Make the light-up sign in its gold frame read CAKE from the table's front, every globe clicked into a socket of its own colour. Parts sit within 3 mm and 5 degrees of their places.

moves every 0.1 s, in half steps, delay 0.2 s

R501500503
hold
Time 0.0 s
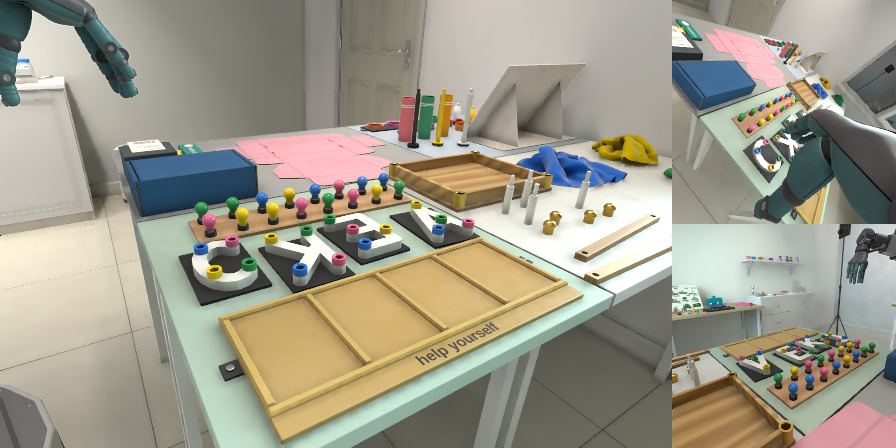C525 R422519376500600500569500572093t515490622i521603619m504605623r487605619l472601598e382475360

Ri501500500r500493502l500498501
Ri502500500m501500500r500464501l501481507
Rm502500500r501442485l504457503
Rm502500500r503438464l509439482
Ri501500500r504460461l509451468
Rr503483471l507473470
hold
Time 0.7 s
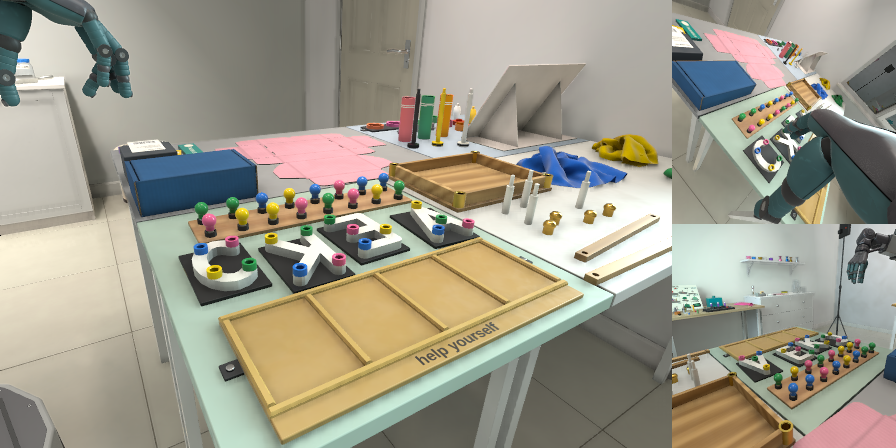C525 R422519376500600500569500572093t515490622i523603619m506605623r490541599l477548596e382475360

hold
R505504504t500504500i500497501m500496500r500499497l501499497
R512512507500504500500t500507500i500494502m500493500l501500498
R526526509500508500500t500510500i500491503m500490500
R540540514500512500500t500511500i500492502m500489500
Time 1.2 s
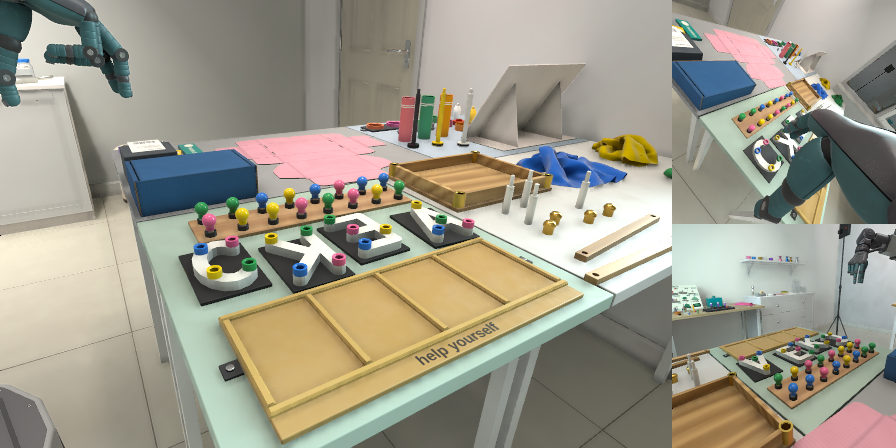C525 R422519376500600500569500572093t515491622i524603619m506604623r491532579l481532572e382475360

R558554521500516500500t500511500i500491502m500489500
R573564528500520500500t500512500i500491501m500489500
R580570531500522500500t500510500i500490501m500489500
R578572530501522498500t500507500i500489500m500489500
R568572524499520497500t500506500i500489500m500488500
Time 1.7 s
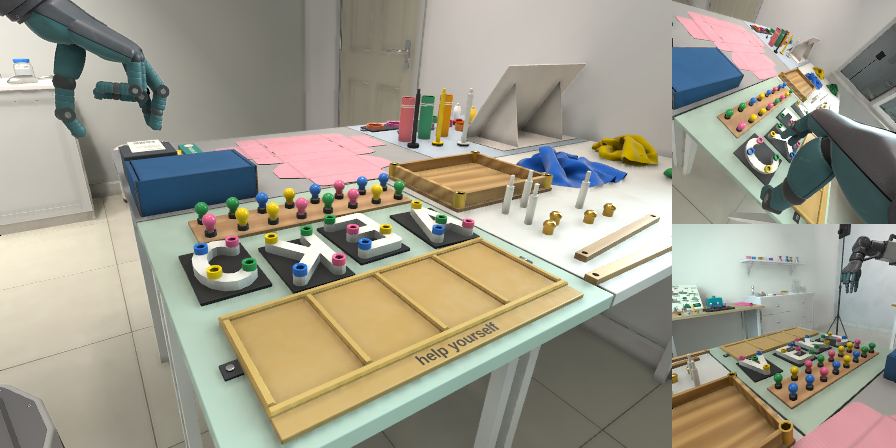C525 R434531380499600500577501564067t515507622i524590623m506588623r491531578l481532571e391484365

R551572518499516497500t500505500i500489500m500495500
R533572514501510498500t500505500i500495500m500495500
R518572509t500506500i500495500m500496500
R509572505t500497500i500499500m500499500
R503570503t501512497i499490499m500491498r500500498l501500498
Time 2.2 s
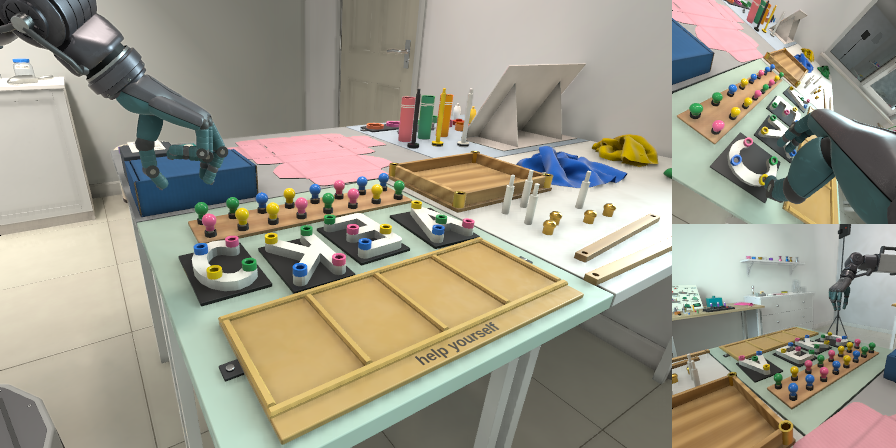C525 R449550386499600500586501551042t515517622i524574623m506575623r491531578l481532571e402500371

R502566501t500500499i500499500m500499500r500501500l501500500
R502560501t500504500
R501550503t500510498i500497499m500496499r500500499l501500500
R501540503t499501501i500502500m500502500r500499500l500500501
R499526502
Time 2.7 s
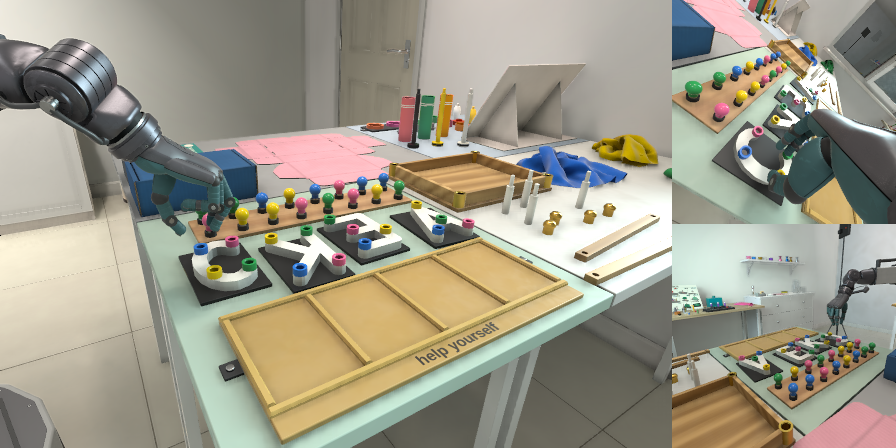C525 R450569386500600500586500551033t515522621i524570623m506570623r491532578l482532570e403517372

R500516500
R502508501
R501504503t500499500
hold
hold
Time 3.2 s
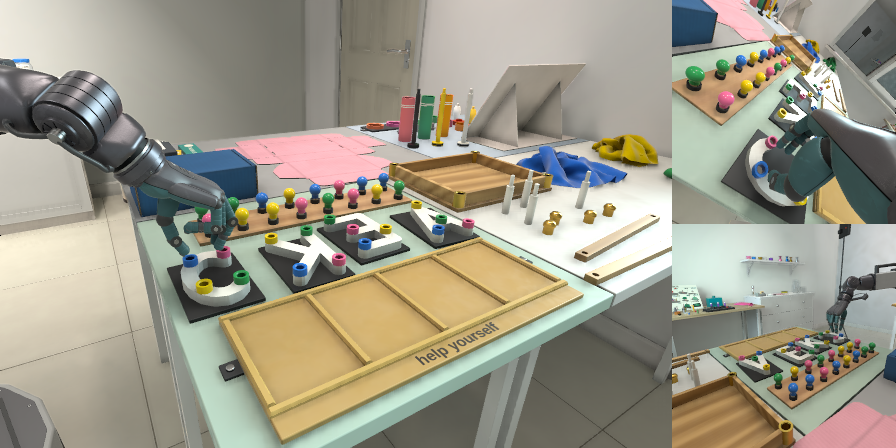C525 R450574386500600500586500551033t515524622i524571623m506572623r491531578l481532571e403520372

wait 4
R501500503
hold
hold
R502500501
R501500492
R497500480
R494500464
R493502453
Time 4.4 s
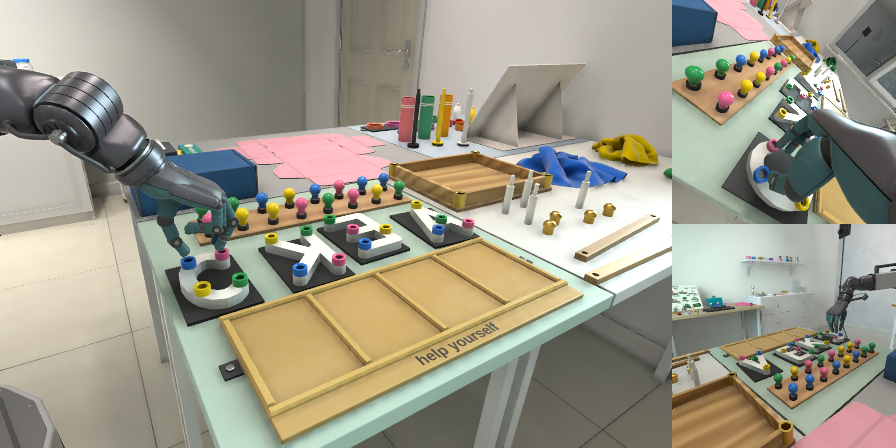C525 R450574385500600500586500551033t515523622i524571623m506572623r491531578l481532571e403520370

R495512460
R497524473498498499500
R500536489
R501540498
R502532501
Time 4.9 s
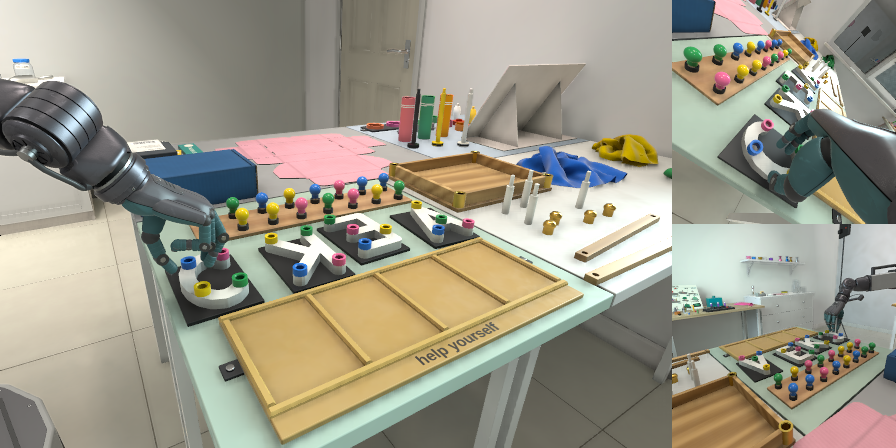C525 R448576376500600500586500551033t515523622i524571623m506572623r491531578l481532571e402522363

R499520502
hold
hold
R502500501
hold
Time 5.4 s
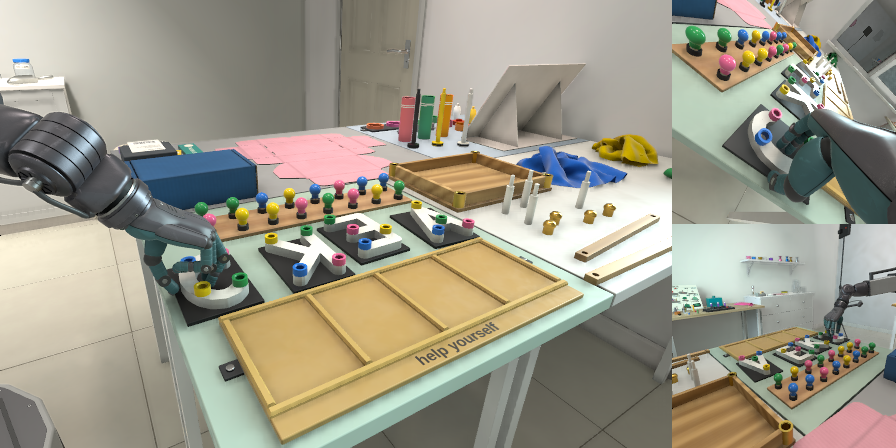C525 R448583376500600500586500552033t515523622i524571623m506572623r491531578l481532571e402528363

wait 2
Rt500504500i500498500m500497500
Rt500505500i500496500m500496500
Rt500505500m500496500
Rt500505500i500496500m500496500
Rt500499500i500496500m500496500
Ri500496500m500496500
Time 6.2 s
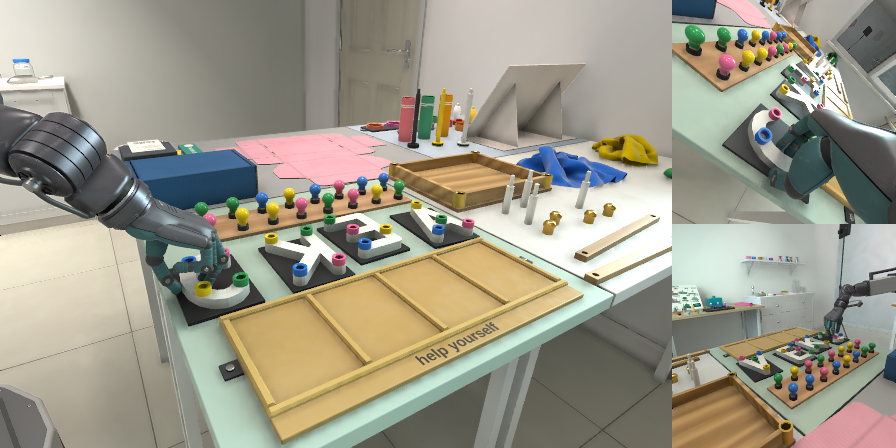C525 R448583375500600500586500552024t515528622i523567623m506567623r491531578l481532571e402528363

Ri500496500m500498500
Ri500495500m500501500
hold
Rt501502500i500499500m500499500
Rt501510498i499498500m500495499r500500498l501500499
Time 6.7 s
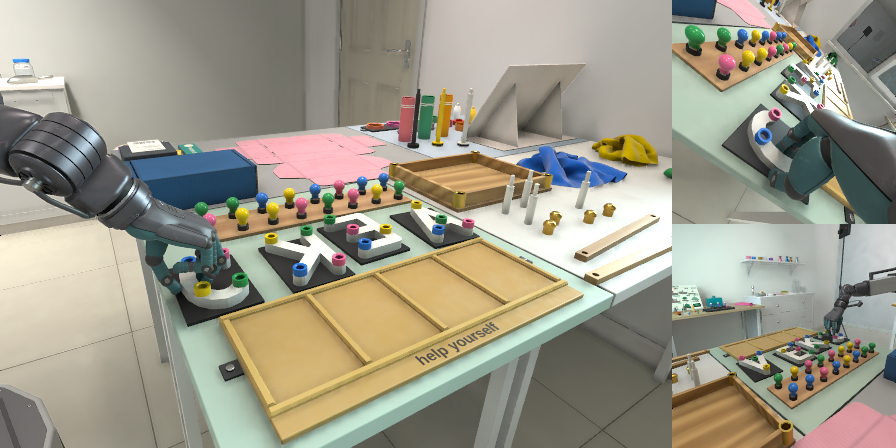C525 R448583375500600500586500552023t515526622i524562623m506566623r491531578l481532571e403528363

Rt502517495i499495499m500492498r500499496l502499496
R501494503t501514496m500494498
R499484502t501514496i499492498m500493498r500499496l502500496
R499466502r500499496l502500496
R499446502i499491498m500493497r500499496l502500496
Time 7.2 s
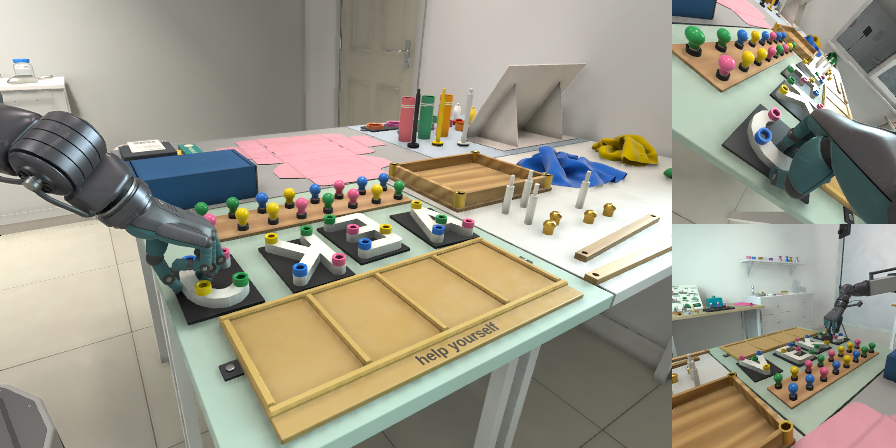C525 R448582375500600500586500552019t515529622i523562623m506563623r492530575l483531567e402527363

R505438498t502514496r500499496l501499496
R515446488t502516495i499491498m499492497r500499496l501499496
R528464474t502519494i499491498m499491497r500499496l500499496
R544484461r500499496l500500497
R562494446r500499496
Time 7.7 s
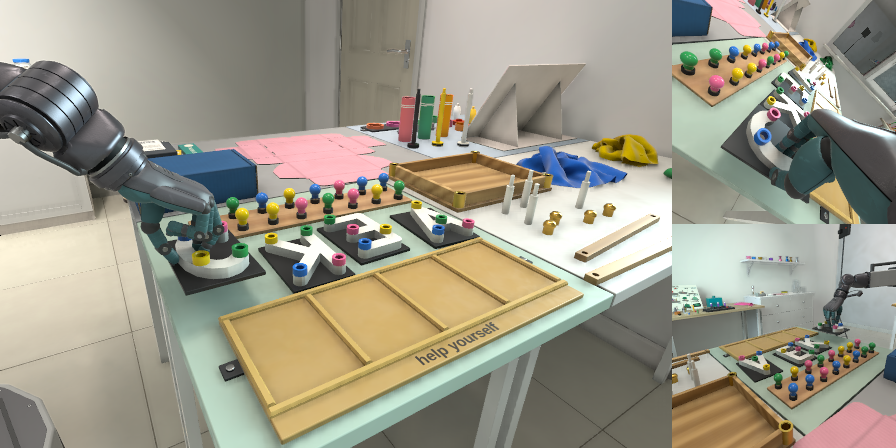C525 R451569373500600500586500552018t515529622i524561623m506562623r492529570l484530560e405516360

R573498433r500500496l500501499
R580498425
R581500423
R574500429
R562498439m500491496r500501497l501500500
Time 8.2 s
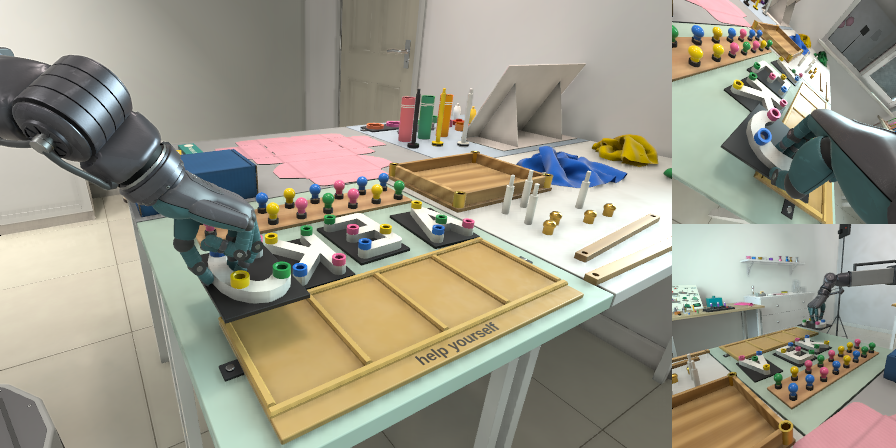C525 R470569355500600500586500552018t514529622i524561623m506562623r492528566l483531557e424516345

R548504456
R534514472
R518526485
R506536496500502500500
R501534503
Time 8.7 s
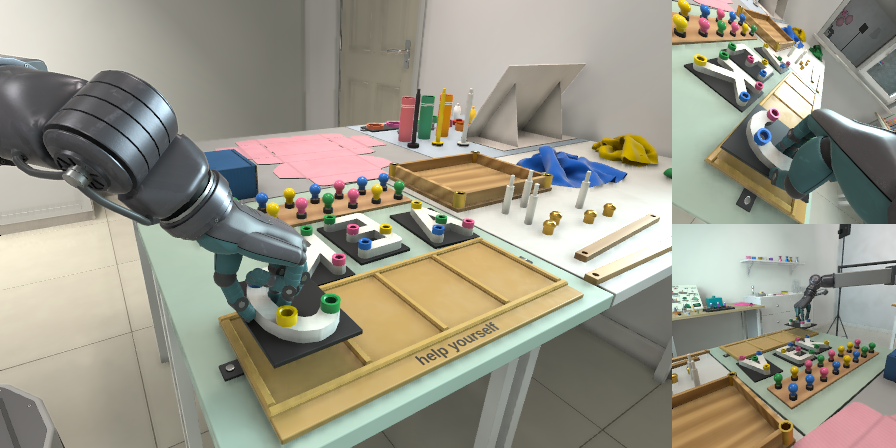C525 R481571344500600500586500552018t514529622i524561623m507562623r492529564l483531556e435517335

R501524504
R499512502
R499504502
hold
Rt503519494m499491496
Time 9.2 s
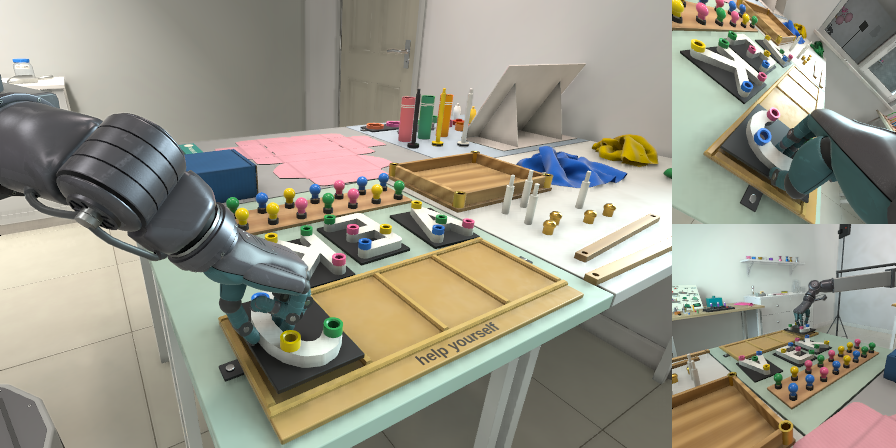C525 R481578344500600500586500551018t514529622i524561623m507562623r492529564l483531556e436524334

hold
hold
R499504502499502496500
R499508502499504491500
R499512502498504493500
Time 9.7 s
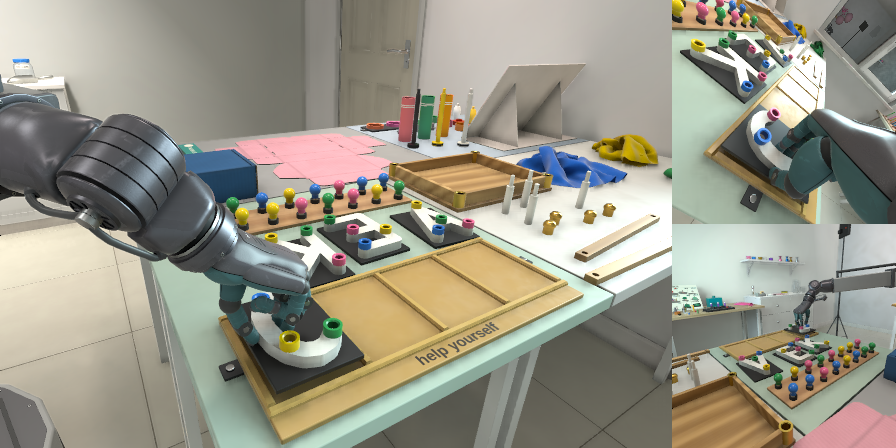C525 R481578344501600500586499551018t515528622i524561623m507562623r492529564l483531556e435524335

R501512503
R501510503
R501508503
hold
R499502502
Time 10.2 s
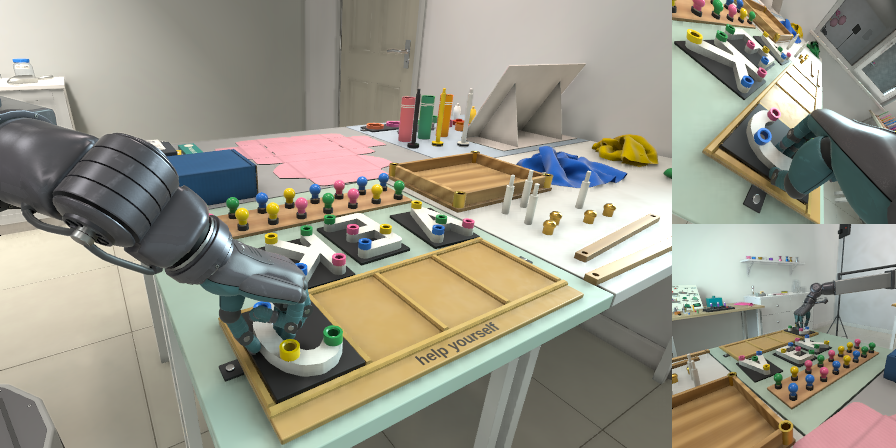C525 R481581344504600499587497549018t515528622i524561623m507562623r492529564l483531556e434527335

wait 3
R501502503t502510497i499496499m499495498r500500499
Rt501500500i500501500m500501500r500500499
Rt500499500r499500500
Ri500501500r499500500
Rt500499500i500501500m500501500r500500499
R501498503t500499500i500501500r500500499
R499492502t500495500i500505500m500505500r501500500l500500501
R499480502t500492500i500510500m500508500r500500503l499500505
R499462502t500491500i500513500m500511500r499502509l500499507
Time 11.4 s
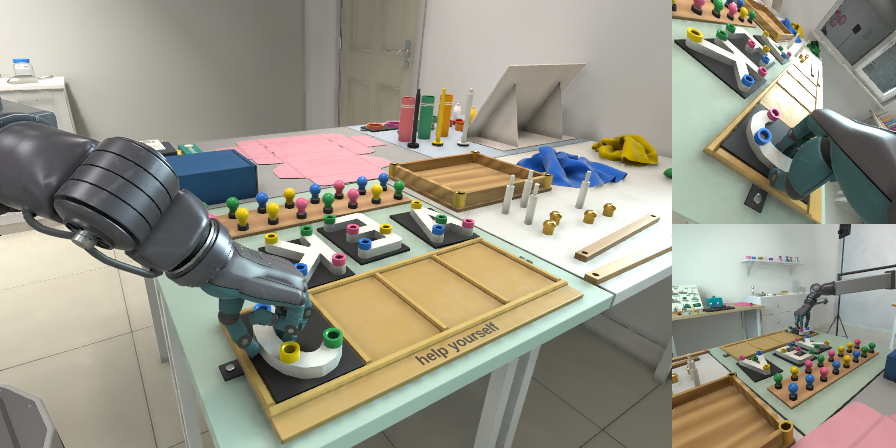C525 R481581344504600499587497549023t515526622i524563623m507564623r492529565l483531557e434527335

R501450503t500490500i500513500m500512500l499501507
R501454503t500490500i500512500m500512500r499501506l500501504
R499468502t500489500i500511500m500511500r500500504l500501503
R499482502t500490500i500510500m500510500r500501504l500501506
Rt500494500l500501506
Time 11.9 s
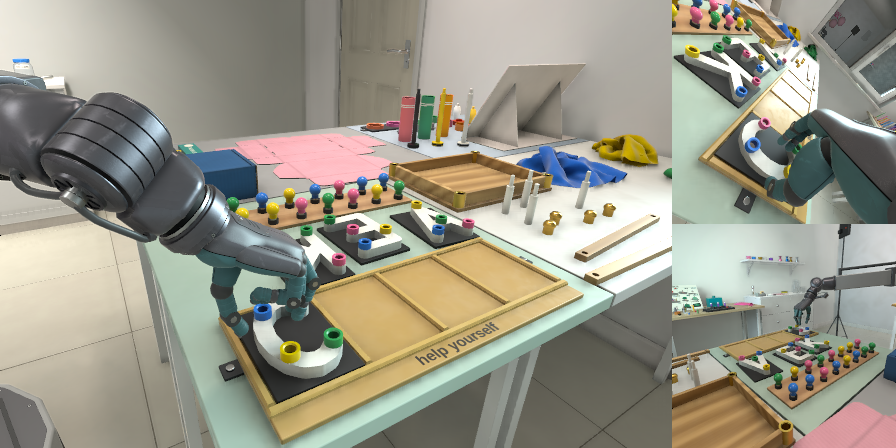C525 R481573344504600499587497549051t515514622i524579623m507579623r492530574l482531564e434520335

Rt500498500
hold
hold
B501495500
B504485500
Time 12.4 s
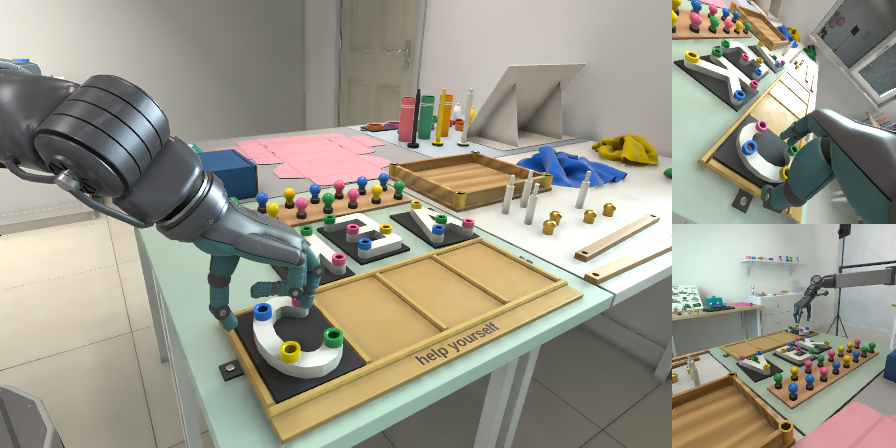C525 R481570344504600499587497549069t515505622i524589623m507589623r492531578l482532570e433518335

B507473500
B510463500
B512454500
B514447500
B516440500
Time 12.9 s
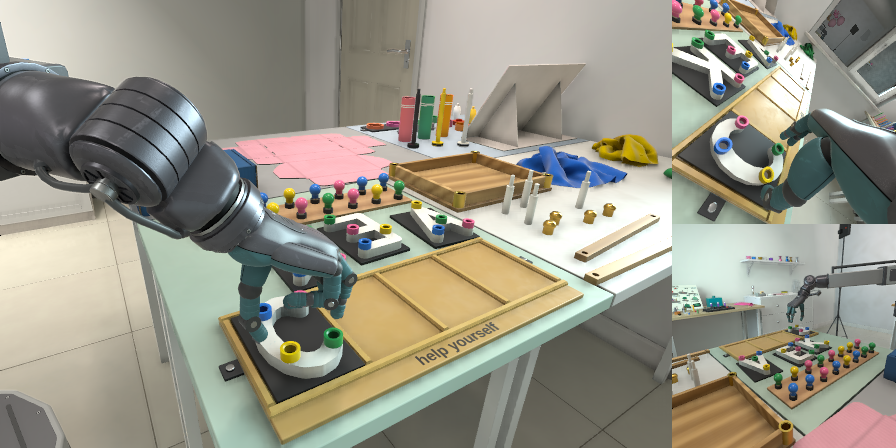C525 R492570338504600499587497549069t515505622i524589623m507589623r492531578l482532570e442518331

B518436500
B518433500
B518432500
B517434500
B517438500
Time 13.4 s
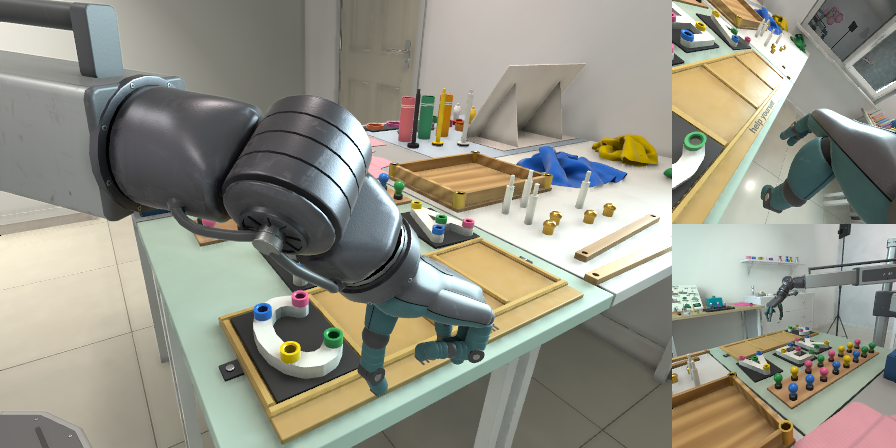C525 R525570320504600499587497549069t515505622i524589623m507589623r492531578l482532570e477518311

B515443501
B513449501
B511458500
B509468500
B506479500
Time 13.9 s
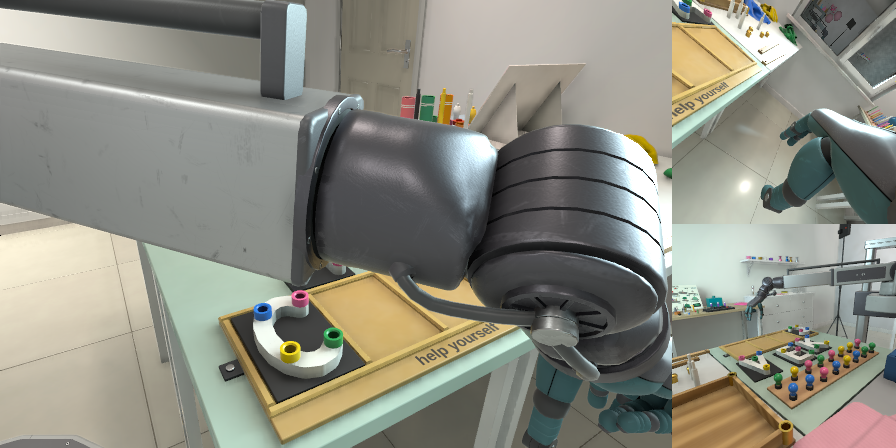C525 R551571306504600499587497549069t515505622i524589623m507589623r492531578l482532570e502518297

B503490500
hold
hold
hold
hold
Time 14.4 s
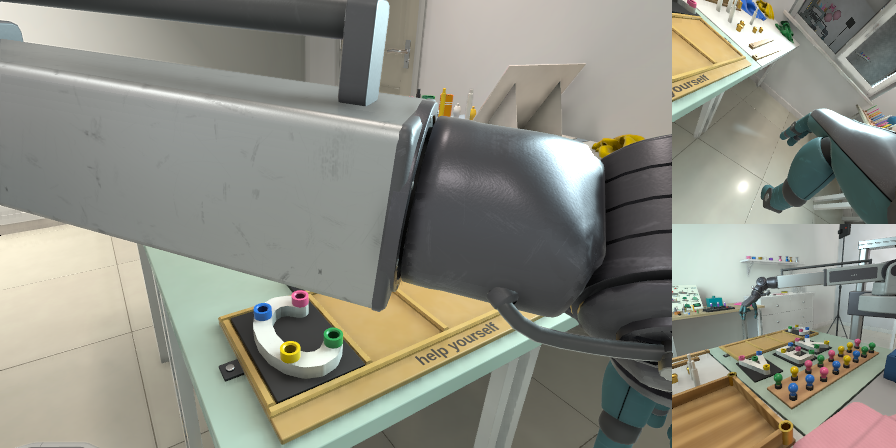C525 R555570303504600499587497549069t515505622i524589623m507589623r492531578l482532570e507518295

R500500513
R498498529
R497498550
R498500571
R496500594
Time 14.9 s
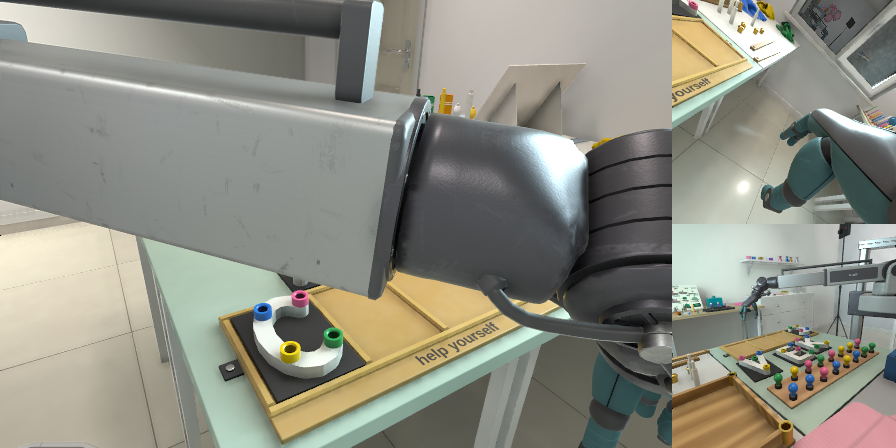C525 R555570308504600499587497549069t515505622i524589623m507589623r492531578l482532570e507518299

R495500609499498502500
R493500614
R495500615
R495500615502500501500
R494500617
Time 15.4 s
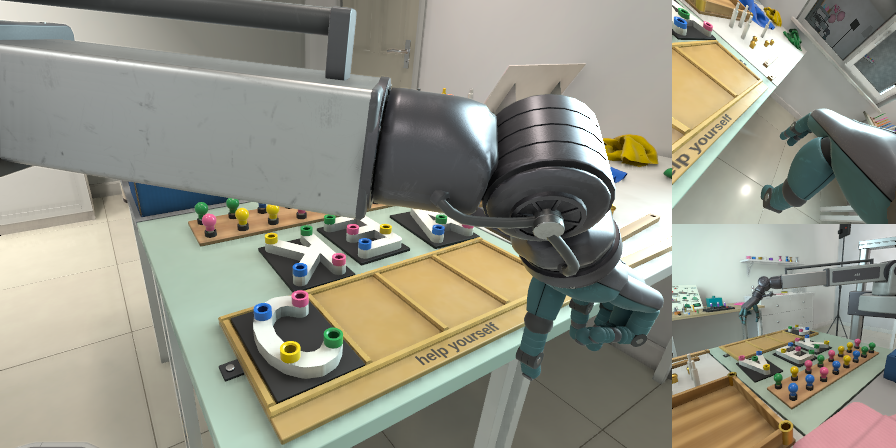C525 R553570335503600499587498550069t515505622i524589623m507589623r492531578l482532570e505518322

R494500617
R494500617501498503500
R495500615
R495500615
R495500615
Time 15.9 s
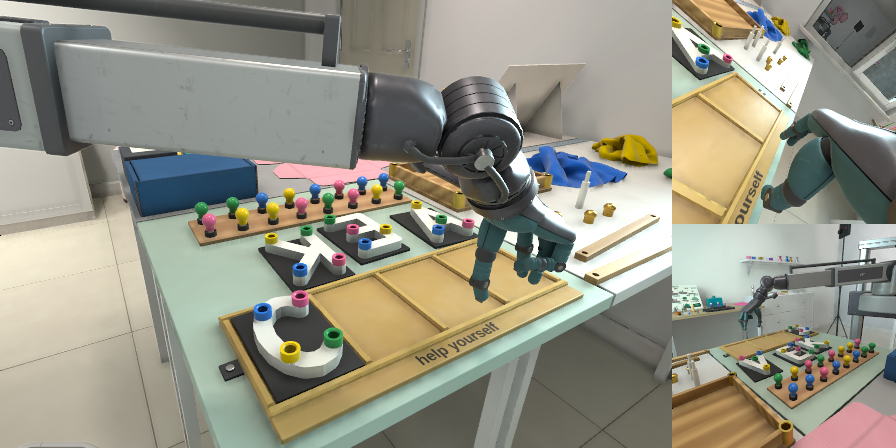C525 R552570362502600499586499550069t515505622i524589623m507589623r492531578l482532570e504518343

R495500615
R495500615
R495498615501498503500
R495498615
R493500614
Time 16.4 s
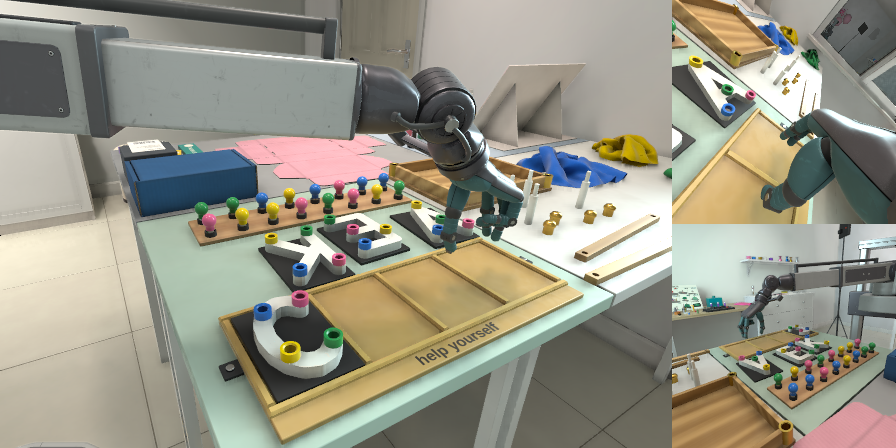C525 R550570392502600499586499551069t515505622i524589623m507589623r492531578l482532570e503518368

R493502614
R495500613
R496500607
R495502598
R496512575
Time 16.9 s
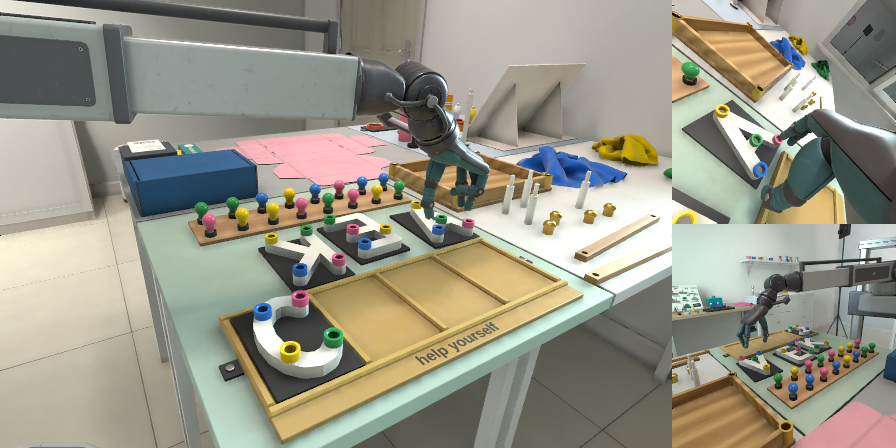C525 R549570421501600499586500551069t515505622i524589623m507589623r492531578l482532570e503517393

R497520554501498503500
R498520529
R500516513500500500500
hold
R500504500
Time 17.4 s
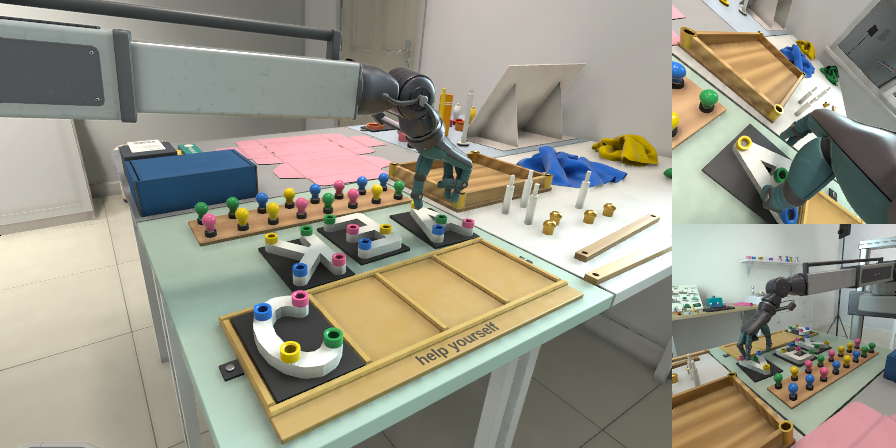C525 R548574436500600500586500552069t515505622i524589623m507589623r492531578l482532570e503521409

hold
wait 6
R501502498
R501506496
R501518498
R502530501
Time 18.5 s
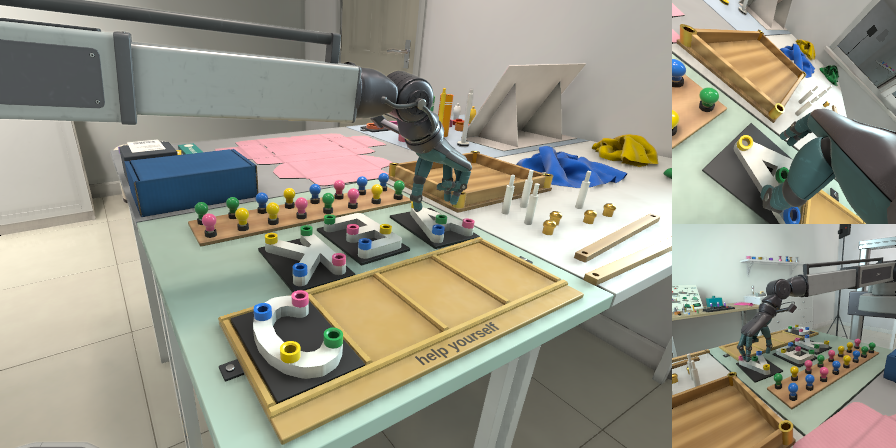C525 R548575436500600500586500552069t515505622i524589623m507589623r492531578l482532570e503521409

R502534501
R502532501
R500524500
R500516500
hold
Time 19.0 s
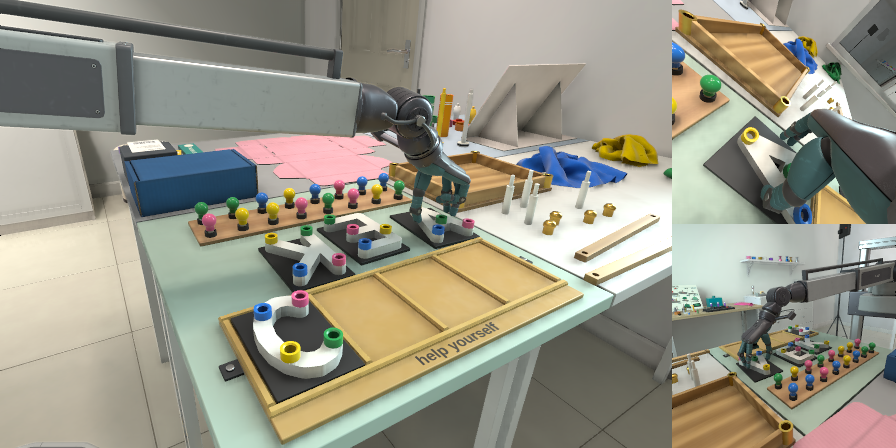C525 R548582436500600500586500552069t515505622i524589623m507589623r492531578l482532570e503528409

R500502500
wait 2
Rt500503500m500498500
Rt500506500i500497500m500495500
hold
Ri500496500m500495500
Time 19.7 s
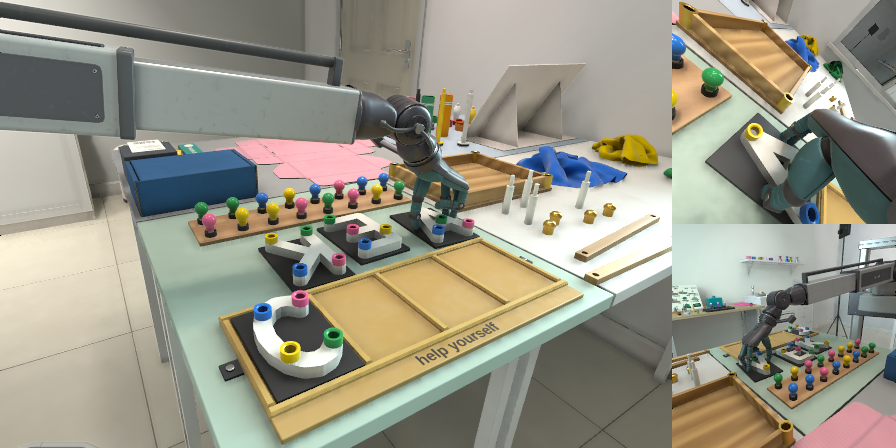C525 R548584436500600500586500552068t515506622i524589623m507588623r492531578l482532570e503529409

Ri500495500m500495500
Ri500494500m500495500
Rt500502500i500495500m499500500
Rt500498500i500495500m500501500
Ri500495500
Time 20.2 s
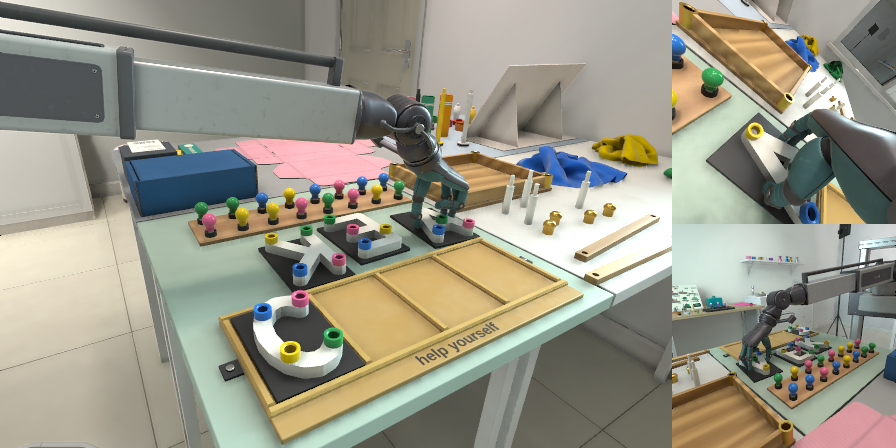C525 R548584436500600500586500552057t515510622i524581623m507583623r492531578l482532570e503529409

Ri500495500
Rt500505499i499499500m500498499
Rt501513499i499496500m500494499r500499497l501500498
Rt501520497i499493499m499491498r500499496l501499496
Rt501519497i499489499m499491498
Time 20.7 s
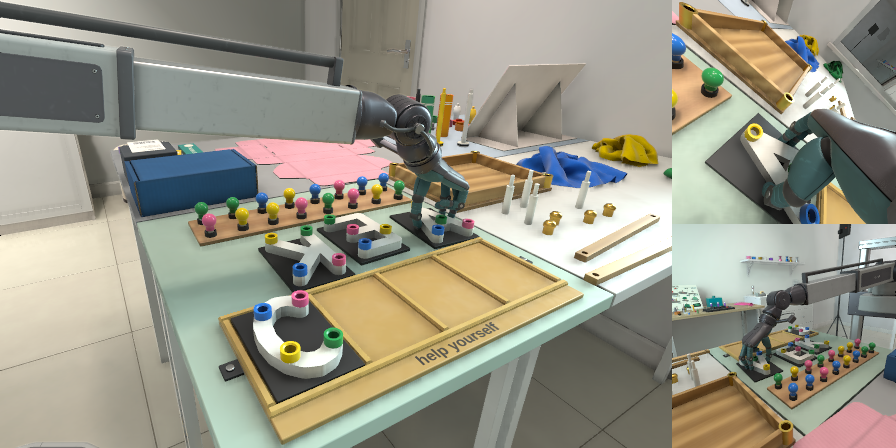C525 R548584436500600500586500552055t515511622i524578623m507582623r492531578l482532570e503529409

R502498501t501519497i499488499m500489498r500499496l501499496
R502490501r500499496l502500496
R500476500r500499496
R500454500r500499496l501500496
R499440497
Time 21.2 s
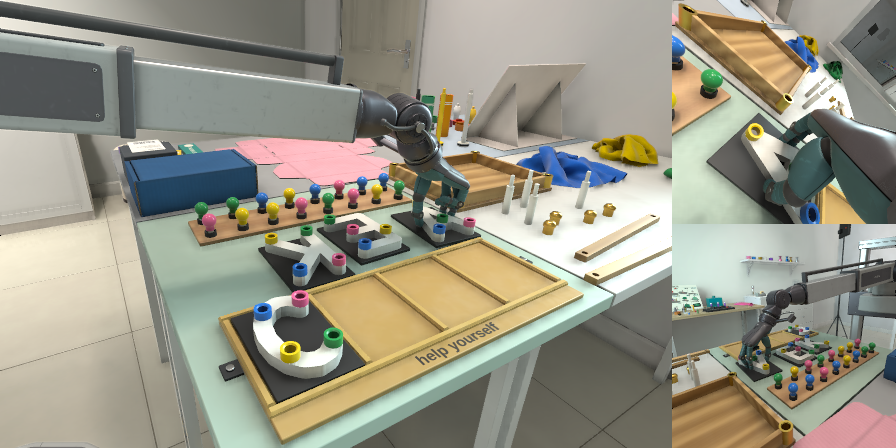C525 R548583436500600500586500552052t515512622i524577623m507581623r492530573l484531563e504528409

R493442489r500499496l500499497
R487454476r500499496l500500497
R478474456500498500500
R470490436r500500496
R459498419500496500500
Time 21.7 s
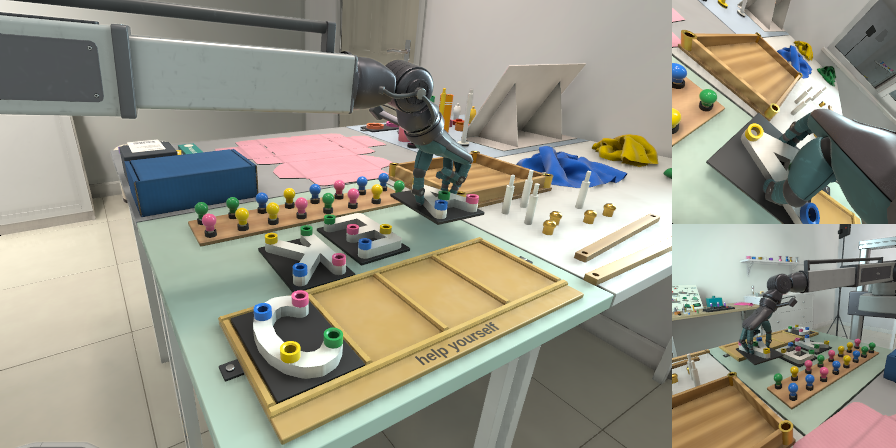C525 R545569431500600500585500552052t515512622i524577623m507581623r492528567l483531558e501516404

R453500407
R450500401499496502500t500519497r500500497
R451500400499496502500
R452500398500496500500
R451500400
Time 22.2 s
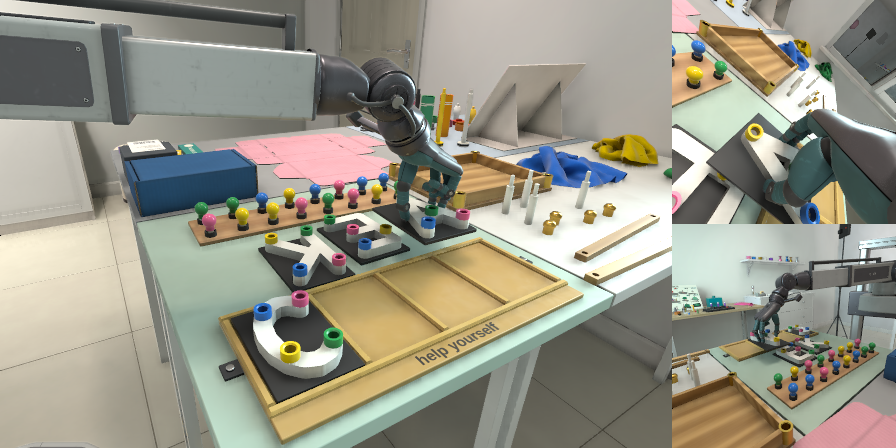C525 R535569409500600500584500554052t515512622i524577623m507581623r492528565l483531557e491516387

R451500400499496502500
R450500401
R450500401497496501500
R453500405
R458500415500496500500
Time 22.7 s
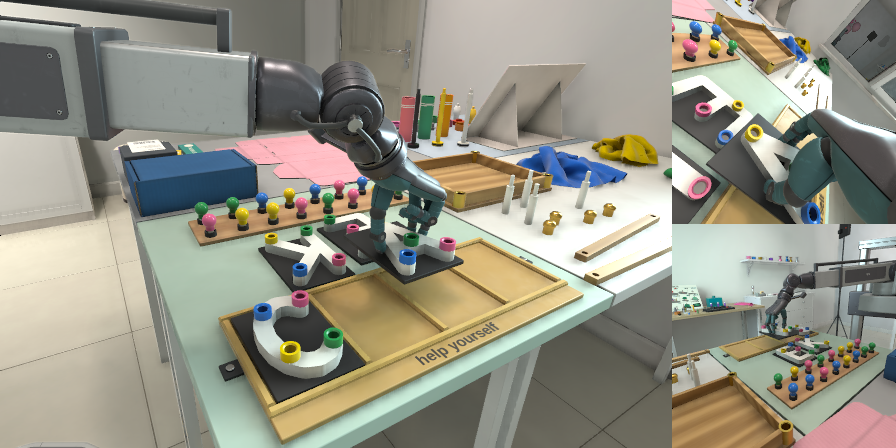C525 R520569380500600500582500557052t514512622i524577623m507581623r492528565l483531557e475516359

R466502430
R477510451
R487522470
R496534488497500501500t502519497m499490499
R499538497
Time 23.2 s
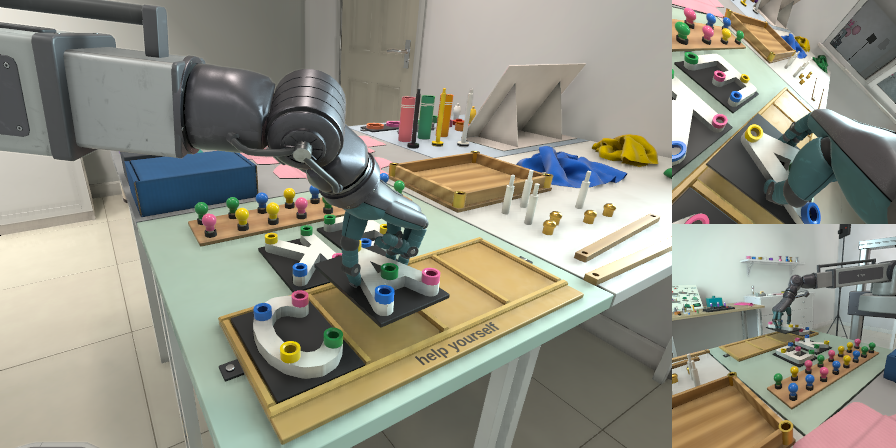C525 R513571364500600501581499559052t514512622i524577623m507581623r492528565l483531557e467518345

R501530503
R502520501
R502508501
hold
hold
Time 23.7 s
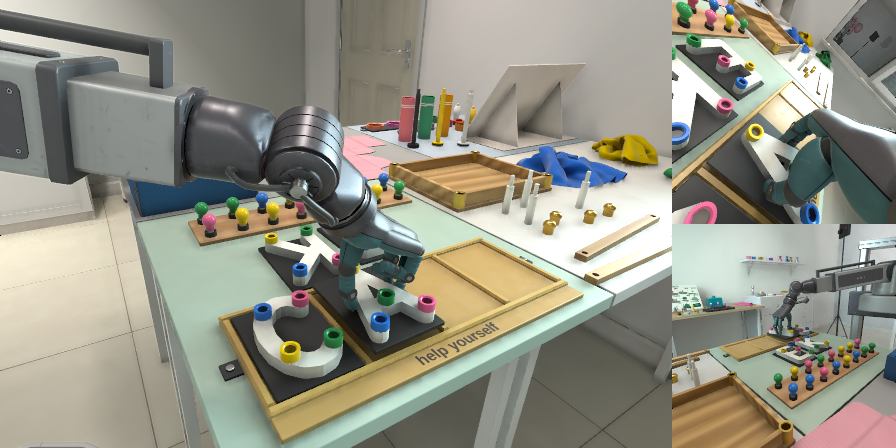C525 R512578363500600500581500559052t514512623i524577623m506581623r492528565l483531557e468523344

hold
hold
R501500503
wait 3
R499502504497500501500
R499506504
R501510504
R501512503498502499500
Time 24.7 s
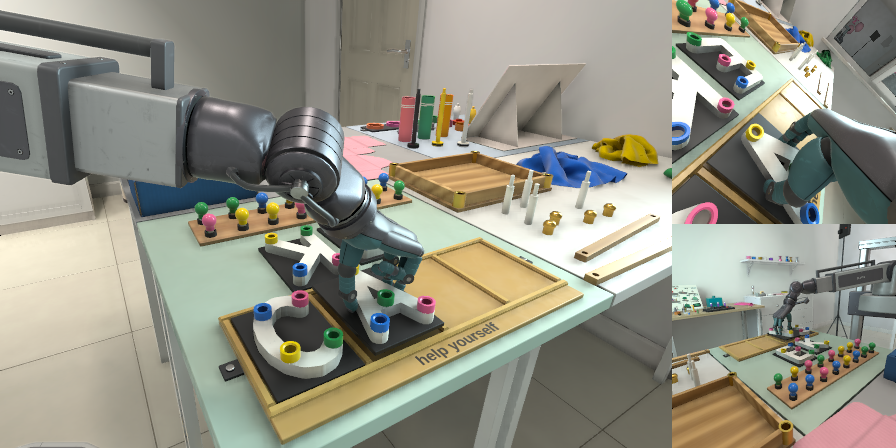C525 R512579364500600499581501559052t514512623i524577623m506581623r492528565l483531557e468523345

R502512501
R500510500500500500500
hold
hold
R501502503
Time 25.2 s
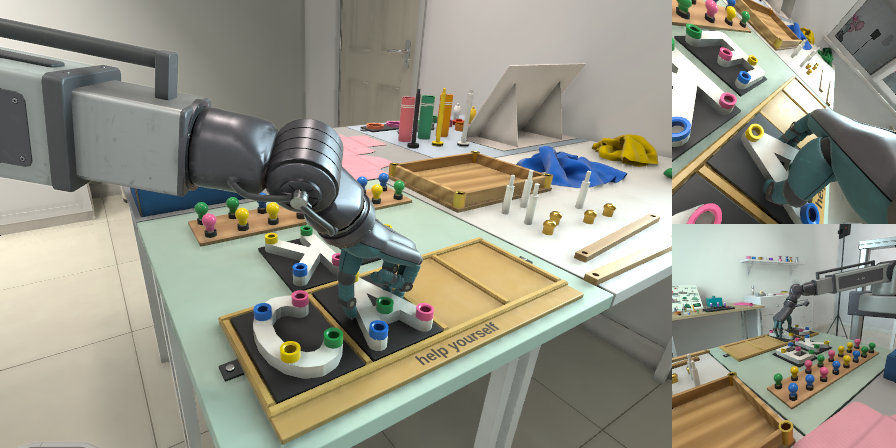C525 R512581364500600498581501558052t514512623i524577623m506581623r492528565l483531557e468526345

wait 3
Rt501510499i500495500m500495499r500500499
R500504500t499500500i499500500m500501500r500500499l500500499
Rt500499500i500501500r499500500l500500499
Rt500499500r499500500l500500501
R502502501t500499500i501500500m500501500r500500501l500500501
R502500501t500498500i500501500r501500500
R502488501t500494500i500505500m500505500
R501474503t500493500i499509500m500505500r500500503l500499505
R499462502t500497500i500507500r499502507l500499507
R499458502t500501500m500501500r499502509l500501507
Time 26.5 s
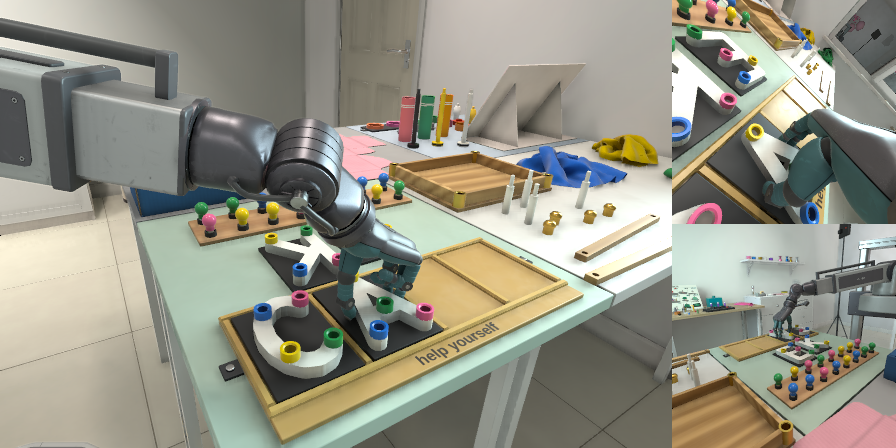C525 R512580364500600498581501558062t514507623i524582623m506586623r493528565l483531557e468524345

R502470501r499501506l500501505
R502488501r499500504l500501503
Rr499501504l500502506
Rt501501500r500501503l500501502
R501500503t501502500i500501500m500498500r500501502l500501505
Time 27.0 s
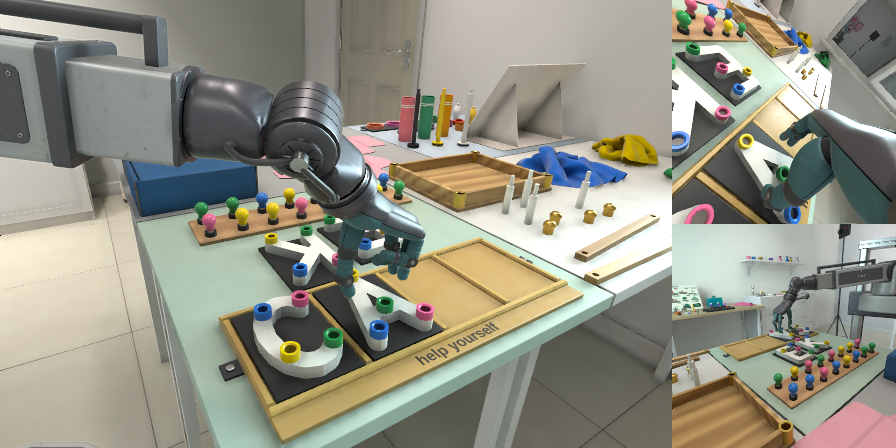C525 R512573364500600498581501558067t514507623i524588623m506588623r491530575l482531565e467519345

R501490503t500505500i500498500m500495500
R501482503t500508500i500494500m500492500
R499486502t500511500i500491500m500490500
Ri500490500m500489500
Ri500490500m500494500r500500499
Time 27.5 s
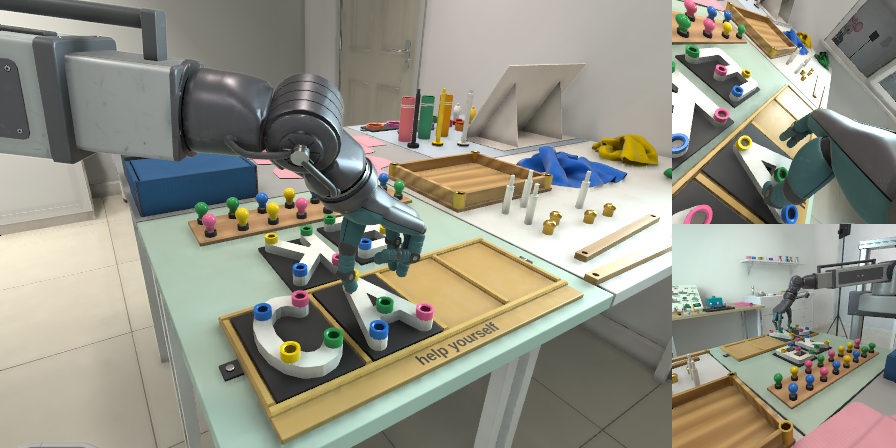C525 R512571364500600498581501558059t515511623i524586623m506584623r491531579l482532570e467517345

Rt500504500i500497500m500495500
Rt500504500i500496500
Rt500497499i500496499m500497499l500501500 B500498500
Rt500499500i500497500m500499500 B503490500
Rt500502500 B505481500
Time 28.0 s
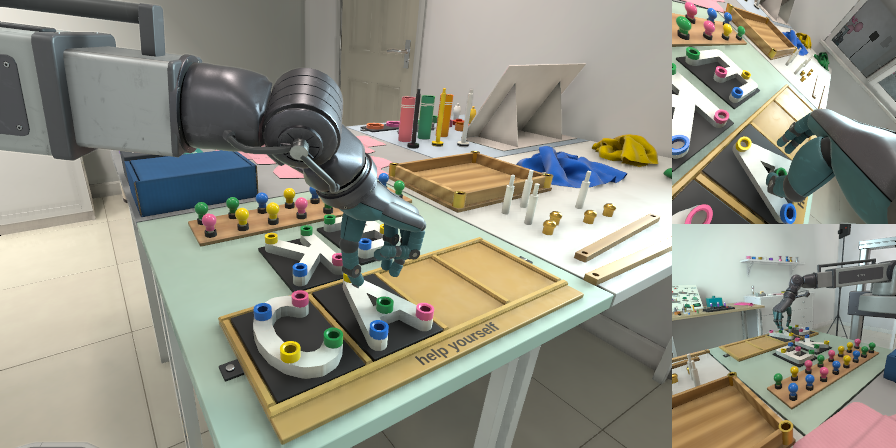C525 R512570364500600498581501558038t515521623i524575623m506573623r491531579l482532570e467517346

Rt500509498i500498500m500497499r500500498 B506479500
Rt500503500i500501500m500501500r500500499l500500501 B504487500
Ri500501500m500501500
hold
Rt500499500
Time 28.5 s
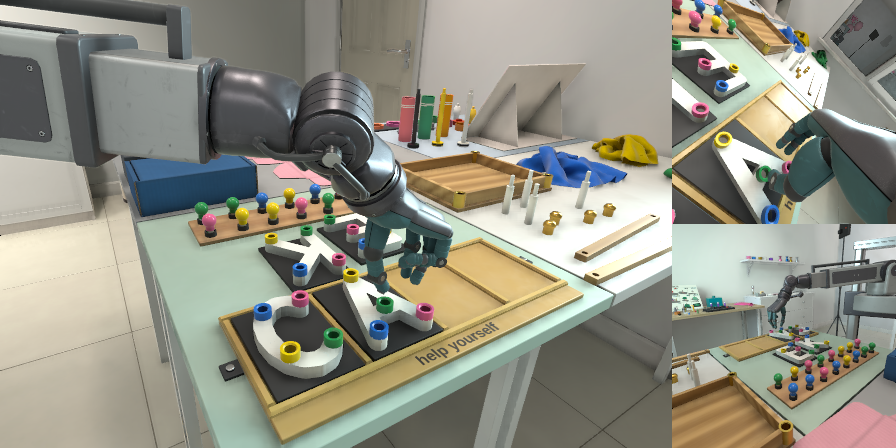C525 R519571360500600499581501558030t515525621i524571623m506570622r491531578l482533570e474517342

hold
hold
hold
hold
R500500506500496500500
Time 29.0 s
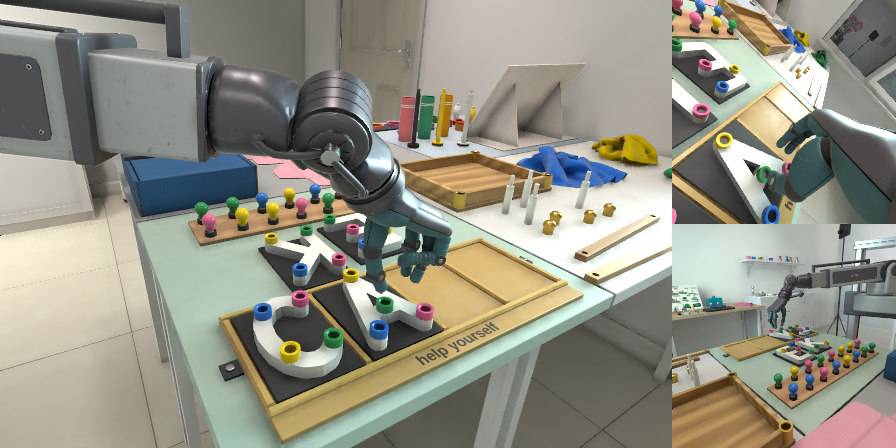C525 R519570361500600498581501558034t515523622i524572623m506572623r491531578l482532570e474517342

R499498515500490500500
R499498525500482500500
R498500535500476500500
R496500547500468500500
R495500556500462500500
R495500556500460500500
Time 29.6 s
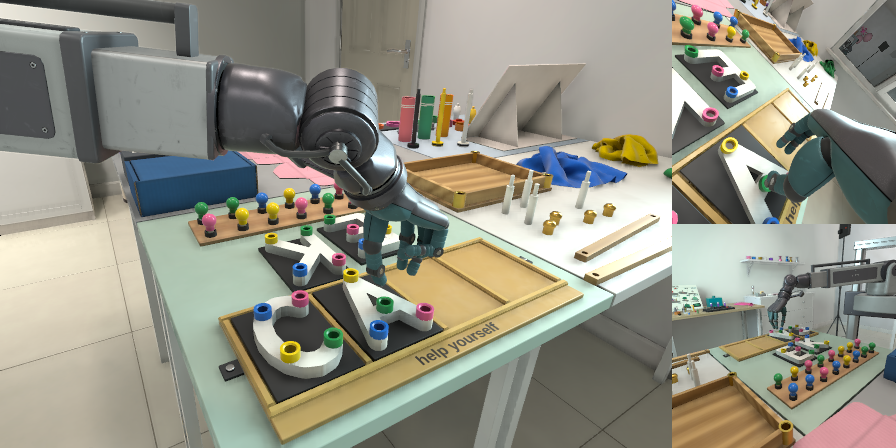C525 R518570365500600498574501567034t515523622i524572623m506572623r491531578l482532570e475517344

R495500556502460501500
R496500558502460501500
R496500558502460501500
R494500557502460501500
R495500556502458501500
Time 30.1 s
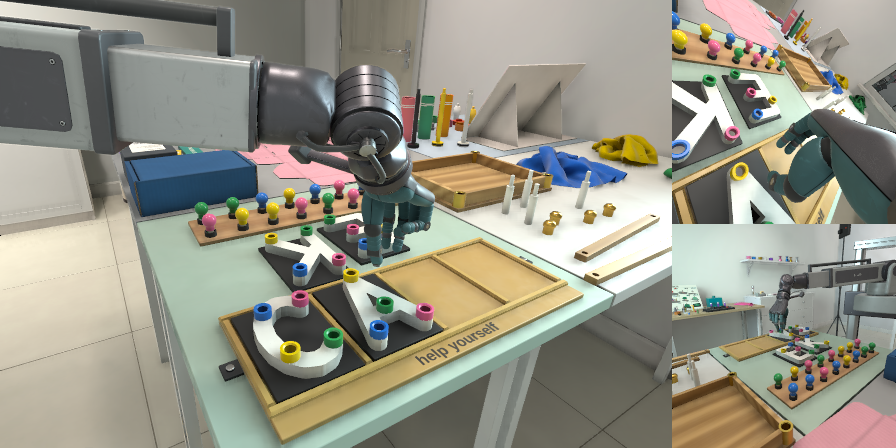C525 R516570381501600499543501590034t515523622i524572623m506572623r491531578l482532570e484517353

R494500557500458500500
R497500556499460502500
R496500558499460502500
R497500556502460501500
R494500557502460501500
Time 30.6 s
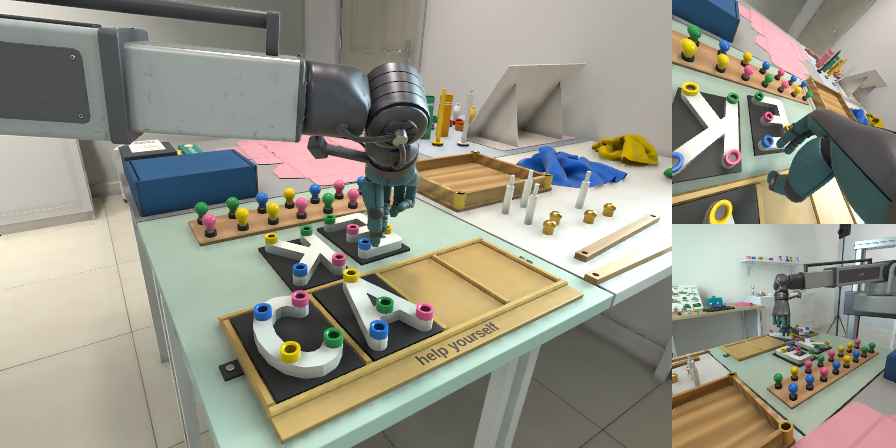C525 R515570394501600499511501599034t515523622i524572623m506572623r491531578l482532570e491517362

R495500556502460501500
R495500556500460500500
R495500556499460502500
R496500554499462502500
R497502550500466500500
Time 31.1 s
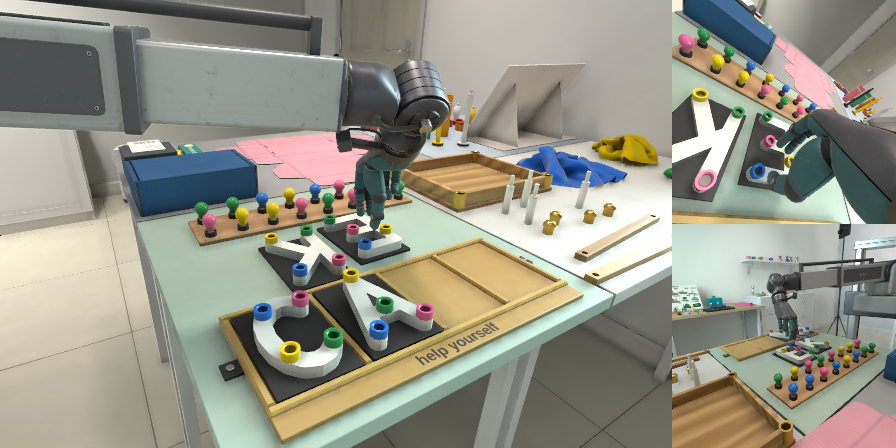C525 R513570410501600500471500596034t515523622i524572623m506572623r491531578l482532570e502517380

R497510539502474501500
R496518528502480501500
R499520515500488500500
R500516506
R501510503
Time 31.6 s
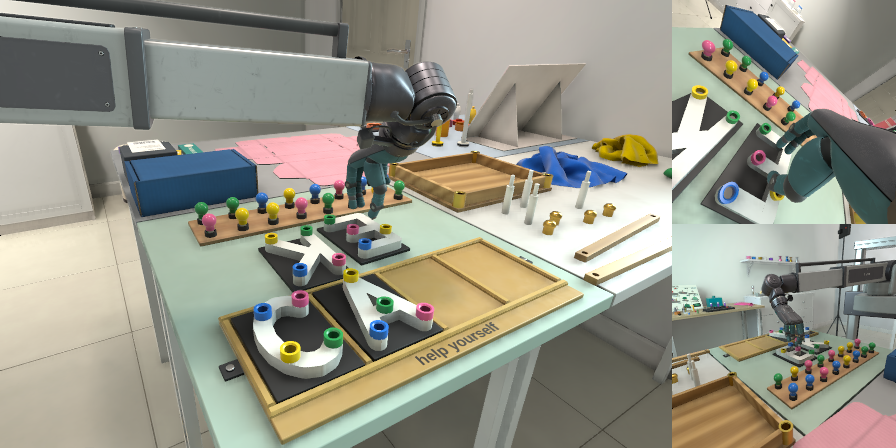C525 R512573420500600500448500585034t515523622i524572623m506572623r491531578l482532570e507520390

hold
hold
R500502500
hold
hold
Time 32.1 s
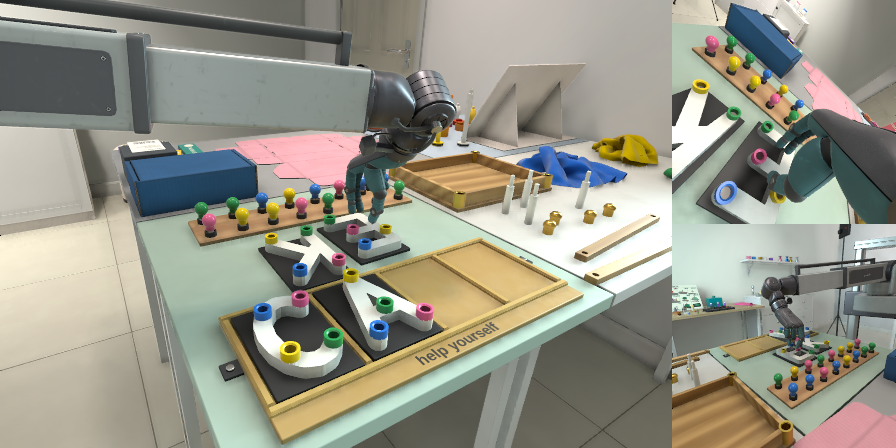C525 R512574420500600500447500585034t515523622i524572623m506572623r491531578l482532570e507521391

hold
R501502503
R501506503
R501518503
R500530500
R500536500
R502532501
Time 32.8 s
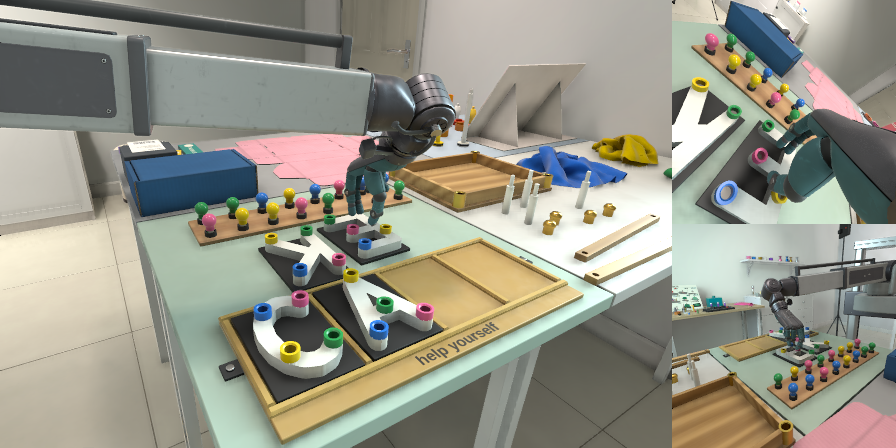C525 R512577421500600500447500585034t515523622i524572623m506572623r491531578l482532570e507524391

R502524501
R500514500
R500506500
hold
hold
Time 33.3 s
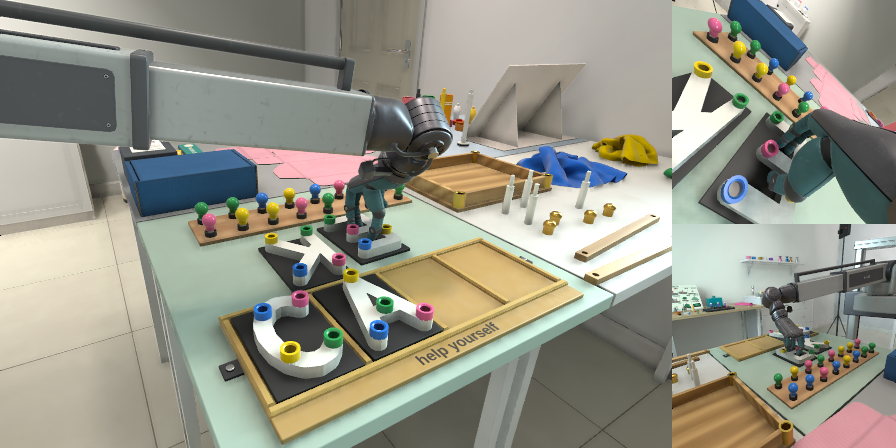C525 R512584421500600500447500585034t515523622i524572623m506572623r491531578l482532570e507529391

Rt500502500i500498500m500498500
Rt500505500i500494500m500495500
Rt500505500m500495500
Rt500505500i500494500m500495500
Rt500504500i500494500m500495500
Rt500504500i500494499m500495500
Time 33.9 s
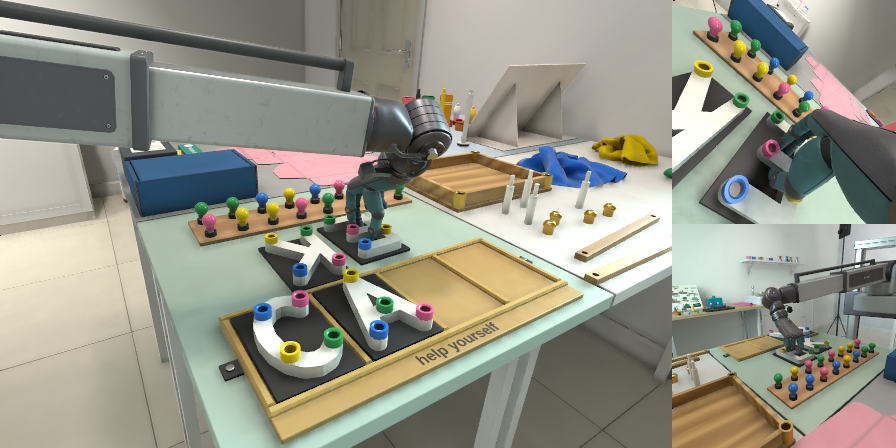C525 R512584421500600500447500585024t515528622i524566623m506567623r491531578l482532570e507529391

Rt500505500i500494499m500495500
Rt500501500i500499500m500499500
Rt501509497i499497499m500497498r500500498l501500499
Rt501515495i498493499m499494497r500499496l501499496
Rt502519493i498490498m499491496l502499496
R499490502r500499496l502499496
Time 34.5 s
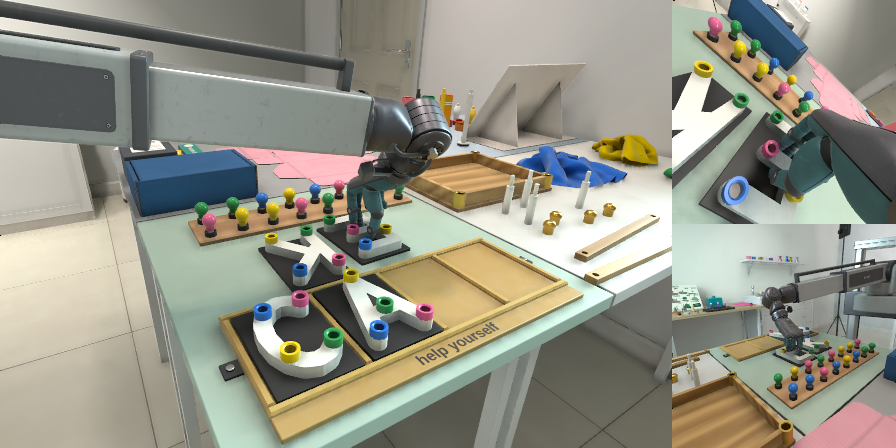C525 R512584421500600500447500585019t515530622i524563623m506564623r491531578l482532569e507529391

R500476500t502518493i499489497m500490496r500499496l502500496
R500452500t502519493r500499496l501499496
R502438501r500499496l501499496
R503442499500504500500r500499496l500499496
R505456498499512502500
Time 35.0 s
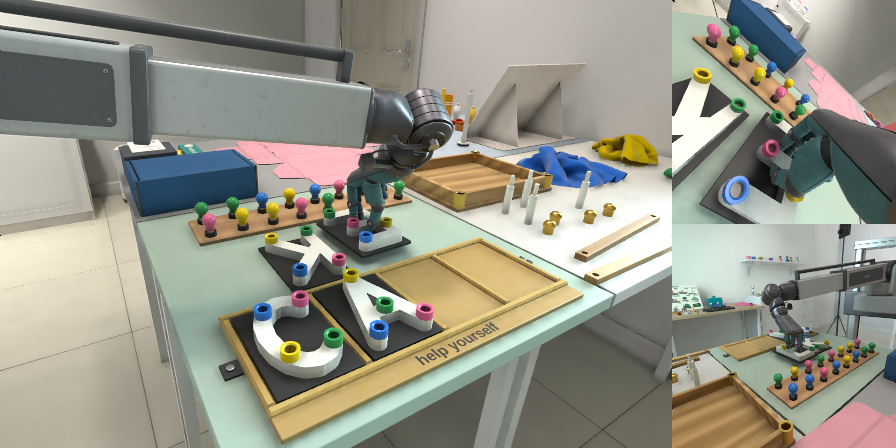C525 R512577421500600500447500585017t515531622i524562623m506563623r492530572l484531562e507521391

R511476493499520502500r500499496l500500498
R516490491500526500500r500499496l500501498
R519498490500532500500
R521500488500538500500r500500496
R523500489500540500500
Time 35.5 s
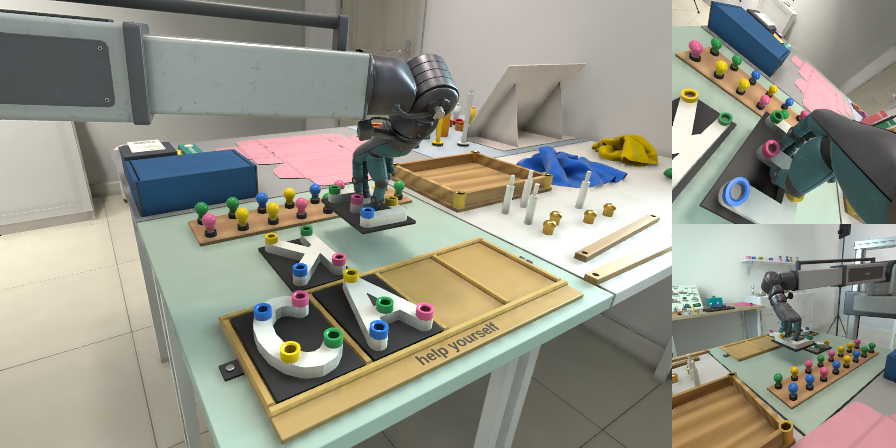C525 R515569419500600500461500592017t515530622i524562623m507563623r492528567l483531558e505516387

R521500488500540500500
R521500488500540500500
R522500487501540498500
R522500487501540498500
R521500488500540500500
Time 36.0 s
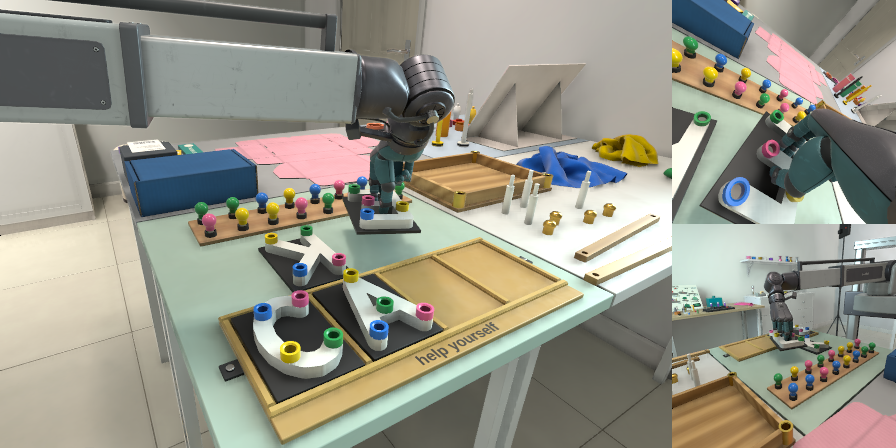C525 R520569416499600500493500600017t515530622i524562623m507563623r492528565l483531557e502516382

R521500488500538500500
R521498488500538500500
R521498488500540500500
R523498489500540500500
R523500489499540497500
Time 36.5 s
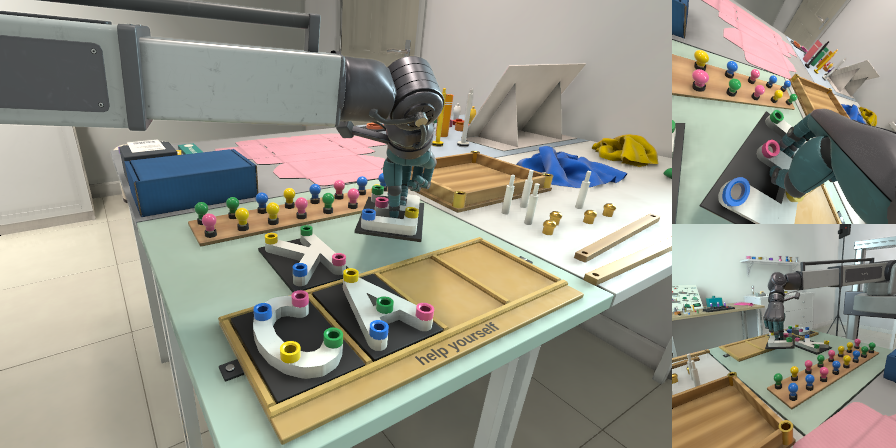C525 R526569413499600500531500595017t515530622i524562623m507563623r492528565l483531557e497516378

R521500488498540499500
R521500488500538500500
R521500488500538500500t503519493r500501498l501500500
R521500488498540499500
R521498488498540499500
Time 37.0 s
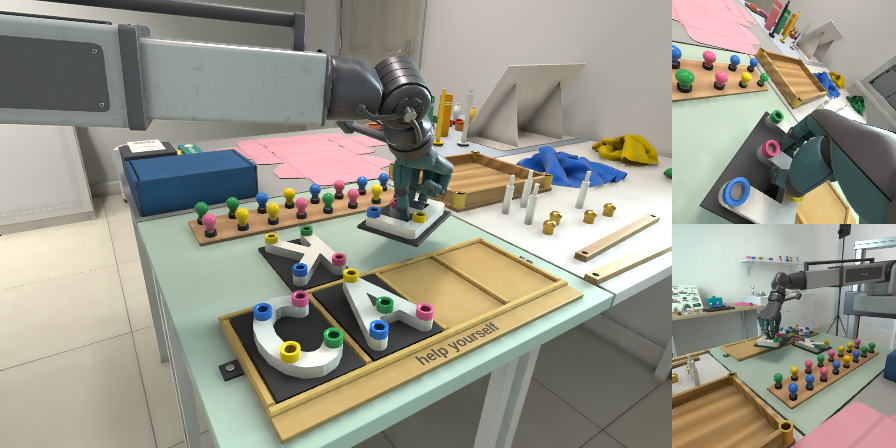C525 R532569409499600501563500578017t515530622i524562623m507563623r492528565l483531557e494516379

R523498489501540498500
R523500489500540500500
R521500488500540500500
R521498488498540499500
R521500488498540499500
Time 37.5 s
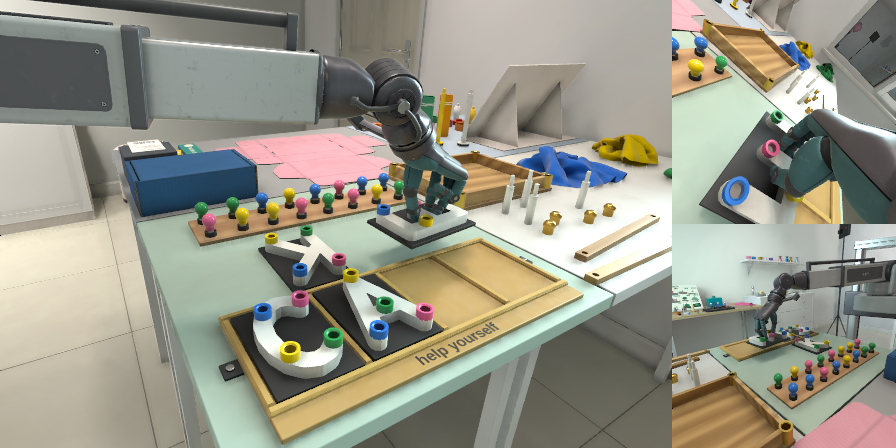C525 R537569406499600500586500551017t515530622i524562623m507563623r492529564l483531556e492516382

R523500489498540499500
R523500489500540500500
R521498488500540500500
R521500488500540500500
R521500488500538500500
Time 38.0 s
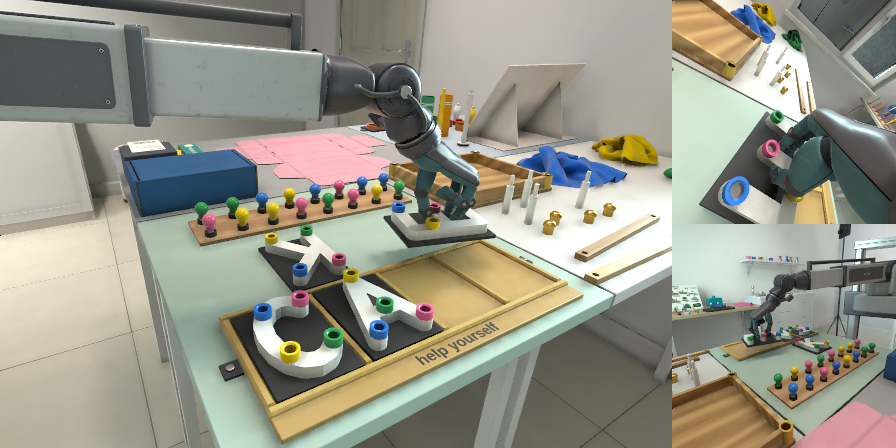C525 R543569403500600500599500517017t515530622i524562623m507563623r492529564l483531556e493516387

R523500489498540499500
R521498488498540499500
R521498488500540500500
R521500488500540500500
R523500489499540502500
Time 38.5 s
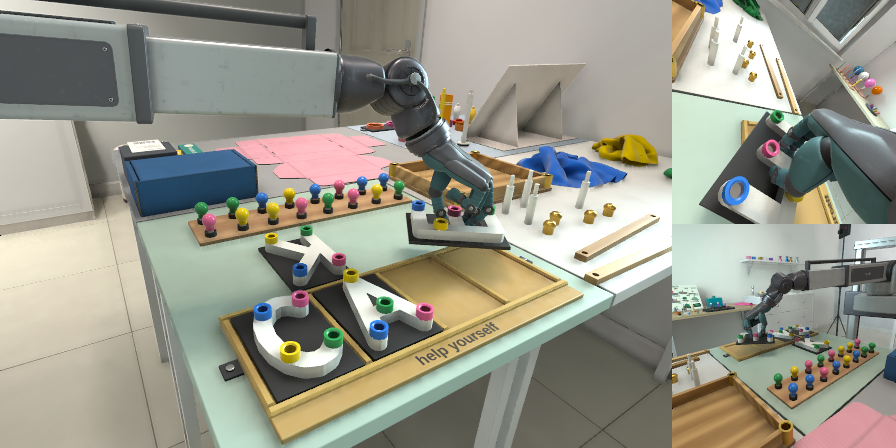C525 R549569400500600500598500481017t515530622i524562623m507563623r492529564l483531556e498516393

R523500489499540502500
R524498487500538500500
R521500488498538499500
R521500488498540499500
R521500488500540500500
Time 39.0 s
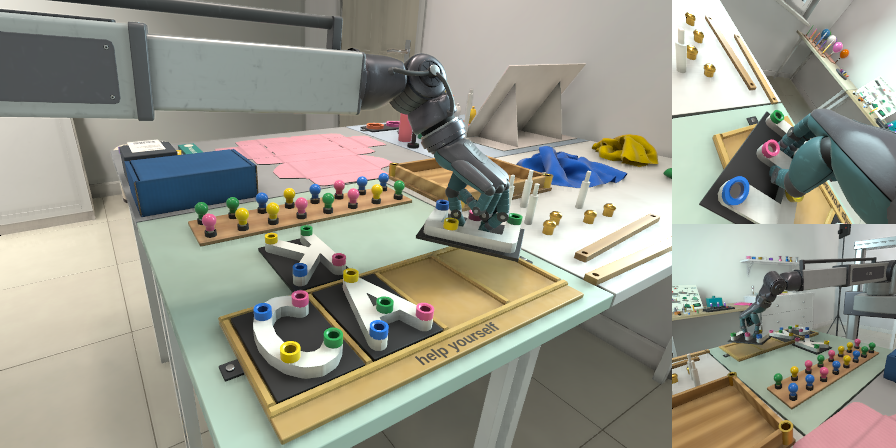C525 R554569397500600501587500451017t515530622i524562623m507563623r492529564l483531556e505516398

R522498487500540500500
R521498488499538502500
R520498490499534502500
R515502493500528500500
R510510495500520500500
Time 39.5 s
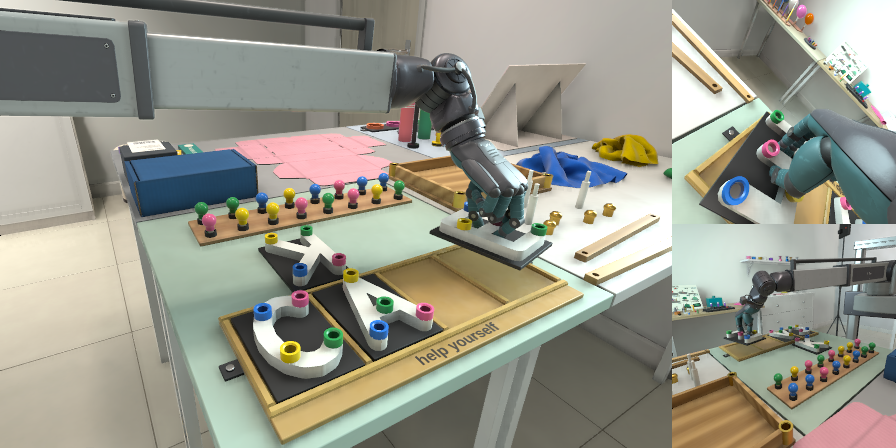C525 R559569394500600500564500423017t515530622i524562623m507563623r492529564l483531556e516516403

R508520496499512502500
R505532498
R502538501
R499530502
R500518500
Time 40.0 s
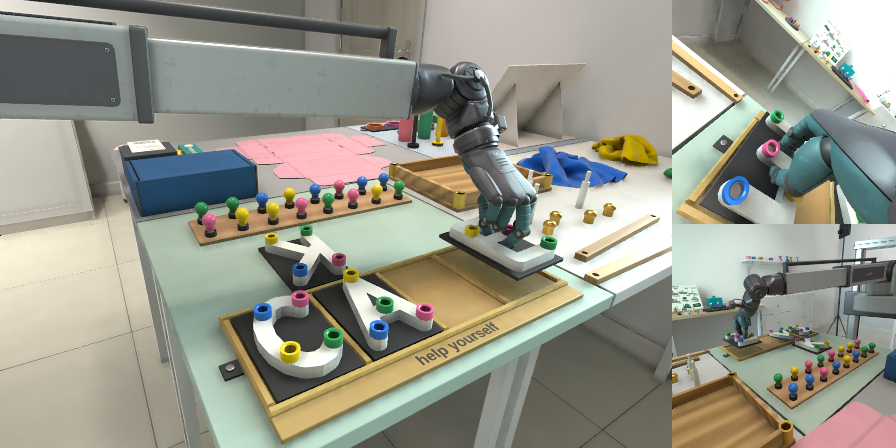C525 R562575392499600500551501414017t515530622i524562623m507563623r492529564l483531556e522522405

R500508500
R500502500
hold
R500500500
hold
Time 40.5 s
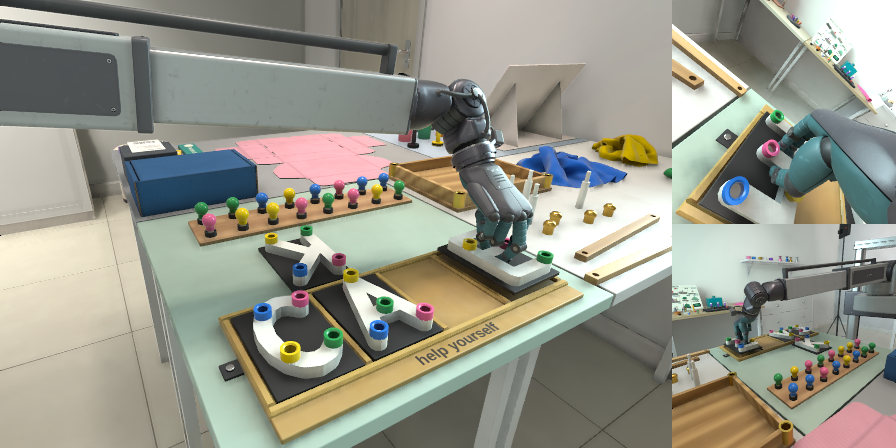C525 R562578392499600500551501414017t515530622i524562623m507563623r492529564l483531556e522524405

Rt504519493m499491497
hold
R499502502498502499500
R499508502497502501500
R499512502
R500512500
R500510500
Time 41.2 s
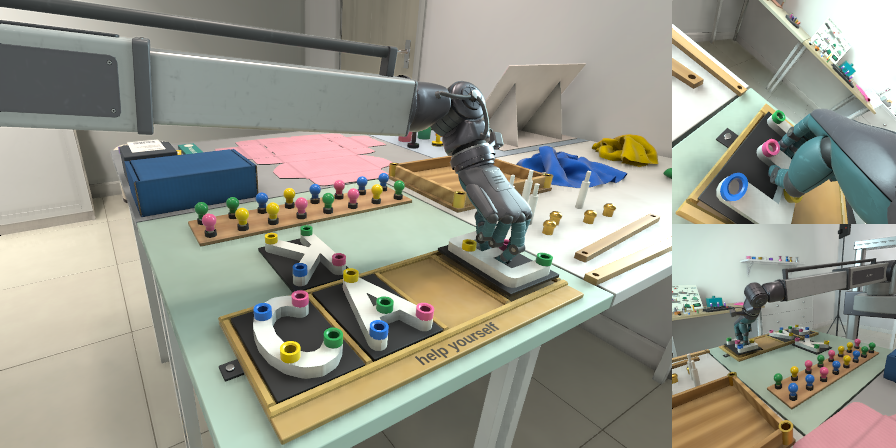C525 R562579392499600499551500414017t516530622i524562623m506562623r492529564l483531556e522525406

R500508500
hold
R500502500
R500502500
Rt502519493
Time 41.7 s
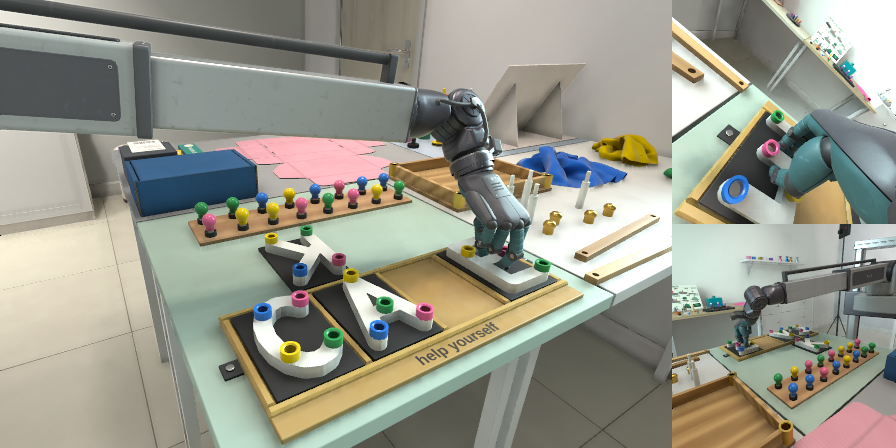C525 R562582392499600499551500414017t516530622i524562623m506562623r492529564l483531556e522527406

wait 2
R500504500t501510497i499495499m500496498r500500499
Rt501500500i500501500m501500500r500500499
Rt500499500m500501500r499500500
Rr499500500
Rt500499500i500501500m499501500r500500499
R501500503t500499500m500501500r500500499
R501492503t500495500i500505500m500506500r501500500l500500501
R500480500t500491500i500509500m500511500r500500503l500500502
R498460499t500490500i500512500m500512500r499501509l499500508
R496448501t499490500i499512500m500511500l500499509
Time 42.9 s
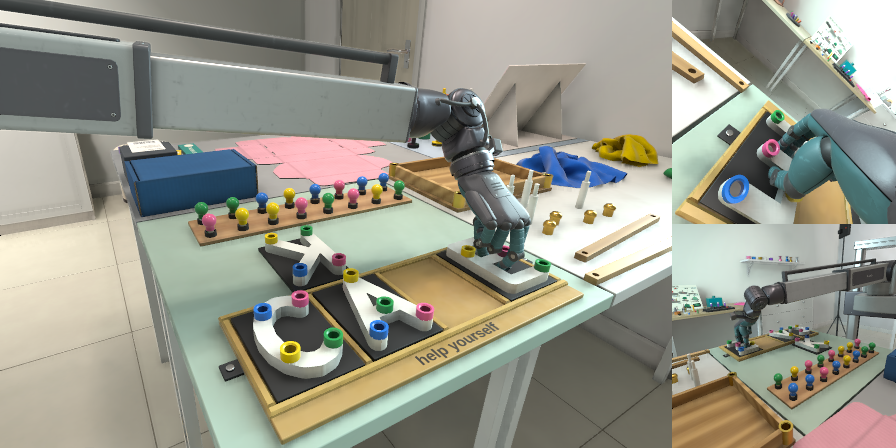C525 R562581392499600499551500414023t516528622i524565623m506566623r492529565l483531556e522527406

R484454503500502500500t499490500i499512500m500510500l499501509
R467470503t500489500i499511500m500510500r500501503l500501503
R444484503500502500500t500488500i500511500m500511500r500501503l500501503
R424496505500504500500t500489500i500511499m500511500r500501503
R408500507500506500500i500507499l500501502
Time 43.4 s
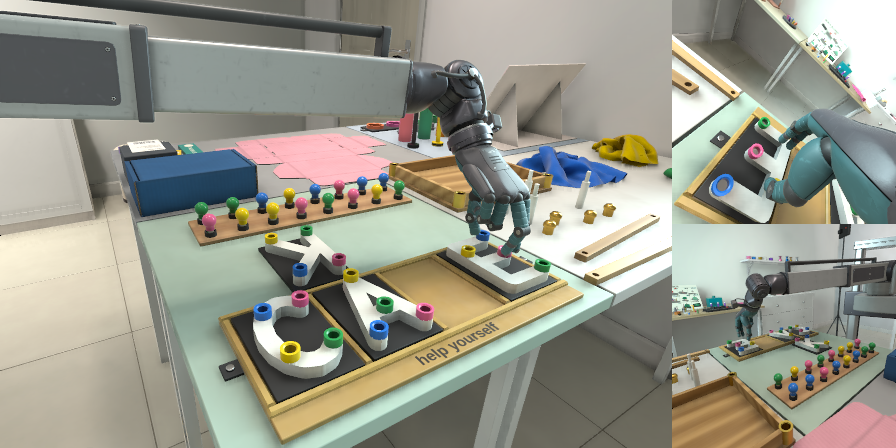C525 R558571392499600499550500413056t515512622i524584623m506583623r491530575l482531566e519518406

R398502506500506500500l500501502
R394502506500506500500l500501503
R391500508
R391500508499506502500
R391500508499506502500
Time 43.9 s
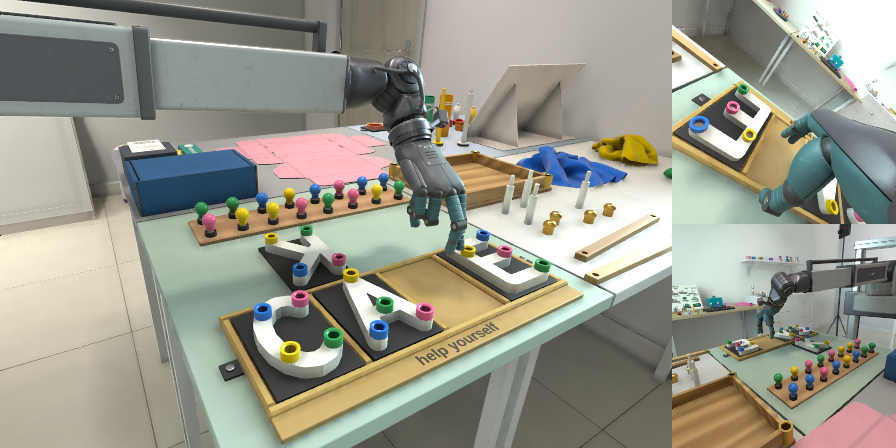C525 R535571394500600500546500411077t515502622i524594622m506594623r491531578l482532569e496517406

R393502508501506503500
R395502507501506503500
R402500507
R413502505500504500500
R434512506500504500500
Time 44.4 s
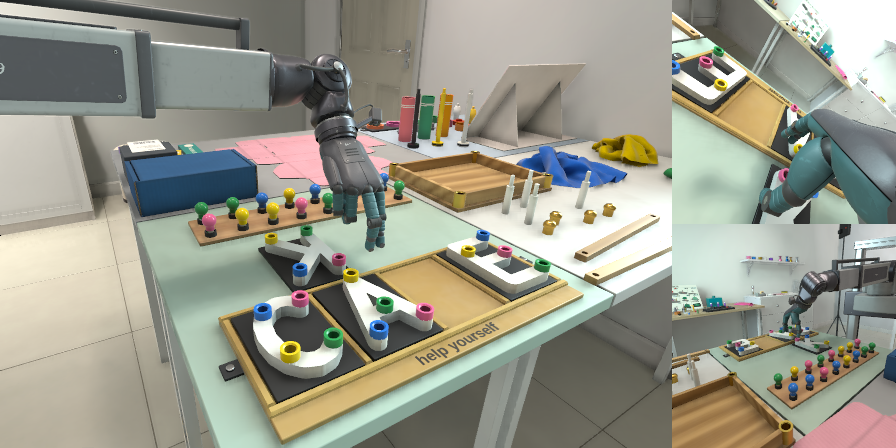C525 R504570395500600500541500409077t515501622i524594622m506594623r491531578l482532570e466517406

R454520505
R476520502501502503500
R491516501
hold
hold
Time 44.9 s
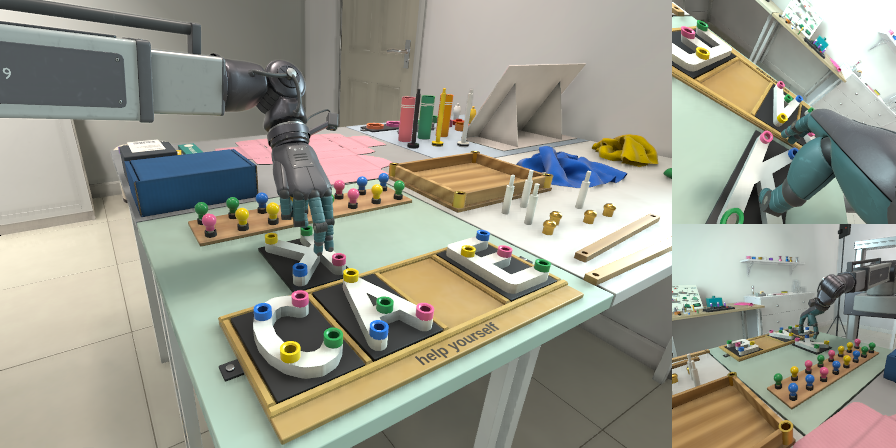C525 R491573396501600500539500408077t515501622i524594622m506594623r491531578l482532570e456519406

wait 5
R502502501
hold
hold
hold
R501500498
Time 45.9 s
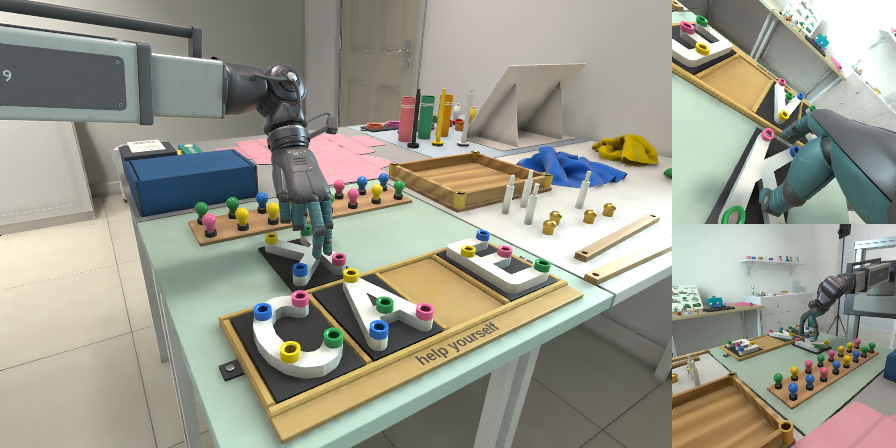C525 R490575396500600500539500408077t515501622i524594622m506594623r491531578l482532570e456520406

hold
R503508499
R502520501
R502534501
R502540501
R502532501
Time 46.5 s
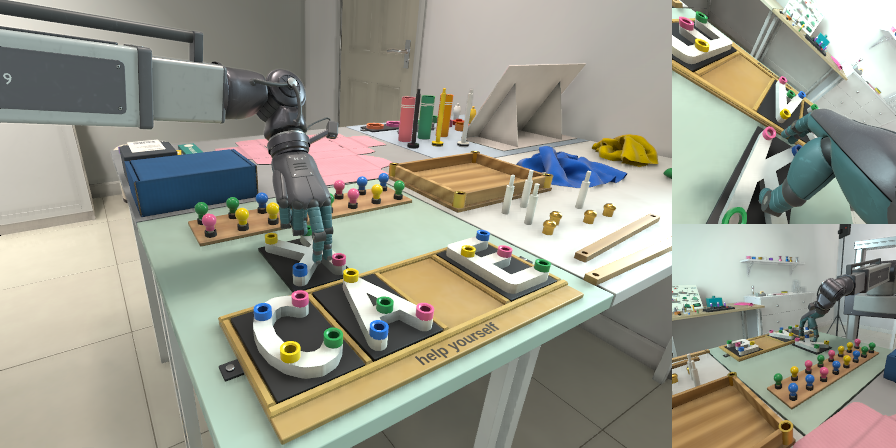C525 R490578396500600500539500408077t515501622i524594622m506594623r491531578l482532570e456523406

R500520500
R502510501
hold
hold
hold
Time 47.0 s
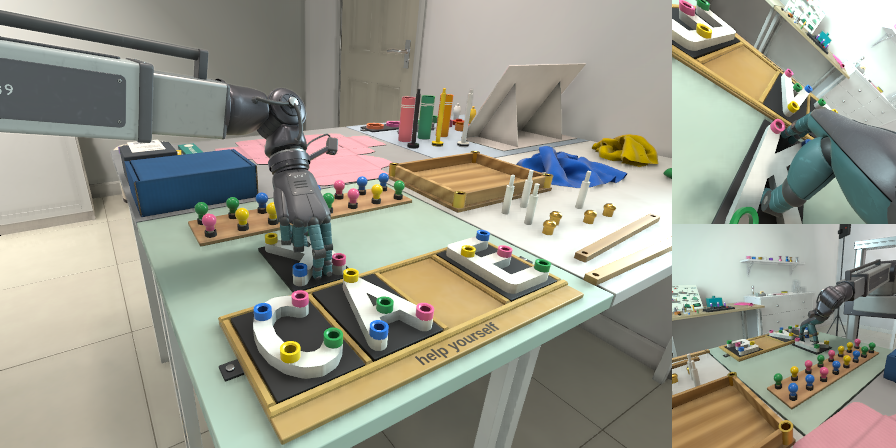C525 R491583396500600500539500408078t515501622i524594622m506594623r491531578l482532570e456528406

Rt500504500i500497501m500497500
Rt500505500i500495501m500496500
hold
Rt500503500i500495501m500496500
Rt500502500m500496500
Rt500502500m500495500
Rt500502500m500495500
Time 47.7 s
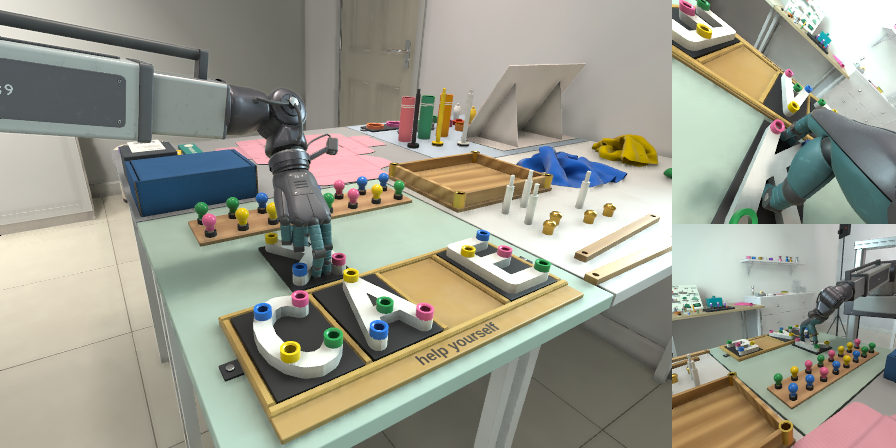C525 R491583396500600500539500408068t515506622i524588623m506590623r491531578l482532570e456528406

Rt500503500i500499500m500495500
Rt499500500m500495500
Rt500498500i500499500m500495500
Ri500498500m500495500
Rm500495500
Ri500498500m500494500
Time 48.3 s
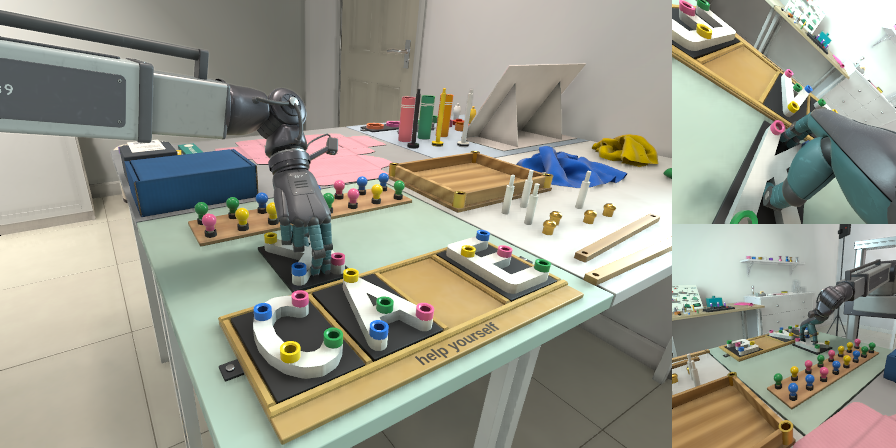C525 R491583396500600500539500408063t515507622i523585623m506584623r491531578l482532570e456528406

Ri500498500m500494500
Rm500500499
Ri500498500
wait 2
R500500500
Ri500499500
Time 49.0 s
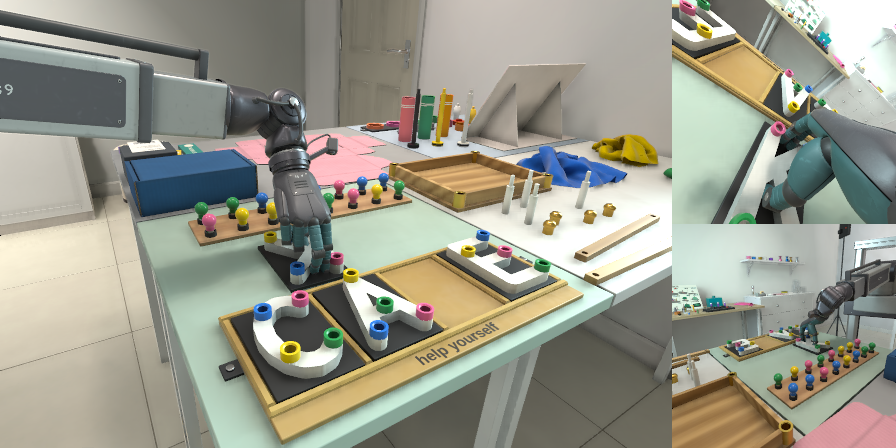C525 R490583396500600500539500408060t516506622i523581623m506581622r491531578l482532570e456528406

hold
hold
Ri500499500
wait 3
Ri500499500
Rt500505500i500502500m500499501
Rt500513499i500499500m500495500r500499497l500500498
Rt500519498i500495500m500492499r500499496l501499496
R502496501t500518498i500493500m500491498r500499496
R502484501t500517497i500491499m500488497r500499496l502499496
R502464501t500518497i500490499m499484497r500499496l501500496
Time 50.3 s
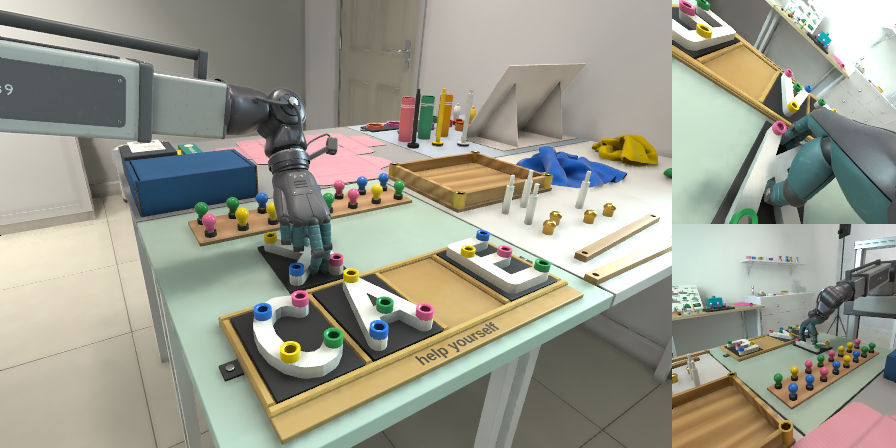C525 R490583396500600500539500408051t516513622i523578623m507580623r491530576l482532567e456527406

R500444500m499484497r500499496l501500496
R500438500500498500500i500495500m499484497r500499496l501499496
R504448499500492500500t500518496i501497499r500499496l501500496
R510468497500484500500r500499496
R512486496500476500500r500499496l500500498
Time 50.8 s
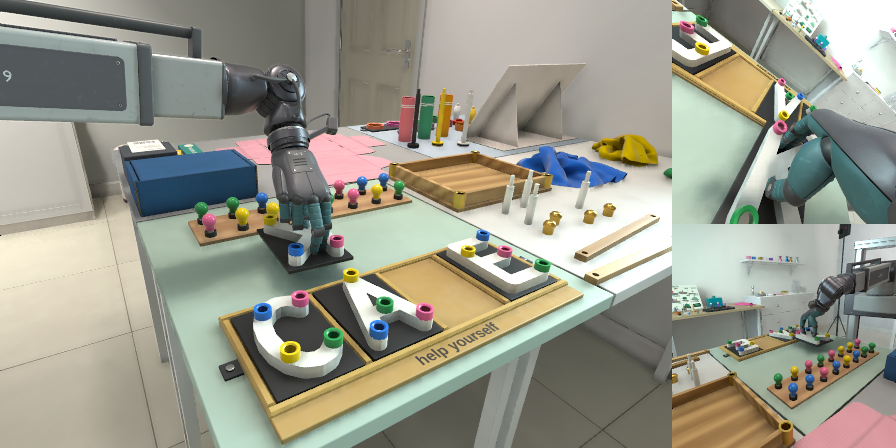C525 R490572396500600500540500408045t516515622i522572623m507577623r492529571l484531561e456517405

R515496495498470499500r500500496l500500498
R519500494498466499500
R522500493500462500500
R520500492500460500500m498485496r500500497
R519500494500460500500
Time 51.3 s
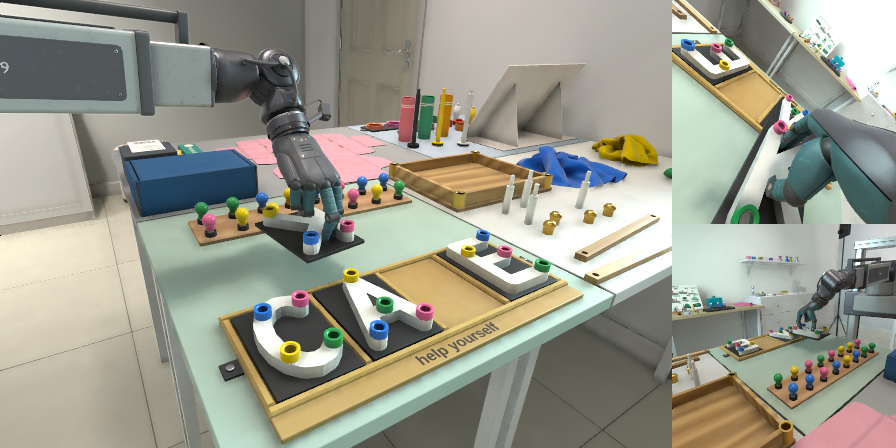C525 R494569395500600500562500421045t516515622i523572622m508577623r492528566l484531557e454516400

R519500494501460498500
R519500494501460498500
R520500492500462500500
R520500492500462500500
R519498494500460500500
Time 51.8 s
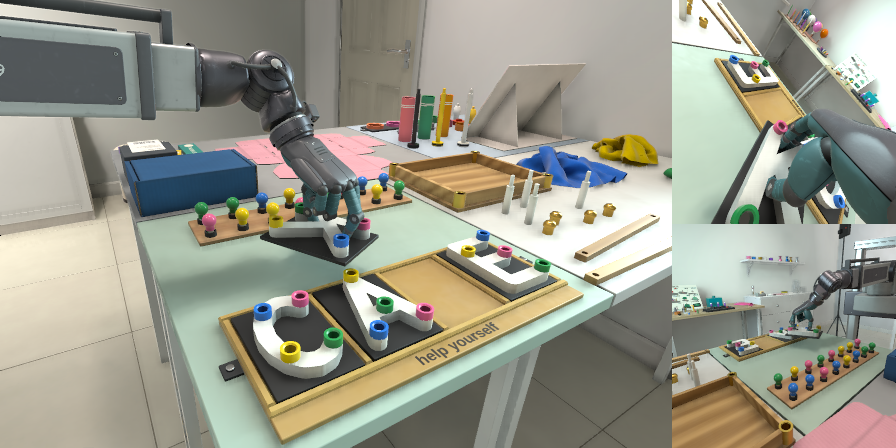C525 R499569393500600500584500445045t516515622i523572622m508577623r492528565l483531556e452516393

R519498494501460498500
R520500492503460499500
R520500492502460501500
R522500493500460500500
R521500495500460500500
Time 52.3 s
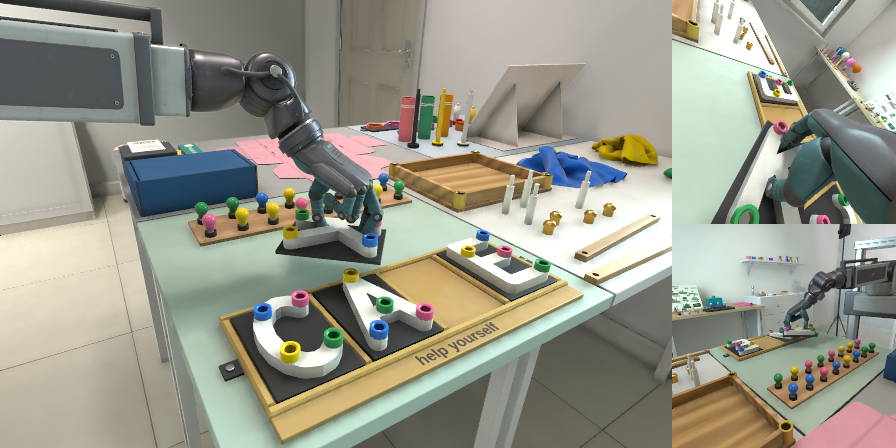C525 R504569391500600500598500482045t516515622i523572622m508577623r492528565l483531556e454516381

R519500494500460500500
R520498492501462498500
R519498494501462498500
R519500494500460500500
R520500492500460500500
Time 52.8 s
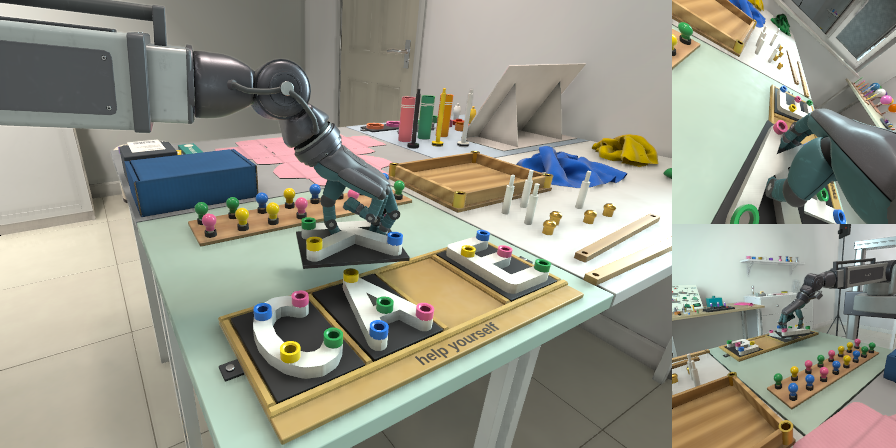C525 R509569389500600500599500514045t516515622i523572622m508577623r492528565l483531556e458516374

R522500493500460500500
R519498494500460500500
R519498494500460500500
R519498494500460500500i502498500m498485495r500501498
R522500493500460500500
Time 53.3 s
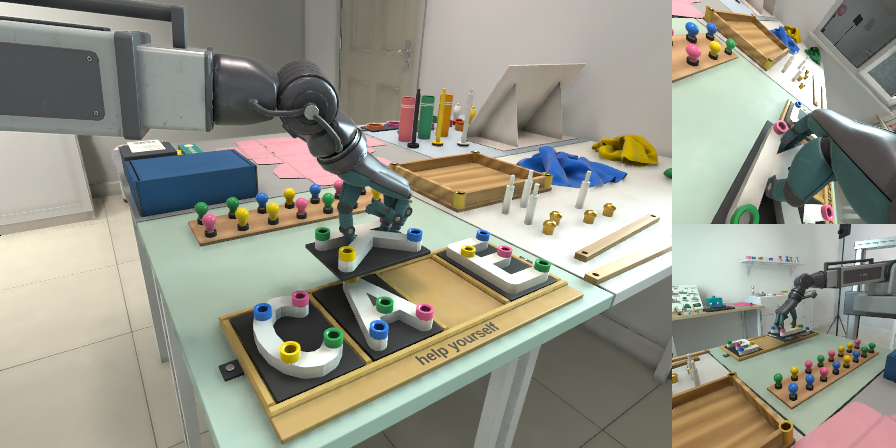C525 R514569387500600500586500551045t516515622i523572622m508577623r492528565l483531556e469516364

R522500493500460500500
R519500494500460500500
R519498494500460500500
R519498494500460500500
R519500494500460500500
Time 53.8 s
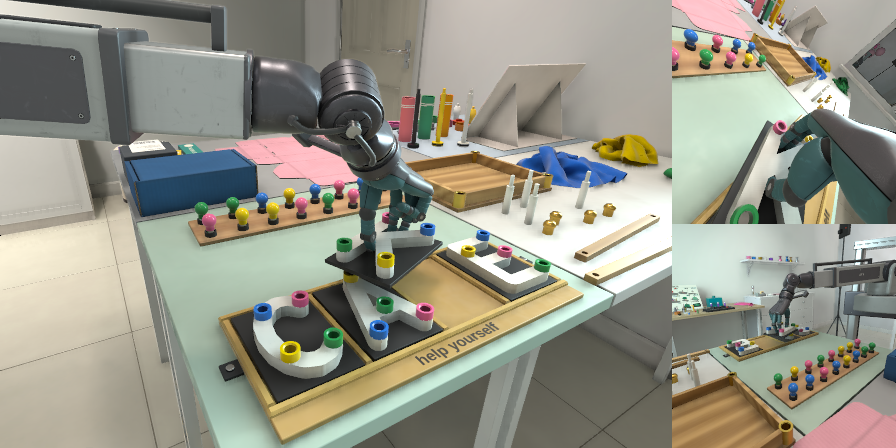C525 R518569386500600500565500576045t516515622i523572622m507577623r492529565l483531556e479516359

R520500492500460500500
R521500495500460500500
R521498495500462500500
R519500494498462499500
R519500494500460500500
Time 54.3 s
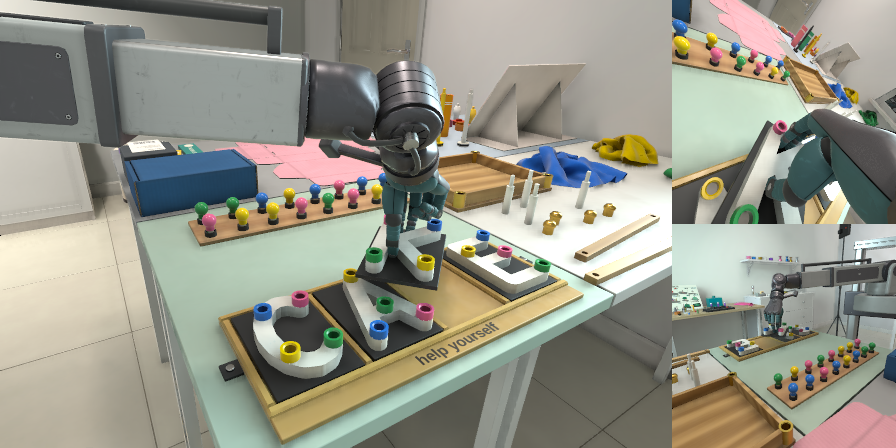C525 R523569384500600500534500594045t516515622i523572622m507577623r492529565l483531556e493516354

R519500494500460500500
R520498492500462500500
R519498494500462500500
R521500495499460502500
R521500495497460501500
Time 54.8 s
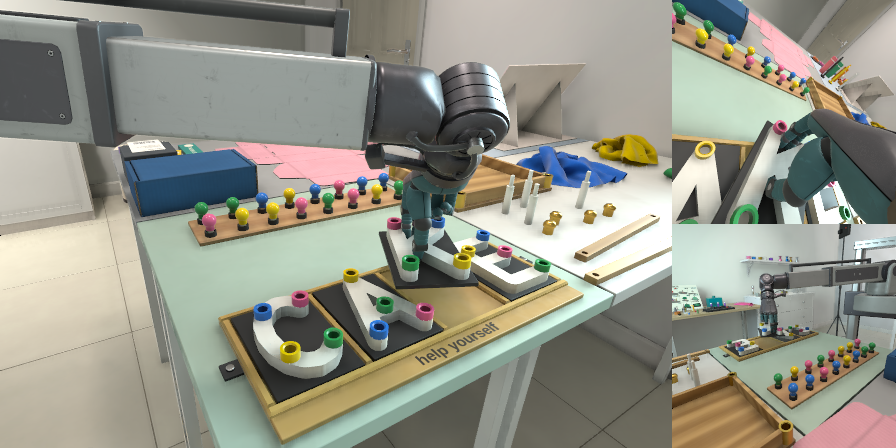C525 R528569382500600500499500600045t516515622i523572622m507577623r492529565l483531556e507516352

R518500496498464499500
R514500497500470500500
R511504498500476500500
R509514499500484500500
R504526499500492500500
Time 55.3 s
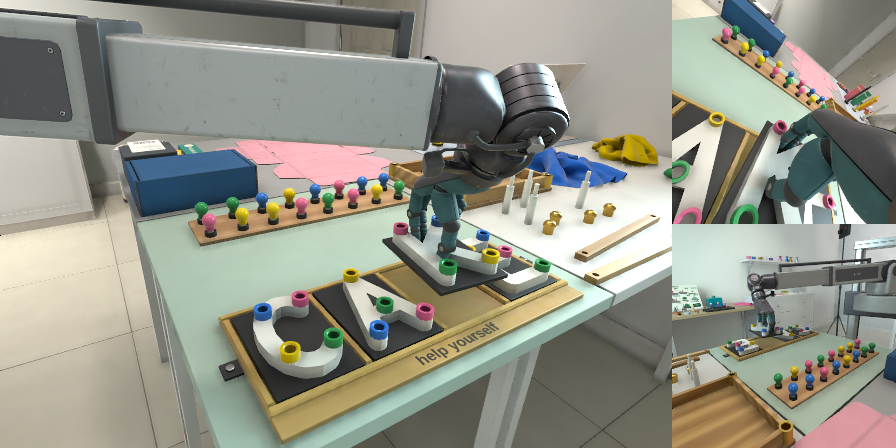C525 R533569380500600500464500593045t516515622i523572622m507577623r492529565l483531556e523516354

R502536501
R500536500
R500526500
R500514500
hold
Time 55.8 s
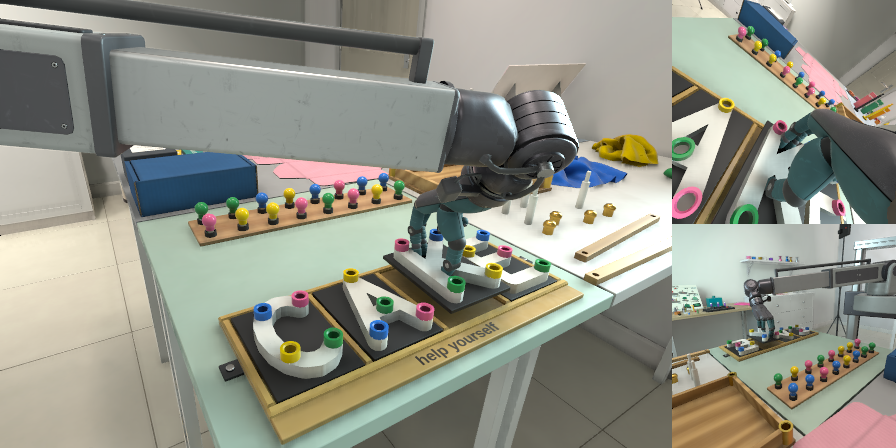C525 R534576380500600501459499591045t516515622i523572622m507577623r492529565l483531556e524522354

R499500502
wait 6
R499498502
hold
hold
hold
R499502502497496501500
R500504500495494502500
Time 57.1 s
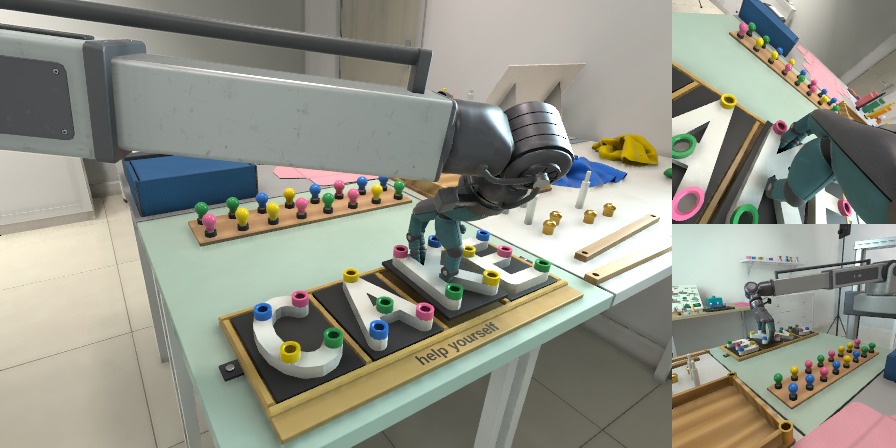C525 R534578380500600500459500591045t516515622i523572622m507577623r492529565l483531556e524524354

R498504499495494502500
R497504501497496503500
R499508502
R500512500
R500512500
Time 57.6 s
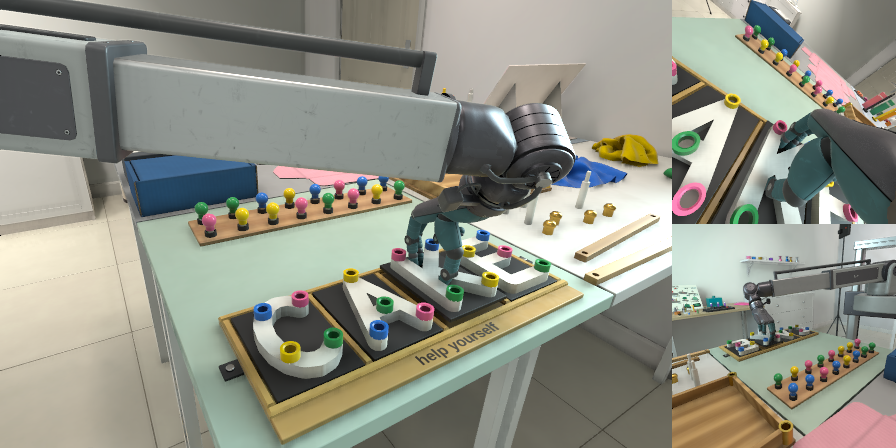C525 R533580380498600497456501590045t516515622i523572622m507577623r492529565l483531556e526525356

R500510500
hold
R499502502
hold
hold
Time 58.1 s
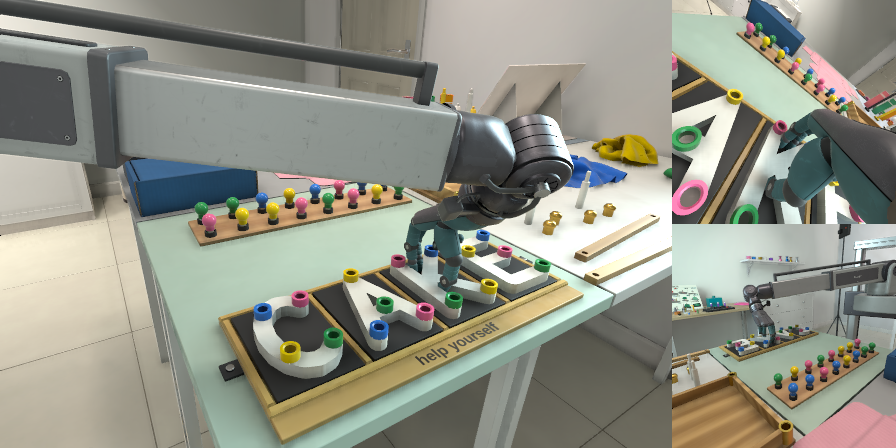C525 R533582380498600497456501590045t516515622i523572622m507577623r492529565l483531556e526527356

R502500501
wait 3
R499502502t500509499i501499500m498492499r500500499
Rt500501500i500501500m500501500r499500500l499500500
Rt500499500r499500500l499500500
Rm500501500r500500499l501500500
Rt500499500i501502500m500501500r501500500l501500500
R500502500t500499500
Rt500495500i501507500m500505500r500500501l500500501
Rt499491499i501516500m499510500r499501505l500500506
Rt499486499i501520500m498515500r499501505l499500510
Rt499487499i501518499m497516500l499500507
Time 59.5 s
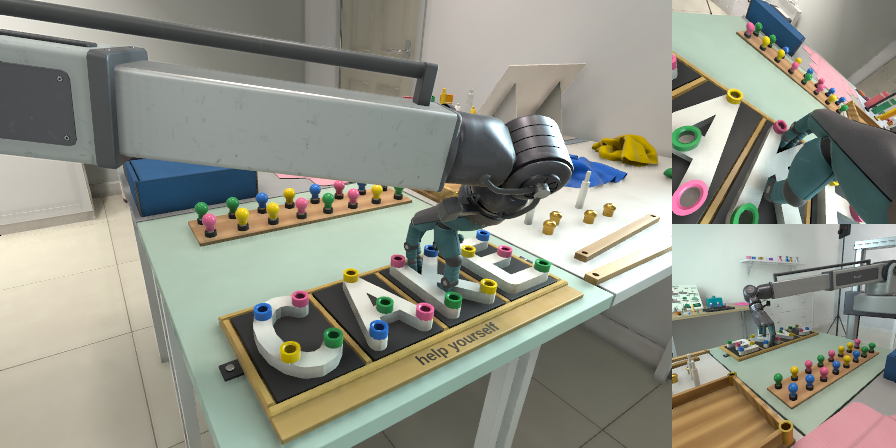C525 R533582380498600498456501590056t516510622i523579623m508583622r492529566l483531557e526527356

R499500502t500495500i501515496m498513499r500501503l499501508
R499498502t500501501i501510497r500501503l500501506
R499486502t500501501i501504499m500501500r500501507l500502506
R500474500t500503501i500497501m501494501
R500460500500498500500m501493501
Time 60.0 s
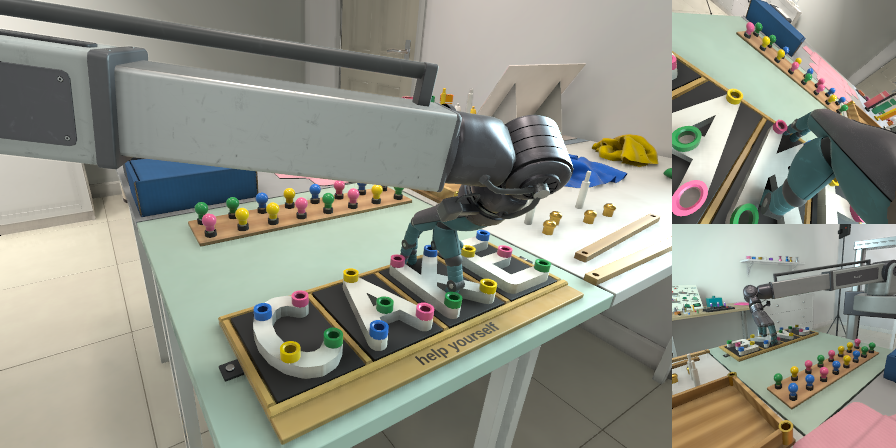C525 R533582380498600497456501590085t515500622i524601620m505599622r492530574l482531568e526527356

R502454501t500502500i499496501
R501468503i500495501
Ri500496501
Ri500498500
Ri500498500
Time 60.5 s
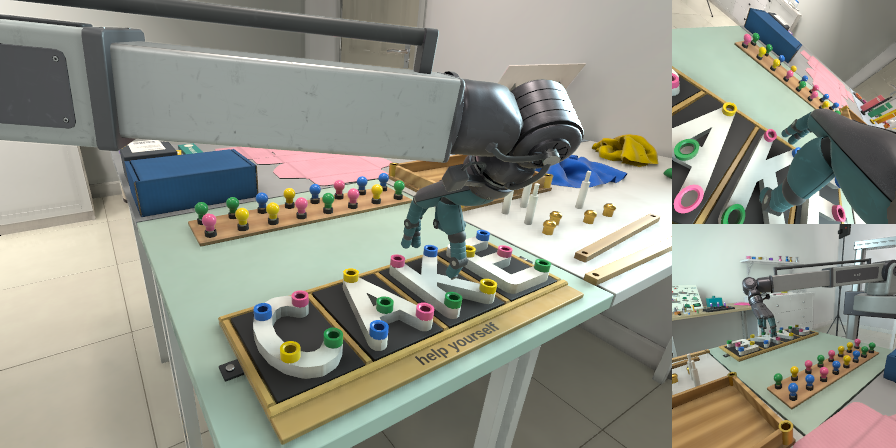C525 R533573380498600497455501589076t515503622i524594622m506593623r492531578l482533570e526520356

R497498501i500494501m500498500
R490490505t500504500i500490501m500495500
R480480510500498500500t500507500i500489501m500491500
R459476519500494500500t500510500i500489500m500489500
R439480527502492501500t500510500i500490500m500489500
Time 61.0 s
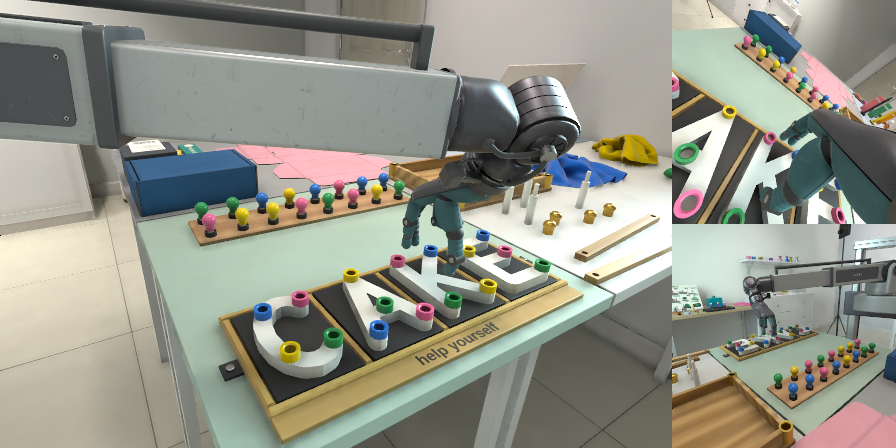C525 R532572381498600498455501589068t515504622i524586623m506589623r492531578l482533570e525519356

R419488535504488501500t500508500i500491500m500489500
R407496541504486501500t500506500i500495500m500489500
R399500544504486501500t500506500i500495500m500495500
R396502546503486503500t500507500m500496500
R396502546505486504500t500508500
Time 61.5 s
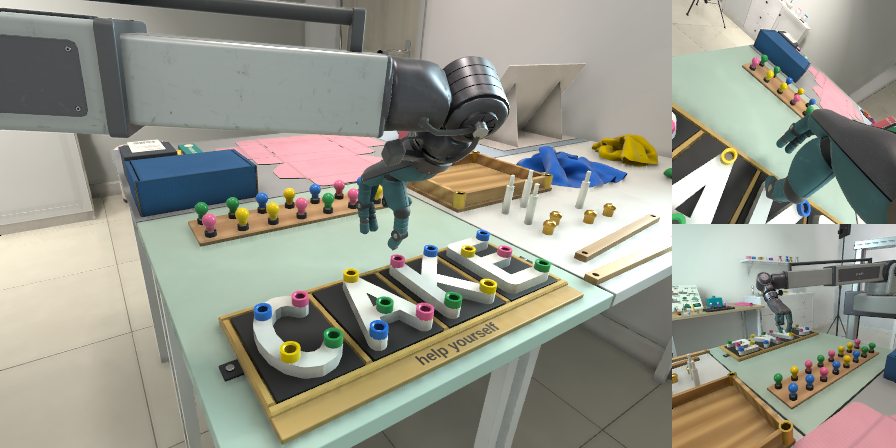C525 R513568388498600499446499584041t515517622i524573623m506572623r492531578l482533570e510515363

R398500546505486504500t500502499i500497499m500496499r500500499
R399500544505486504500t500501500i500499500m500499500r499500500
R399500544503486503500t500501500
R398500546503486503500t501508499i500497500m500498500r500500499l501499499
R398500546505486504500t500502500i500501500m500501500r500501500l501500501
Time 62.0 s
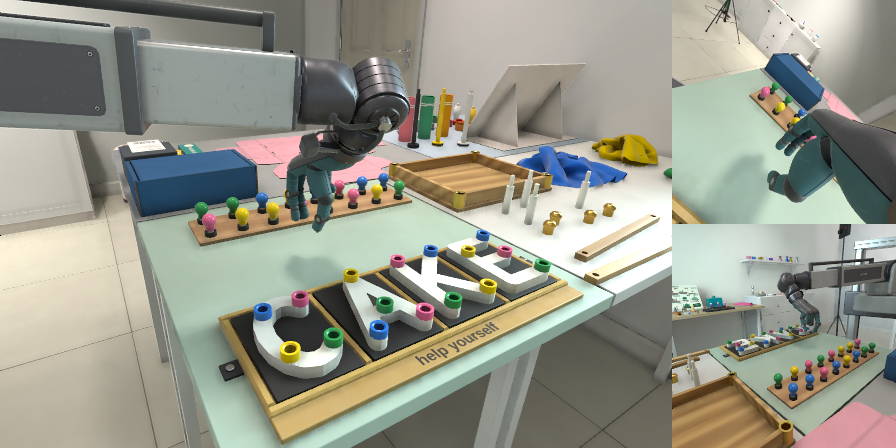C525 R486568400496600503436495577031t515523622i524569623m506569623r491531578l481533570e487516372

R399502544505486504500m500501500
R400502543503486503500
R404500542503486503500
R411502540505488504500
R428510534505490504500
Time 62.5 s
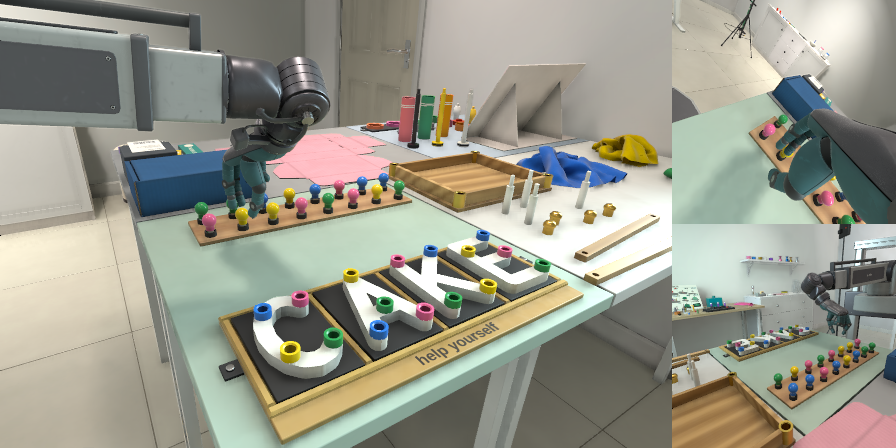C525 R457568412494600505426492567029t515526622i524570623m506570623r491532579l482532571e460517384

R446520525
R469530516501496503500
R487538508
R499532504
R502520501
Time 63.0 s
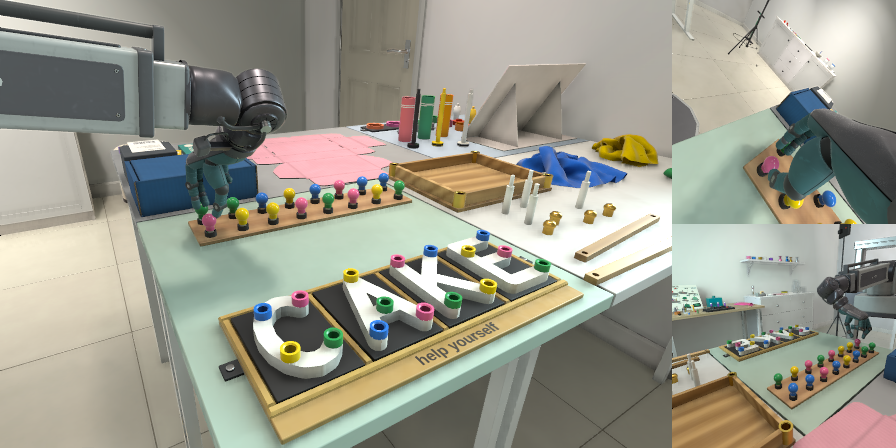C525 R444574418492599506423490563029t515526622i524570623m506570623r491532579l482532571e450522389

hold
hold
R502500501
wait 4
R502502501
hold
hold
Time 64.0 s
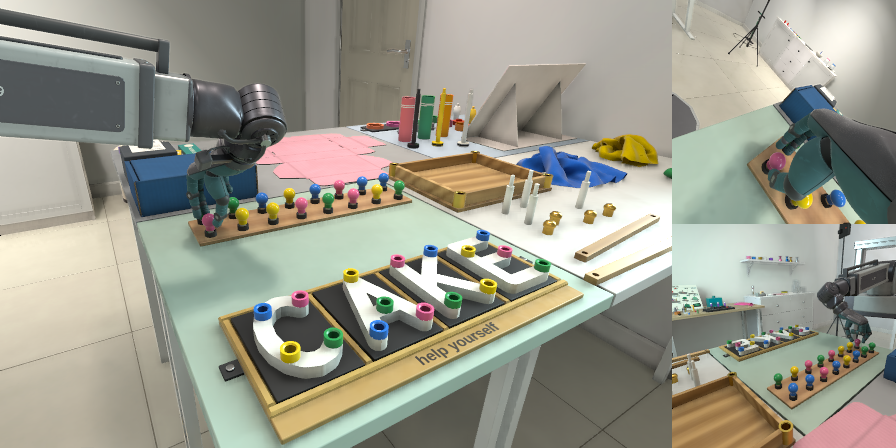C525 R444576418491599506423489563029t515526622i524570623m506570623r491532579l482532571e451524389

hold
R503502499t500504500i500496500m500497500
Rt500506500i500495500m500495500
Ri500494500
R502502501t500505500i500494500m500495500
Rt500505500i500494499m500495500
Rt500500499i500499500m500495500
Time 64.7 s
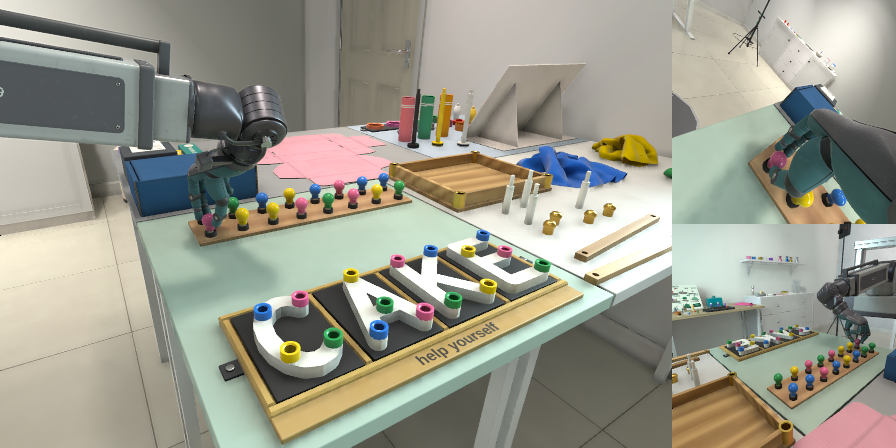C525 R444577418491599506423489563020t515530622i524565623m506565623r491532579l482532571e451525389

Rt501508497i499496499m500498499r500499498l500500499
Rt502517493i498493498m500495497r500499496l501499496
Rt502517494i498492498
R502498501t502515495m500494497r500499496l502499496
R502488501r500499496l502500496
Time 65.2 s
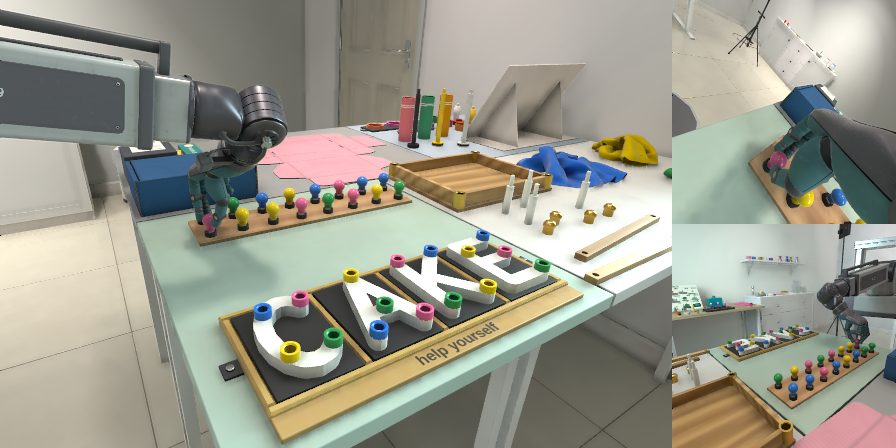C525 R444577418491599506423489563016t515532621i524563623m506564623r491531577l482532568e451525389

R502476501i499491498r500499496l502500496
R503454499r500499496l501499496
R504438495r500499496l500499496
R515442482500504500500m499493497r500499496l500499496
R527458465500510500500t502517494i498490498m499492497r500499496
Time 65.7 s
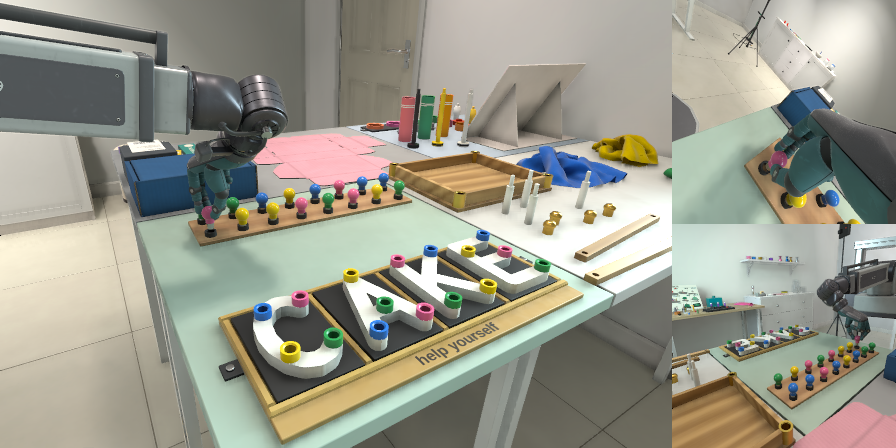C525 R444570418492599506423489563016t515532621i524563623m506564622r492530572l484531562e451518388

R543476445502514501500t502519493i498489497m500491496r500499496l500500498
R555490430501518503500t502520492i498488497r500500496
R566500417499522502500r500500496l500501499
R570502411499524502500
R571502409500524500500
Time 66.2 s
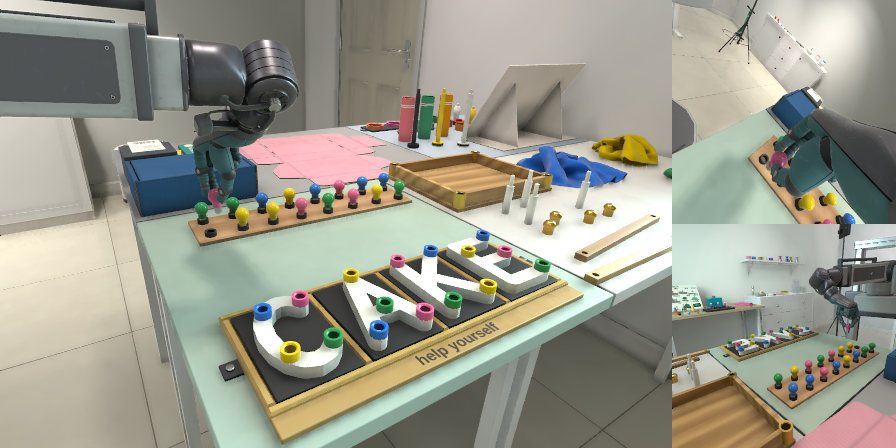C525 R452562407492599509429488570016t515533621i524563623m506563622r492528567l483530558e456513377

R573502409500522500500m499490496r500500497
R573502409500522500500
R573502409500524500500
R571502409498524499500
R570502412498522499500
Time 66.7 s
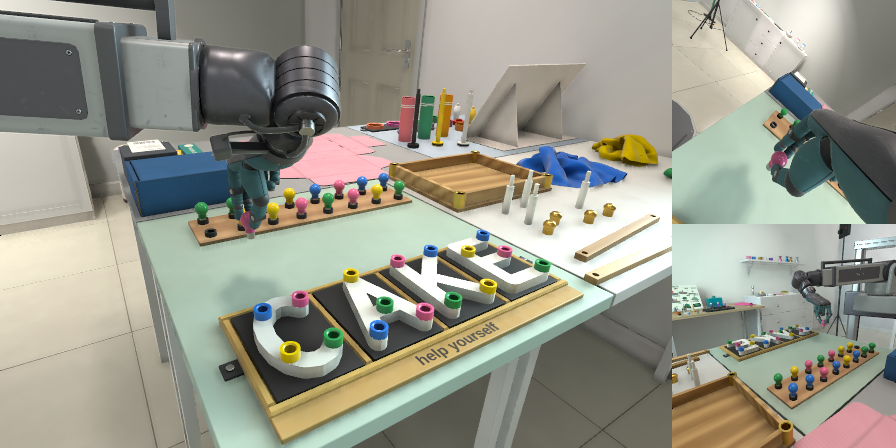C525 R470562384493599512445486583015t514533621i524563623m506563622r492529565l483531556e468514354

R559502425500520500500t504519492
R549504441500516500500
R533516461498510499500
R520526480498506499500
R509526493
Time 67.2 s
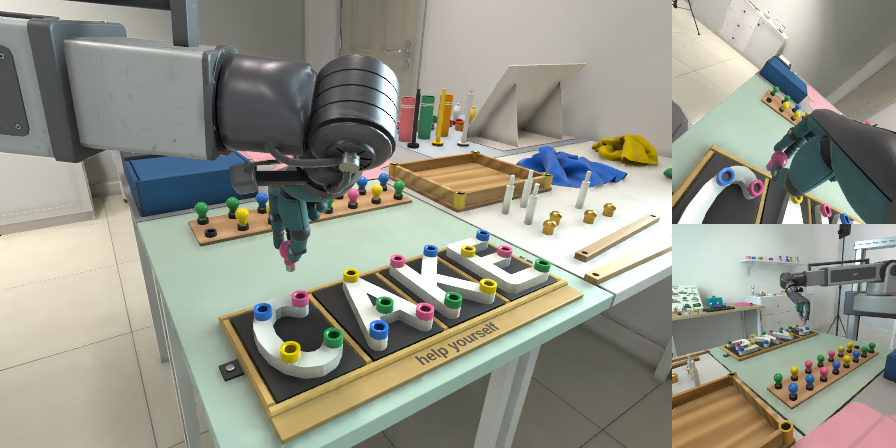C525 R486563363495599514462485591015t515533621i524563623m506563622r492528564l483531556e478514334

R503518499
hold
R499504502
hold
hold
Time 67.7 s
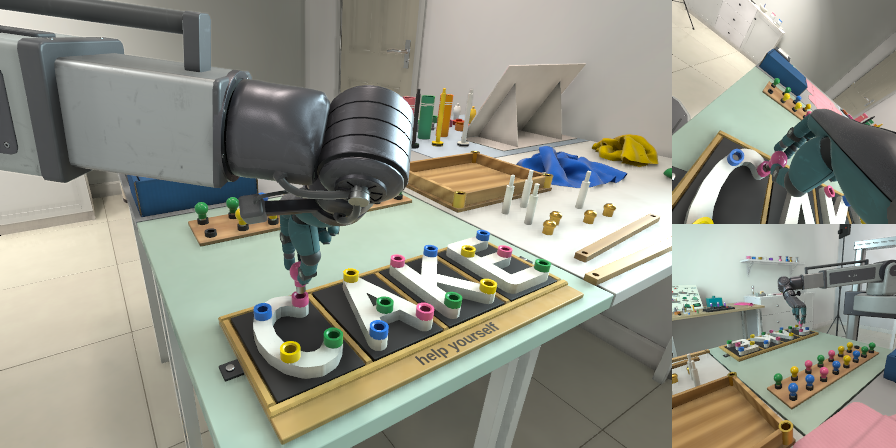C525 R489568360495599513464486592015t515533621i524563623m506563622r492528564l483531556e480518332

hold
R501502503499500504500t504525490i497484496m499487495
R501506503495500507500t504526488i497483495m499487494
R502512501t504528488i497482495m500486494
R500516500t504528487
R500518500
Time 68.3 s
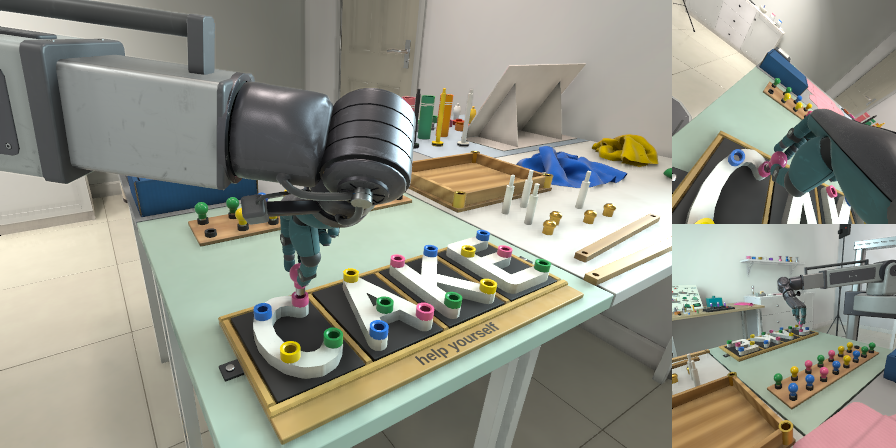C525 R489568360493599512465486593015t515533621i524562623m505562622r492528564l483531556e481519332

R502520501
R502518501
R502518501
R502520501
R501520503t505529486i496485495
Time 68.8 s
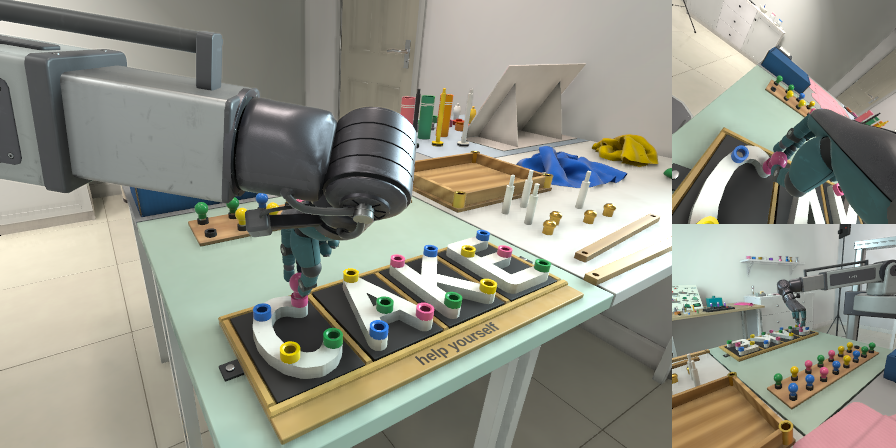C525 R488572360492599511465487593014t514533622i525561623m507562622r492528564l483531556e482522332

R502518501
hold
R502518501
hold
hold
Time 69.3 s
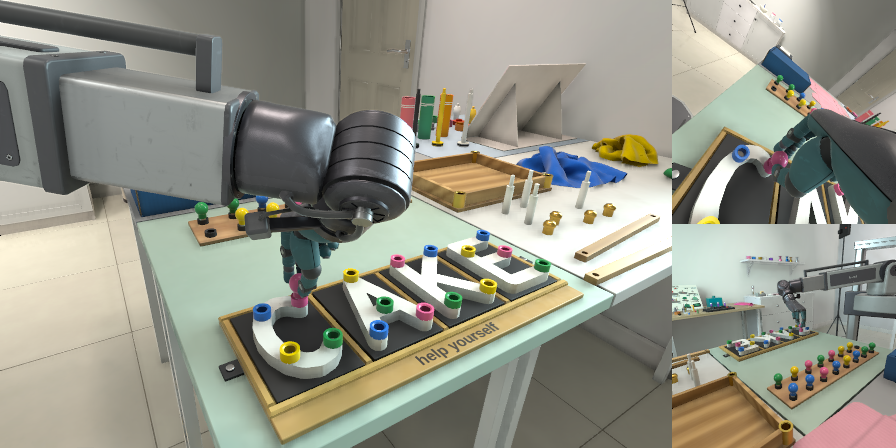C525 R488572360492599511465487593014t514533621i525562623m507563622r492528564l483531556e482522332

R502510501
R502504501
R502500501
R502496501
R502496501
hold
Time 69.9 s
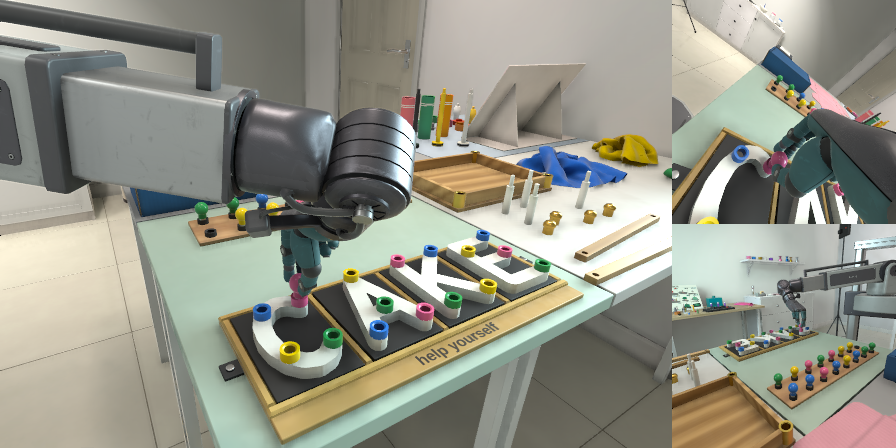C525 R488572360492599511465487593014t514533621i525561623m507563622r492528564l483531556e481522332

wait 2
Rt502515494i498492498m499493497r500500499
Rt500501500i500501500m500501500r500500501l501500500
Rt500499500r499500500l500500499
Rr500500499l499500500
R502490501t500500499i499500500m500501500r500500499l500500501
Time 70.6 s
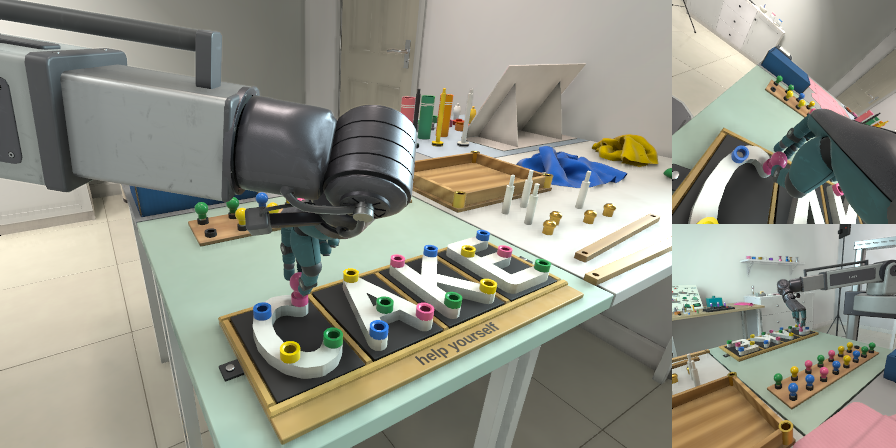C525 R489571360492599511465487593017t513531622i525563623m506564622r492528565l483531556e481521332

R499478502t500499500i500501500l500500501
R497466509t500495500i500505500m500505500r500500501
R493462519t501494500i500507500m500506500r500501505l500500505
R485472537500498500500t501495500r500501505l500500509
R474486554500496500500m500501501l500501510
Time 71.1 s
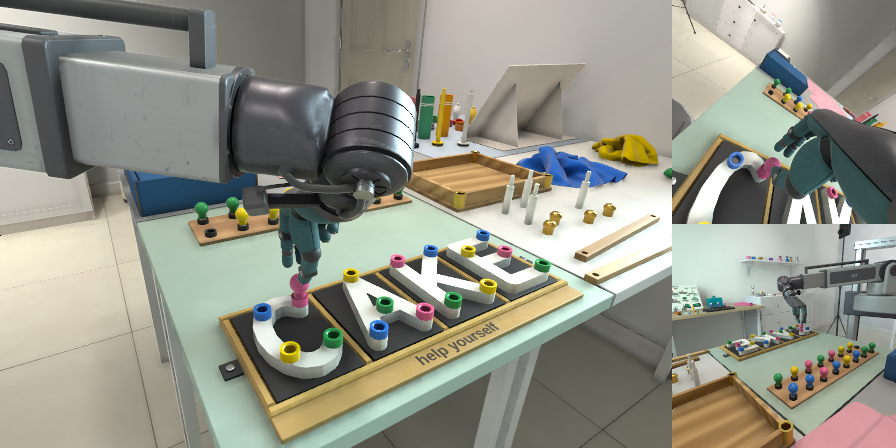C525 R488565362492599511465487593026t514527621i525567623m507568622r492529566l482531557e480516334

R464496576501494498500t501500501i499500500r499502508l500501505
R459500591501492498500
R453500600500492500500r499501506l500501502
R453500602500492500500r500501503l500501505
R452500604501492498500
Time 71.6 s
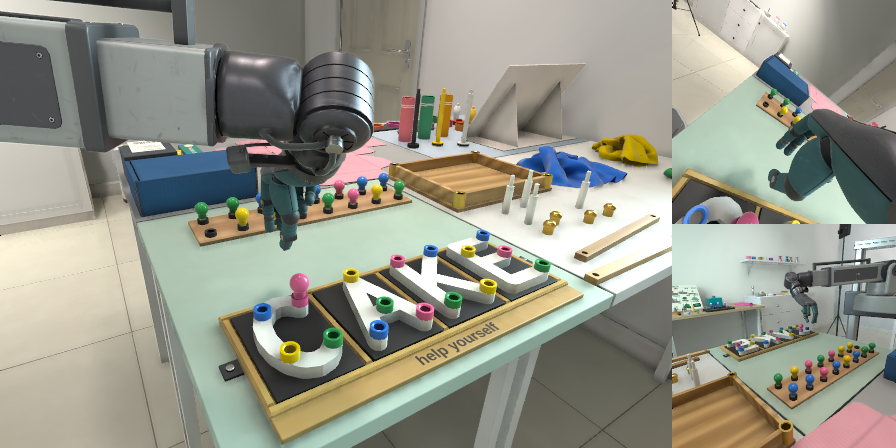C525 R478563381493599510459488591029t515526622i523569623m507570623r491531576l482532566e472514351

R452502604501492498500
R452502604501494498500
R453502602501494498500
R455506596503492499500
R457514591503492499500
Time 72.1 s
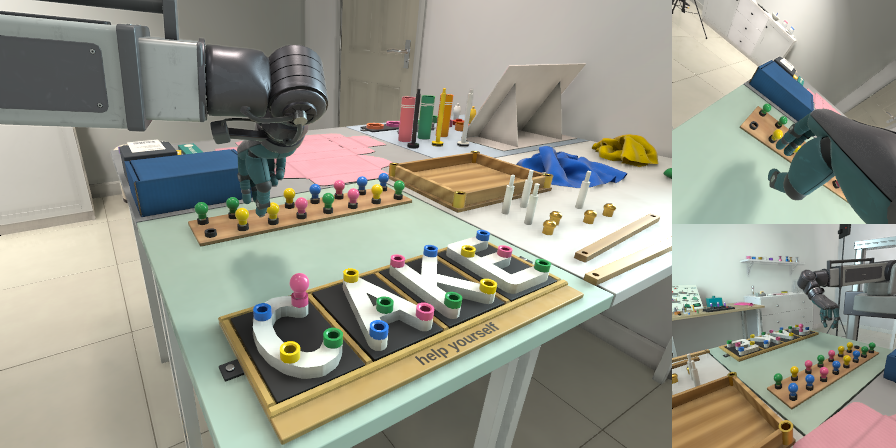C525 R466563407494599508453490588029t515526622i523569623m507569623r491532578l482532570e461514373

R467530575
R475546557500496500500
R486552533
R496546516
R501532504
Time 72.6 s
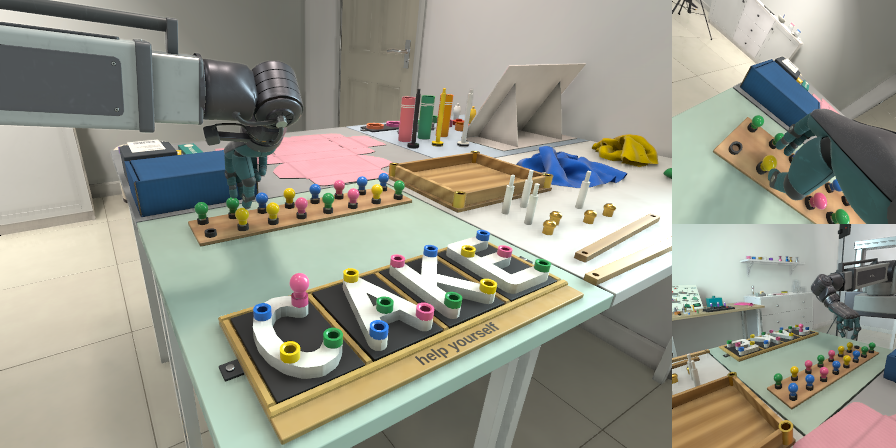C525 R457572424494600508449490585029t515526622i523569623m507569623r491532578l482532570e456520388

R501518503
R500508500
R502504501
hold
hold
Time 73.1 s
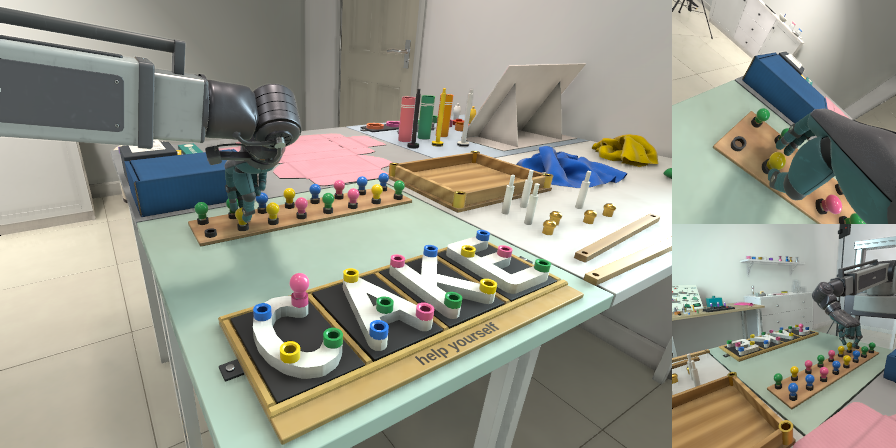C525 R457577425494599509449490585029t515526622i523569623m507569623r491532578l482532570e456525388

hold
R502502501t500504500i500496500m500495500
R502504501t500506500i500495500m500494500
Ri500494500m500494500
Rt500505500i500494500m500494500
Rt500500499i500499500m500494500
Rt500503499i500498500m500498499
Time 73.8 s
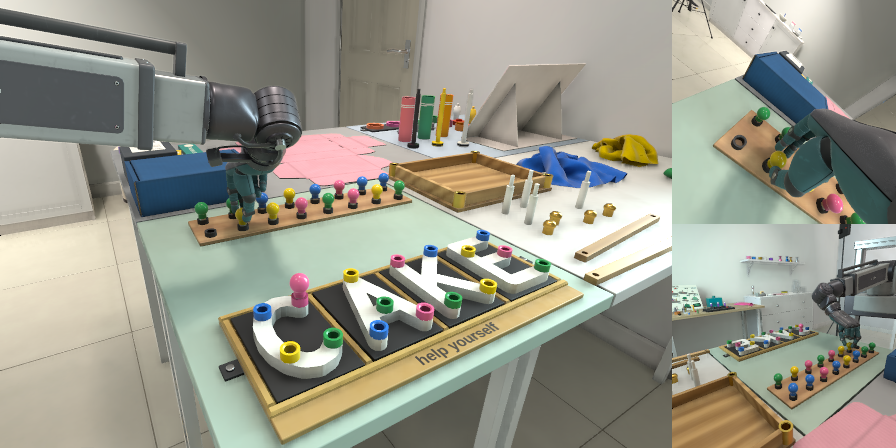C525 R457577425494599509449490585020t515530622i524565623m507564623r491532578l482532570e456525388

Rt501511496i499495499m499496497r500499498l501500499
Rt502519493i499491498m499493496r500499496l501499496
Rt502517494i499492498l502499496
R502498501i499492498r500499496l502499496
R502490501i499491498r500499496l501499496
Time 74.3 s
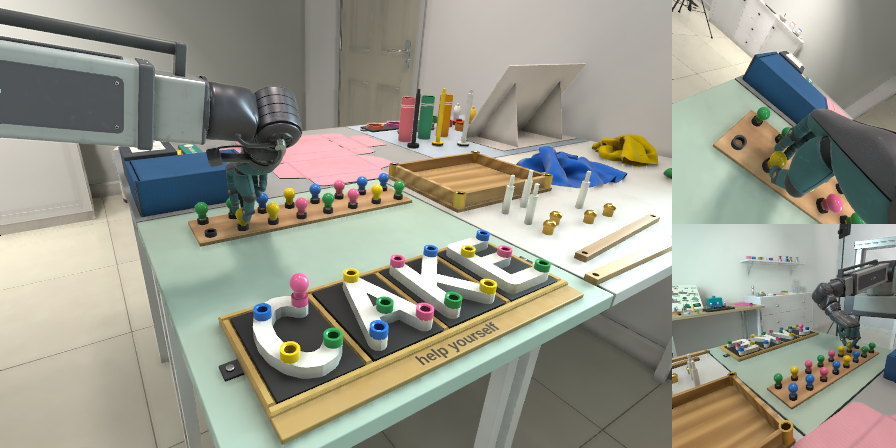C525 R457577425494599509449490585017t515531622i524563623m506562623r491531577l482532568e456525388

R502476501t501516495r500499496l501499496
R501454498i498491498m500492497r500499496l501499496
R502436494t502517494r500499496l501500496
R507432479502502501500i498491498r500499496
R514440462502504501500t502519492i498489497m500491496r500499496l500500498
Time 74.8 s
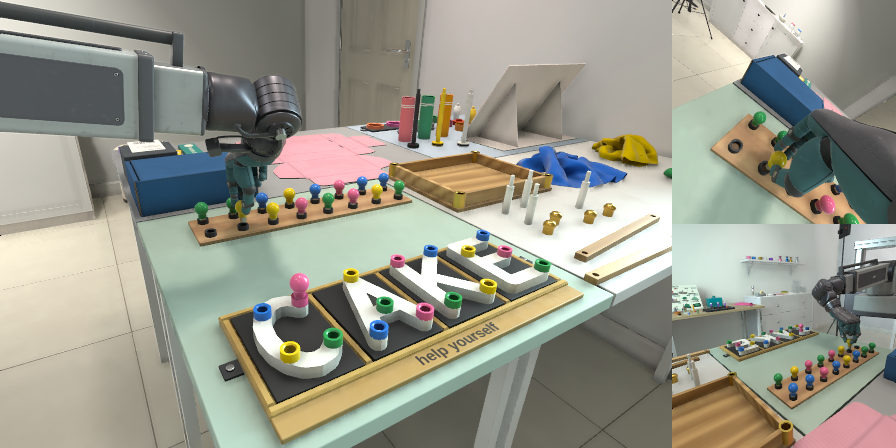C525 R457572425494599508449490585016t515532622i524563623m506562623r492530571l484530562e456521388

R522462438500508500500t502521492i498488497m500490496r500499496l500500498
R529482419500510500500r500500496
R534494404500510500500r500500496l500501499
R537498396499510502500
R539502393499512502500
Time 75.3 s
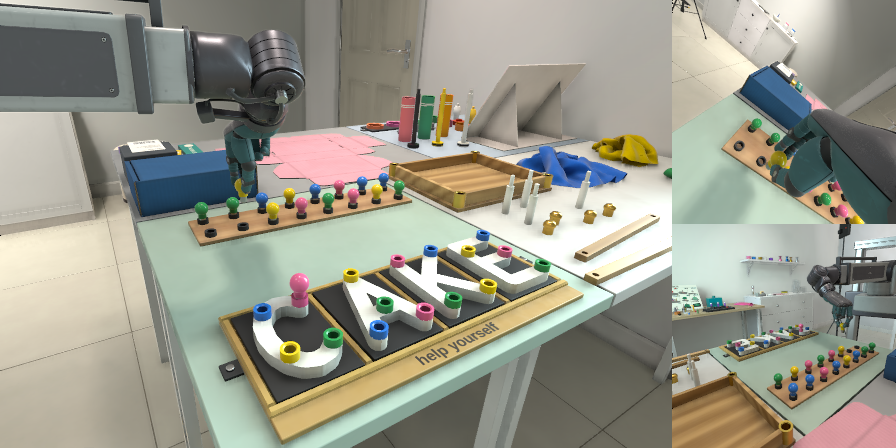C525 R462559410495599510454489588016t515532622i524563623m507562623r492528566l484530557e458511372

R539502393500512500500
R539502393500512500500
R539502393500512500500
R539502393499512502500
R539502393497512501500
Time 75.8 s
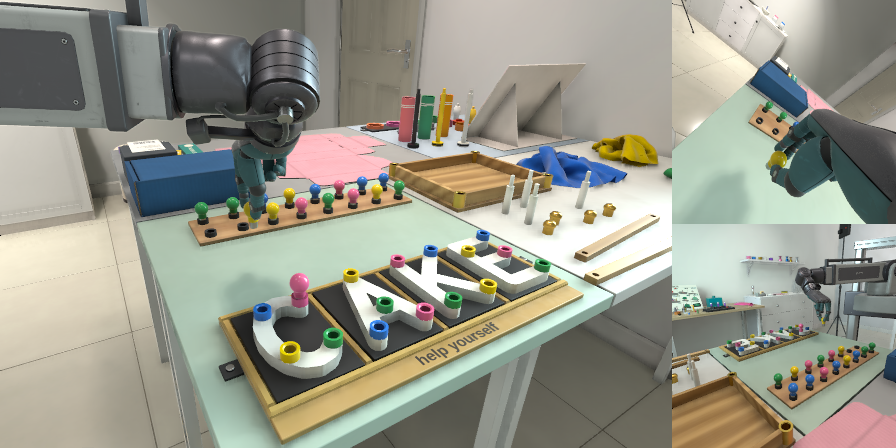C525 R472559383496599512464487592016t515532622i524563623m507562623r492528565l483531556e463511348

R539502393498512499500
R538500395500512500500
R538500395500512500500
R537504398497510501500
R531512413497508501500
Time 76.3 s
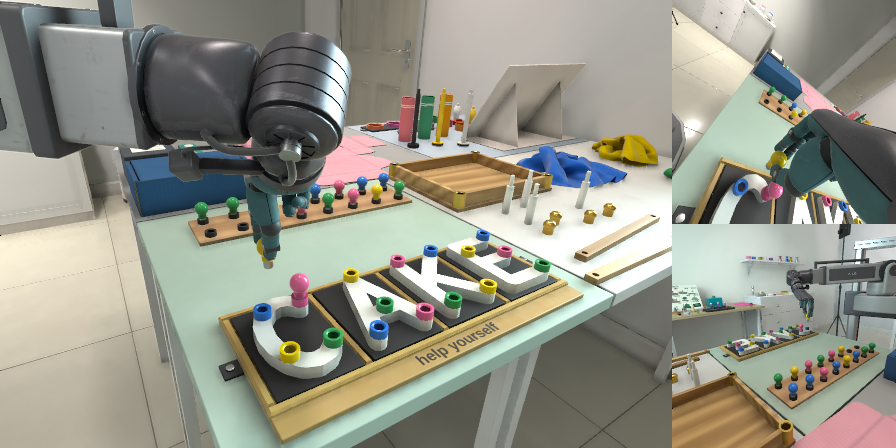C525 R481559355496599514474486596016t515532622i524563623m507562623r492528565l483531556e470511324

R526520433498508499500
R518532456
R511538476
R505532491
R503520499
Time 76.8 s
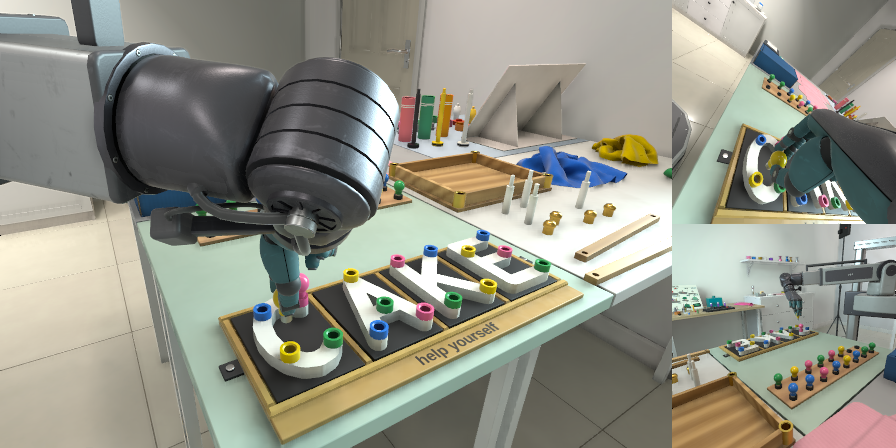C525 R488564337497599514481486597016t515532622i524563623m507562623r492528565l483531556e474516310

hold
R499504502
hold
hold
hold
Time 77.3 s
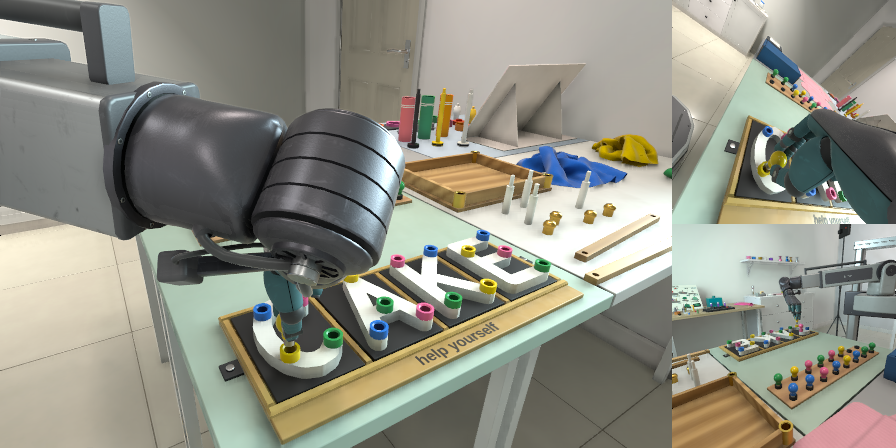C525 R488568336498599514481486597016t515532622i524563623m507562623r492528565l483531556e475518310

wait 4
R501502504495502502500t503526489i498484496m499487494r500501498
R502506505490502503500t503528487m499486493
R502512505492500504500i497484495
R501516503t504529487m499486494
R502518501
R502516501
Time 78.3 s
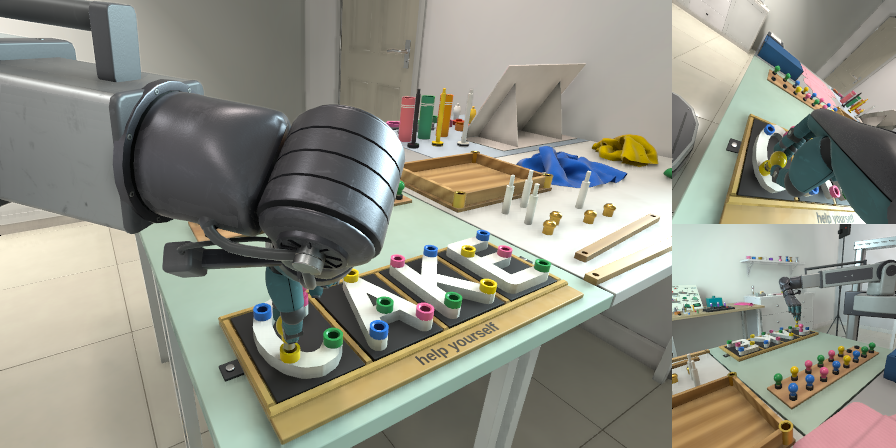C525 R488570336496599509481490598015t515532622i524562623m507561622r492529564l483531556e475519312

R501516503
R499516502
R499516502
R500516500
hold
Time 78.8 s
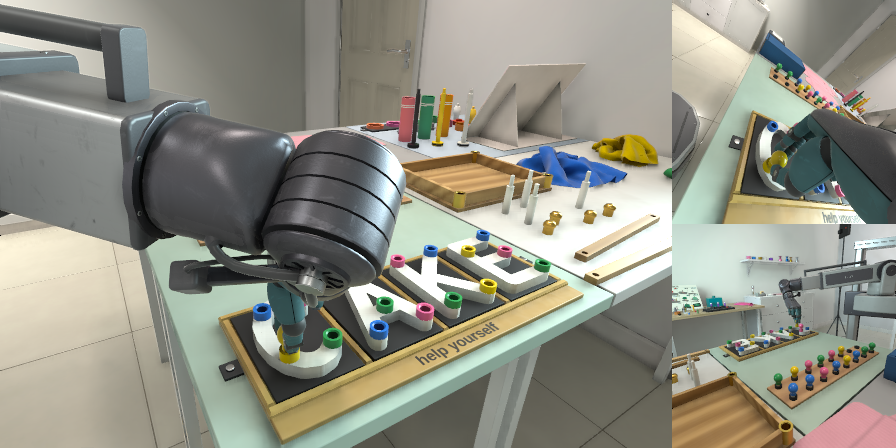C525 R488572336496599509481490598015t515532621i523563623m507561623r492529564l483531556e476521312

hold
R502508501
R502502501
R499498502
R499494502
hold
R502496501
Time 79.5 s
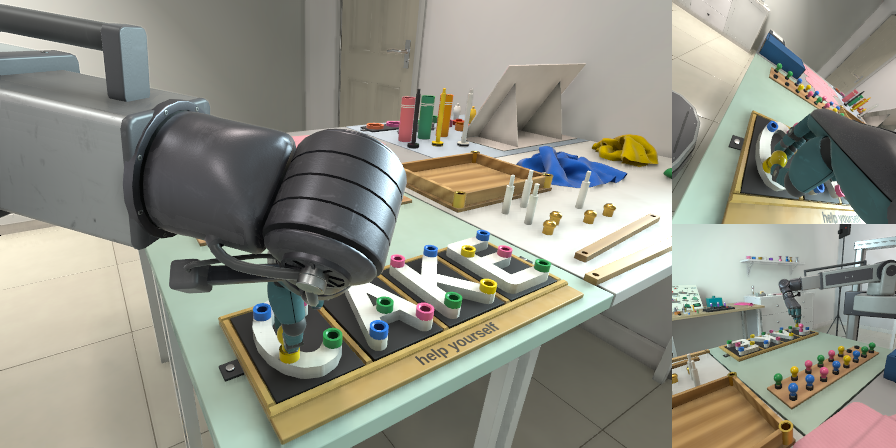C525 R488572336496600509481490598015t515533621i523563623m507562623r492529564l483531556e475521312

hold
hold
R499498502
hold
hold
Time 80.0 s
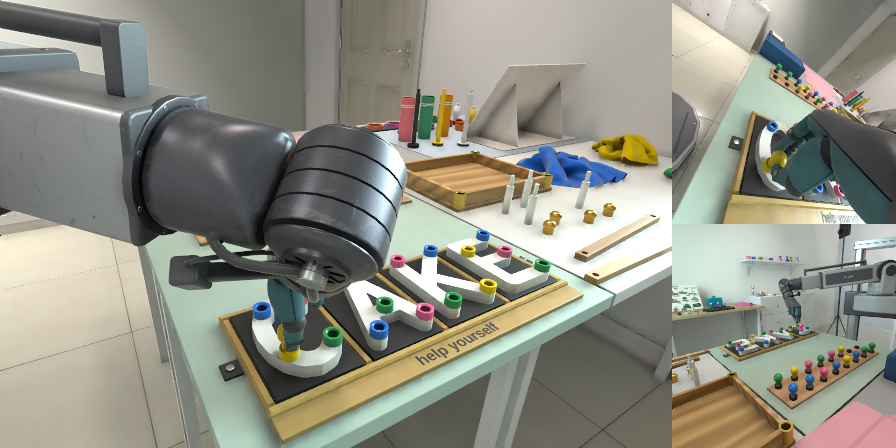C525 R488571336496599509481490598015t515533621i523563623m507562623r492529564l483531556e475520312

hold
R502502501t502519493i499489498m499490496
R502504501t500505499i500498500m500498499r500500499
Rt500499500i500501500m500501500r500500501l500500501
R501498503r499500500l500500499
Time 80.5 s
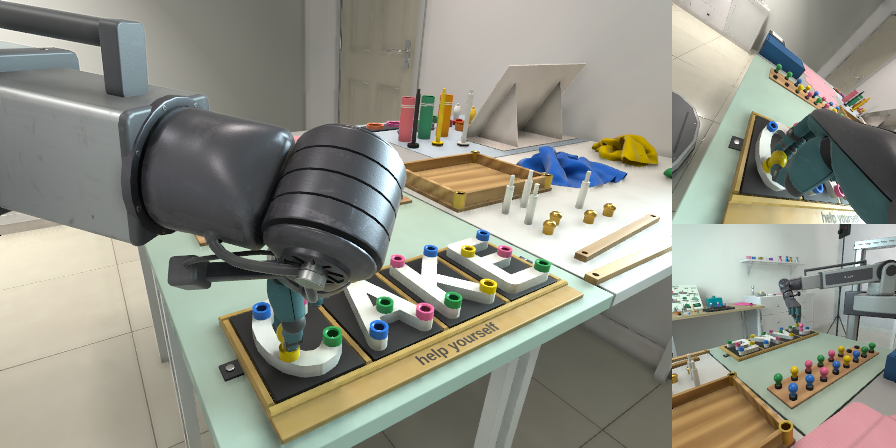C525 R488572336496599509481490598016t515532622i524564623m506562623r492529564l483531556e475521312

R501488503t500499500i499501500m500501500r500500499l500500499
R499478504i499501500r500500499l501500500
R497466509500498500500t500497499i500503499m500503499l500500501
R491460518500496500500t500495500i500506500m500506500r500500503l500499504
R483470536500490500500i500504500l500500509
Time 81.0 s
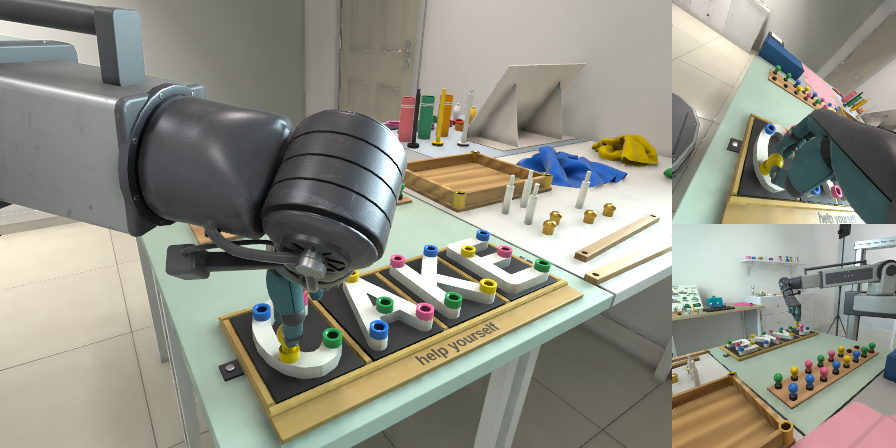C525 R488569337496599509481490598020t515530622i523566623m507564623r492529564l483531556e475519312

R472484554500486500500i500501499m500503500r499501509l500499508
R462496576500480500500r499501506l500501509
R452500591500478500500l500501505
R448500598502474501500r500501503l500502504
R447500600502474501500r500501503l500502504
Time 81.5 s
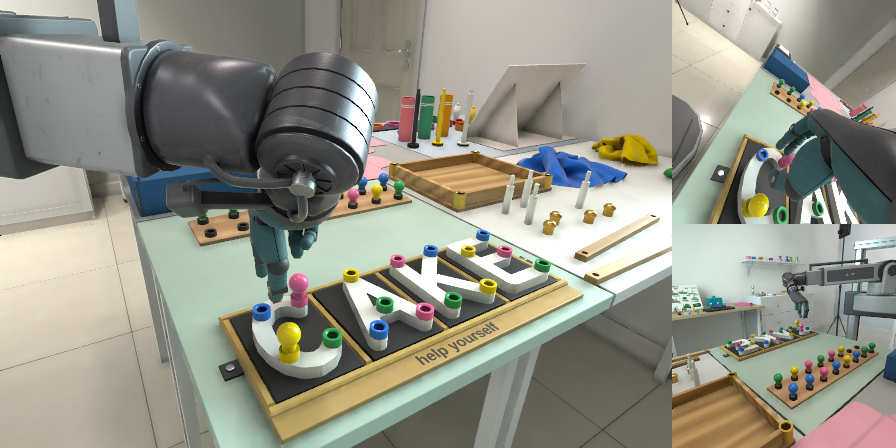C525 R480563352495600508467491594029t515525622i523569623m507569623r492530573l482531566e470513327

R448500603502474501500r500501503l500501502
R448500603502474501500r500501502l500501502
R448500603502474501500
R448500603502474501500
R448502603502474501500l500500501
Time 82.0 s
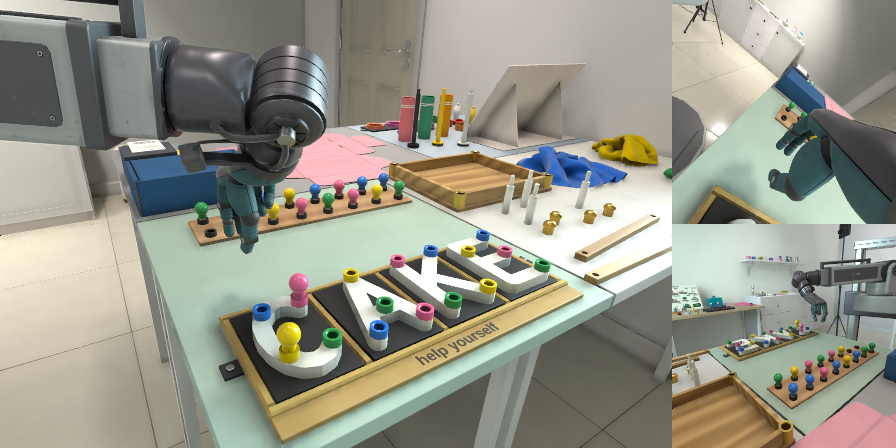C525 R465563378493600507446491584029t515525622i523569623m507569623r492531577l482533569e462513351

R449502601504474501500
R449500601504474501500
R448500603503474499500l501500501
R448500603503474499500
R449500601502474501500
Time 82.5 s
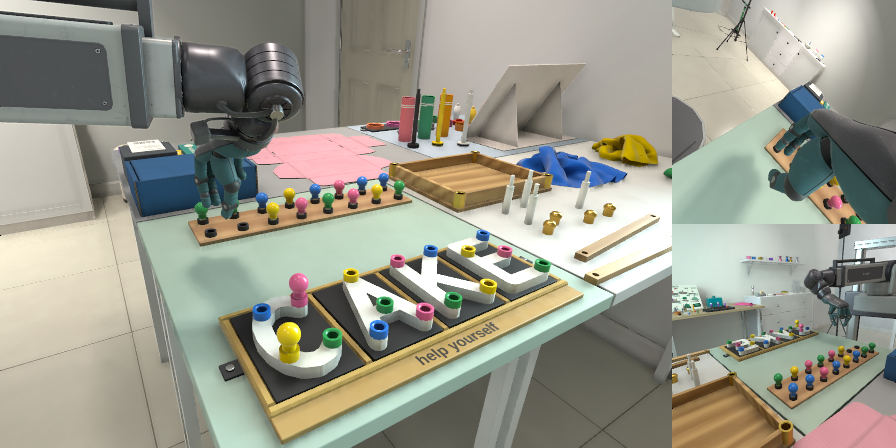C525 R453563401492600506429490570029t515525622i523569623m507569623r492532578l481532570e457513371

R450506597504476501500
R455514590504478501500
R464530572502482501500
R473546556502486501500
R485552535502492501500
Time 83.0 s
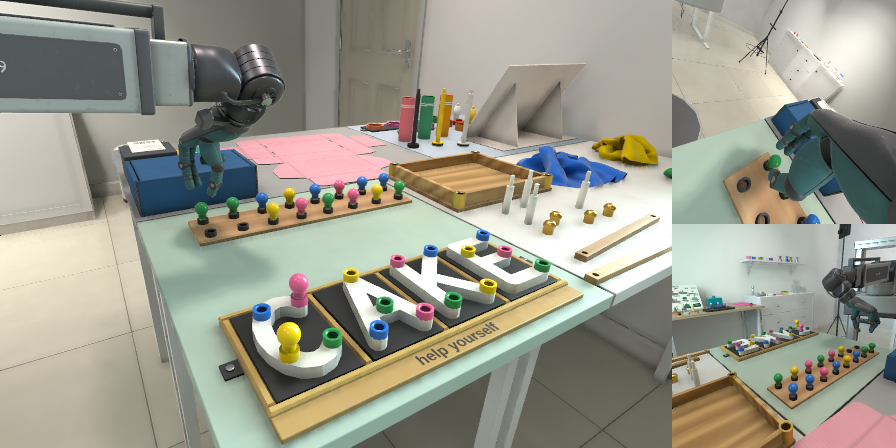C525 R439566427491600504415490552029t515525622i523569623m507569623r492532578l482532570e448516399

R496546518502496501500
R501532504
R502518501
R502508501
R502504501
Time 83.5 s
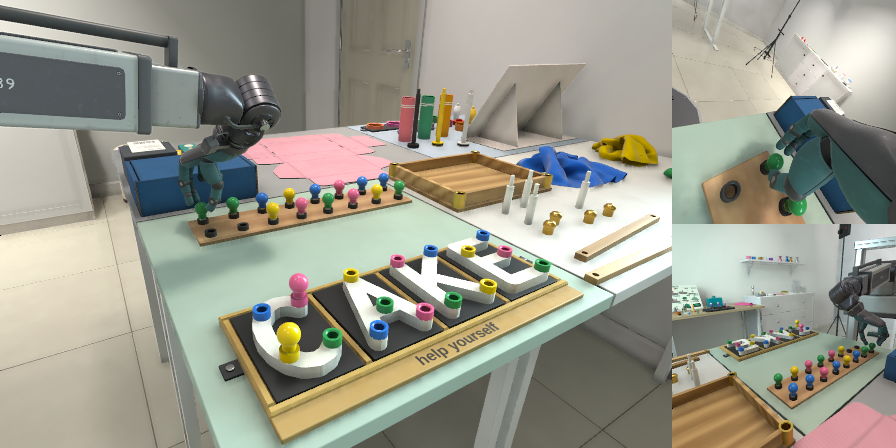C525 R436576431491599505413490548029t515525622i523569623m507569623r492532578l482532570e448524404

hold
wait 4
R503500499
hold
hold
hold
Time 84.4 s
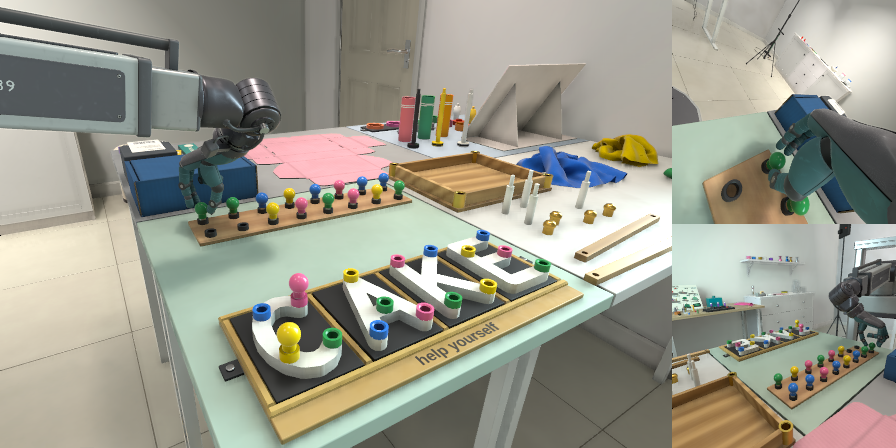C525 R437577431491599505413490548029t515525622i523569623m507569623r492532578l482532570e448525404

Rt500504500i500499500m500496500
R503502499t500505500i500498500m500495500
Rt500505500m500495500
Rt500505500i500498500m500495500
Rt500504500i500498500m500495500
Rt500499500m500499500
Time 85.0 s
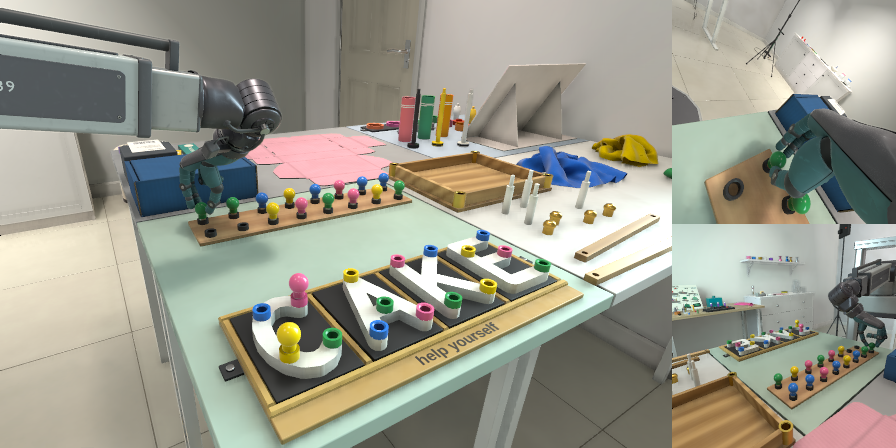C525 R437577431491599505413490548021t515530622i523567623m507564623r492532578l482532570e448525404

Ri500498500
Ri500498500
Ri500497500
R502498501
R502490501t500502499i500501500m500499499
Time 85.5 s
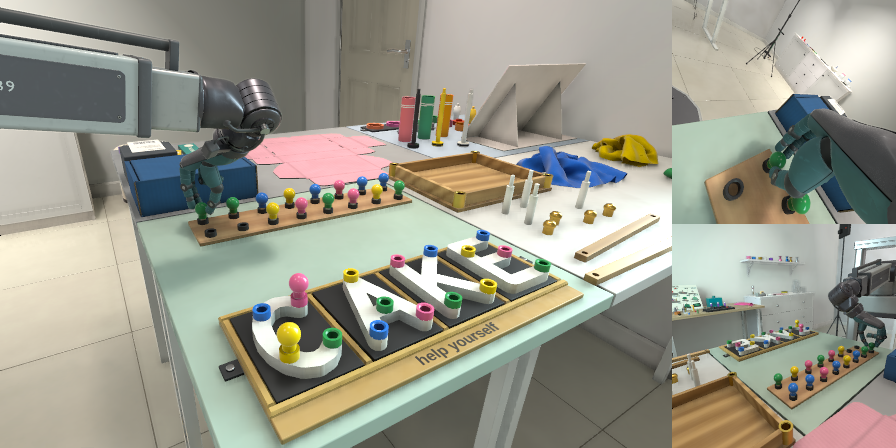C525 R437577431491599505413490548020t515529622i523564623m507564623r492532578l482532570e448525404

R500476500t501510497i500499499m499495498r500499498l500500499
R501452498t502514496i499496499m499493498r500499496l501499496
R505434493499502502500t501511497l502499496
R516432480499506502500t501510497i499494499m500493497r500499496l502499496
R527442465500510500500t501512496i499492498m500492496r500499496l502500496
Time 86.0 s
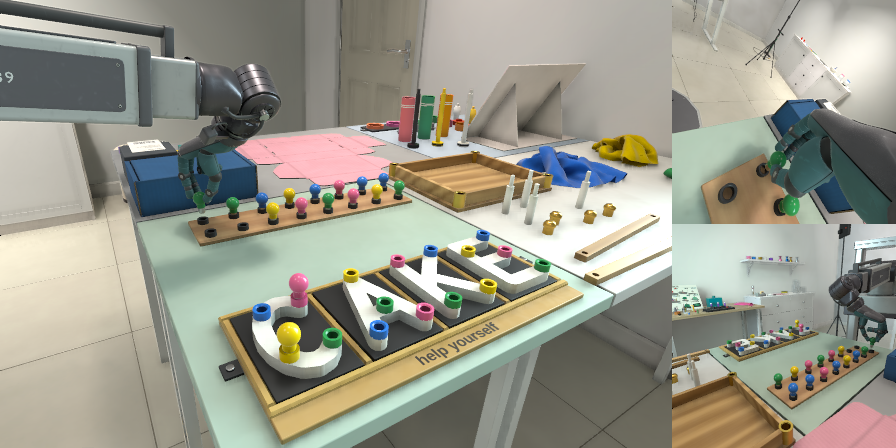C525 R437568430491599505413490549016t515532621i523565623m506563623r492531575l482531567e448517403

R541464445500516500500t501514495i499492498m500491496r500499496l501499496
R552484427499520502500t501516494i499491498m500490496r500499496l501499496
R561496413501524503500t501519493i499491498m500490496r500499496l501499496
R565500409500526500500r500499496
R568500405500526500500t501518493r500499496l500500498
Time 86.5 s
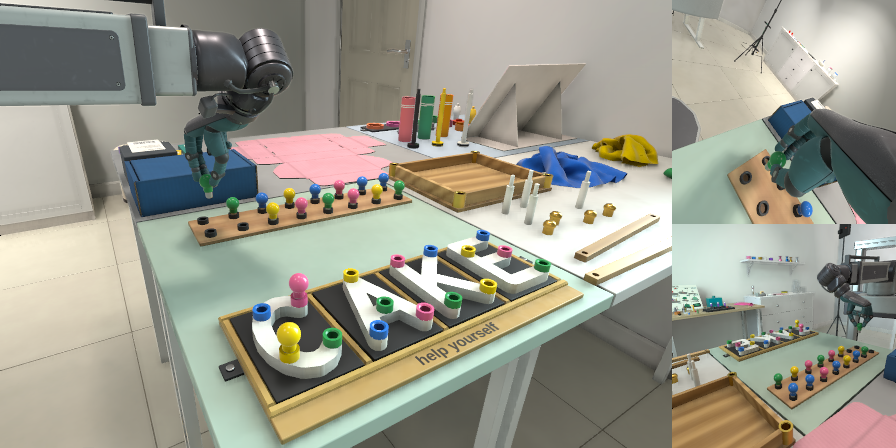C525 R446559418491599507420489559015t515532621i523563623m506562622r492530571l484530562e452511391

R568500405500526500500r500499496l500501498
R568502405497526501500
R568502405497526501500m499489495r500500497l500501499
R568502405498526499500
R568502405500526500500
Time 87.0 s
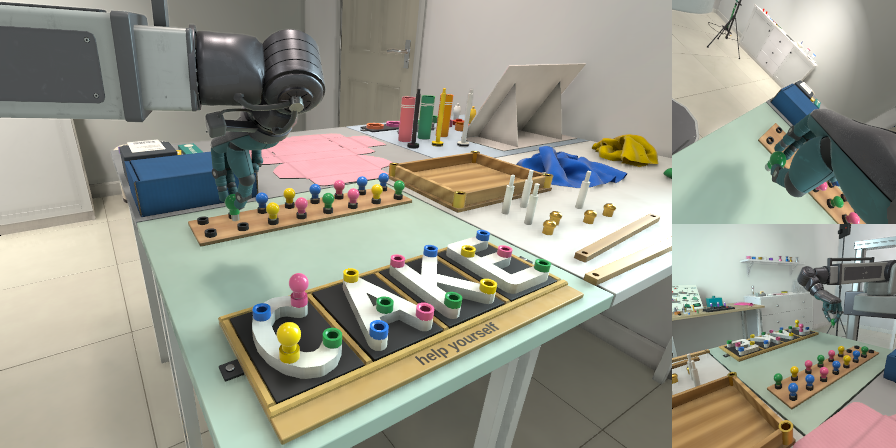C525 R465559391492599510438487578015t515533621i524563623m507562623r492528566l483531557e465511362

R568502405500526500500r499501497
R568502405498526499500
R567500407498528499500
R567500407498528499500
R567500407500526500500
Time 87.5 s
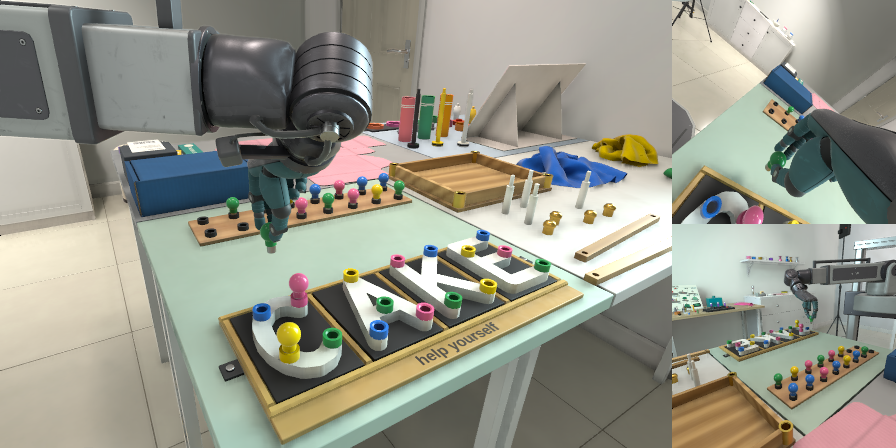C525 R482559366494599512459486590015t515533621i524563623m506562623r492529564l483531557e475511338

R564502410500524500500
R557510425498522499500
R545520440498518499500
R531532460498512499500
R519540477
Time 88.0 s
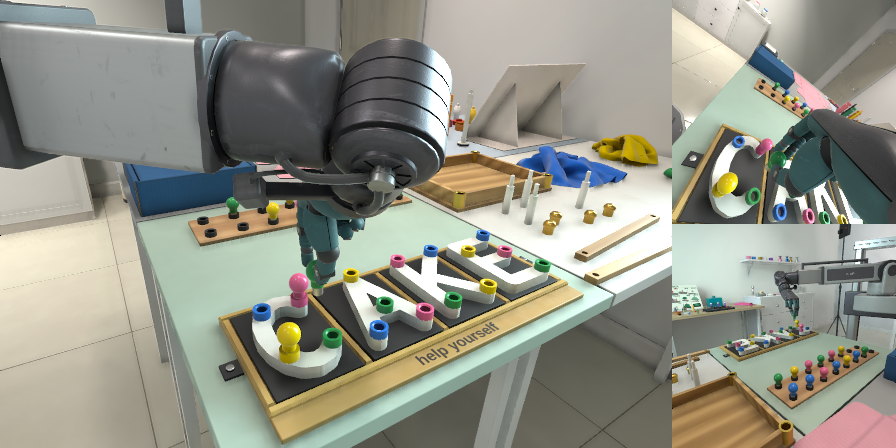C525 R496560347496599514477486596015t515533621i524563623m506562623r492529564l483531557e483512320

R509534493498502499500
R503520499
R501508503
R501504503500500500500
hold
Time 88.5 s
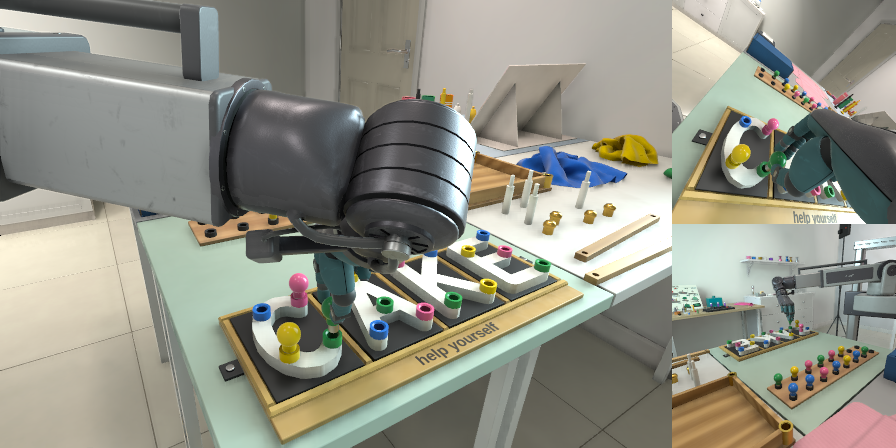C525 R499567342497599513481486597015t515533621i524563623m506562623r492529564l483531557e486518314

R499500502
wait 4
R501500503
R501500504t501517494i498490497l501500500
hold
hold
hold
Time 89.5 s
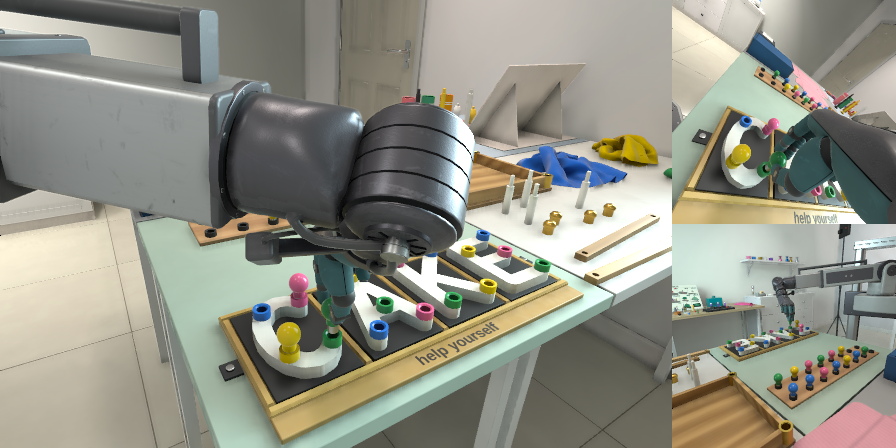C525 R499568342497599514481486597015t515533621i524563623m506562623r492529564l483531557e486518315

R501502503499500502500t503523491i498488497m499487495r500500499
R501506503500500506500t503524490i498488496m499487494
R501510503t503525490i498486496m500485494
R502514501
R502518501
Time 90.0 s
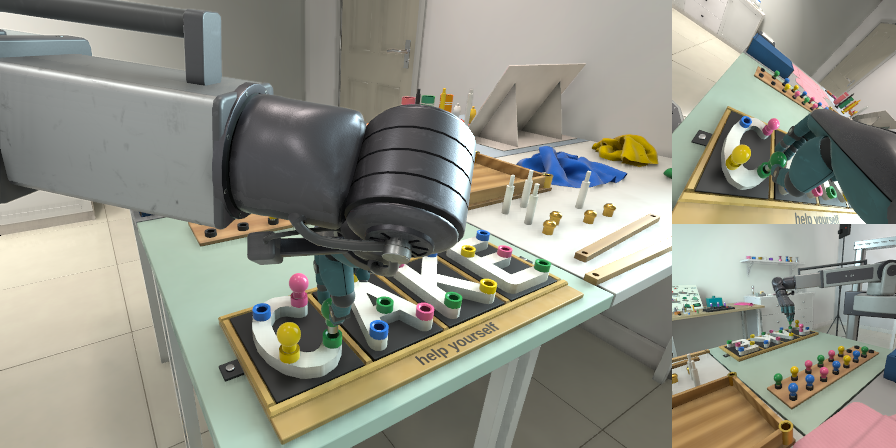C525 R499568342495599514481486597015t514533621i523563622m505561623r492529564l483531556e486519315

R501520503
R501516503
R501516503
R501518503
R499520502t504527488i498488497
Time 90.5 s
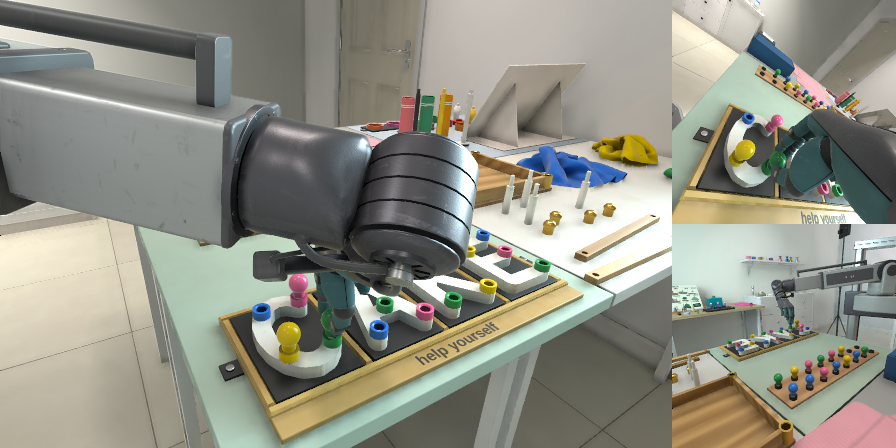C525 R499571342495599514481485597015t514532622i523562622m507561623r492529564l483531556e487522315

hold
hold
R499510502
R499504502
R499500502
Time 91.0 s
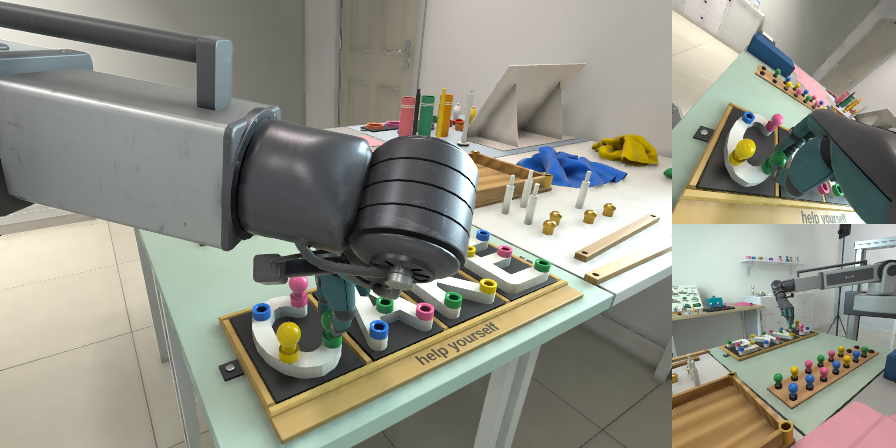C525 R499572342495599514481485597015t514533621i523563623m507562623r492529564l483531556e487522315

R499496502
R499494502
hold
hold
hold
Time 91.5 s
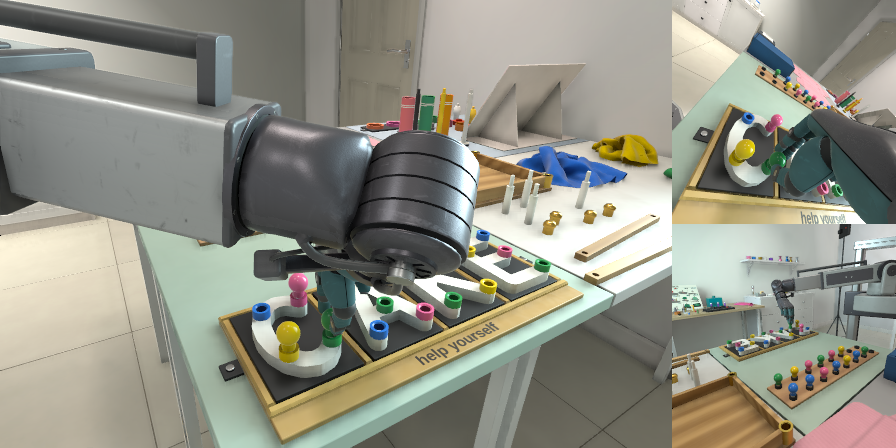C525 R499571342494599514481485597015t514532622i523562623m507561623r492529564l483531556e487522315

R501502503t503521491i499491497m498489495
R501504503t501507498i500497500m499496499
Rt500499500i500501500m501500500r500500501l500500501
R499498502m501501500r500501500l500500501
R499488502i499501500r500500499l501500500
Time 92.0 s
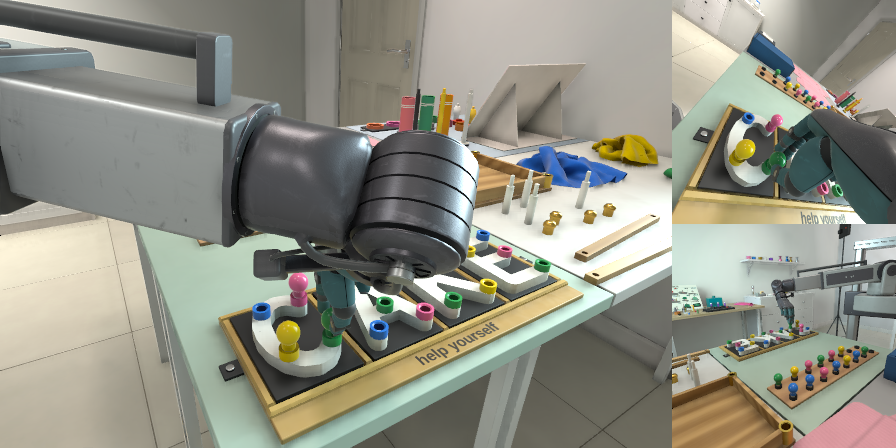C525 R499571343494599514481485597016t514532622i524563623m506562623r492529564l483531556e487522315

R499478502t500500499i500501500m500501500r500500499l500500499
R499466510t500498500i500503500m500503500
R495462519t500494500i500507500m500507500r499500506l500500506
R488474540i500505500m499506500r499501506l501499508
R480488561l500499509
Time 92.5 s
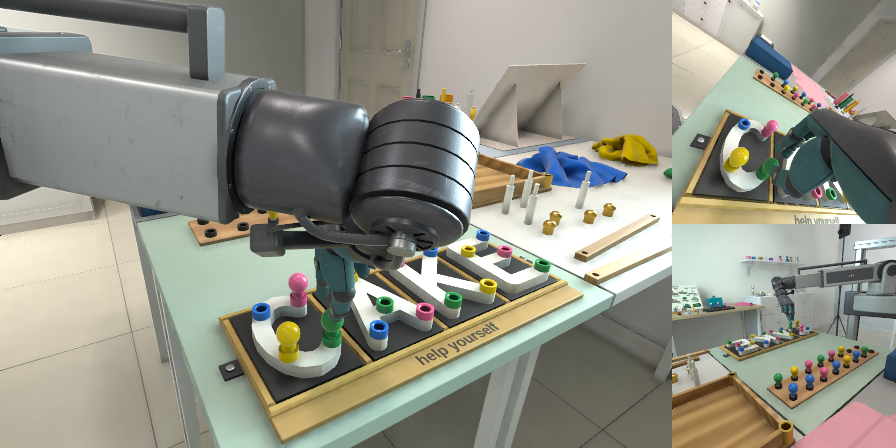C525 R499565344495599514481486597023t514529622i523567623m507566623r492529565l482531557e486516316

R472498583498500499500r500500506l500501506
R467500599t501500500r500500505l500501505
R464500606r500500505
R463500610501500498500r500501503
R463500610l500501502
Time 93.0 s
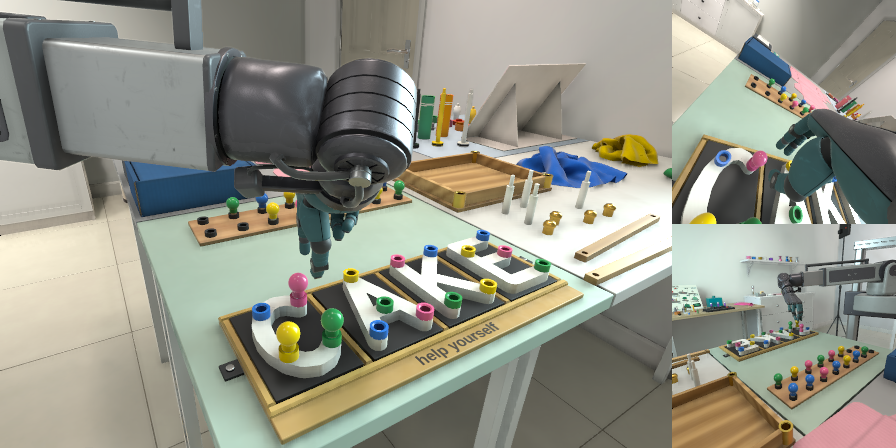C525 R491563365495599512481487597030t515525622i523570623m506570623r492530575l482531567e478514334

R463500610r500501501l500501502
R465500611r500501501l500501503
R465502611500500500500
R463502608
R463500610501500498500
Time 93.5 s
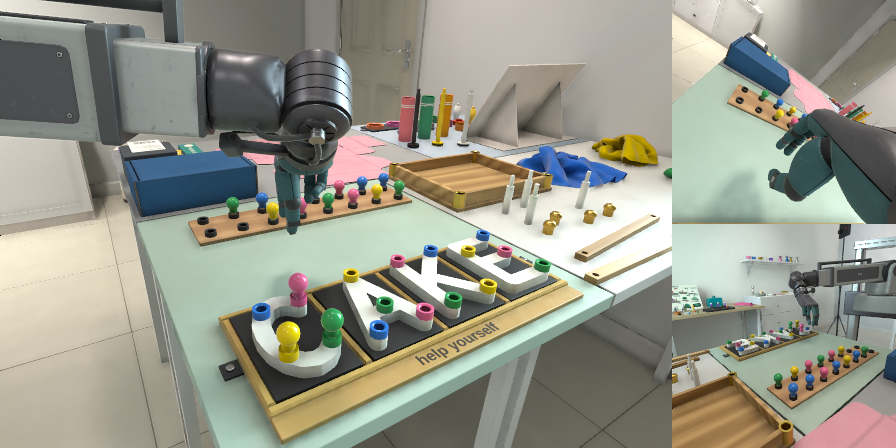C525 R481563393496599511481488597030t515525622i523570623m506570623r492531578l482532570e468514358

R463500610
R463500610
R463500608500502500500
R465502609
R467506605
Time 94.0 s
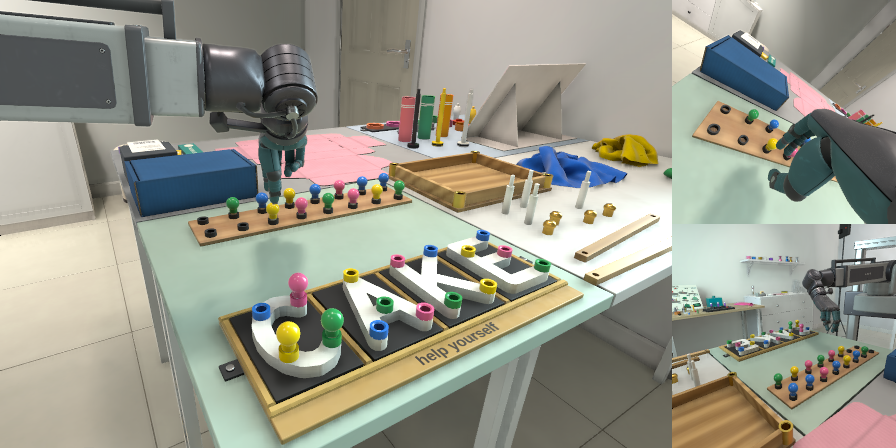C525 R472563418497599511481489598030t515525622i523570623m506570623r492531578l482532570e461514376

R469512597501500498500
R473530580
R481546559
R489552536
R498546518
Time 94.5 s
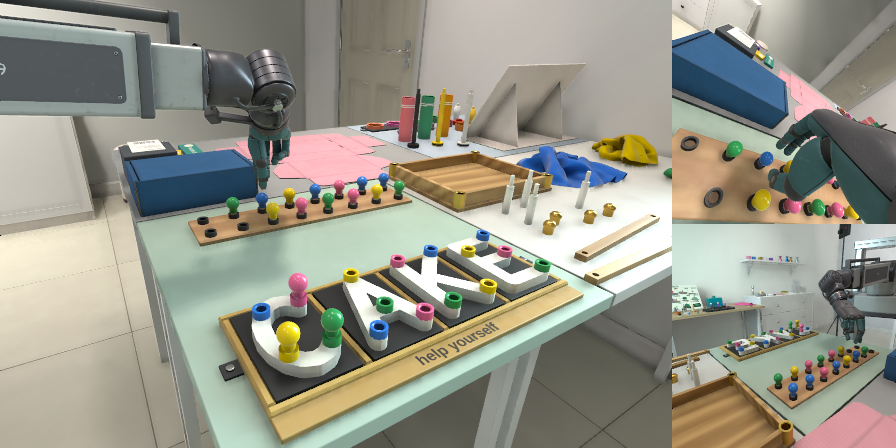C525 R463569443498600510481490598030t515525622i523570623m506570623r492531578l482532570e453518399

R500534506
R502520501
hold
R502504501
hold
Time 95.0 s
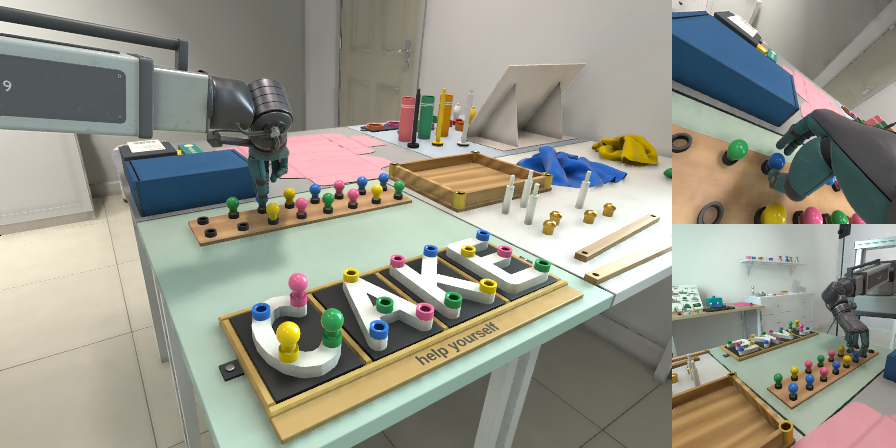C525 R462577445498599510481490598030t515525622i523570623m506570623r492531578l482532570e452525400

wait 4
R503500499
hold
hold
hold
R501500498t500503500i500495499m500495499
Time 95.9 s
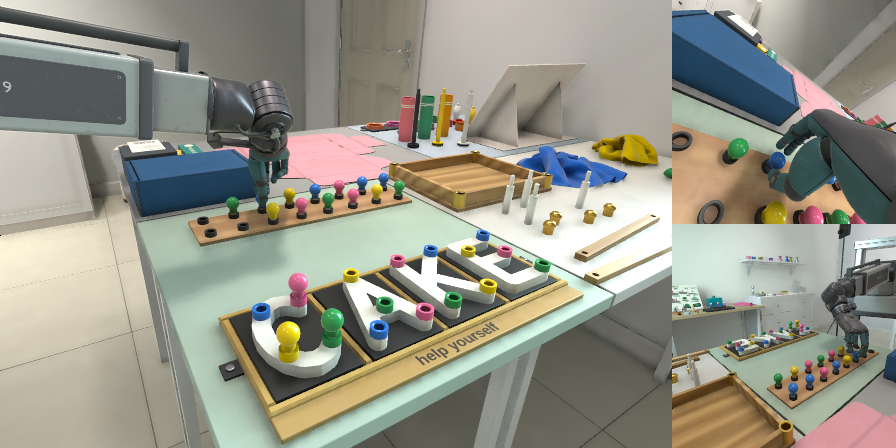C525 R463577445498599510481490598030t515525622i523570623m506570623r492531578l482532570e452525400

R501502498t500504500i500493499m500493499
Rt500504500i500494500
Rt500504500m500495500
Rt500499500i500497500m500496500
Rt500503499i500498499m500499499
Rt501511497i499495499m499495498r500499497l501500498
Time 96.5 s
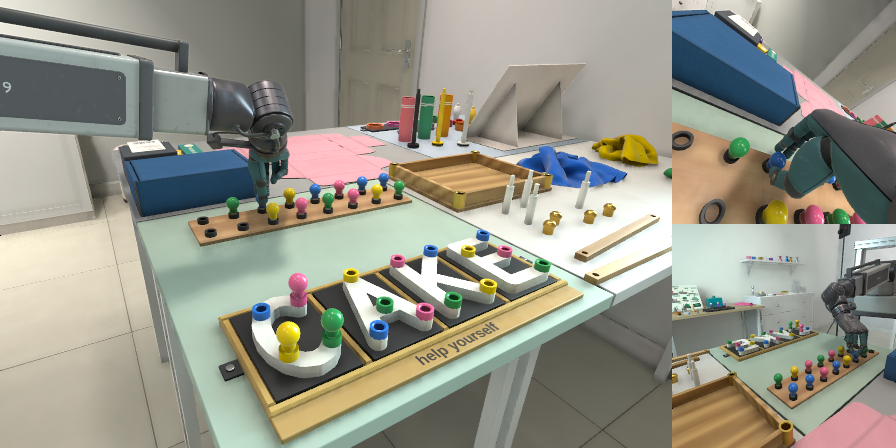C525 R463577445498599510481490598020t515529622i523564623m507563623r492531578l482532570e452525400

Rt502520493i499492498m499493496r500499496l501499496
Rt502521492i499491497m499491496r500499496l502499496
Ri499488497m500489496r500499496l501499496
R502490501t501518493r500499496l501499496
R503476499r500499496l501499496
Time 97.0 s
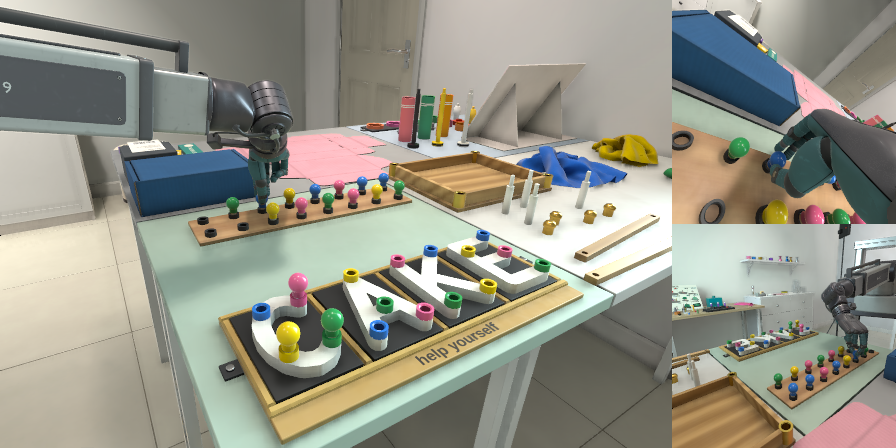C525 R463577445498599510481490598016t516532621i524563623m506562622r492530574l483531565e452525400

R501454496r500499496l501500496
R502436494t502518493r500499496l501500497
R507432481
R513440464r500499496l500500498
R519460441
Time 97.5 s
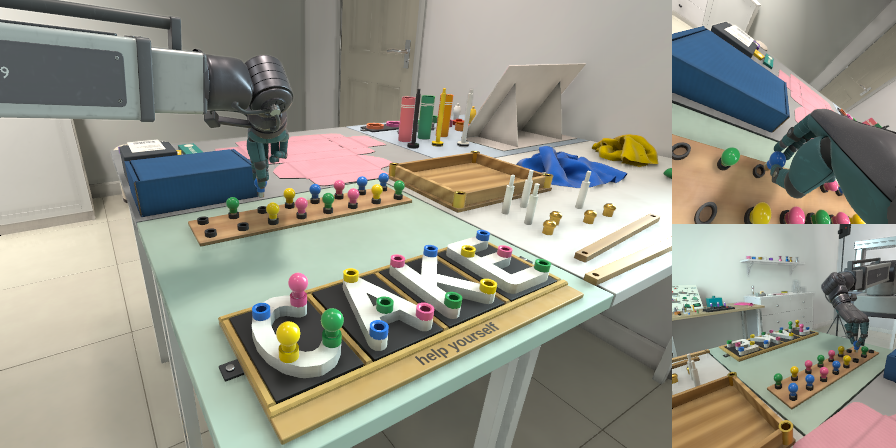C525 R463566444498599510481490598015t515532621i525562623m506562623r492529569l484530560e452518400

R523480423t503518493i497489497r500500496l500501498
R527494408502500501500
R528500398
R528502393r500500497
R524502392
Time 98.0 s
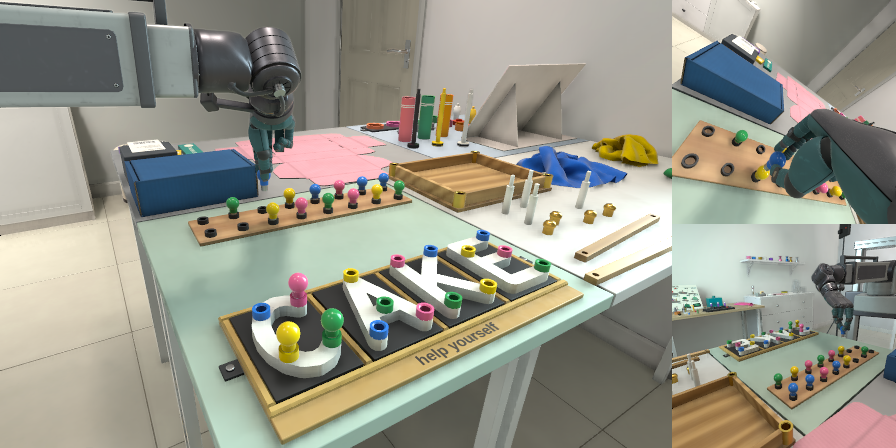C525 R468559426498599512482488598015t515532621i524563623m506561622r492528566l483531557e455510386

R522502391
R520502390500500500500
R518502390
R517502387
R515502386499498502500
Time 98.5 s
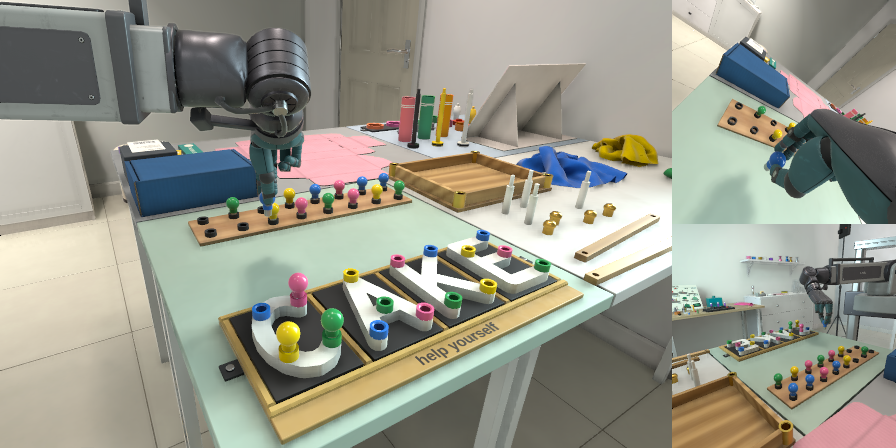C525 R474559398498599513482487597015t516532621i523563623m506561622r492528564l483531556e459511363

R513502386
R511502387
R509504391
R506512407
R506522425
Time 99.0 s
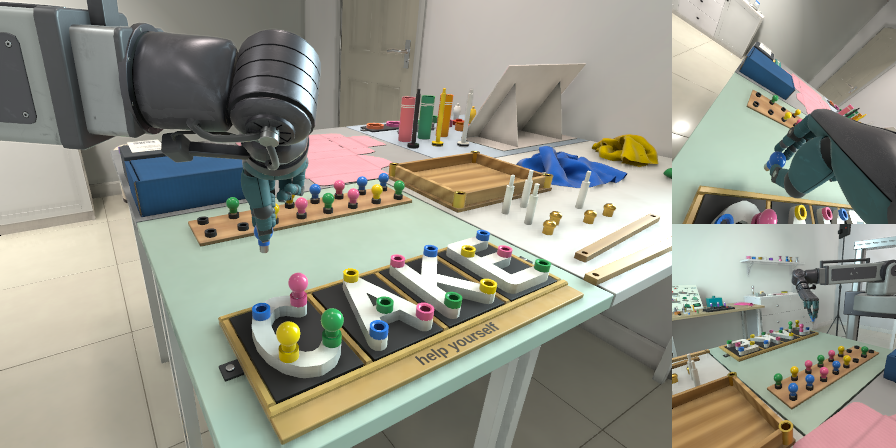C525 R477559368497599514481486597015t516532621i523563623m506561622r492528564l483531556e462511339

R502532452500500500500
R503538474
R502532488
R501520496
R501510503
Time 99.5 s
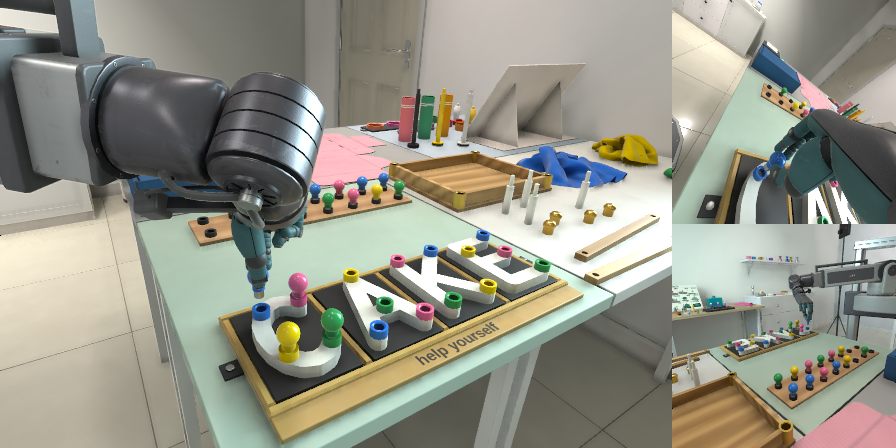C525 R477566353497599514481485597015t516532621i523563623m506561622r492528564l483531556e464517324

R501504503
hold
hold
R503502503
R503504503
R503510503
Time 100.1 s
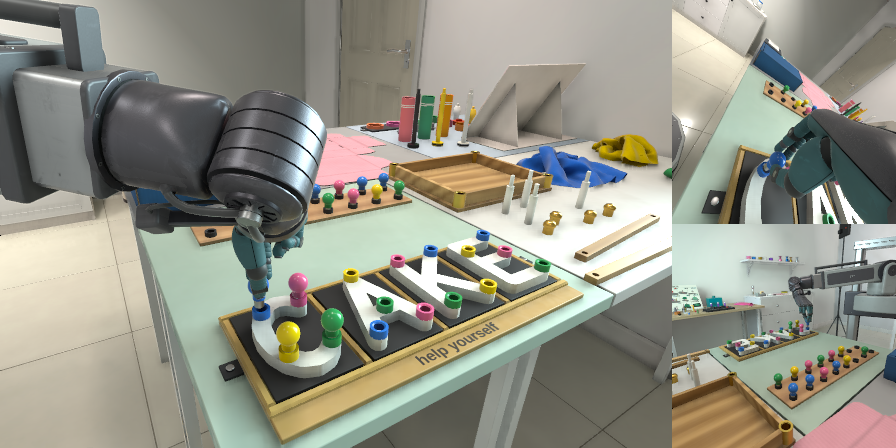C525 R477567353497599514481486597015t516532621i523563623m506561622r492528564l483531556e464518324

R502514501
R502514501
R501510503
R501506503
hold
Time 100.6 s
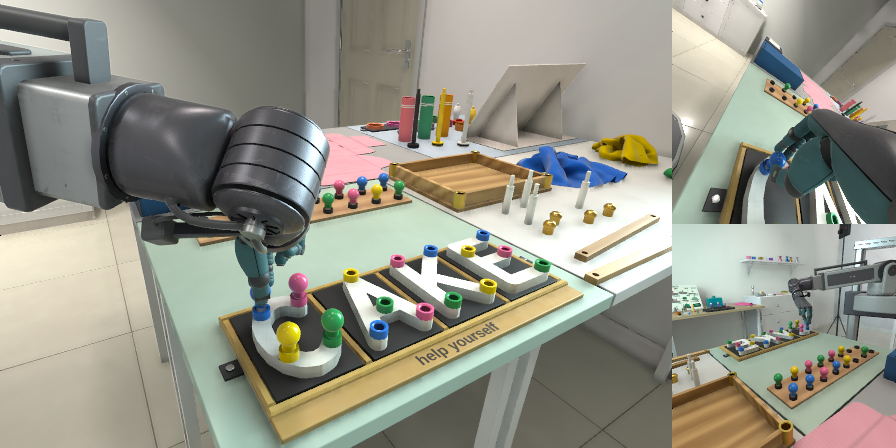C525 R478570353497599514481486597015t516532621i523563623m506561622r492528564l483531556e464520324

hold
Rt501518494i498488497
Rt502521492i498486496m499489495
R499504502t503525489i498484495m499487493
R499508502t503526489
R502510501t503527488i497483495m500486494
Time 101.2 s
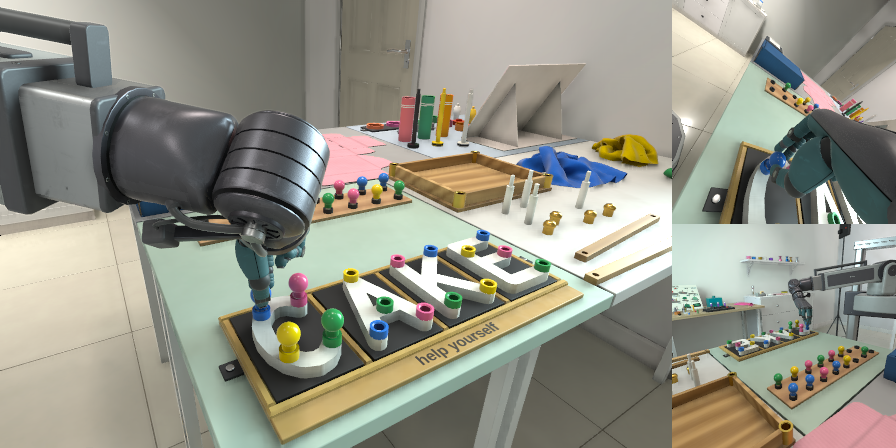C525 R478571354497599514481486597015t515532621i524562623m506561622r492528564l483531556e464521325

R502514501
R502516501
R502518501
Rt504528487i497484495m498486494
hold
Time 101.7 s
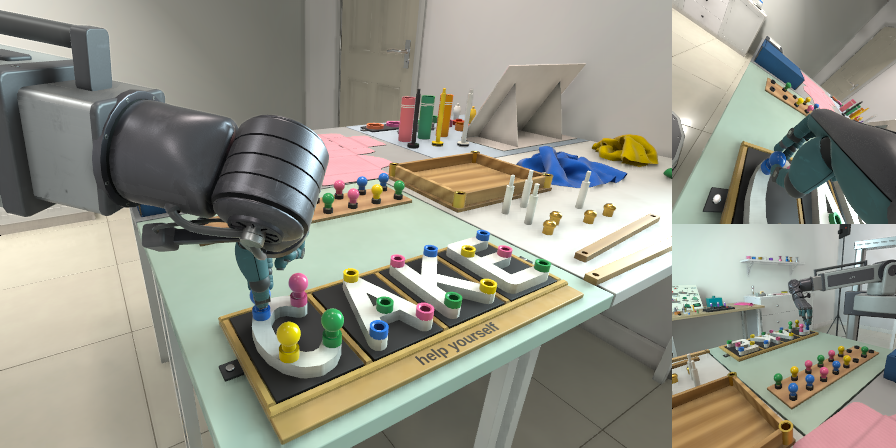C525 R478571354497599514481485597014t515532621i524562623m507561622r492528564l483531556e464522324

hold
R501510503
R501504503
R501498503
R501494503
hold
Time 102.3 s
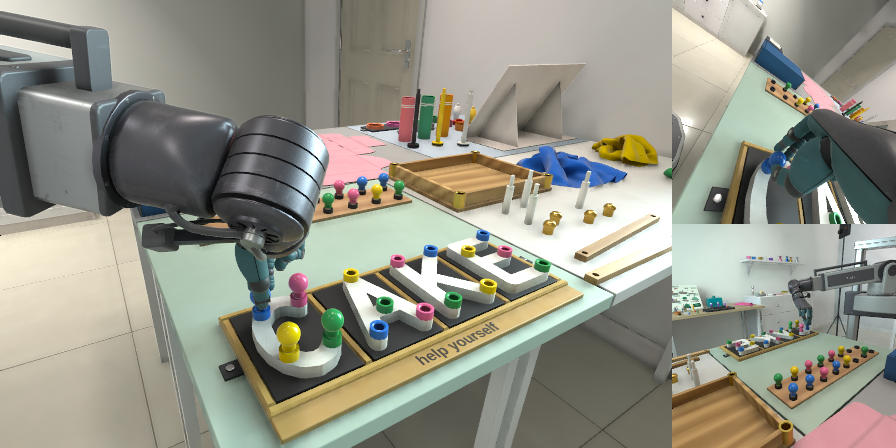C525 R478571353497599514481486597014t515532621i524562623m505560622r492528564l483531556e464521324

Rt503521492i498488497m500491496
Rt503520492i498489497
hold
hold
hold
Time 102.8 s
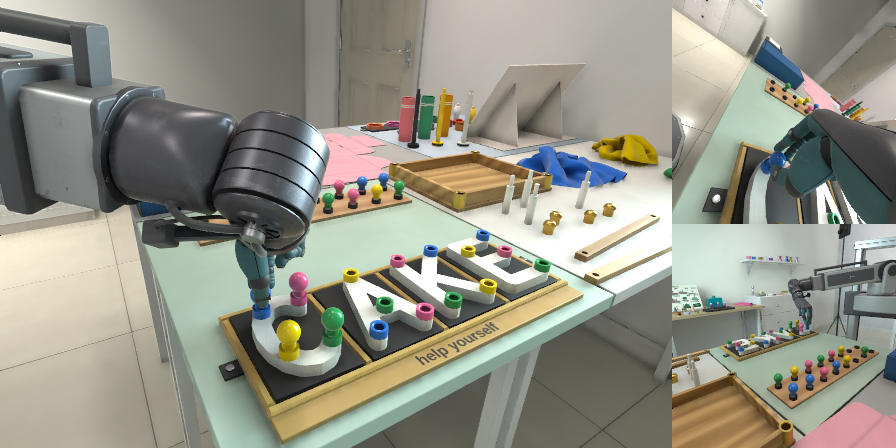C525 R478571354497599514481486597015t515532621i524562623m505560622r492528564l483531556e464521324

Rt501511497i499494499m500496498r500500499
R501502503t500501500i500500501m500501500r500500501
Rt500499500r499500500
R501498503i500501500r500500499
R500486500t500500499i500501500m500501500r500500499
R499476502t500500499i500502500
R500468511t500496500i500505500m500506500r500500502l500500502
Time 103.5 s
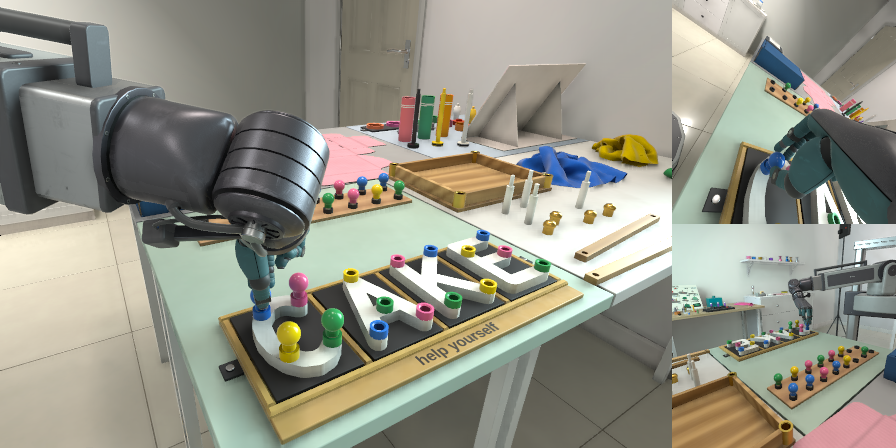C525 R478570354497599514481486597018t515530622i524564623m505561622r492528565l483531557e464520325

R498464525498498499500t500495501i500505500m500507501r500500505
R494474547498494499500r499502508l499500509
R488490570499492502500m501503500r499502507l500499508
R484498592499490502500r499502507l499501509
R479500607500488500500r500501503l500501506
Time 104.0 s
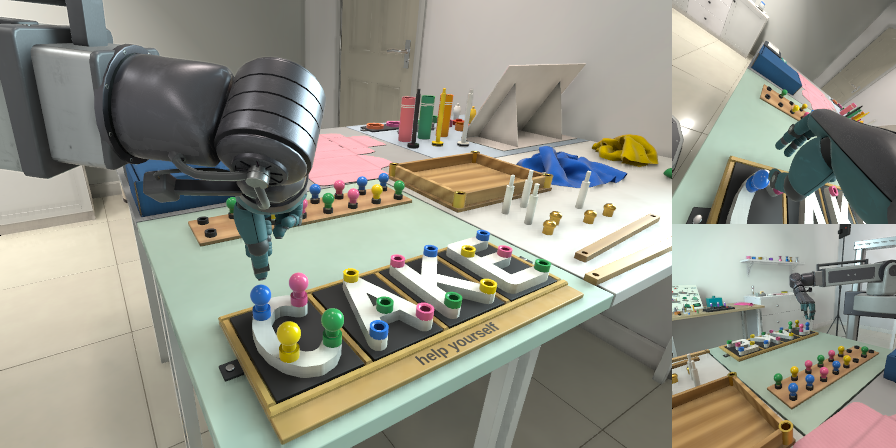C525 R477563360497599513478487597028t515526622i524569623m506568623r492529571l483531562e463514329

R473500616500488500500r500501503l500502504
R471500617500488500500
R469500616500488500500l500501502
R468500614501486498500
R466500613503486499500
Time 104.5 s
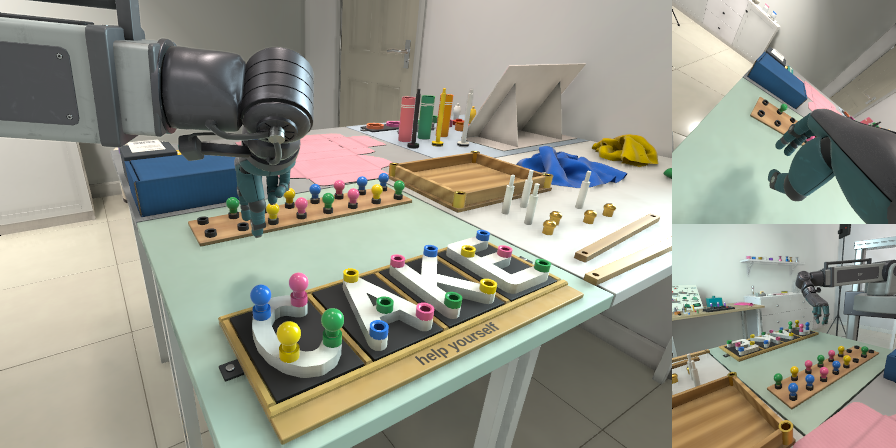C525 R470563388495599511468488594029t515525622i524569623m506569623r492531578l482532569e460514352

R462500612502488501500
R461500609502488501500
R459500608500488500500
R458504604500488500500l500500501
R457512597502488501500
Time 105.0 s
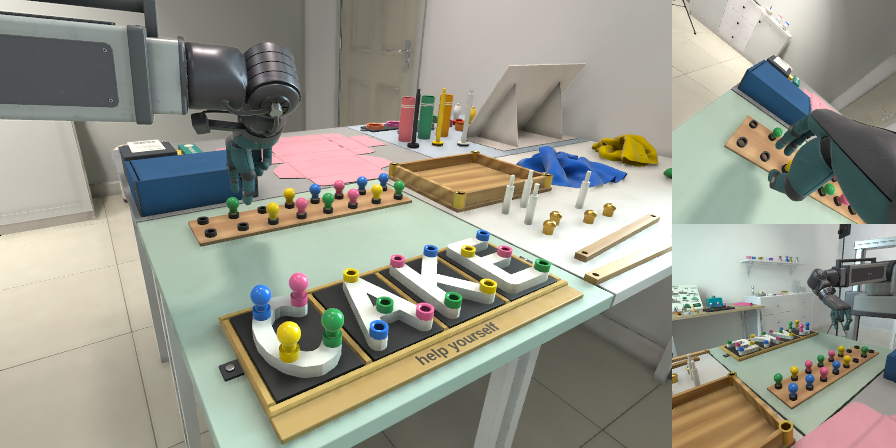C525 R459563419495599509456490589029t515525622i524569623m506569623r492531578l482532570e454513381

R463530578502490501500
R472544560502492501500
R485550537
R493548519
R498536506
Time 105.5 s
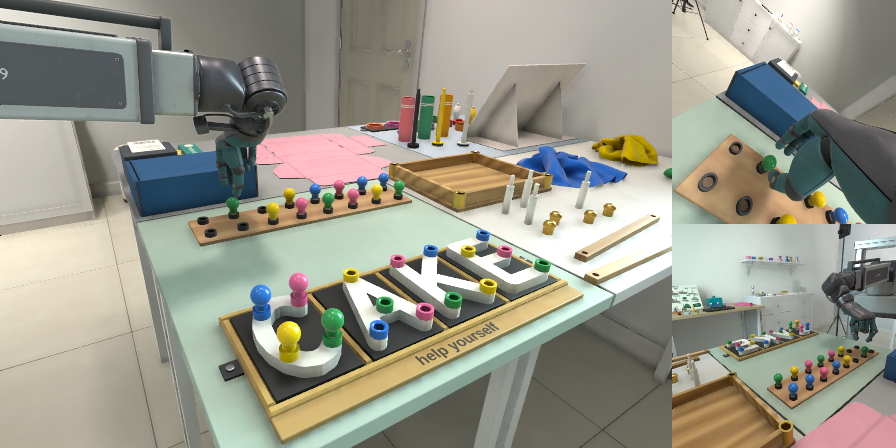C525 R450570437494599508449490585029t515525622i524569623m506569623r492531578l482532570e450518396

R501522503
R502510501
hold
hold
R502504501t500502500i499497500m500499500
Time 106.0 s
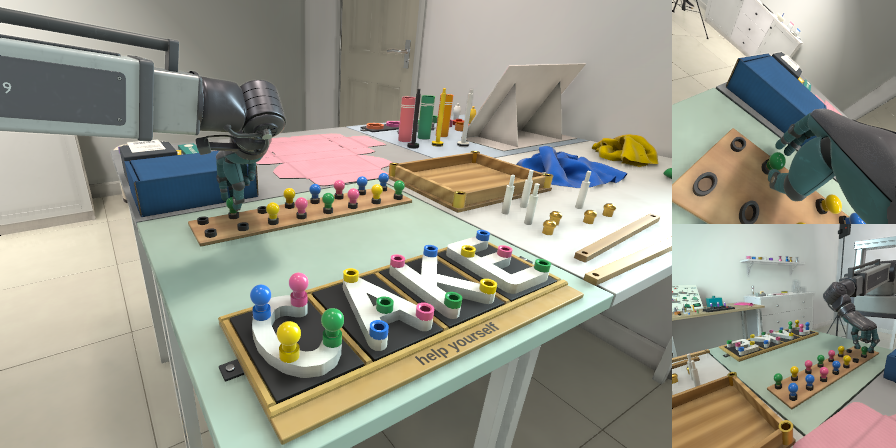C525 R449576438494599509449489585029t515525622i524569623m506569623r492531578l482532570e450524398

R502506501t500506500i499494500m500495500
Ri500494500
R502502501t500505500i500493499m500495500
Rt500505500i500494499m500495500
Rt501500500i500499500m500495500
Rt501505499i499499500m500499500
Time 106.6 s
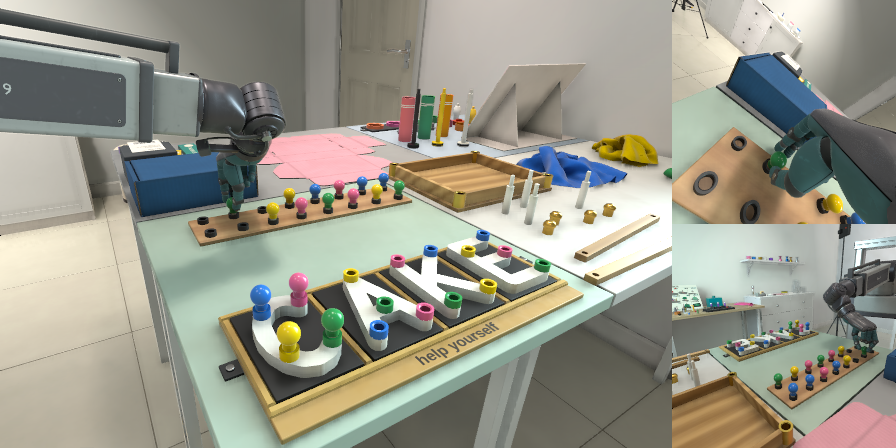C525 R450577438494599509449489585020t515529622i524564623m506565623r492531578l482532570e450525398

Rt502514495i499495499m500496498r500499497l501500498
Rt502518494i499493498m499495497r500499496l502499496
R502500501t502516494i499492498m499493497r500499496
R502490501i498490498m499492497r500499496l502499496
R502476501m500492497r500499496l501499496
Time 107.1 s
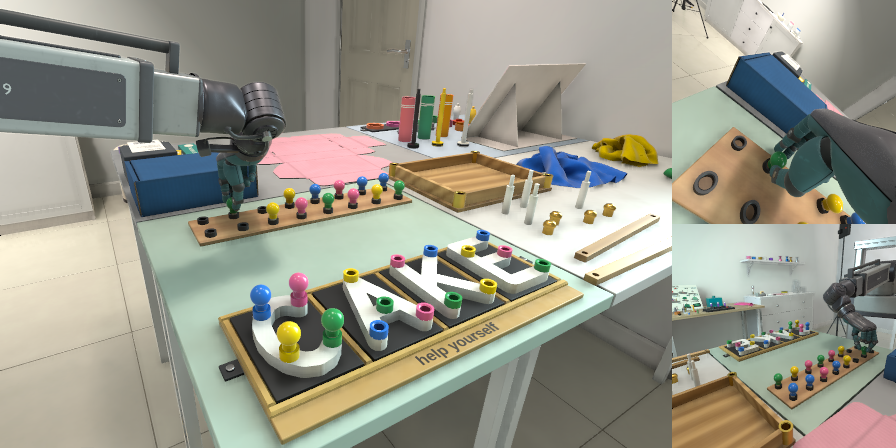C525 R450577438494599509449489585017t515532622i524563623m506563623r492531576l483531567e450525398

R503454499r500499496l501499496
R504436495t502515495r500499496l501499496
R512432483t502516495i499492498r500499496l501500497
R525440471500504500500t502519494i499491498r500499496l501500497
R543460452500506500500t503521493i498490498m500492497r500499496
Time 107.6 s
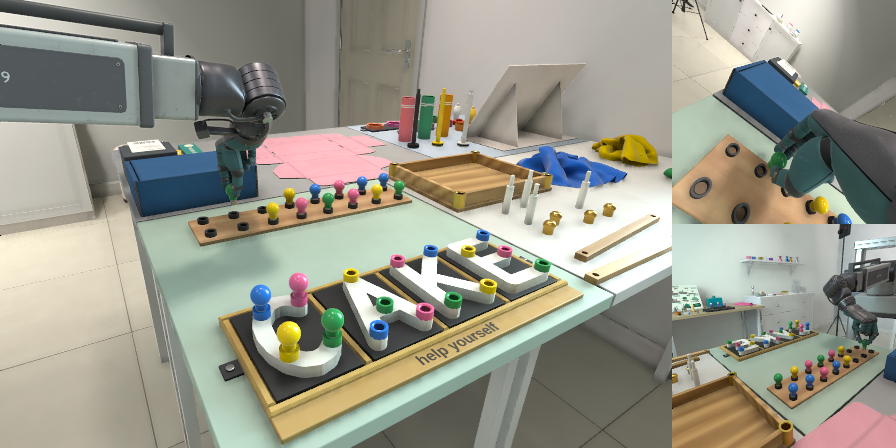C525 R450566437494599509449489585016t514531622i524562623m506562622r492529571l484530561e450515397

R555478437500508500500t503523491i498489497m500490496r500499496l500501498
R564492423502510501500r500500496
R570498417500510500500l500501499
R572502413499510502500
R573502414499510502500
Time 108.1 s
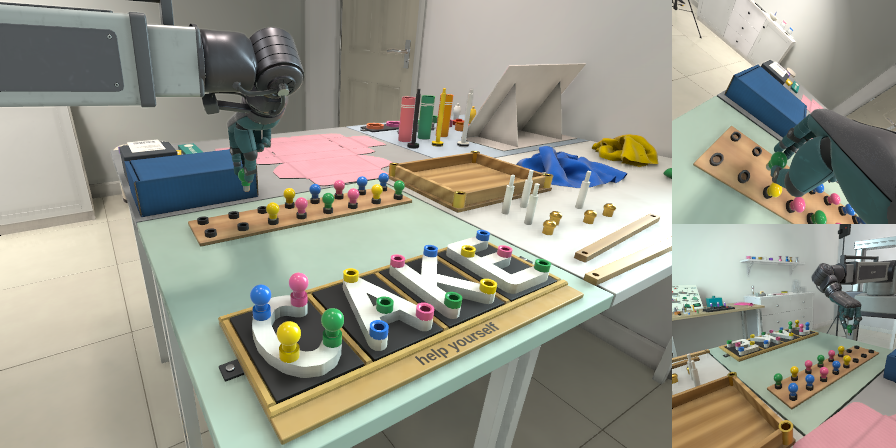C525 R461559425495599510454488588016t514531622i524562623m507562623r492528566l484531557e457510386

R573502414500510500500t504522492r500501498
R572502413498512499500
R572502413498512499500
R571502415500510500500
R573502414500510500500
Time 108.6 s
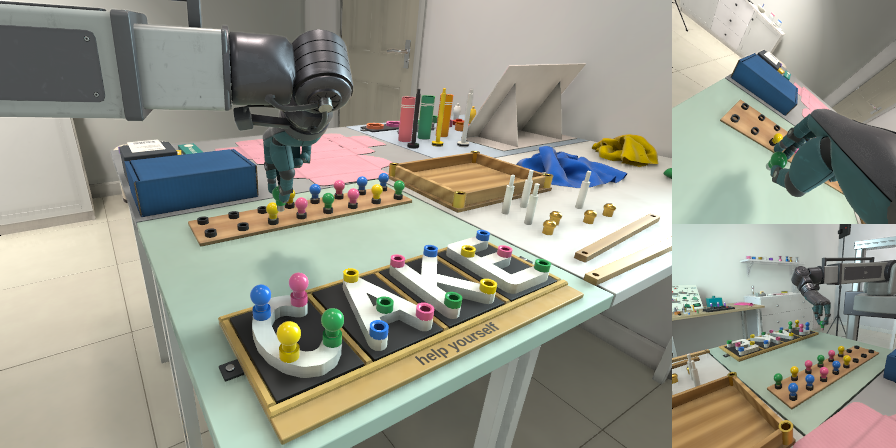C525 R481559400495599512464487593016t514532622i524562623m507562623r492529565l483531557e474511363

R573502414500512500500
R573500414498512499500
R571500415498510499500
R570500417500510500500
R566504422500510500500
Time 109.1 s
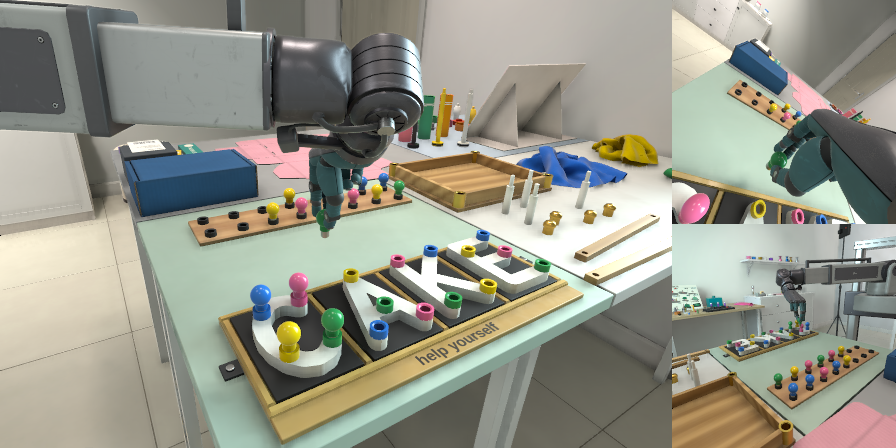C525 R498559380496599513473486595016t514532622i524562623m507562623r492529564l483531557e486511347

R558512434498508499500
R544520448498506499500
R529532466
R517538483500502500500t504515495i498491498m499493497r499500498
R508530495
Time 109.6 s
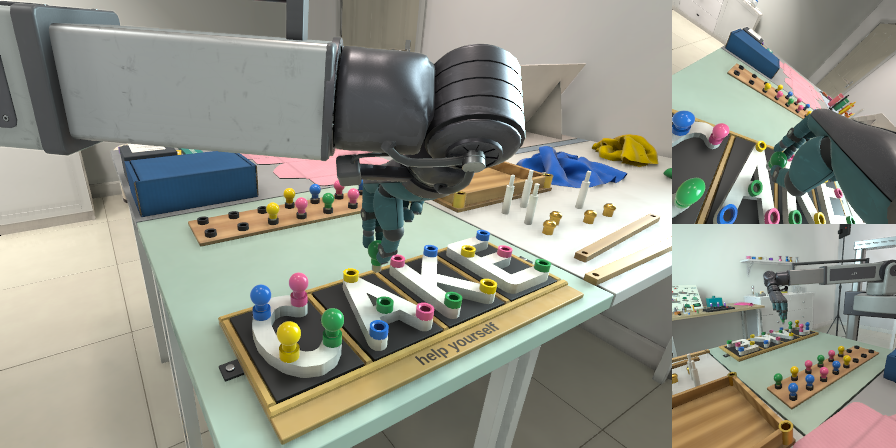C525 R513561361497599514480486597016t514532622i524562623m507562623r492529564l483531557e500513330

R503518499
R499508502t502516494
hold
hold
R501500503
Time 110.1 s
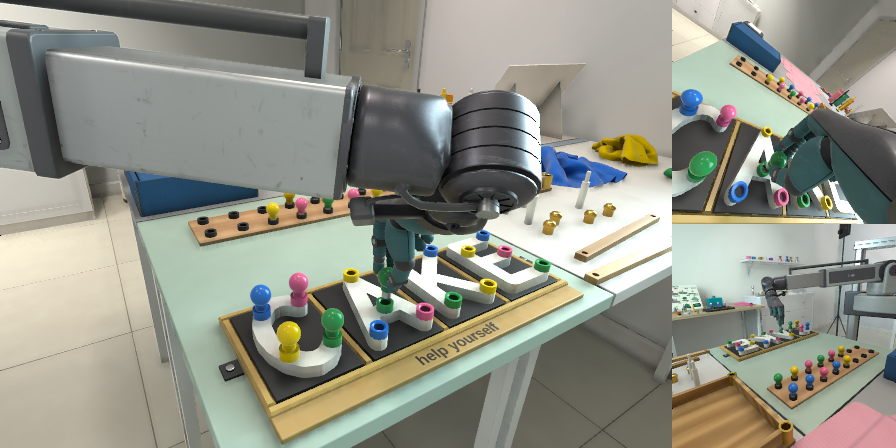C525 R516568358497599514481486597016t515531622i524562623m506562622r492529564l483531556e502519327

hold
hold
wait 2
R501504503491502501500t504522491i498489497m500491496
R501508504484502503500t504523491i498488497m500490496
R501512504
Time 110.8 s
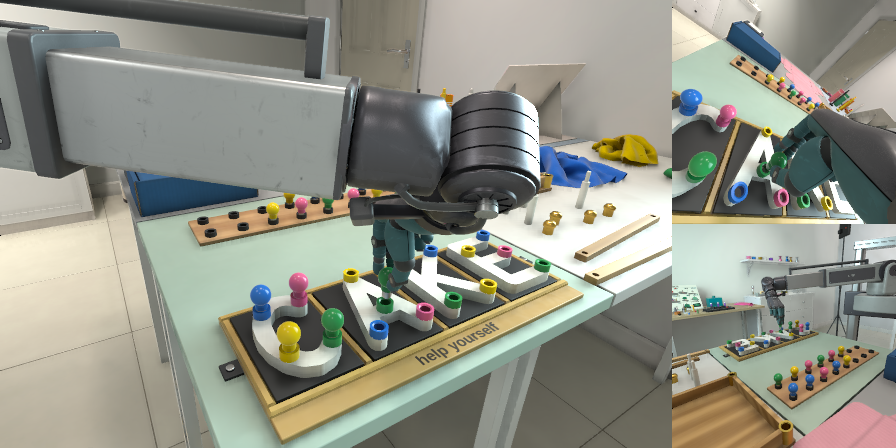C525 R516568358497599512481488597016t515531622i524562623m506562622r492529564l483531556e502518328

R501514503496500501500
R501518503
R499520502
R499520502t504524490i497488497
R502514501
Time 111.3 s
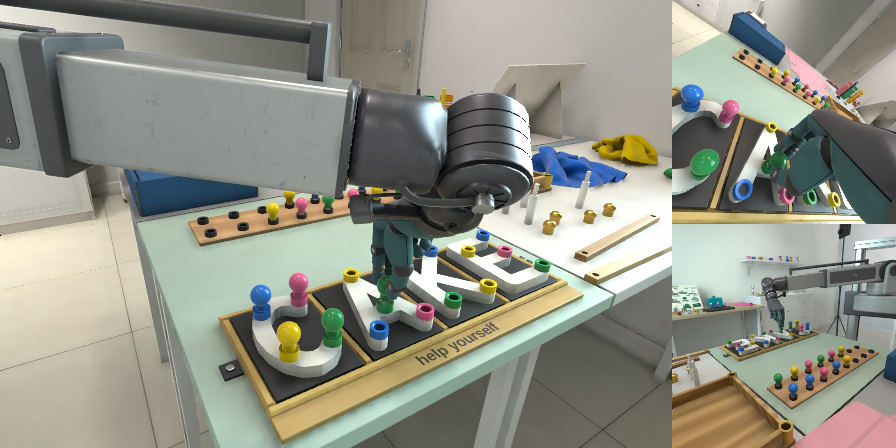C525 R516572358496600507482493598015t515531622i524561623m507562622r492529564l483531556e502520331

R501516503t504527488i497486496m499488495
R502516501t505529487i497484495m499486494
Rt505530486
Rt504530486
Ri498484495
hold
R501514503
R501508503
R501502503
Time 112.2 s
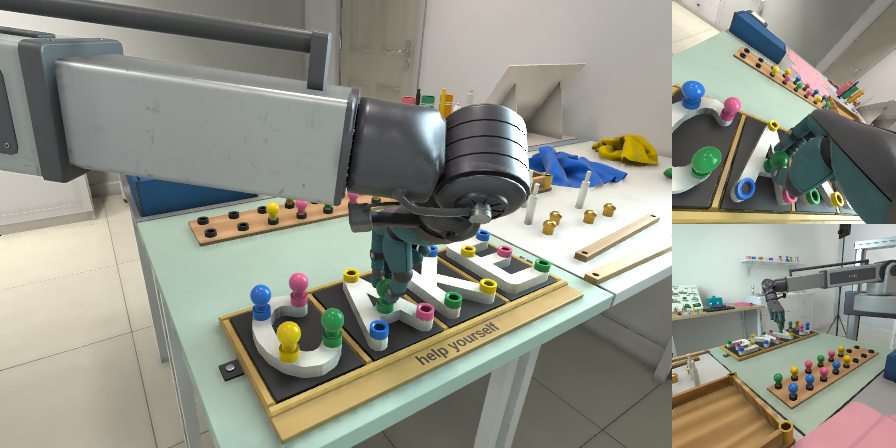C525 R516572358496600507482493598014t514532622i524562623m506562622r492529564l483531556e502521330

R501498503
R501496503
R501494503
Rt503522491i497488497m499490496
R500498500t503521492i498489497
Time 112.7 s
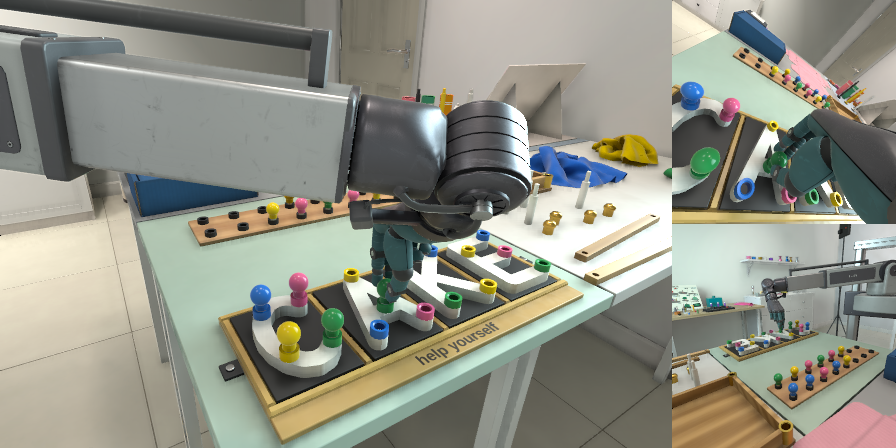C525 R516572358496600507482493598015t514532622i524562623m506562623r492529564l483531556e502520331

hold
hold
hold
R501502503t501512496i499495499m500495498r500500499
Rt500501500i500501500m500501500r500499500l501500500
Rt500499500r499500500l499500500
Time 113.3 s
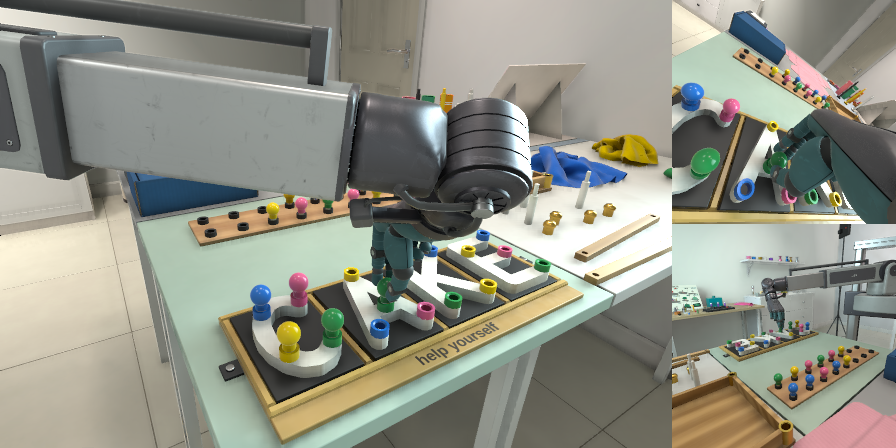C525 R516571358496600507482493598015t514531622i525561623m505562623r492529564l483531556e502520330

R499498502i500501500m500501500r500500499l499500500
R499488502t500500499i500501500m500501500l500500501
R499476502t500500499l501500500
R497464509t500496499i500505500m500505500r500500501l501500501
R491460520t500495500i499507500m500506500r500500505l500500506
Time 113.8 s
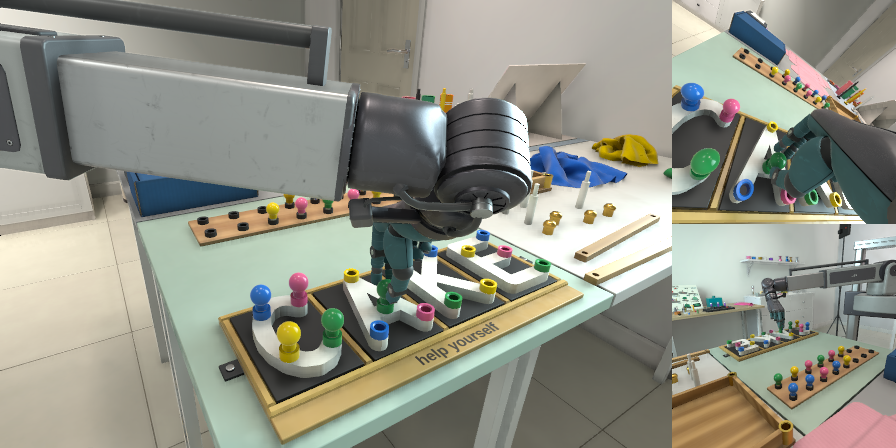C525 R516570358496600507482493598019t514530622i525563623m505564623r492529564l482531556e502518331

R478470537i499505500r499501509l500500507
R468486554m501502500l500501510
R456496576t501500500r500501505l500501504
R448500592503500499500r500501503l500501502
R441502598r500501503l500501502
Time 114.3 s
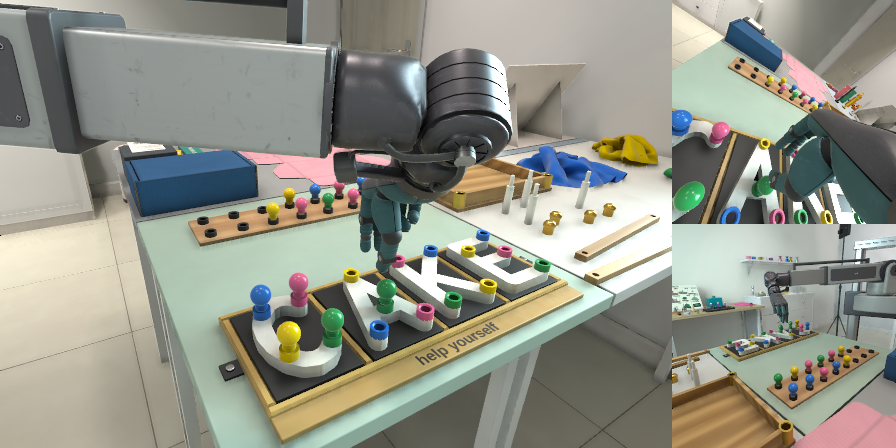C525 R510563367496600506482493598029t514525622i524569623m506569623r491529573l482531565e495513340

R441500598r500501504l500501505
R441500600
R441500600503500499500l500500504
R441502600
R441500600504500499500l500500501
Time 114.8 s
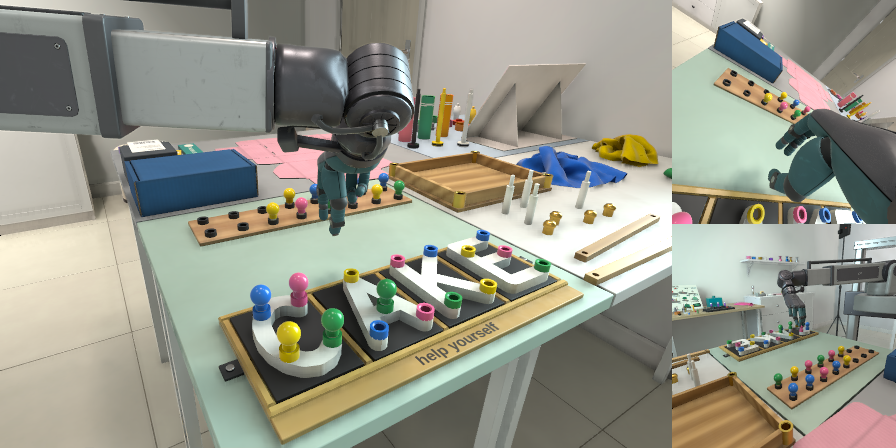C525 R497563389497600507482493598029t515525622i524569623m506569623r492531578l482532569e483513356

R441500600
R441502598
R443506594
R447514587504500499500
R457530574
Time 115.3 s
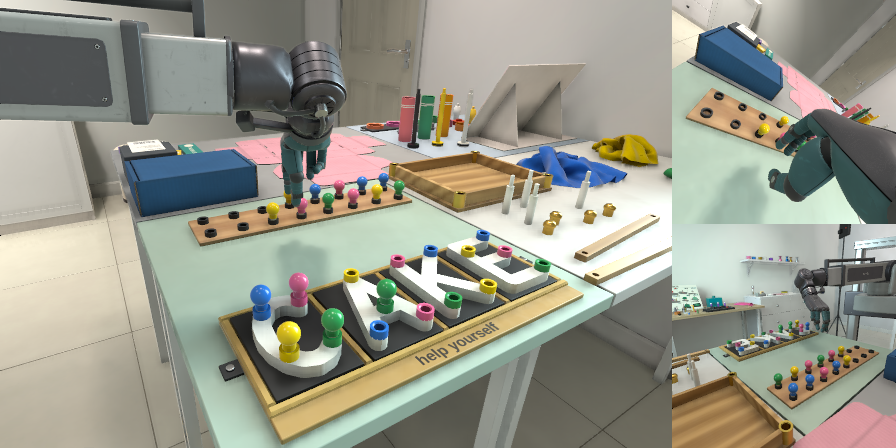C525 R479563417498600508482491598029t515525622i524569623m506569623r492531578l482532570e465513380

R470546555
R483552534
R492548516
R498534506
R502520501
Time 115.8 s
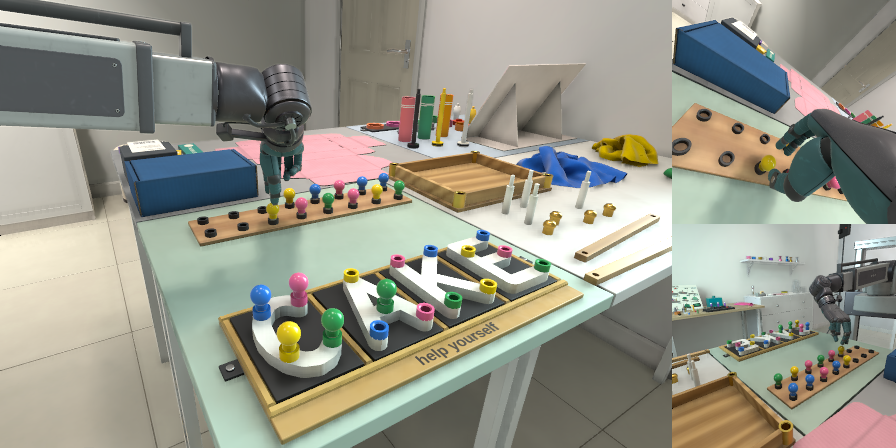C525 R470572432498599510481490598029t515525622i524569623m506569623r492531578l482532570e459520389

hold
R502504501
hold
hold
hold
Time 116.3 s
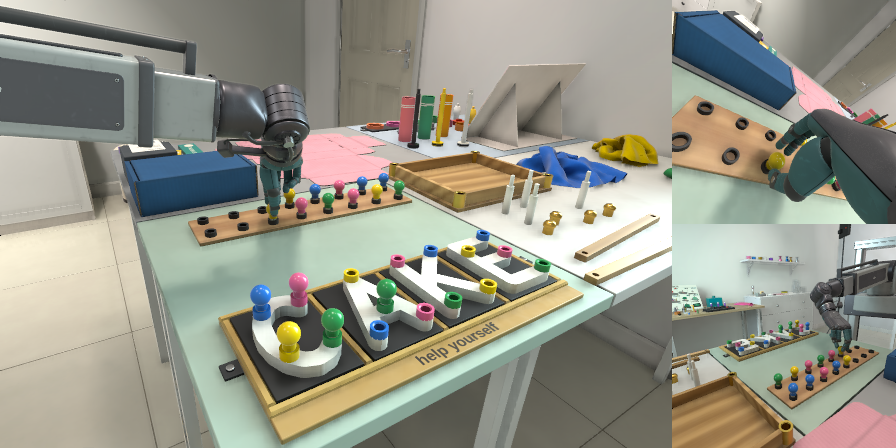C525 R470577433498599510481489598029t515525622i524569623m506569623r492531578l482532570e458525390

R500502500t500503500i500495500m500496500
R500504500t500504500i500494500m500495500
Ri500493499m500495500
Rt500504500i500493499m500495500
Rm500495500
Rt500499500i500501500m500495500
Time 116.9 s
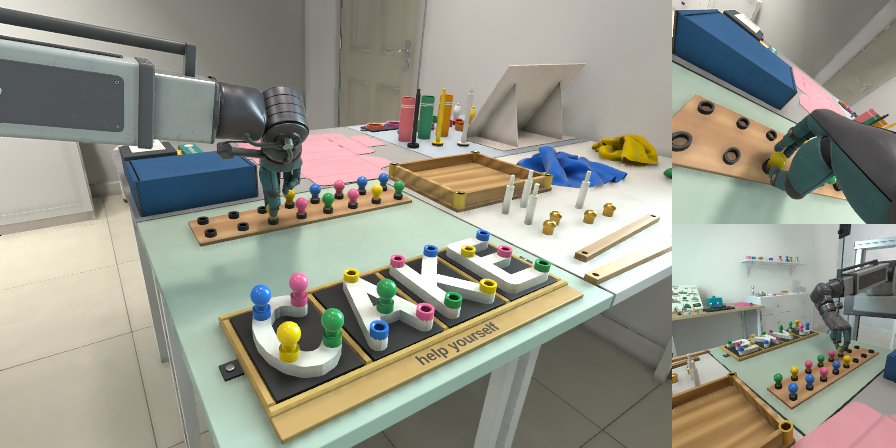C525 R470577433498599510481489598020t515529622i524563623m506564623r492531578l482532570e458525390

Rt500501500i499500500m500499500
Rt501510497i499496499m500497498r500500498l501500499
Rt502517495i499492499m499494497r500499496l501499496
R502500501t501514495i499494498l502499496
R502490501t501515495i498493498m499493497r500499496l502499496
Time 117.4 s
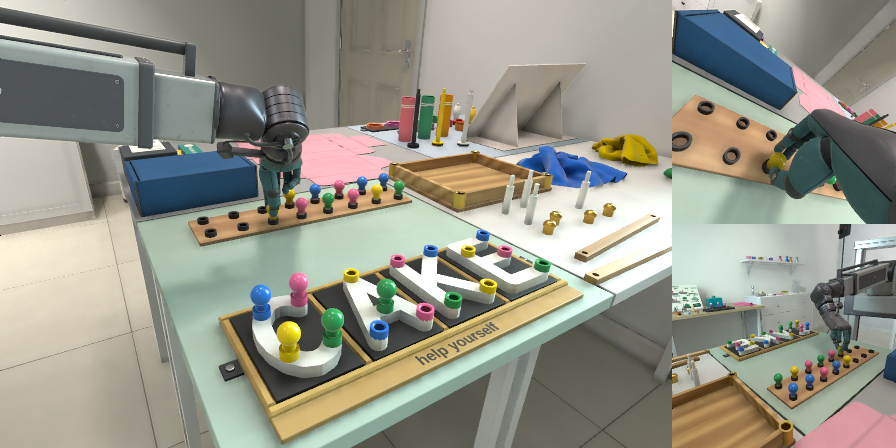C525 R470577433498599510481490598017t515530622i524562623m506561623r492531577l482532569e458525390

R500476500m500493497r500499496l502499496
R501456498t501513496i499492498r500499496l501499496
R504438495r500499496l501499496
R512432485500506500500r500499496l500500497
R522438470500512500500t502516495i498492498m500492497r500499496l500500497
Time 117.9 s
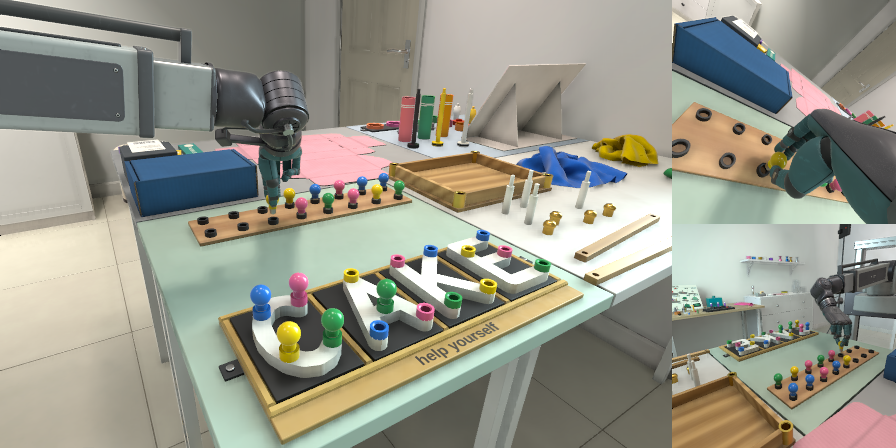C525 R470571432498599510481490598016t515530622i524562623m506561623r492529572l484530563e458521390

R531460449502518501500t502518493i498491497m500491496r500499496
R543478433502524501500t502520492i498490497r500499496l500500498
R552492419502528501500m499490496r500500496l500501498
R556498410500532500500t502519493
R557502406500532500500
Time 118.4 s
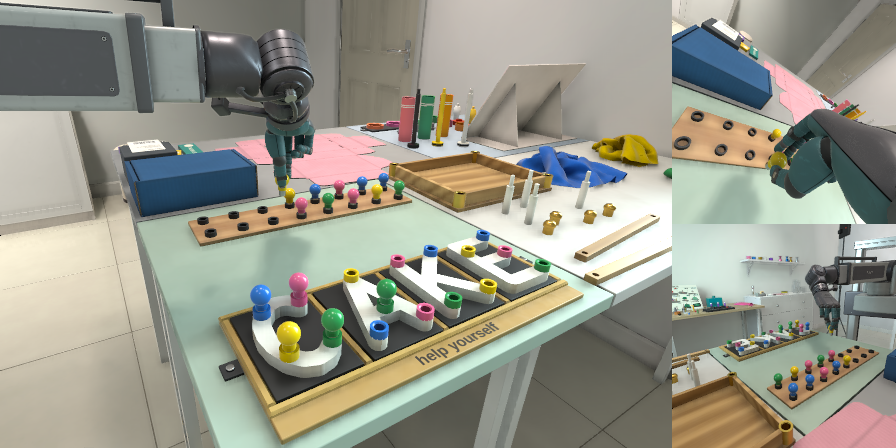C525 R479559418500599512499488599016t515531621i524562622m507561623r492528567l483530558e460510376

R559502406500532500500r500501498
R559502406500532500500
R559502406500534500500
R557500408501534498500r499500498
R555502413501530498500
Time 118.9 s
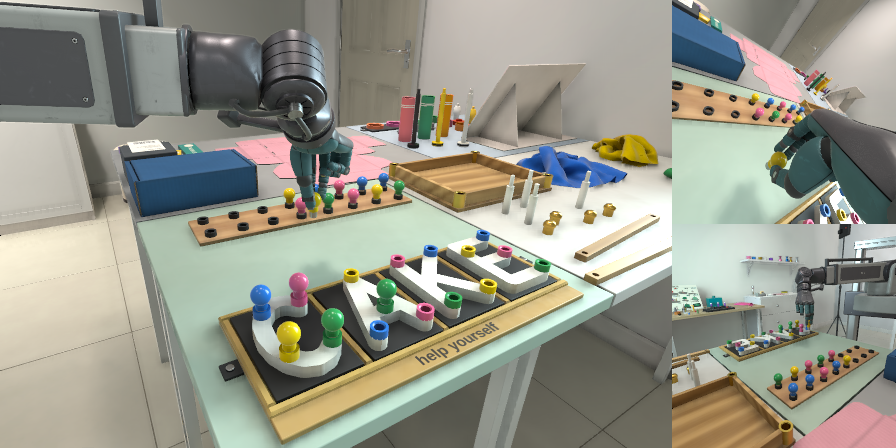C525 R492559396502599513525487596016t515531621i524562622m506561623r492529565l483531557e463511360

R547512428498526499500
R537522443498520499500
R524532464498514499500
R514538479500508500500
R507532492
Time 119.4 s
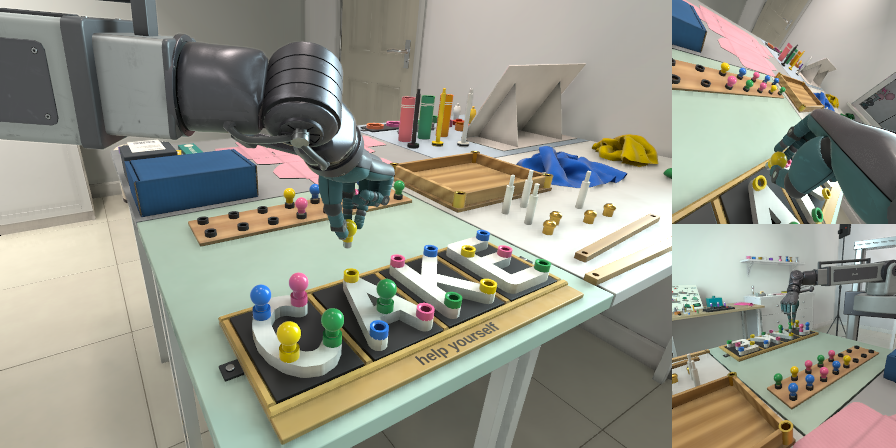C525 R504562377506599513546486588016t515531621i524562622m506561623r492529564l483531557e467513345

R503520499
R501510503
hold
hold
hold
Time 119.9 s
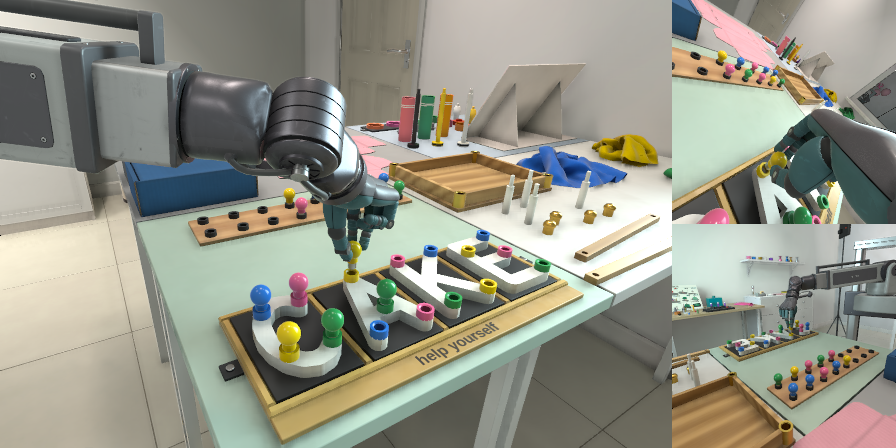C525 R505568375506599512548486587016t515531621i524562622m506561623r492529564l483531557e468518343

R501504503491500501500t502525489i498486496m500487494
R502510505486500503500t502527488i498485495m500486493
R502514505489500502500t502528488i497484495m499485493
R501516503t502520492i497489497m499489495l501500500
R500516500t502520493
R502518501t503521492
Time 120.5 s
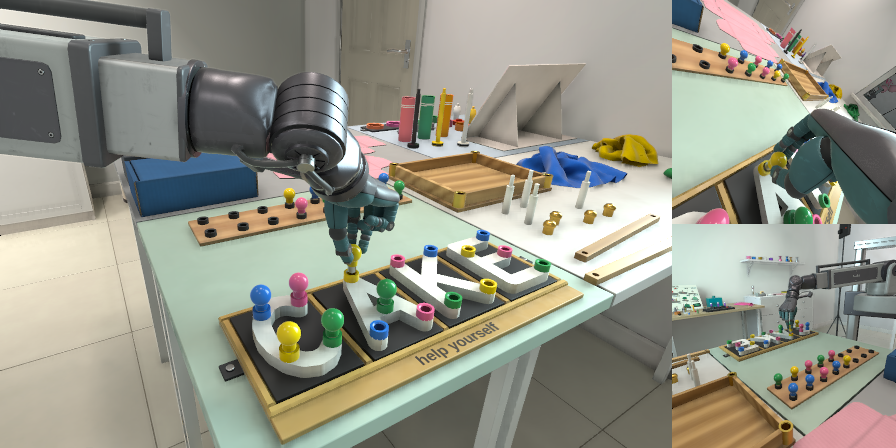C525 R506569375505600506548492587015t514531621i524561622m507561623r492529564l483531557e468518345

R502518501t503520492
R502516501
R502518501t503522492i498487497m499488495
Rt503525490i498486496m499486494
R502518501499500502500t504528487i498485495m499485493
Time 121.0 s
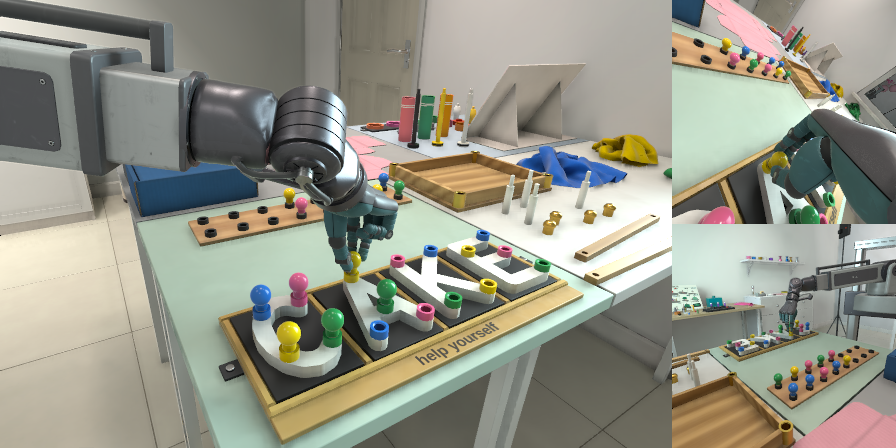C525 R505572375505600506548492587015t514531621i523561623m507561623r492528564l483531556e469520345

Rt504528488
hold
hold
R500510500
R500504500
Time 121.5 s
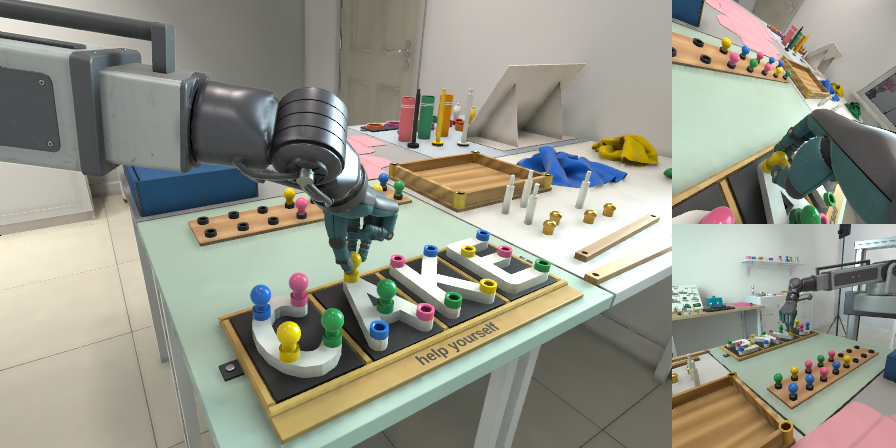C525 R506572375505600506548493587015t514531621i525561622m508561622r492528564l483531556e469520345

R502500501
R502496501
R500496500
Rt503521492i497490497m498489495
Rm498490496
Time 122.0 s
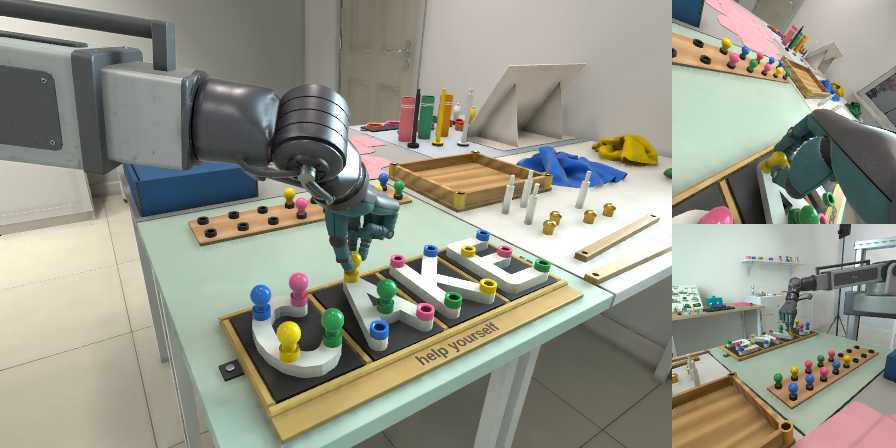C525 R506571375505600506548493587015t514531621i525561622m508561622r492528564l483531556e469519345

R501500503
Rt503520493
hold
hold
R502496501
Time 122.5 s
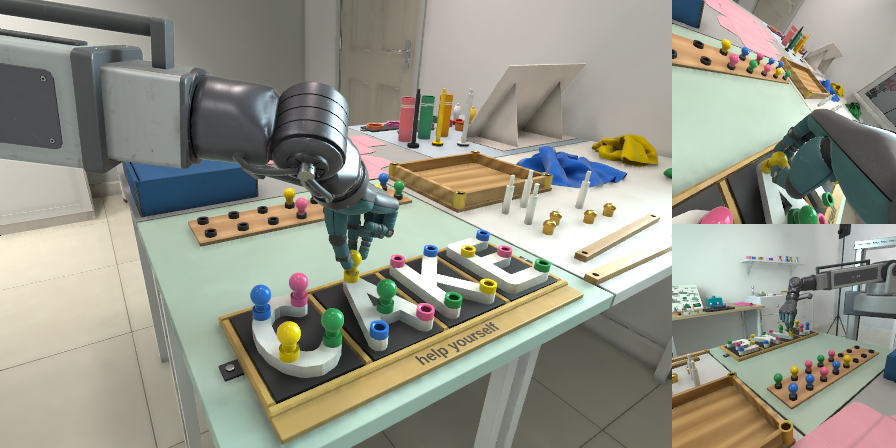C525 R505571375505600506548493587016t514531621i523562622m506561623r492528564l483531556e469519345

R502494501
hold
R501502503
R501510503
R501516503t502520492
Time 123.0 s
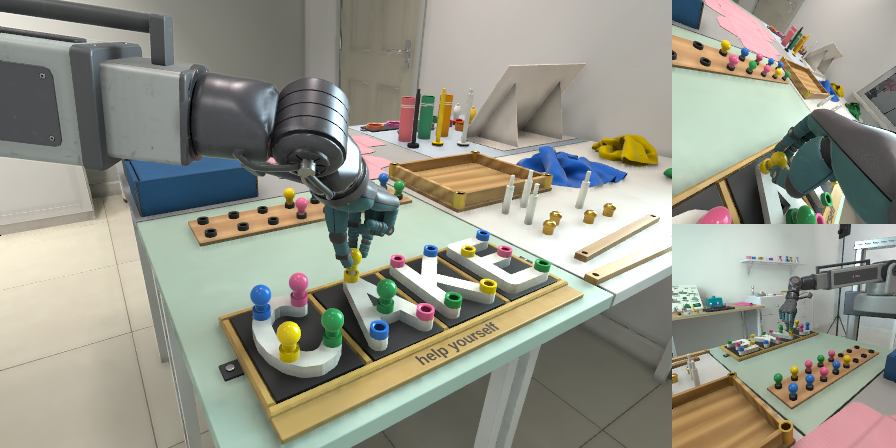C525 R506570375504600506548493587016t515531622i523562622m506561623r492528564l483531556e469519345

R502518501
R502518501t501522491m499489495
R502518501t502524490i498487496m499488494
R502520501t504526489i498485496m499486494
Rt505527488m500485493
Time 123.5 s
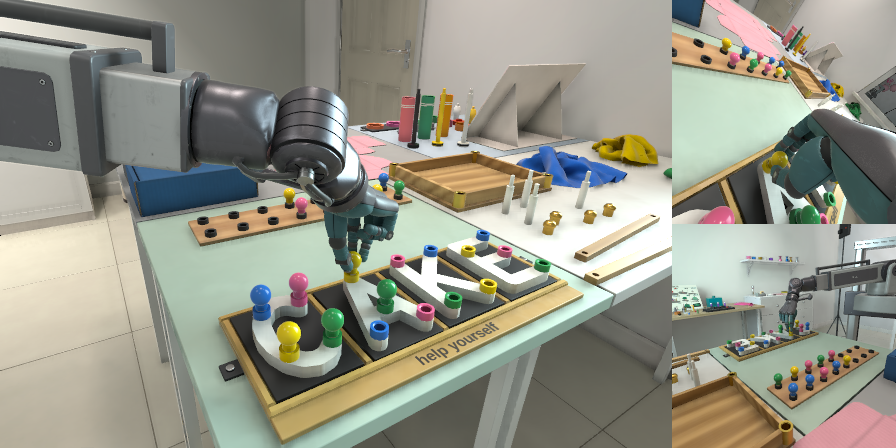C525 R505572375505600506548493587015t514531621i523562623m506561622r492528564l483531556e469520345

hold
Ri497485495
hold
hold
R501508503
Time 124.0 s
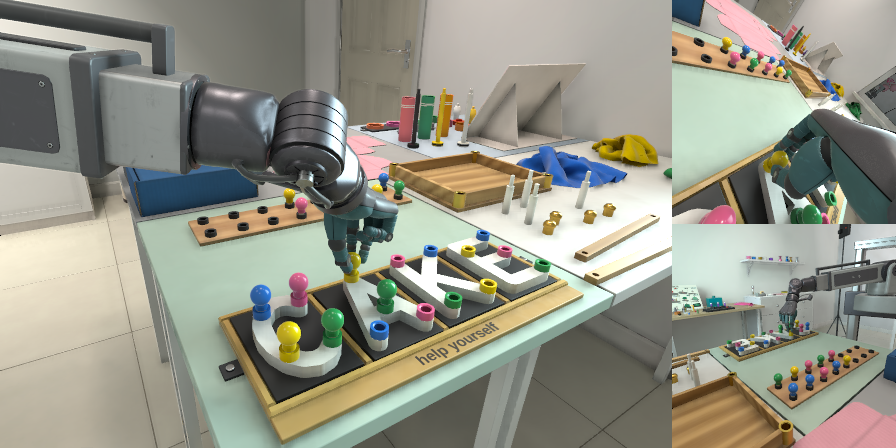C525 R505573375505600506548493587014t515532621i524561623m506561622r492528564l483531556e469521345

R501502503
R501498503
R502494501
R502494501
Rt503520493i498489497m499489496
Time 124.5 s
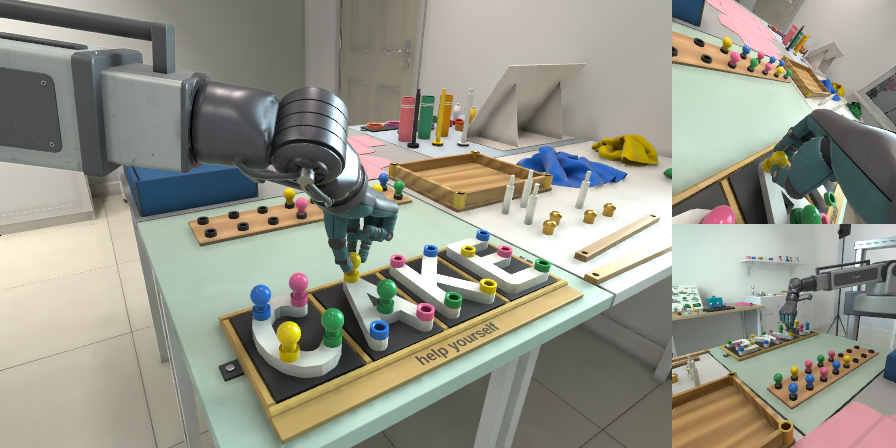C525 R505572375504600505548493587015t515532621i524561623m506561622r492528564l483531556e469520345

hold
Rt502520493
R501500503
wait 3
R501504503t501510497i499495499m500495498r500500499
R502506501t500500499i500501500m500501500r500500501l501500500
R502504501t500499500r499500500l499500500
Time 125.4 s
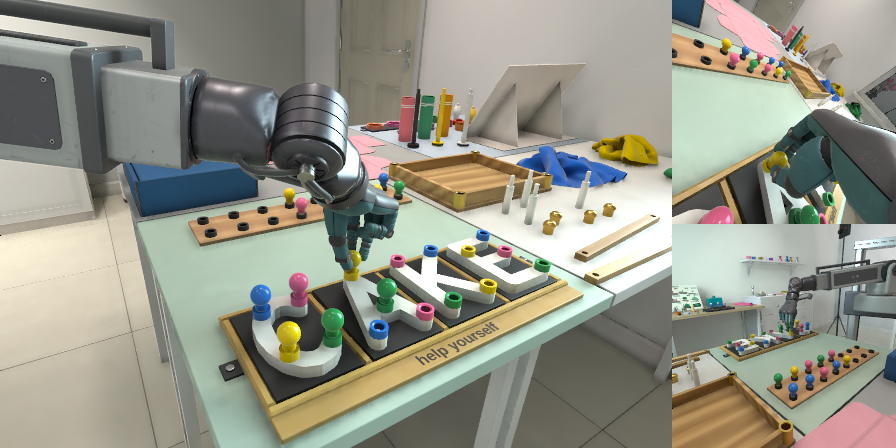C525 R505571375505600506548493587015t515531621i524561623m506561623r492528564l483531556e469519345

R502500501r499500500l499500500
R501490503t500499500i500501500m500501500r500500499l500500501
R501478503l501500500
R499466508t500496500i500505500m500505500r501500500l501500501
R494458517m500507500r500501505l500500506
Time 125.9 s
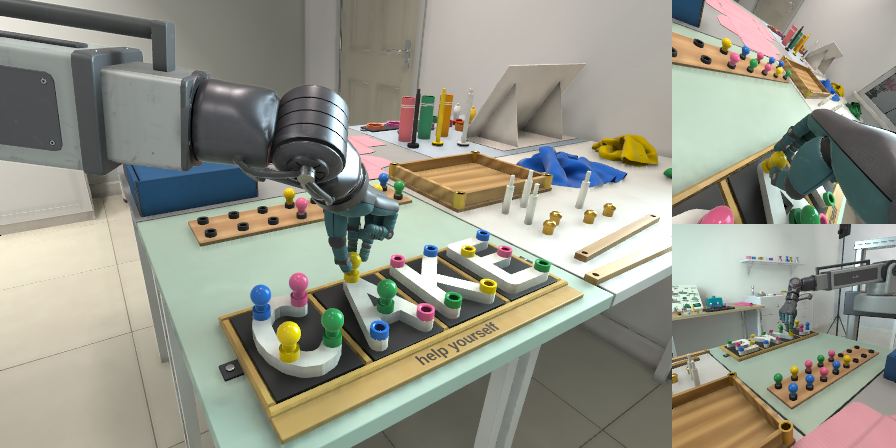C525 R506571375505600506548493587019t515529622i525563623m506563623r491528565l482531556e469519345

R490468535t500497501i499504500r500501506l500499508
R483482553i499502500l500501507
R476494574502500501500r499502506l500501504
R469500591i500501500r499502505l500501503
R468502601r499502504
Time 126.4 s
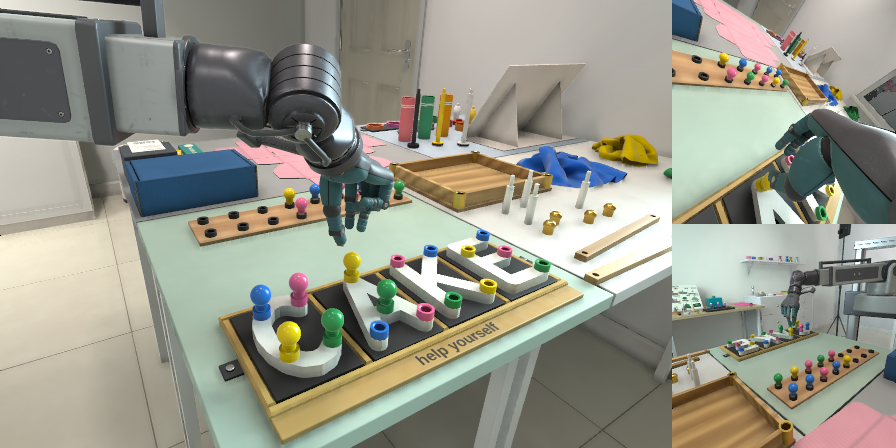C525 R503563383505600505548493587029t515525622i524569623m506570623r492529571l482531563e465513354

R467502605503500499500r500501503l500501502
R465500604r500500503l500501505
R465500604504500499500l500501505
R465500602
R465502602
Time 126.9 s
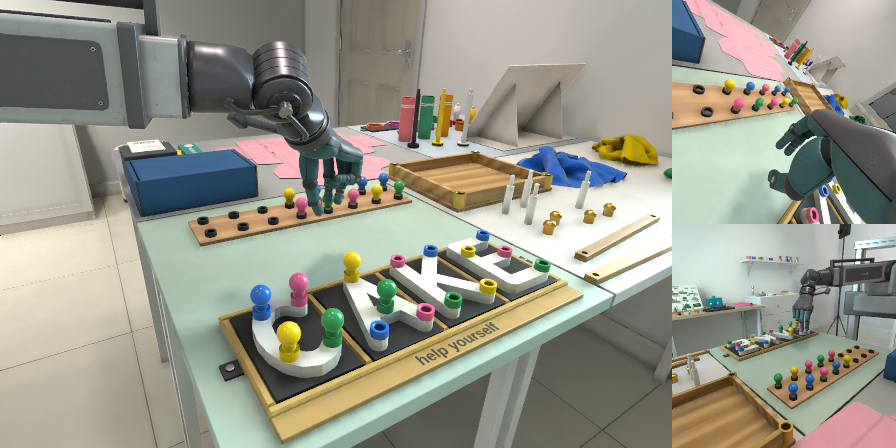C525 R494563409505600506548492587030t515525622i524569623m506570623r491531577l482532568e457513374

R467508597502500501500
R472516590
R478532573504500501500
R484546551
R492550529t500501500
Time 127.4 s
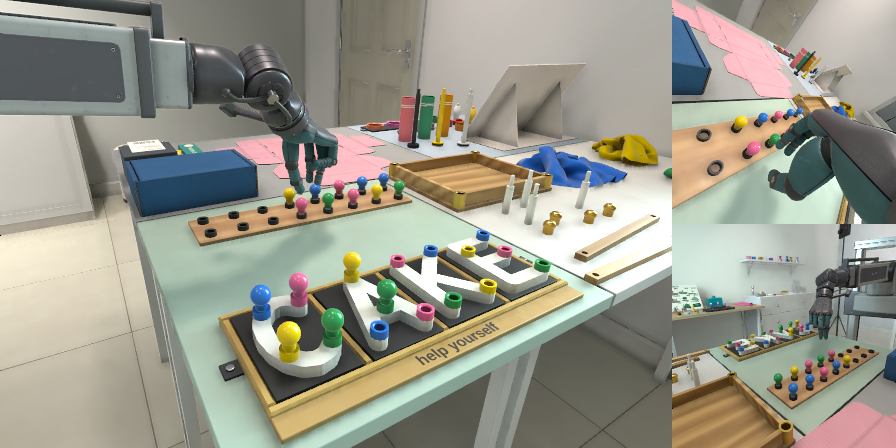C525 R485565434505600508548491587030t515525622i524569623m506570623r491531579l482532570e451516393

R497544514
R501532504
R502518501
R502508501
hold
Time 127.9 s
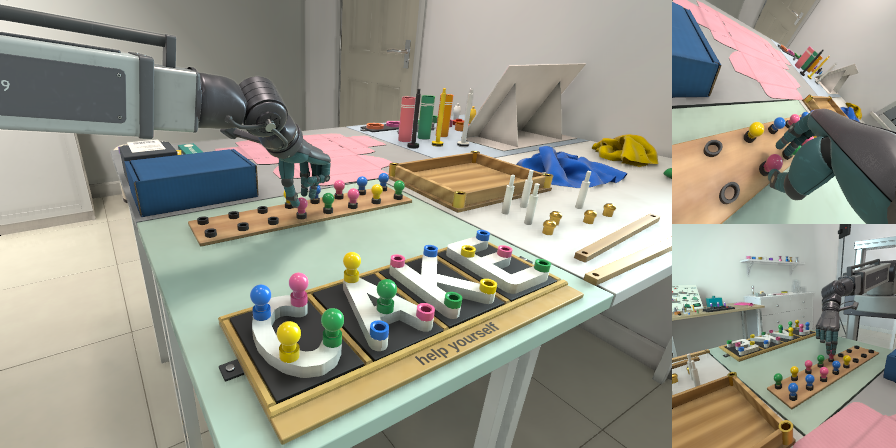C525 R483576440505599509548490587029t515526622i524569623m506570623r491531579l482532570e450524396

R500502500
hold
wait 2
Rt500504500i500498500m500496500
R500502500t500506500i500496500m500494500
hold
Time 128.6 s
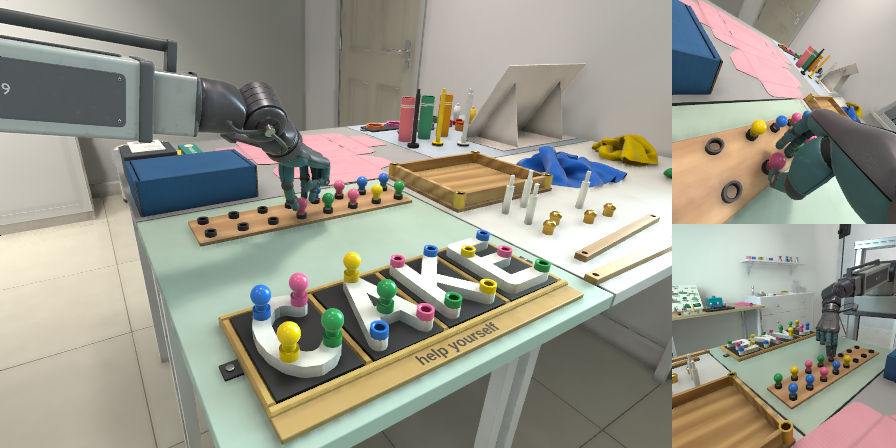C525 R483577440505599509548490587029t515526622i524569623m506570623r491531579l482532570e450525396

Rt500505500i500496500m500494500
Rt500501500i500496500m500499500
Ri500496499
R502502501t501505498i499499499m500496498
Rt501513495i499496499m500492497r500499497l501500498
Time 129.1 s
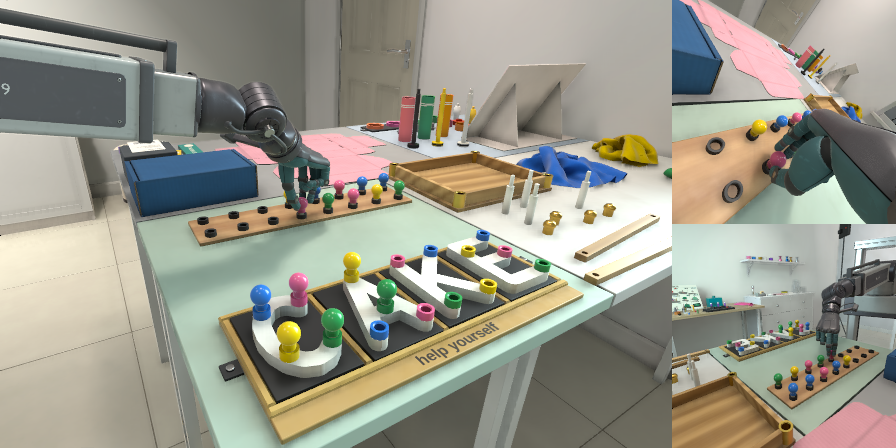C525 R483577440505599509548490587019t515530623i524564623m506564624r491531579l482532570e450525396

Rt502518494i499494499m500491497r500499496l501499496
R502498501i499493499l502499496
R503490499t501515495i499492498m500491497r500499496l502499496
R501476498t501514495r500499496l502500496
R501452498r500499496l501499496
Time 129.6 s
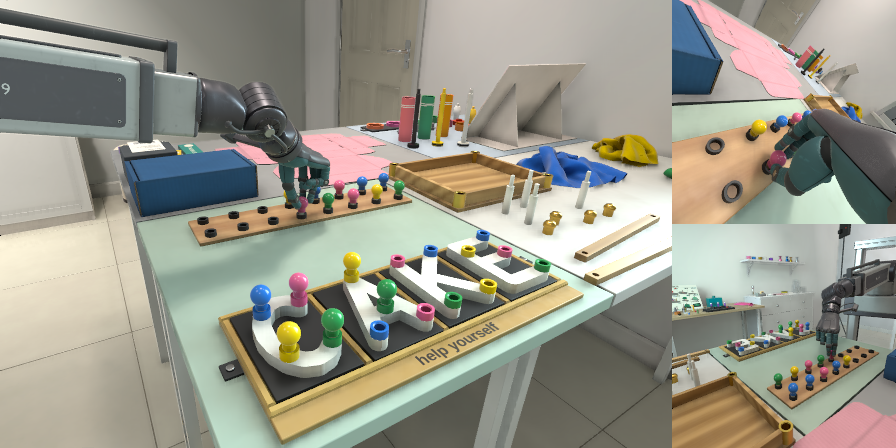C525 R483577440505599509548490587016t515533622i524565623m506563623r491530575l483531566e450525396

R504434495r500499496l501499496
R511432481500502500500r500499496l500499496
R522442463500506500500t502515494m499490496r500499496
R532462441500508500500t502517494i498491498m499489496r500499496
R542482424501508498500t502519493i498490498m499488495r500499496l500501499
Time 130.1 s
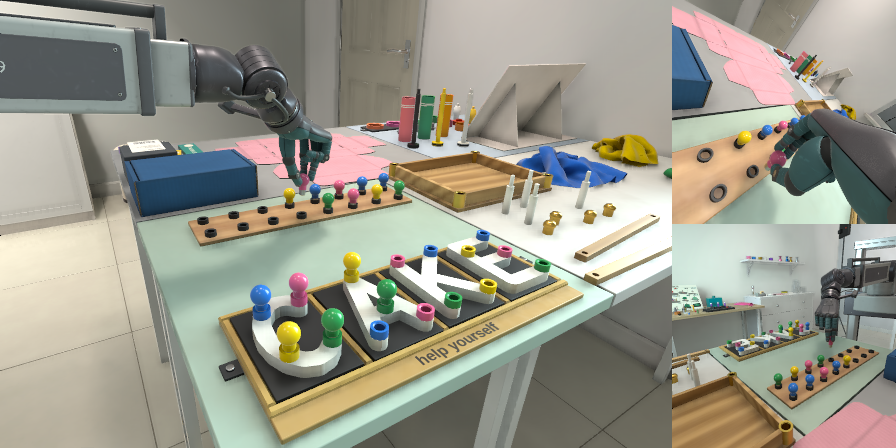C525 R485561436505599509550490586016t515533622i524564623m506563623r492529570l484530559e451512393

R550494409501510498500t502517494i498491498m500490496r500500496l500501499
R552500402500512500500t502515494i498492498m500491496l500501499
R554500398500512500500r500500497
R553500400500512500500t502517494i499491498m500490496r500500497
R555502401501512498500t502520492i499490497
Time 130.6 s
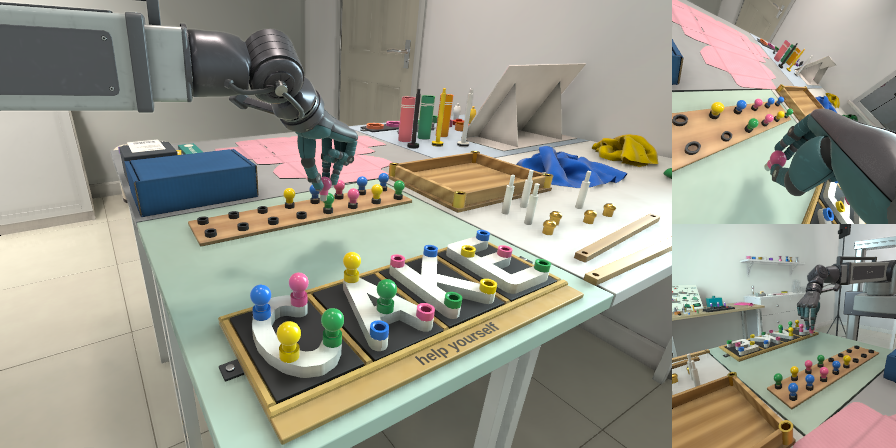C525 R497559412506599510558488581016t515532622i523564623m506562623r492528566l483531557e458510375

R555502401501512498500t502521492i499489497m500489495
R555500399498512499500r500501498
R554500398498512499500
R553500400498514499500
R552500402501514498500
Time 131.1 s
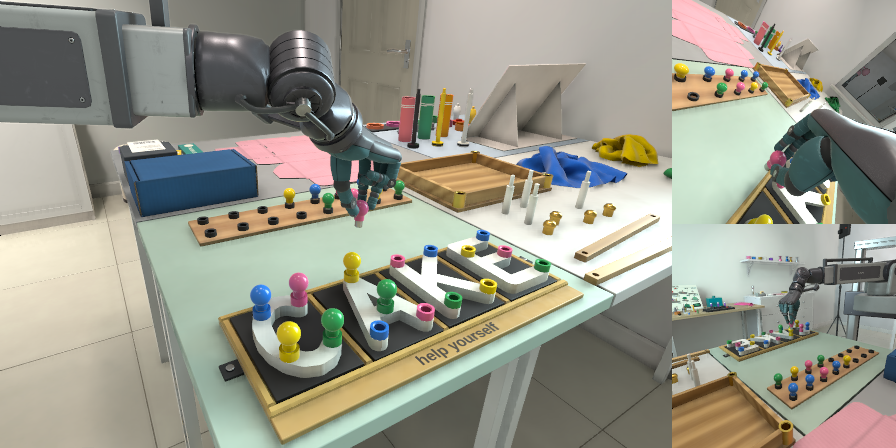C525 R510559389508599510565488575015t515533622i525563623m506562623r492528565l483531556e465511359

R554500403501512498500
R551502406498510499500
R544510420498510499500
R536520436498508499500
R524532458498506499500
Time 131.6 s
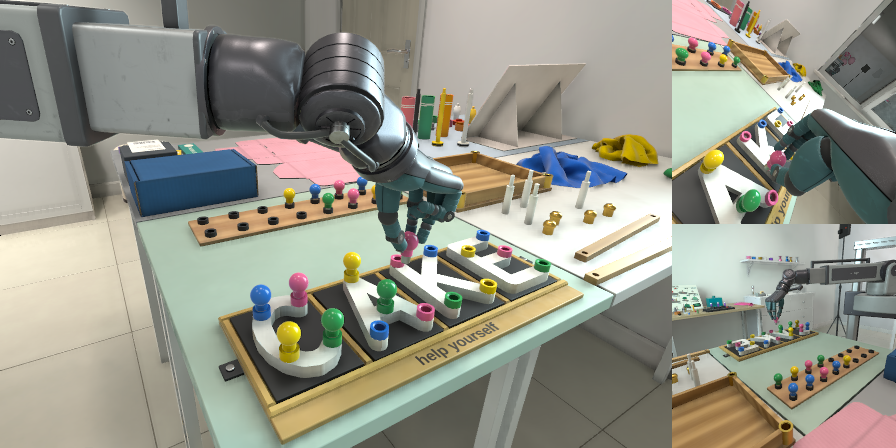C525 R523559363509599510572487568015t515533622i525563623m506562623r492529565l483531556e475511339

R514538478498504499500t501514495i498493498m500492497r500500498
R505532493
R503518499
R501508503
R501504503
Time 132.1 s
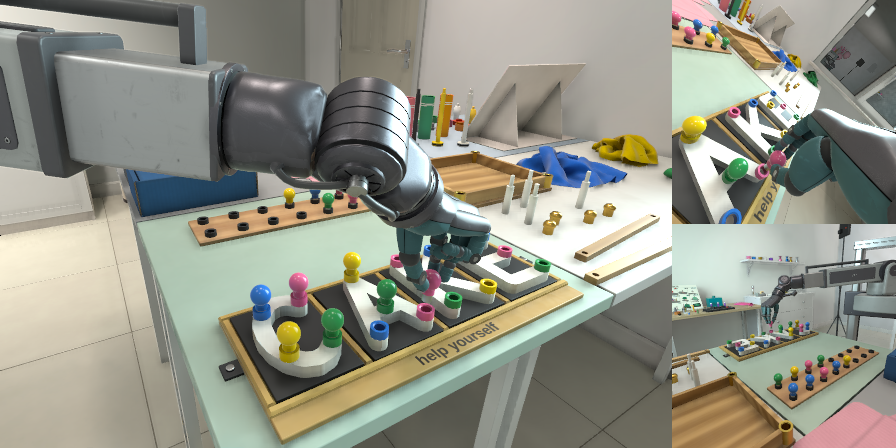C525 R527567355510599509575487565016t515532622i524564622m507562623r492529564l483531556e480517332

hold
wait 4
R499500504
hold
hold
hold
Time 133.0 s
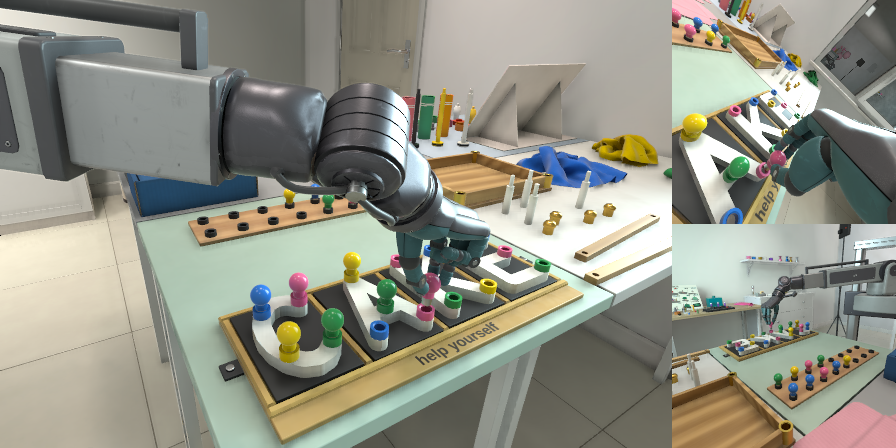C525 R527567355510599509575487565016t515532622i524564622m507562623r492529564l483531556e479518332

R502504501503500499500t502519493i498490498m499489495
R501508498503500497500t502520493
R501512498m499488495
R500514500t502520492
R501518503
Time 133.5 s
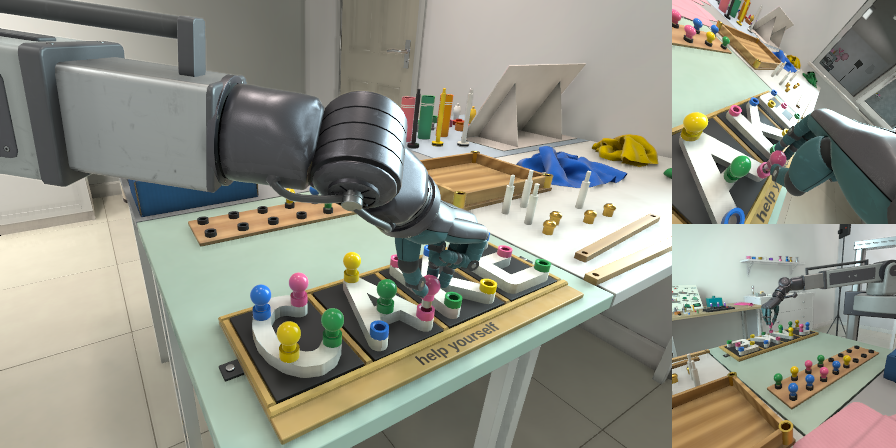C525 R527569355512599510575485565015t515533622i524564623m506562623r492529564l483531556e479520331

R501520503
R501518503
R502518501t502521492i498489497
R502520501t503524490i498487496m499487494
R502520501t503528487i498486496m499485493
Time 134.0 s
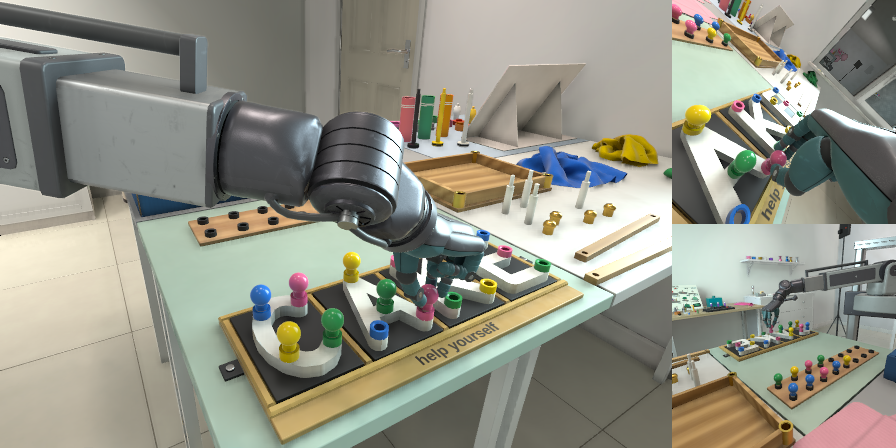C525 R527572355512599510575484565015t515533622i524564623m506562623r492529564l483531556e479523331

Rt504529486i498485496
hold
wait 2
R505508504
R503500503
R503498503
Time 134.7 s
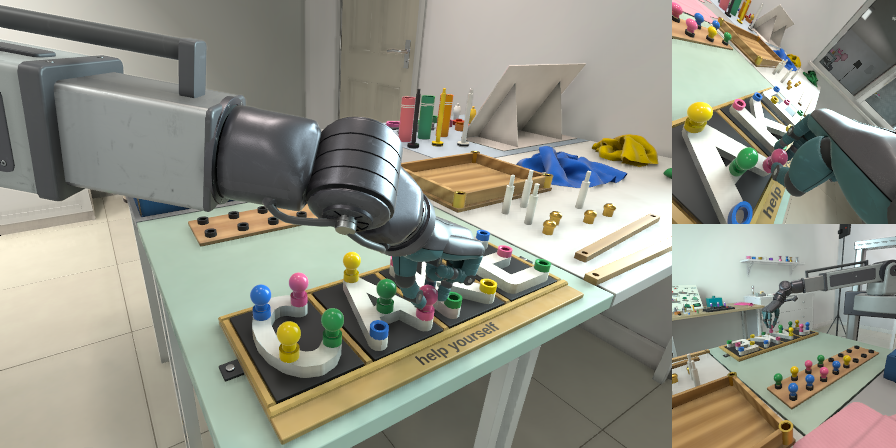C525 R527573354512599510575484565014t515535621i525565623m504561623r492529564l483531556e479523331

R503496503
R503496503
R501496503
hold
hold
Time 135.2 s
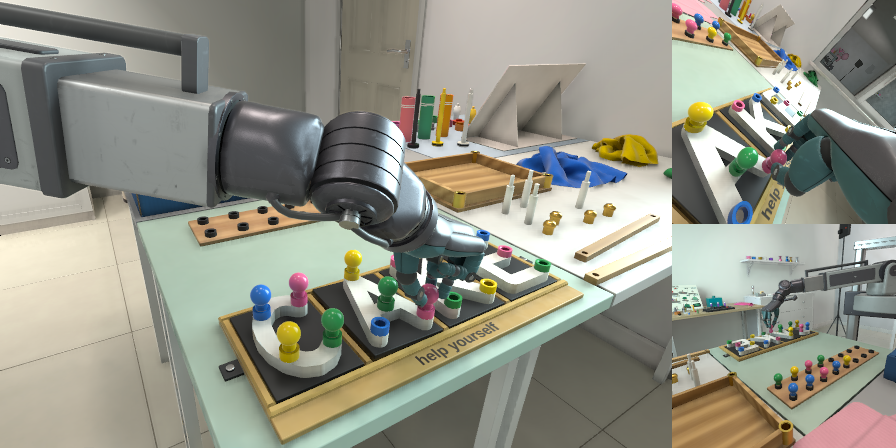C525 R527572355511599510575485565014t516534621i525565623m504561623r492529564l483531556e479522331

hold
R501502503t502521491i497488497m501489495r500500499
R501504503t501507497i499496499m501496498
Rt500499500i500501500m500501500r499500500l500500499
R502500501r499500500l500500499
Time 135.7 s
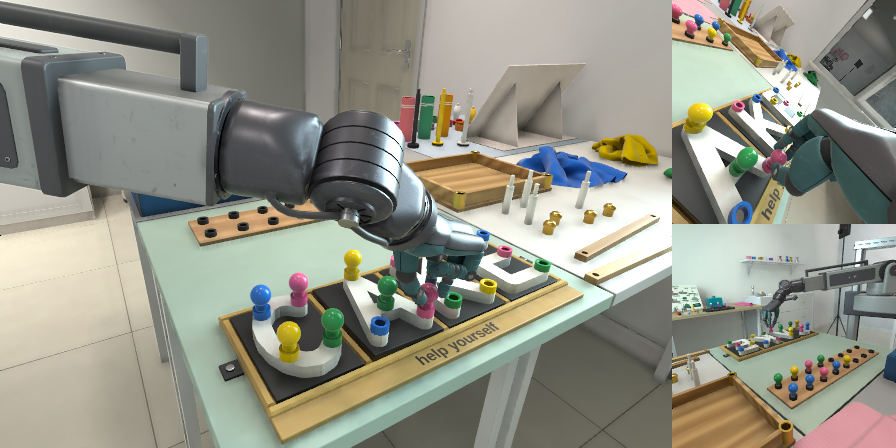C525 R527572355511599510575485565015t516534621i525565623m505562623r492529564l483531556e479522331

R501490503i500501500m499501500r500500499l500500501
R501476503t500501500i500501500m500501500r501500500l500500501
R499464510t500499499i500503500m500503500
R494460521t500494500i500505500m500506500r500500503l500500502
R486470544i499504500m501506500r499499505l500500508
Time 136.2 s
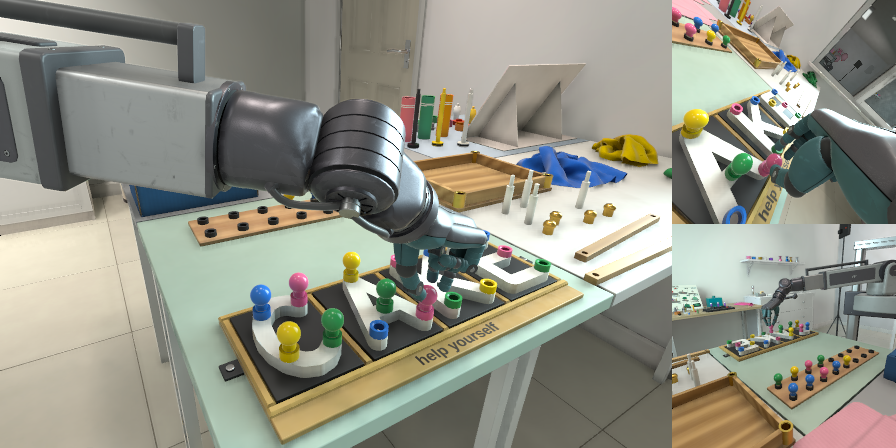C525 R527569355512599510575485565018t516532622i525567623m504563623r492529565l483531556e479520331

R477486564i499501500r499502509l500501510
R470496585m502502500r499502507l500500506
R466500600499500502500r500501504l500500505
R463500610r500501503l500500505
R463500610499500502500r500501503
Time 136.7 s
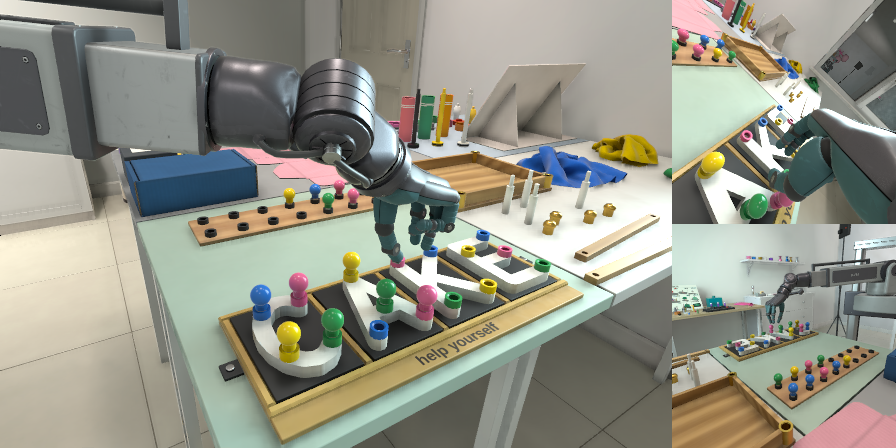C525 R522563370511599510575485565029t515526622i524570623m506570623r492530574l482531565e474515342

R461500609
R461502609499500502500r500501502l500501502
R461502609
R462500612
R462500612499500502500l500501501
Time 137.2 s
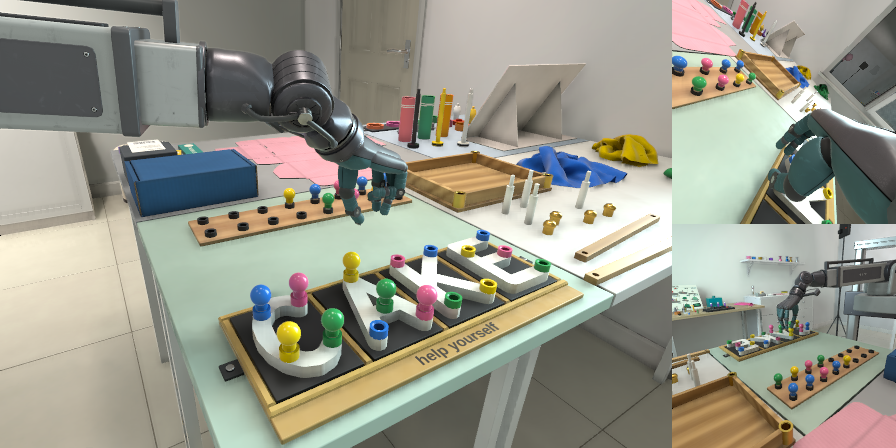C525 R511563398510599508575487565030t515525622i524570623m506570623r492531578l482531569e465514365

R463500610
R461500609
R461500607
R461500609499498502500
R463502608
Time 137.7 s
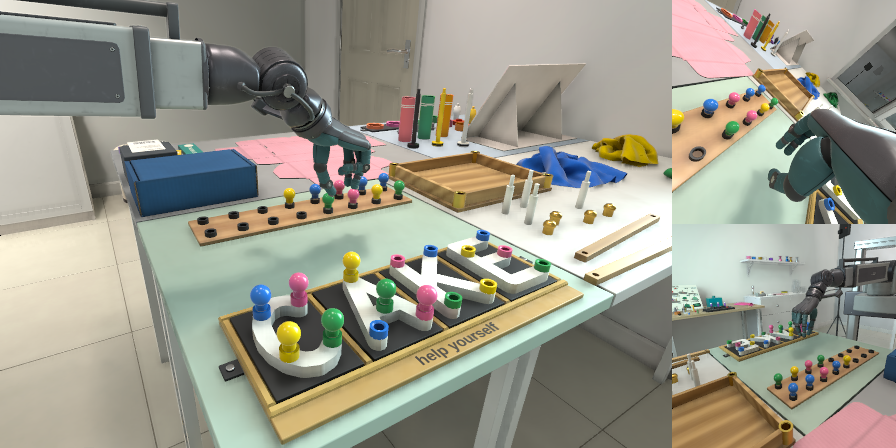C525 R500563429510599507575488565030t515525622i524570623m506570623r492532579l482532570e455514393

R464506606501500503500
R465512598501500503500
R471530581
R480546561
R489550536
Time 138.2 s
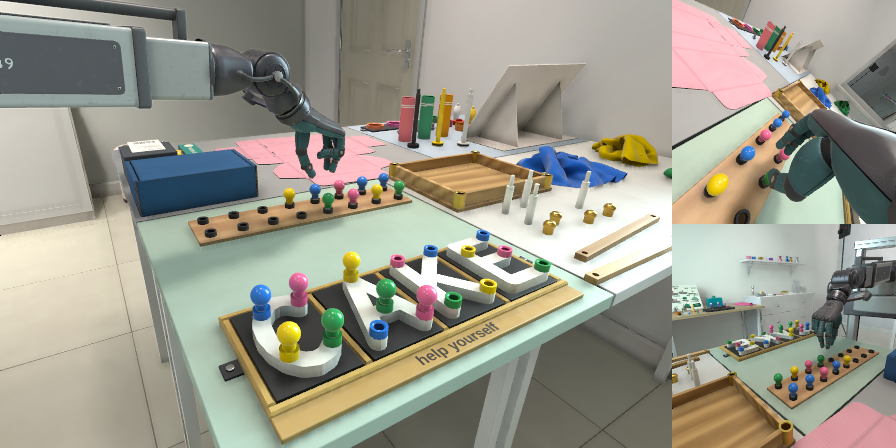C525 R490566455508599507575490565030t515525622i524570623m506570623r492532579l482532570e449516415

R496546518
R498534506500500500500
R500522500
hold
R503504499
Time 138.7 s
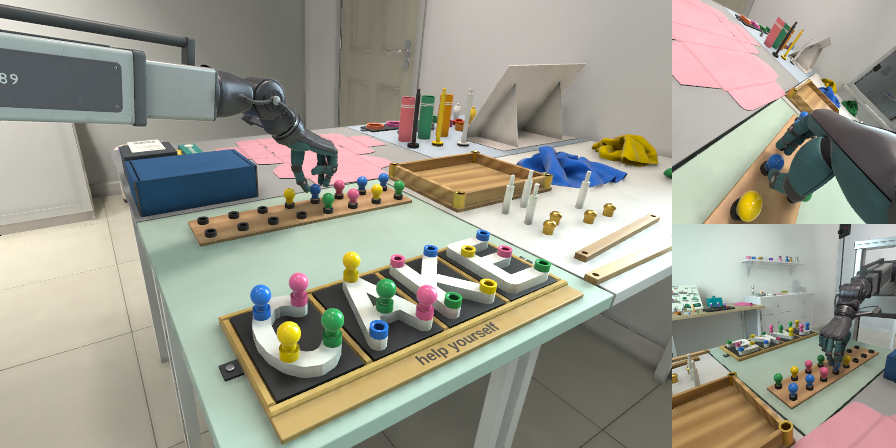C525 R488576460508599507575490565030t515525622i524570623m506570623r492532579l482532570e448524419

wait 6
R501500498
hold
hold
hold
Rt500502500i500495500m500496500
R500502500t500504500i500494500m500495500
Ri500493500m500495500
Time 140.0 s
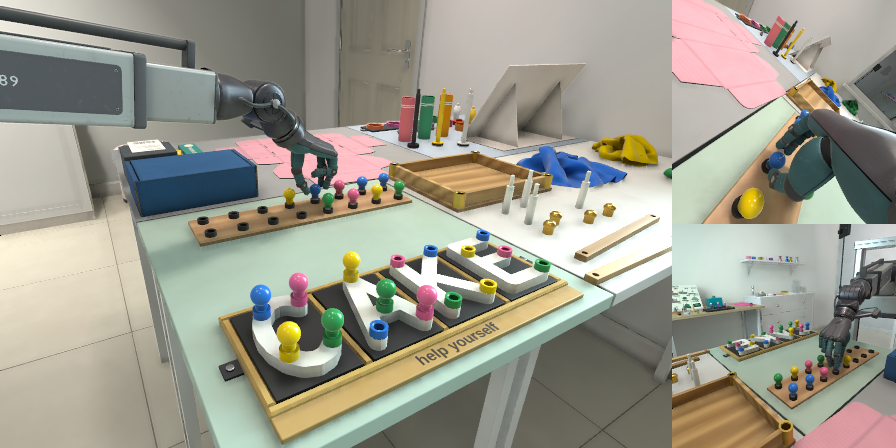C525 R488577460508599507575490565029t515525622i524570623m506570623r492532579l482532570e448525419

Rt499504500i500493499m500495500
Rt499503500i500494499m500495500
Rt500499500i500499500m500495500
Rt501501500i499499500m500499500
Rt502510497i499496499m500497498r500499498l501500499
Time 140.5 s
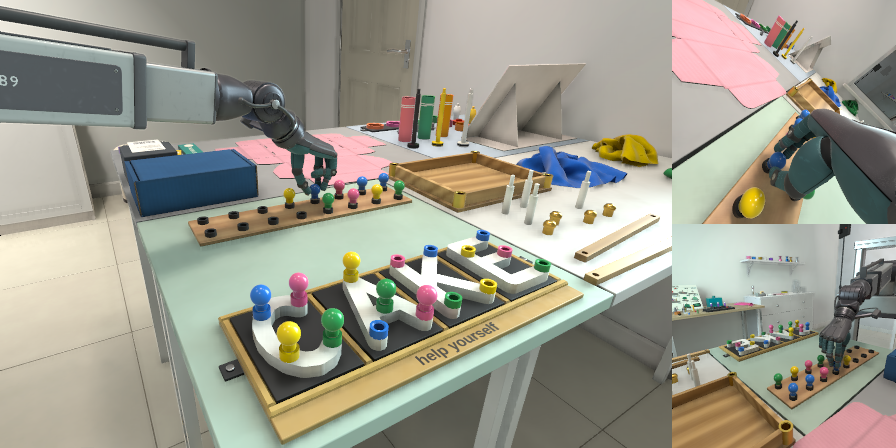C525 R488577460508599507575490565019t514528622i524562623m506562623r492532579l482532570e448525419

Rt502518494i498491498m499494497r500499496l501499496
R502500501l502499496
R502490501t501515495r500499496l502499496
R501476498m500493497r500499496l502499496
R501454498t502515495i499491498r500499496l501499496
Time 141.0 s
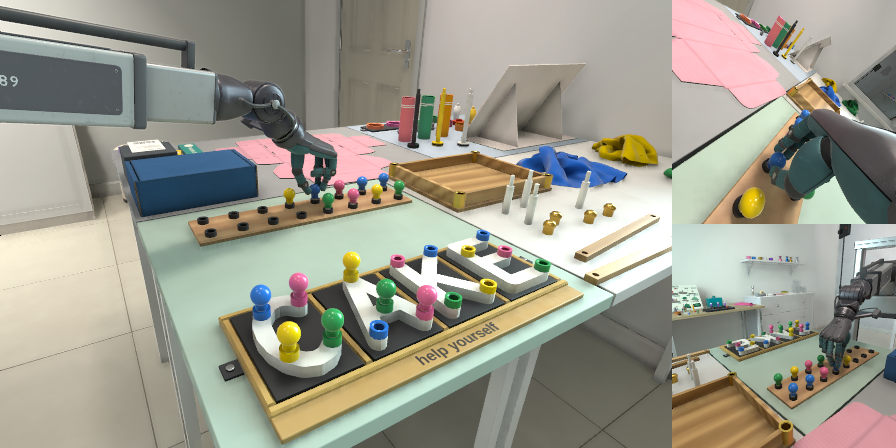C525 R488577460508599507575490565017t515530621i524562623m506561623r492531575l483531567e448524419

R504436495t502516495r500499496l501499496
R509432482r500499496l500499496
R514440462r500499496l500500497
R520460439r500499496
R526480422r500499496l500501498
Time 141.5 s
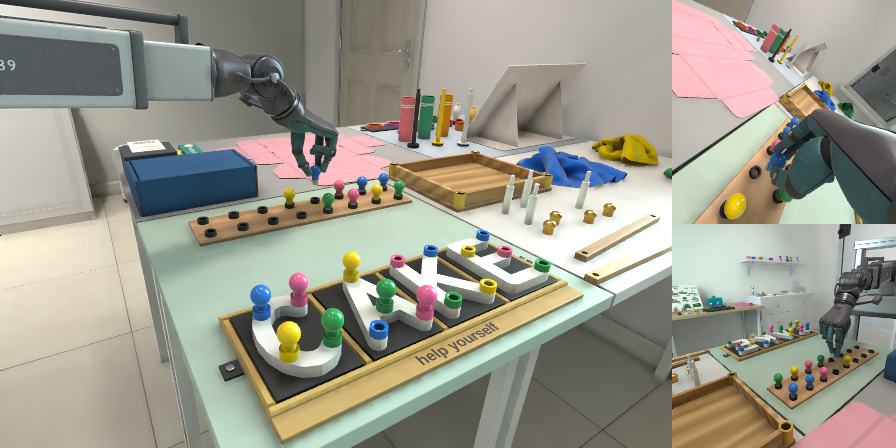C525 R489565458508599507575490565017t514530622i524561623m506561622r492529571l484530561e448515417

R531494407
R532500399501500498500t502517494i498491498m500493497r500500496l500501498
R532502394t503518494m500492497
R530500394t503520492i498489497m500491496
R530500394500500500500t503521492r500501498
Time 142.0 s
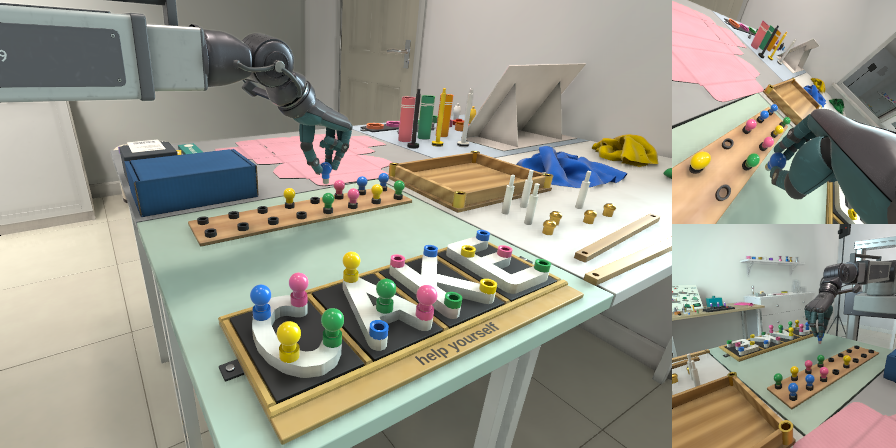C525 R495559438508599507575489565017t514530622i524561623m506561622r492528566l483531557e452510399

R528500391m499491496
R526502392t503520493
R524502392
R524500392
R522500391499500497500
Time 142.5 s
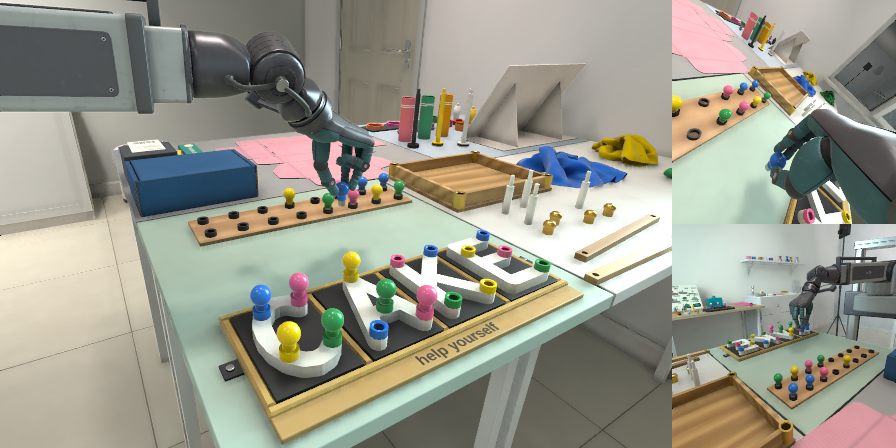C525 R503559409509599508575488565016t514530621i524561623m506561622r492529564l483531556e457511376

R520500390
R518500390
R519500388
R517500387500500500500
R516502391
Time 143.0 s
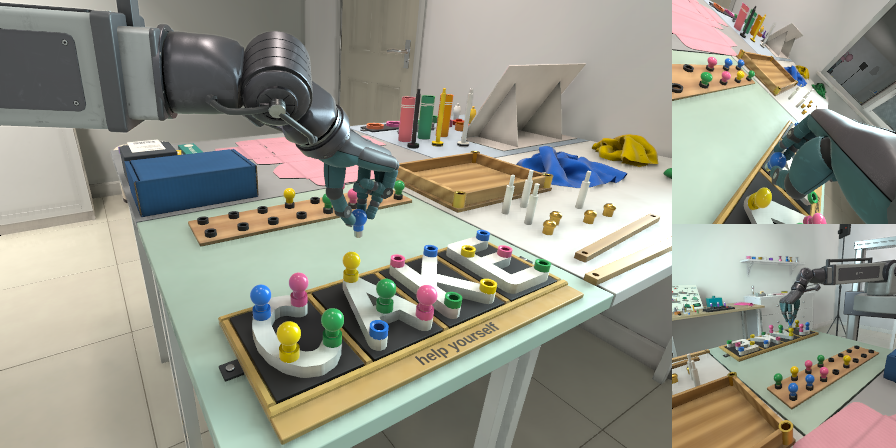C525 R508559378510599509575487565016t514530621i524561623m506561622r492529564l483531556e461511348

R514502397
R511510410
R509520429498502499500
R505532455
R502538475
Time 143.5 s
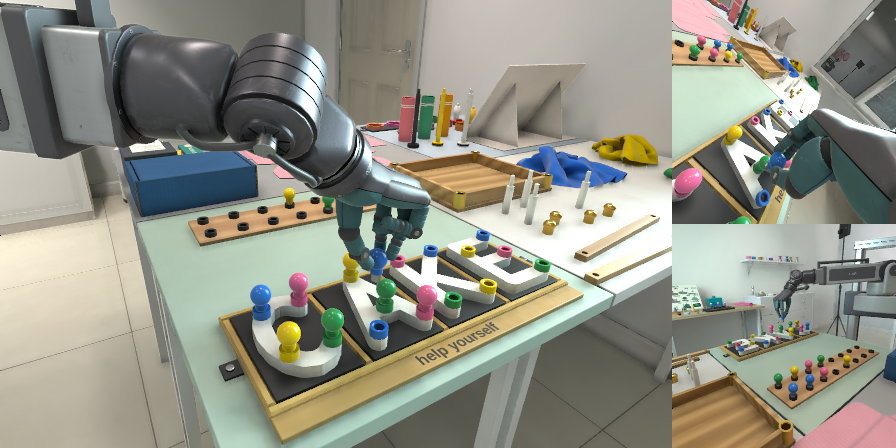C525 R512560353510599509575486565016t514530621i524561623m506561622r492529564l483531556e464512330

R501532492
R501520498500500500500
R502508501
hold
R501500503
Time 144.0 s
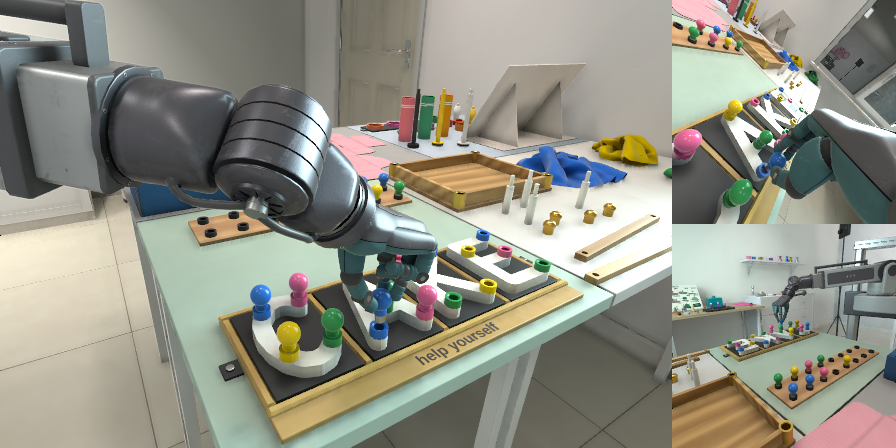C525 R512567346510599509575486565016t514530621i524561623m506561622r492529564l483531556e464518325

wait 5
R501500503
hold
hold
R501504503499500504500t505526489i497485495m500489495
R503506503497500508500t505528488i497484495
R503510503t505529487i497482494m499487495
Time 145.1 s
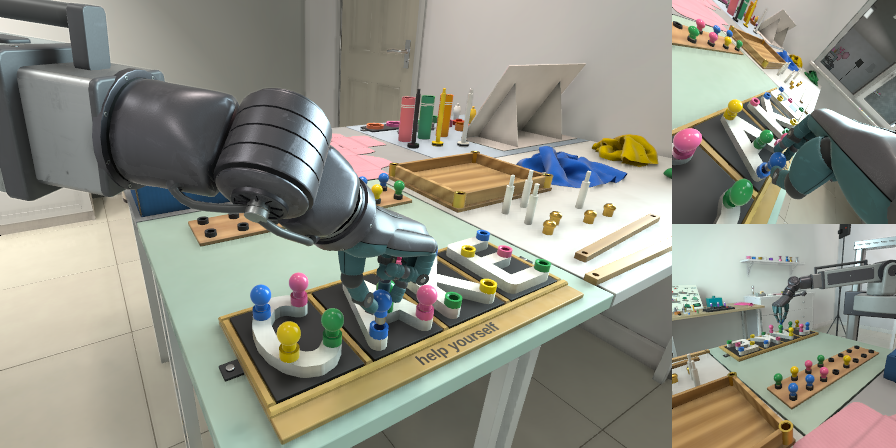C525 R512568346510599509575487565016t514530621i524561623m506561622r492529564l483531556e465518325

R501516503t504525490i497484495m499489496
R499520502t504520493i497486496m500491497
R502520501m500493497
R502520501
R501520503t504522492i497485496m500492497
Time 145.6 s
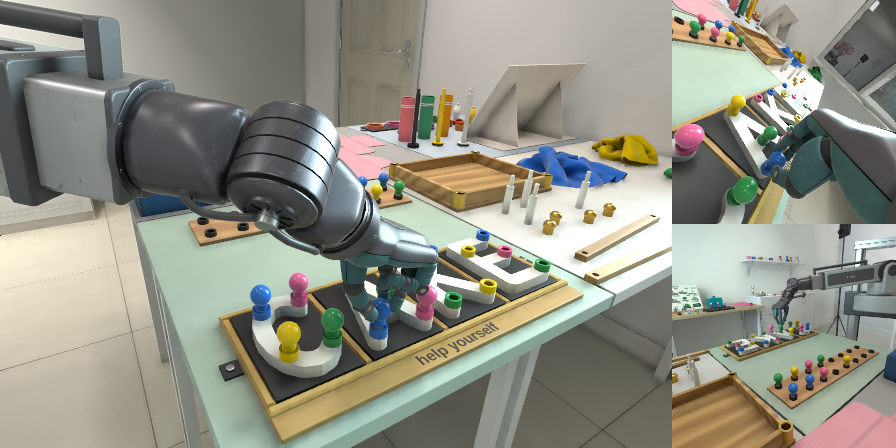C525 R512571346507599508575489565015t514531621i525561623m506560622r492529564l483531556e466520325

R501522503t504524490i496483495m500491496
R501522503t504527488m500487494
Rt504529488
R501520503
hold
hold
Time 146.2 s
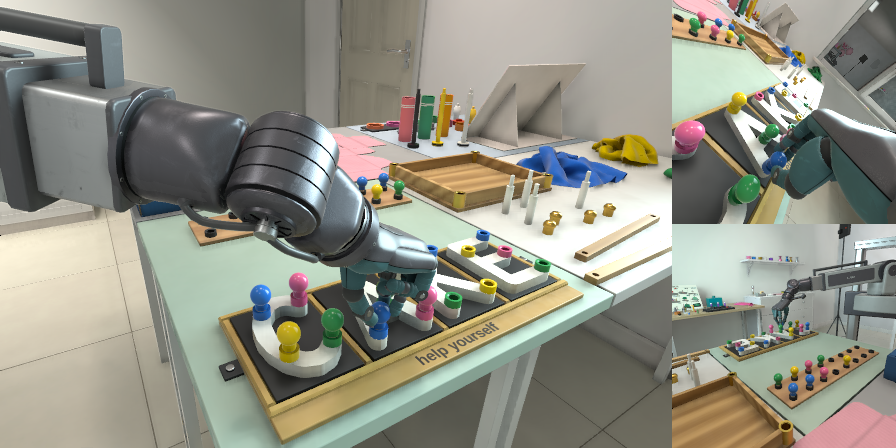C525 R512572346508599508575489565014t514531621i524561623m506559622r492529564l483531556e466521325

R501512503
R501504503
R501500503
R500496500
R500496500
Rt505526489i498486496m499489495
Rt504521492i499489497m500492497
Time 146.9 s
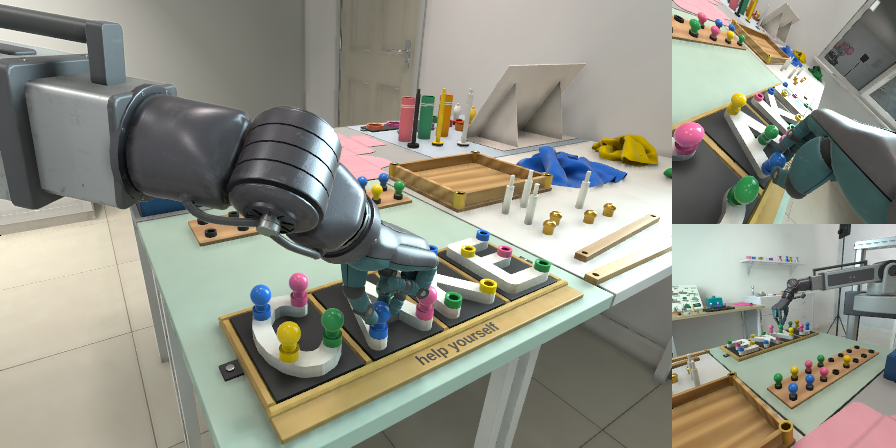C525 R512571346507599508575489565014t514530622i523560622m506559622r492529564l483531556e466520325

hold
Ri498489497
R501500503
Rt502517494i498492498m499494497
Rt501506498i499497499m500498499
R501502503t500499500i500501500m500501500r500500499
Rr500500499
R501498503t500499500m500501500r499500500
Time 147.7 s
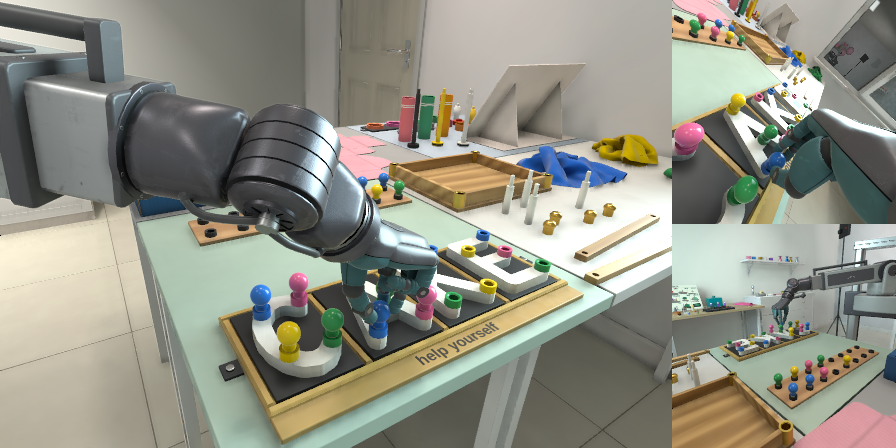C525 R512571346507599508575489565016t514530622i525562623m506560622r492529564l483531556e466520325

R499488502i500501500m500501500r499500500
R499476504t500498500i500503501m500503500r500501500
R498466512t500495500i500508501m500507500r500500503l500499504
R498464525t501496500i499507500m500508500r500501505l500500505
R495474545500502500500t501499500r499501506l500500509
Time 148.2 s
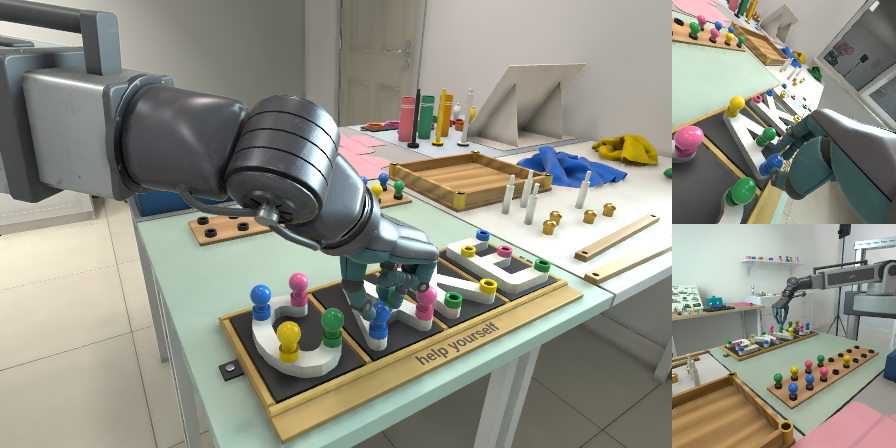C525 R512568347507599508575489565021t514527622i525564623m506562622r492529565l483531556e466517326

R492490569500504500500l500500505
R488498591500504500500r499501503l500500506
R485500607500506500500r500501503l500500505
R482500615500506500500r500501503
R481500618500506500500r500501503
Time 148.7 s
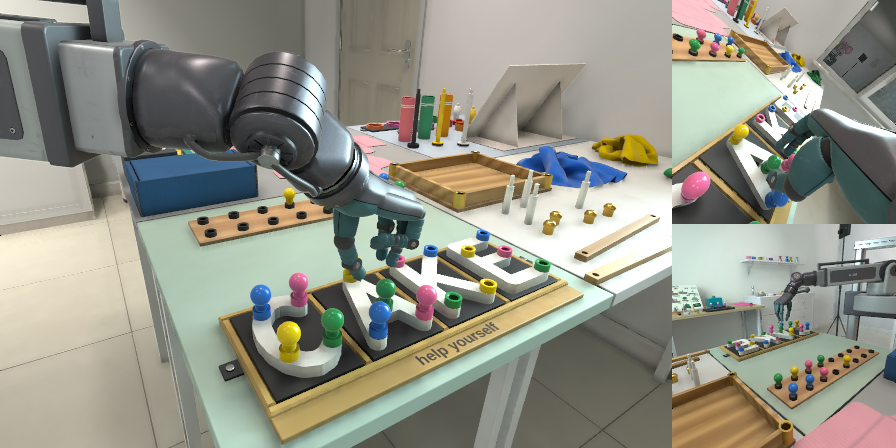C525 R510563360507599508577490563030t515525622i524570623m506569622r491530572l482531564e463514337

R481502617500506500500l500501502
R481502617500506500500r500500502
R483500617l500501502
R483500617502504501500
R483500617502506501500l500501502
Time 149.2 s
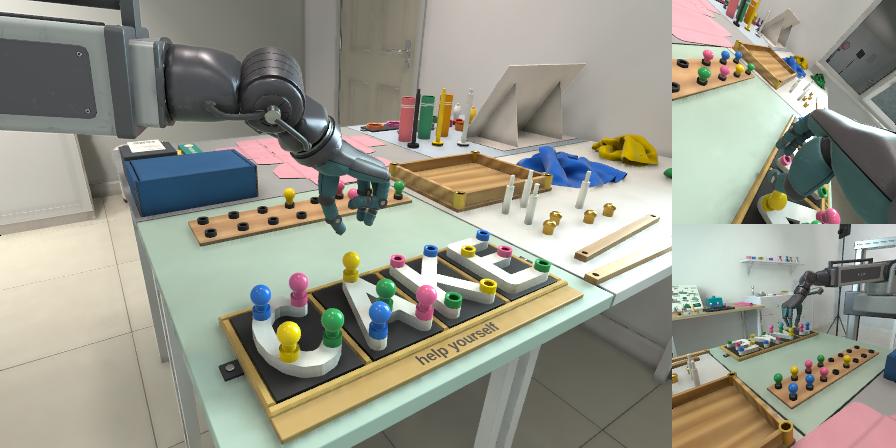C525 R505563390508600506580490559030t515525622i524570623m506569622r491532577l482531569e457514362

R481500617500506500500
R481500617501506498500
R482502615501506498500
R483506613502506501500
R486512605502504501500
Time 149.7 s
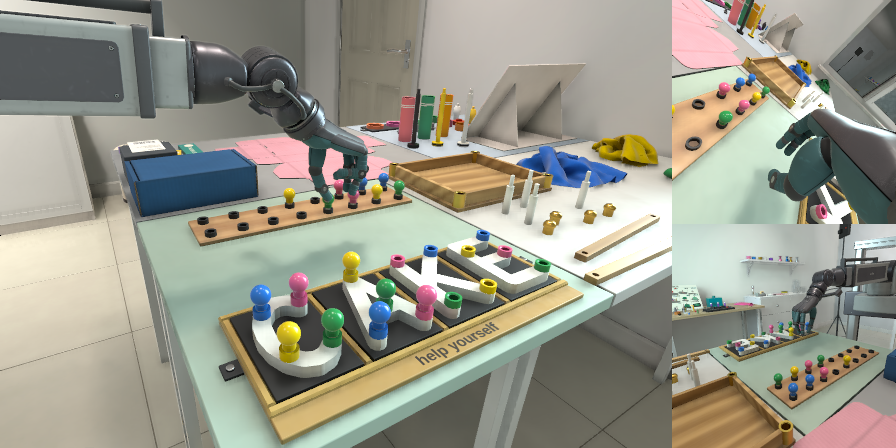C525 R500563423509599505583490554030t515525622i524570623m506569622r492532578l482532570e452514393

R488528587500504500500
R491544567
R494550540
R499548521502500501500
R500536506
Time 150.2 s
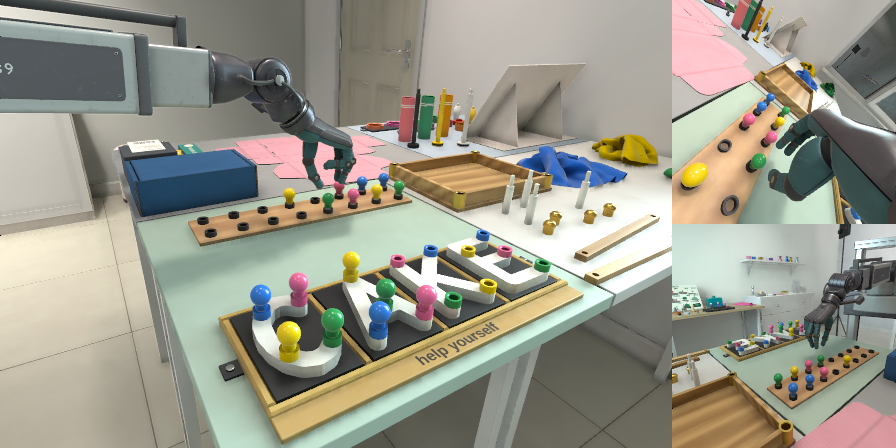C525 R496570446509599505585490551030t515525622i524570623m506569622r492532578l482532570e451520411

R502522501
R501510498
hold
hold
R502500501
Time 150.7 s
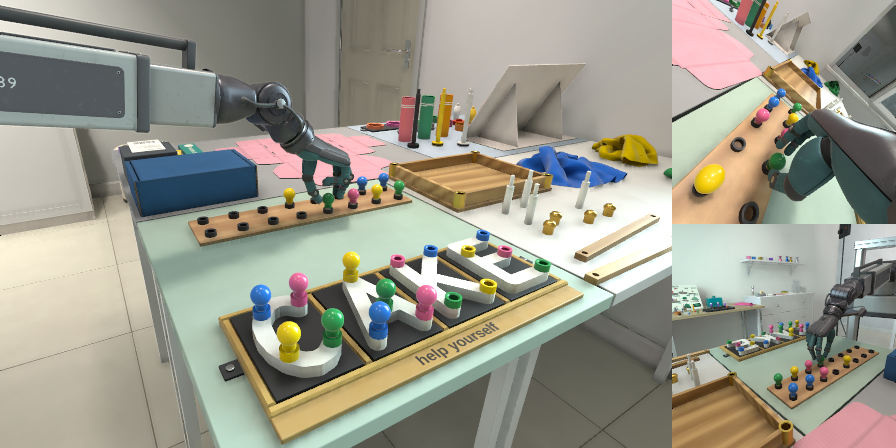C525 R496577447509599505585490551030t515525622i524570623m506569622r492532578l482532570e451525412

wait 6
R501502498
hold
hold
R502500501
Rt500504500i500498500m500498500
R502502501t500505500i500496500m500496500
Rt500505500
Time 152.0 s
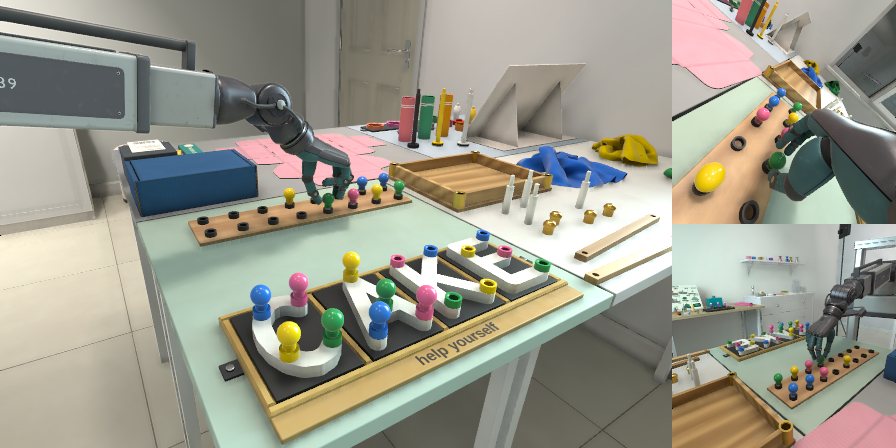C525 R496577447509599505585490551030t515525622i524570623m506569622r492532578l482532570e451525411

Rt500505500i500496500m500496500
Rt500504500i500496500m500496500
Rt500502500i500496500m500496500
Rt500504499i499499500m500499500
Rt501512496i499496499m500496498r500499497l501500498
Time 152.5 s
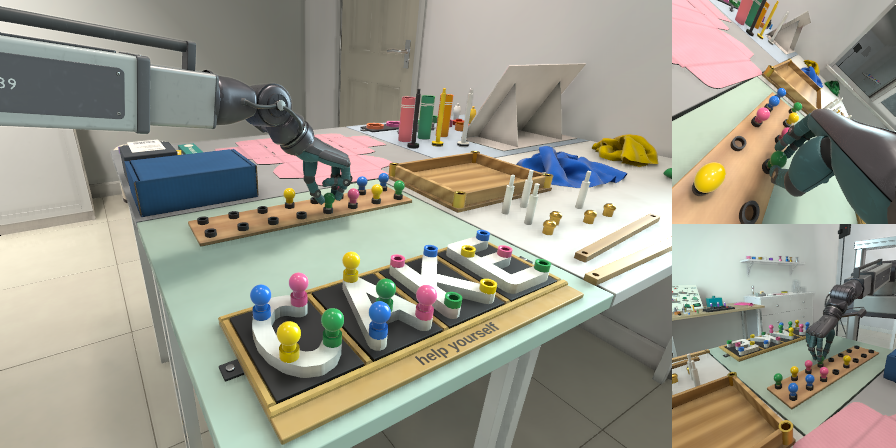C525 R496577447509599505585490551019t515530623i524565623m506564623r492532578l482532570e451525412

Rt502520492i498492498m500493497r500499496l502499496
Rt503521491i499490497m499491496r500499496
R501494498i498488497m499489496r500499496l502500496
R501484498t502519493r500499496l502500496
R503466499r500499496
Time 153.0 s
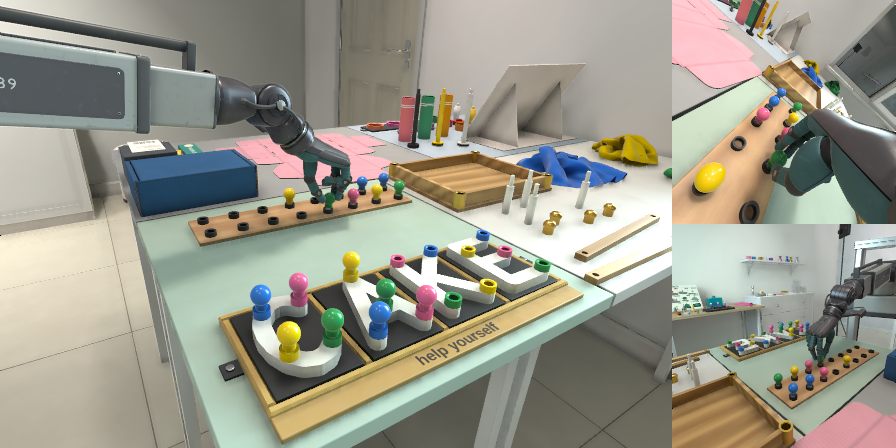C525 R496577447509599505585490551015t515534621i524565623m506564623r492531574l483531566e451525411

R503444499r500499496l501499496
R507430488
R514434473r500499496l500499496
R524450451r500499496l500500497
R536472430
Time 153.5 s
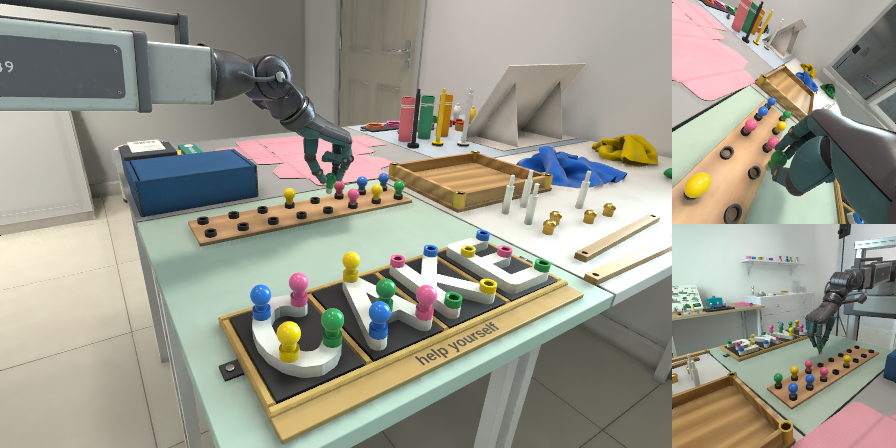C525 R497563444509599505585490551015t515533622i523564623m505563623r492529569l484530560e452513409

R544488414501500498500r500500496
R549498405l500501499
R549500399
R550502397r500500497
R550502397
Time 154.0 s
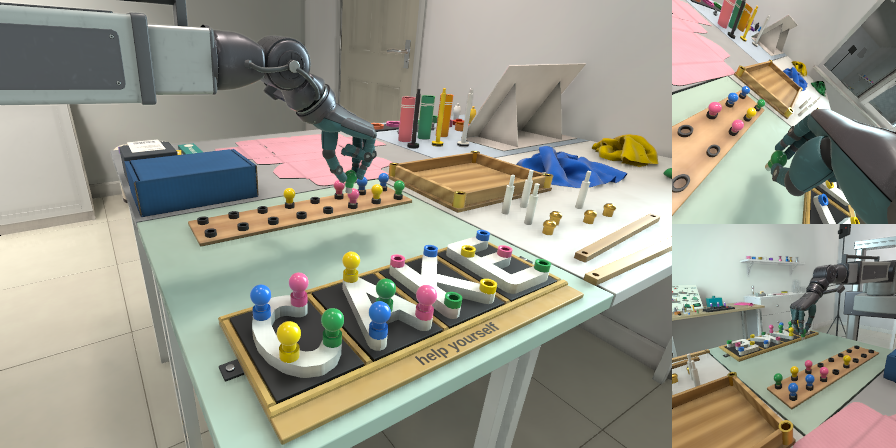C525 R508559422509599506585489551015t515533622i523564623m505563623r492529565l483531557e460510390

R551502399501502498500
R551500399
R551500399499500497500
R551500399
R549500399
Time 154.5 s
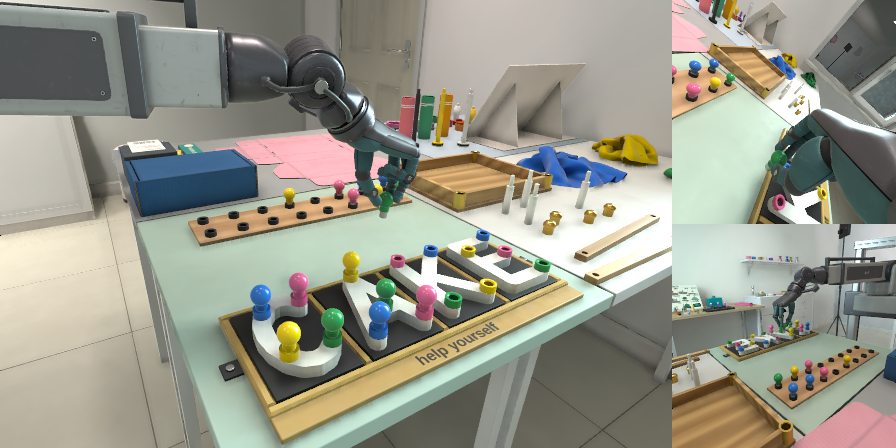C525 R520559398510599507585488551015t515533622i523564623m505563623r492529564l483531557e468511373

R549500399501500498500
R550500401
R544506412
R537512426
R528524446
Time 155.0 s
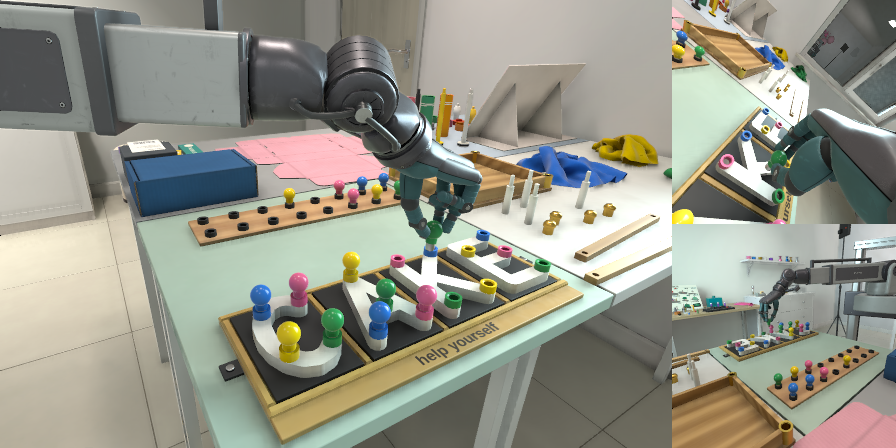C525 R534560370511599508585486551015t515533621i523564623m505563623r492529564l483531557e482512347

R518536468
R507536486
R501526496
R502514501
hold
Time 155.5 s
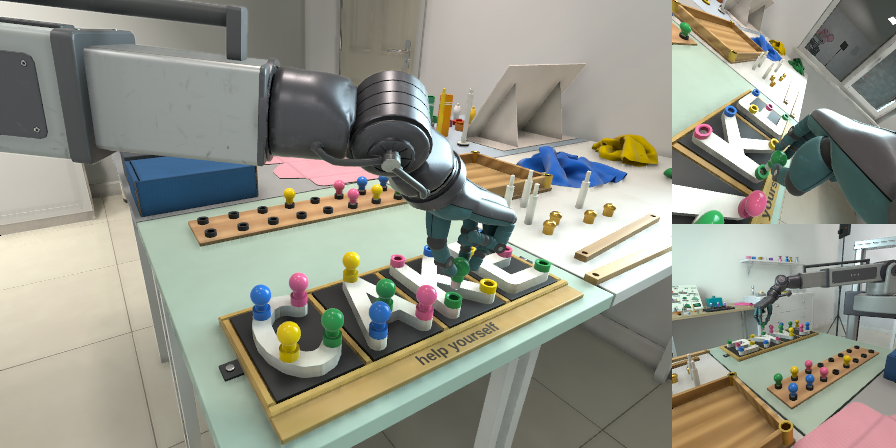C525 R538566361511599507585487551015t515533621i523564623m505563623r492529564l483531557e486517341

hold
R499500502
hold
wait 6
R497506501504500495500t502524490i498485496m500486494
R496510499505500491500t503526488i498484495m500486493
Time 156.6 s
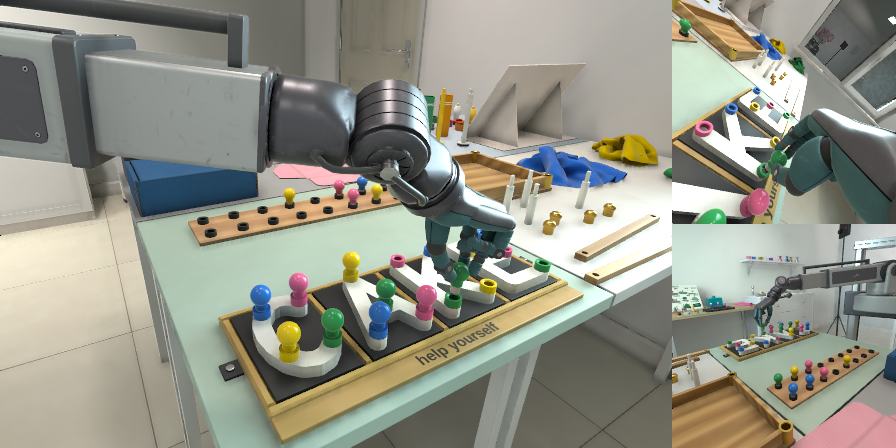C525 R538568361511599507585487551015t515533621i523564623m505563623r492529564l483531557e486518341

R496514499505500493500t503527488i498483495m500485493
R500514500
R501518503
R501520503
R501520503
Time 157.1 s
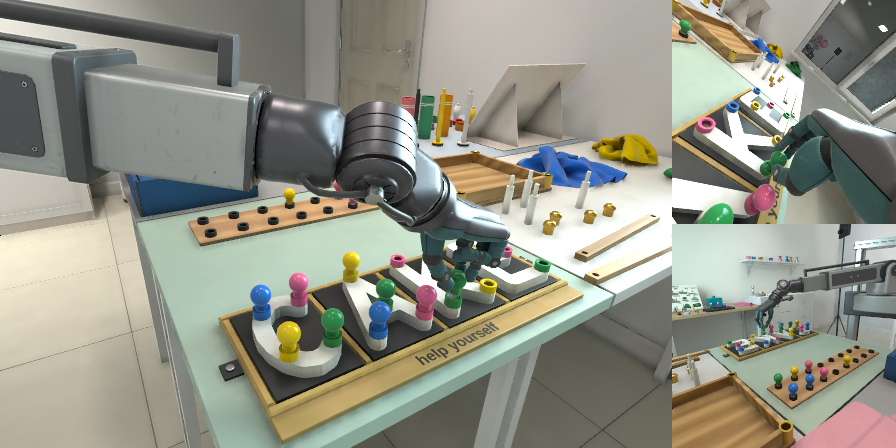C525 R537571361515598510584481551015t514533622i524563623m506562622r492529564l483531557e483523339

R501520503
R501524503
R501522503t505529486i497485496m499486494
R501522503
hold
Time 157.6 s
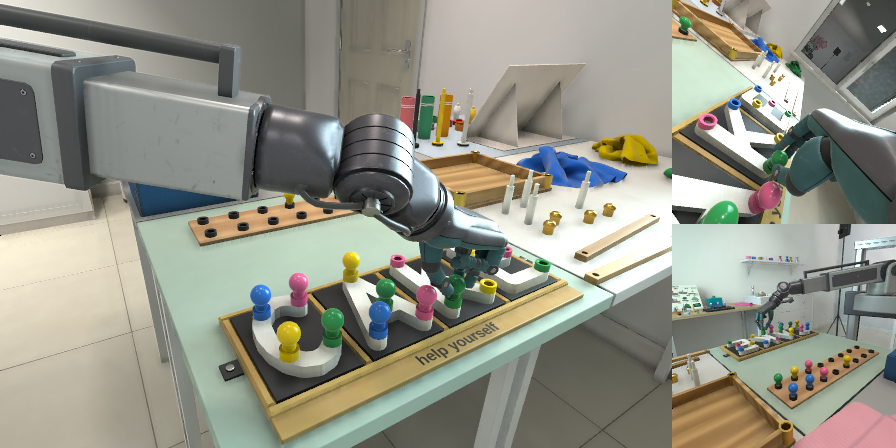C525 R537572361516598510584481550015t513534621i524564623m506563622r492529564l483531557e483524339

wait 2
R504512501
R504504501
R503498503
R503496503
R501496503
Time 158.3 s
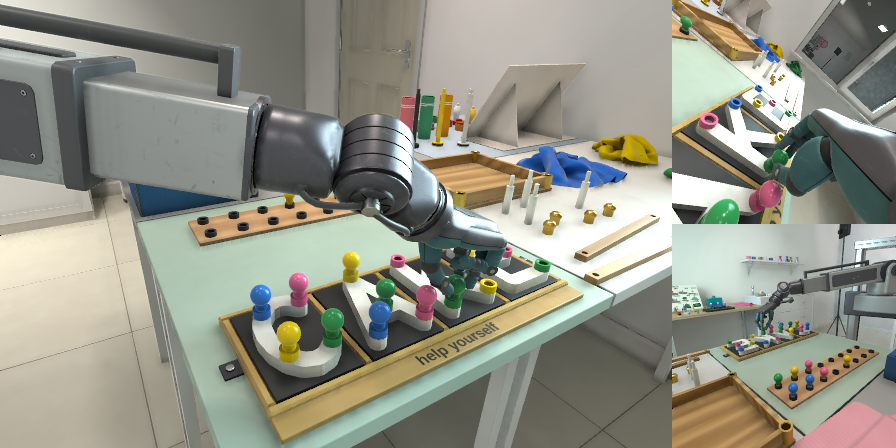C525 R537572361516598510584481551014t513535621i524565623m505564623r492529564l483531557e483524340

hold
hold
R502498501
hold
hold
hold
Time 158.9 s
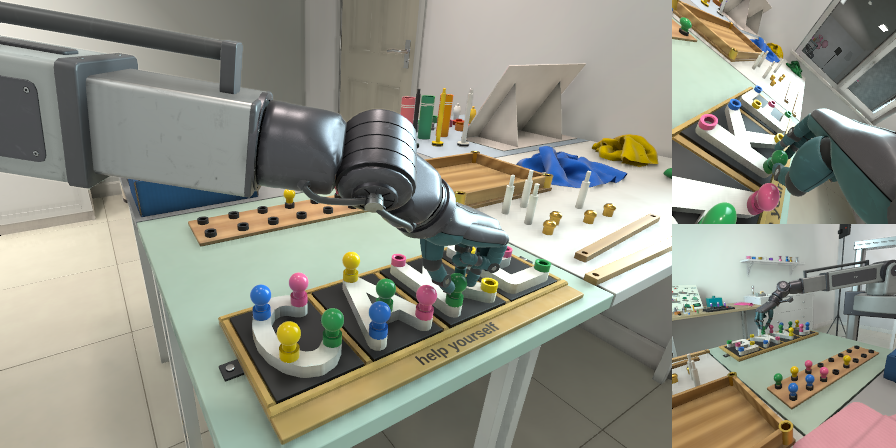C525 R537572361515598510584482551014t513535621i524565623m505564623r492529564l483531557e484523339

R499502502t503519492i498489497m500490496
R499504502t501504498i500497499m500498499r500500499
Rt500499500i500501500m500501500r500499500
R502498501r499500500
R502488501i499501500m500501500r500501500
R499478502t500500499i500501500m500501500r500501500
R495464509t500497500i500504500m500504500
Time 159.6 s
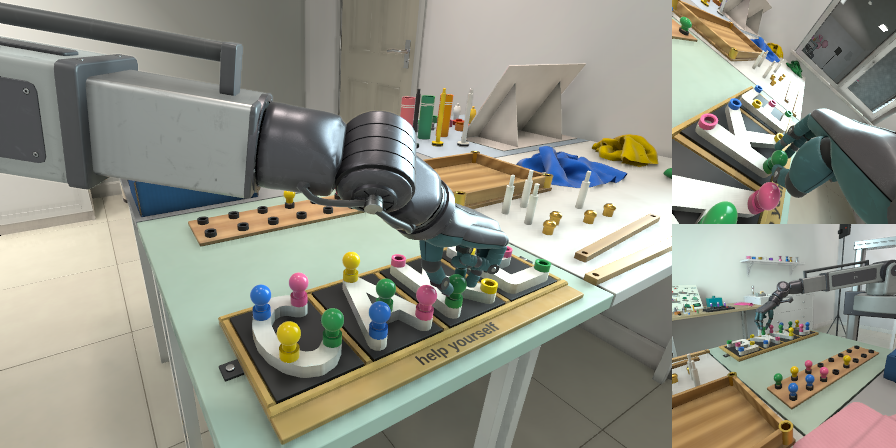C525 R537572361515598510584482551019t513532621i524566623m505566623r492528565l483531557e483523339

R489458519t501493500i500504500m500505500r500500503l500499504
R478468537t501494501m501503500l500500504
R466486554499500502500t501496501i500501500r499501509l500501507
R452496574t501498501l500501505
R443500588497500501500i500499500r499501506l500501508
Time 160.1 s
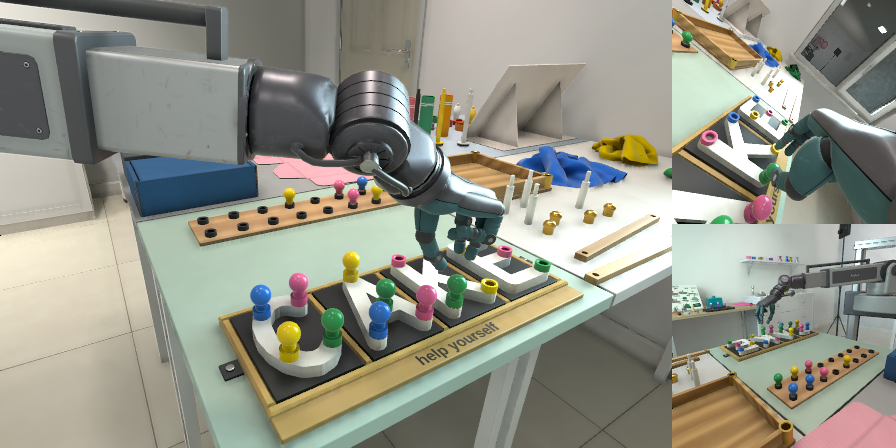C525 R534564366515598510584482551028t514527621i524570623m506570623r492529568l483531560e479516345

R438502595497500501500r500502505l500501507
R438502597499500504500r500501503l500501502
R438500597r500501502l500501502
R438500597l500500502
R438500597499500502500l500500503
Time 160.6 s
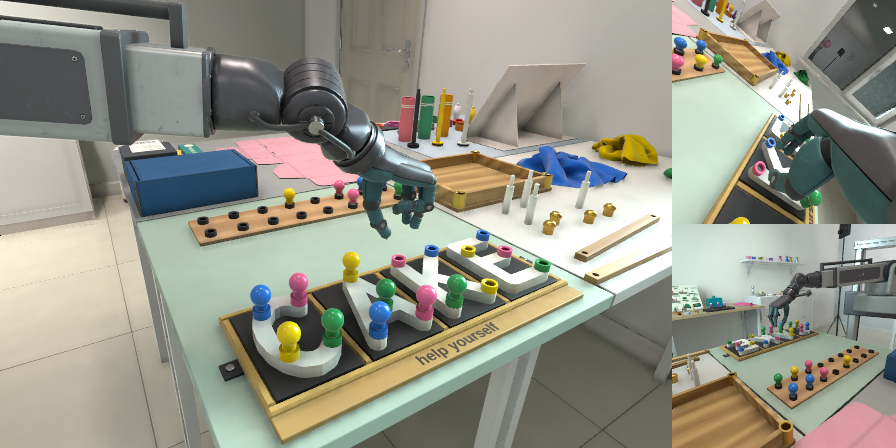C525 R520563387514599508585484551029t515525622i524569623m506570623r492531577l482532568e467515361

R438502597499500504500
R438502597
R440500595499500504500
R440500595
R438500597
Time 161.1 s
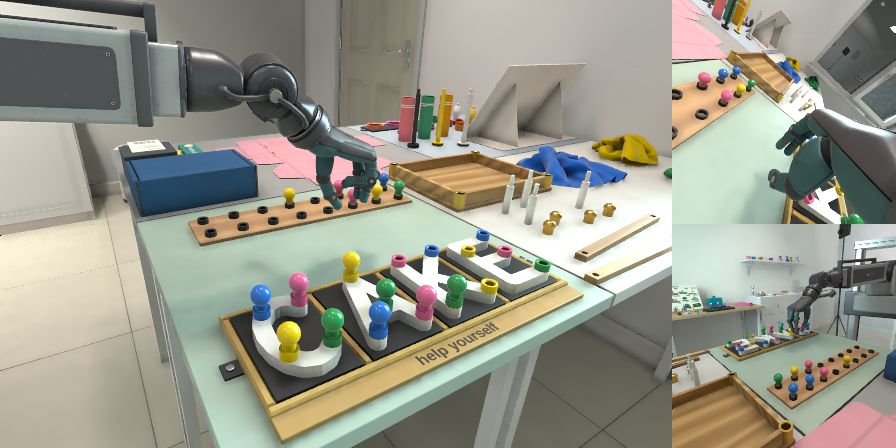C525 R501563414512599507585486551029t515525622i524569623m506570623r491531578l482532570e450514385

R438500597501498504500
R438502595
R442506592499500504500
R444512586
R455530571
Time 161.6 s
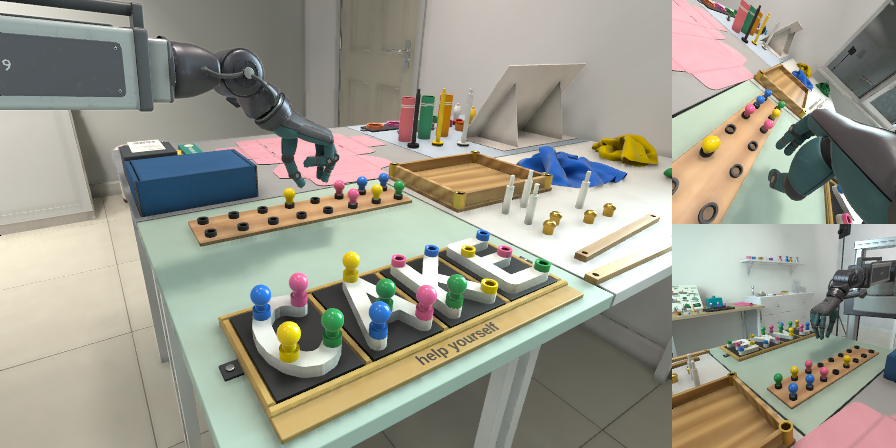C525 R485563438510599506585488551029t515525622i524569623m506570623r491531578l482532570e438514405

R468546552
R482552532
R490546516
R499534504
R502520501499500502500
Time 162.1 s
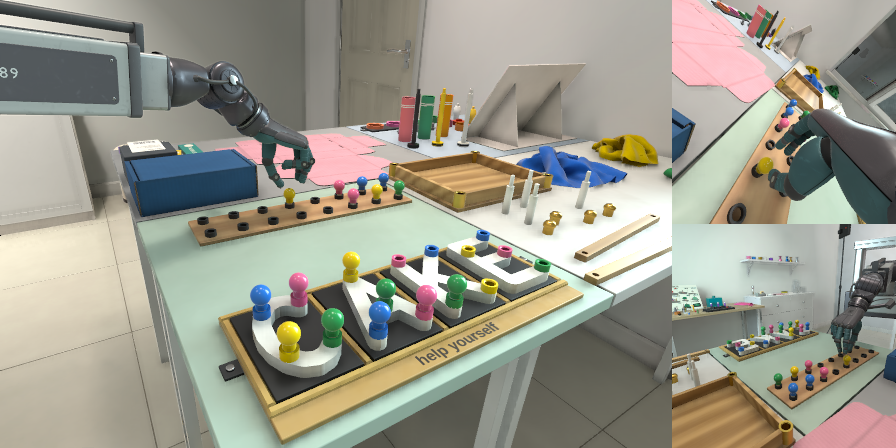C525 R476571452510599505585489551029t515525622i524569623m506570623r491531578l482532570e432520414

R503510499
hold
hold
hold
hold
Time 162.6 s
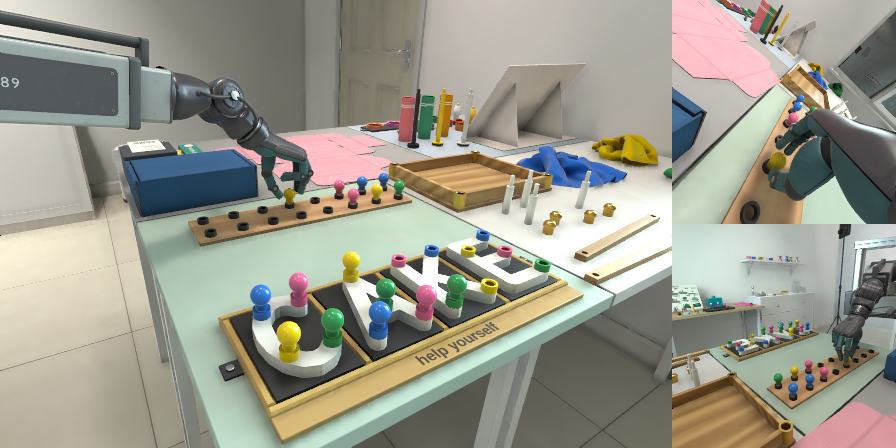C525 R475577453509599505585490551029t515525622i524569623m506570623r491531578l482532570e432524415

hold
R503500499
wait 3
R502502501t500504500i500495500m500496500
Rt500506500i500494500m500495500
Ri500493500m500495500
Rt500505500i500493499m500495500
Rt500500499i500498500m500495500
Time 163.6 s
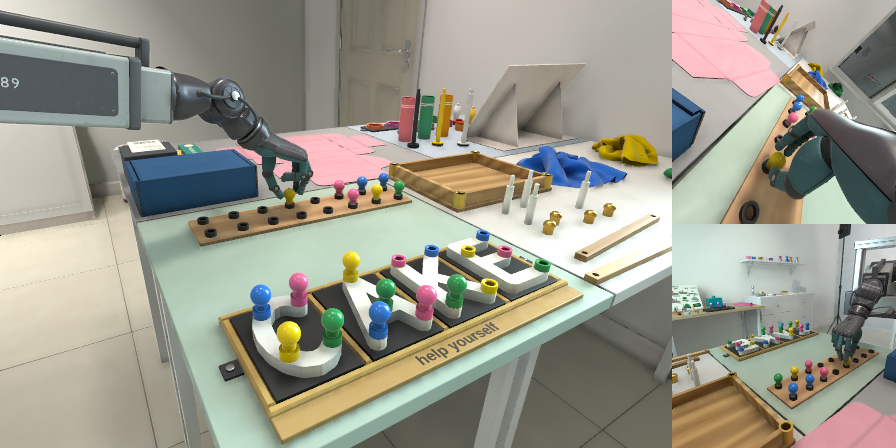C525 R475577453509599505585490551023t515528622i524566623m506567623r491531578l482532570e433525415

Rm500495500
Rt501503499i499498500m500499500
Rt501512497i499494499m500497498r500499498l500500499
Rt502518495i499491498m500495497r500499496l501499496
Rm500493497l502499496
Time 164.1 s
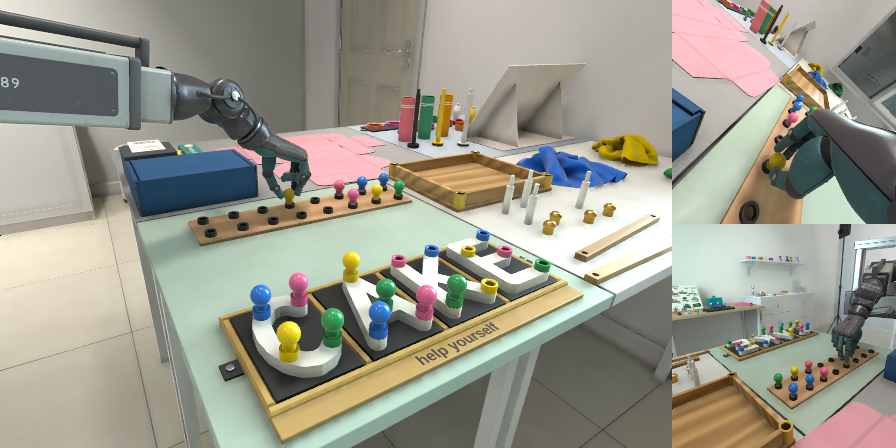C525 R475577453509599505585490551019t515528622i524563623m506562623r491531578l482532570e433525415

R503492499t502516495r500499496l502499496
R503478499t502516494i498492498r500499496l502500496
R503456499t503517494m499493497r500499496l501499496
R503438497i498491498m499492497r500499496l501499496
R514434486r500499496l500499496
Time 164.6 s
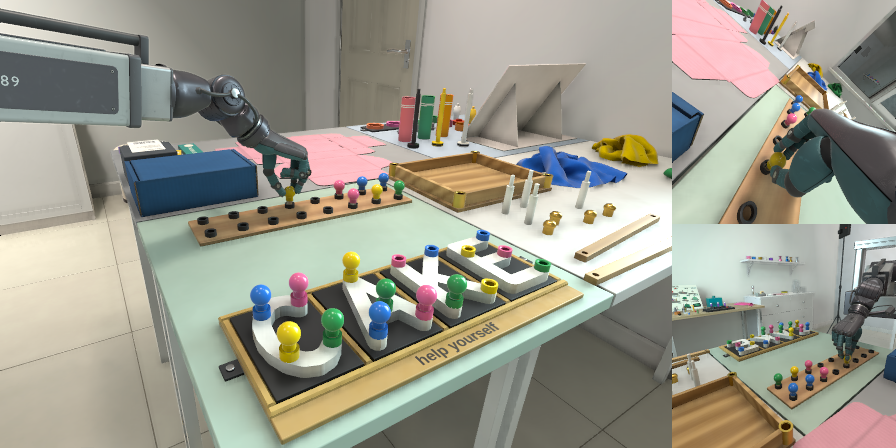C525 R476574453509599505585490551015t514531622i524562623m507562623r492530573l484531564e433521415

R527440473t503518493i498489497m500491496r500499496
R543460456t503519493r500499496
R555478441r500499496l500501499
R566492430501500498500t503520492i498489497r500500496l500501499
R573498422t503521492i498488497m499491496l500501499
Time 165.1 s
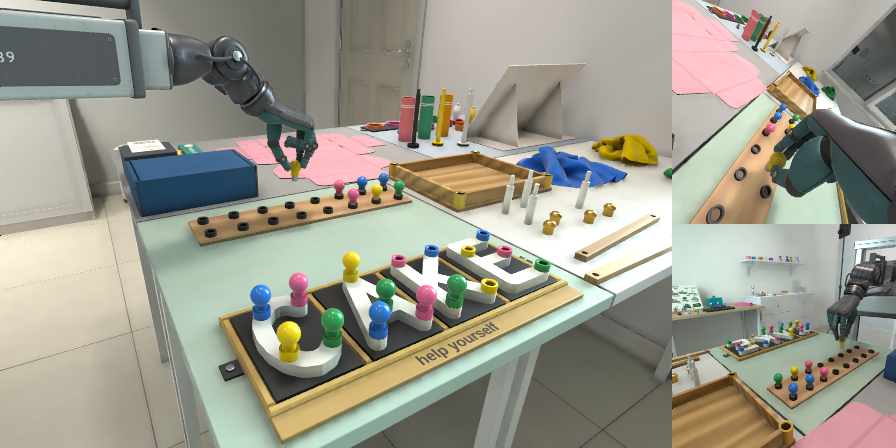C525 R482560446509599505586490551015t514531622i524562623m506561623r492528568l484530559e439510408

R576502419501500498500r500500497l500501499
R576502419m499490496r500500497
R576500419
R575500421501500498500
R576500419
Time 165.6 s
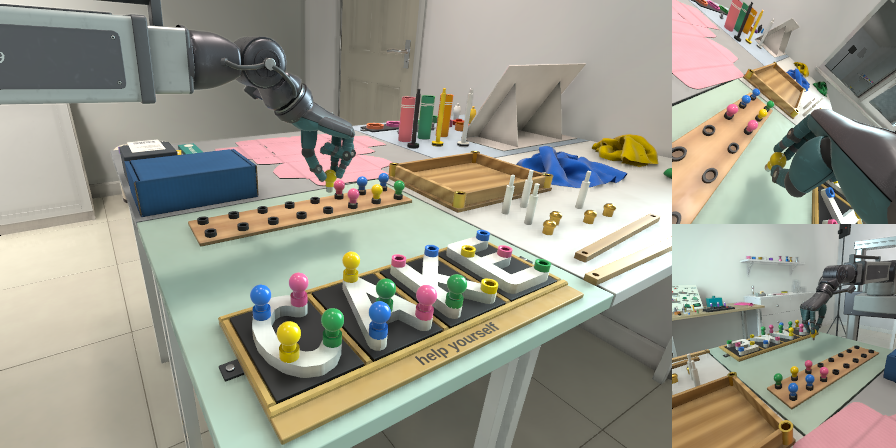C525 R501559425509599506585489551014t514532622i524561623m506561622r492528565l483531556e454511391

R576500419
R575500421
R575500421
R576500419499500497500
R575500421
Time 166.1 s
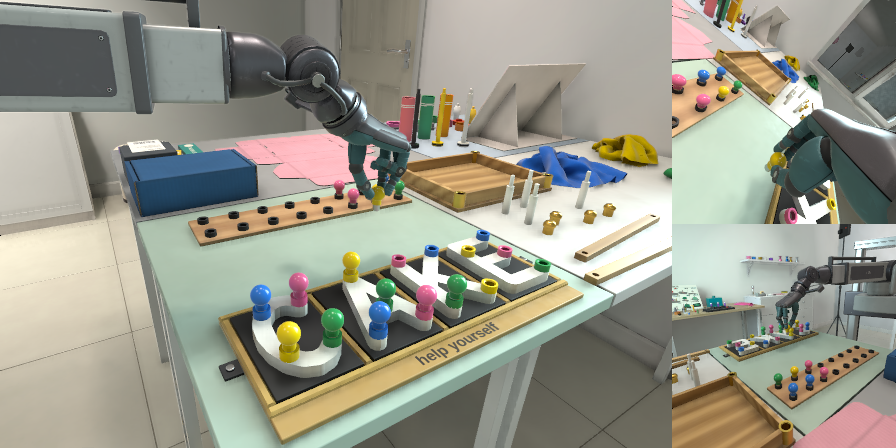C525 R518559407510599507585488551014t514531622i524561623m505561622r492528564l483531556e468511378

R573502420
R573500420501500498500
R573500422
R569502427
R558510438
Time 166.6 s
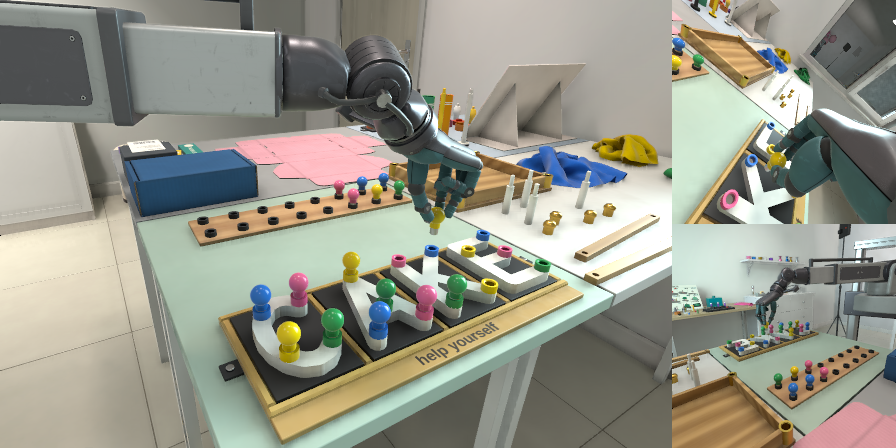C525 R538559386511599507585487551014t514531622i524561623m505561622r492528564l483531556e486511361

R547520453
R530532470
R517536483
R506530494
R502520501
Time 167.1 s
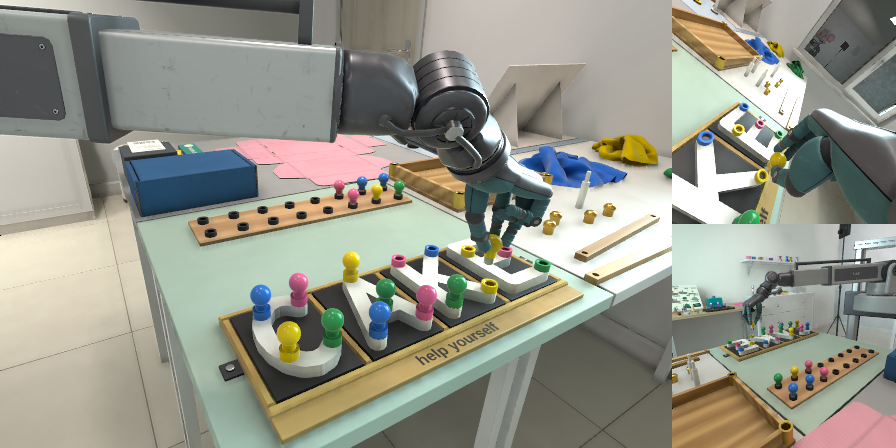C525 R552564370511599507585487551014t514531622i524561623m505561622r492528564l483531556e500516348

hold
hold
hold
hold
hold
R499500504
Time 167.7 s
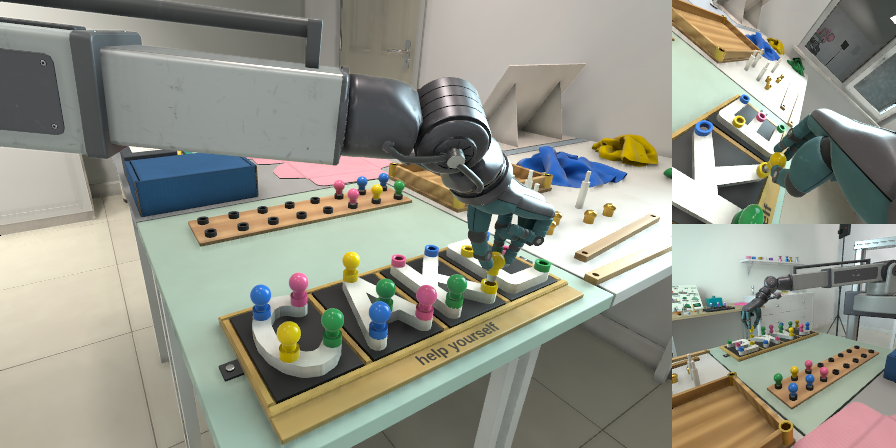C525 R552568370511599507585487551014t514531622i524561623m505561622r492528564l483531556e500518348

hold
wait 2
R502504501t504527488i497485495m500488494r500501498
R502508501t505529487i497484495m500487494
R502512501
R502514501
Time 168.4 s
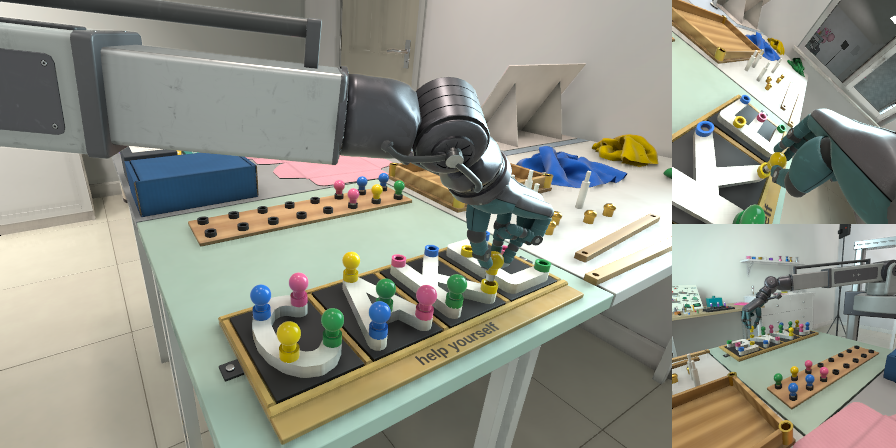C525 R552568370511599507585487551014t514532622i524561623m506560622r492529564l483531556e500519348

R502518501
R499520502
R499520502
R499520502500500500500
R501522503i496483495
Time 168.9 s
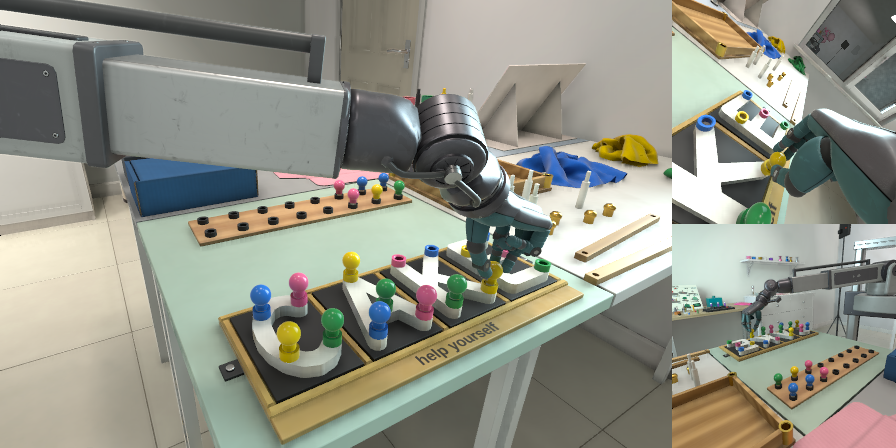C525 R552572370511599507585487551014t514532622i525561623m506561622r492529564l483531556e500522348

R501524503t504529486i496485495
hold
hold
hold
R502514501
R502504501
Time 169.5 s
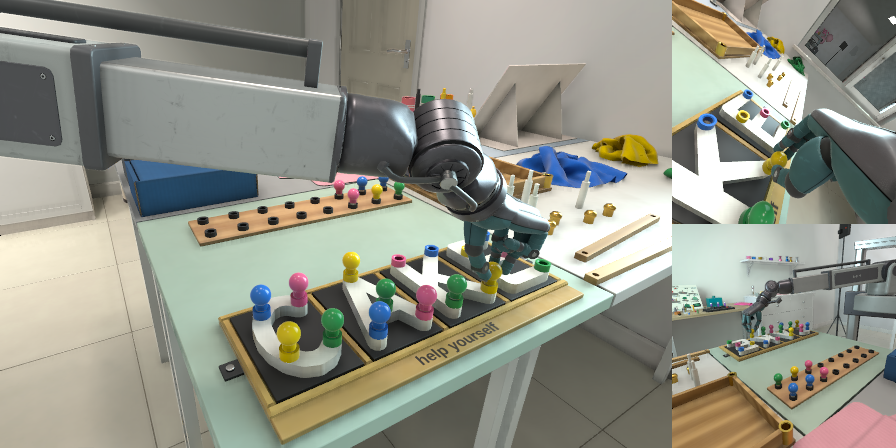C525 R552572370512599507585486551014t514532621i525561623m506561622r492529564l483531556e500523348

R502500501
R502496501
R502496501
hold
hold
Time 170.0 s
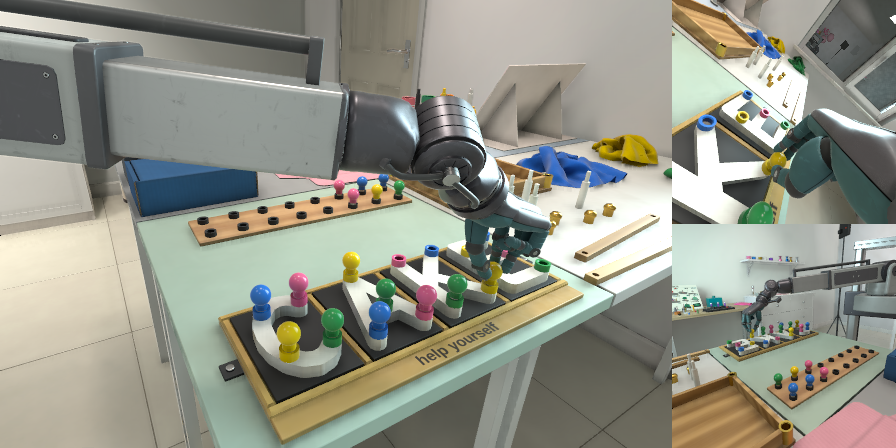C525 R552572370512599507585486551014t514532621i524561622m506561622r492529564l483531556e500522348

R499498502
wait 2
Rt504523491i498489497m500490496
R501502503t501508498i499496499m500497499r500500499
Rt500499500i500501500m500501500r500500499
R501498503r499500500
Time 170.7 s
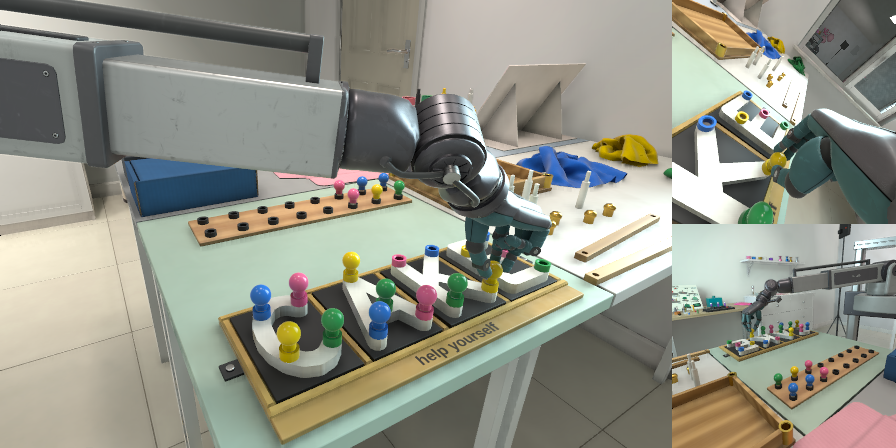C525 R552571370512599507585486551014t514531622i524561622m506561622r492529564l483531556e500522348

R500488500t500500499i500501500m500501500r499500500
R499478502i500501500m500501500r500500499
R497468508t500498499i500504500m500503500r500500501l500500501
R491462518t501495500i500508500m500507500r500501505l500500502
R483472536m500507500r499501506l500500505
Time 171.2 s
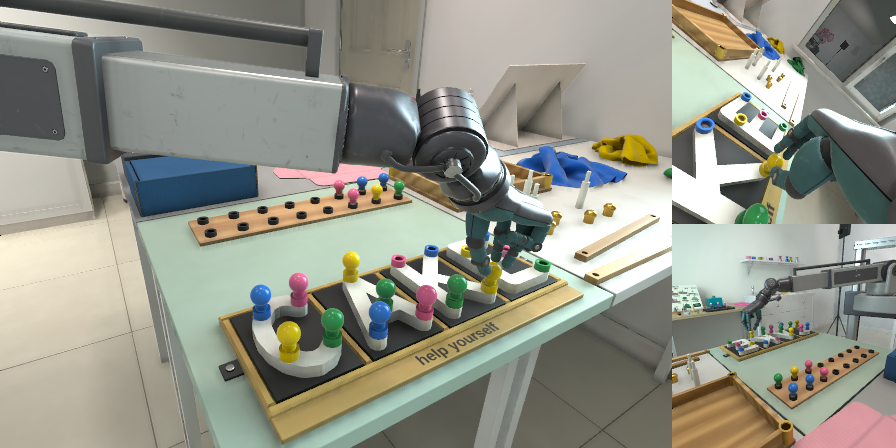C525 R552569370512599507585486551017t514530621i524562623m506562622r492529564l483531556e500520348

R474486554t501497501i499504500l500500507
R465498574r499502508l500500510
R456500588r500501503l500501508
R450502597499500502500t501501500r500501503l500501504
R449502601r500500502l500501502
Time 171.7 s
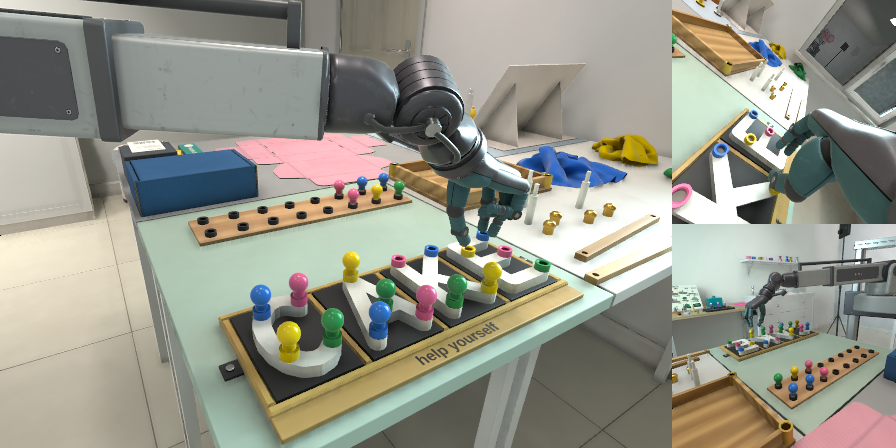C525 R546563383512599507585486551030t514525622i524569623m506570622r491531574l482531565e492515361

R450500603499500502500l500501502
R451500601r500500502l500501504
R452500599499500502500l500501502
R449502601r500500501
R449500601l500500501
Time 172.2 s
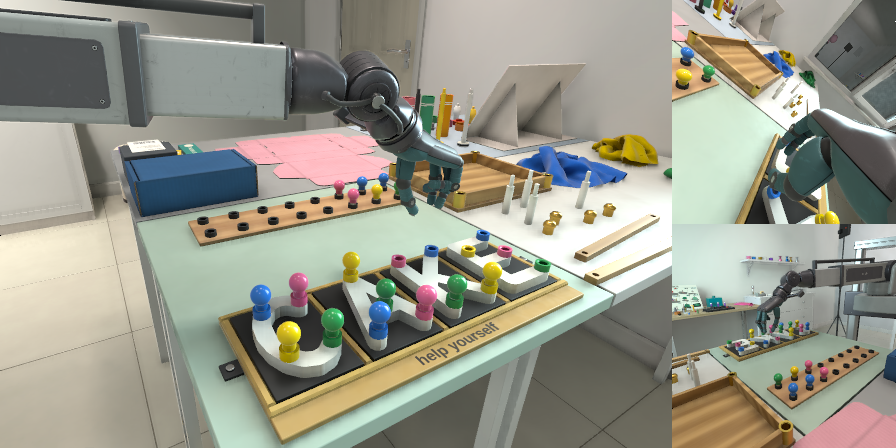C525 R532563409511599506585488551029t515526622i523569623m506570622r491531577l482532569e481514383

R451500601
R451500601499500502500
R452502599
R454506594
R456514586501500503500
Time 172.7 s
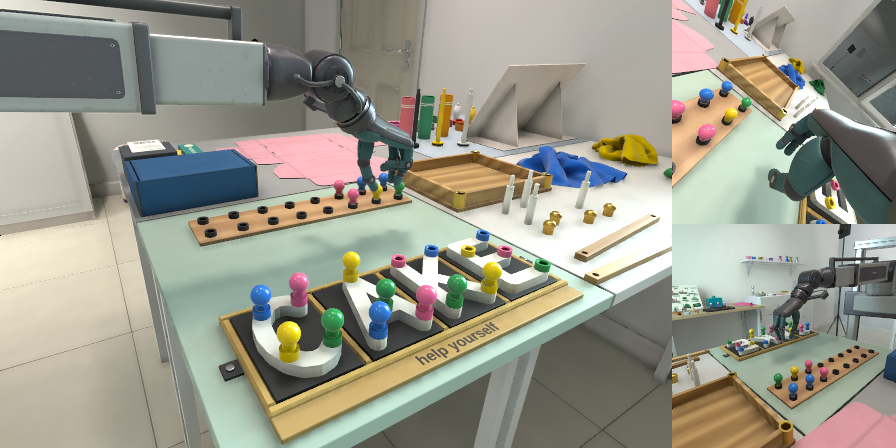C525 R520563432510599505585489551029t515526622i523569623m506570622r491531578l481532570e472514401

R464532570
R475548553
R487550531
R495544515
R499532504
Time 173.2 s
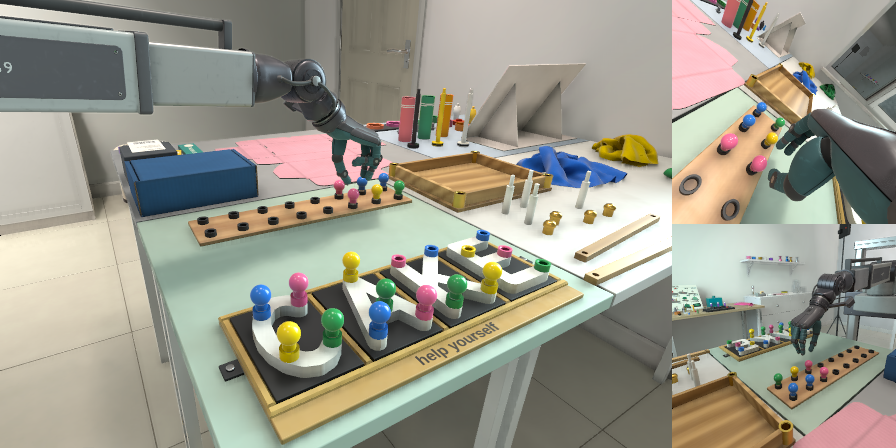C525 R509571453509599505586490551029t515526622i523569623m506570622r491531578l481532570e463521419

R500520500
R502508501
hold
hold
hold
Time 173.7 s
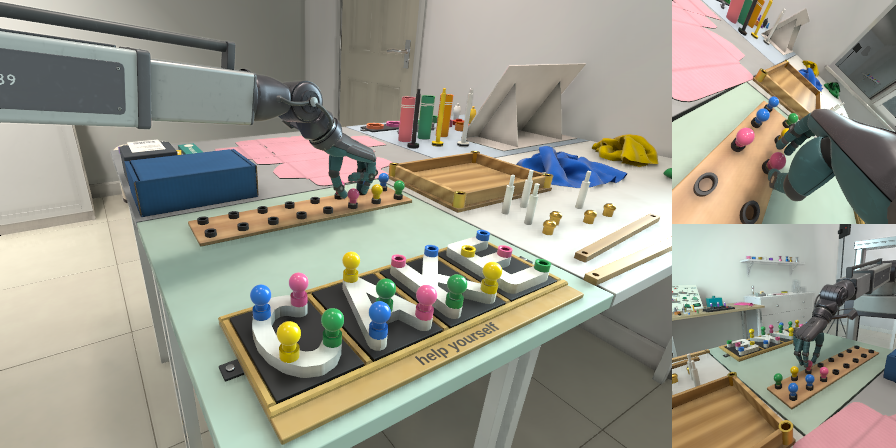C525 R509577454509599505585490551029t515526622i523569623m506570622r491531578l481532570e463525419

hold
hold
R501502498
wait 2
R503500499
hold
Rt500501500m500499500
Rt500505500i500496500m500496500
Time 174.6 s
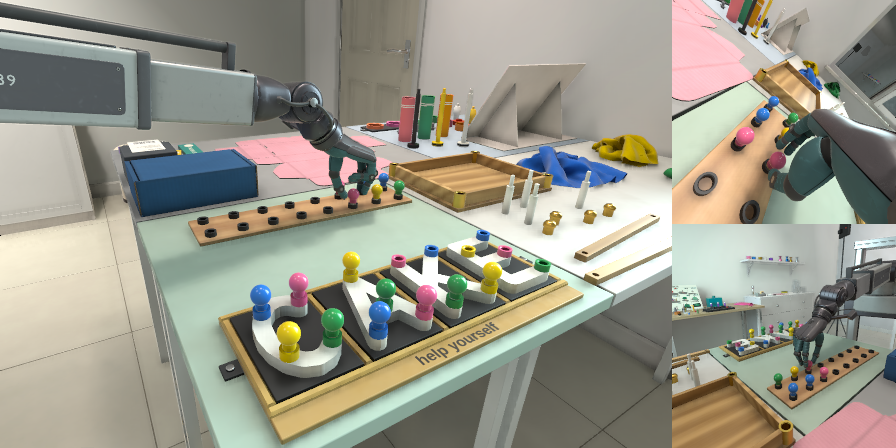C525 R509577454509599505585490551029t515526622i523569623m506570622r491531578l481532570e463525419

R501502503
Rt500504500i500496500m500496500
Rt500504500i500496500m500496500
Rt500504500i500496500m500496500
Rt500499500i500501500m500496500
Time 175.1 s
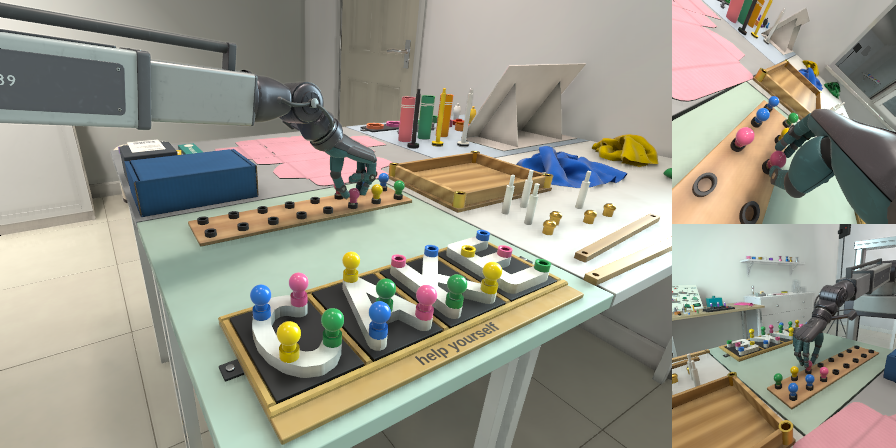C525 R509577454509599505585490551020t515530622i524565623m506565623r491531578l481532570e463525419

Rt500505498i500498499m500499499r500500499l501500500
Rt501513495i499494498m500496497r500499496l501499497
Rt501516494i499492498m500495497l502499496
Rm500494498r500499496
R501490498t502513496r500499496l502500496
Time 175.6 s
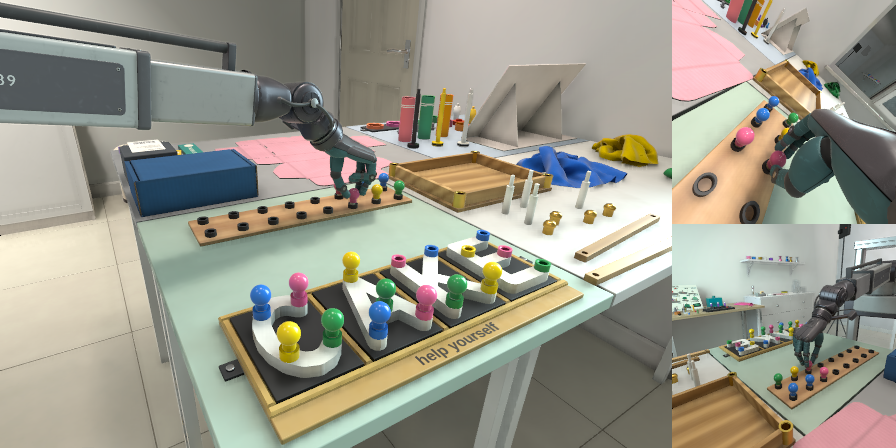C525 R509577454509599505585490551017t515532621i524564623m506563622r491530576l482532568e463525419

R501476498t502512496i499491498r500499496l501500496
R501452498r500499496
R502436494r500499496l501499496
R505432481r500499496l501500496
R510440461
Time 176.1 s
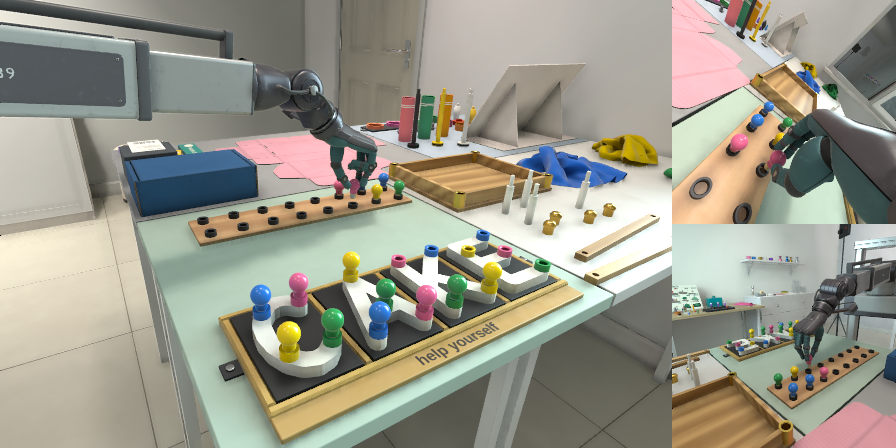C525 R509570454509599505586490551016t515533621i524564623m506563622r492529572l483531563e463521419

R514460437r500499496l500500497
R517480417
R521494401501500498500r500500496
R523500394
R524502392501500498500t503514495i498490498m499493497
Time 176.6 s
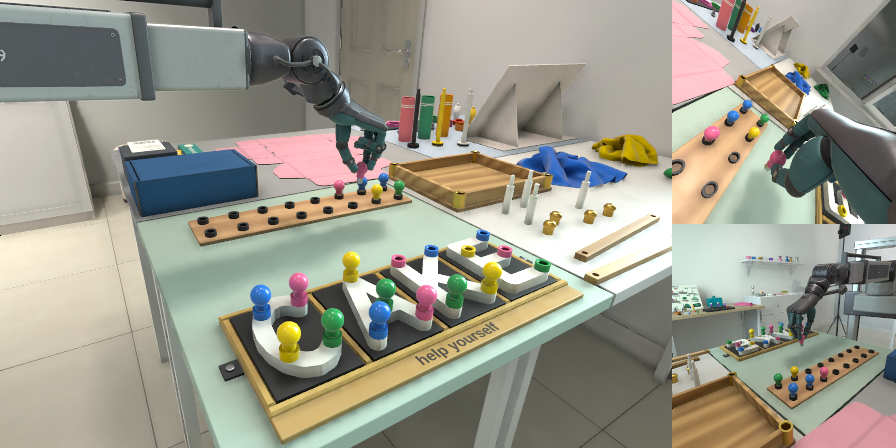C525 R512559439509599506585489551016t515533621i524564623m506563622r492528567l483531557e464510408

R525502390t503516495m499492497r500501498
R525500390t503518493i498488497m499491496
R525500390499500497500m500493497r500501497
R523500394t503519493i498486496m500492497
R522502397
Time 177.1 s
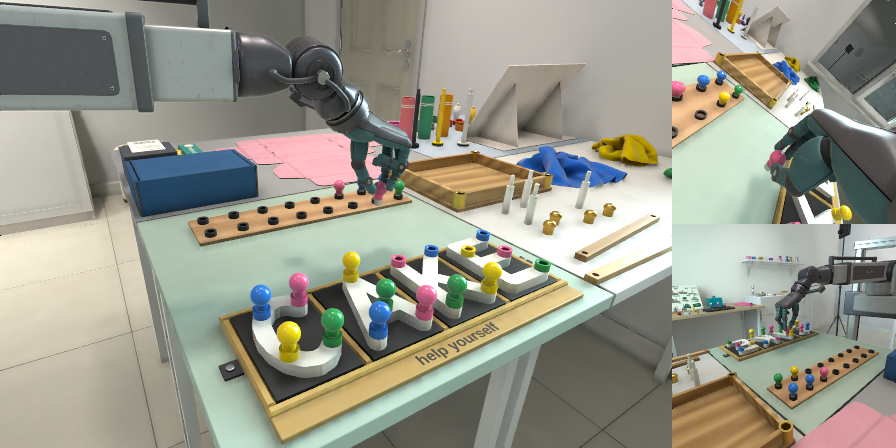C525 R518559411510599507585488551015t516533621i524564623m505561621r492529565l483531557e468511384

R519510411500500500500
R516520431
R511532457
R506538477t502516494i497488497m500495498
R503532491t502513496i497490498m500497499l501500500
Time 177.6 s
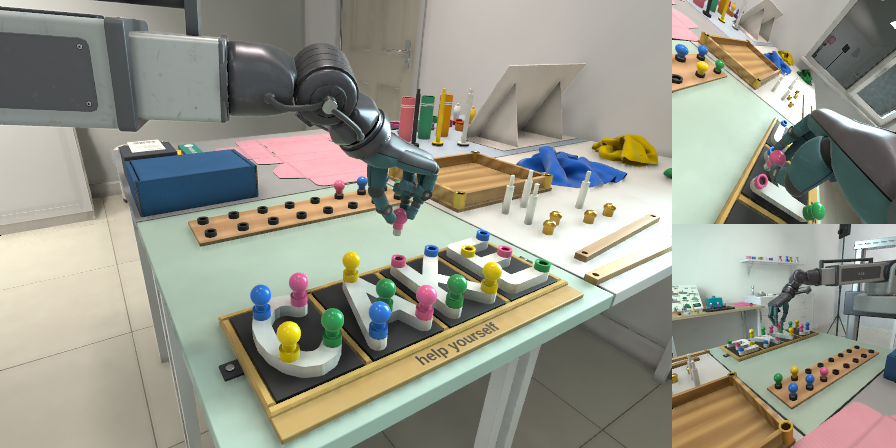C525 R523563387511599507585487551014t516533621i525564623m506561622r492529564l483531557e471514362

R501520498
hold
R501504503
hold
hold
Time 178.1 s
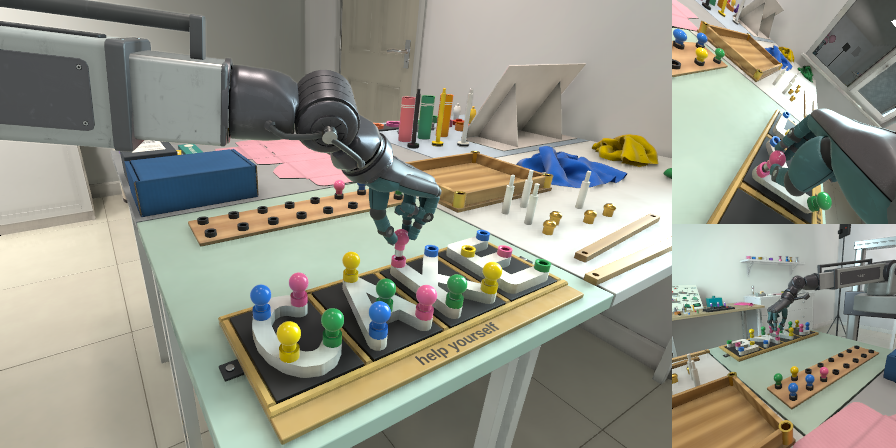C525 R523568386511599507585487551015t516532622i523564623m506561622r492529564l483531556e472518361

R500500500
hold
R500500500501500498500
R500502500503500497500
R501504498504500495500t501514495
R501510498
R500514500
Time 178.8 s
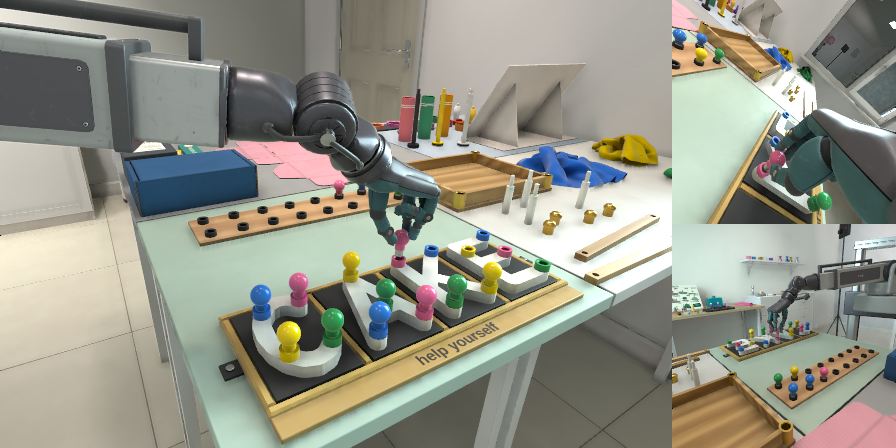C525 R523568386512599508585485551015t516532622i523564623m506561622r492529564l483531556e471519360

R500516500
R502512501
R502506501
hold
hold
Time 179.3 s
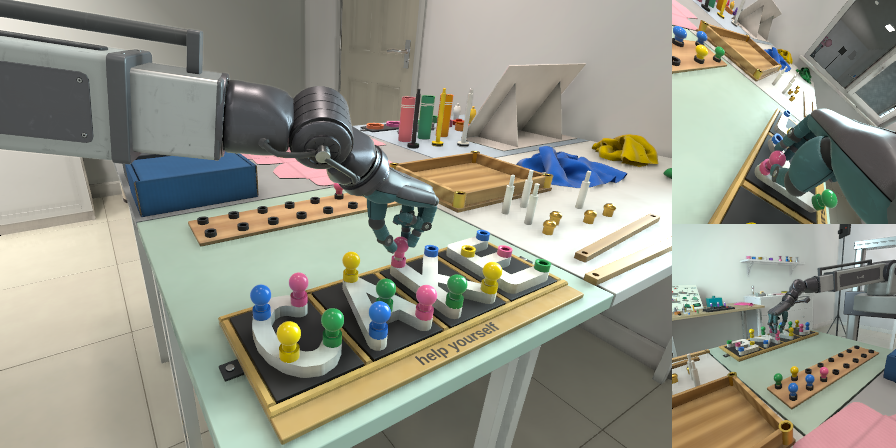C525 R523571385514599509585483551015t515532622i523564623m506561622r492529564l483531556e471522359

R501504503t502519492i498488497m500495498
R501510503t502520492i498487497
R500514500
R500520500t503522491i498485496m500493497
R501522503t504525489i498483495m500491497
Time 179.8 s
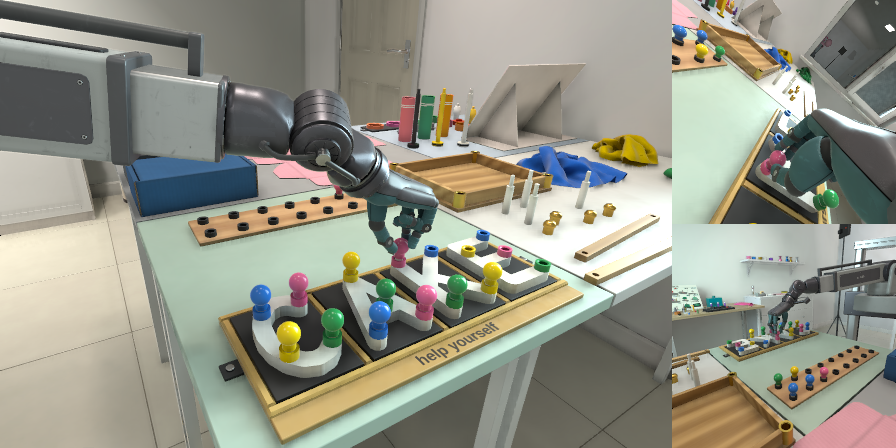C525 R523571385514599509585483551014t515533621i523564623m505561622r492529564l483531556e470522360

R501522503t504527487i498483495m500488495
hold
hold
R501512503
R501504503
R501500503
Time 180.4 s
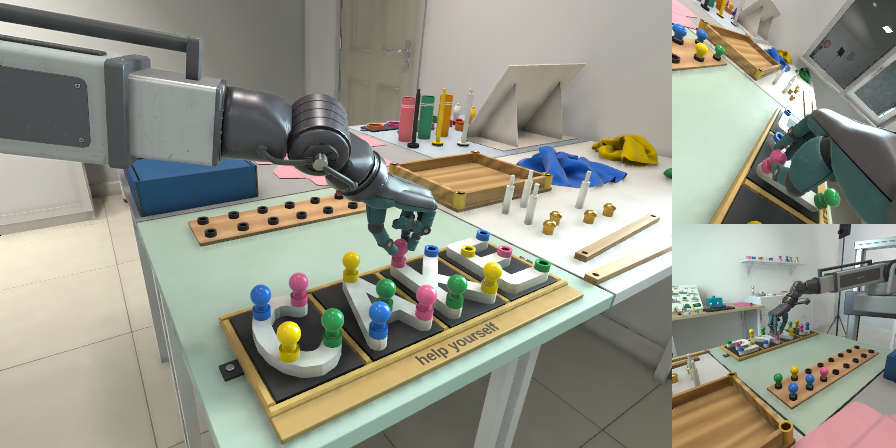C525 R523572385515598509585482550013t515534621i525565623m506561621r492529564l483531556e470523359

R501496503
R501494503
Rt502520492i498488497m500493497
Rt502519492
hold
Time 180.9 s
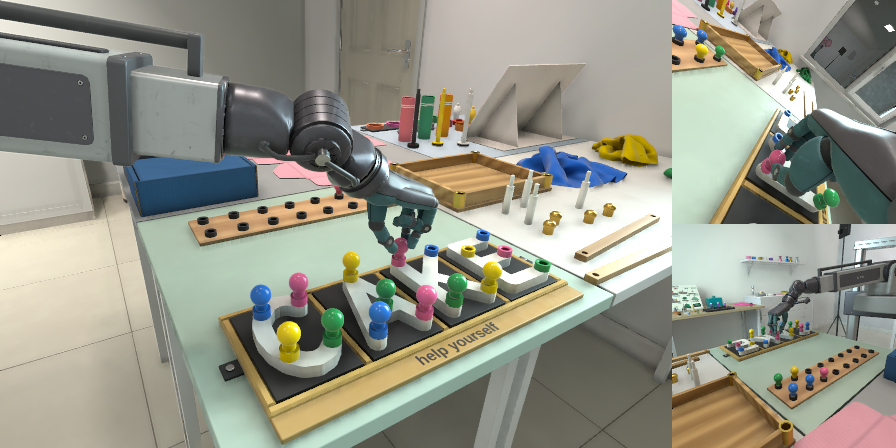C525 R523571385514599509585483551013t515534621i525564623m506560622r492529564l483531556e470522360

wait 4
R499500502
hold
hold
hold
R501504503t501510497i499494499m500496499r500500499
Rt501500500i501500500m500499500r500501500l499500500
Rt500499500i500501500m500501500r499500500l499500500
Rr499500500l501500500
R499490502t500501499i499502500m500502500r500499500l501500500
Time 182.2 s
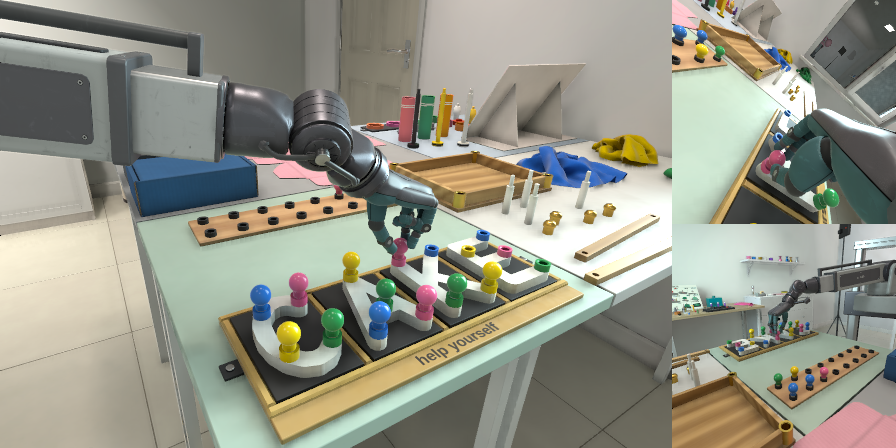C525 R523571385514599509585483551016t515532622i525564623m506561622r493529564l483531556e470522360

R499478502t500500499i500502500m500502500
R500464511t500496499i500505500m500505500l500500501
R498462523t500494500i500504499m500506500r500501505l500500506
R496472545t500495501i499502500m500505501r499501506l500499508
R495488566499500502500i499500499m500503501l500501507
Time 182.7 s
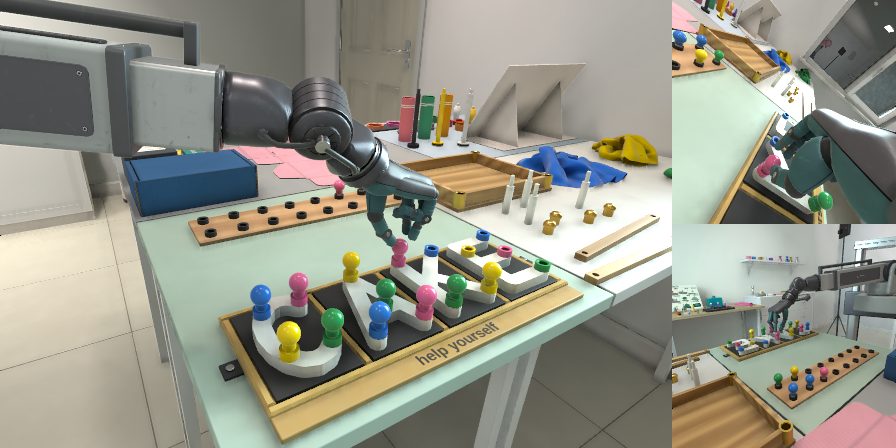C525 R523567386514599509585483551020t515530621i525567624m506564622r492529564l483531556e470519360

R495498592r499502508l500501505
R493500608499500502500r500502507l500501503
R490500616499500502500r500500505
R490500617499500502500m500501500r500501503l500501506
R490500617499500502500
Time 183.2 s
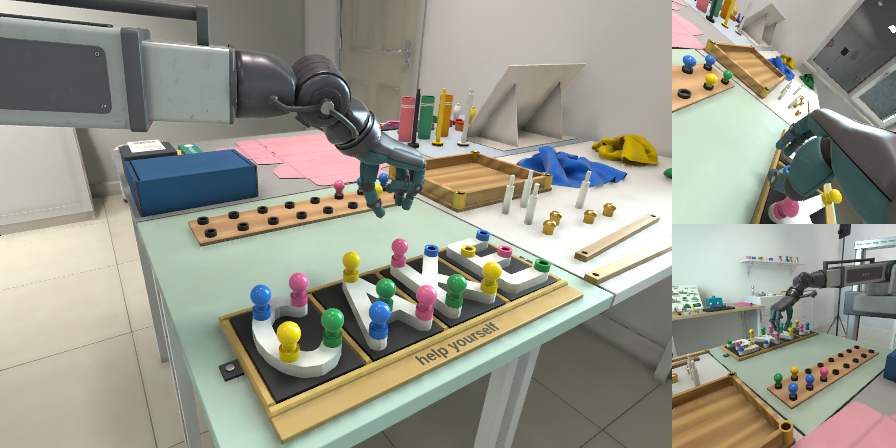C525 R521563408513599508585485551029t515525622i524569623m506569623r492531576l482531565e470515381

R490500617499500502500
R490500617499500502500l500501502
R490500617499500502500
R492500618499498502500
R490502616499498502500
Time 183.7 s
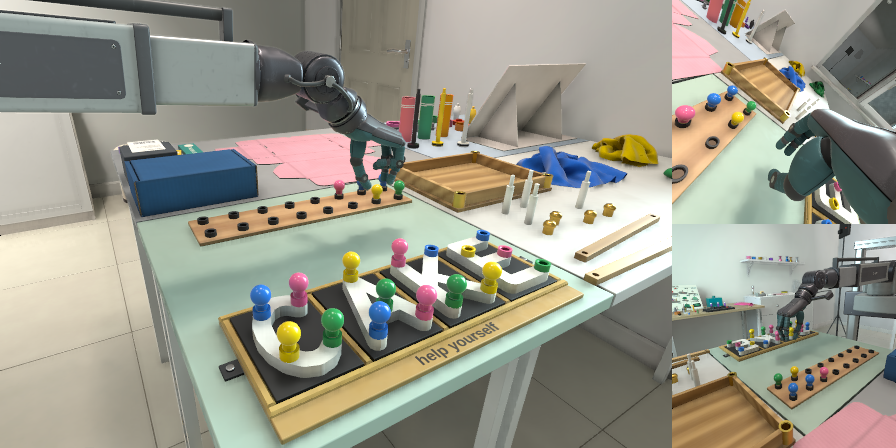C525 R518563435511599506585487551029t515525622i524569623m506570623r491532578l482532570e469514402

R492504612499500502500
R492510605499500502500
R494528589
R495546566
R497552539502500501500
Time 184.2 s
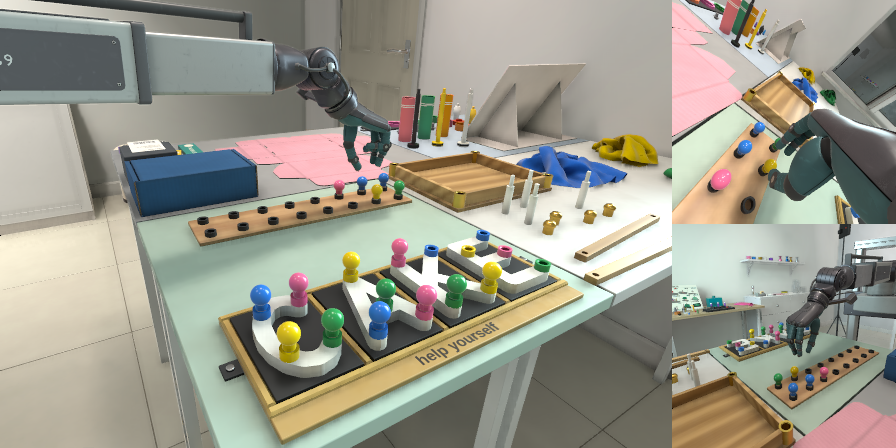C525 R515565467510599505585489551029t515525622i524569623m506570623r491532579l482532570e470516433

R500546519
R500534506
R501520503
R501510498
R501504498
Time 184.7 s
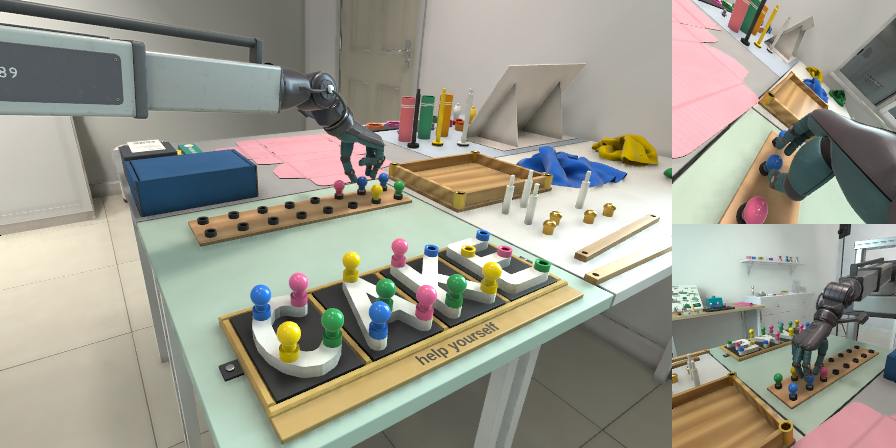C525 R514576475509599506585489551029t515525622i524569623m506570623r491532579l482532571e470525438

hold
hold
R500504500t500504500i500499500m500497500
Rt500505500i500497500m500495500
R501504498t500505500
Rt500505500i500497500m500495500
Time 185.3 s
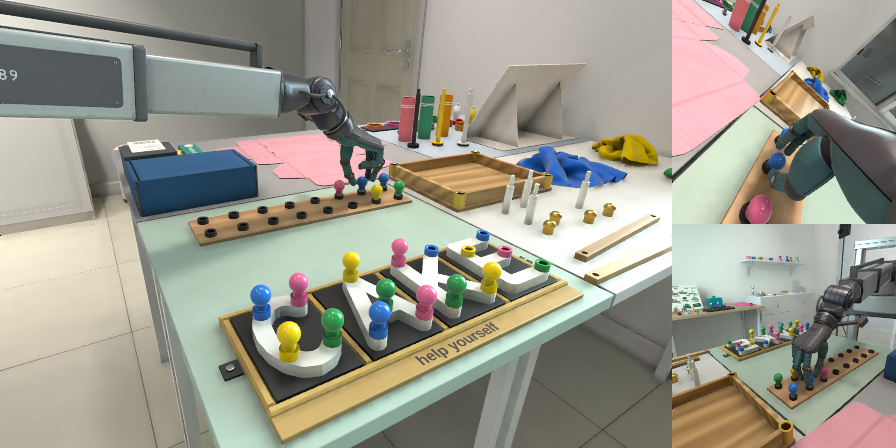C525 R514577475509599506585489551027t515527622i524569623m506568623r491532579l482532571e470526438

Rt500504500i500497500m500495500
R502500501t500499500i500497500m500495500
Rt500499500i500496500m500500499
Ri500496500
Ri500498500
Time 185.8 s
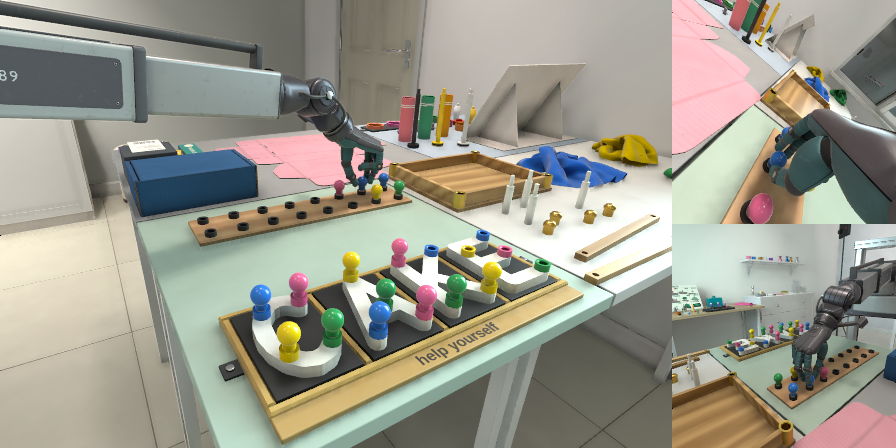C525 R514577475509599506585489551019t515530623i524564623m506563624r491532579l482532571e470526438

R500498500t501510497i499498499m500494499r500499498l500500499
R500490500t501516495i499495499m500491498r500499496l501499496
R502476501t501511497i499496499m500494499l502499496
R503452499t501512496i499494499m500493498r500499496l502499496
R503434492t501513495i499493498m500492497r500499496l502500496
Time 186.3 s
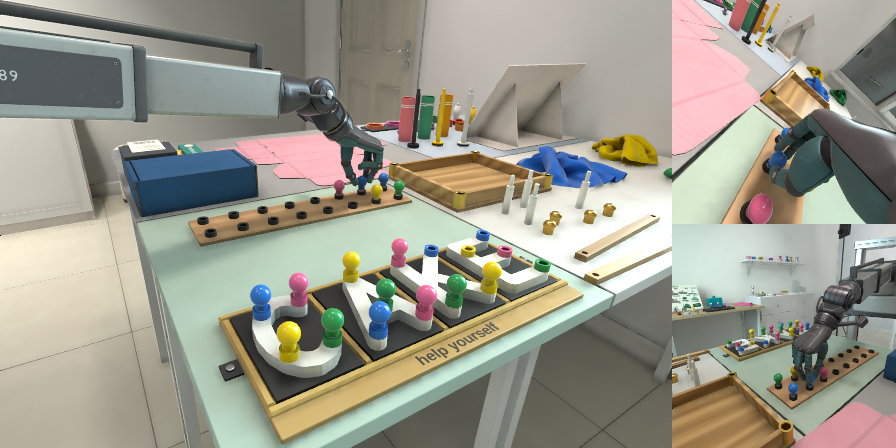C525 R514577475509599506585489551017t515531622i524563623m506562623r492531577l482532569e470525438

R506430477t501514495m500491496r500499496l501499496
R510440459r500499496l501499496
R519460435r500499496l500499496
R525480418r500499496
R529494402r500499496l500500498
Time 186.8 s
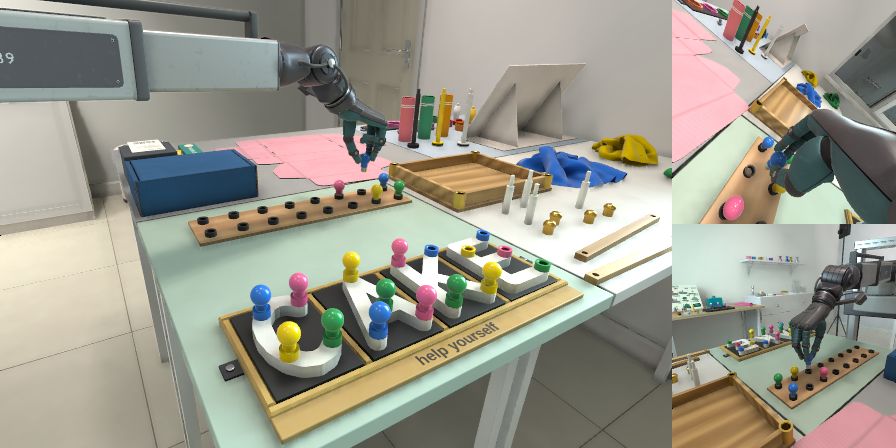C525 R516562470509599506585489551016t516531622i524563623m506562623r492530572l484530562e471513434

R532500394501500498500r500499496l501501498
R531502390t501516495r500500496
R531502390t501518494i498492498m499490496r500500496l500501499
R533500391t502520493i498491498
R533500391501500498500t502521492m499489495r500500497
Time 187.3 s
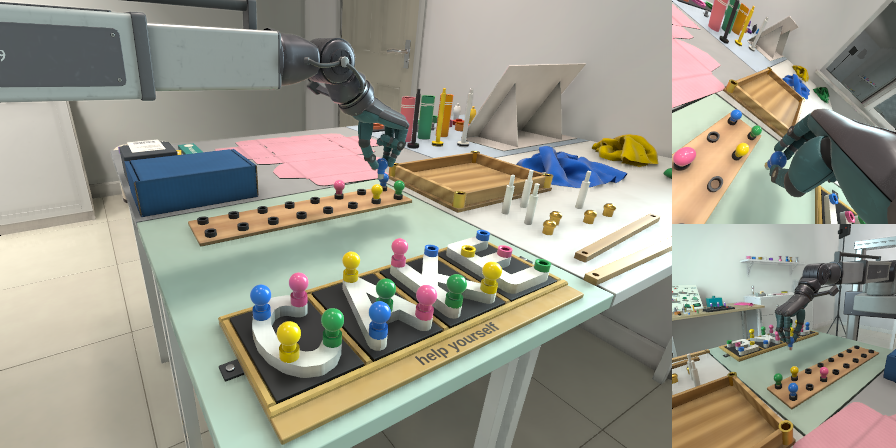C525 R523559445510599506585488551016t516531622i524563623m507562623r492529567l484531558e475511412

R531500390t502520492i498490497
R530500392l501500500
R532500394
R530502398499500497500
R525510411
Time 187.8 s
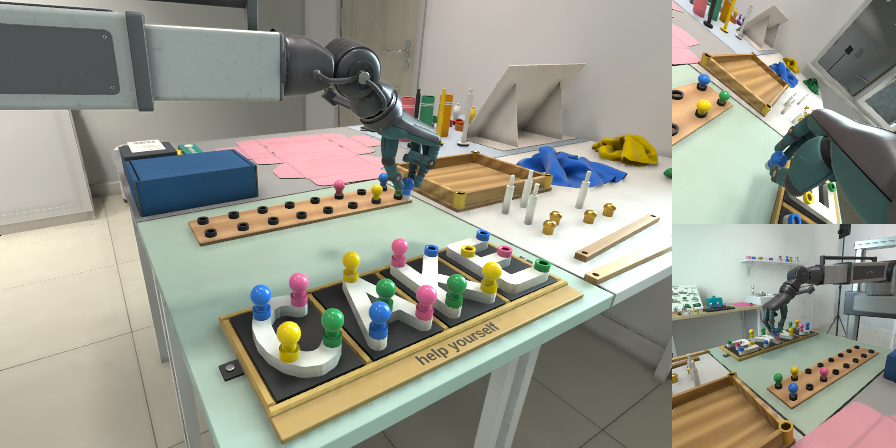C525 R531559417511599507585487551015t516532622i523563623m506561623r492529565l483531557e481511387

R521520429
R514532454
R509538476t500517494i499492498m500490496
R503532491t500513496i499494499m500492497
R503520499
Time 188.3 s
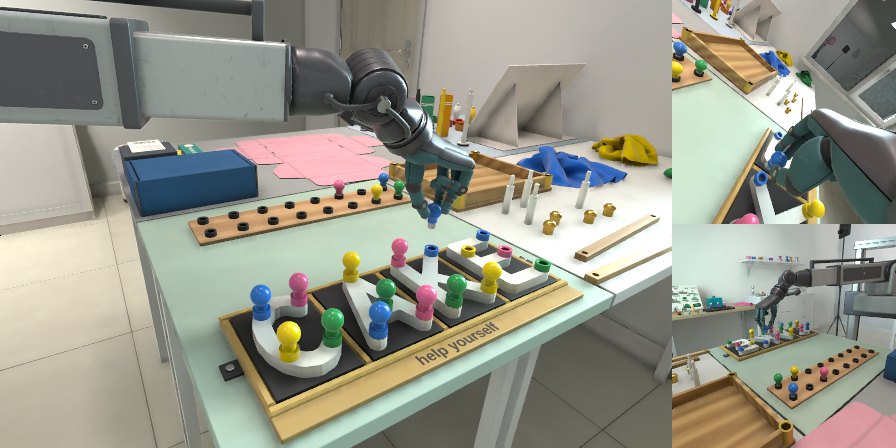C525 R537563396512599507585486551015t516532622i523563622m506561623r492529564l483531556e485514369

hold
R499504502t500514495
hold
hold
hold
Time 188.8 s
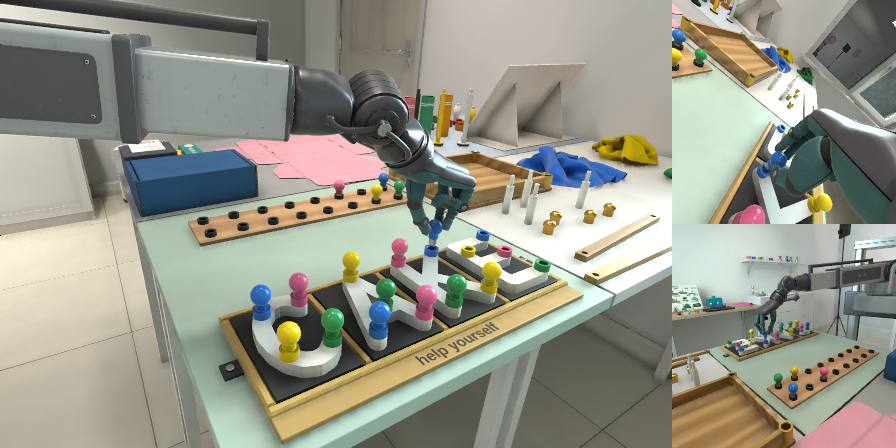C525 R537568395512599507585486551016t515531622i523563623m506562623r492529564l483531556e486518368

R502504501497500503500t501518493i499491498m500489495l500500501
R502508501494500504500t501520492i499490497m500488494
R502512501
R500514500
R500518500
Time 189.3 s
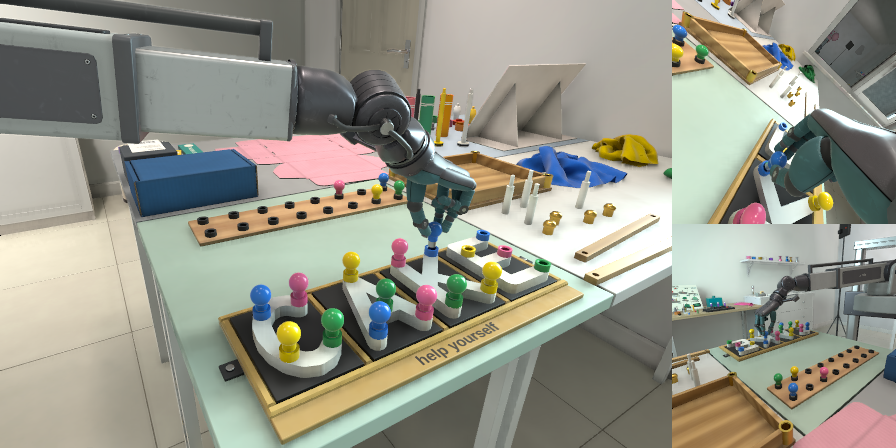C525 R537569394510599504585489551015t515531622i524562623m506561622r492529564l483531557e487519369

R500520500
R502518501
R502518501t502521492m499487495
R502520501t502523490i498489497m499486494
R501520503t503526489i498488497m499484493
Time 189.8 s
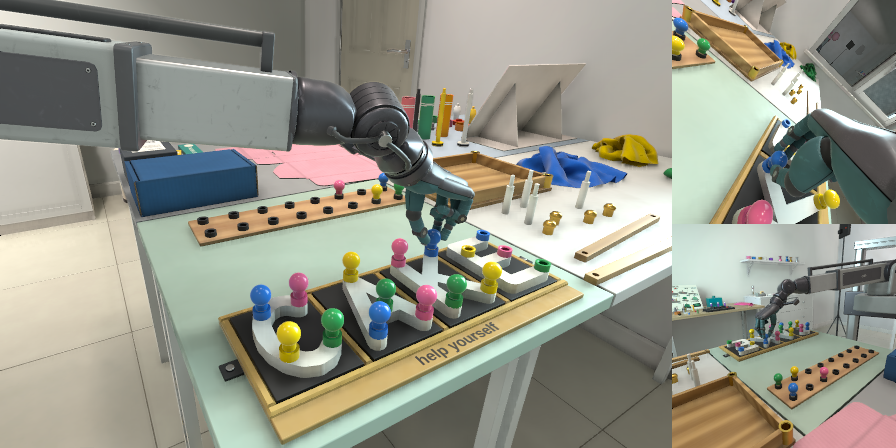C525 R537572394510599505585489551015t515532622i524562622m506561622r492529564l483531557e487522369

Rt504528487i498486496m500485493
R502518501
Ri497486496
hold
R501516503
R501510503
R501502503
R502500501
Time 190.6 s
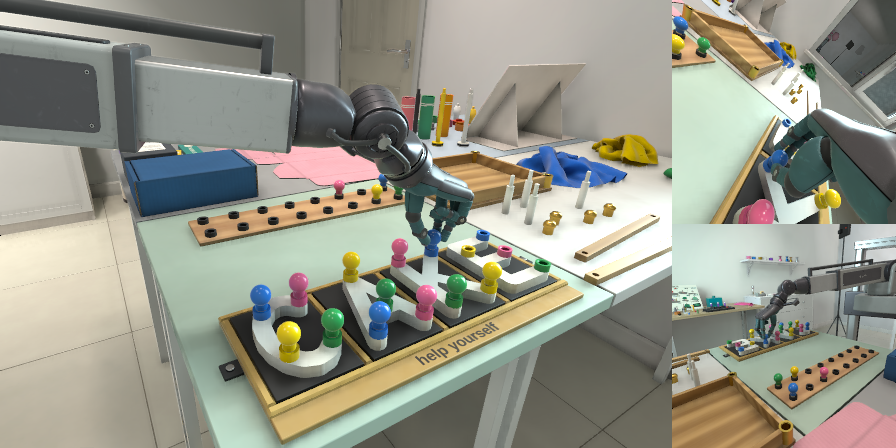C525 R537573394511599504585489551014t515533621i524563623m506562622r492529564l483531557e487522369

R502496501
hold
Rt503524489i498488496m499486494l501500500
R501498503t503526488i498487496m499485494
Rt503524490i498488497m499487495
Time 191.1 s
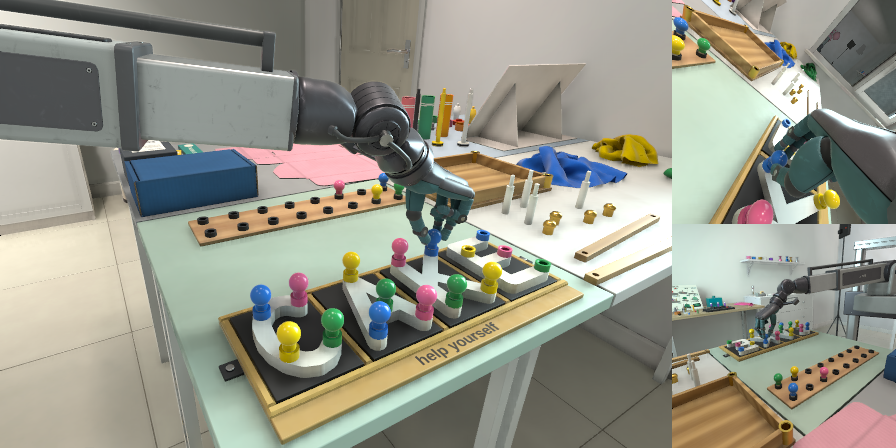C525 R537572394510599504585489552015t515533621i524563623m506562623r492529564l483531556e487521369

Rt503526488i497487496m500485493
Rt504527487i497486496
Rt503521491i498489497m500488495
R499500502t501508498i500496500m499496499
R499502502t499500500i500501500m499500500r500500501
Rt500499500m499501500r500500501
R502498501i500501500r500500499
R502488501t500500499m500501499r500500499
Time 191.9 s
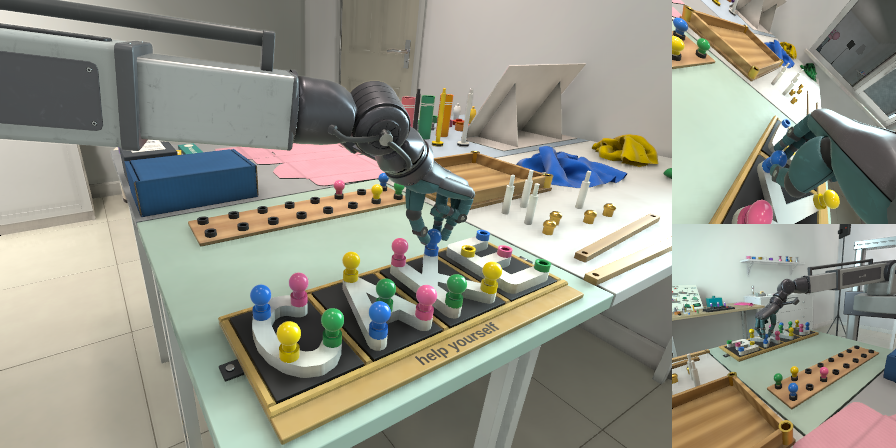C525 R537572394510599504585489551018t515531622i525564623m506563623r492529565l483531556e487521369

R499478502t500498499i500503499m500503499
R497466508t500494500i500506500m500506500r500500503l500499503
R496460518t500495500r500499505l499500508
R493470536t500497501i499502500m501503500r499502509l499500507
R489484555r499502507l499502510
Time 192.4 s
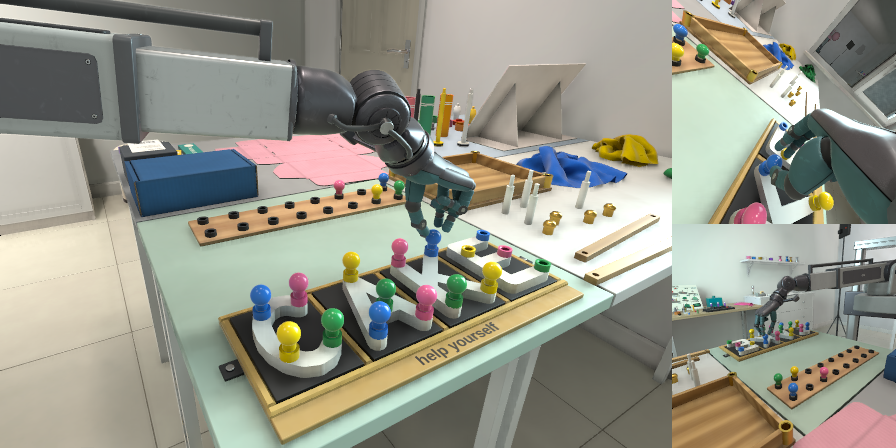C525 R537567395510599504585489551026t515527621i524569623m506568623r493528566l483530558e486516371

R485496577r499501504
R481500595r500501503l500502506
R477502604r500501503l500501502
R477500606501500503500l500501502
R477500606
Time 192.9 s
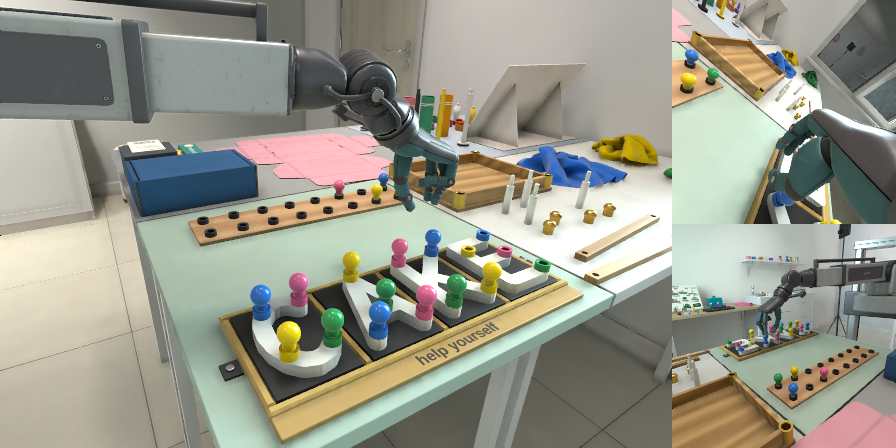C525 R534563411510599504585489551029t515525622i523569623m507569623r492530575l482532568e484514383

R477500606
R476500608l501500501
R479502607
R479508601502500501500
R480516593
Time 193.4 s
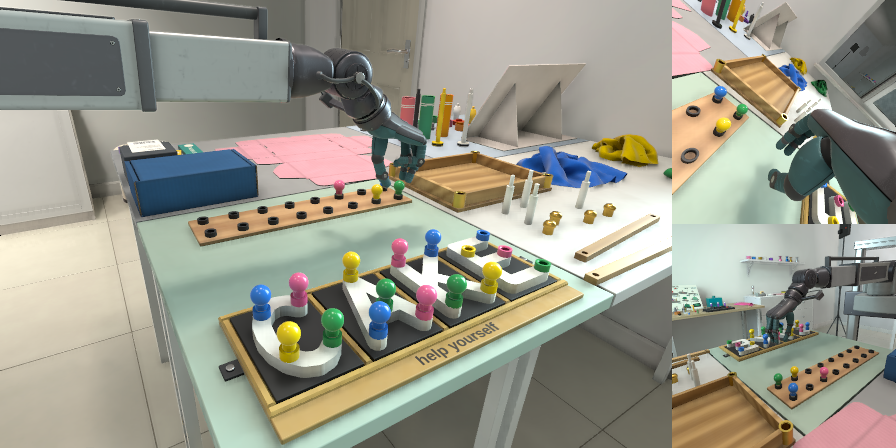C525 R527563438509599504585490551029t515525622i523569623m507569623r492531578l482532570e479514407

R484532575
R489546554
R496550530
R499544515
R501530504
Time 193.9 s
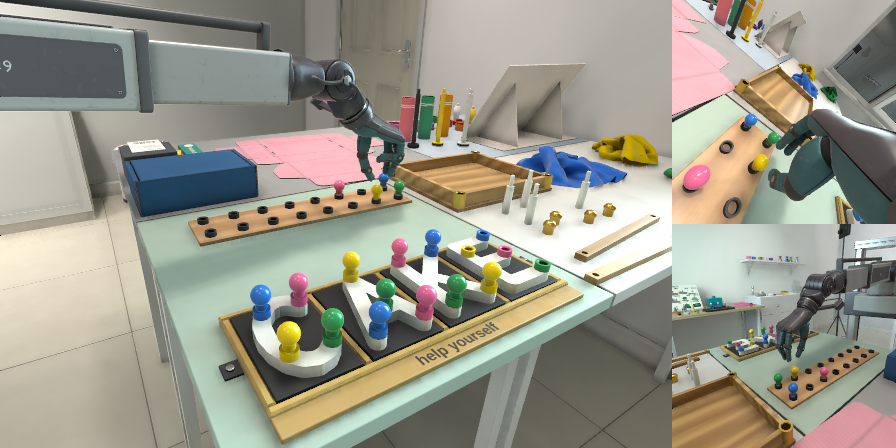C525 R522571461509599505585490551029t515526622i523569623m507569623r492531578l482532570e476521426

R500518500
hold
R500504500
hold
hold
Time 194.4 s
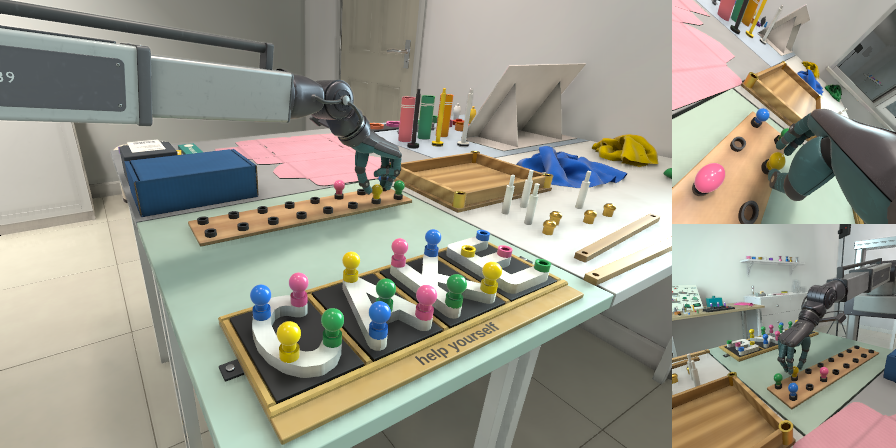C525 R522577462509599505585490551029t515526622i523569623m507569623r492531578l482532570e476525427

hold
R502502501t500504500i500497500m500497500
Rt500505500i500496500m500495500
R500502500t500505500i500495500
R500502500t500505500i500495500m500495500
Rt500504500i500495500m500495500
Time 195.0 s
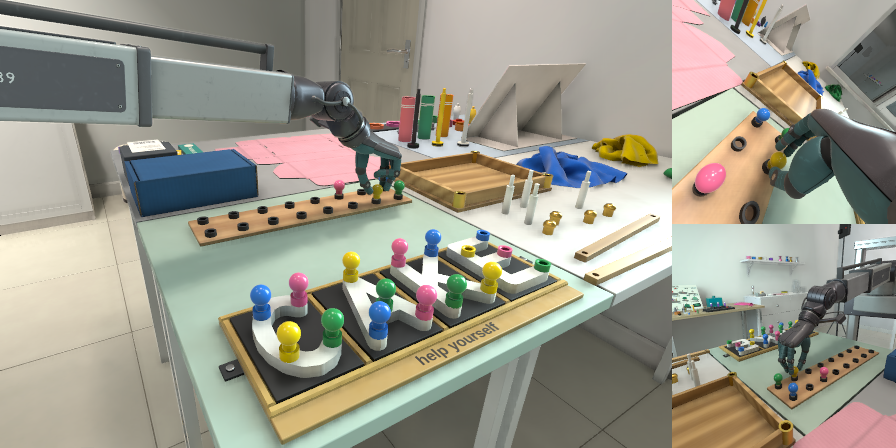C525 R522577462509599505585490551021t515530622i523566623m507565623r492531578l482532570e476526427

Rt500504499i500498500m500499500
Rt501512496i499495499m499496498r500499497l501500498
Rt502520492i499492498m499492496r500499496l501499496
Rt502521491i498490497m499490495r500499496l502499496
R500498500t502521492i498488497m500489496r500499496l502499496
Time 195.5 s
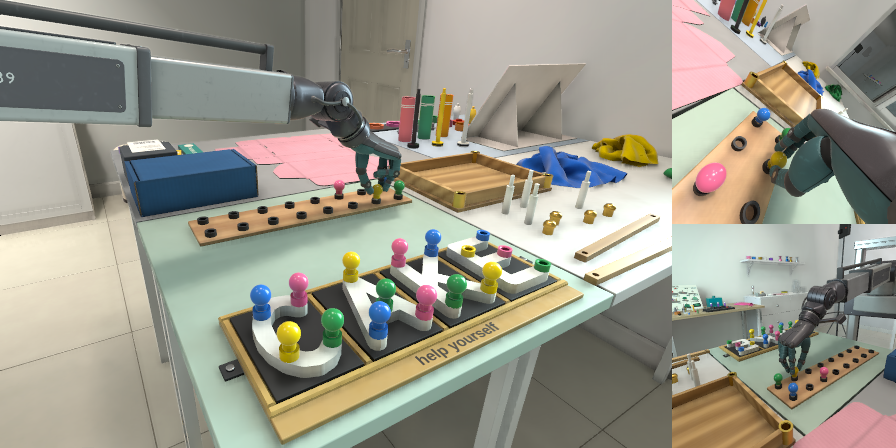C525 R522577462509599505585490551018t515531622i524564623m506564623r492531577l482532569e476526427

R500488500i498487497r500499496l502500496
R502474501r500499496l501499496
R503452499r500499496l501499496
R503434492i498488497m499489495r500499496l500499496
R510430478r500499496
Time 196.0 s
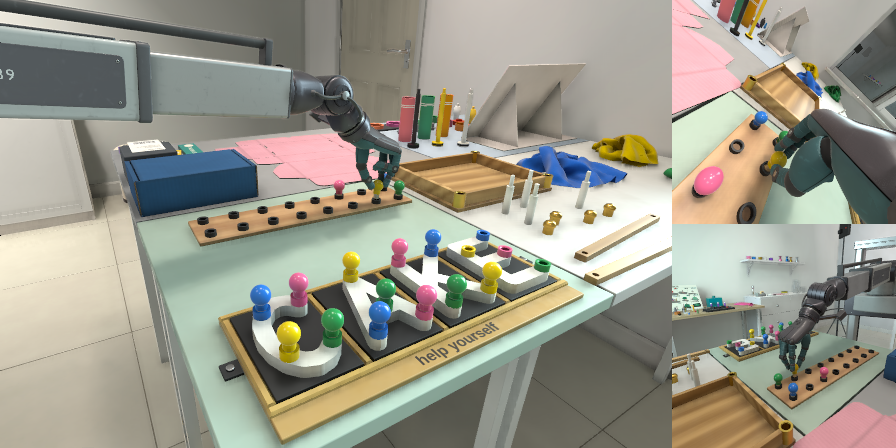C525 R522572462509599505585490551016t515532622i524563623m507563623r492529571l484530562e476521427

R519440460r500499496
R529462436t503521492r500500496l500501498
R539482416501500498500
R543496403
R545500397r500500497
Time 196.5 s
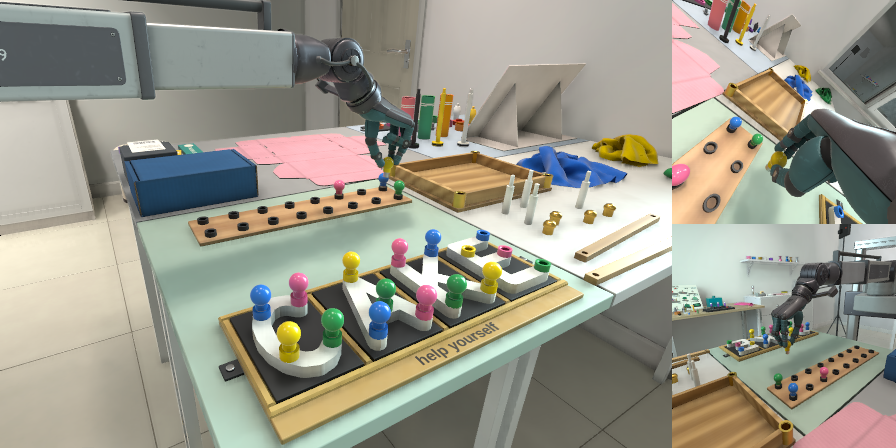C525 R527559449509599505585489551016t515532622i523563623m506563623r492528566l483531557e480511416

R549500394501500498500
R549500394
R549500394
R546502395501500498500
R546502395
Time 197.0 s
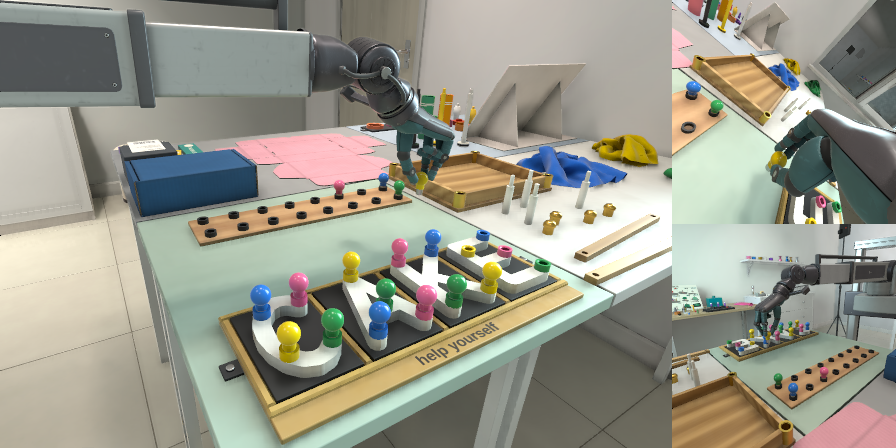C525 R540559422510599506585488551016t515532622i523563623m506563622r492528564l483531557e490511392

R545502399
R540508412
R533518431501502498500
R523530455
R513538475
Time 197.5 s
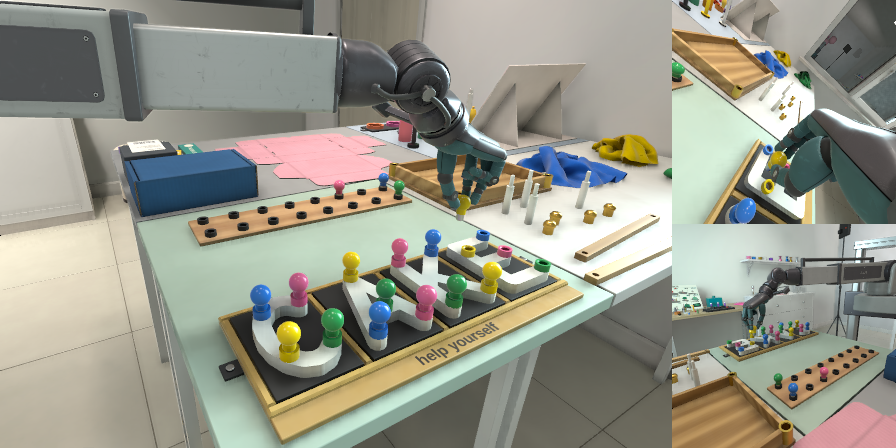C525 R550561398511599507585486551016t515532622i523563623m506563622r492528564l483531557e499513372

R505532491
R501522498
hold
hold
hold
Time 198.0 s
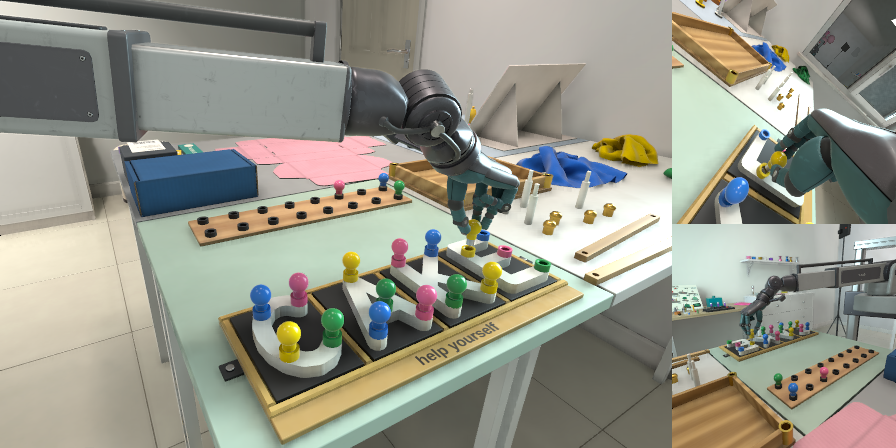C525 R552568395512599507585486551016t515532622i523563623m506563622r492528564l483531557e500518369

R499504502t504527488i498485496m500486494r499501499
R499510502t504528487i498484495
R500514500
R500516500
R502518501
R501520503
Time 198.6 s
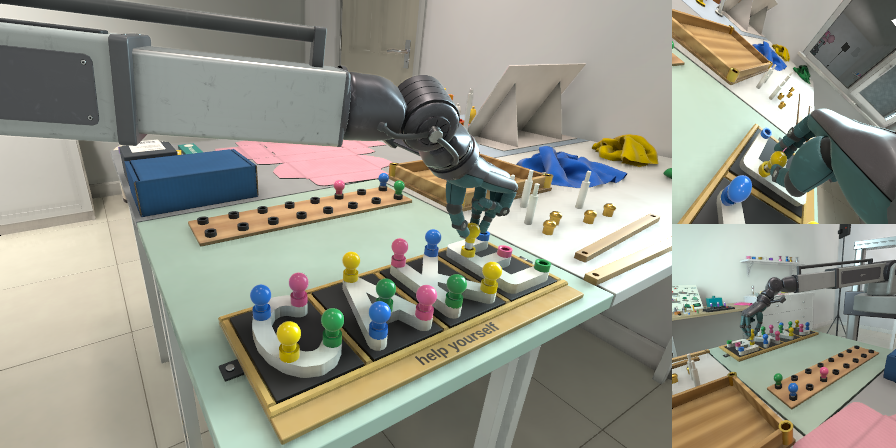C525 R552570395512599507585486551016t515532622i524563623m507563623r492529564l483531557e500521369

R501520503
R499522502
R502524501
R501526503
hold
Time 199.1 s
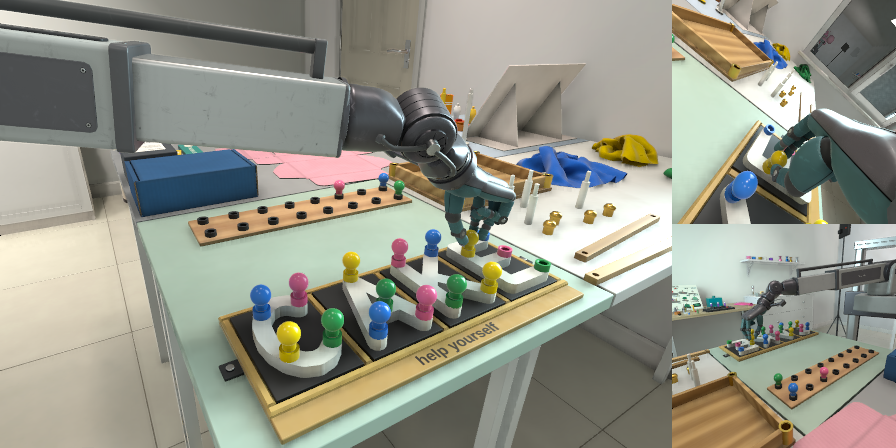C525 R552572395513599508585485551016t515533621i524563623m507564623r492529564l483531557e500523369

hold
R501514503
R501506503
R501500503
R501496503
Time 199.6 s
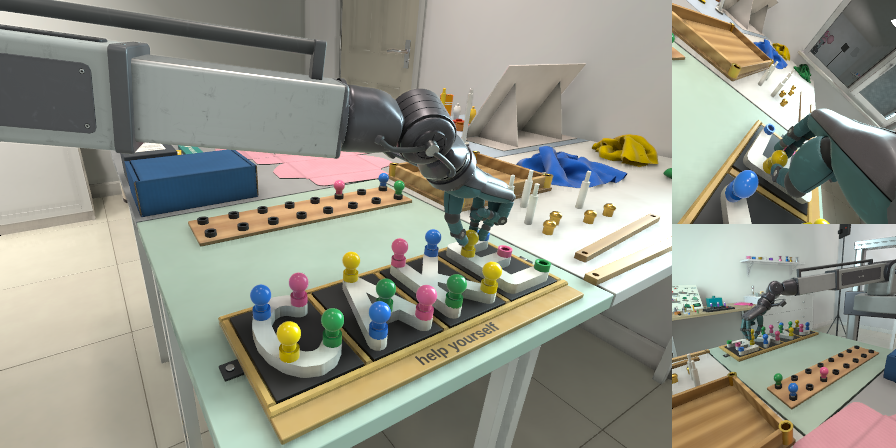C525 R552572395512599507585486551016t515533621i524563623m507564623r492529564l483531557e500523369

R501496503
R502496501
hold
hold
hold
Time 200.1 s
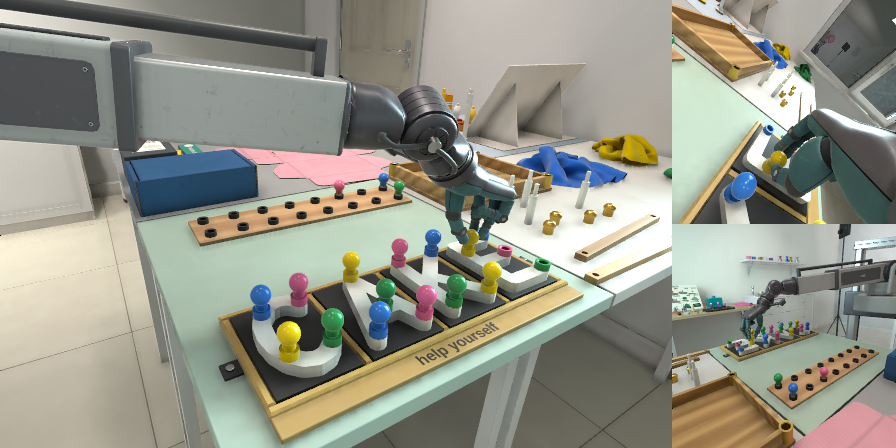C525 R552572395512599507585486551016t515533621i524563623m507563623r492529564l483531557e500522369

Rt502515494i498492498m499492497r500500499
R499502502t500499500i500501500m500500499r500500499
Rm500501500r499500500
R499498502r499500500
R502488501t500500499i500501500m500501500r500500499
R499476502m500501500r500500499
R495464509t500496500i500505500m500505500r500500501l500500501
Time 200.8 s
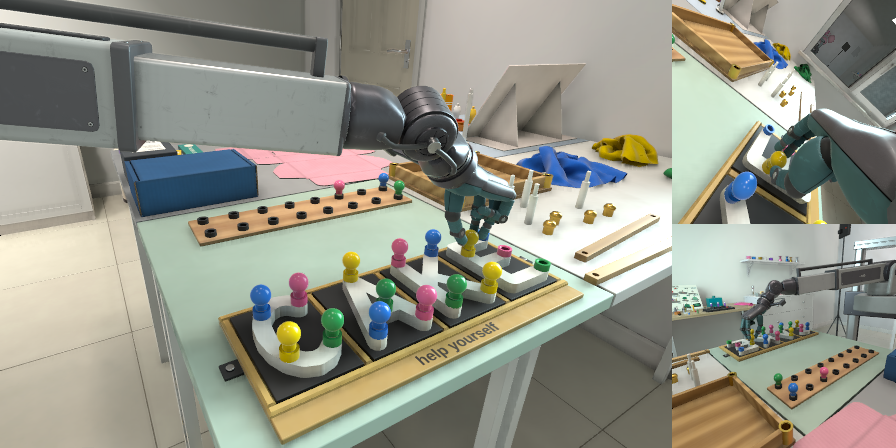C525 R552572395512599507585486551020t515530622i524565623m507565623r492529565l483531557e500522369

R487460519t500495501m500504500r500501505l500500502
R476472536r500501506l500500509
R465486555499500502500i499501500l500500506
R452498574r499502508l500501509
R440500589l500501505
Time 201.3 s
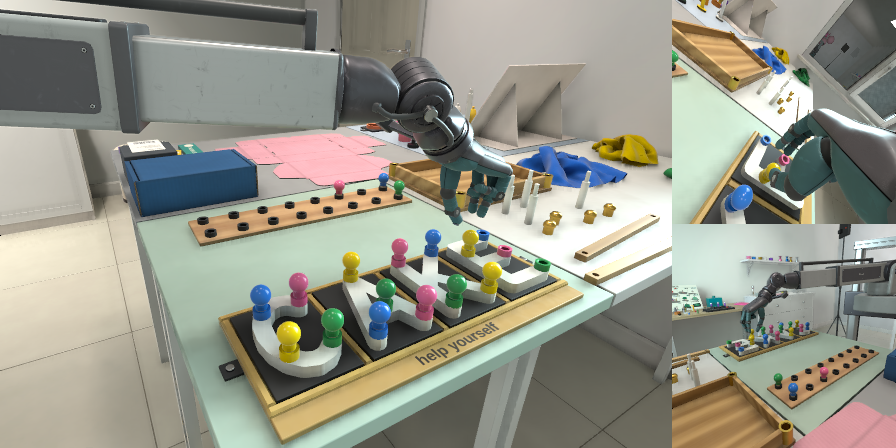C525 R548563400512599507585486551028t515526622i524569623m507569623r492529570l482531562e496515375

R434502595r500500504l500502504
R436500596499500502500r500500502l500501502
R436500596l500501502
R436500596r500501501
R436502596499498502500l500500502
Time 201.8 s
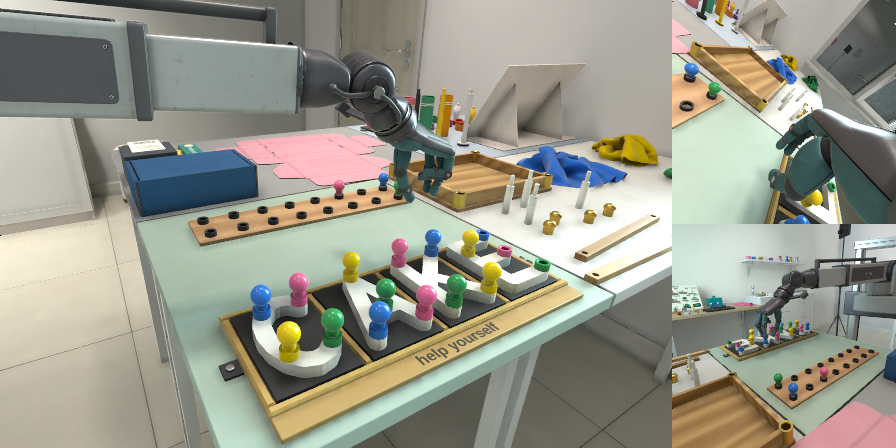C525 R534563420511599506585487551029t515525622i523569623m507569623r492531577l482532568e484514390

R436502596
R436500596499500502500
R436500596
R437504592501500503500
R441512587
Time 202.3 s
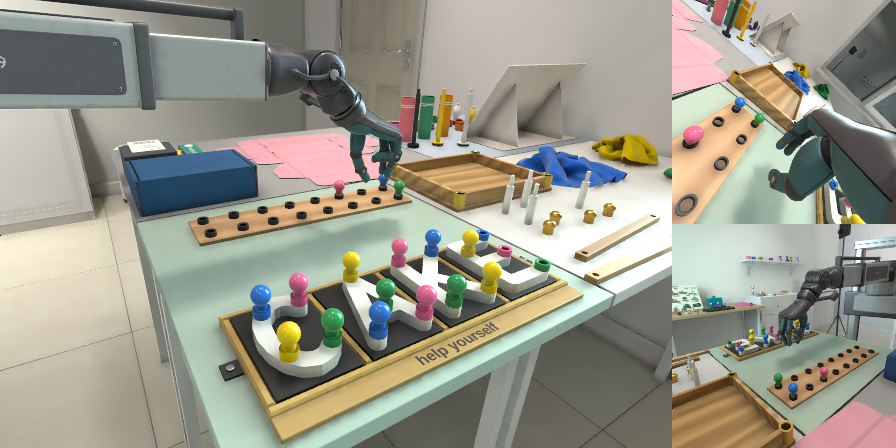C525 R515563448510599505585488551029t515525622i523569623m507569623r492532578l482532570e467514416

R453530572
R465546555499500502500
R480552533
R490548516
R498534506
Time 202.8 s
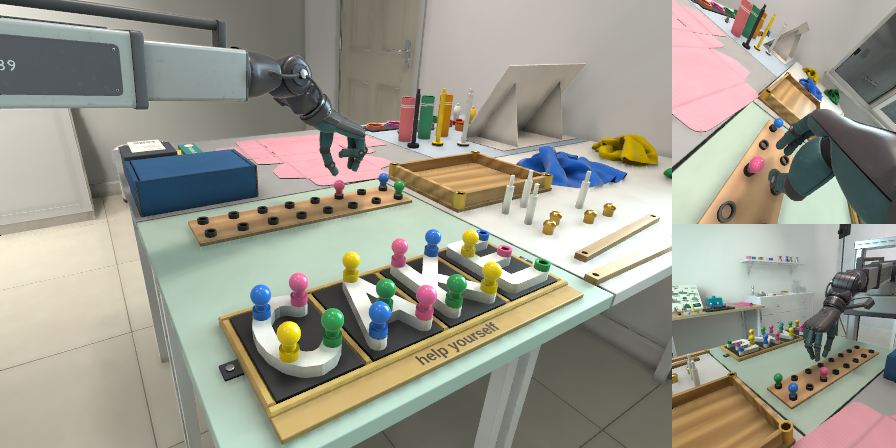C525 R502570466509599505586489551029t515525622i523569623m507569623r492532578l482532570e458521430

R500520500
R501508498
R503502499
hold
hold
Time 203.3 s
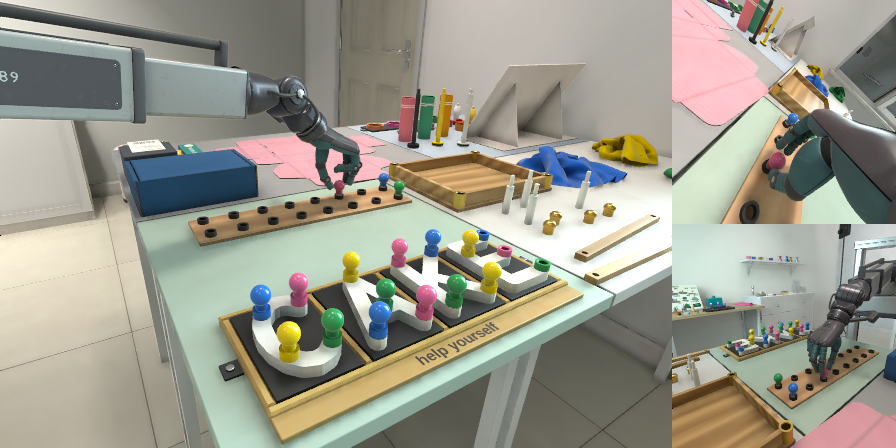C525 R501577467509599505585490551029t515525622i523569623m507569623r492532578l482532570e457525430

hold
hold
hold
R501500498
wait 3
R502502501t500504500i500497500m500497500
R502504501t500505500i500495500m500496500
Rt500505500m500496500
Rt500505500i500495500m500495500
Rt500504500i500495499m500496500
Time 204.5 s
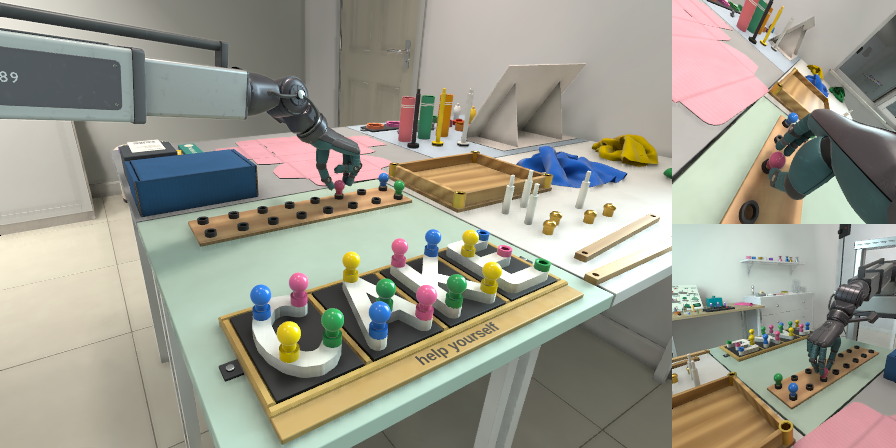C525 R501577467509599505585490551022t515529622i523566623m507566623r492532578l482532570e458525430

Rt500499500i500499500m500495500
Rt501504499i500498500m499499500
Rt502513496i499494499m499496498r500499497l501500498
Rt502518494i499492498m499495497r500499496l502499496
R500500500t502516494m500494497r500499496
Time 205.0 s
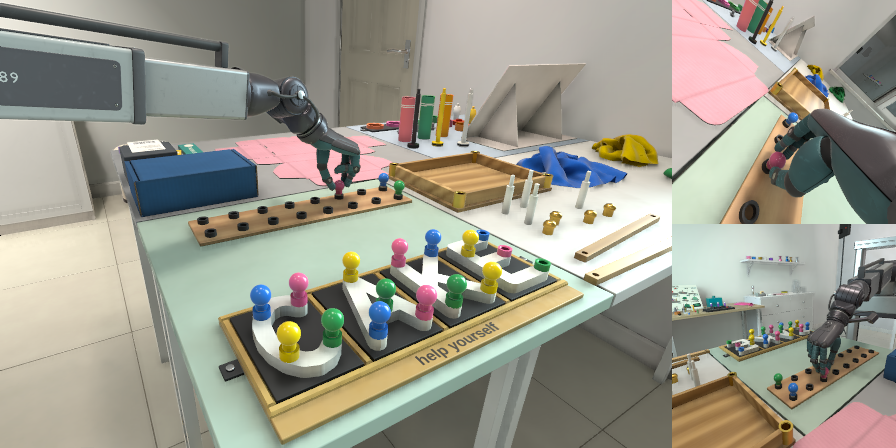C525 R501577467509599505585490551019t515529622i524564623m507562623r492532578l482532570e458525430

R500490500i499490498m500493498r500499496l502499496
R501474498r500499496l501499496
R503452497t501515495i498489497m500492497r500499496l501499496
R506434494r500499496l501499496
R517432483t502516494r500499496l501500497
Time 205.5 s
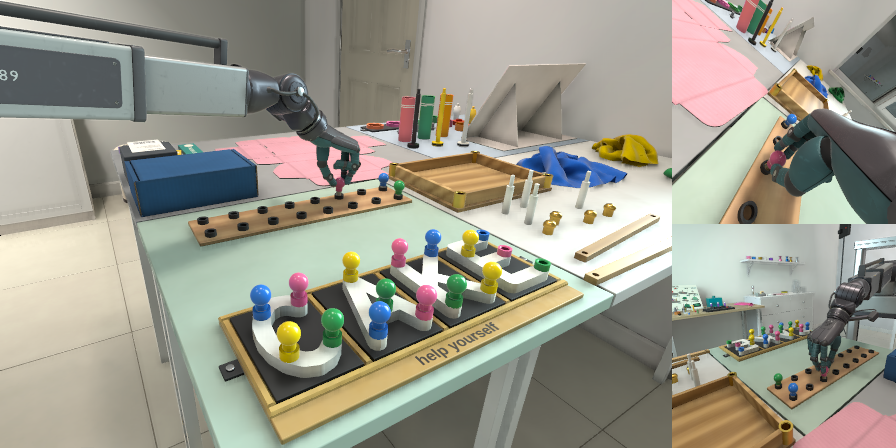C525 R501573467509599505585490551016t515532622i525563623m506562623r492530573l483531564e457521430

R529442468t502517494r500499496l501500497
R546464449r500499496
R562482433501498498500
R573494422m499492497r500500496l500501499
R577498417501500498500t502519492i498488497m499491496
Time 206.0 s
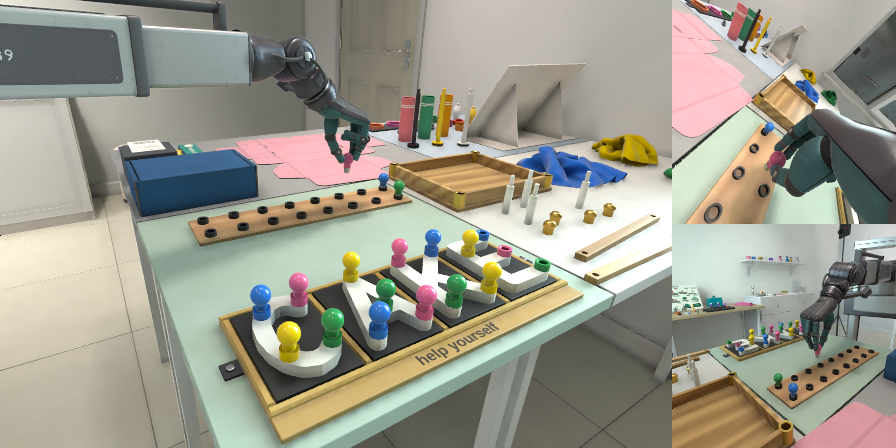C525 R507560461509599505585490551016t515532622i524563623m507562623r492529568l484530559e462511425

R577502415t502521492l500501499
R578502413r500500497
R578500413i498487497m500490496
R577500415501500498500
R577500415
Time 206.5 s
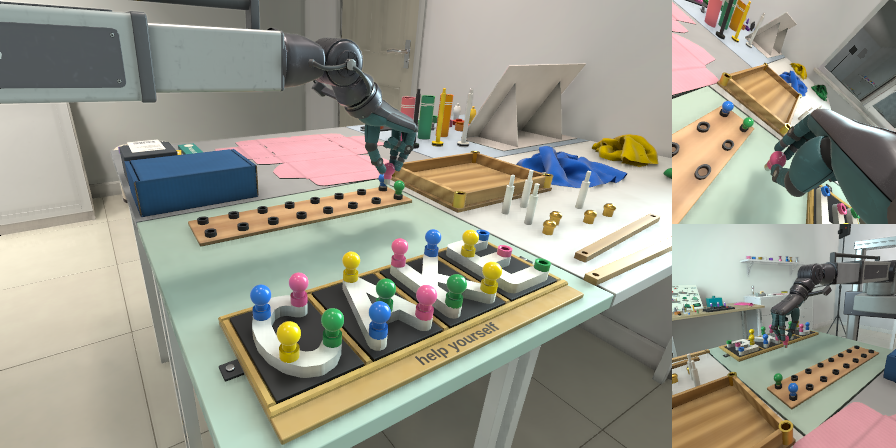C525 R529559437510599506585489551015t515533622i524564623m506562623r492529565l483531557e482511403

R577500415
R577500415
R577500415501502498500
R577500415
R574502418499500497500
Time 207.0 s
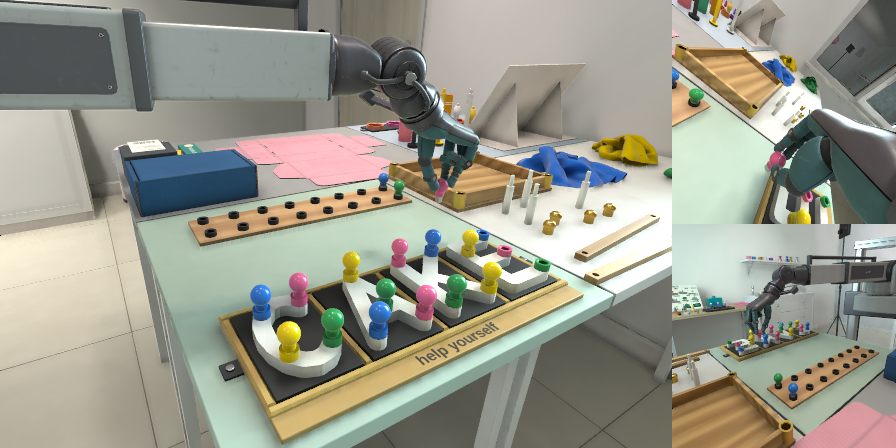C525 R547559417510599507585488551015t514532622i524562623m507562623r492528565l483531556e497511388

R566508430499500497500
R552518444
R534530465
R518538481
R507532492
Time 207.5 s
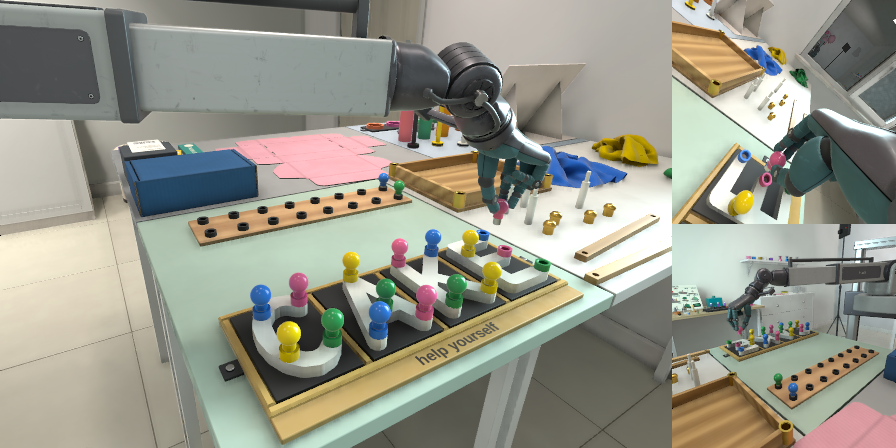C525 R564561398511599507585487551015t514532622i524562623m507562623r492528565l483531556e513513372

R503520497
R502510501
hold
R499500502t504521492
hold
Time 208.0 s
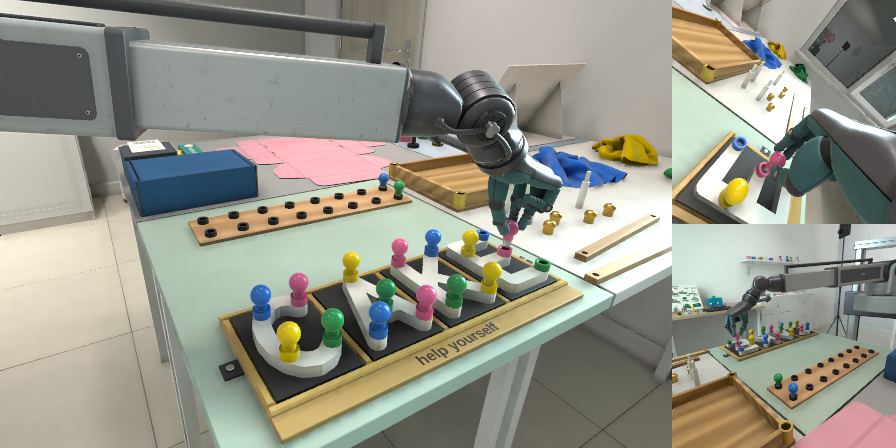C525 R567568395512599507585487551015t514532622i524562623m507562623r492528565l483531556e515519370

hold
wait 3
R499500502
hold
hold
hold
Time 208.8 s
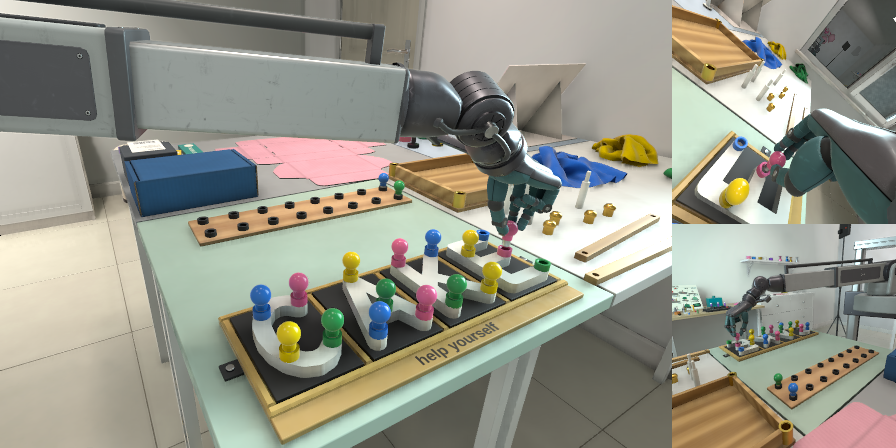C525 R567568395512599507585487551015t515532622i524562623m507561622r492528565l483531556e515519370

R502502501t504527488i497485496m499488494
R502506501503500499500t504529487i497484495m499487494
R501512503
R499514502500500500500
R499518502
R500522500
R502524501
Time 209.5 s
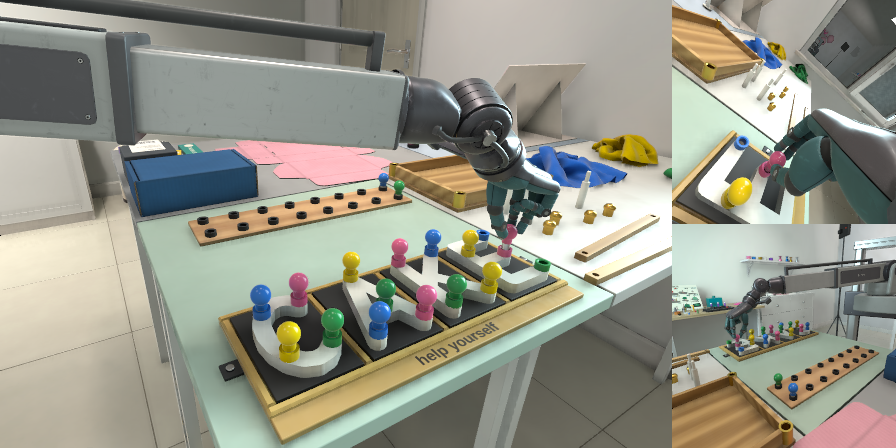C525 R567570396512599508585486551014t515533622i524563623m506561622r492528565l483531556e515521370

R499522502
R501524503
R501526503
hold
hold
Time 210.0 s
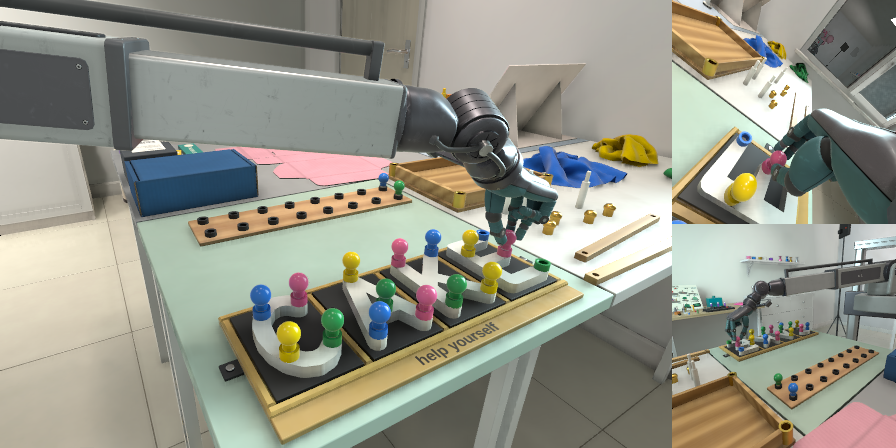C525 R567572395513599508585485550014t515533622i524563623m506562622r492528565l483531556e515523370

R501516503
R501506503
R501500503
R501496503
R501494503
hold
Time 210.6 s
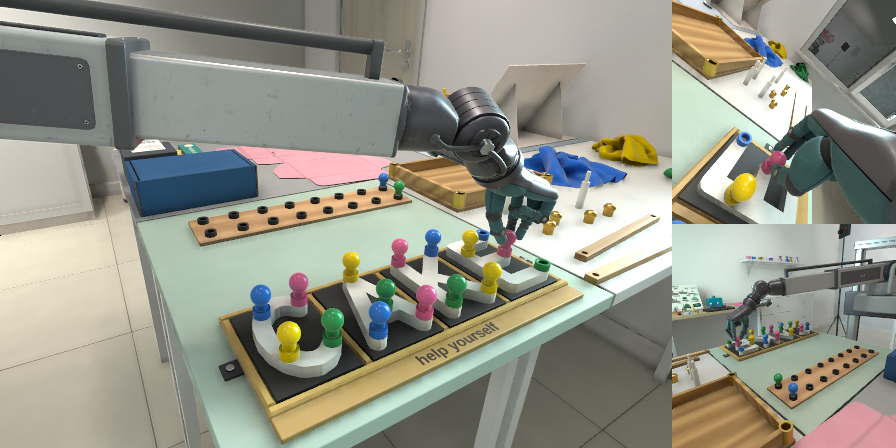C525 R567572395512599508585486551014t515533622i524563623m506561622r492528565l483531556e515522370

hold
hold
R500500500t502515494i498492498m500493497r500500499
R500502500t499500500i500499500m499500500r500500501
Rt500499500i500501500m500501500r499500500
R499498502m500501500r500500499
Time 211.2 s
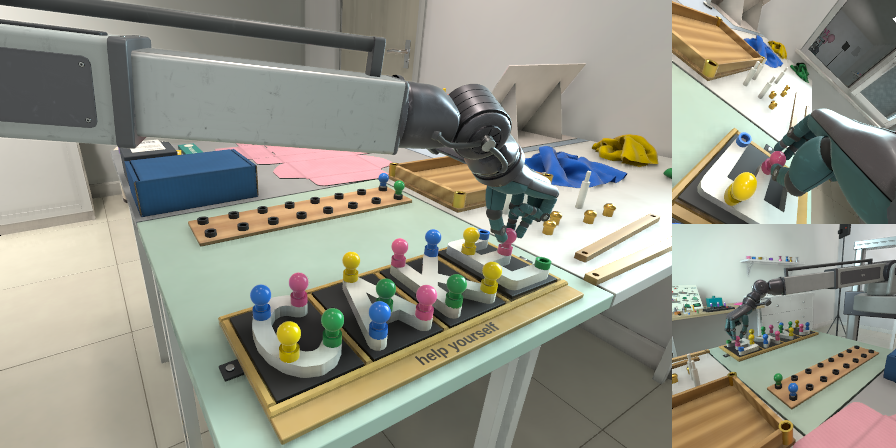C525 R567571396512599507585486551015t515533622i524563623m506562622r492528565l483531556e515522370

R501488503t500501499i500501500m500501500r500500499
R501478503t500500499i500502500m500502500
R497466508t500496499i500505500m500505500r500500501l500500501
R492462516t500494500i500505500m500506500r500500504l499500502
R485470537r499502509l499500508
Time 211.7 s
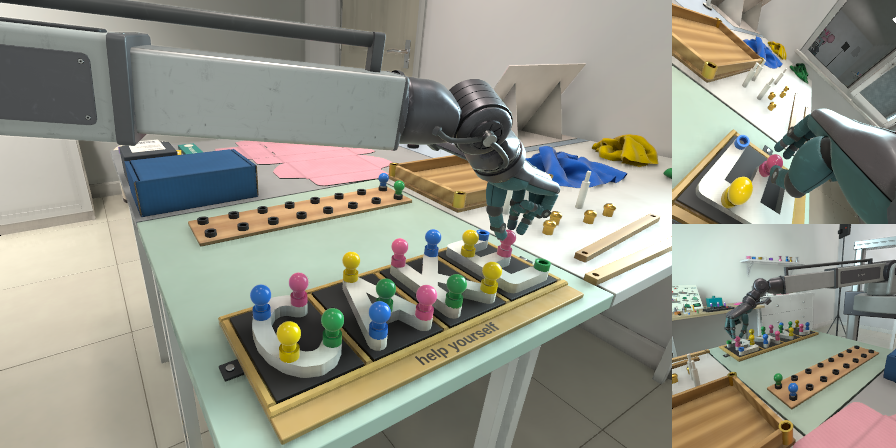C525 R567568396512599507585486551019t515531621i524565623m506564623r492528565l483531557e515518370

R476486555l500499508
R466496577r499502508l500501509
R461500592499500502500l500502507
R455500601i499500500r500501503l500501504
R455500603l500501502
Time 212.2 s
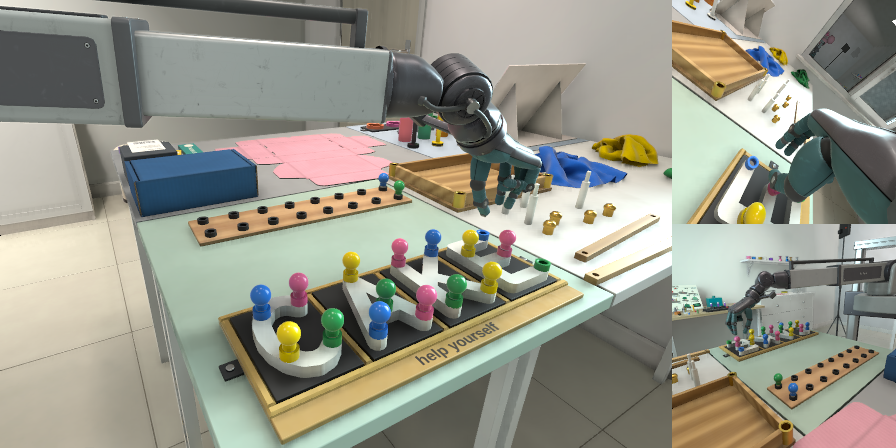C525 R561563409512599507585486551029t515525622i524570623m506569623r491530576l483531566e508515384

R455500603499500502500t500501500l500501502
R455502603
R455500603
R455500603l500500501
R456500603499500502500
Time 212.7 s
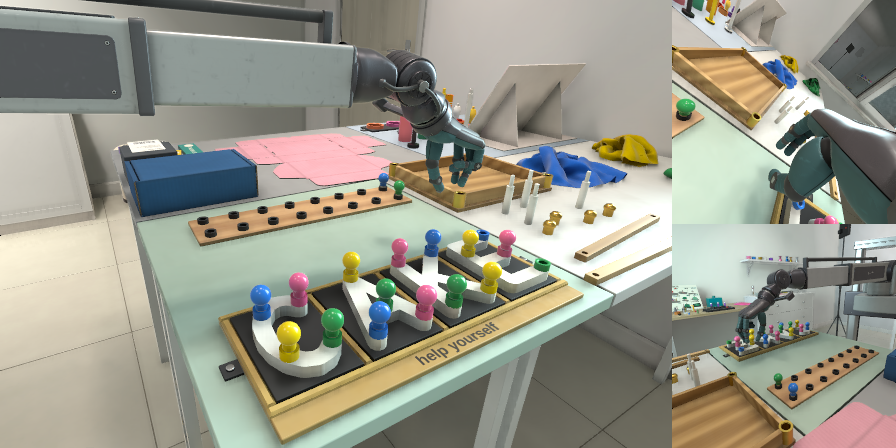C525 R549563435511599506585488551029t515526622i523570623m506569623r491531578l482532570e498514407

R457500601
R455500601
R455500601
R457506597499498502500
R461514590
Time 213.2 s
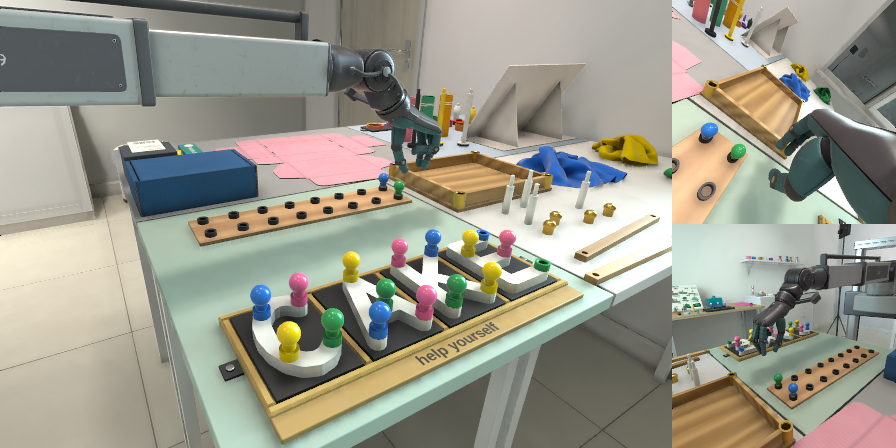C525 R538563459510599506585489551029t515526622i523570623m506569623r491531578l482532570e491514425

R467532573
R477546553
R487550531
R495544515
R499532504
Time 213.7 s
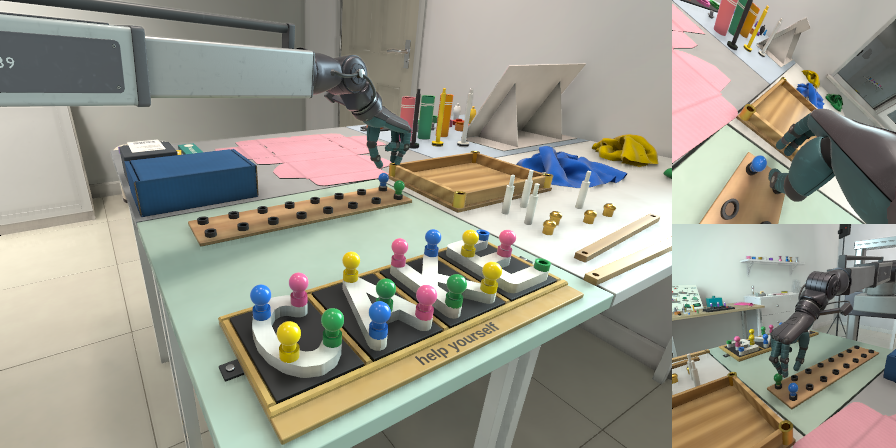C525 R528569480509599505585489551029t515526622i523570623m506569623r491531578l482532570e483519444

R500520500
hold
hold
R503500499
hold
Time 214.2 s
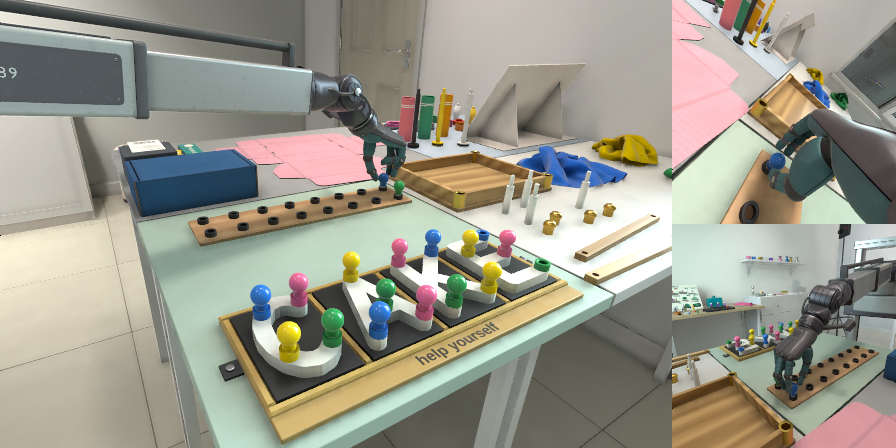C525 R527577482509599506585489552029t515526622i523570623m506569623r491531578l482532570e483525446

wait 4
R501500498
hold
hold
hold
R500504500t500502500i500496500m500497500
R502506501t500504500i500494500m500496500
Ri500494500
Rt500504500i500493499m500496500
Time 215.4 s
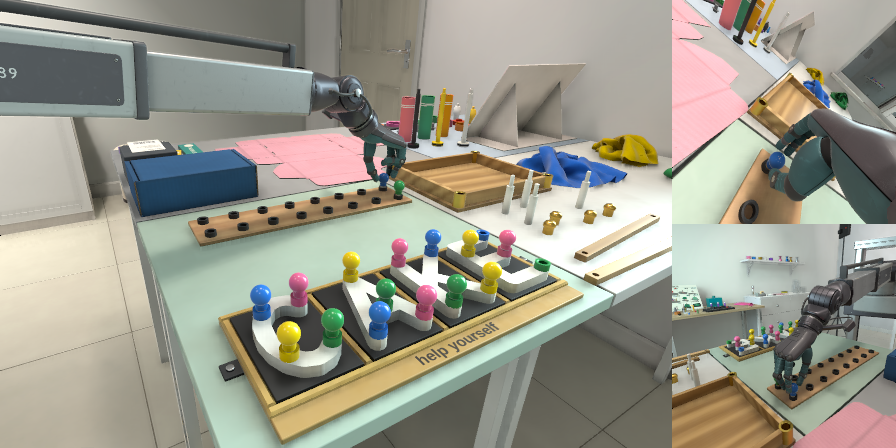C525 R528577482509599506585489552024t515527622i523567623m506567623r492531578l482532570e483526445

R501500498t500503500i500494499m500496500
Rt500499500i500499500m500496500
Rm500496500
Rm500496500
Rt501502500i500498500m501500500
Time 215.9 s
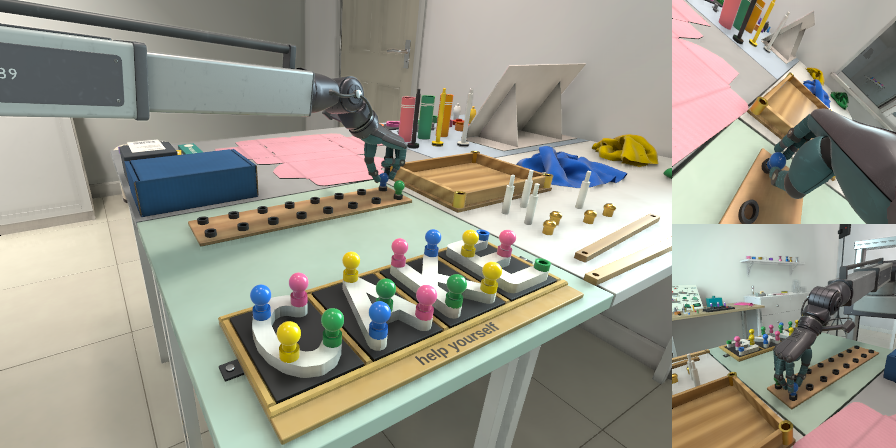C525 R528577482509599506585489552020t514528622i524563623m506562623r491531578l482532570e483526445

R500498500t501511498i499494499m500498499r500499498l500500499
R500490500t502517495i499491498m500495497r500499496l501499496
R500476500m499493497
R501454498t502516495i499491498m500492497r500499496l502499496
R504436495r500499496l502500496
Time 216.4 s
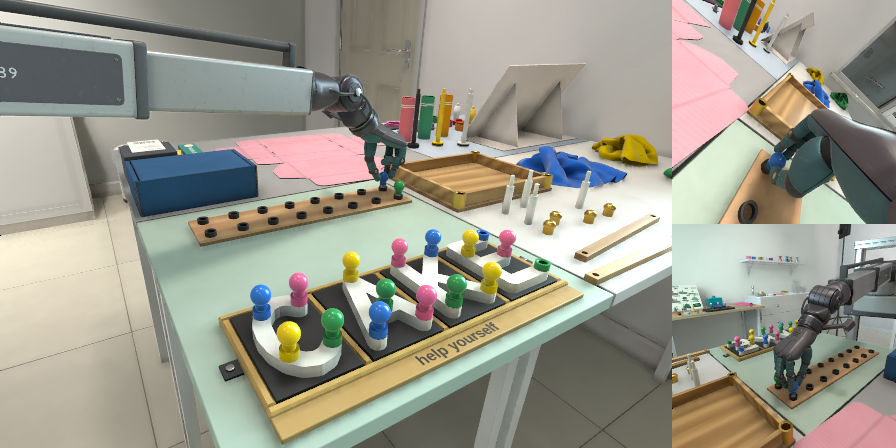C525 R528576482509599506585489552016t515530622i524561623m506561622r492531576l482532568e483525445

R509432480r500499496l501500496
R517438464r500499496l501499496
R527458444r500499496l500499496
R537478426r500499496l500500496
R543494411r500499496
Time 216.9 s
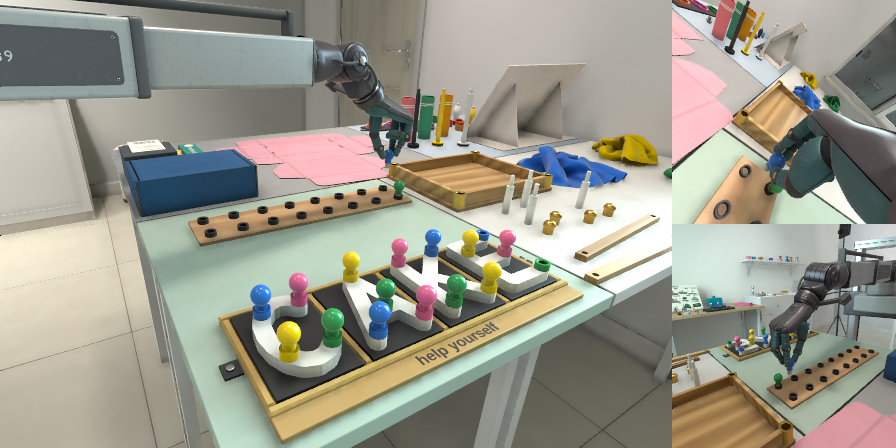C525 R530561477509599506585489552016t515530622i524561623m507560622r492529571l484531561e484513442

R548498402501502498500r500499496
R549500399
R549502399501500498500t502517494m499493497r500500497l500500499
R549502399t503519493i498491498m499492497
R549500399t503521492i498490497m499491496
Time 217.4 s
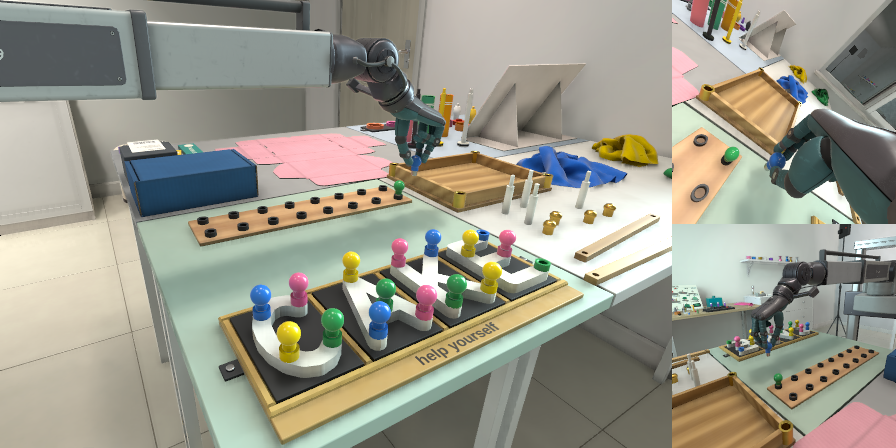C525 R543559450510599506585488551016t515530622i524561623m507560622r492528566l483531557e495511417

R549500399t503522492i498489497m499490496r500501498
R547500400501500498500r500501498
R546500402r500501498
R544502407
R539510421
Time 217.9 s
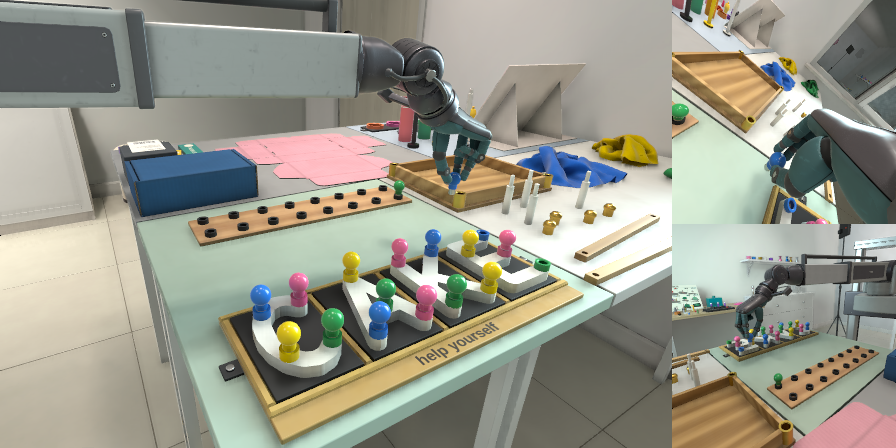C525 R555559424511599507585487551015t515531622i525561623m506560623r492529564l483531556e505511394

R531520439499502497500
R521532461
R512538479
R505530491500500500500
R501520498
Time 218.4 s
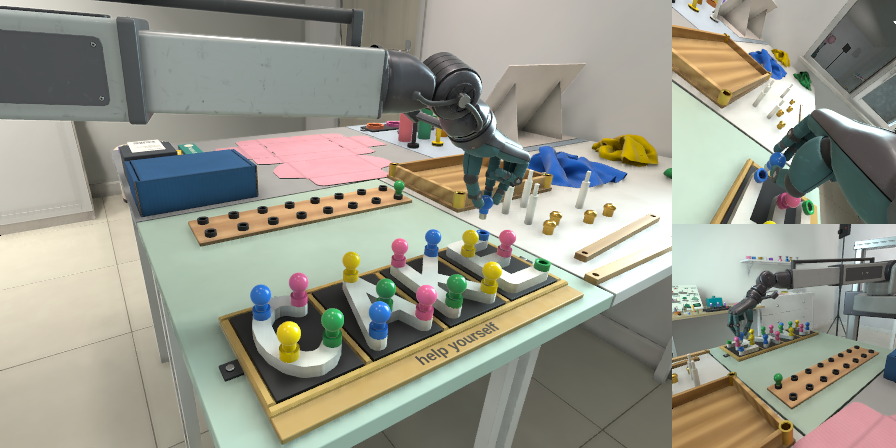C525 R562564410512599507585486551015t515531622i525561623m506560623r492529564l483531556e510515383

hold
hold
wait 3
R501500503
hold
R499500502
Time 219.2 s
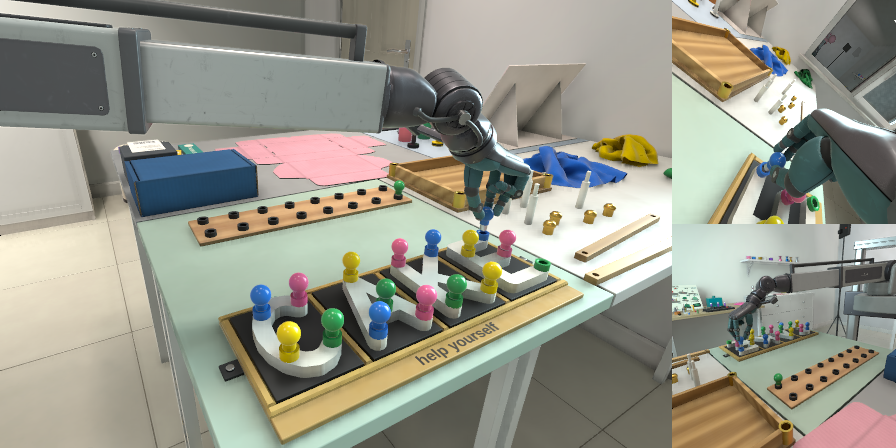C525 R562568409512599507585486551015t515531622i525561623m506560623r492529564l483531556e511519382

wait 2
R502504501t503524490i497486496m500488494
R500506500t504526488i497485495m500486493
R500510500t504527488
R500514500t503523490i497487496m499489494
R502520501
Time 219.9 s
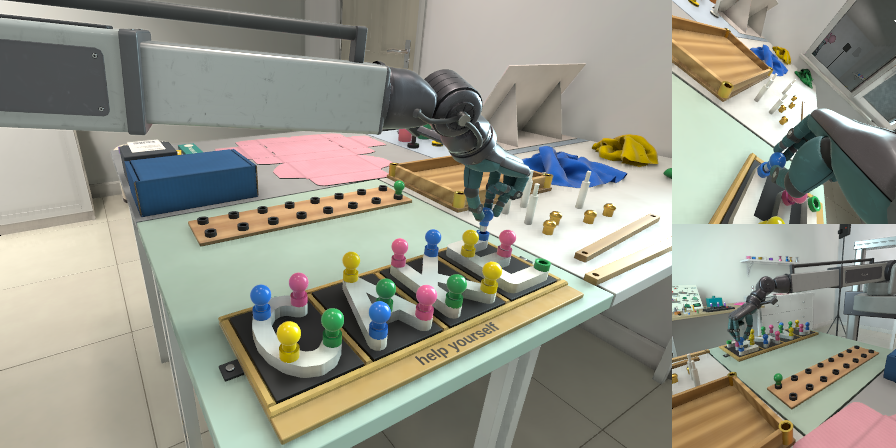C525 R562569409512599507585486551014t515531622i525561623m507560623r492529564l483531556e511520382

R500522500
R500528500t504525489i497484495m499486493
R500522500
R499526502
R501526503t503526488m499486494
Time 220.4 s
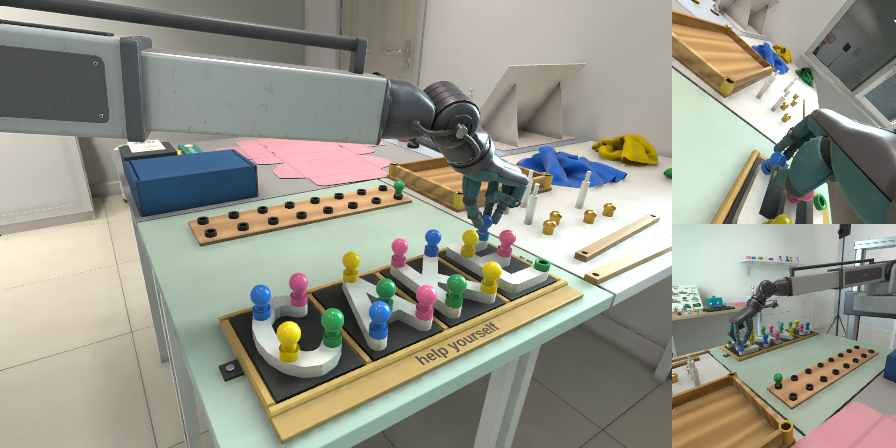C525 R562572409512599507585486550014t515532621i525562623m507561622r492529564l483531556e511523382

R501526503
hold
hold
R501514503
R501504503
R499498502
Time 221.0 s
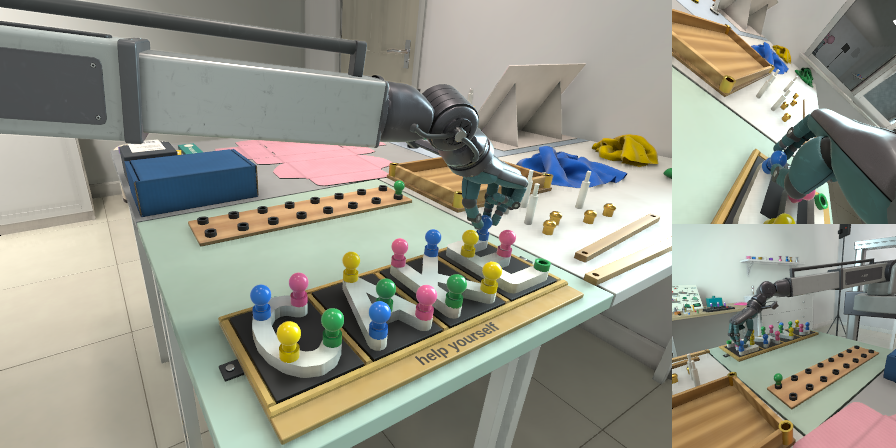C525 R562572409513599507585485550014t515533620i525562623m507561622r492529564l483531556e511523382

R499496502
R499496502
R499496502
hold
hold
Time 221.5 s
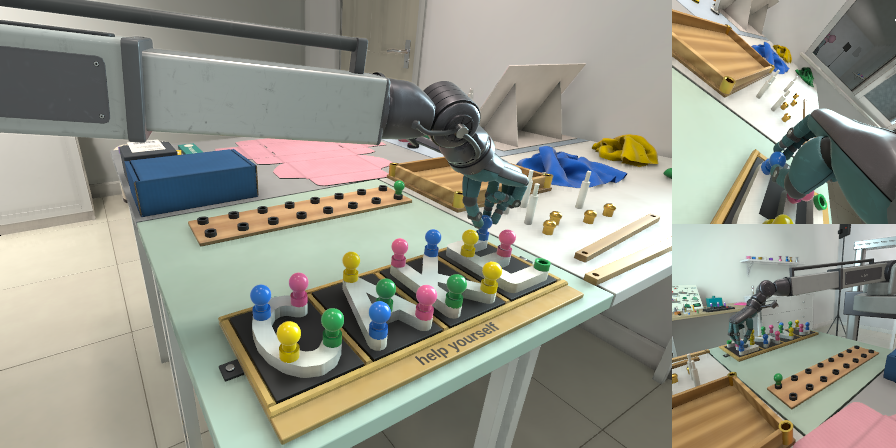C525 R562572409512599507585486551014t515532621i525561623m507560622r492529564l483531556e511522382

hold
Rt502514495i498493498m499493497
Rt500501500i500501500m500501500r500500499
Rt500499500r500501500
Rr499500500
R500488500t500500499i500501500m500501500r499500500
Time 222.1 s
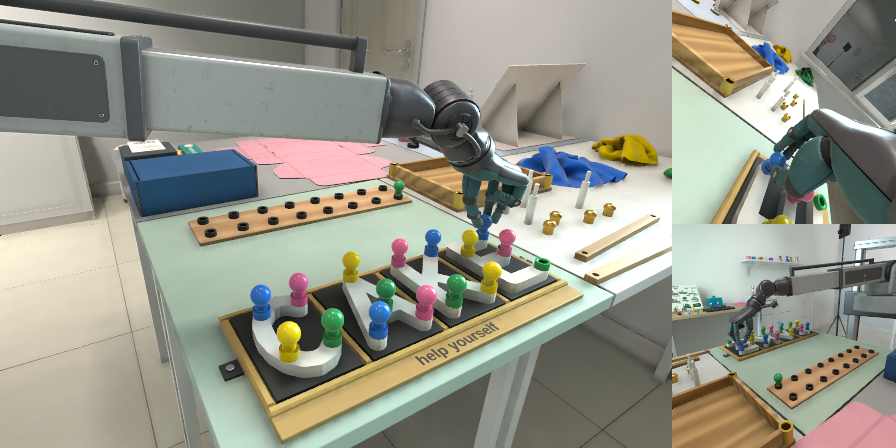C525 R562571409512599507585486551018t515530622i525563623m507562623r492529564l483531556e511522382

R499476502t500500499r500500499
R497464509t500496500i500505500m500505500r500500501l500500502
R493462521t500495501i499506500m500507500r500500503l500500506
R483472541r500499506l500499507
R471488562499500502500m499503500r499501509l500501507
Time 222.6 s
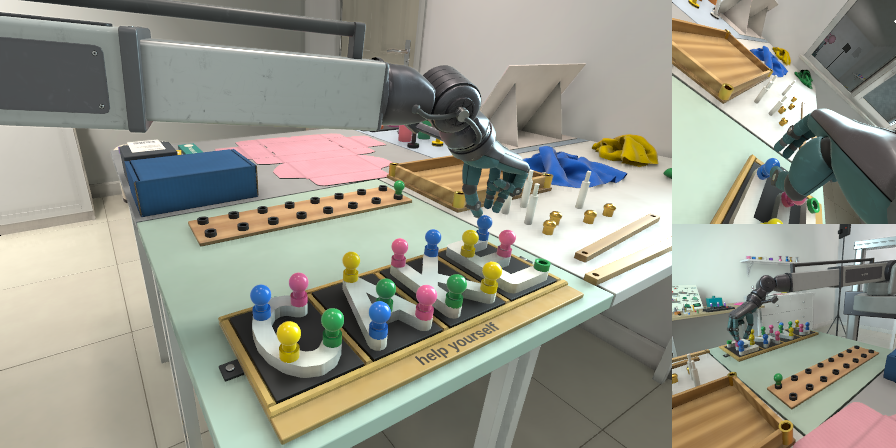C525 R562566411512599507585486551022t515528621i525565623m507565623r492529565l483531557e511518383

R461498584l500501504
R456500599499500502500r499502505l500501503
R453500606r500502504l500501506
R453500606499500502500t500501500
R453500608
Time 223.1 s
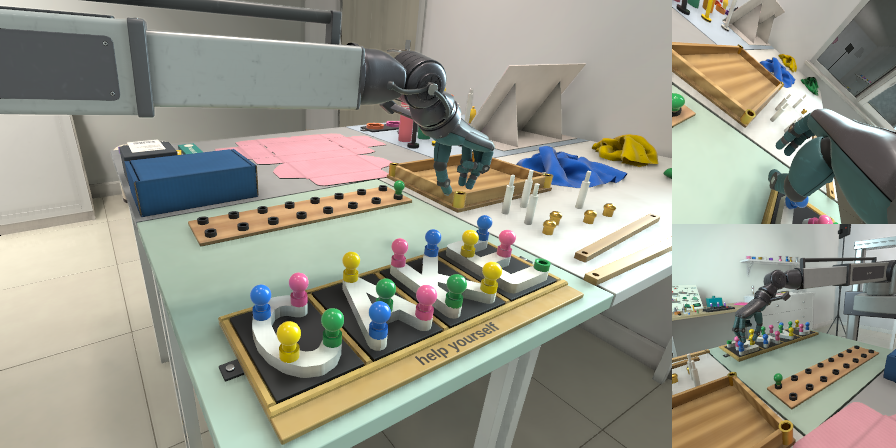C525 R552563433511599506585487551029t515525622i524569623m506569623r491531576l482531566e502514402

R453500606499498502500l500501502
R454504605
R457510597499500502500
R463528580
R471544562
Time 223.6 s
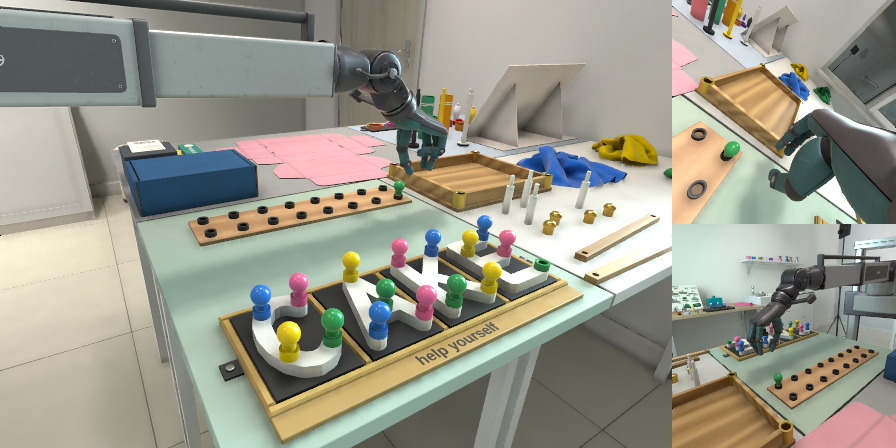C525 R540564457510599506585489551029t515526622i524569623m506569623r491532578l482532570e494514422

R484552539
R493548519
R498536506
R500522500
R500510500
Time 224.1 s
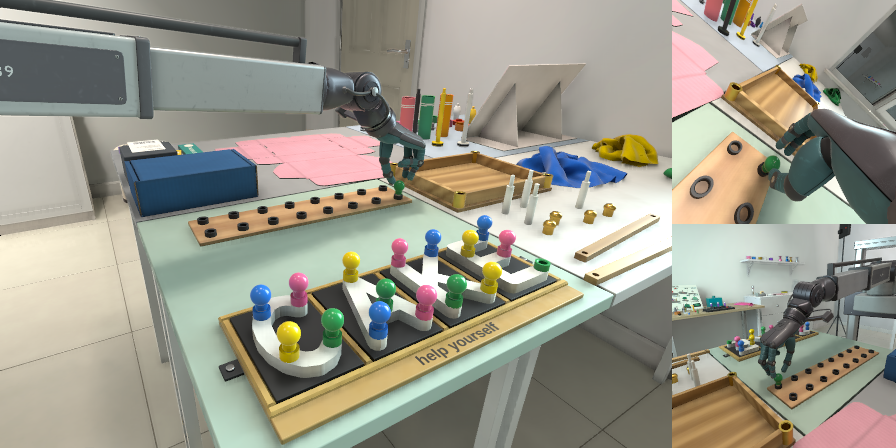C525 R535575469509599505585489551029t515526622i524569623m506569623r491532578l482532570e489523434

hold
hold
R503500499
hold
hold
hold
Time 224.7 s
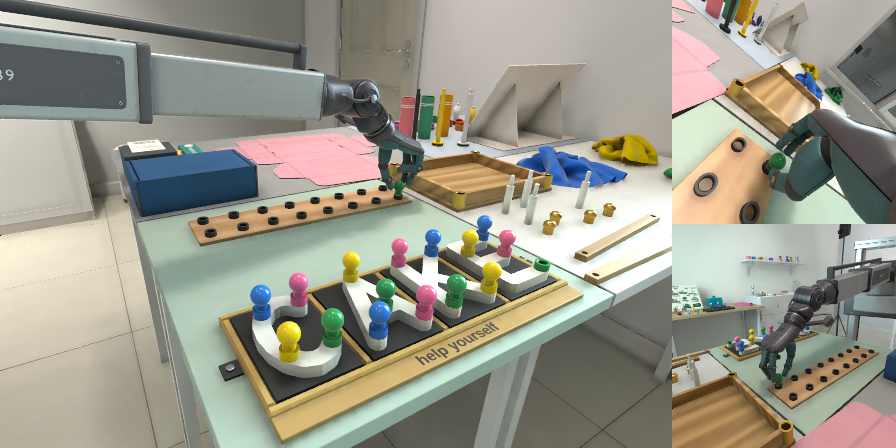C525 R535577469509599505585489551029t515526622i524569623m506569623r491532578l482532570e489526434

hold
hold
R501500498
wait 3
R500502500t500503500i500498500m500497500
R500504500t500504500i500497500m500496500
Rt500504500i500497500m500496500
Rt500504500i500497500m500496500
Rt500504500i500497500m500496500
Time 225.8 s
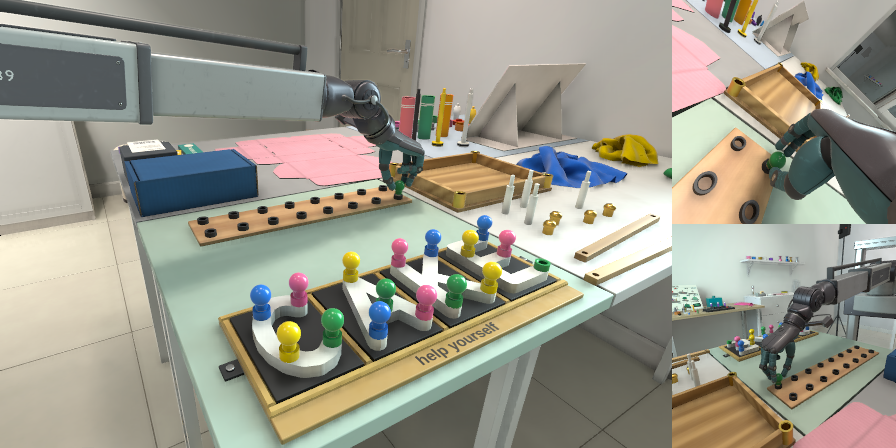C525 R535577469509599505585489551023t515529622i524567623m506566623r491532578l482532570e489526434

Ri500496500m500496500
Rt500499500i500499500m501500500
Rt501508497i499498499m500497498r500499498l500500499
Rt502516494i498494498m499493497r500499496l501499496
Rt503521492i498491498m499490496
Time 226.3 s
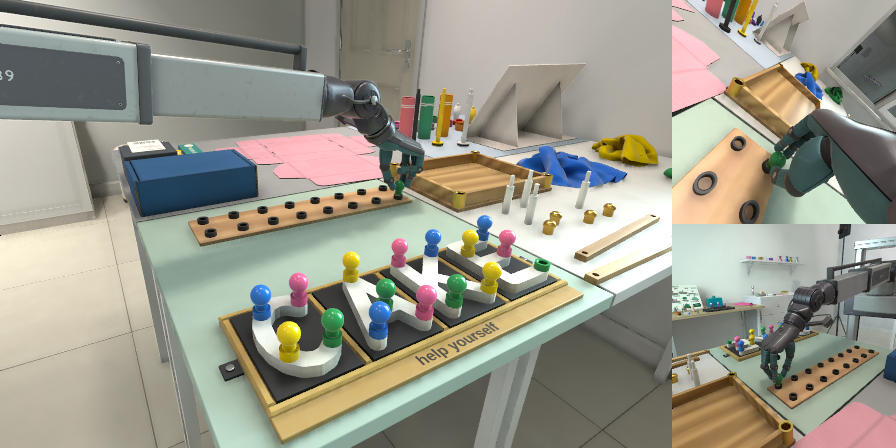C525 R535577469509599505585489551019t515530622i524564623m507563623r491532578l482532570e489526434

R501490498t502519493i499490498r500499496l502499496
R501476498i499489497r500499496l502500496
R501452498m500490496r500499496
R504434495t501517493r500499496l501499496
R511430481r500499496l500499496
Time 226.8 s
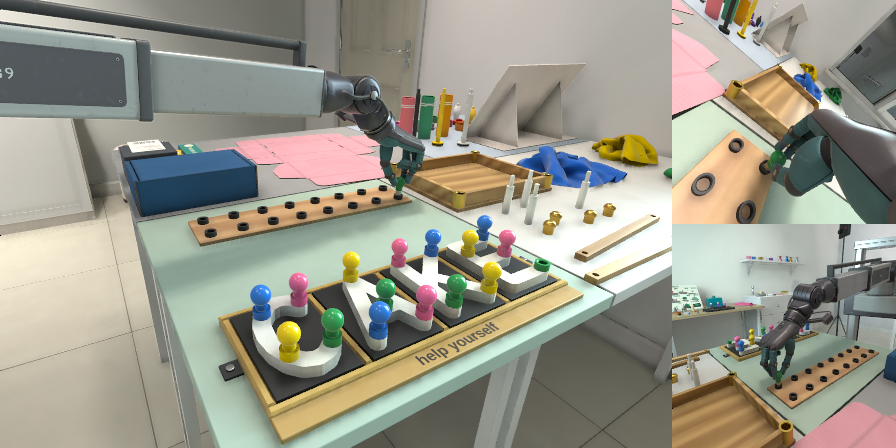C525 R535574469509599505585489551015t516534621i524564623m506563622r492530573l483531564e489524434

R519440464
R529460442i498490498r500499496l500500497
R538478424r500499496
R546494408
R550500401r500500496l500501499
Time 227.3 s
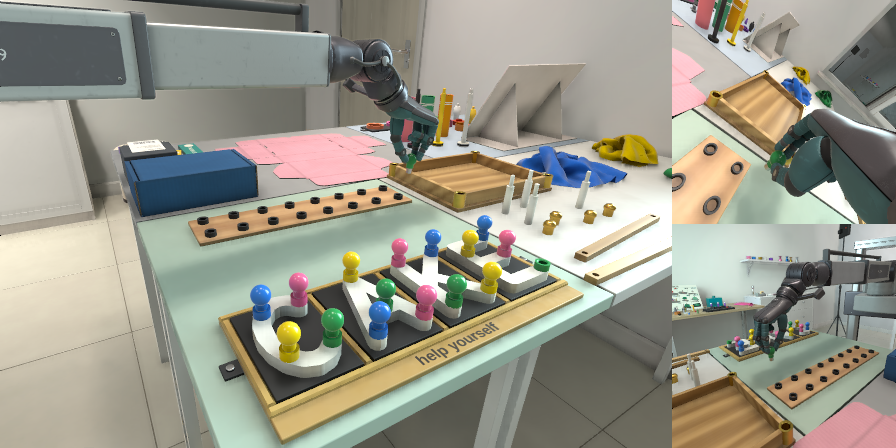C525 R541559457509599505585489551015t516534621i524564623m506563622r492528567l483530558e493511424

R551500399501500498500
R551500399
R549500399
R549500399
R551500399501500498500
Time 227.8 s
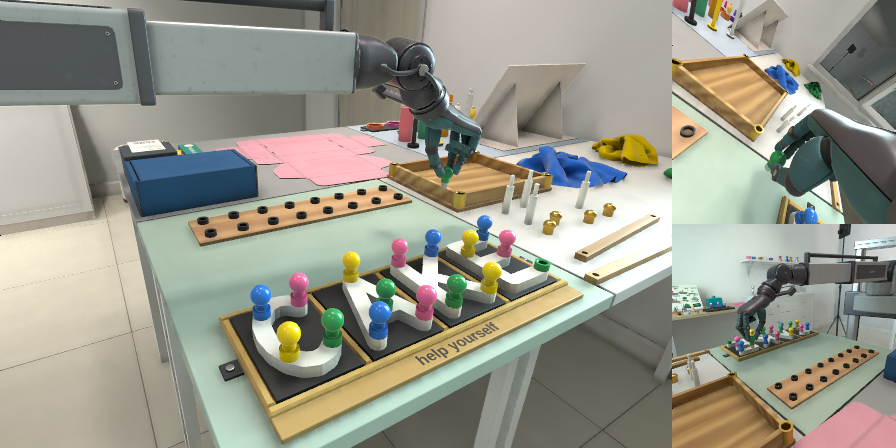C525 R554559431510599506585488551015t516534621i524564623m506563622r492528565l483531557e504511401

R551500399
R551500399
R550500401t500517494r500500498
R550500403499500497500
R546502406
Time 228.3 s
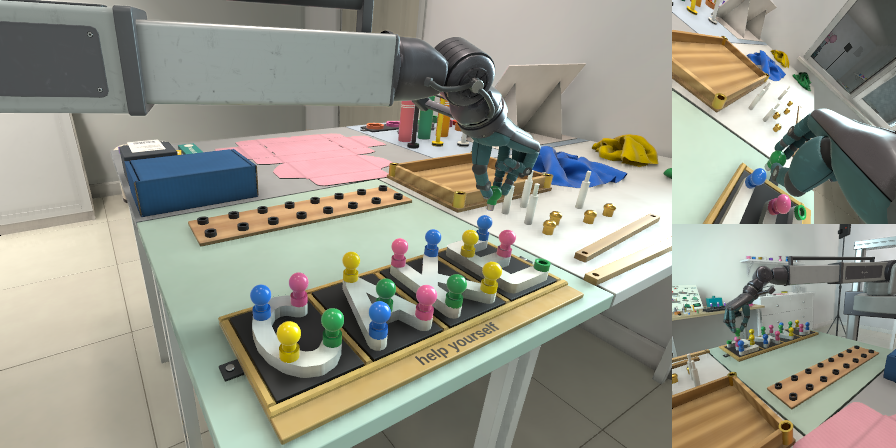C525 R566559408511599507585487551015t516534621i524564623m506563622r492528565l483531557e513511383

R540510419
R531520437
R521532459
R513538477
R505530491501500498500
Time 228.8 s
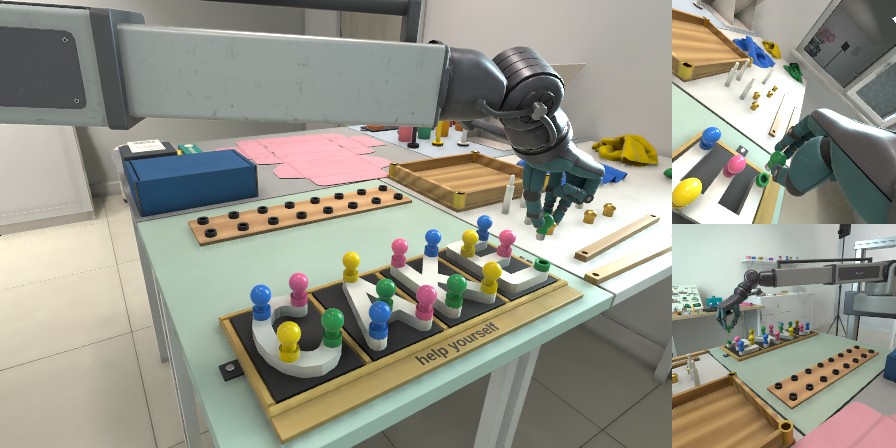C525 R576563386511599507585487551015t515533621i524564623m506562622r492528564l483531556e524515362

R501518498
R499508502
hold
hold
R499500502
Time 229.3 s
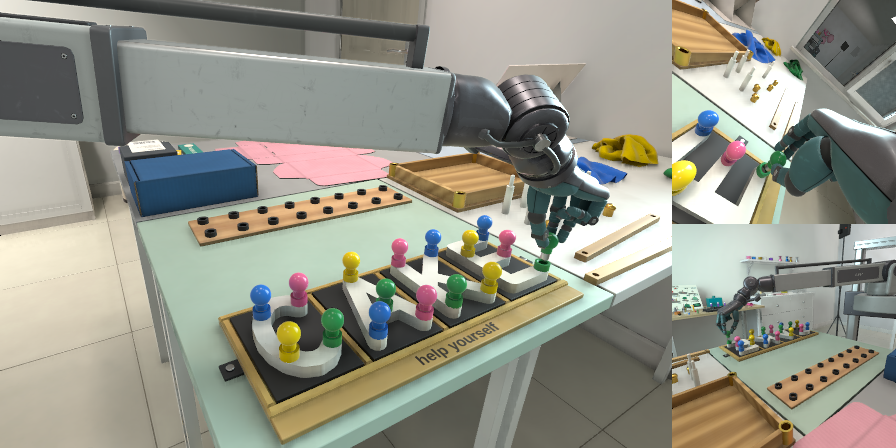C525 R577568385512599507585486551015t515533621i524564623m506563622r492528564l483531556e525519361

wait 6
R500502500502500501500t502523490i498488496m499487494
R500506500t503524489i498487496
R500512500t503525489i498485496m499485494
R499516502t503525489
R499518502
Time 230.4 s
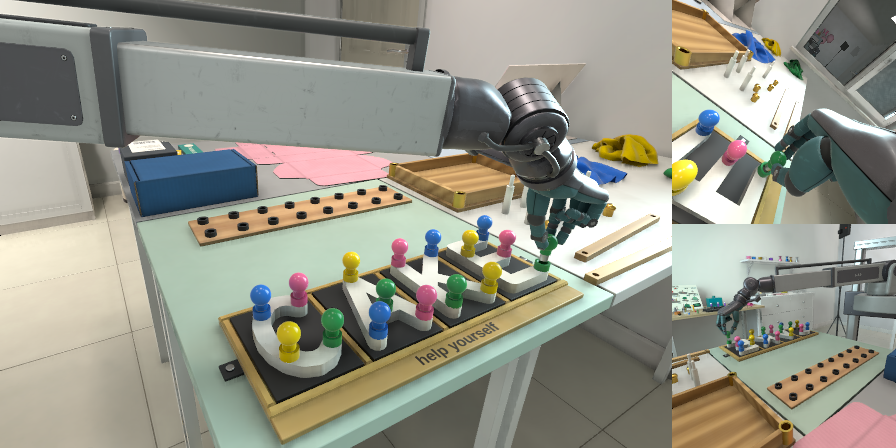C525 R577569385512599508585486551014t515534621i524564623m506562622r492528564l483531556e525519361

R499520502
R499522502
R500524500
R501526503
R501528503499500502500t504526488i497486496
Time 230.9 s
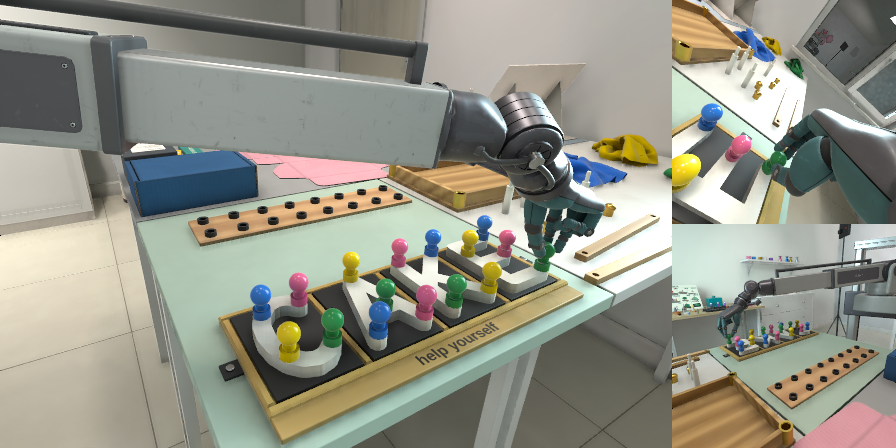C525 R577572385513599508585485551014t515534621i524563623m506562623r492528564l483531556e525523361

hold
hold
R501516503
R501506503
R501500503
R499494502
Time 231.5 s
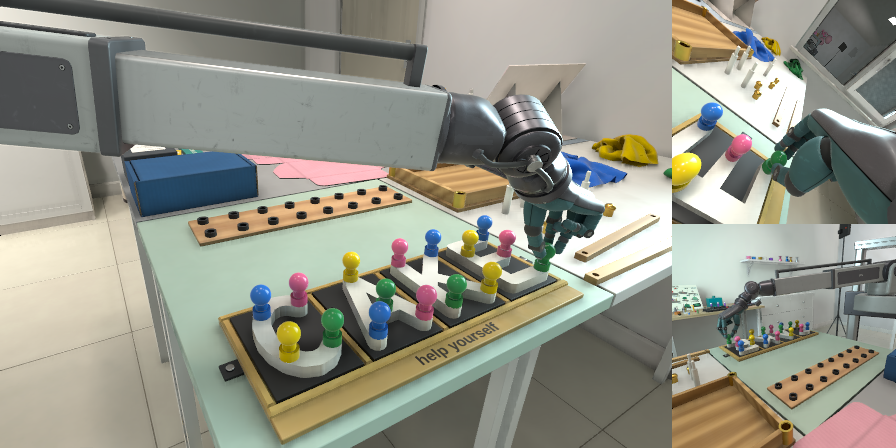C525 R577572385513599508585485551014t514534621i524563623m506562623r492528564l483531556e525523361

R499494502
hold
hold
Rt503521491i498490497m500489495
R500502500t501507498i499496500m500496499r500500499
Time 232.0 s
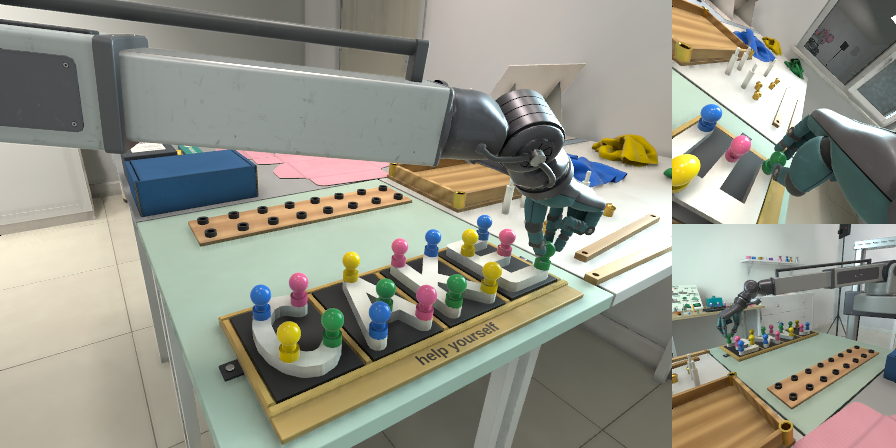C525 R577571385512599508585485551014t515534621i524563623m506562623r492528564l483531556e525522361

Rt500499500i500501500m500501500r500500501
R499498502r499500500
R499488502i500501500m500501500r500500499
R499474502t500500499i500501500m500501500r500500499
R499454502t500497500i500503500m500503500r501500500
R496432505t500493500i500507500m500507500r500501505l499501504
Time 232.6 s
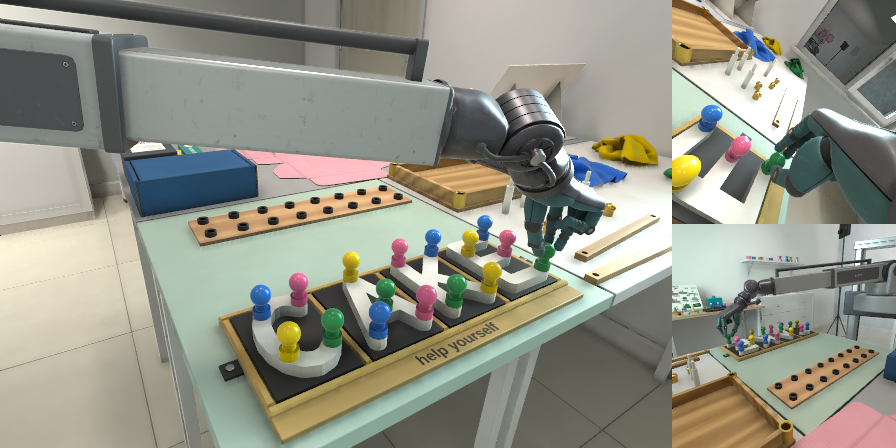C525 R577570385512599508585486551017t514532621i524565623m506563623r492528564l483531557e524520361

R485418512t500490501i500510500m500509500l500500506
R471414521t501489501i500512500m500511500r499503507l500500510
R456422533t501491501i500508500r499502509l500501507
R448438539t500495500i500503500
R453462536l500501502
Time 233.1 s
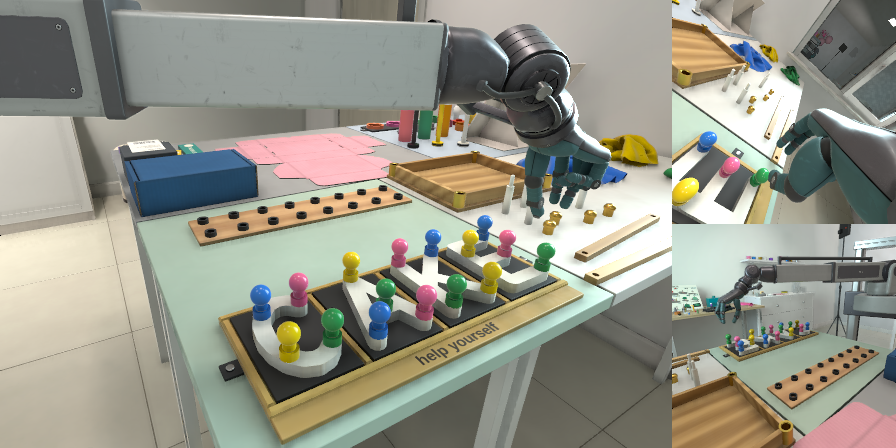C525 R574553387512599508585486551036t515523622i524575623m506573623r492530570l482531562e521506363

R467482526r500500502l500500504
R484494515
hold
R499500502
hold
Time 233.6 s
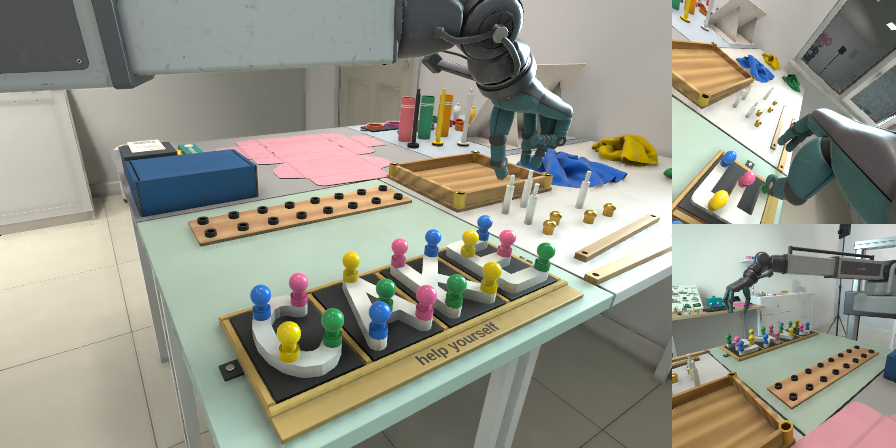C525 R564544395512599508585485551045t515518622i524578623m506577623r492531578l482532570e511498369

hold
hold
hold
hold
hold
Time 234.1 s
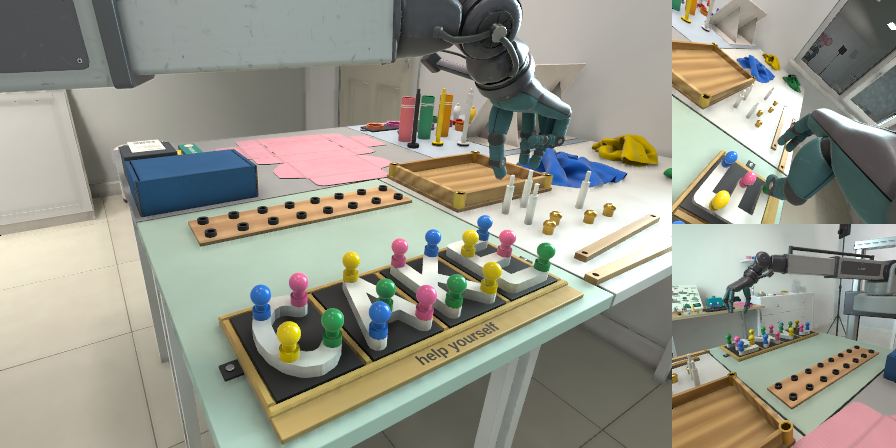C525 R564544395512599508585486551045t515518622i524578623m506577623r492531578l482532570e511498369

hold
hold
hold
hold
hold
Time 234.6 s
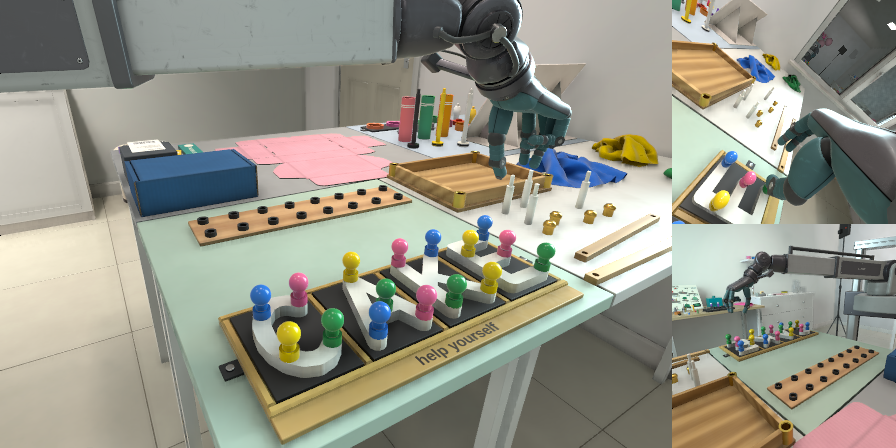C525 R564544395512599508585486551045t515518622i524578623m506577623r492531578l482532570e511498369

done
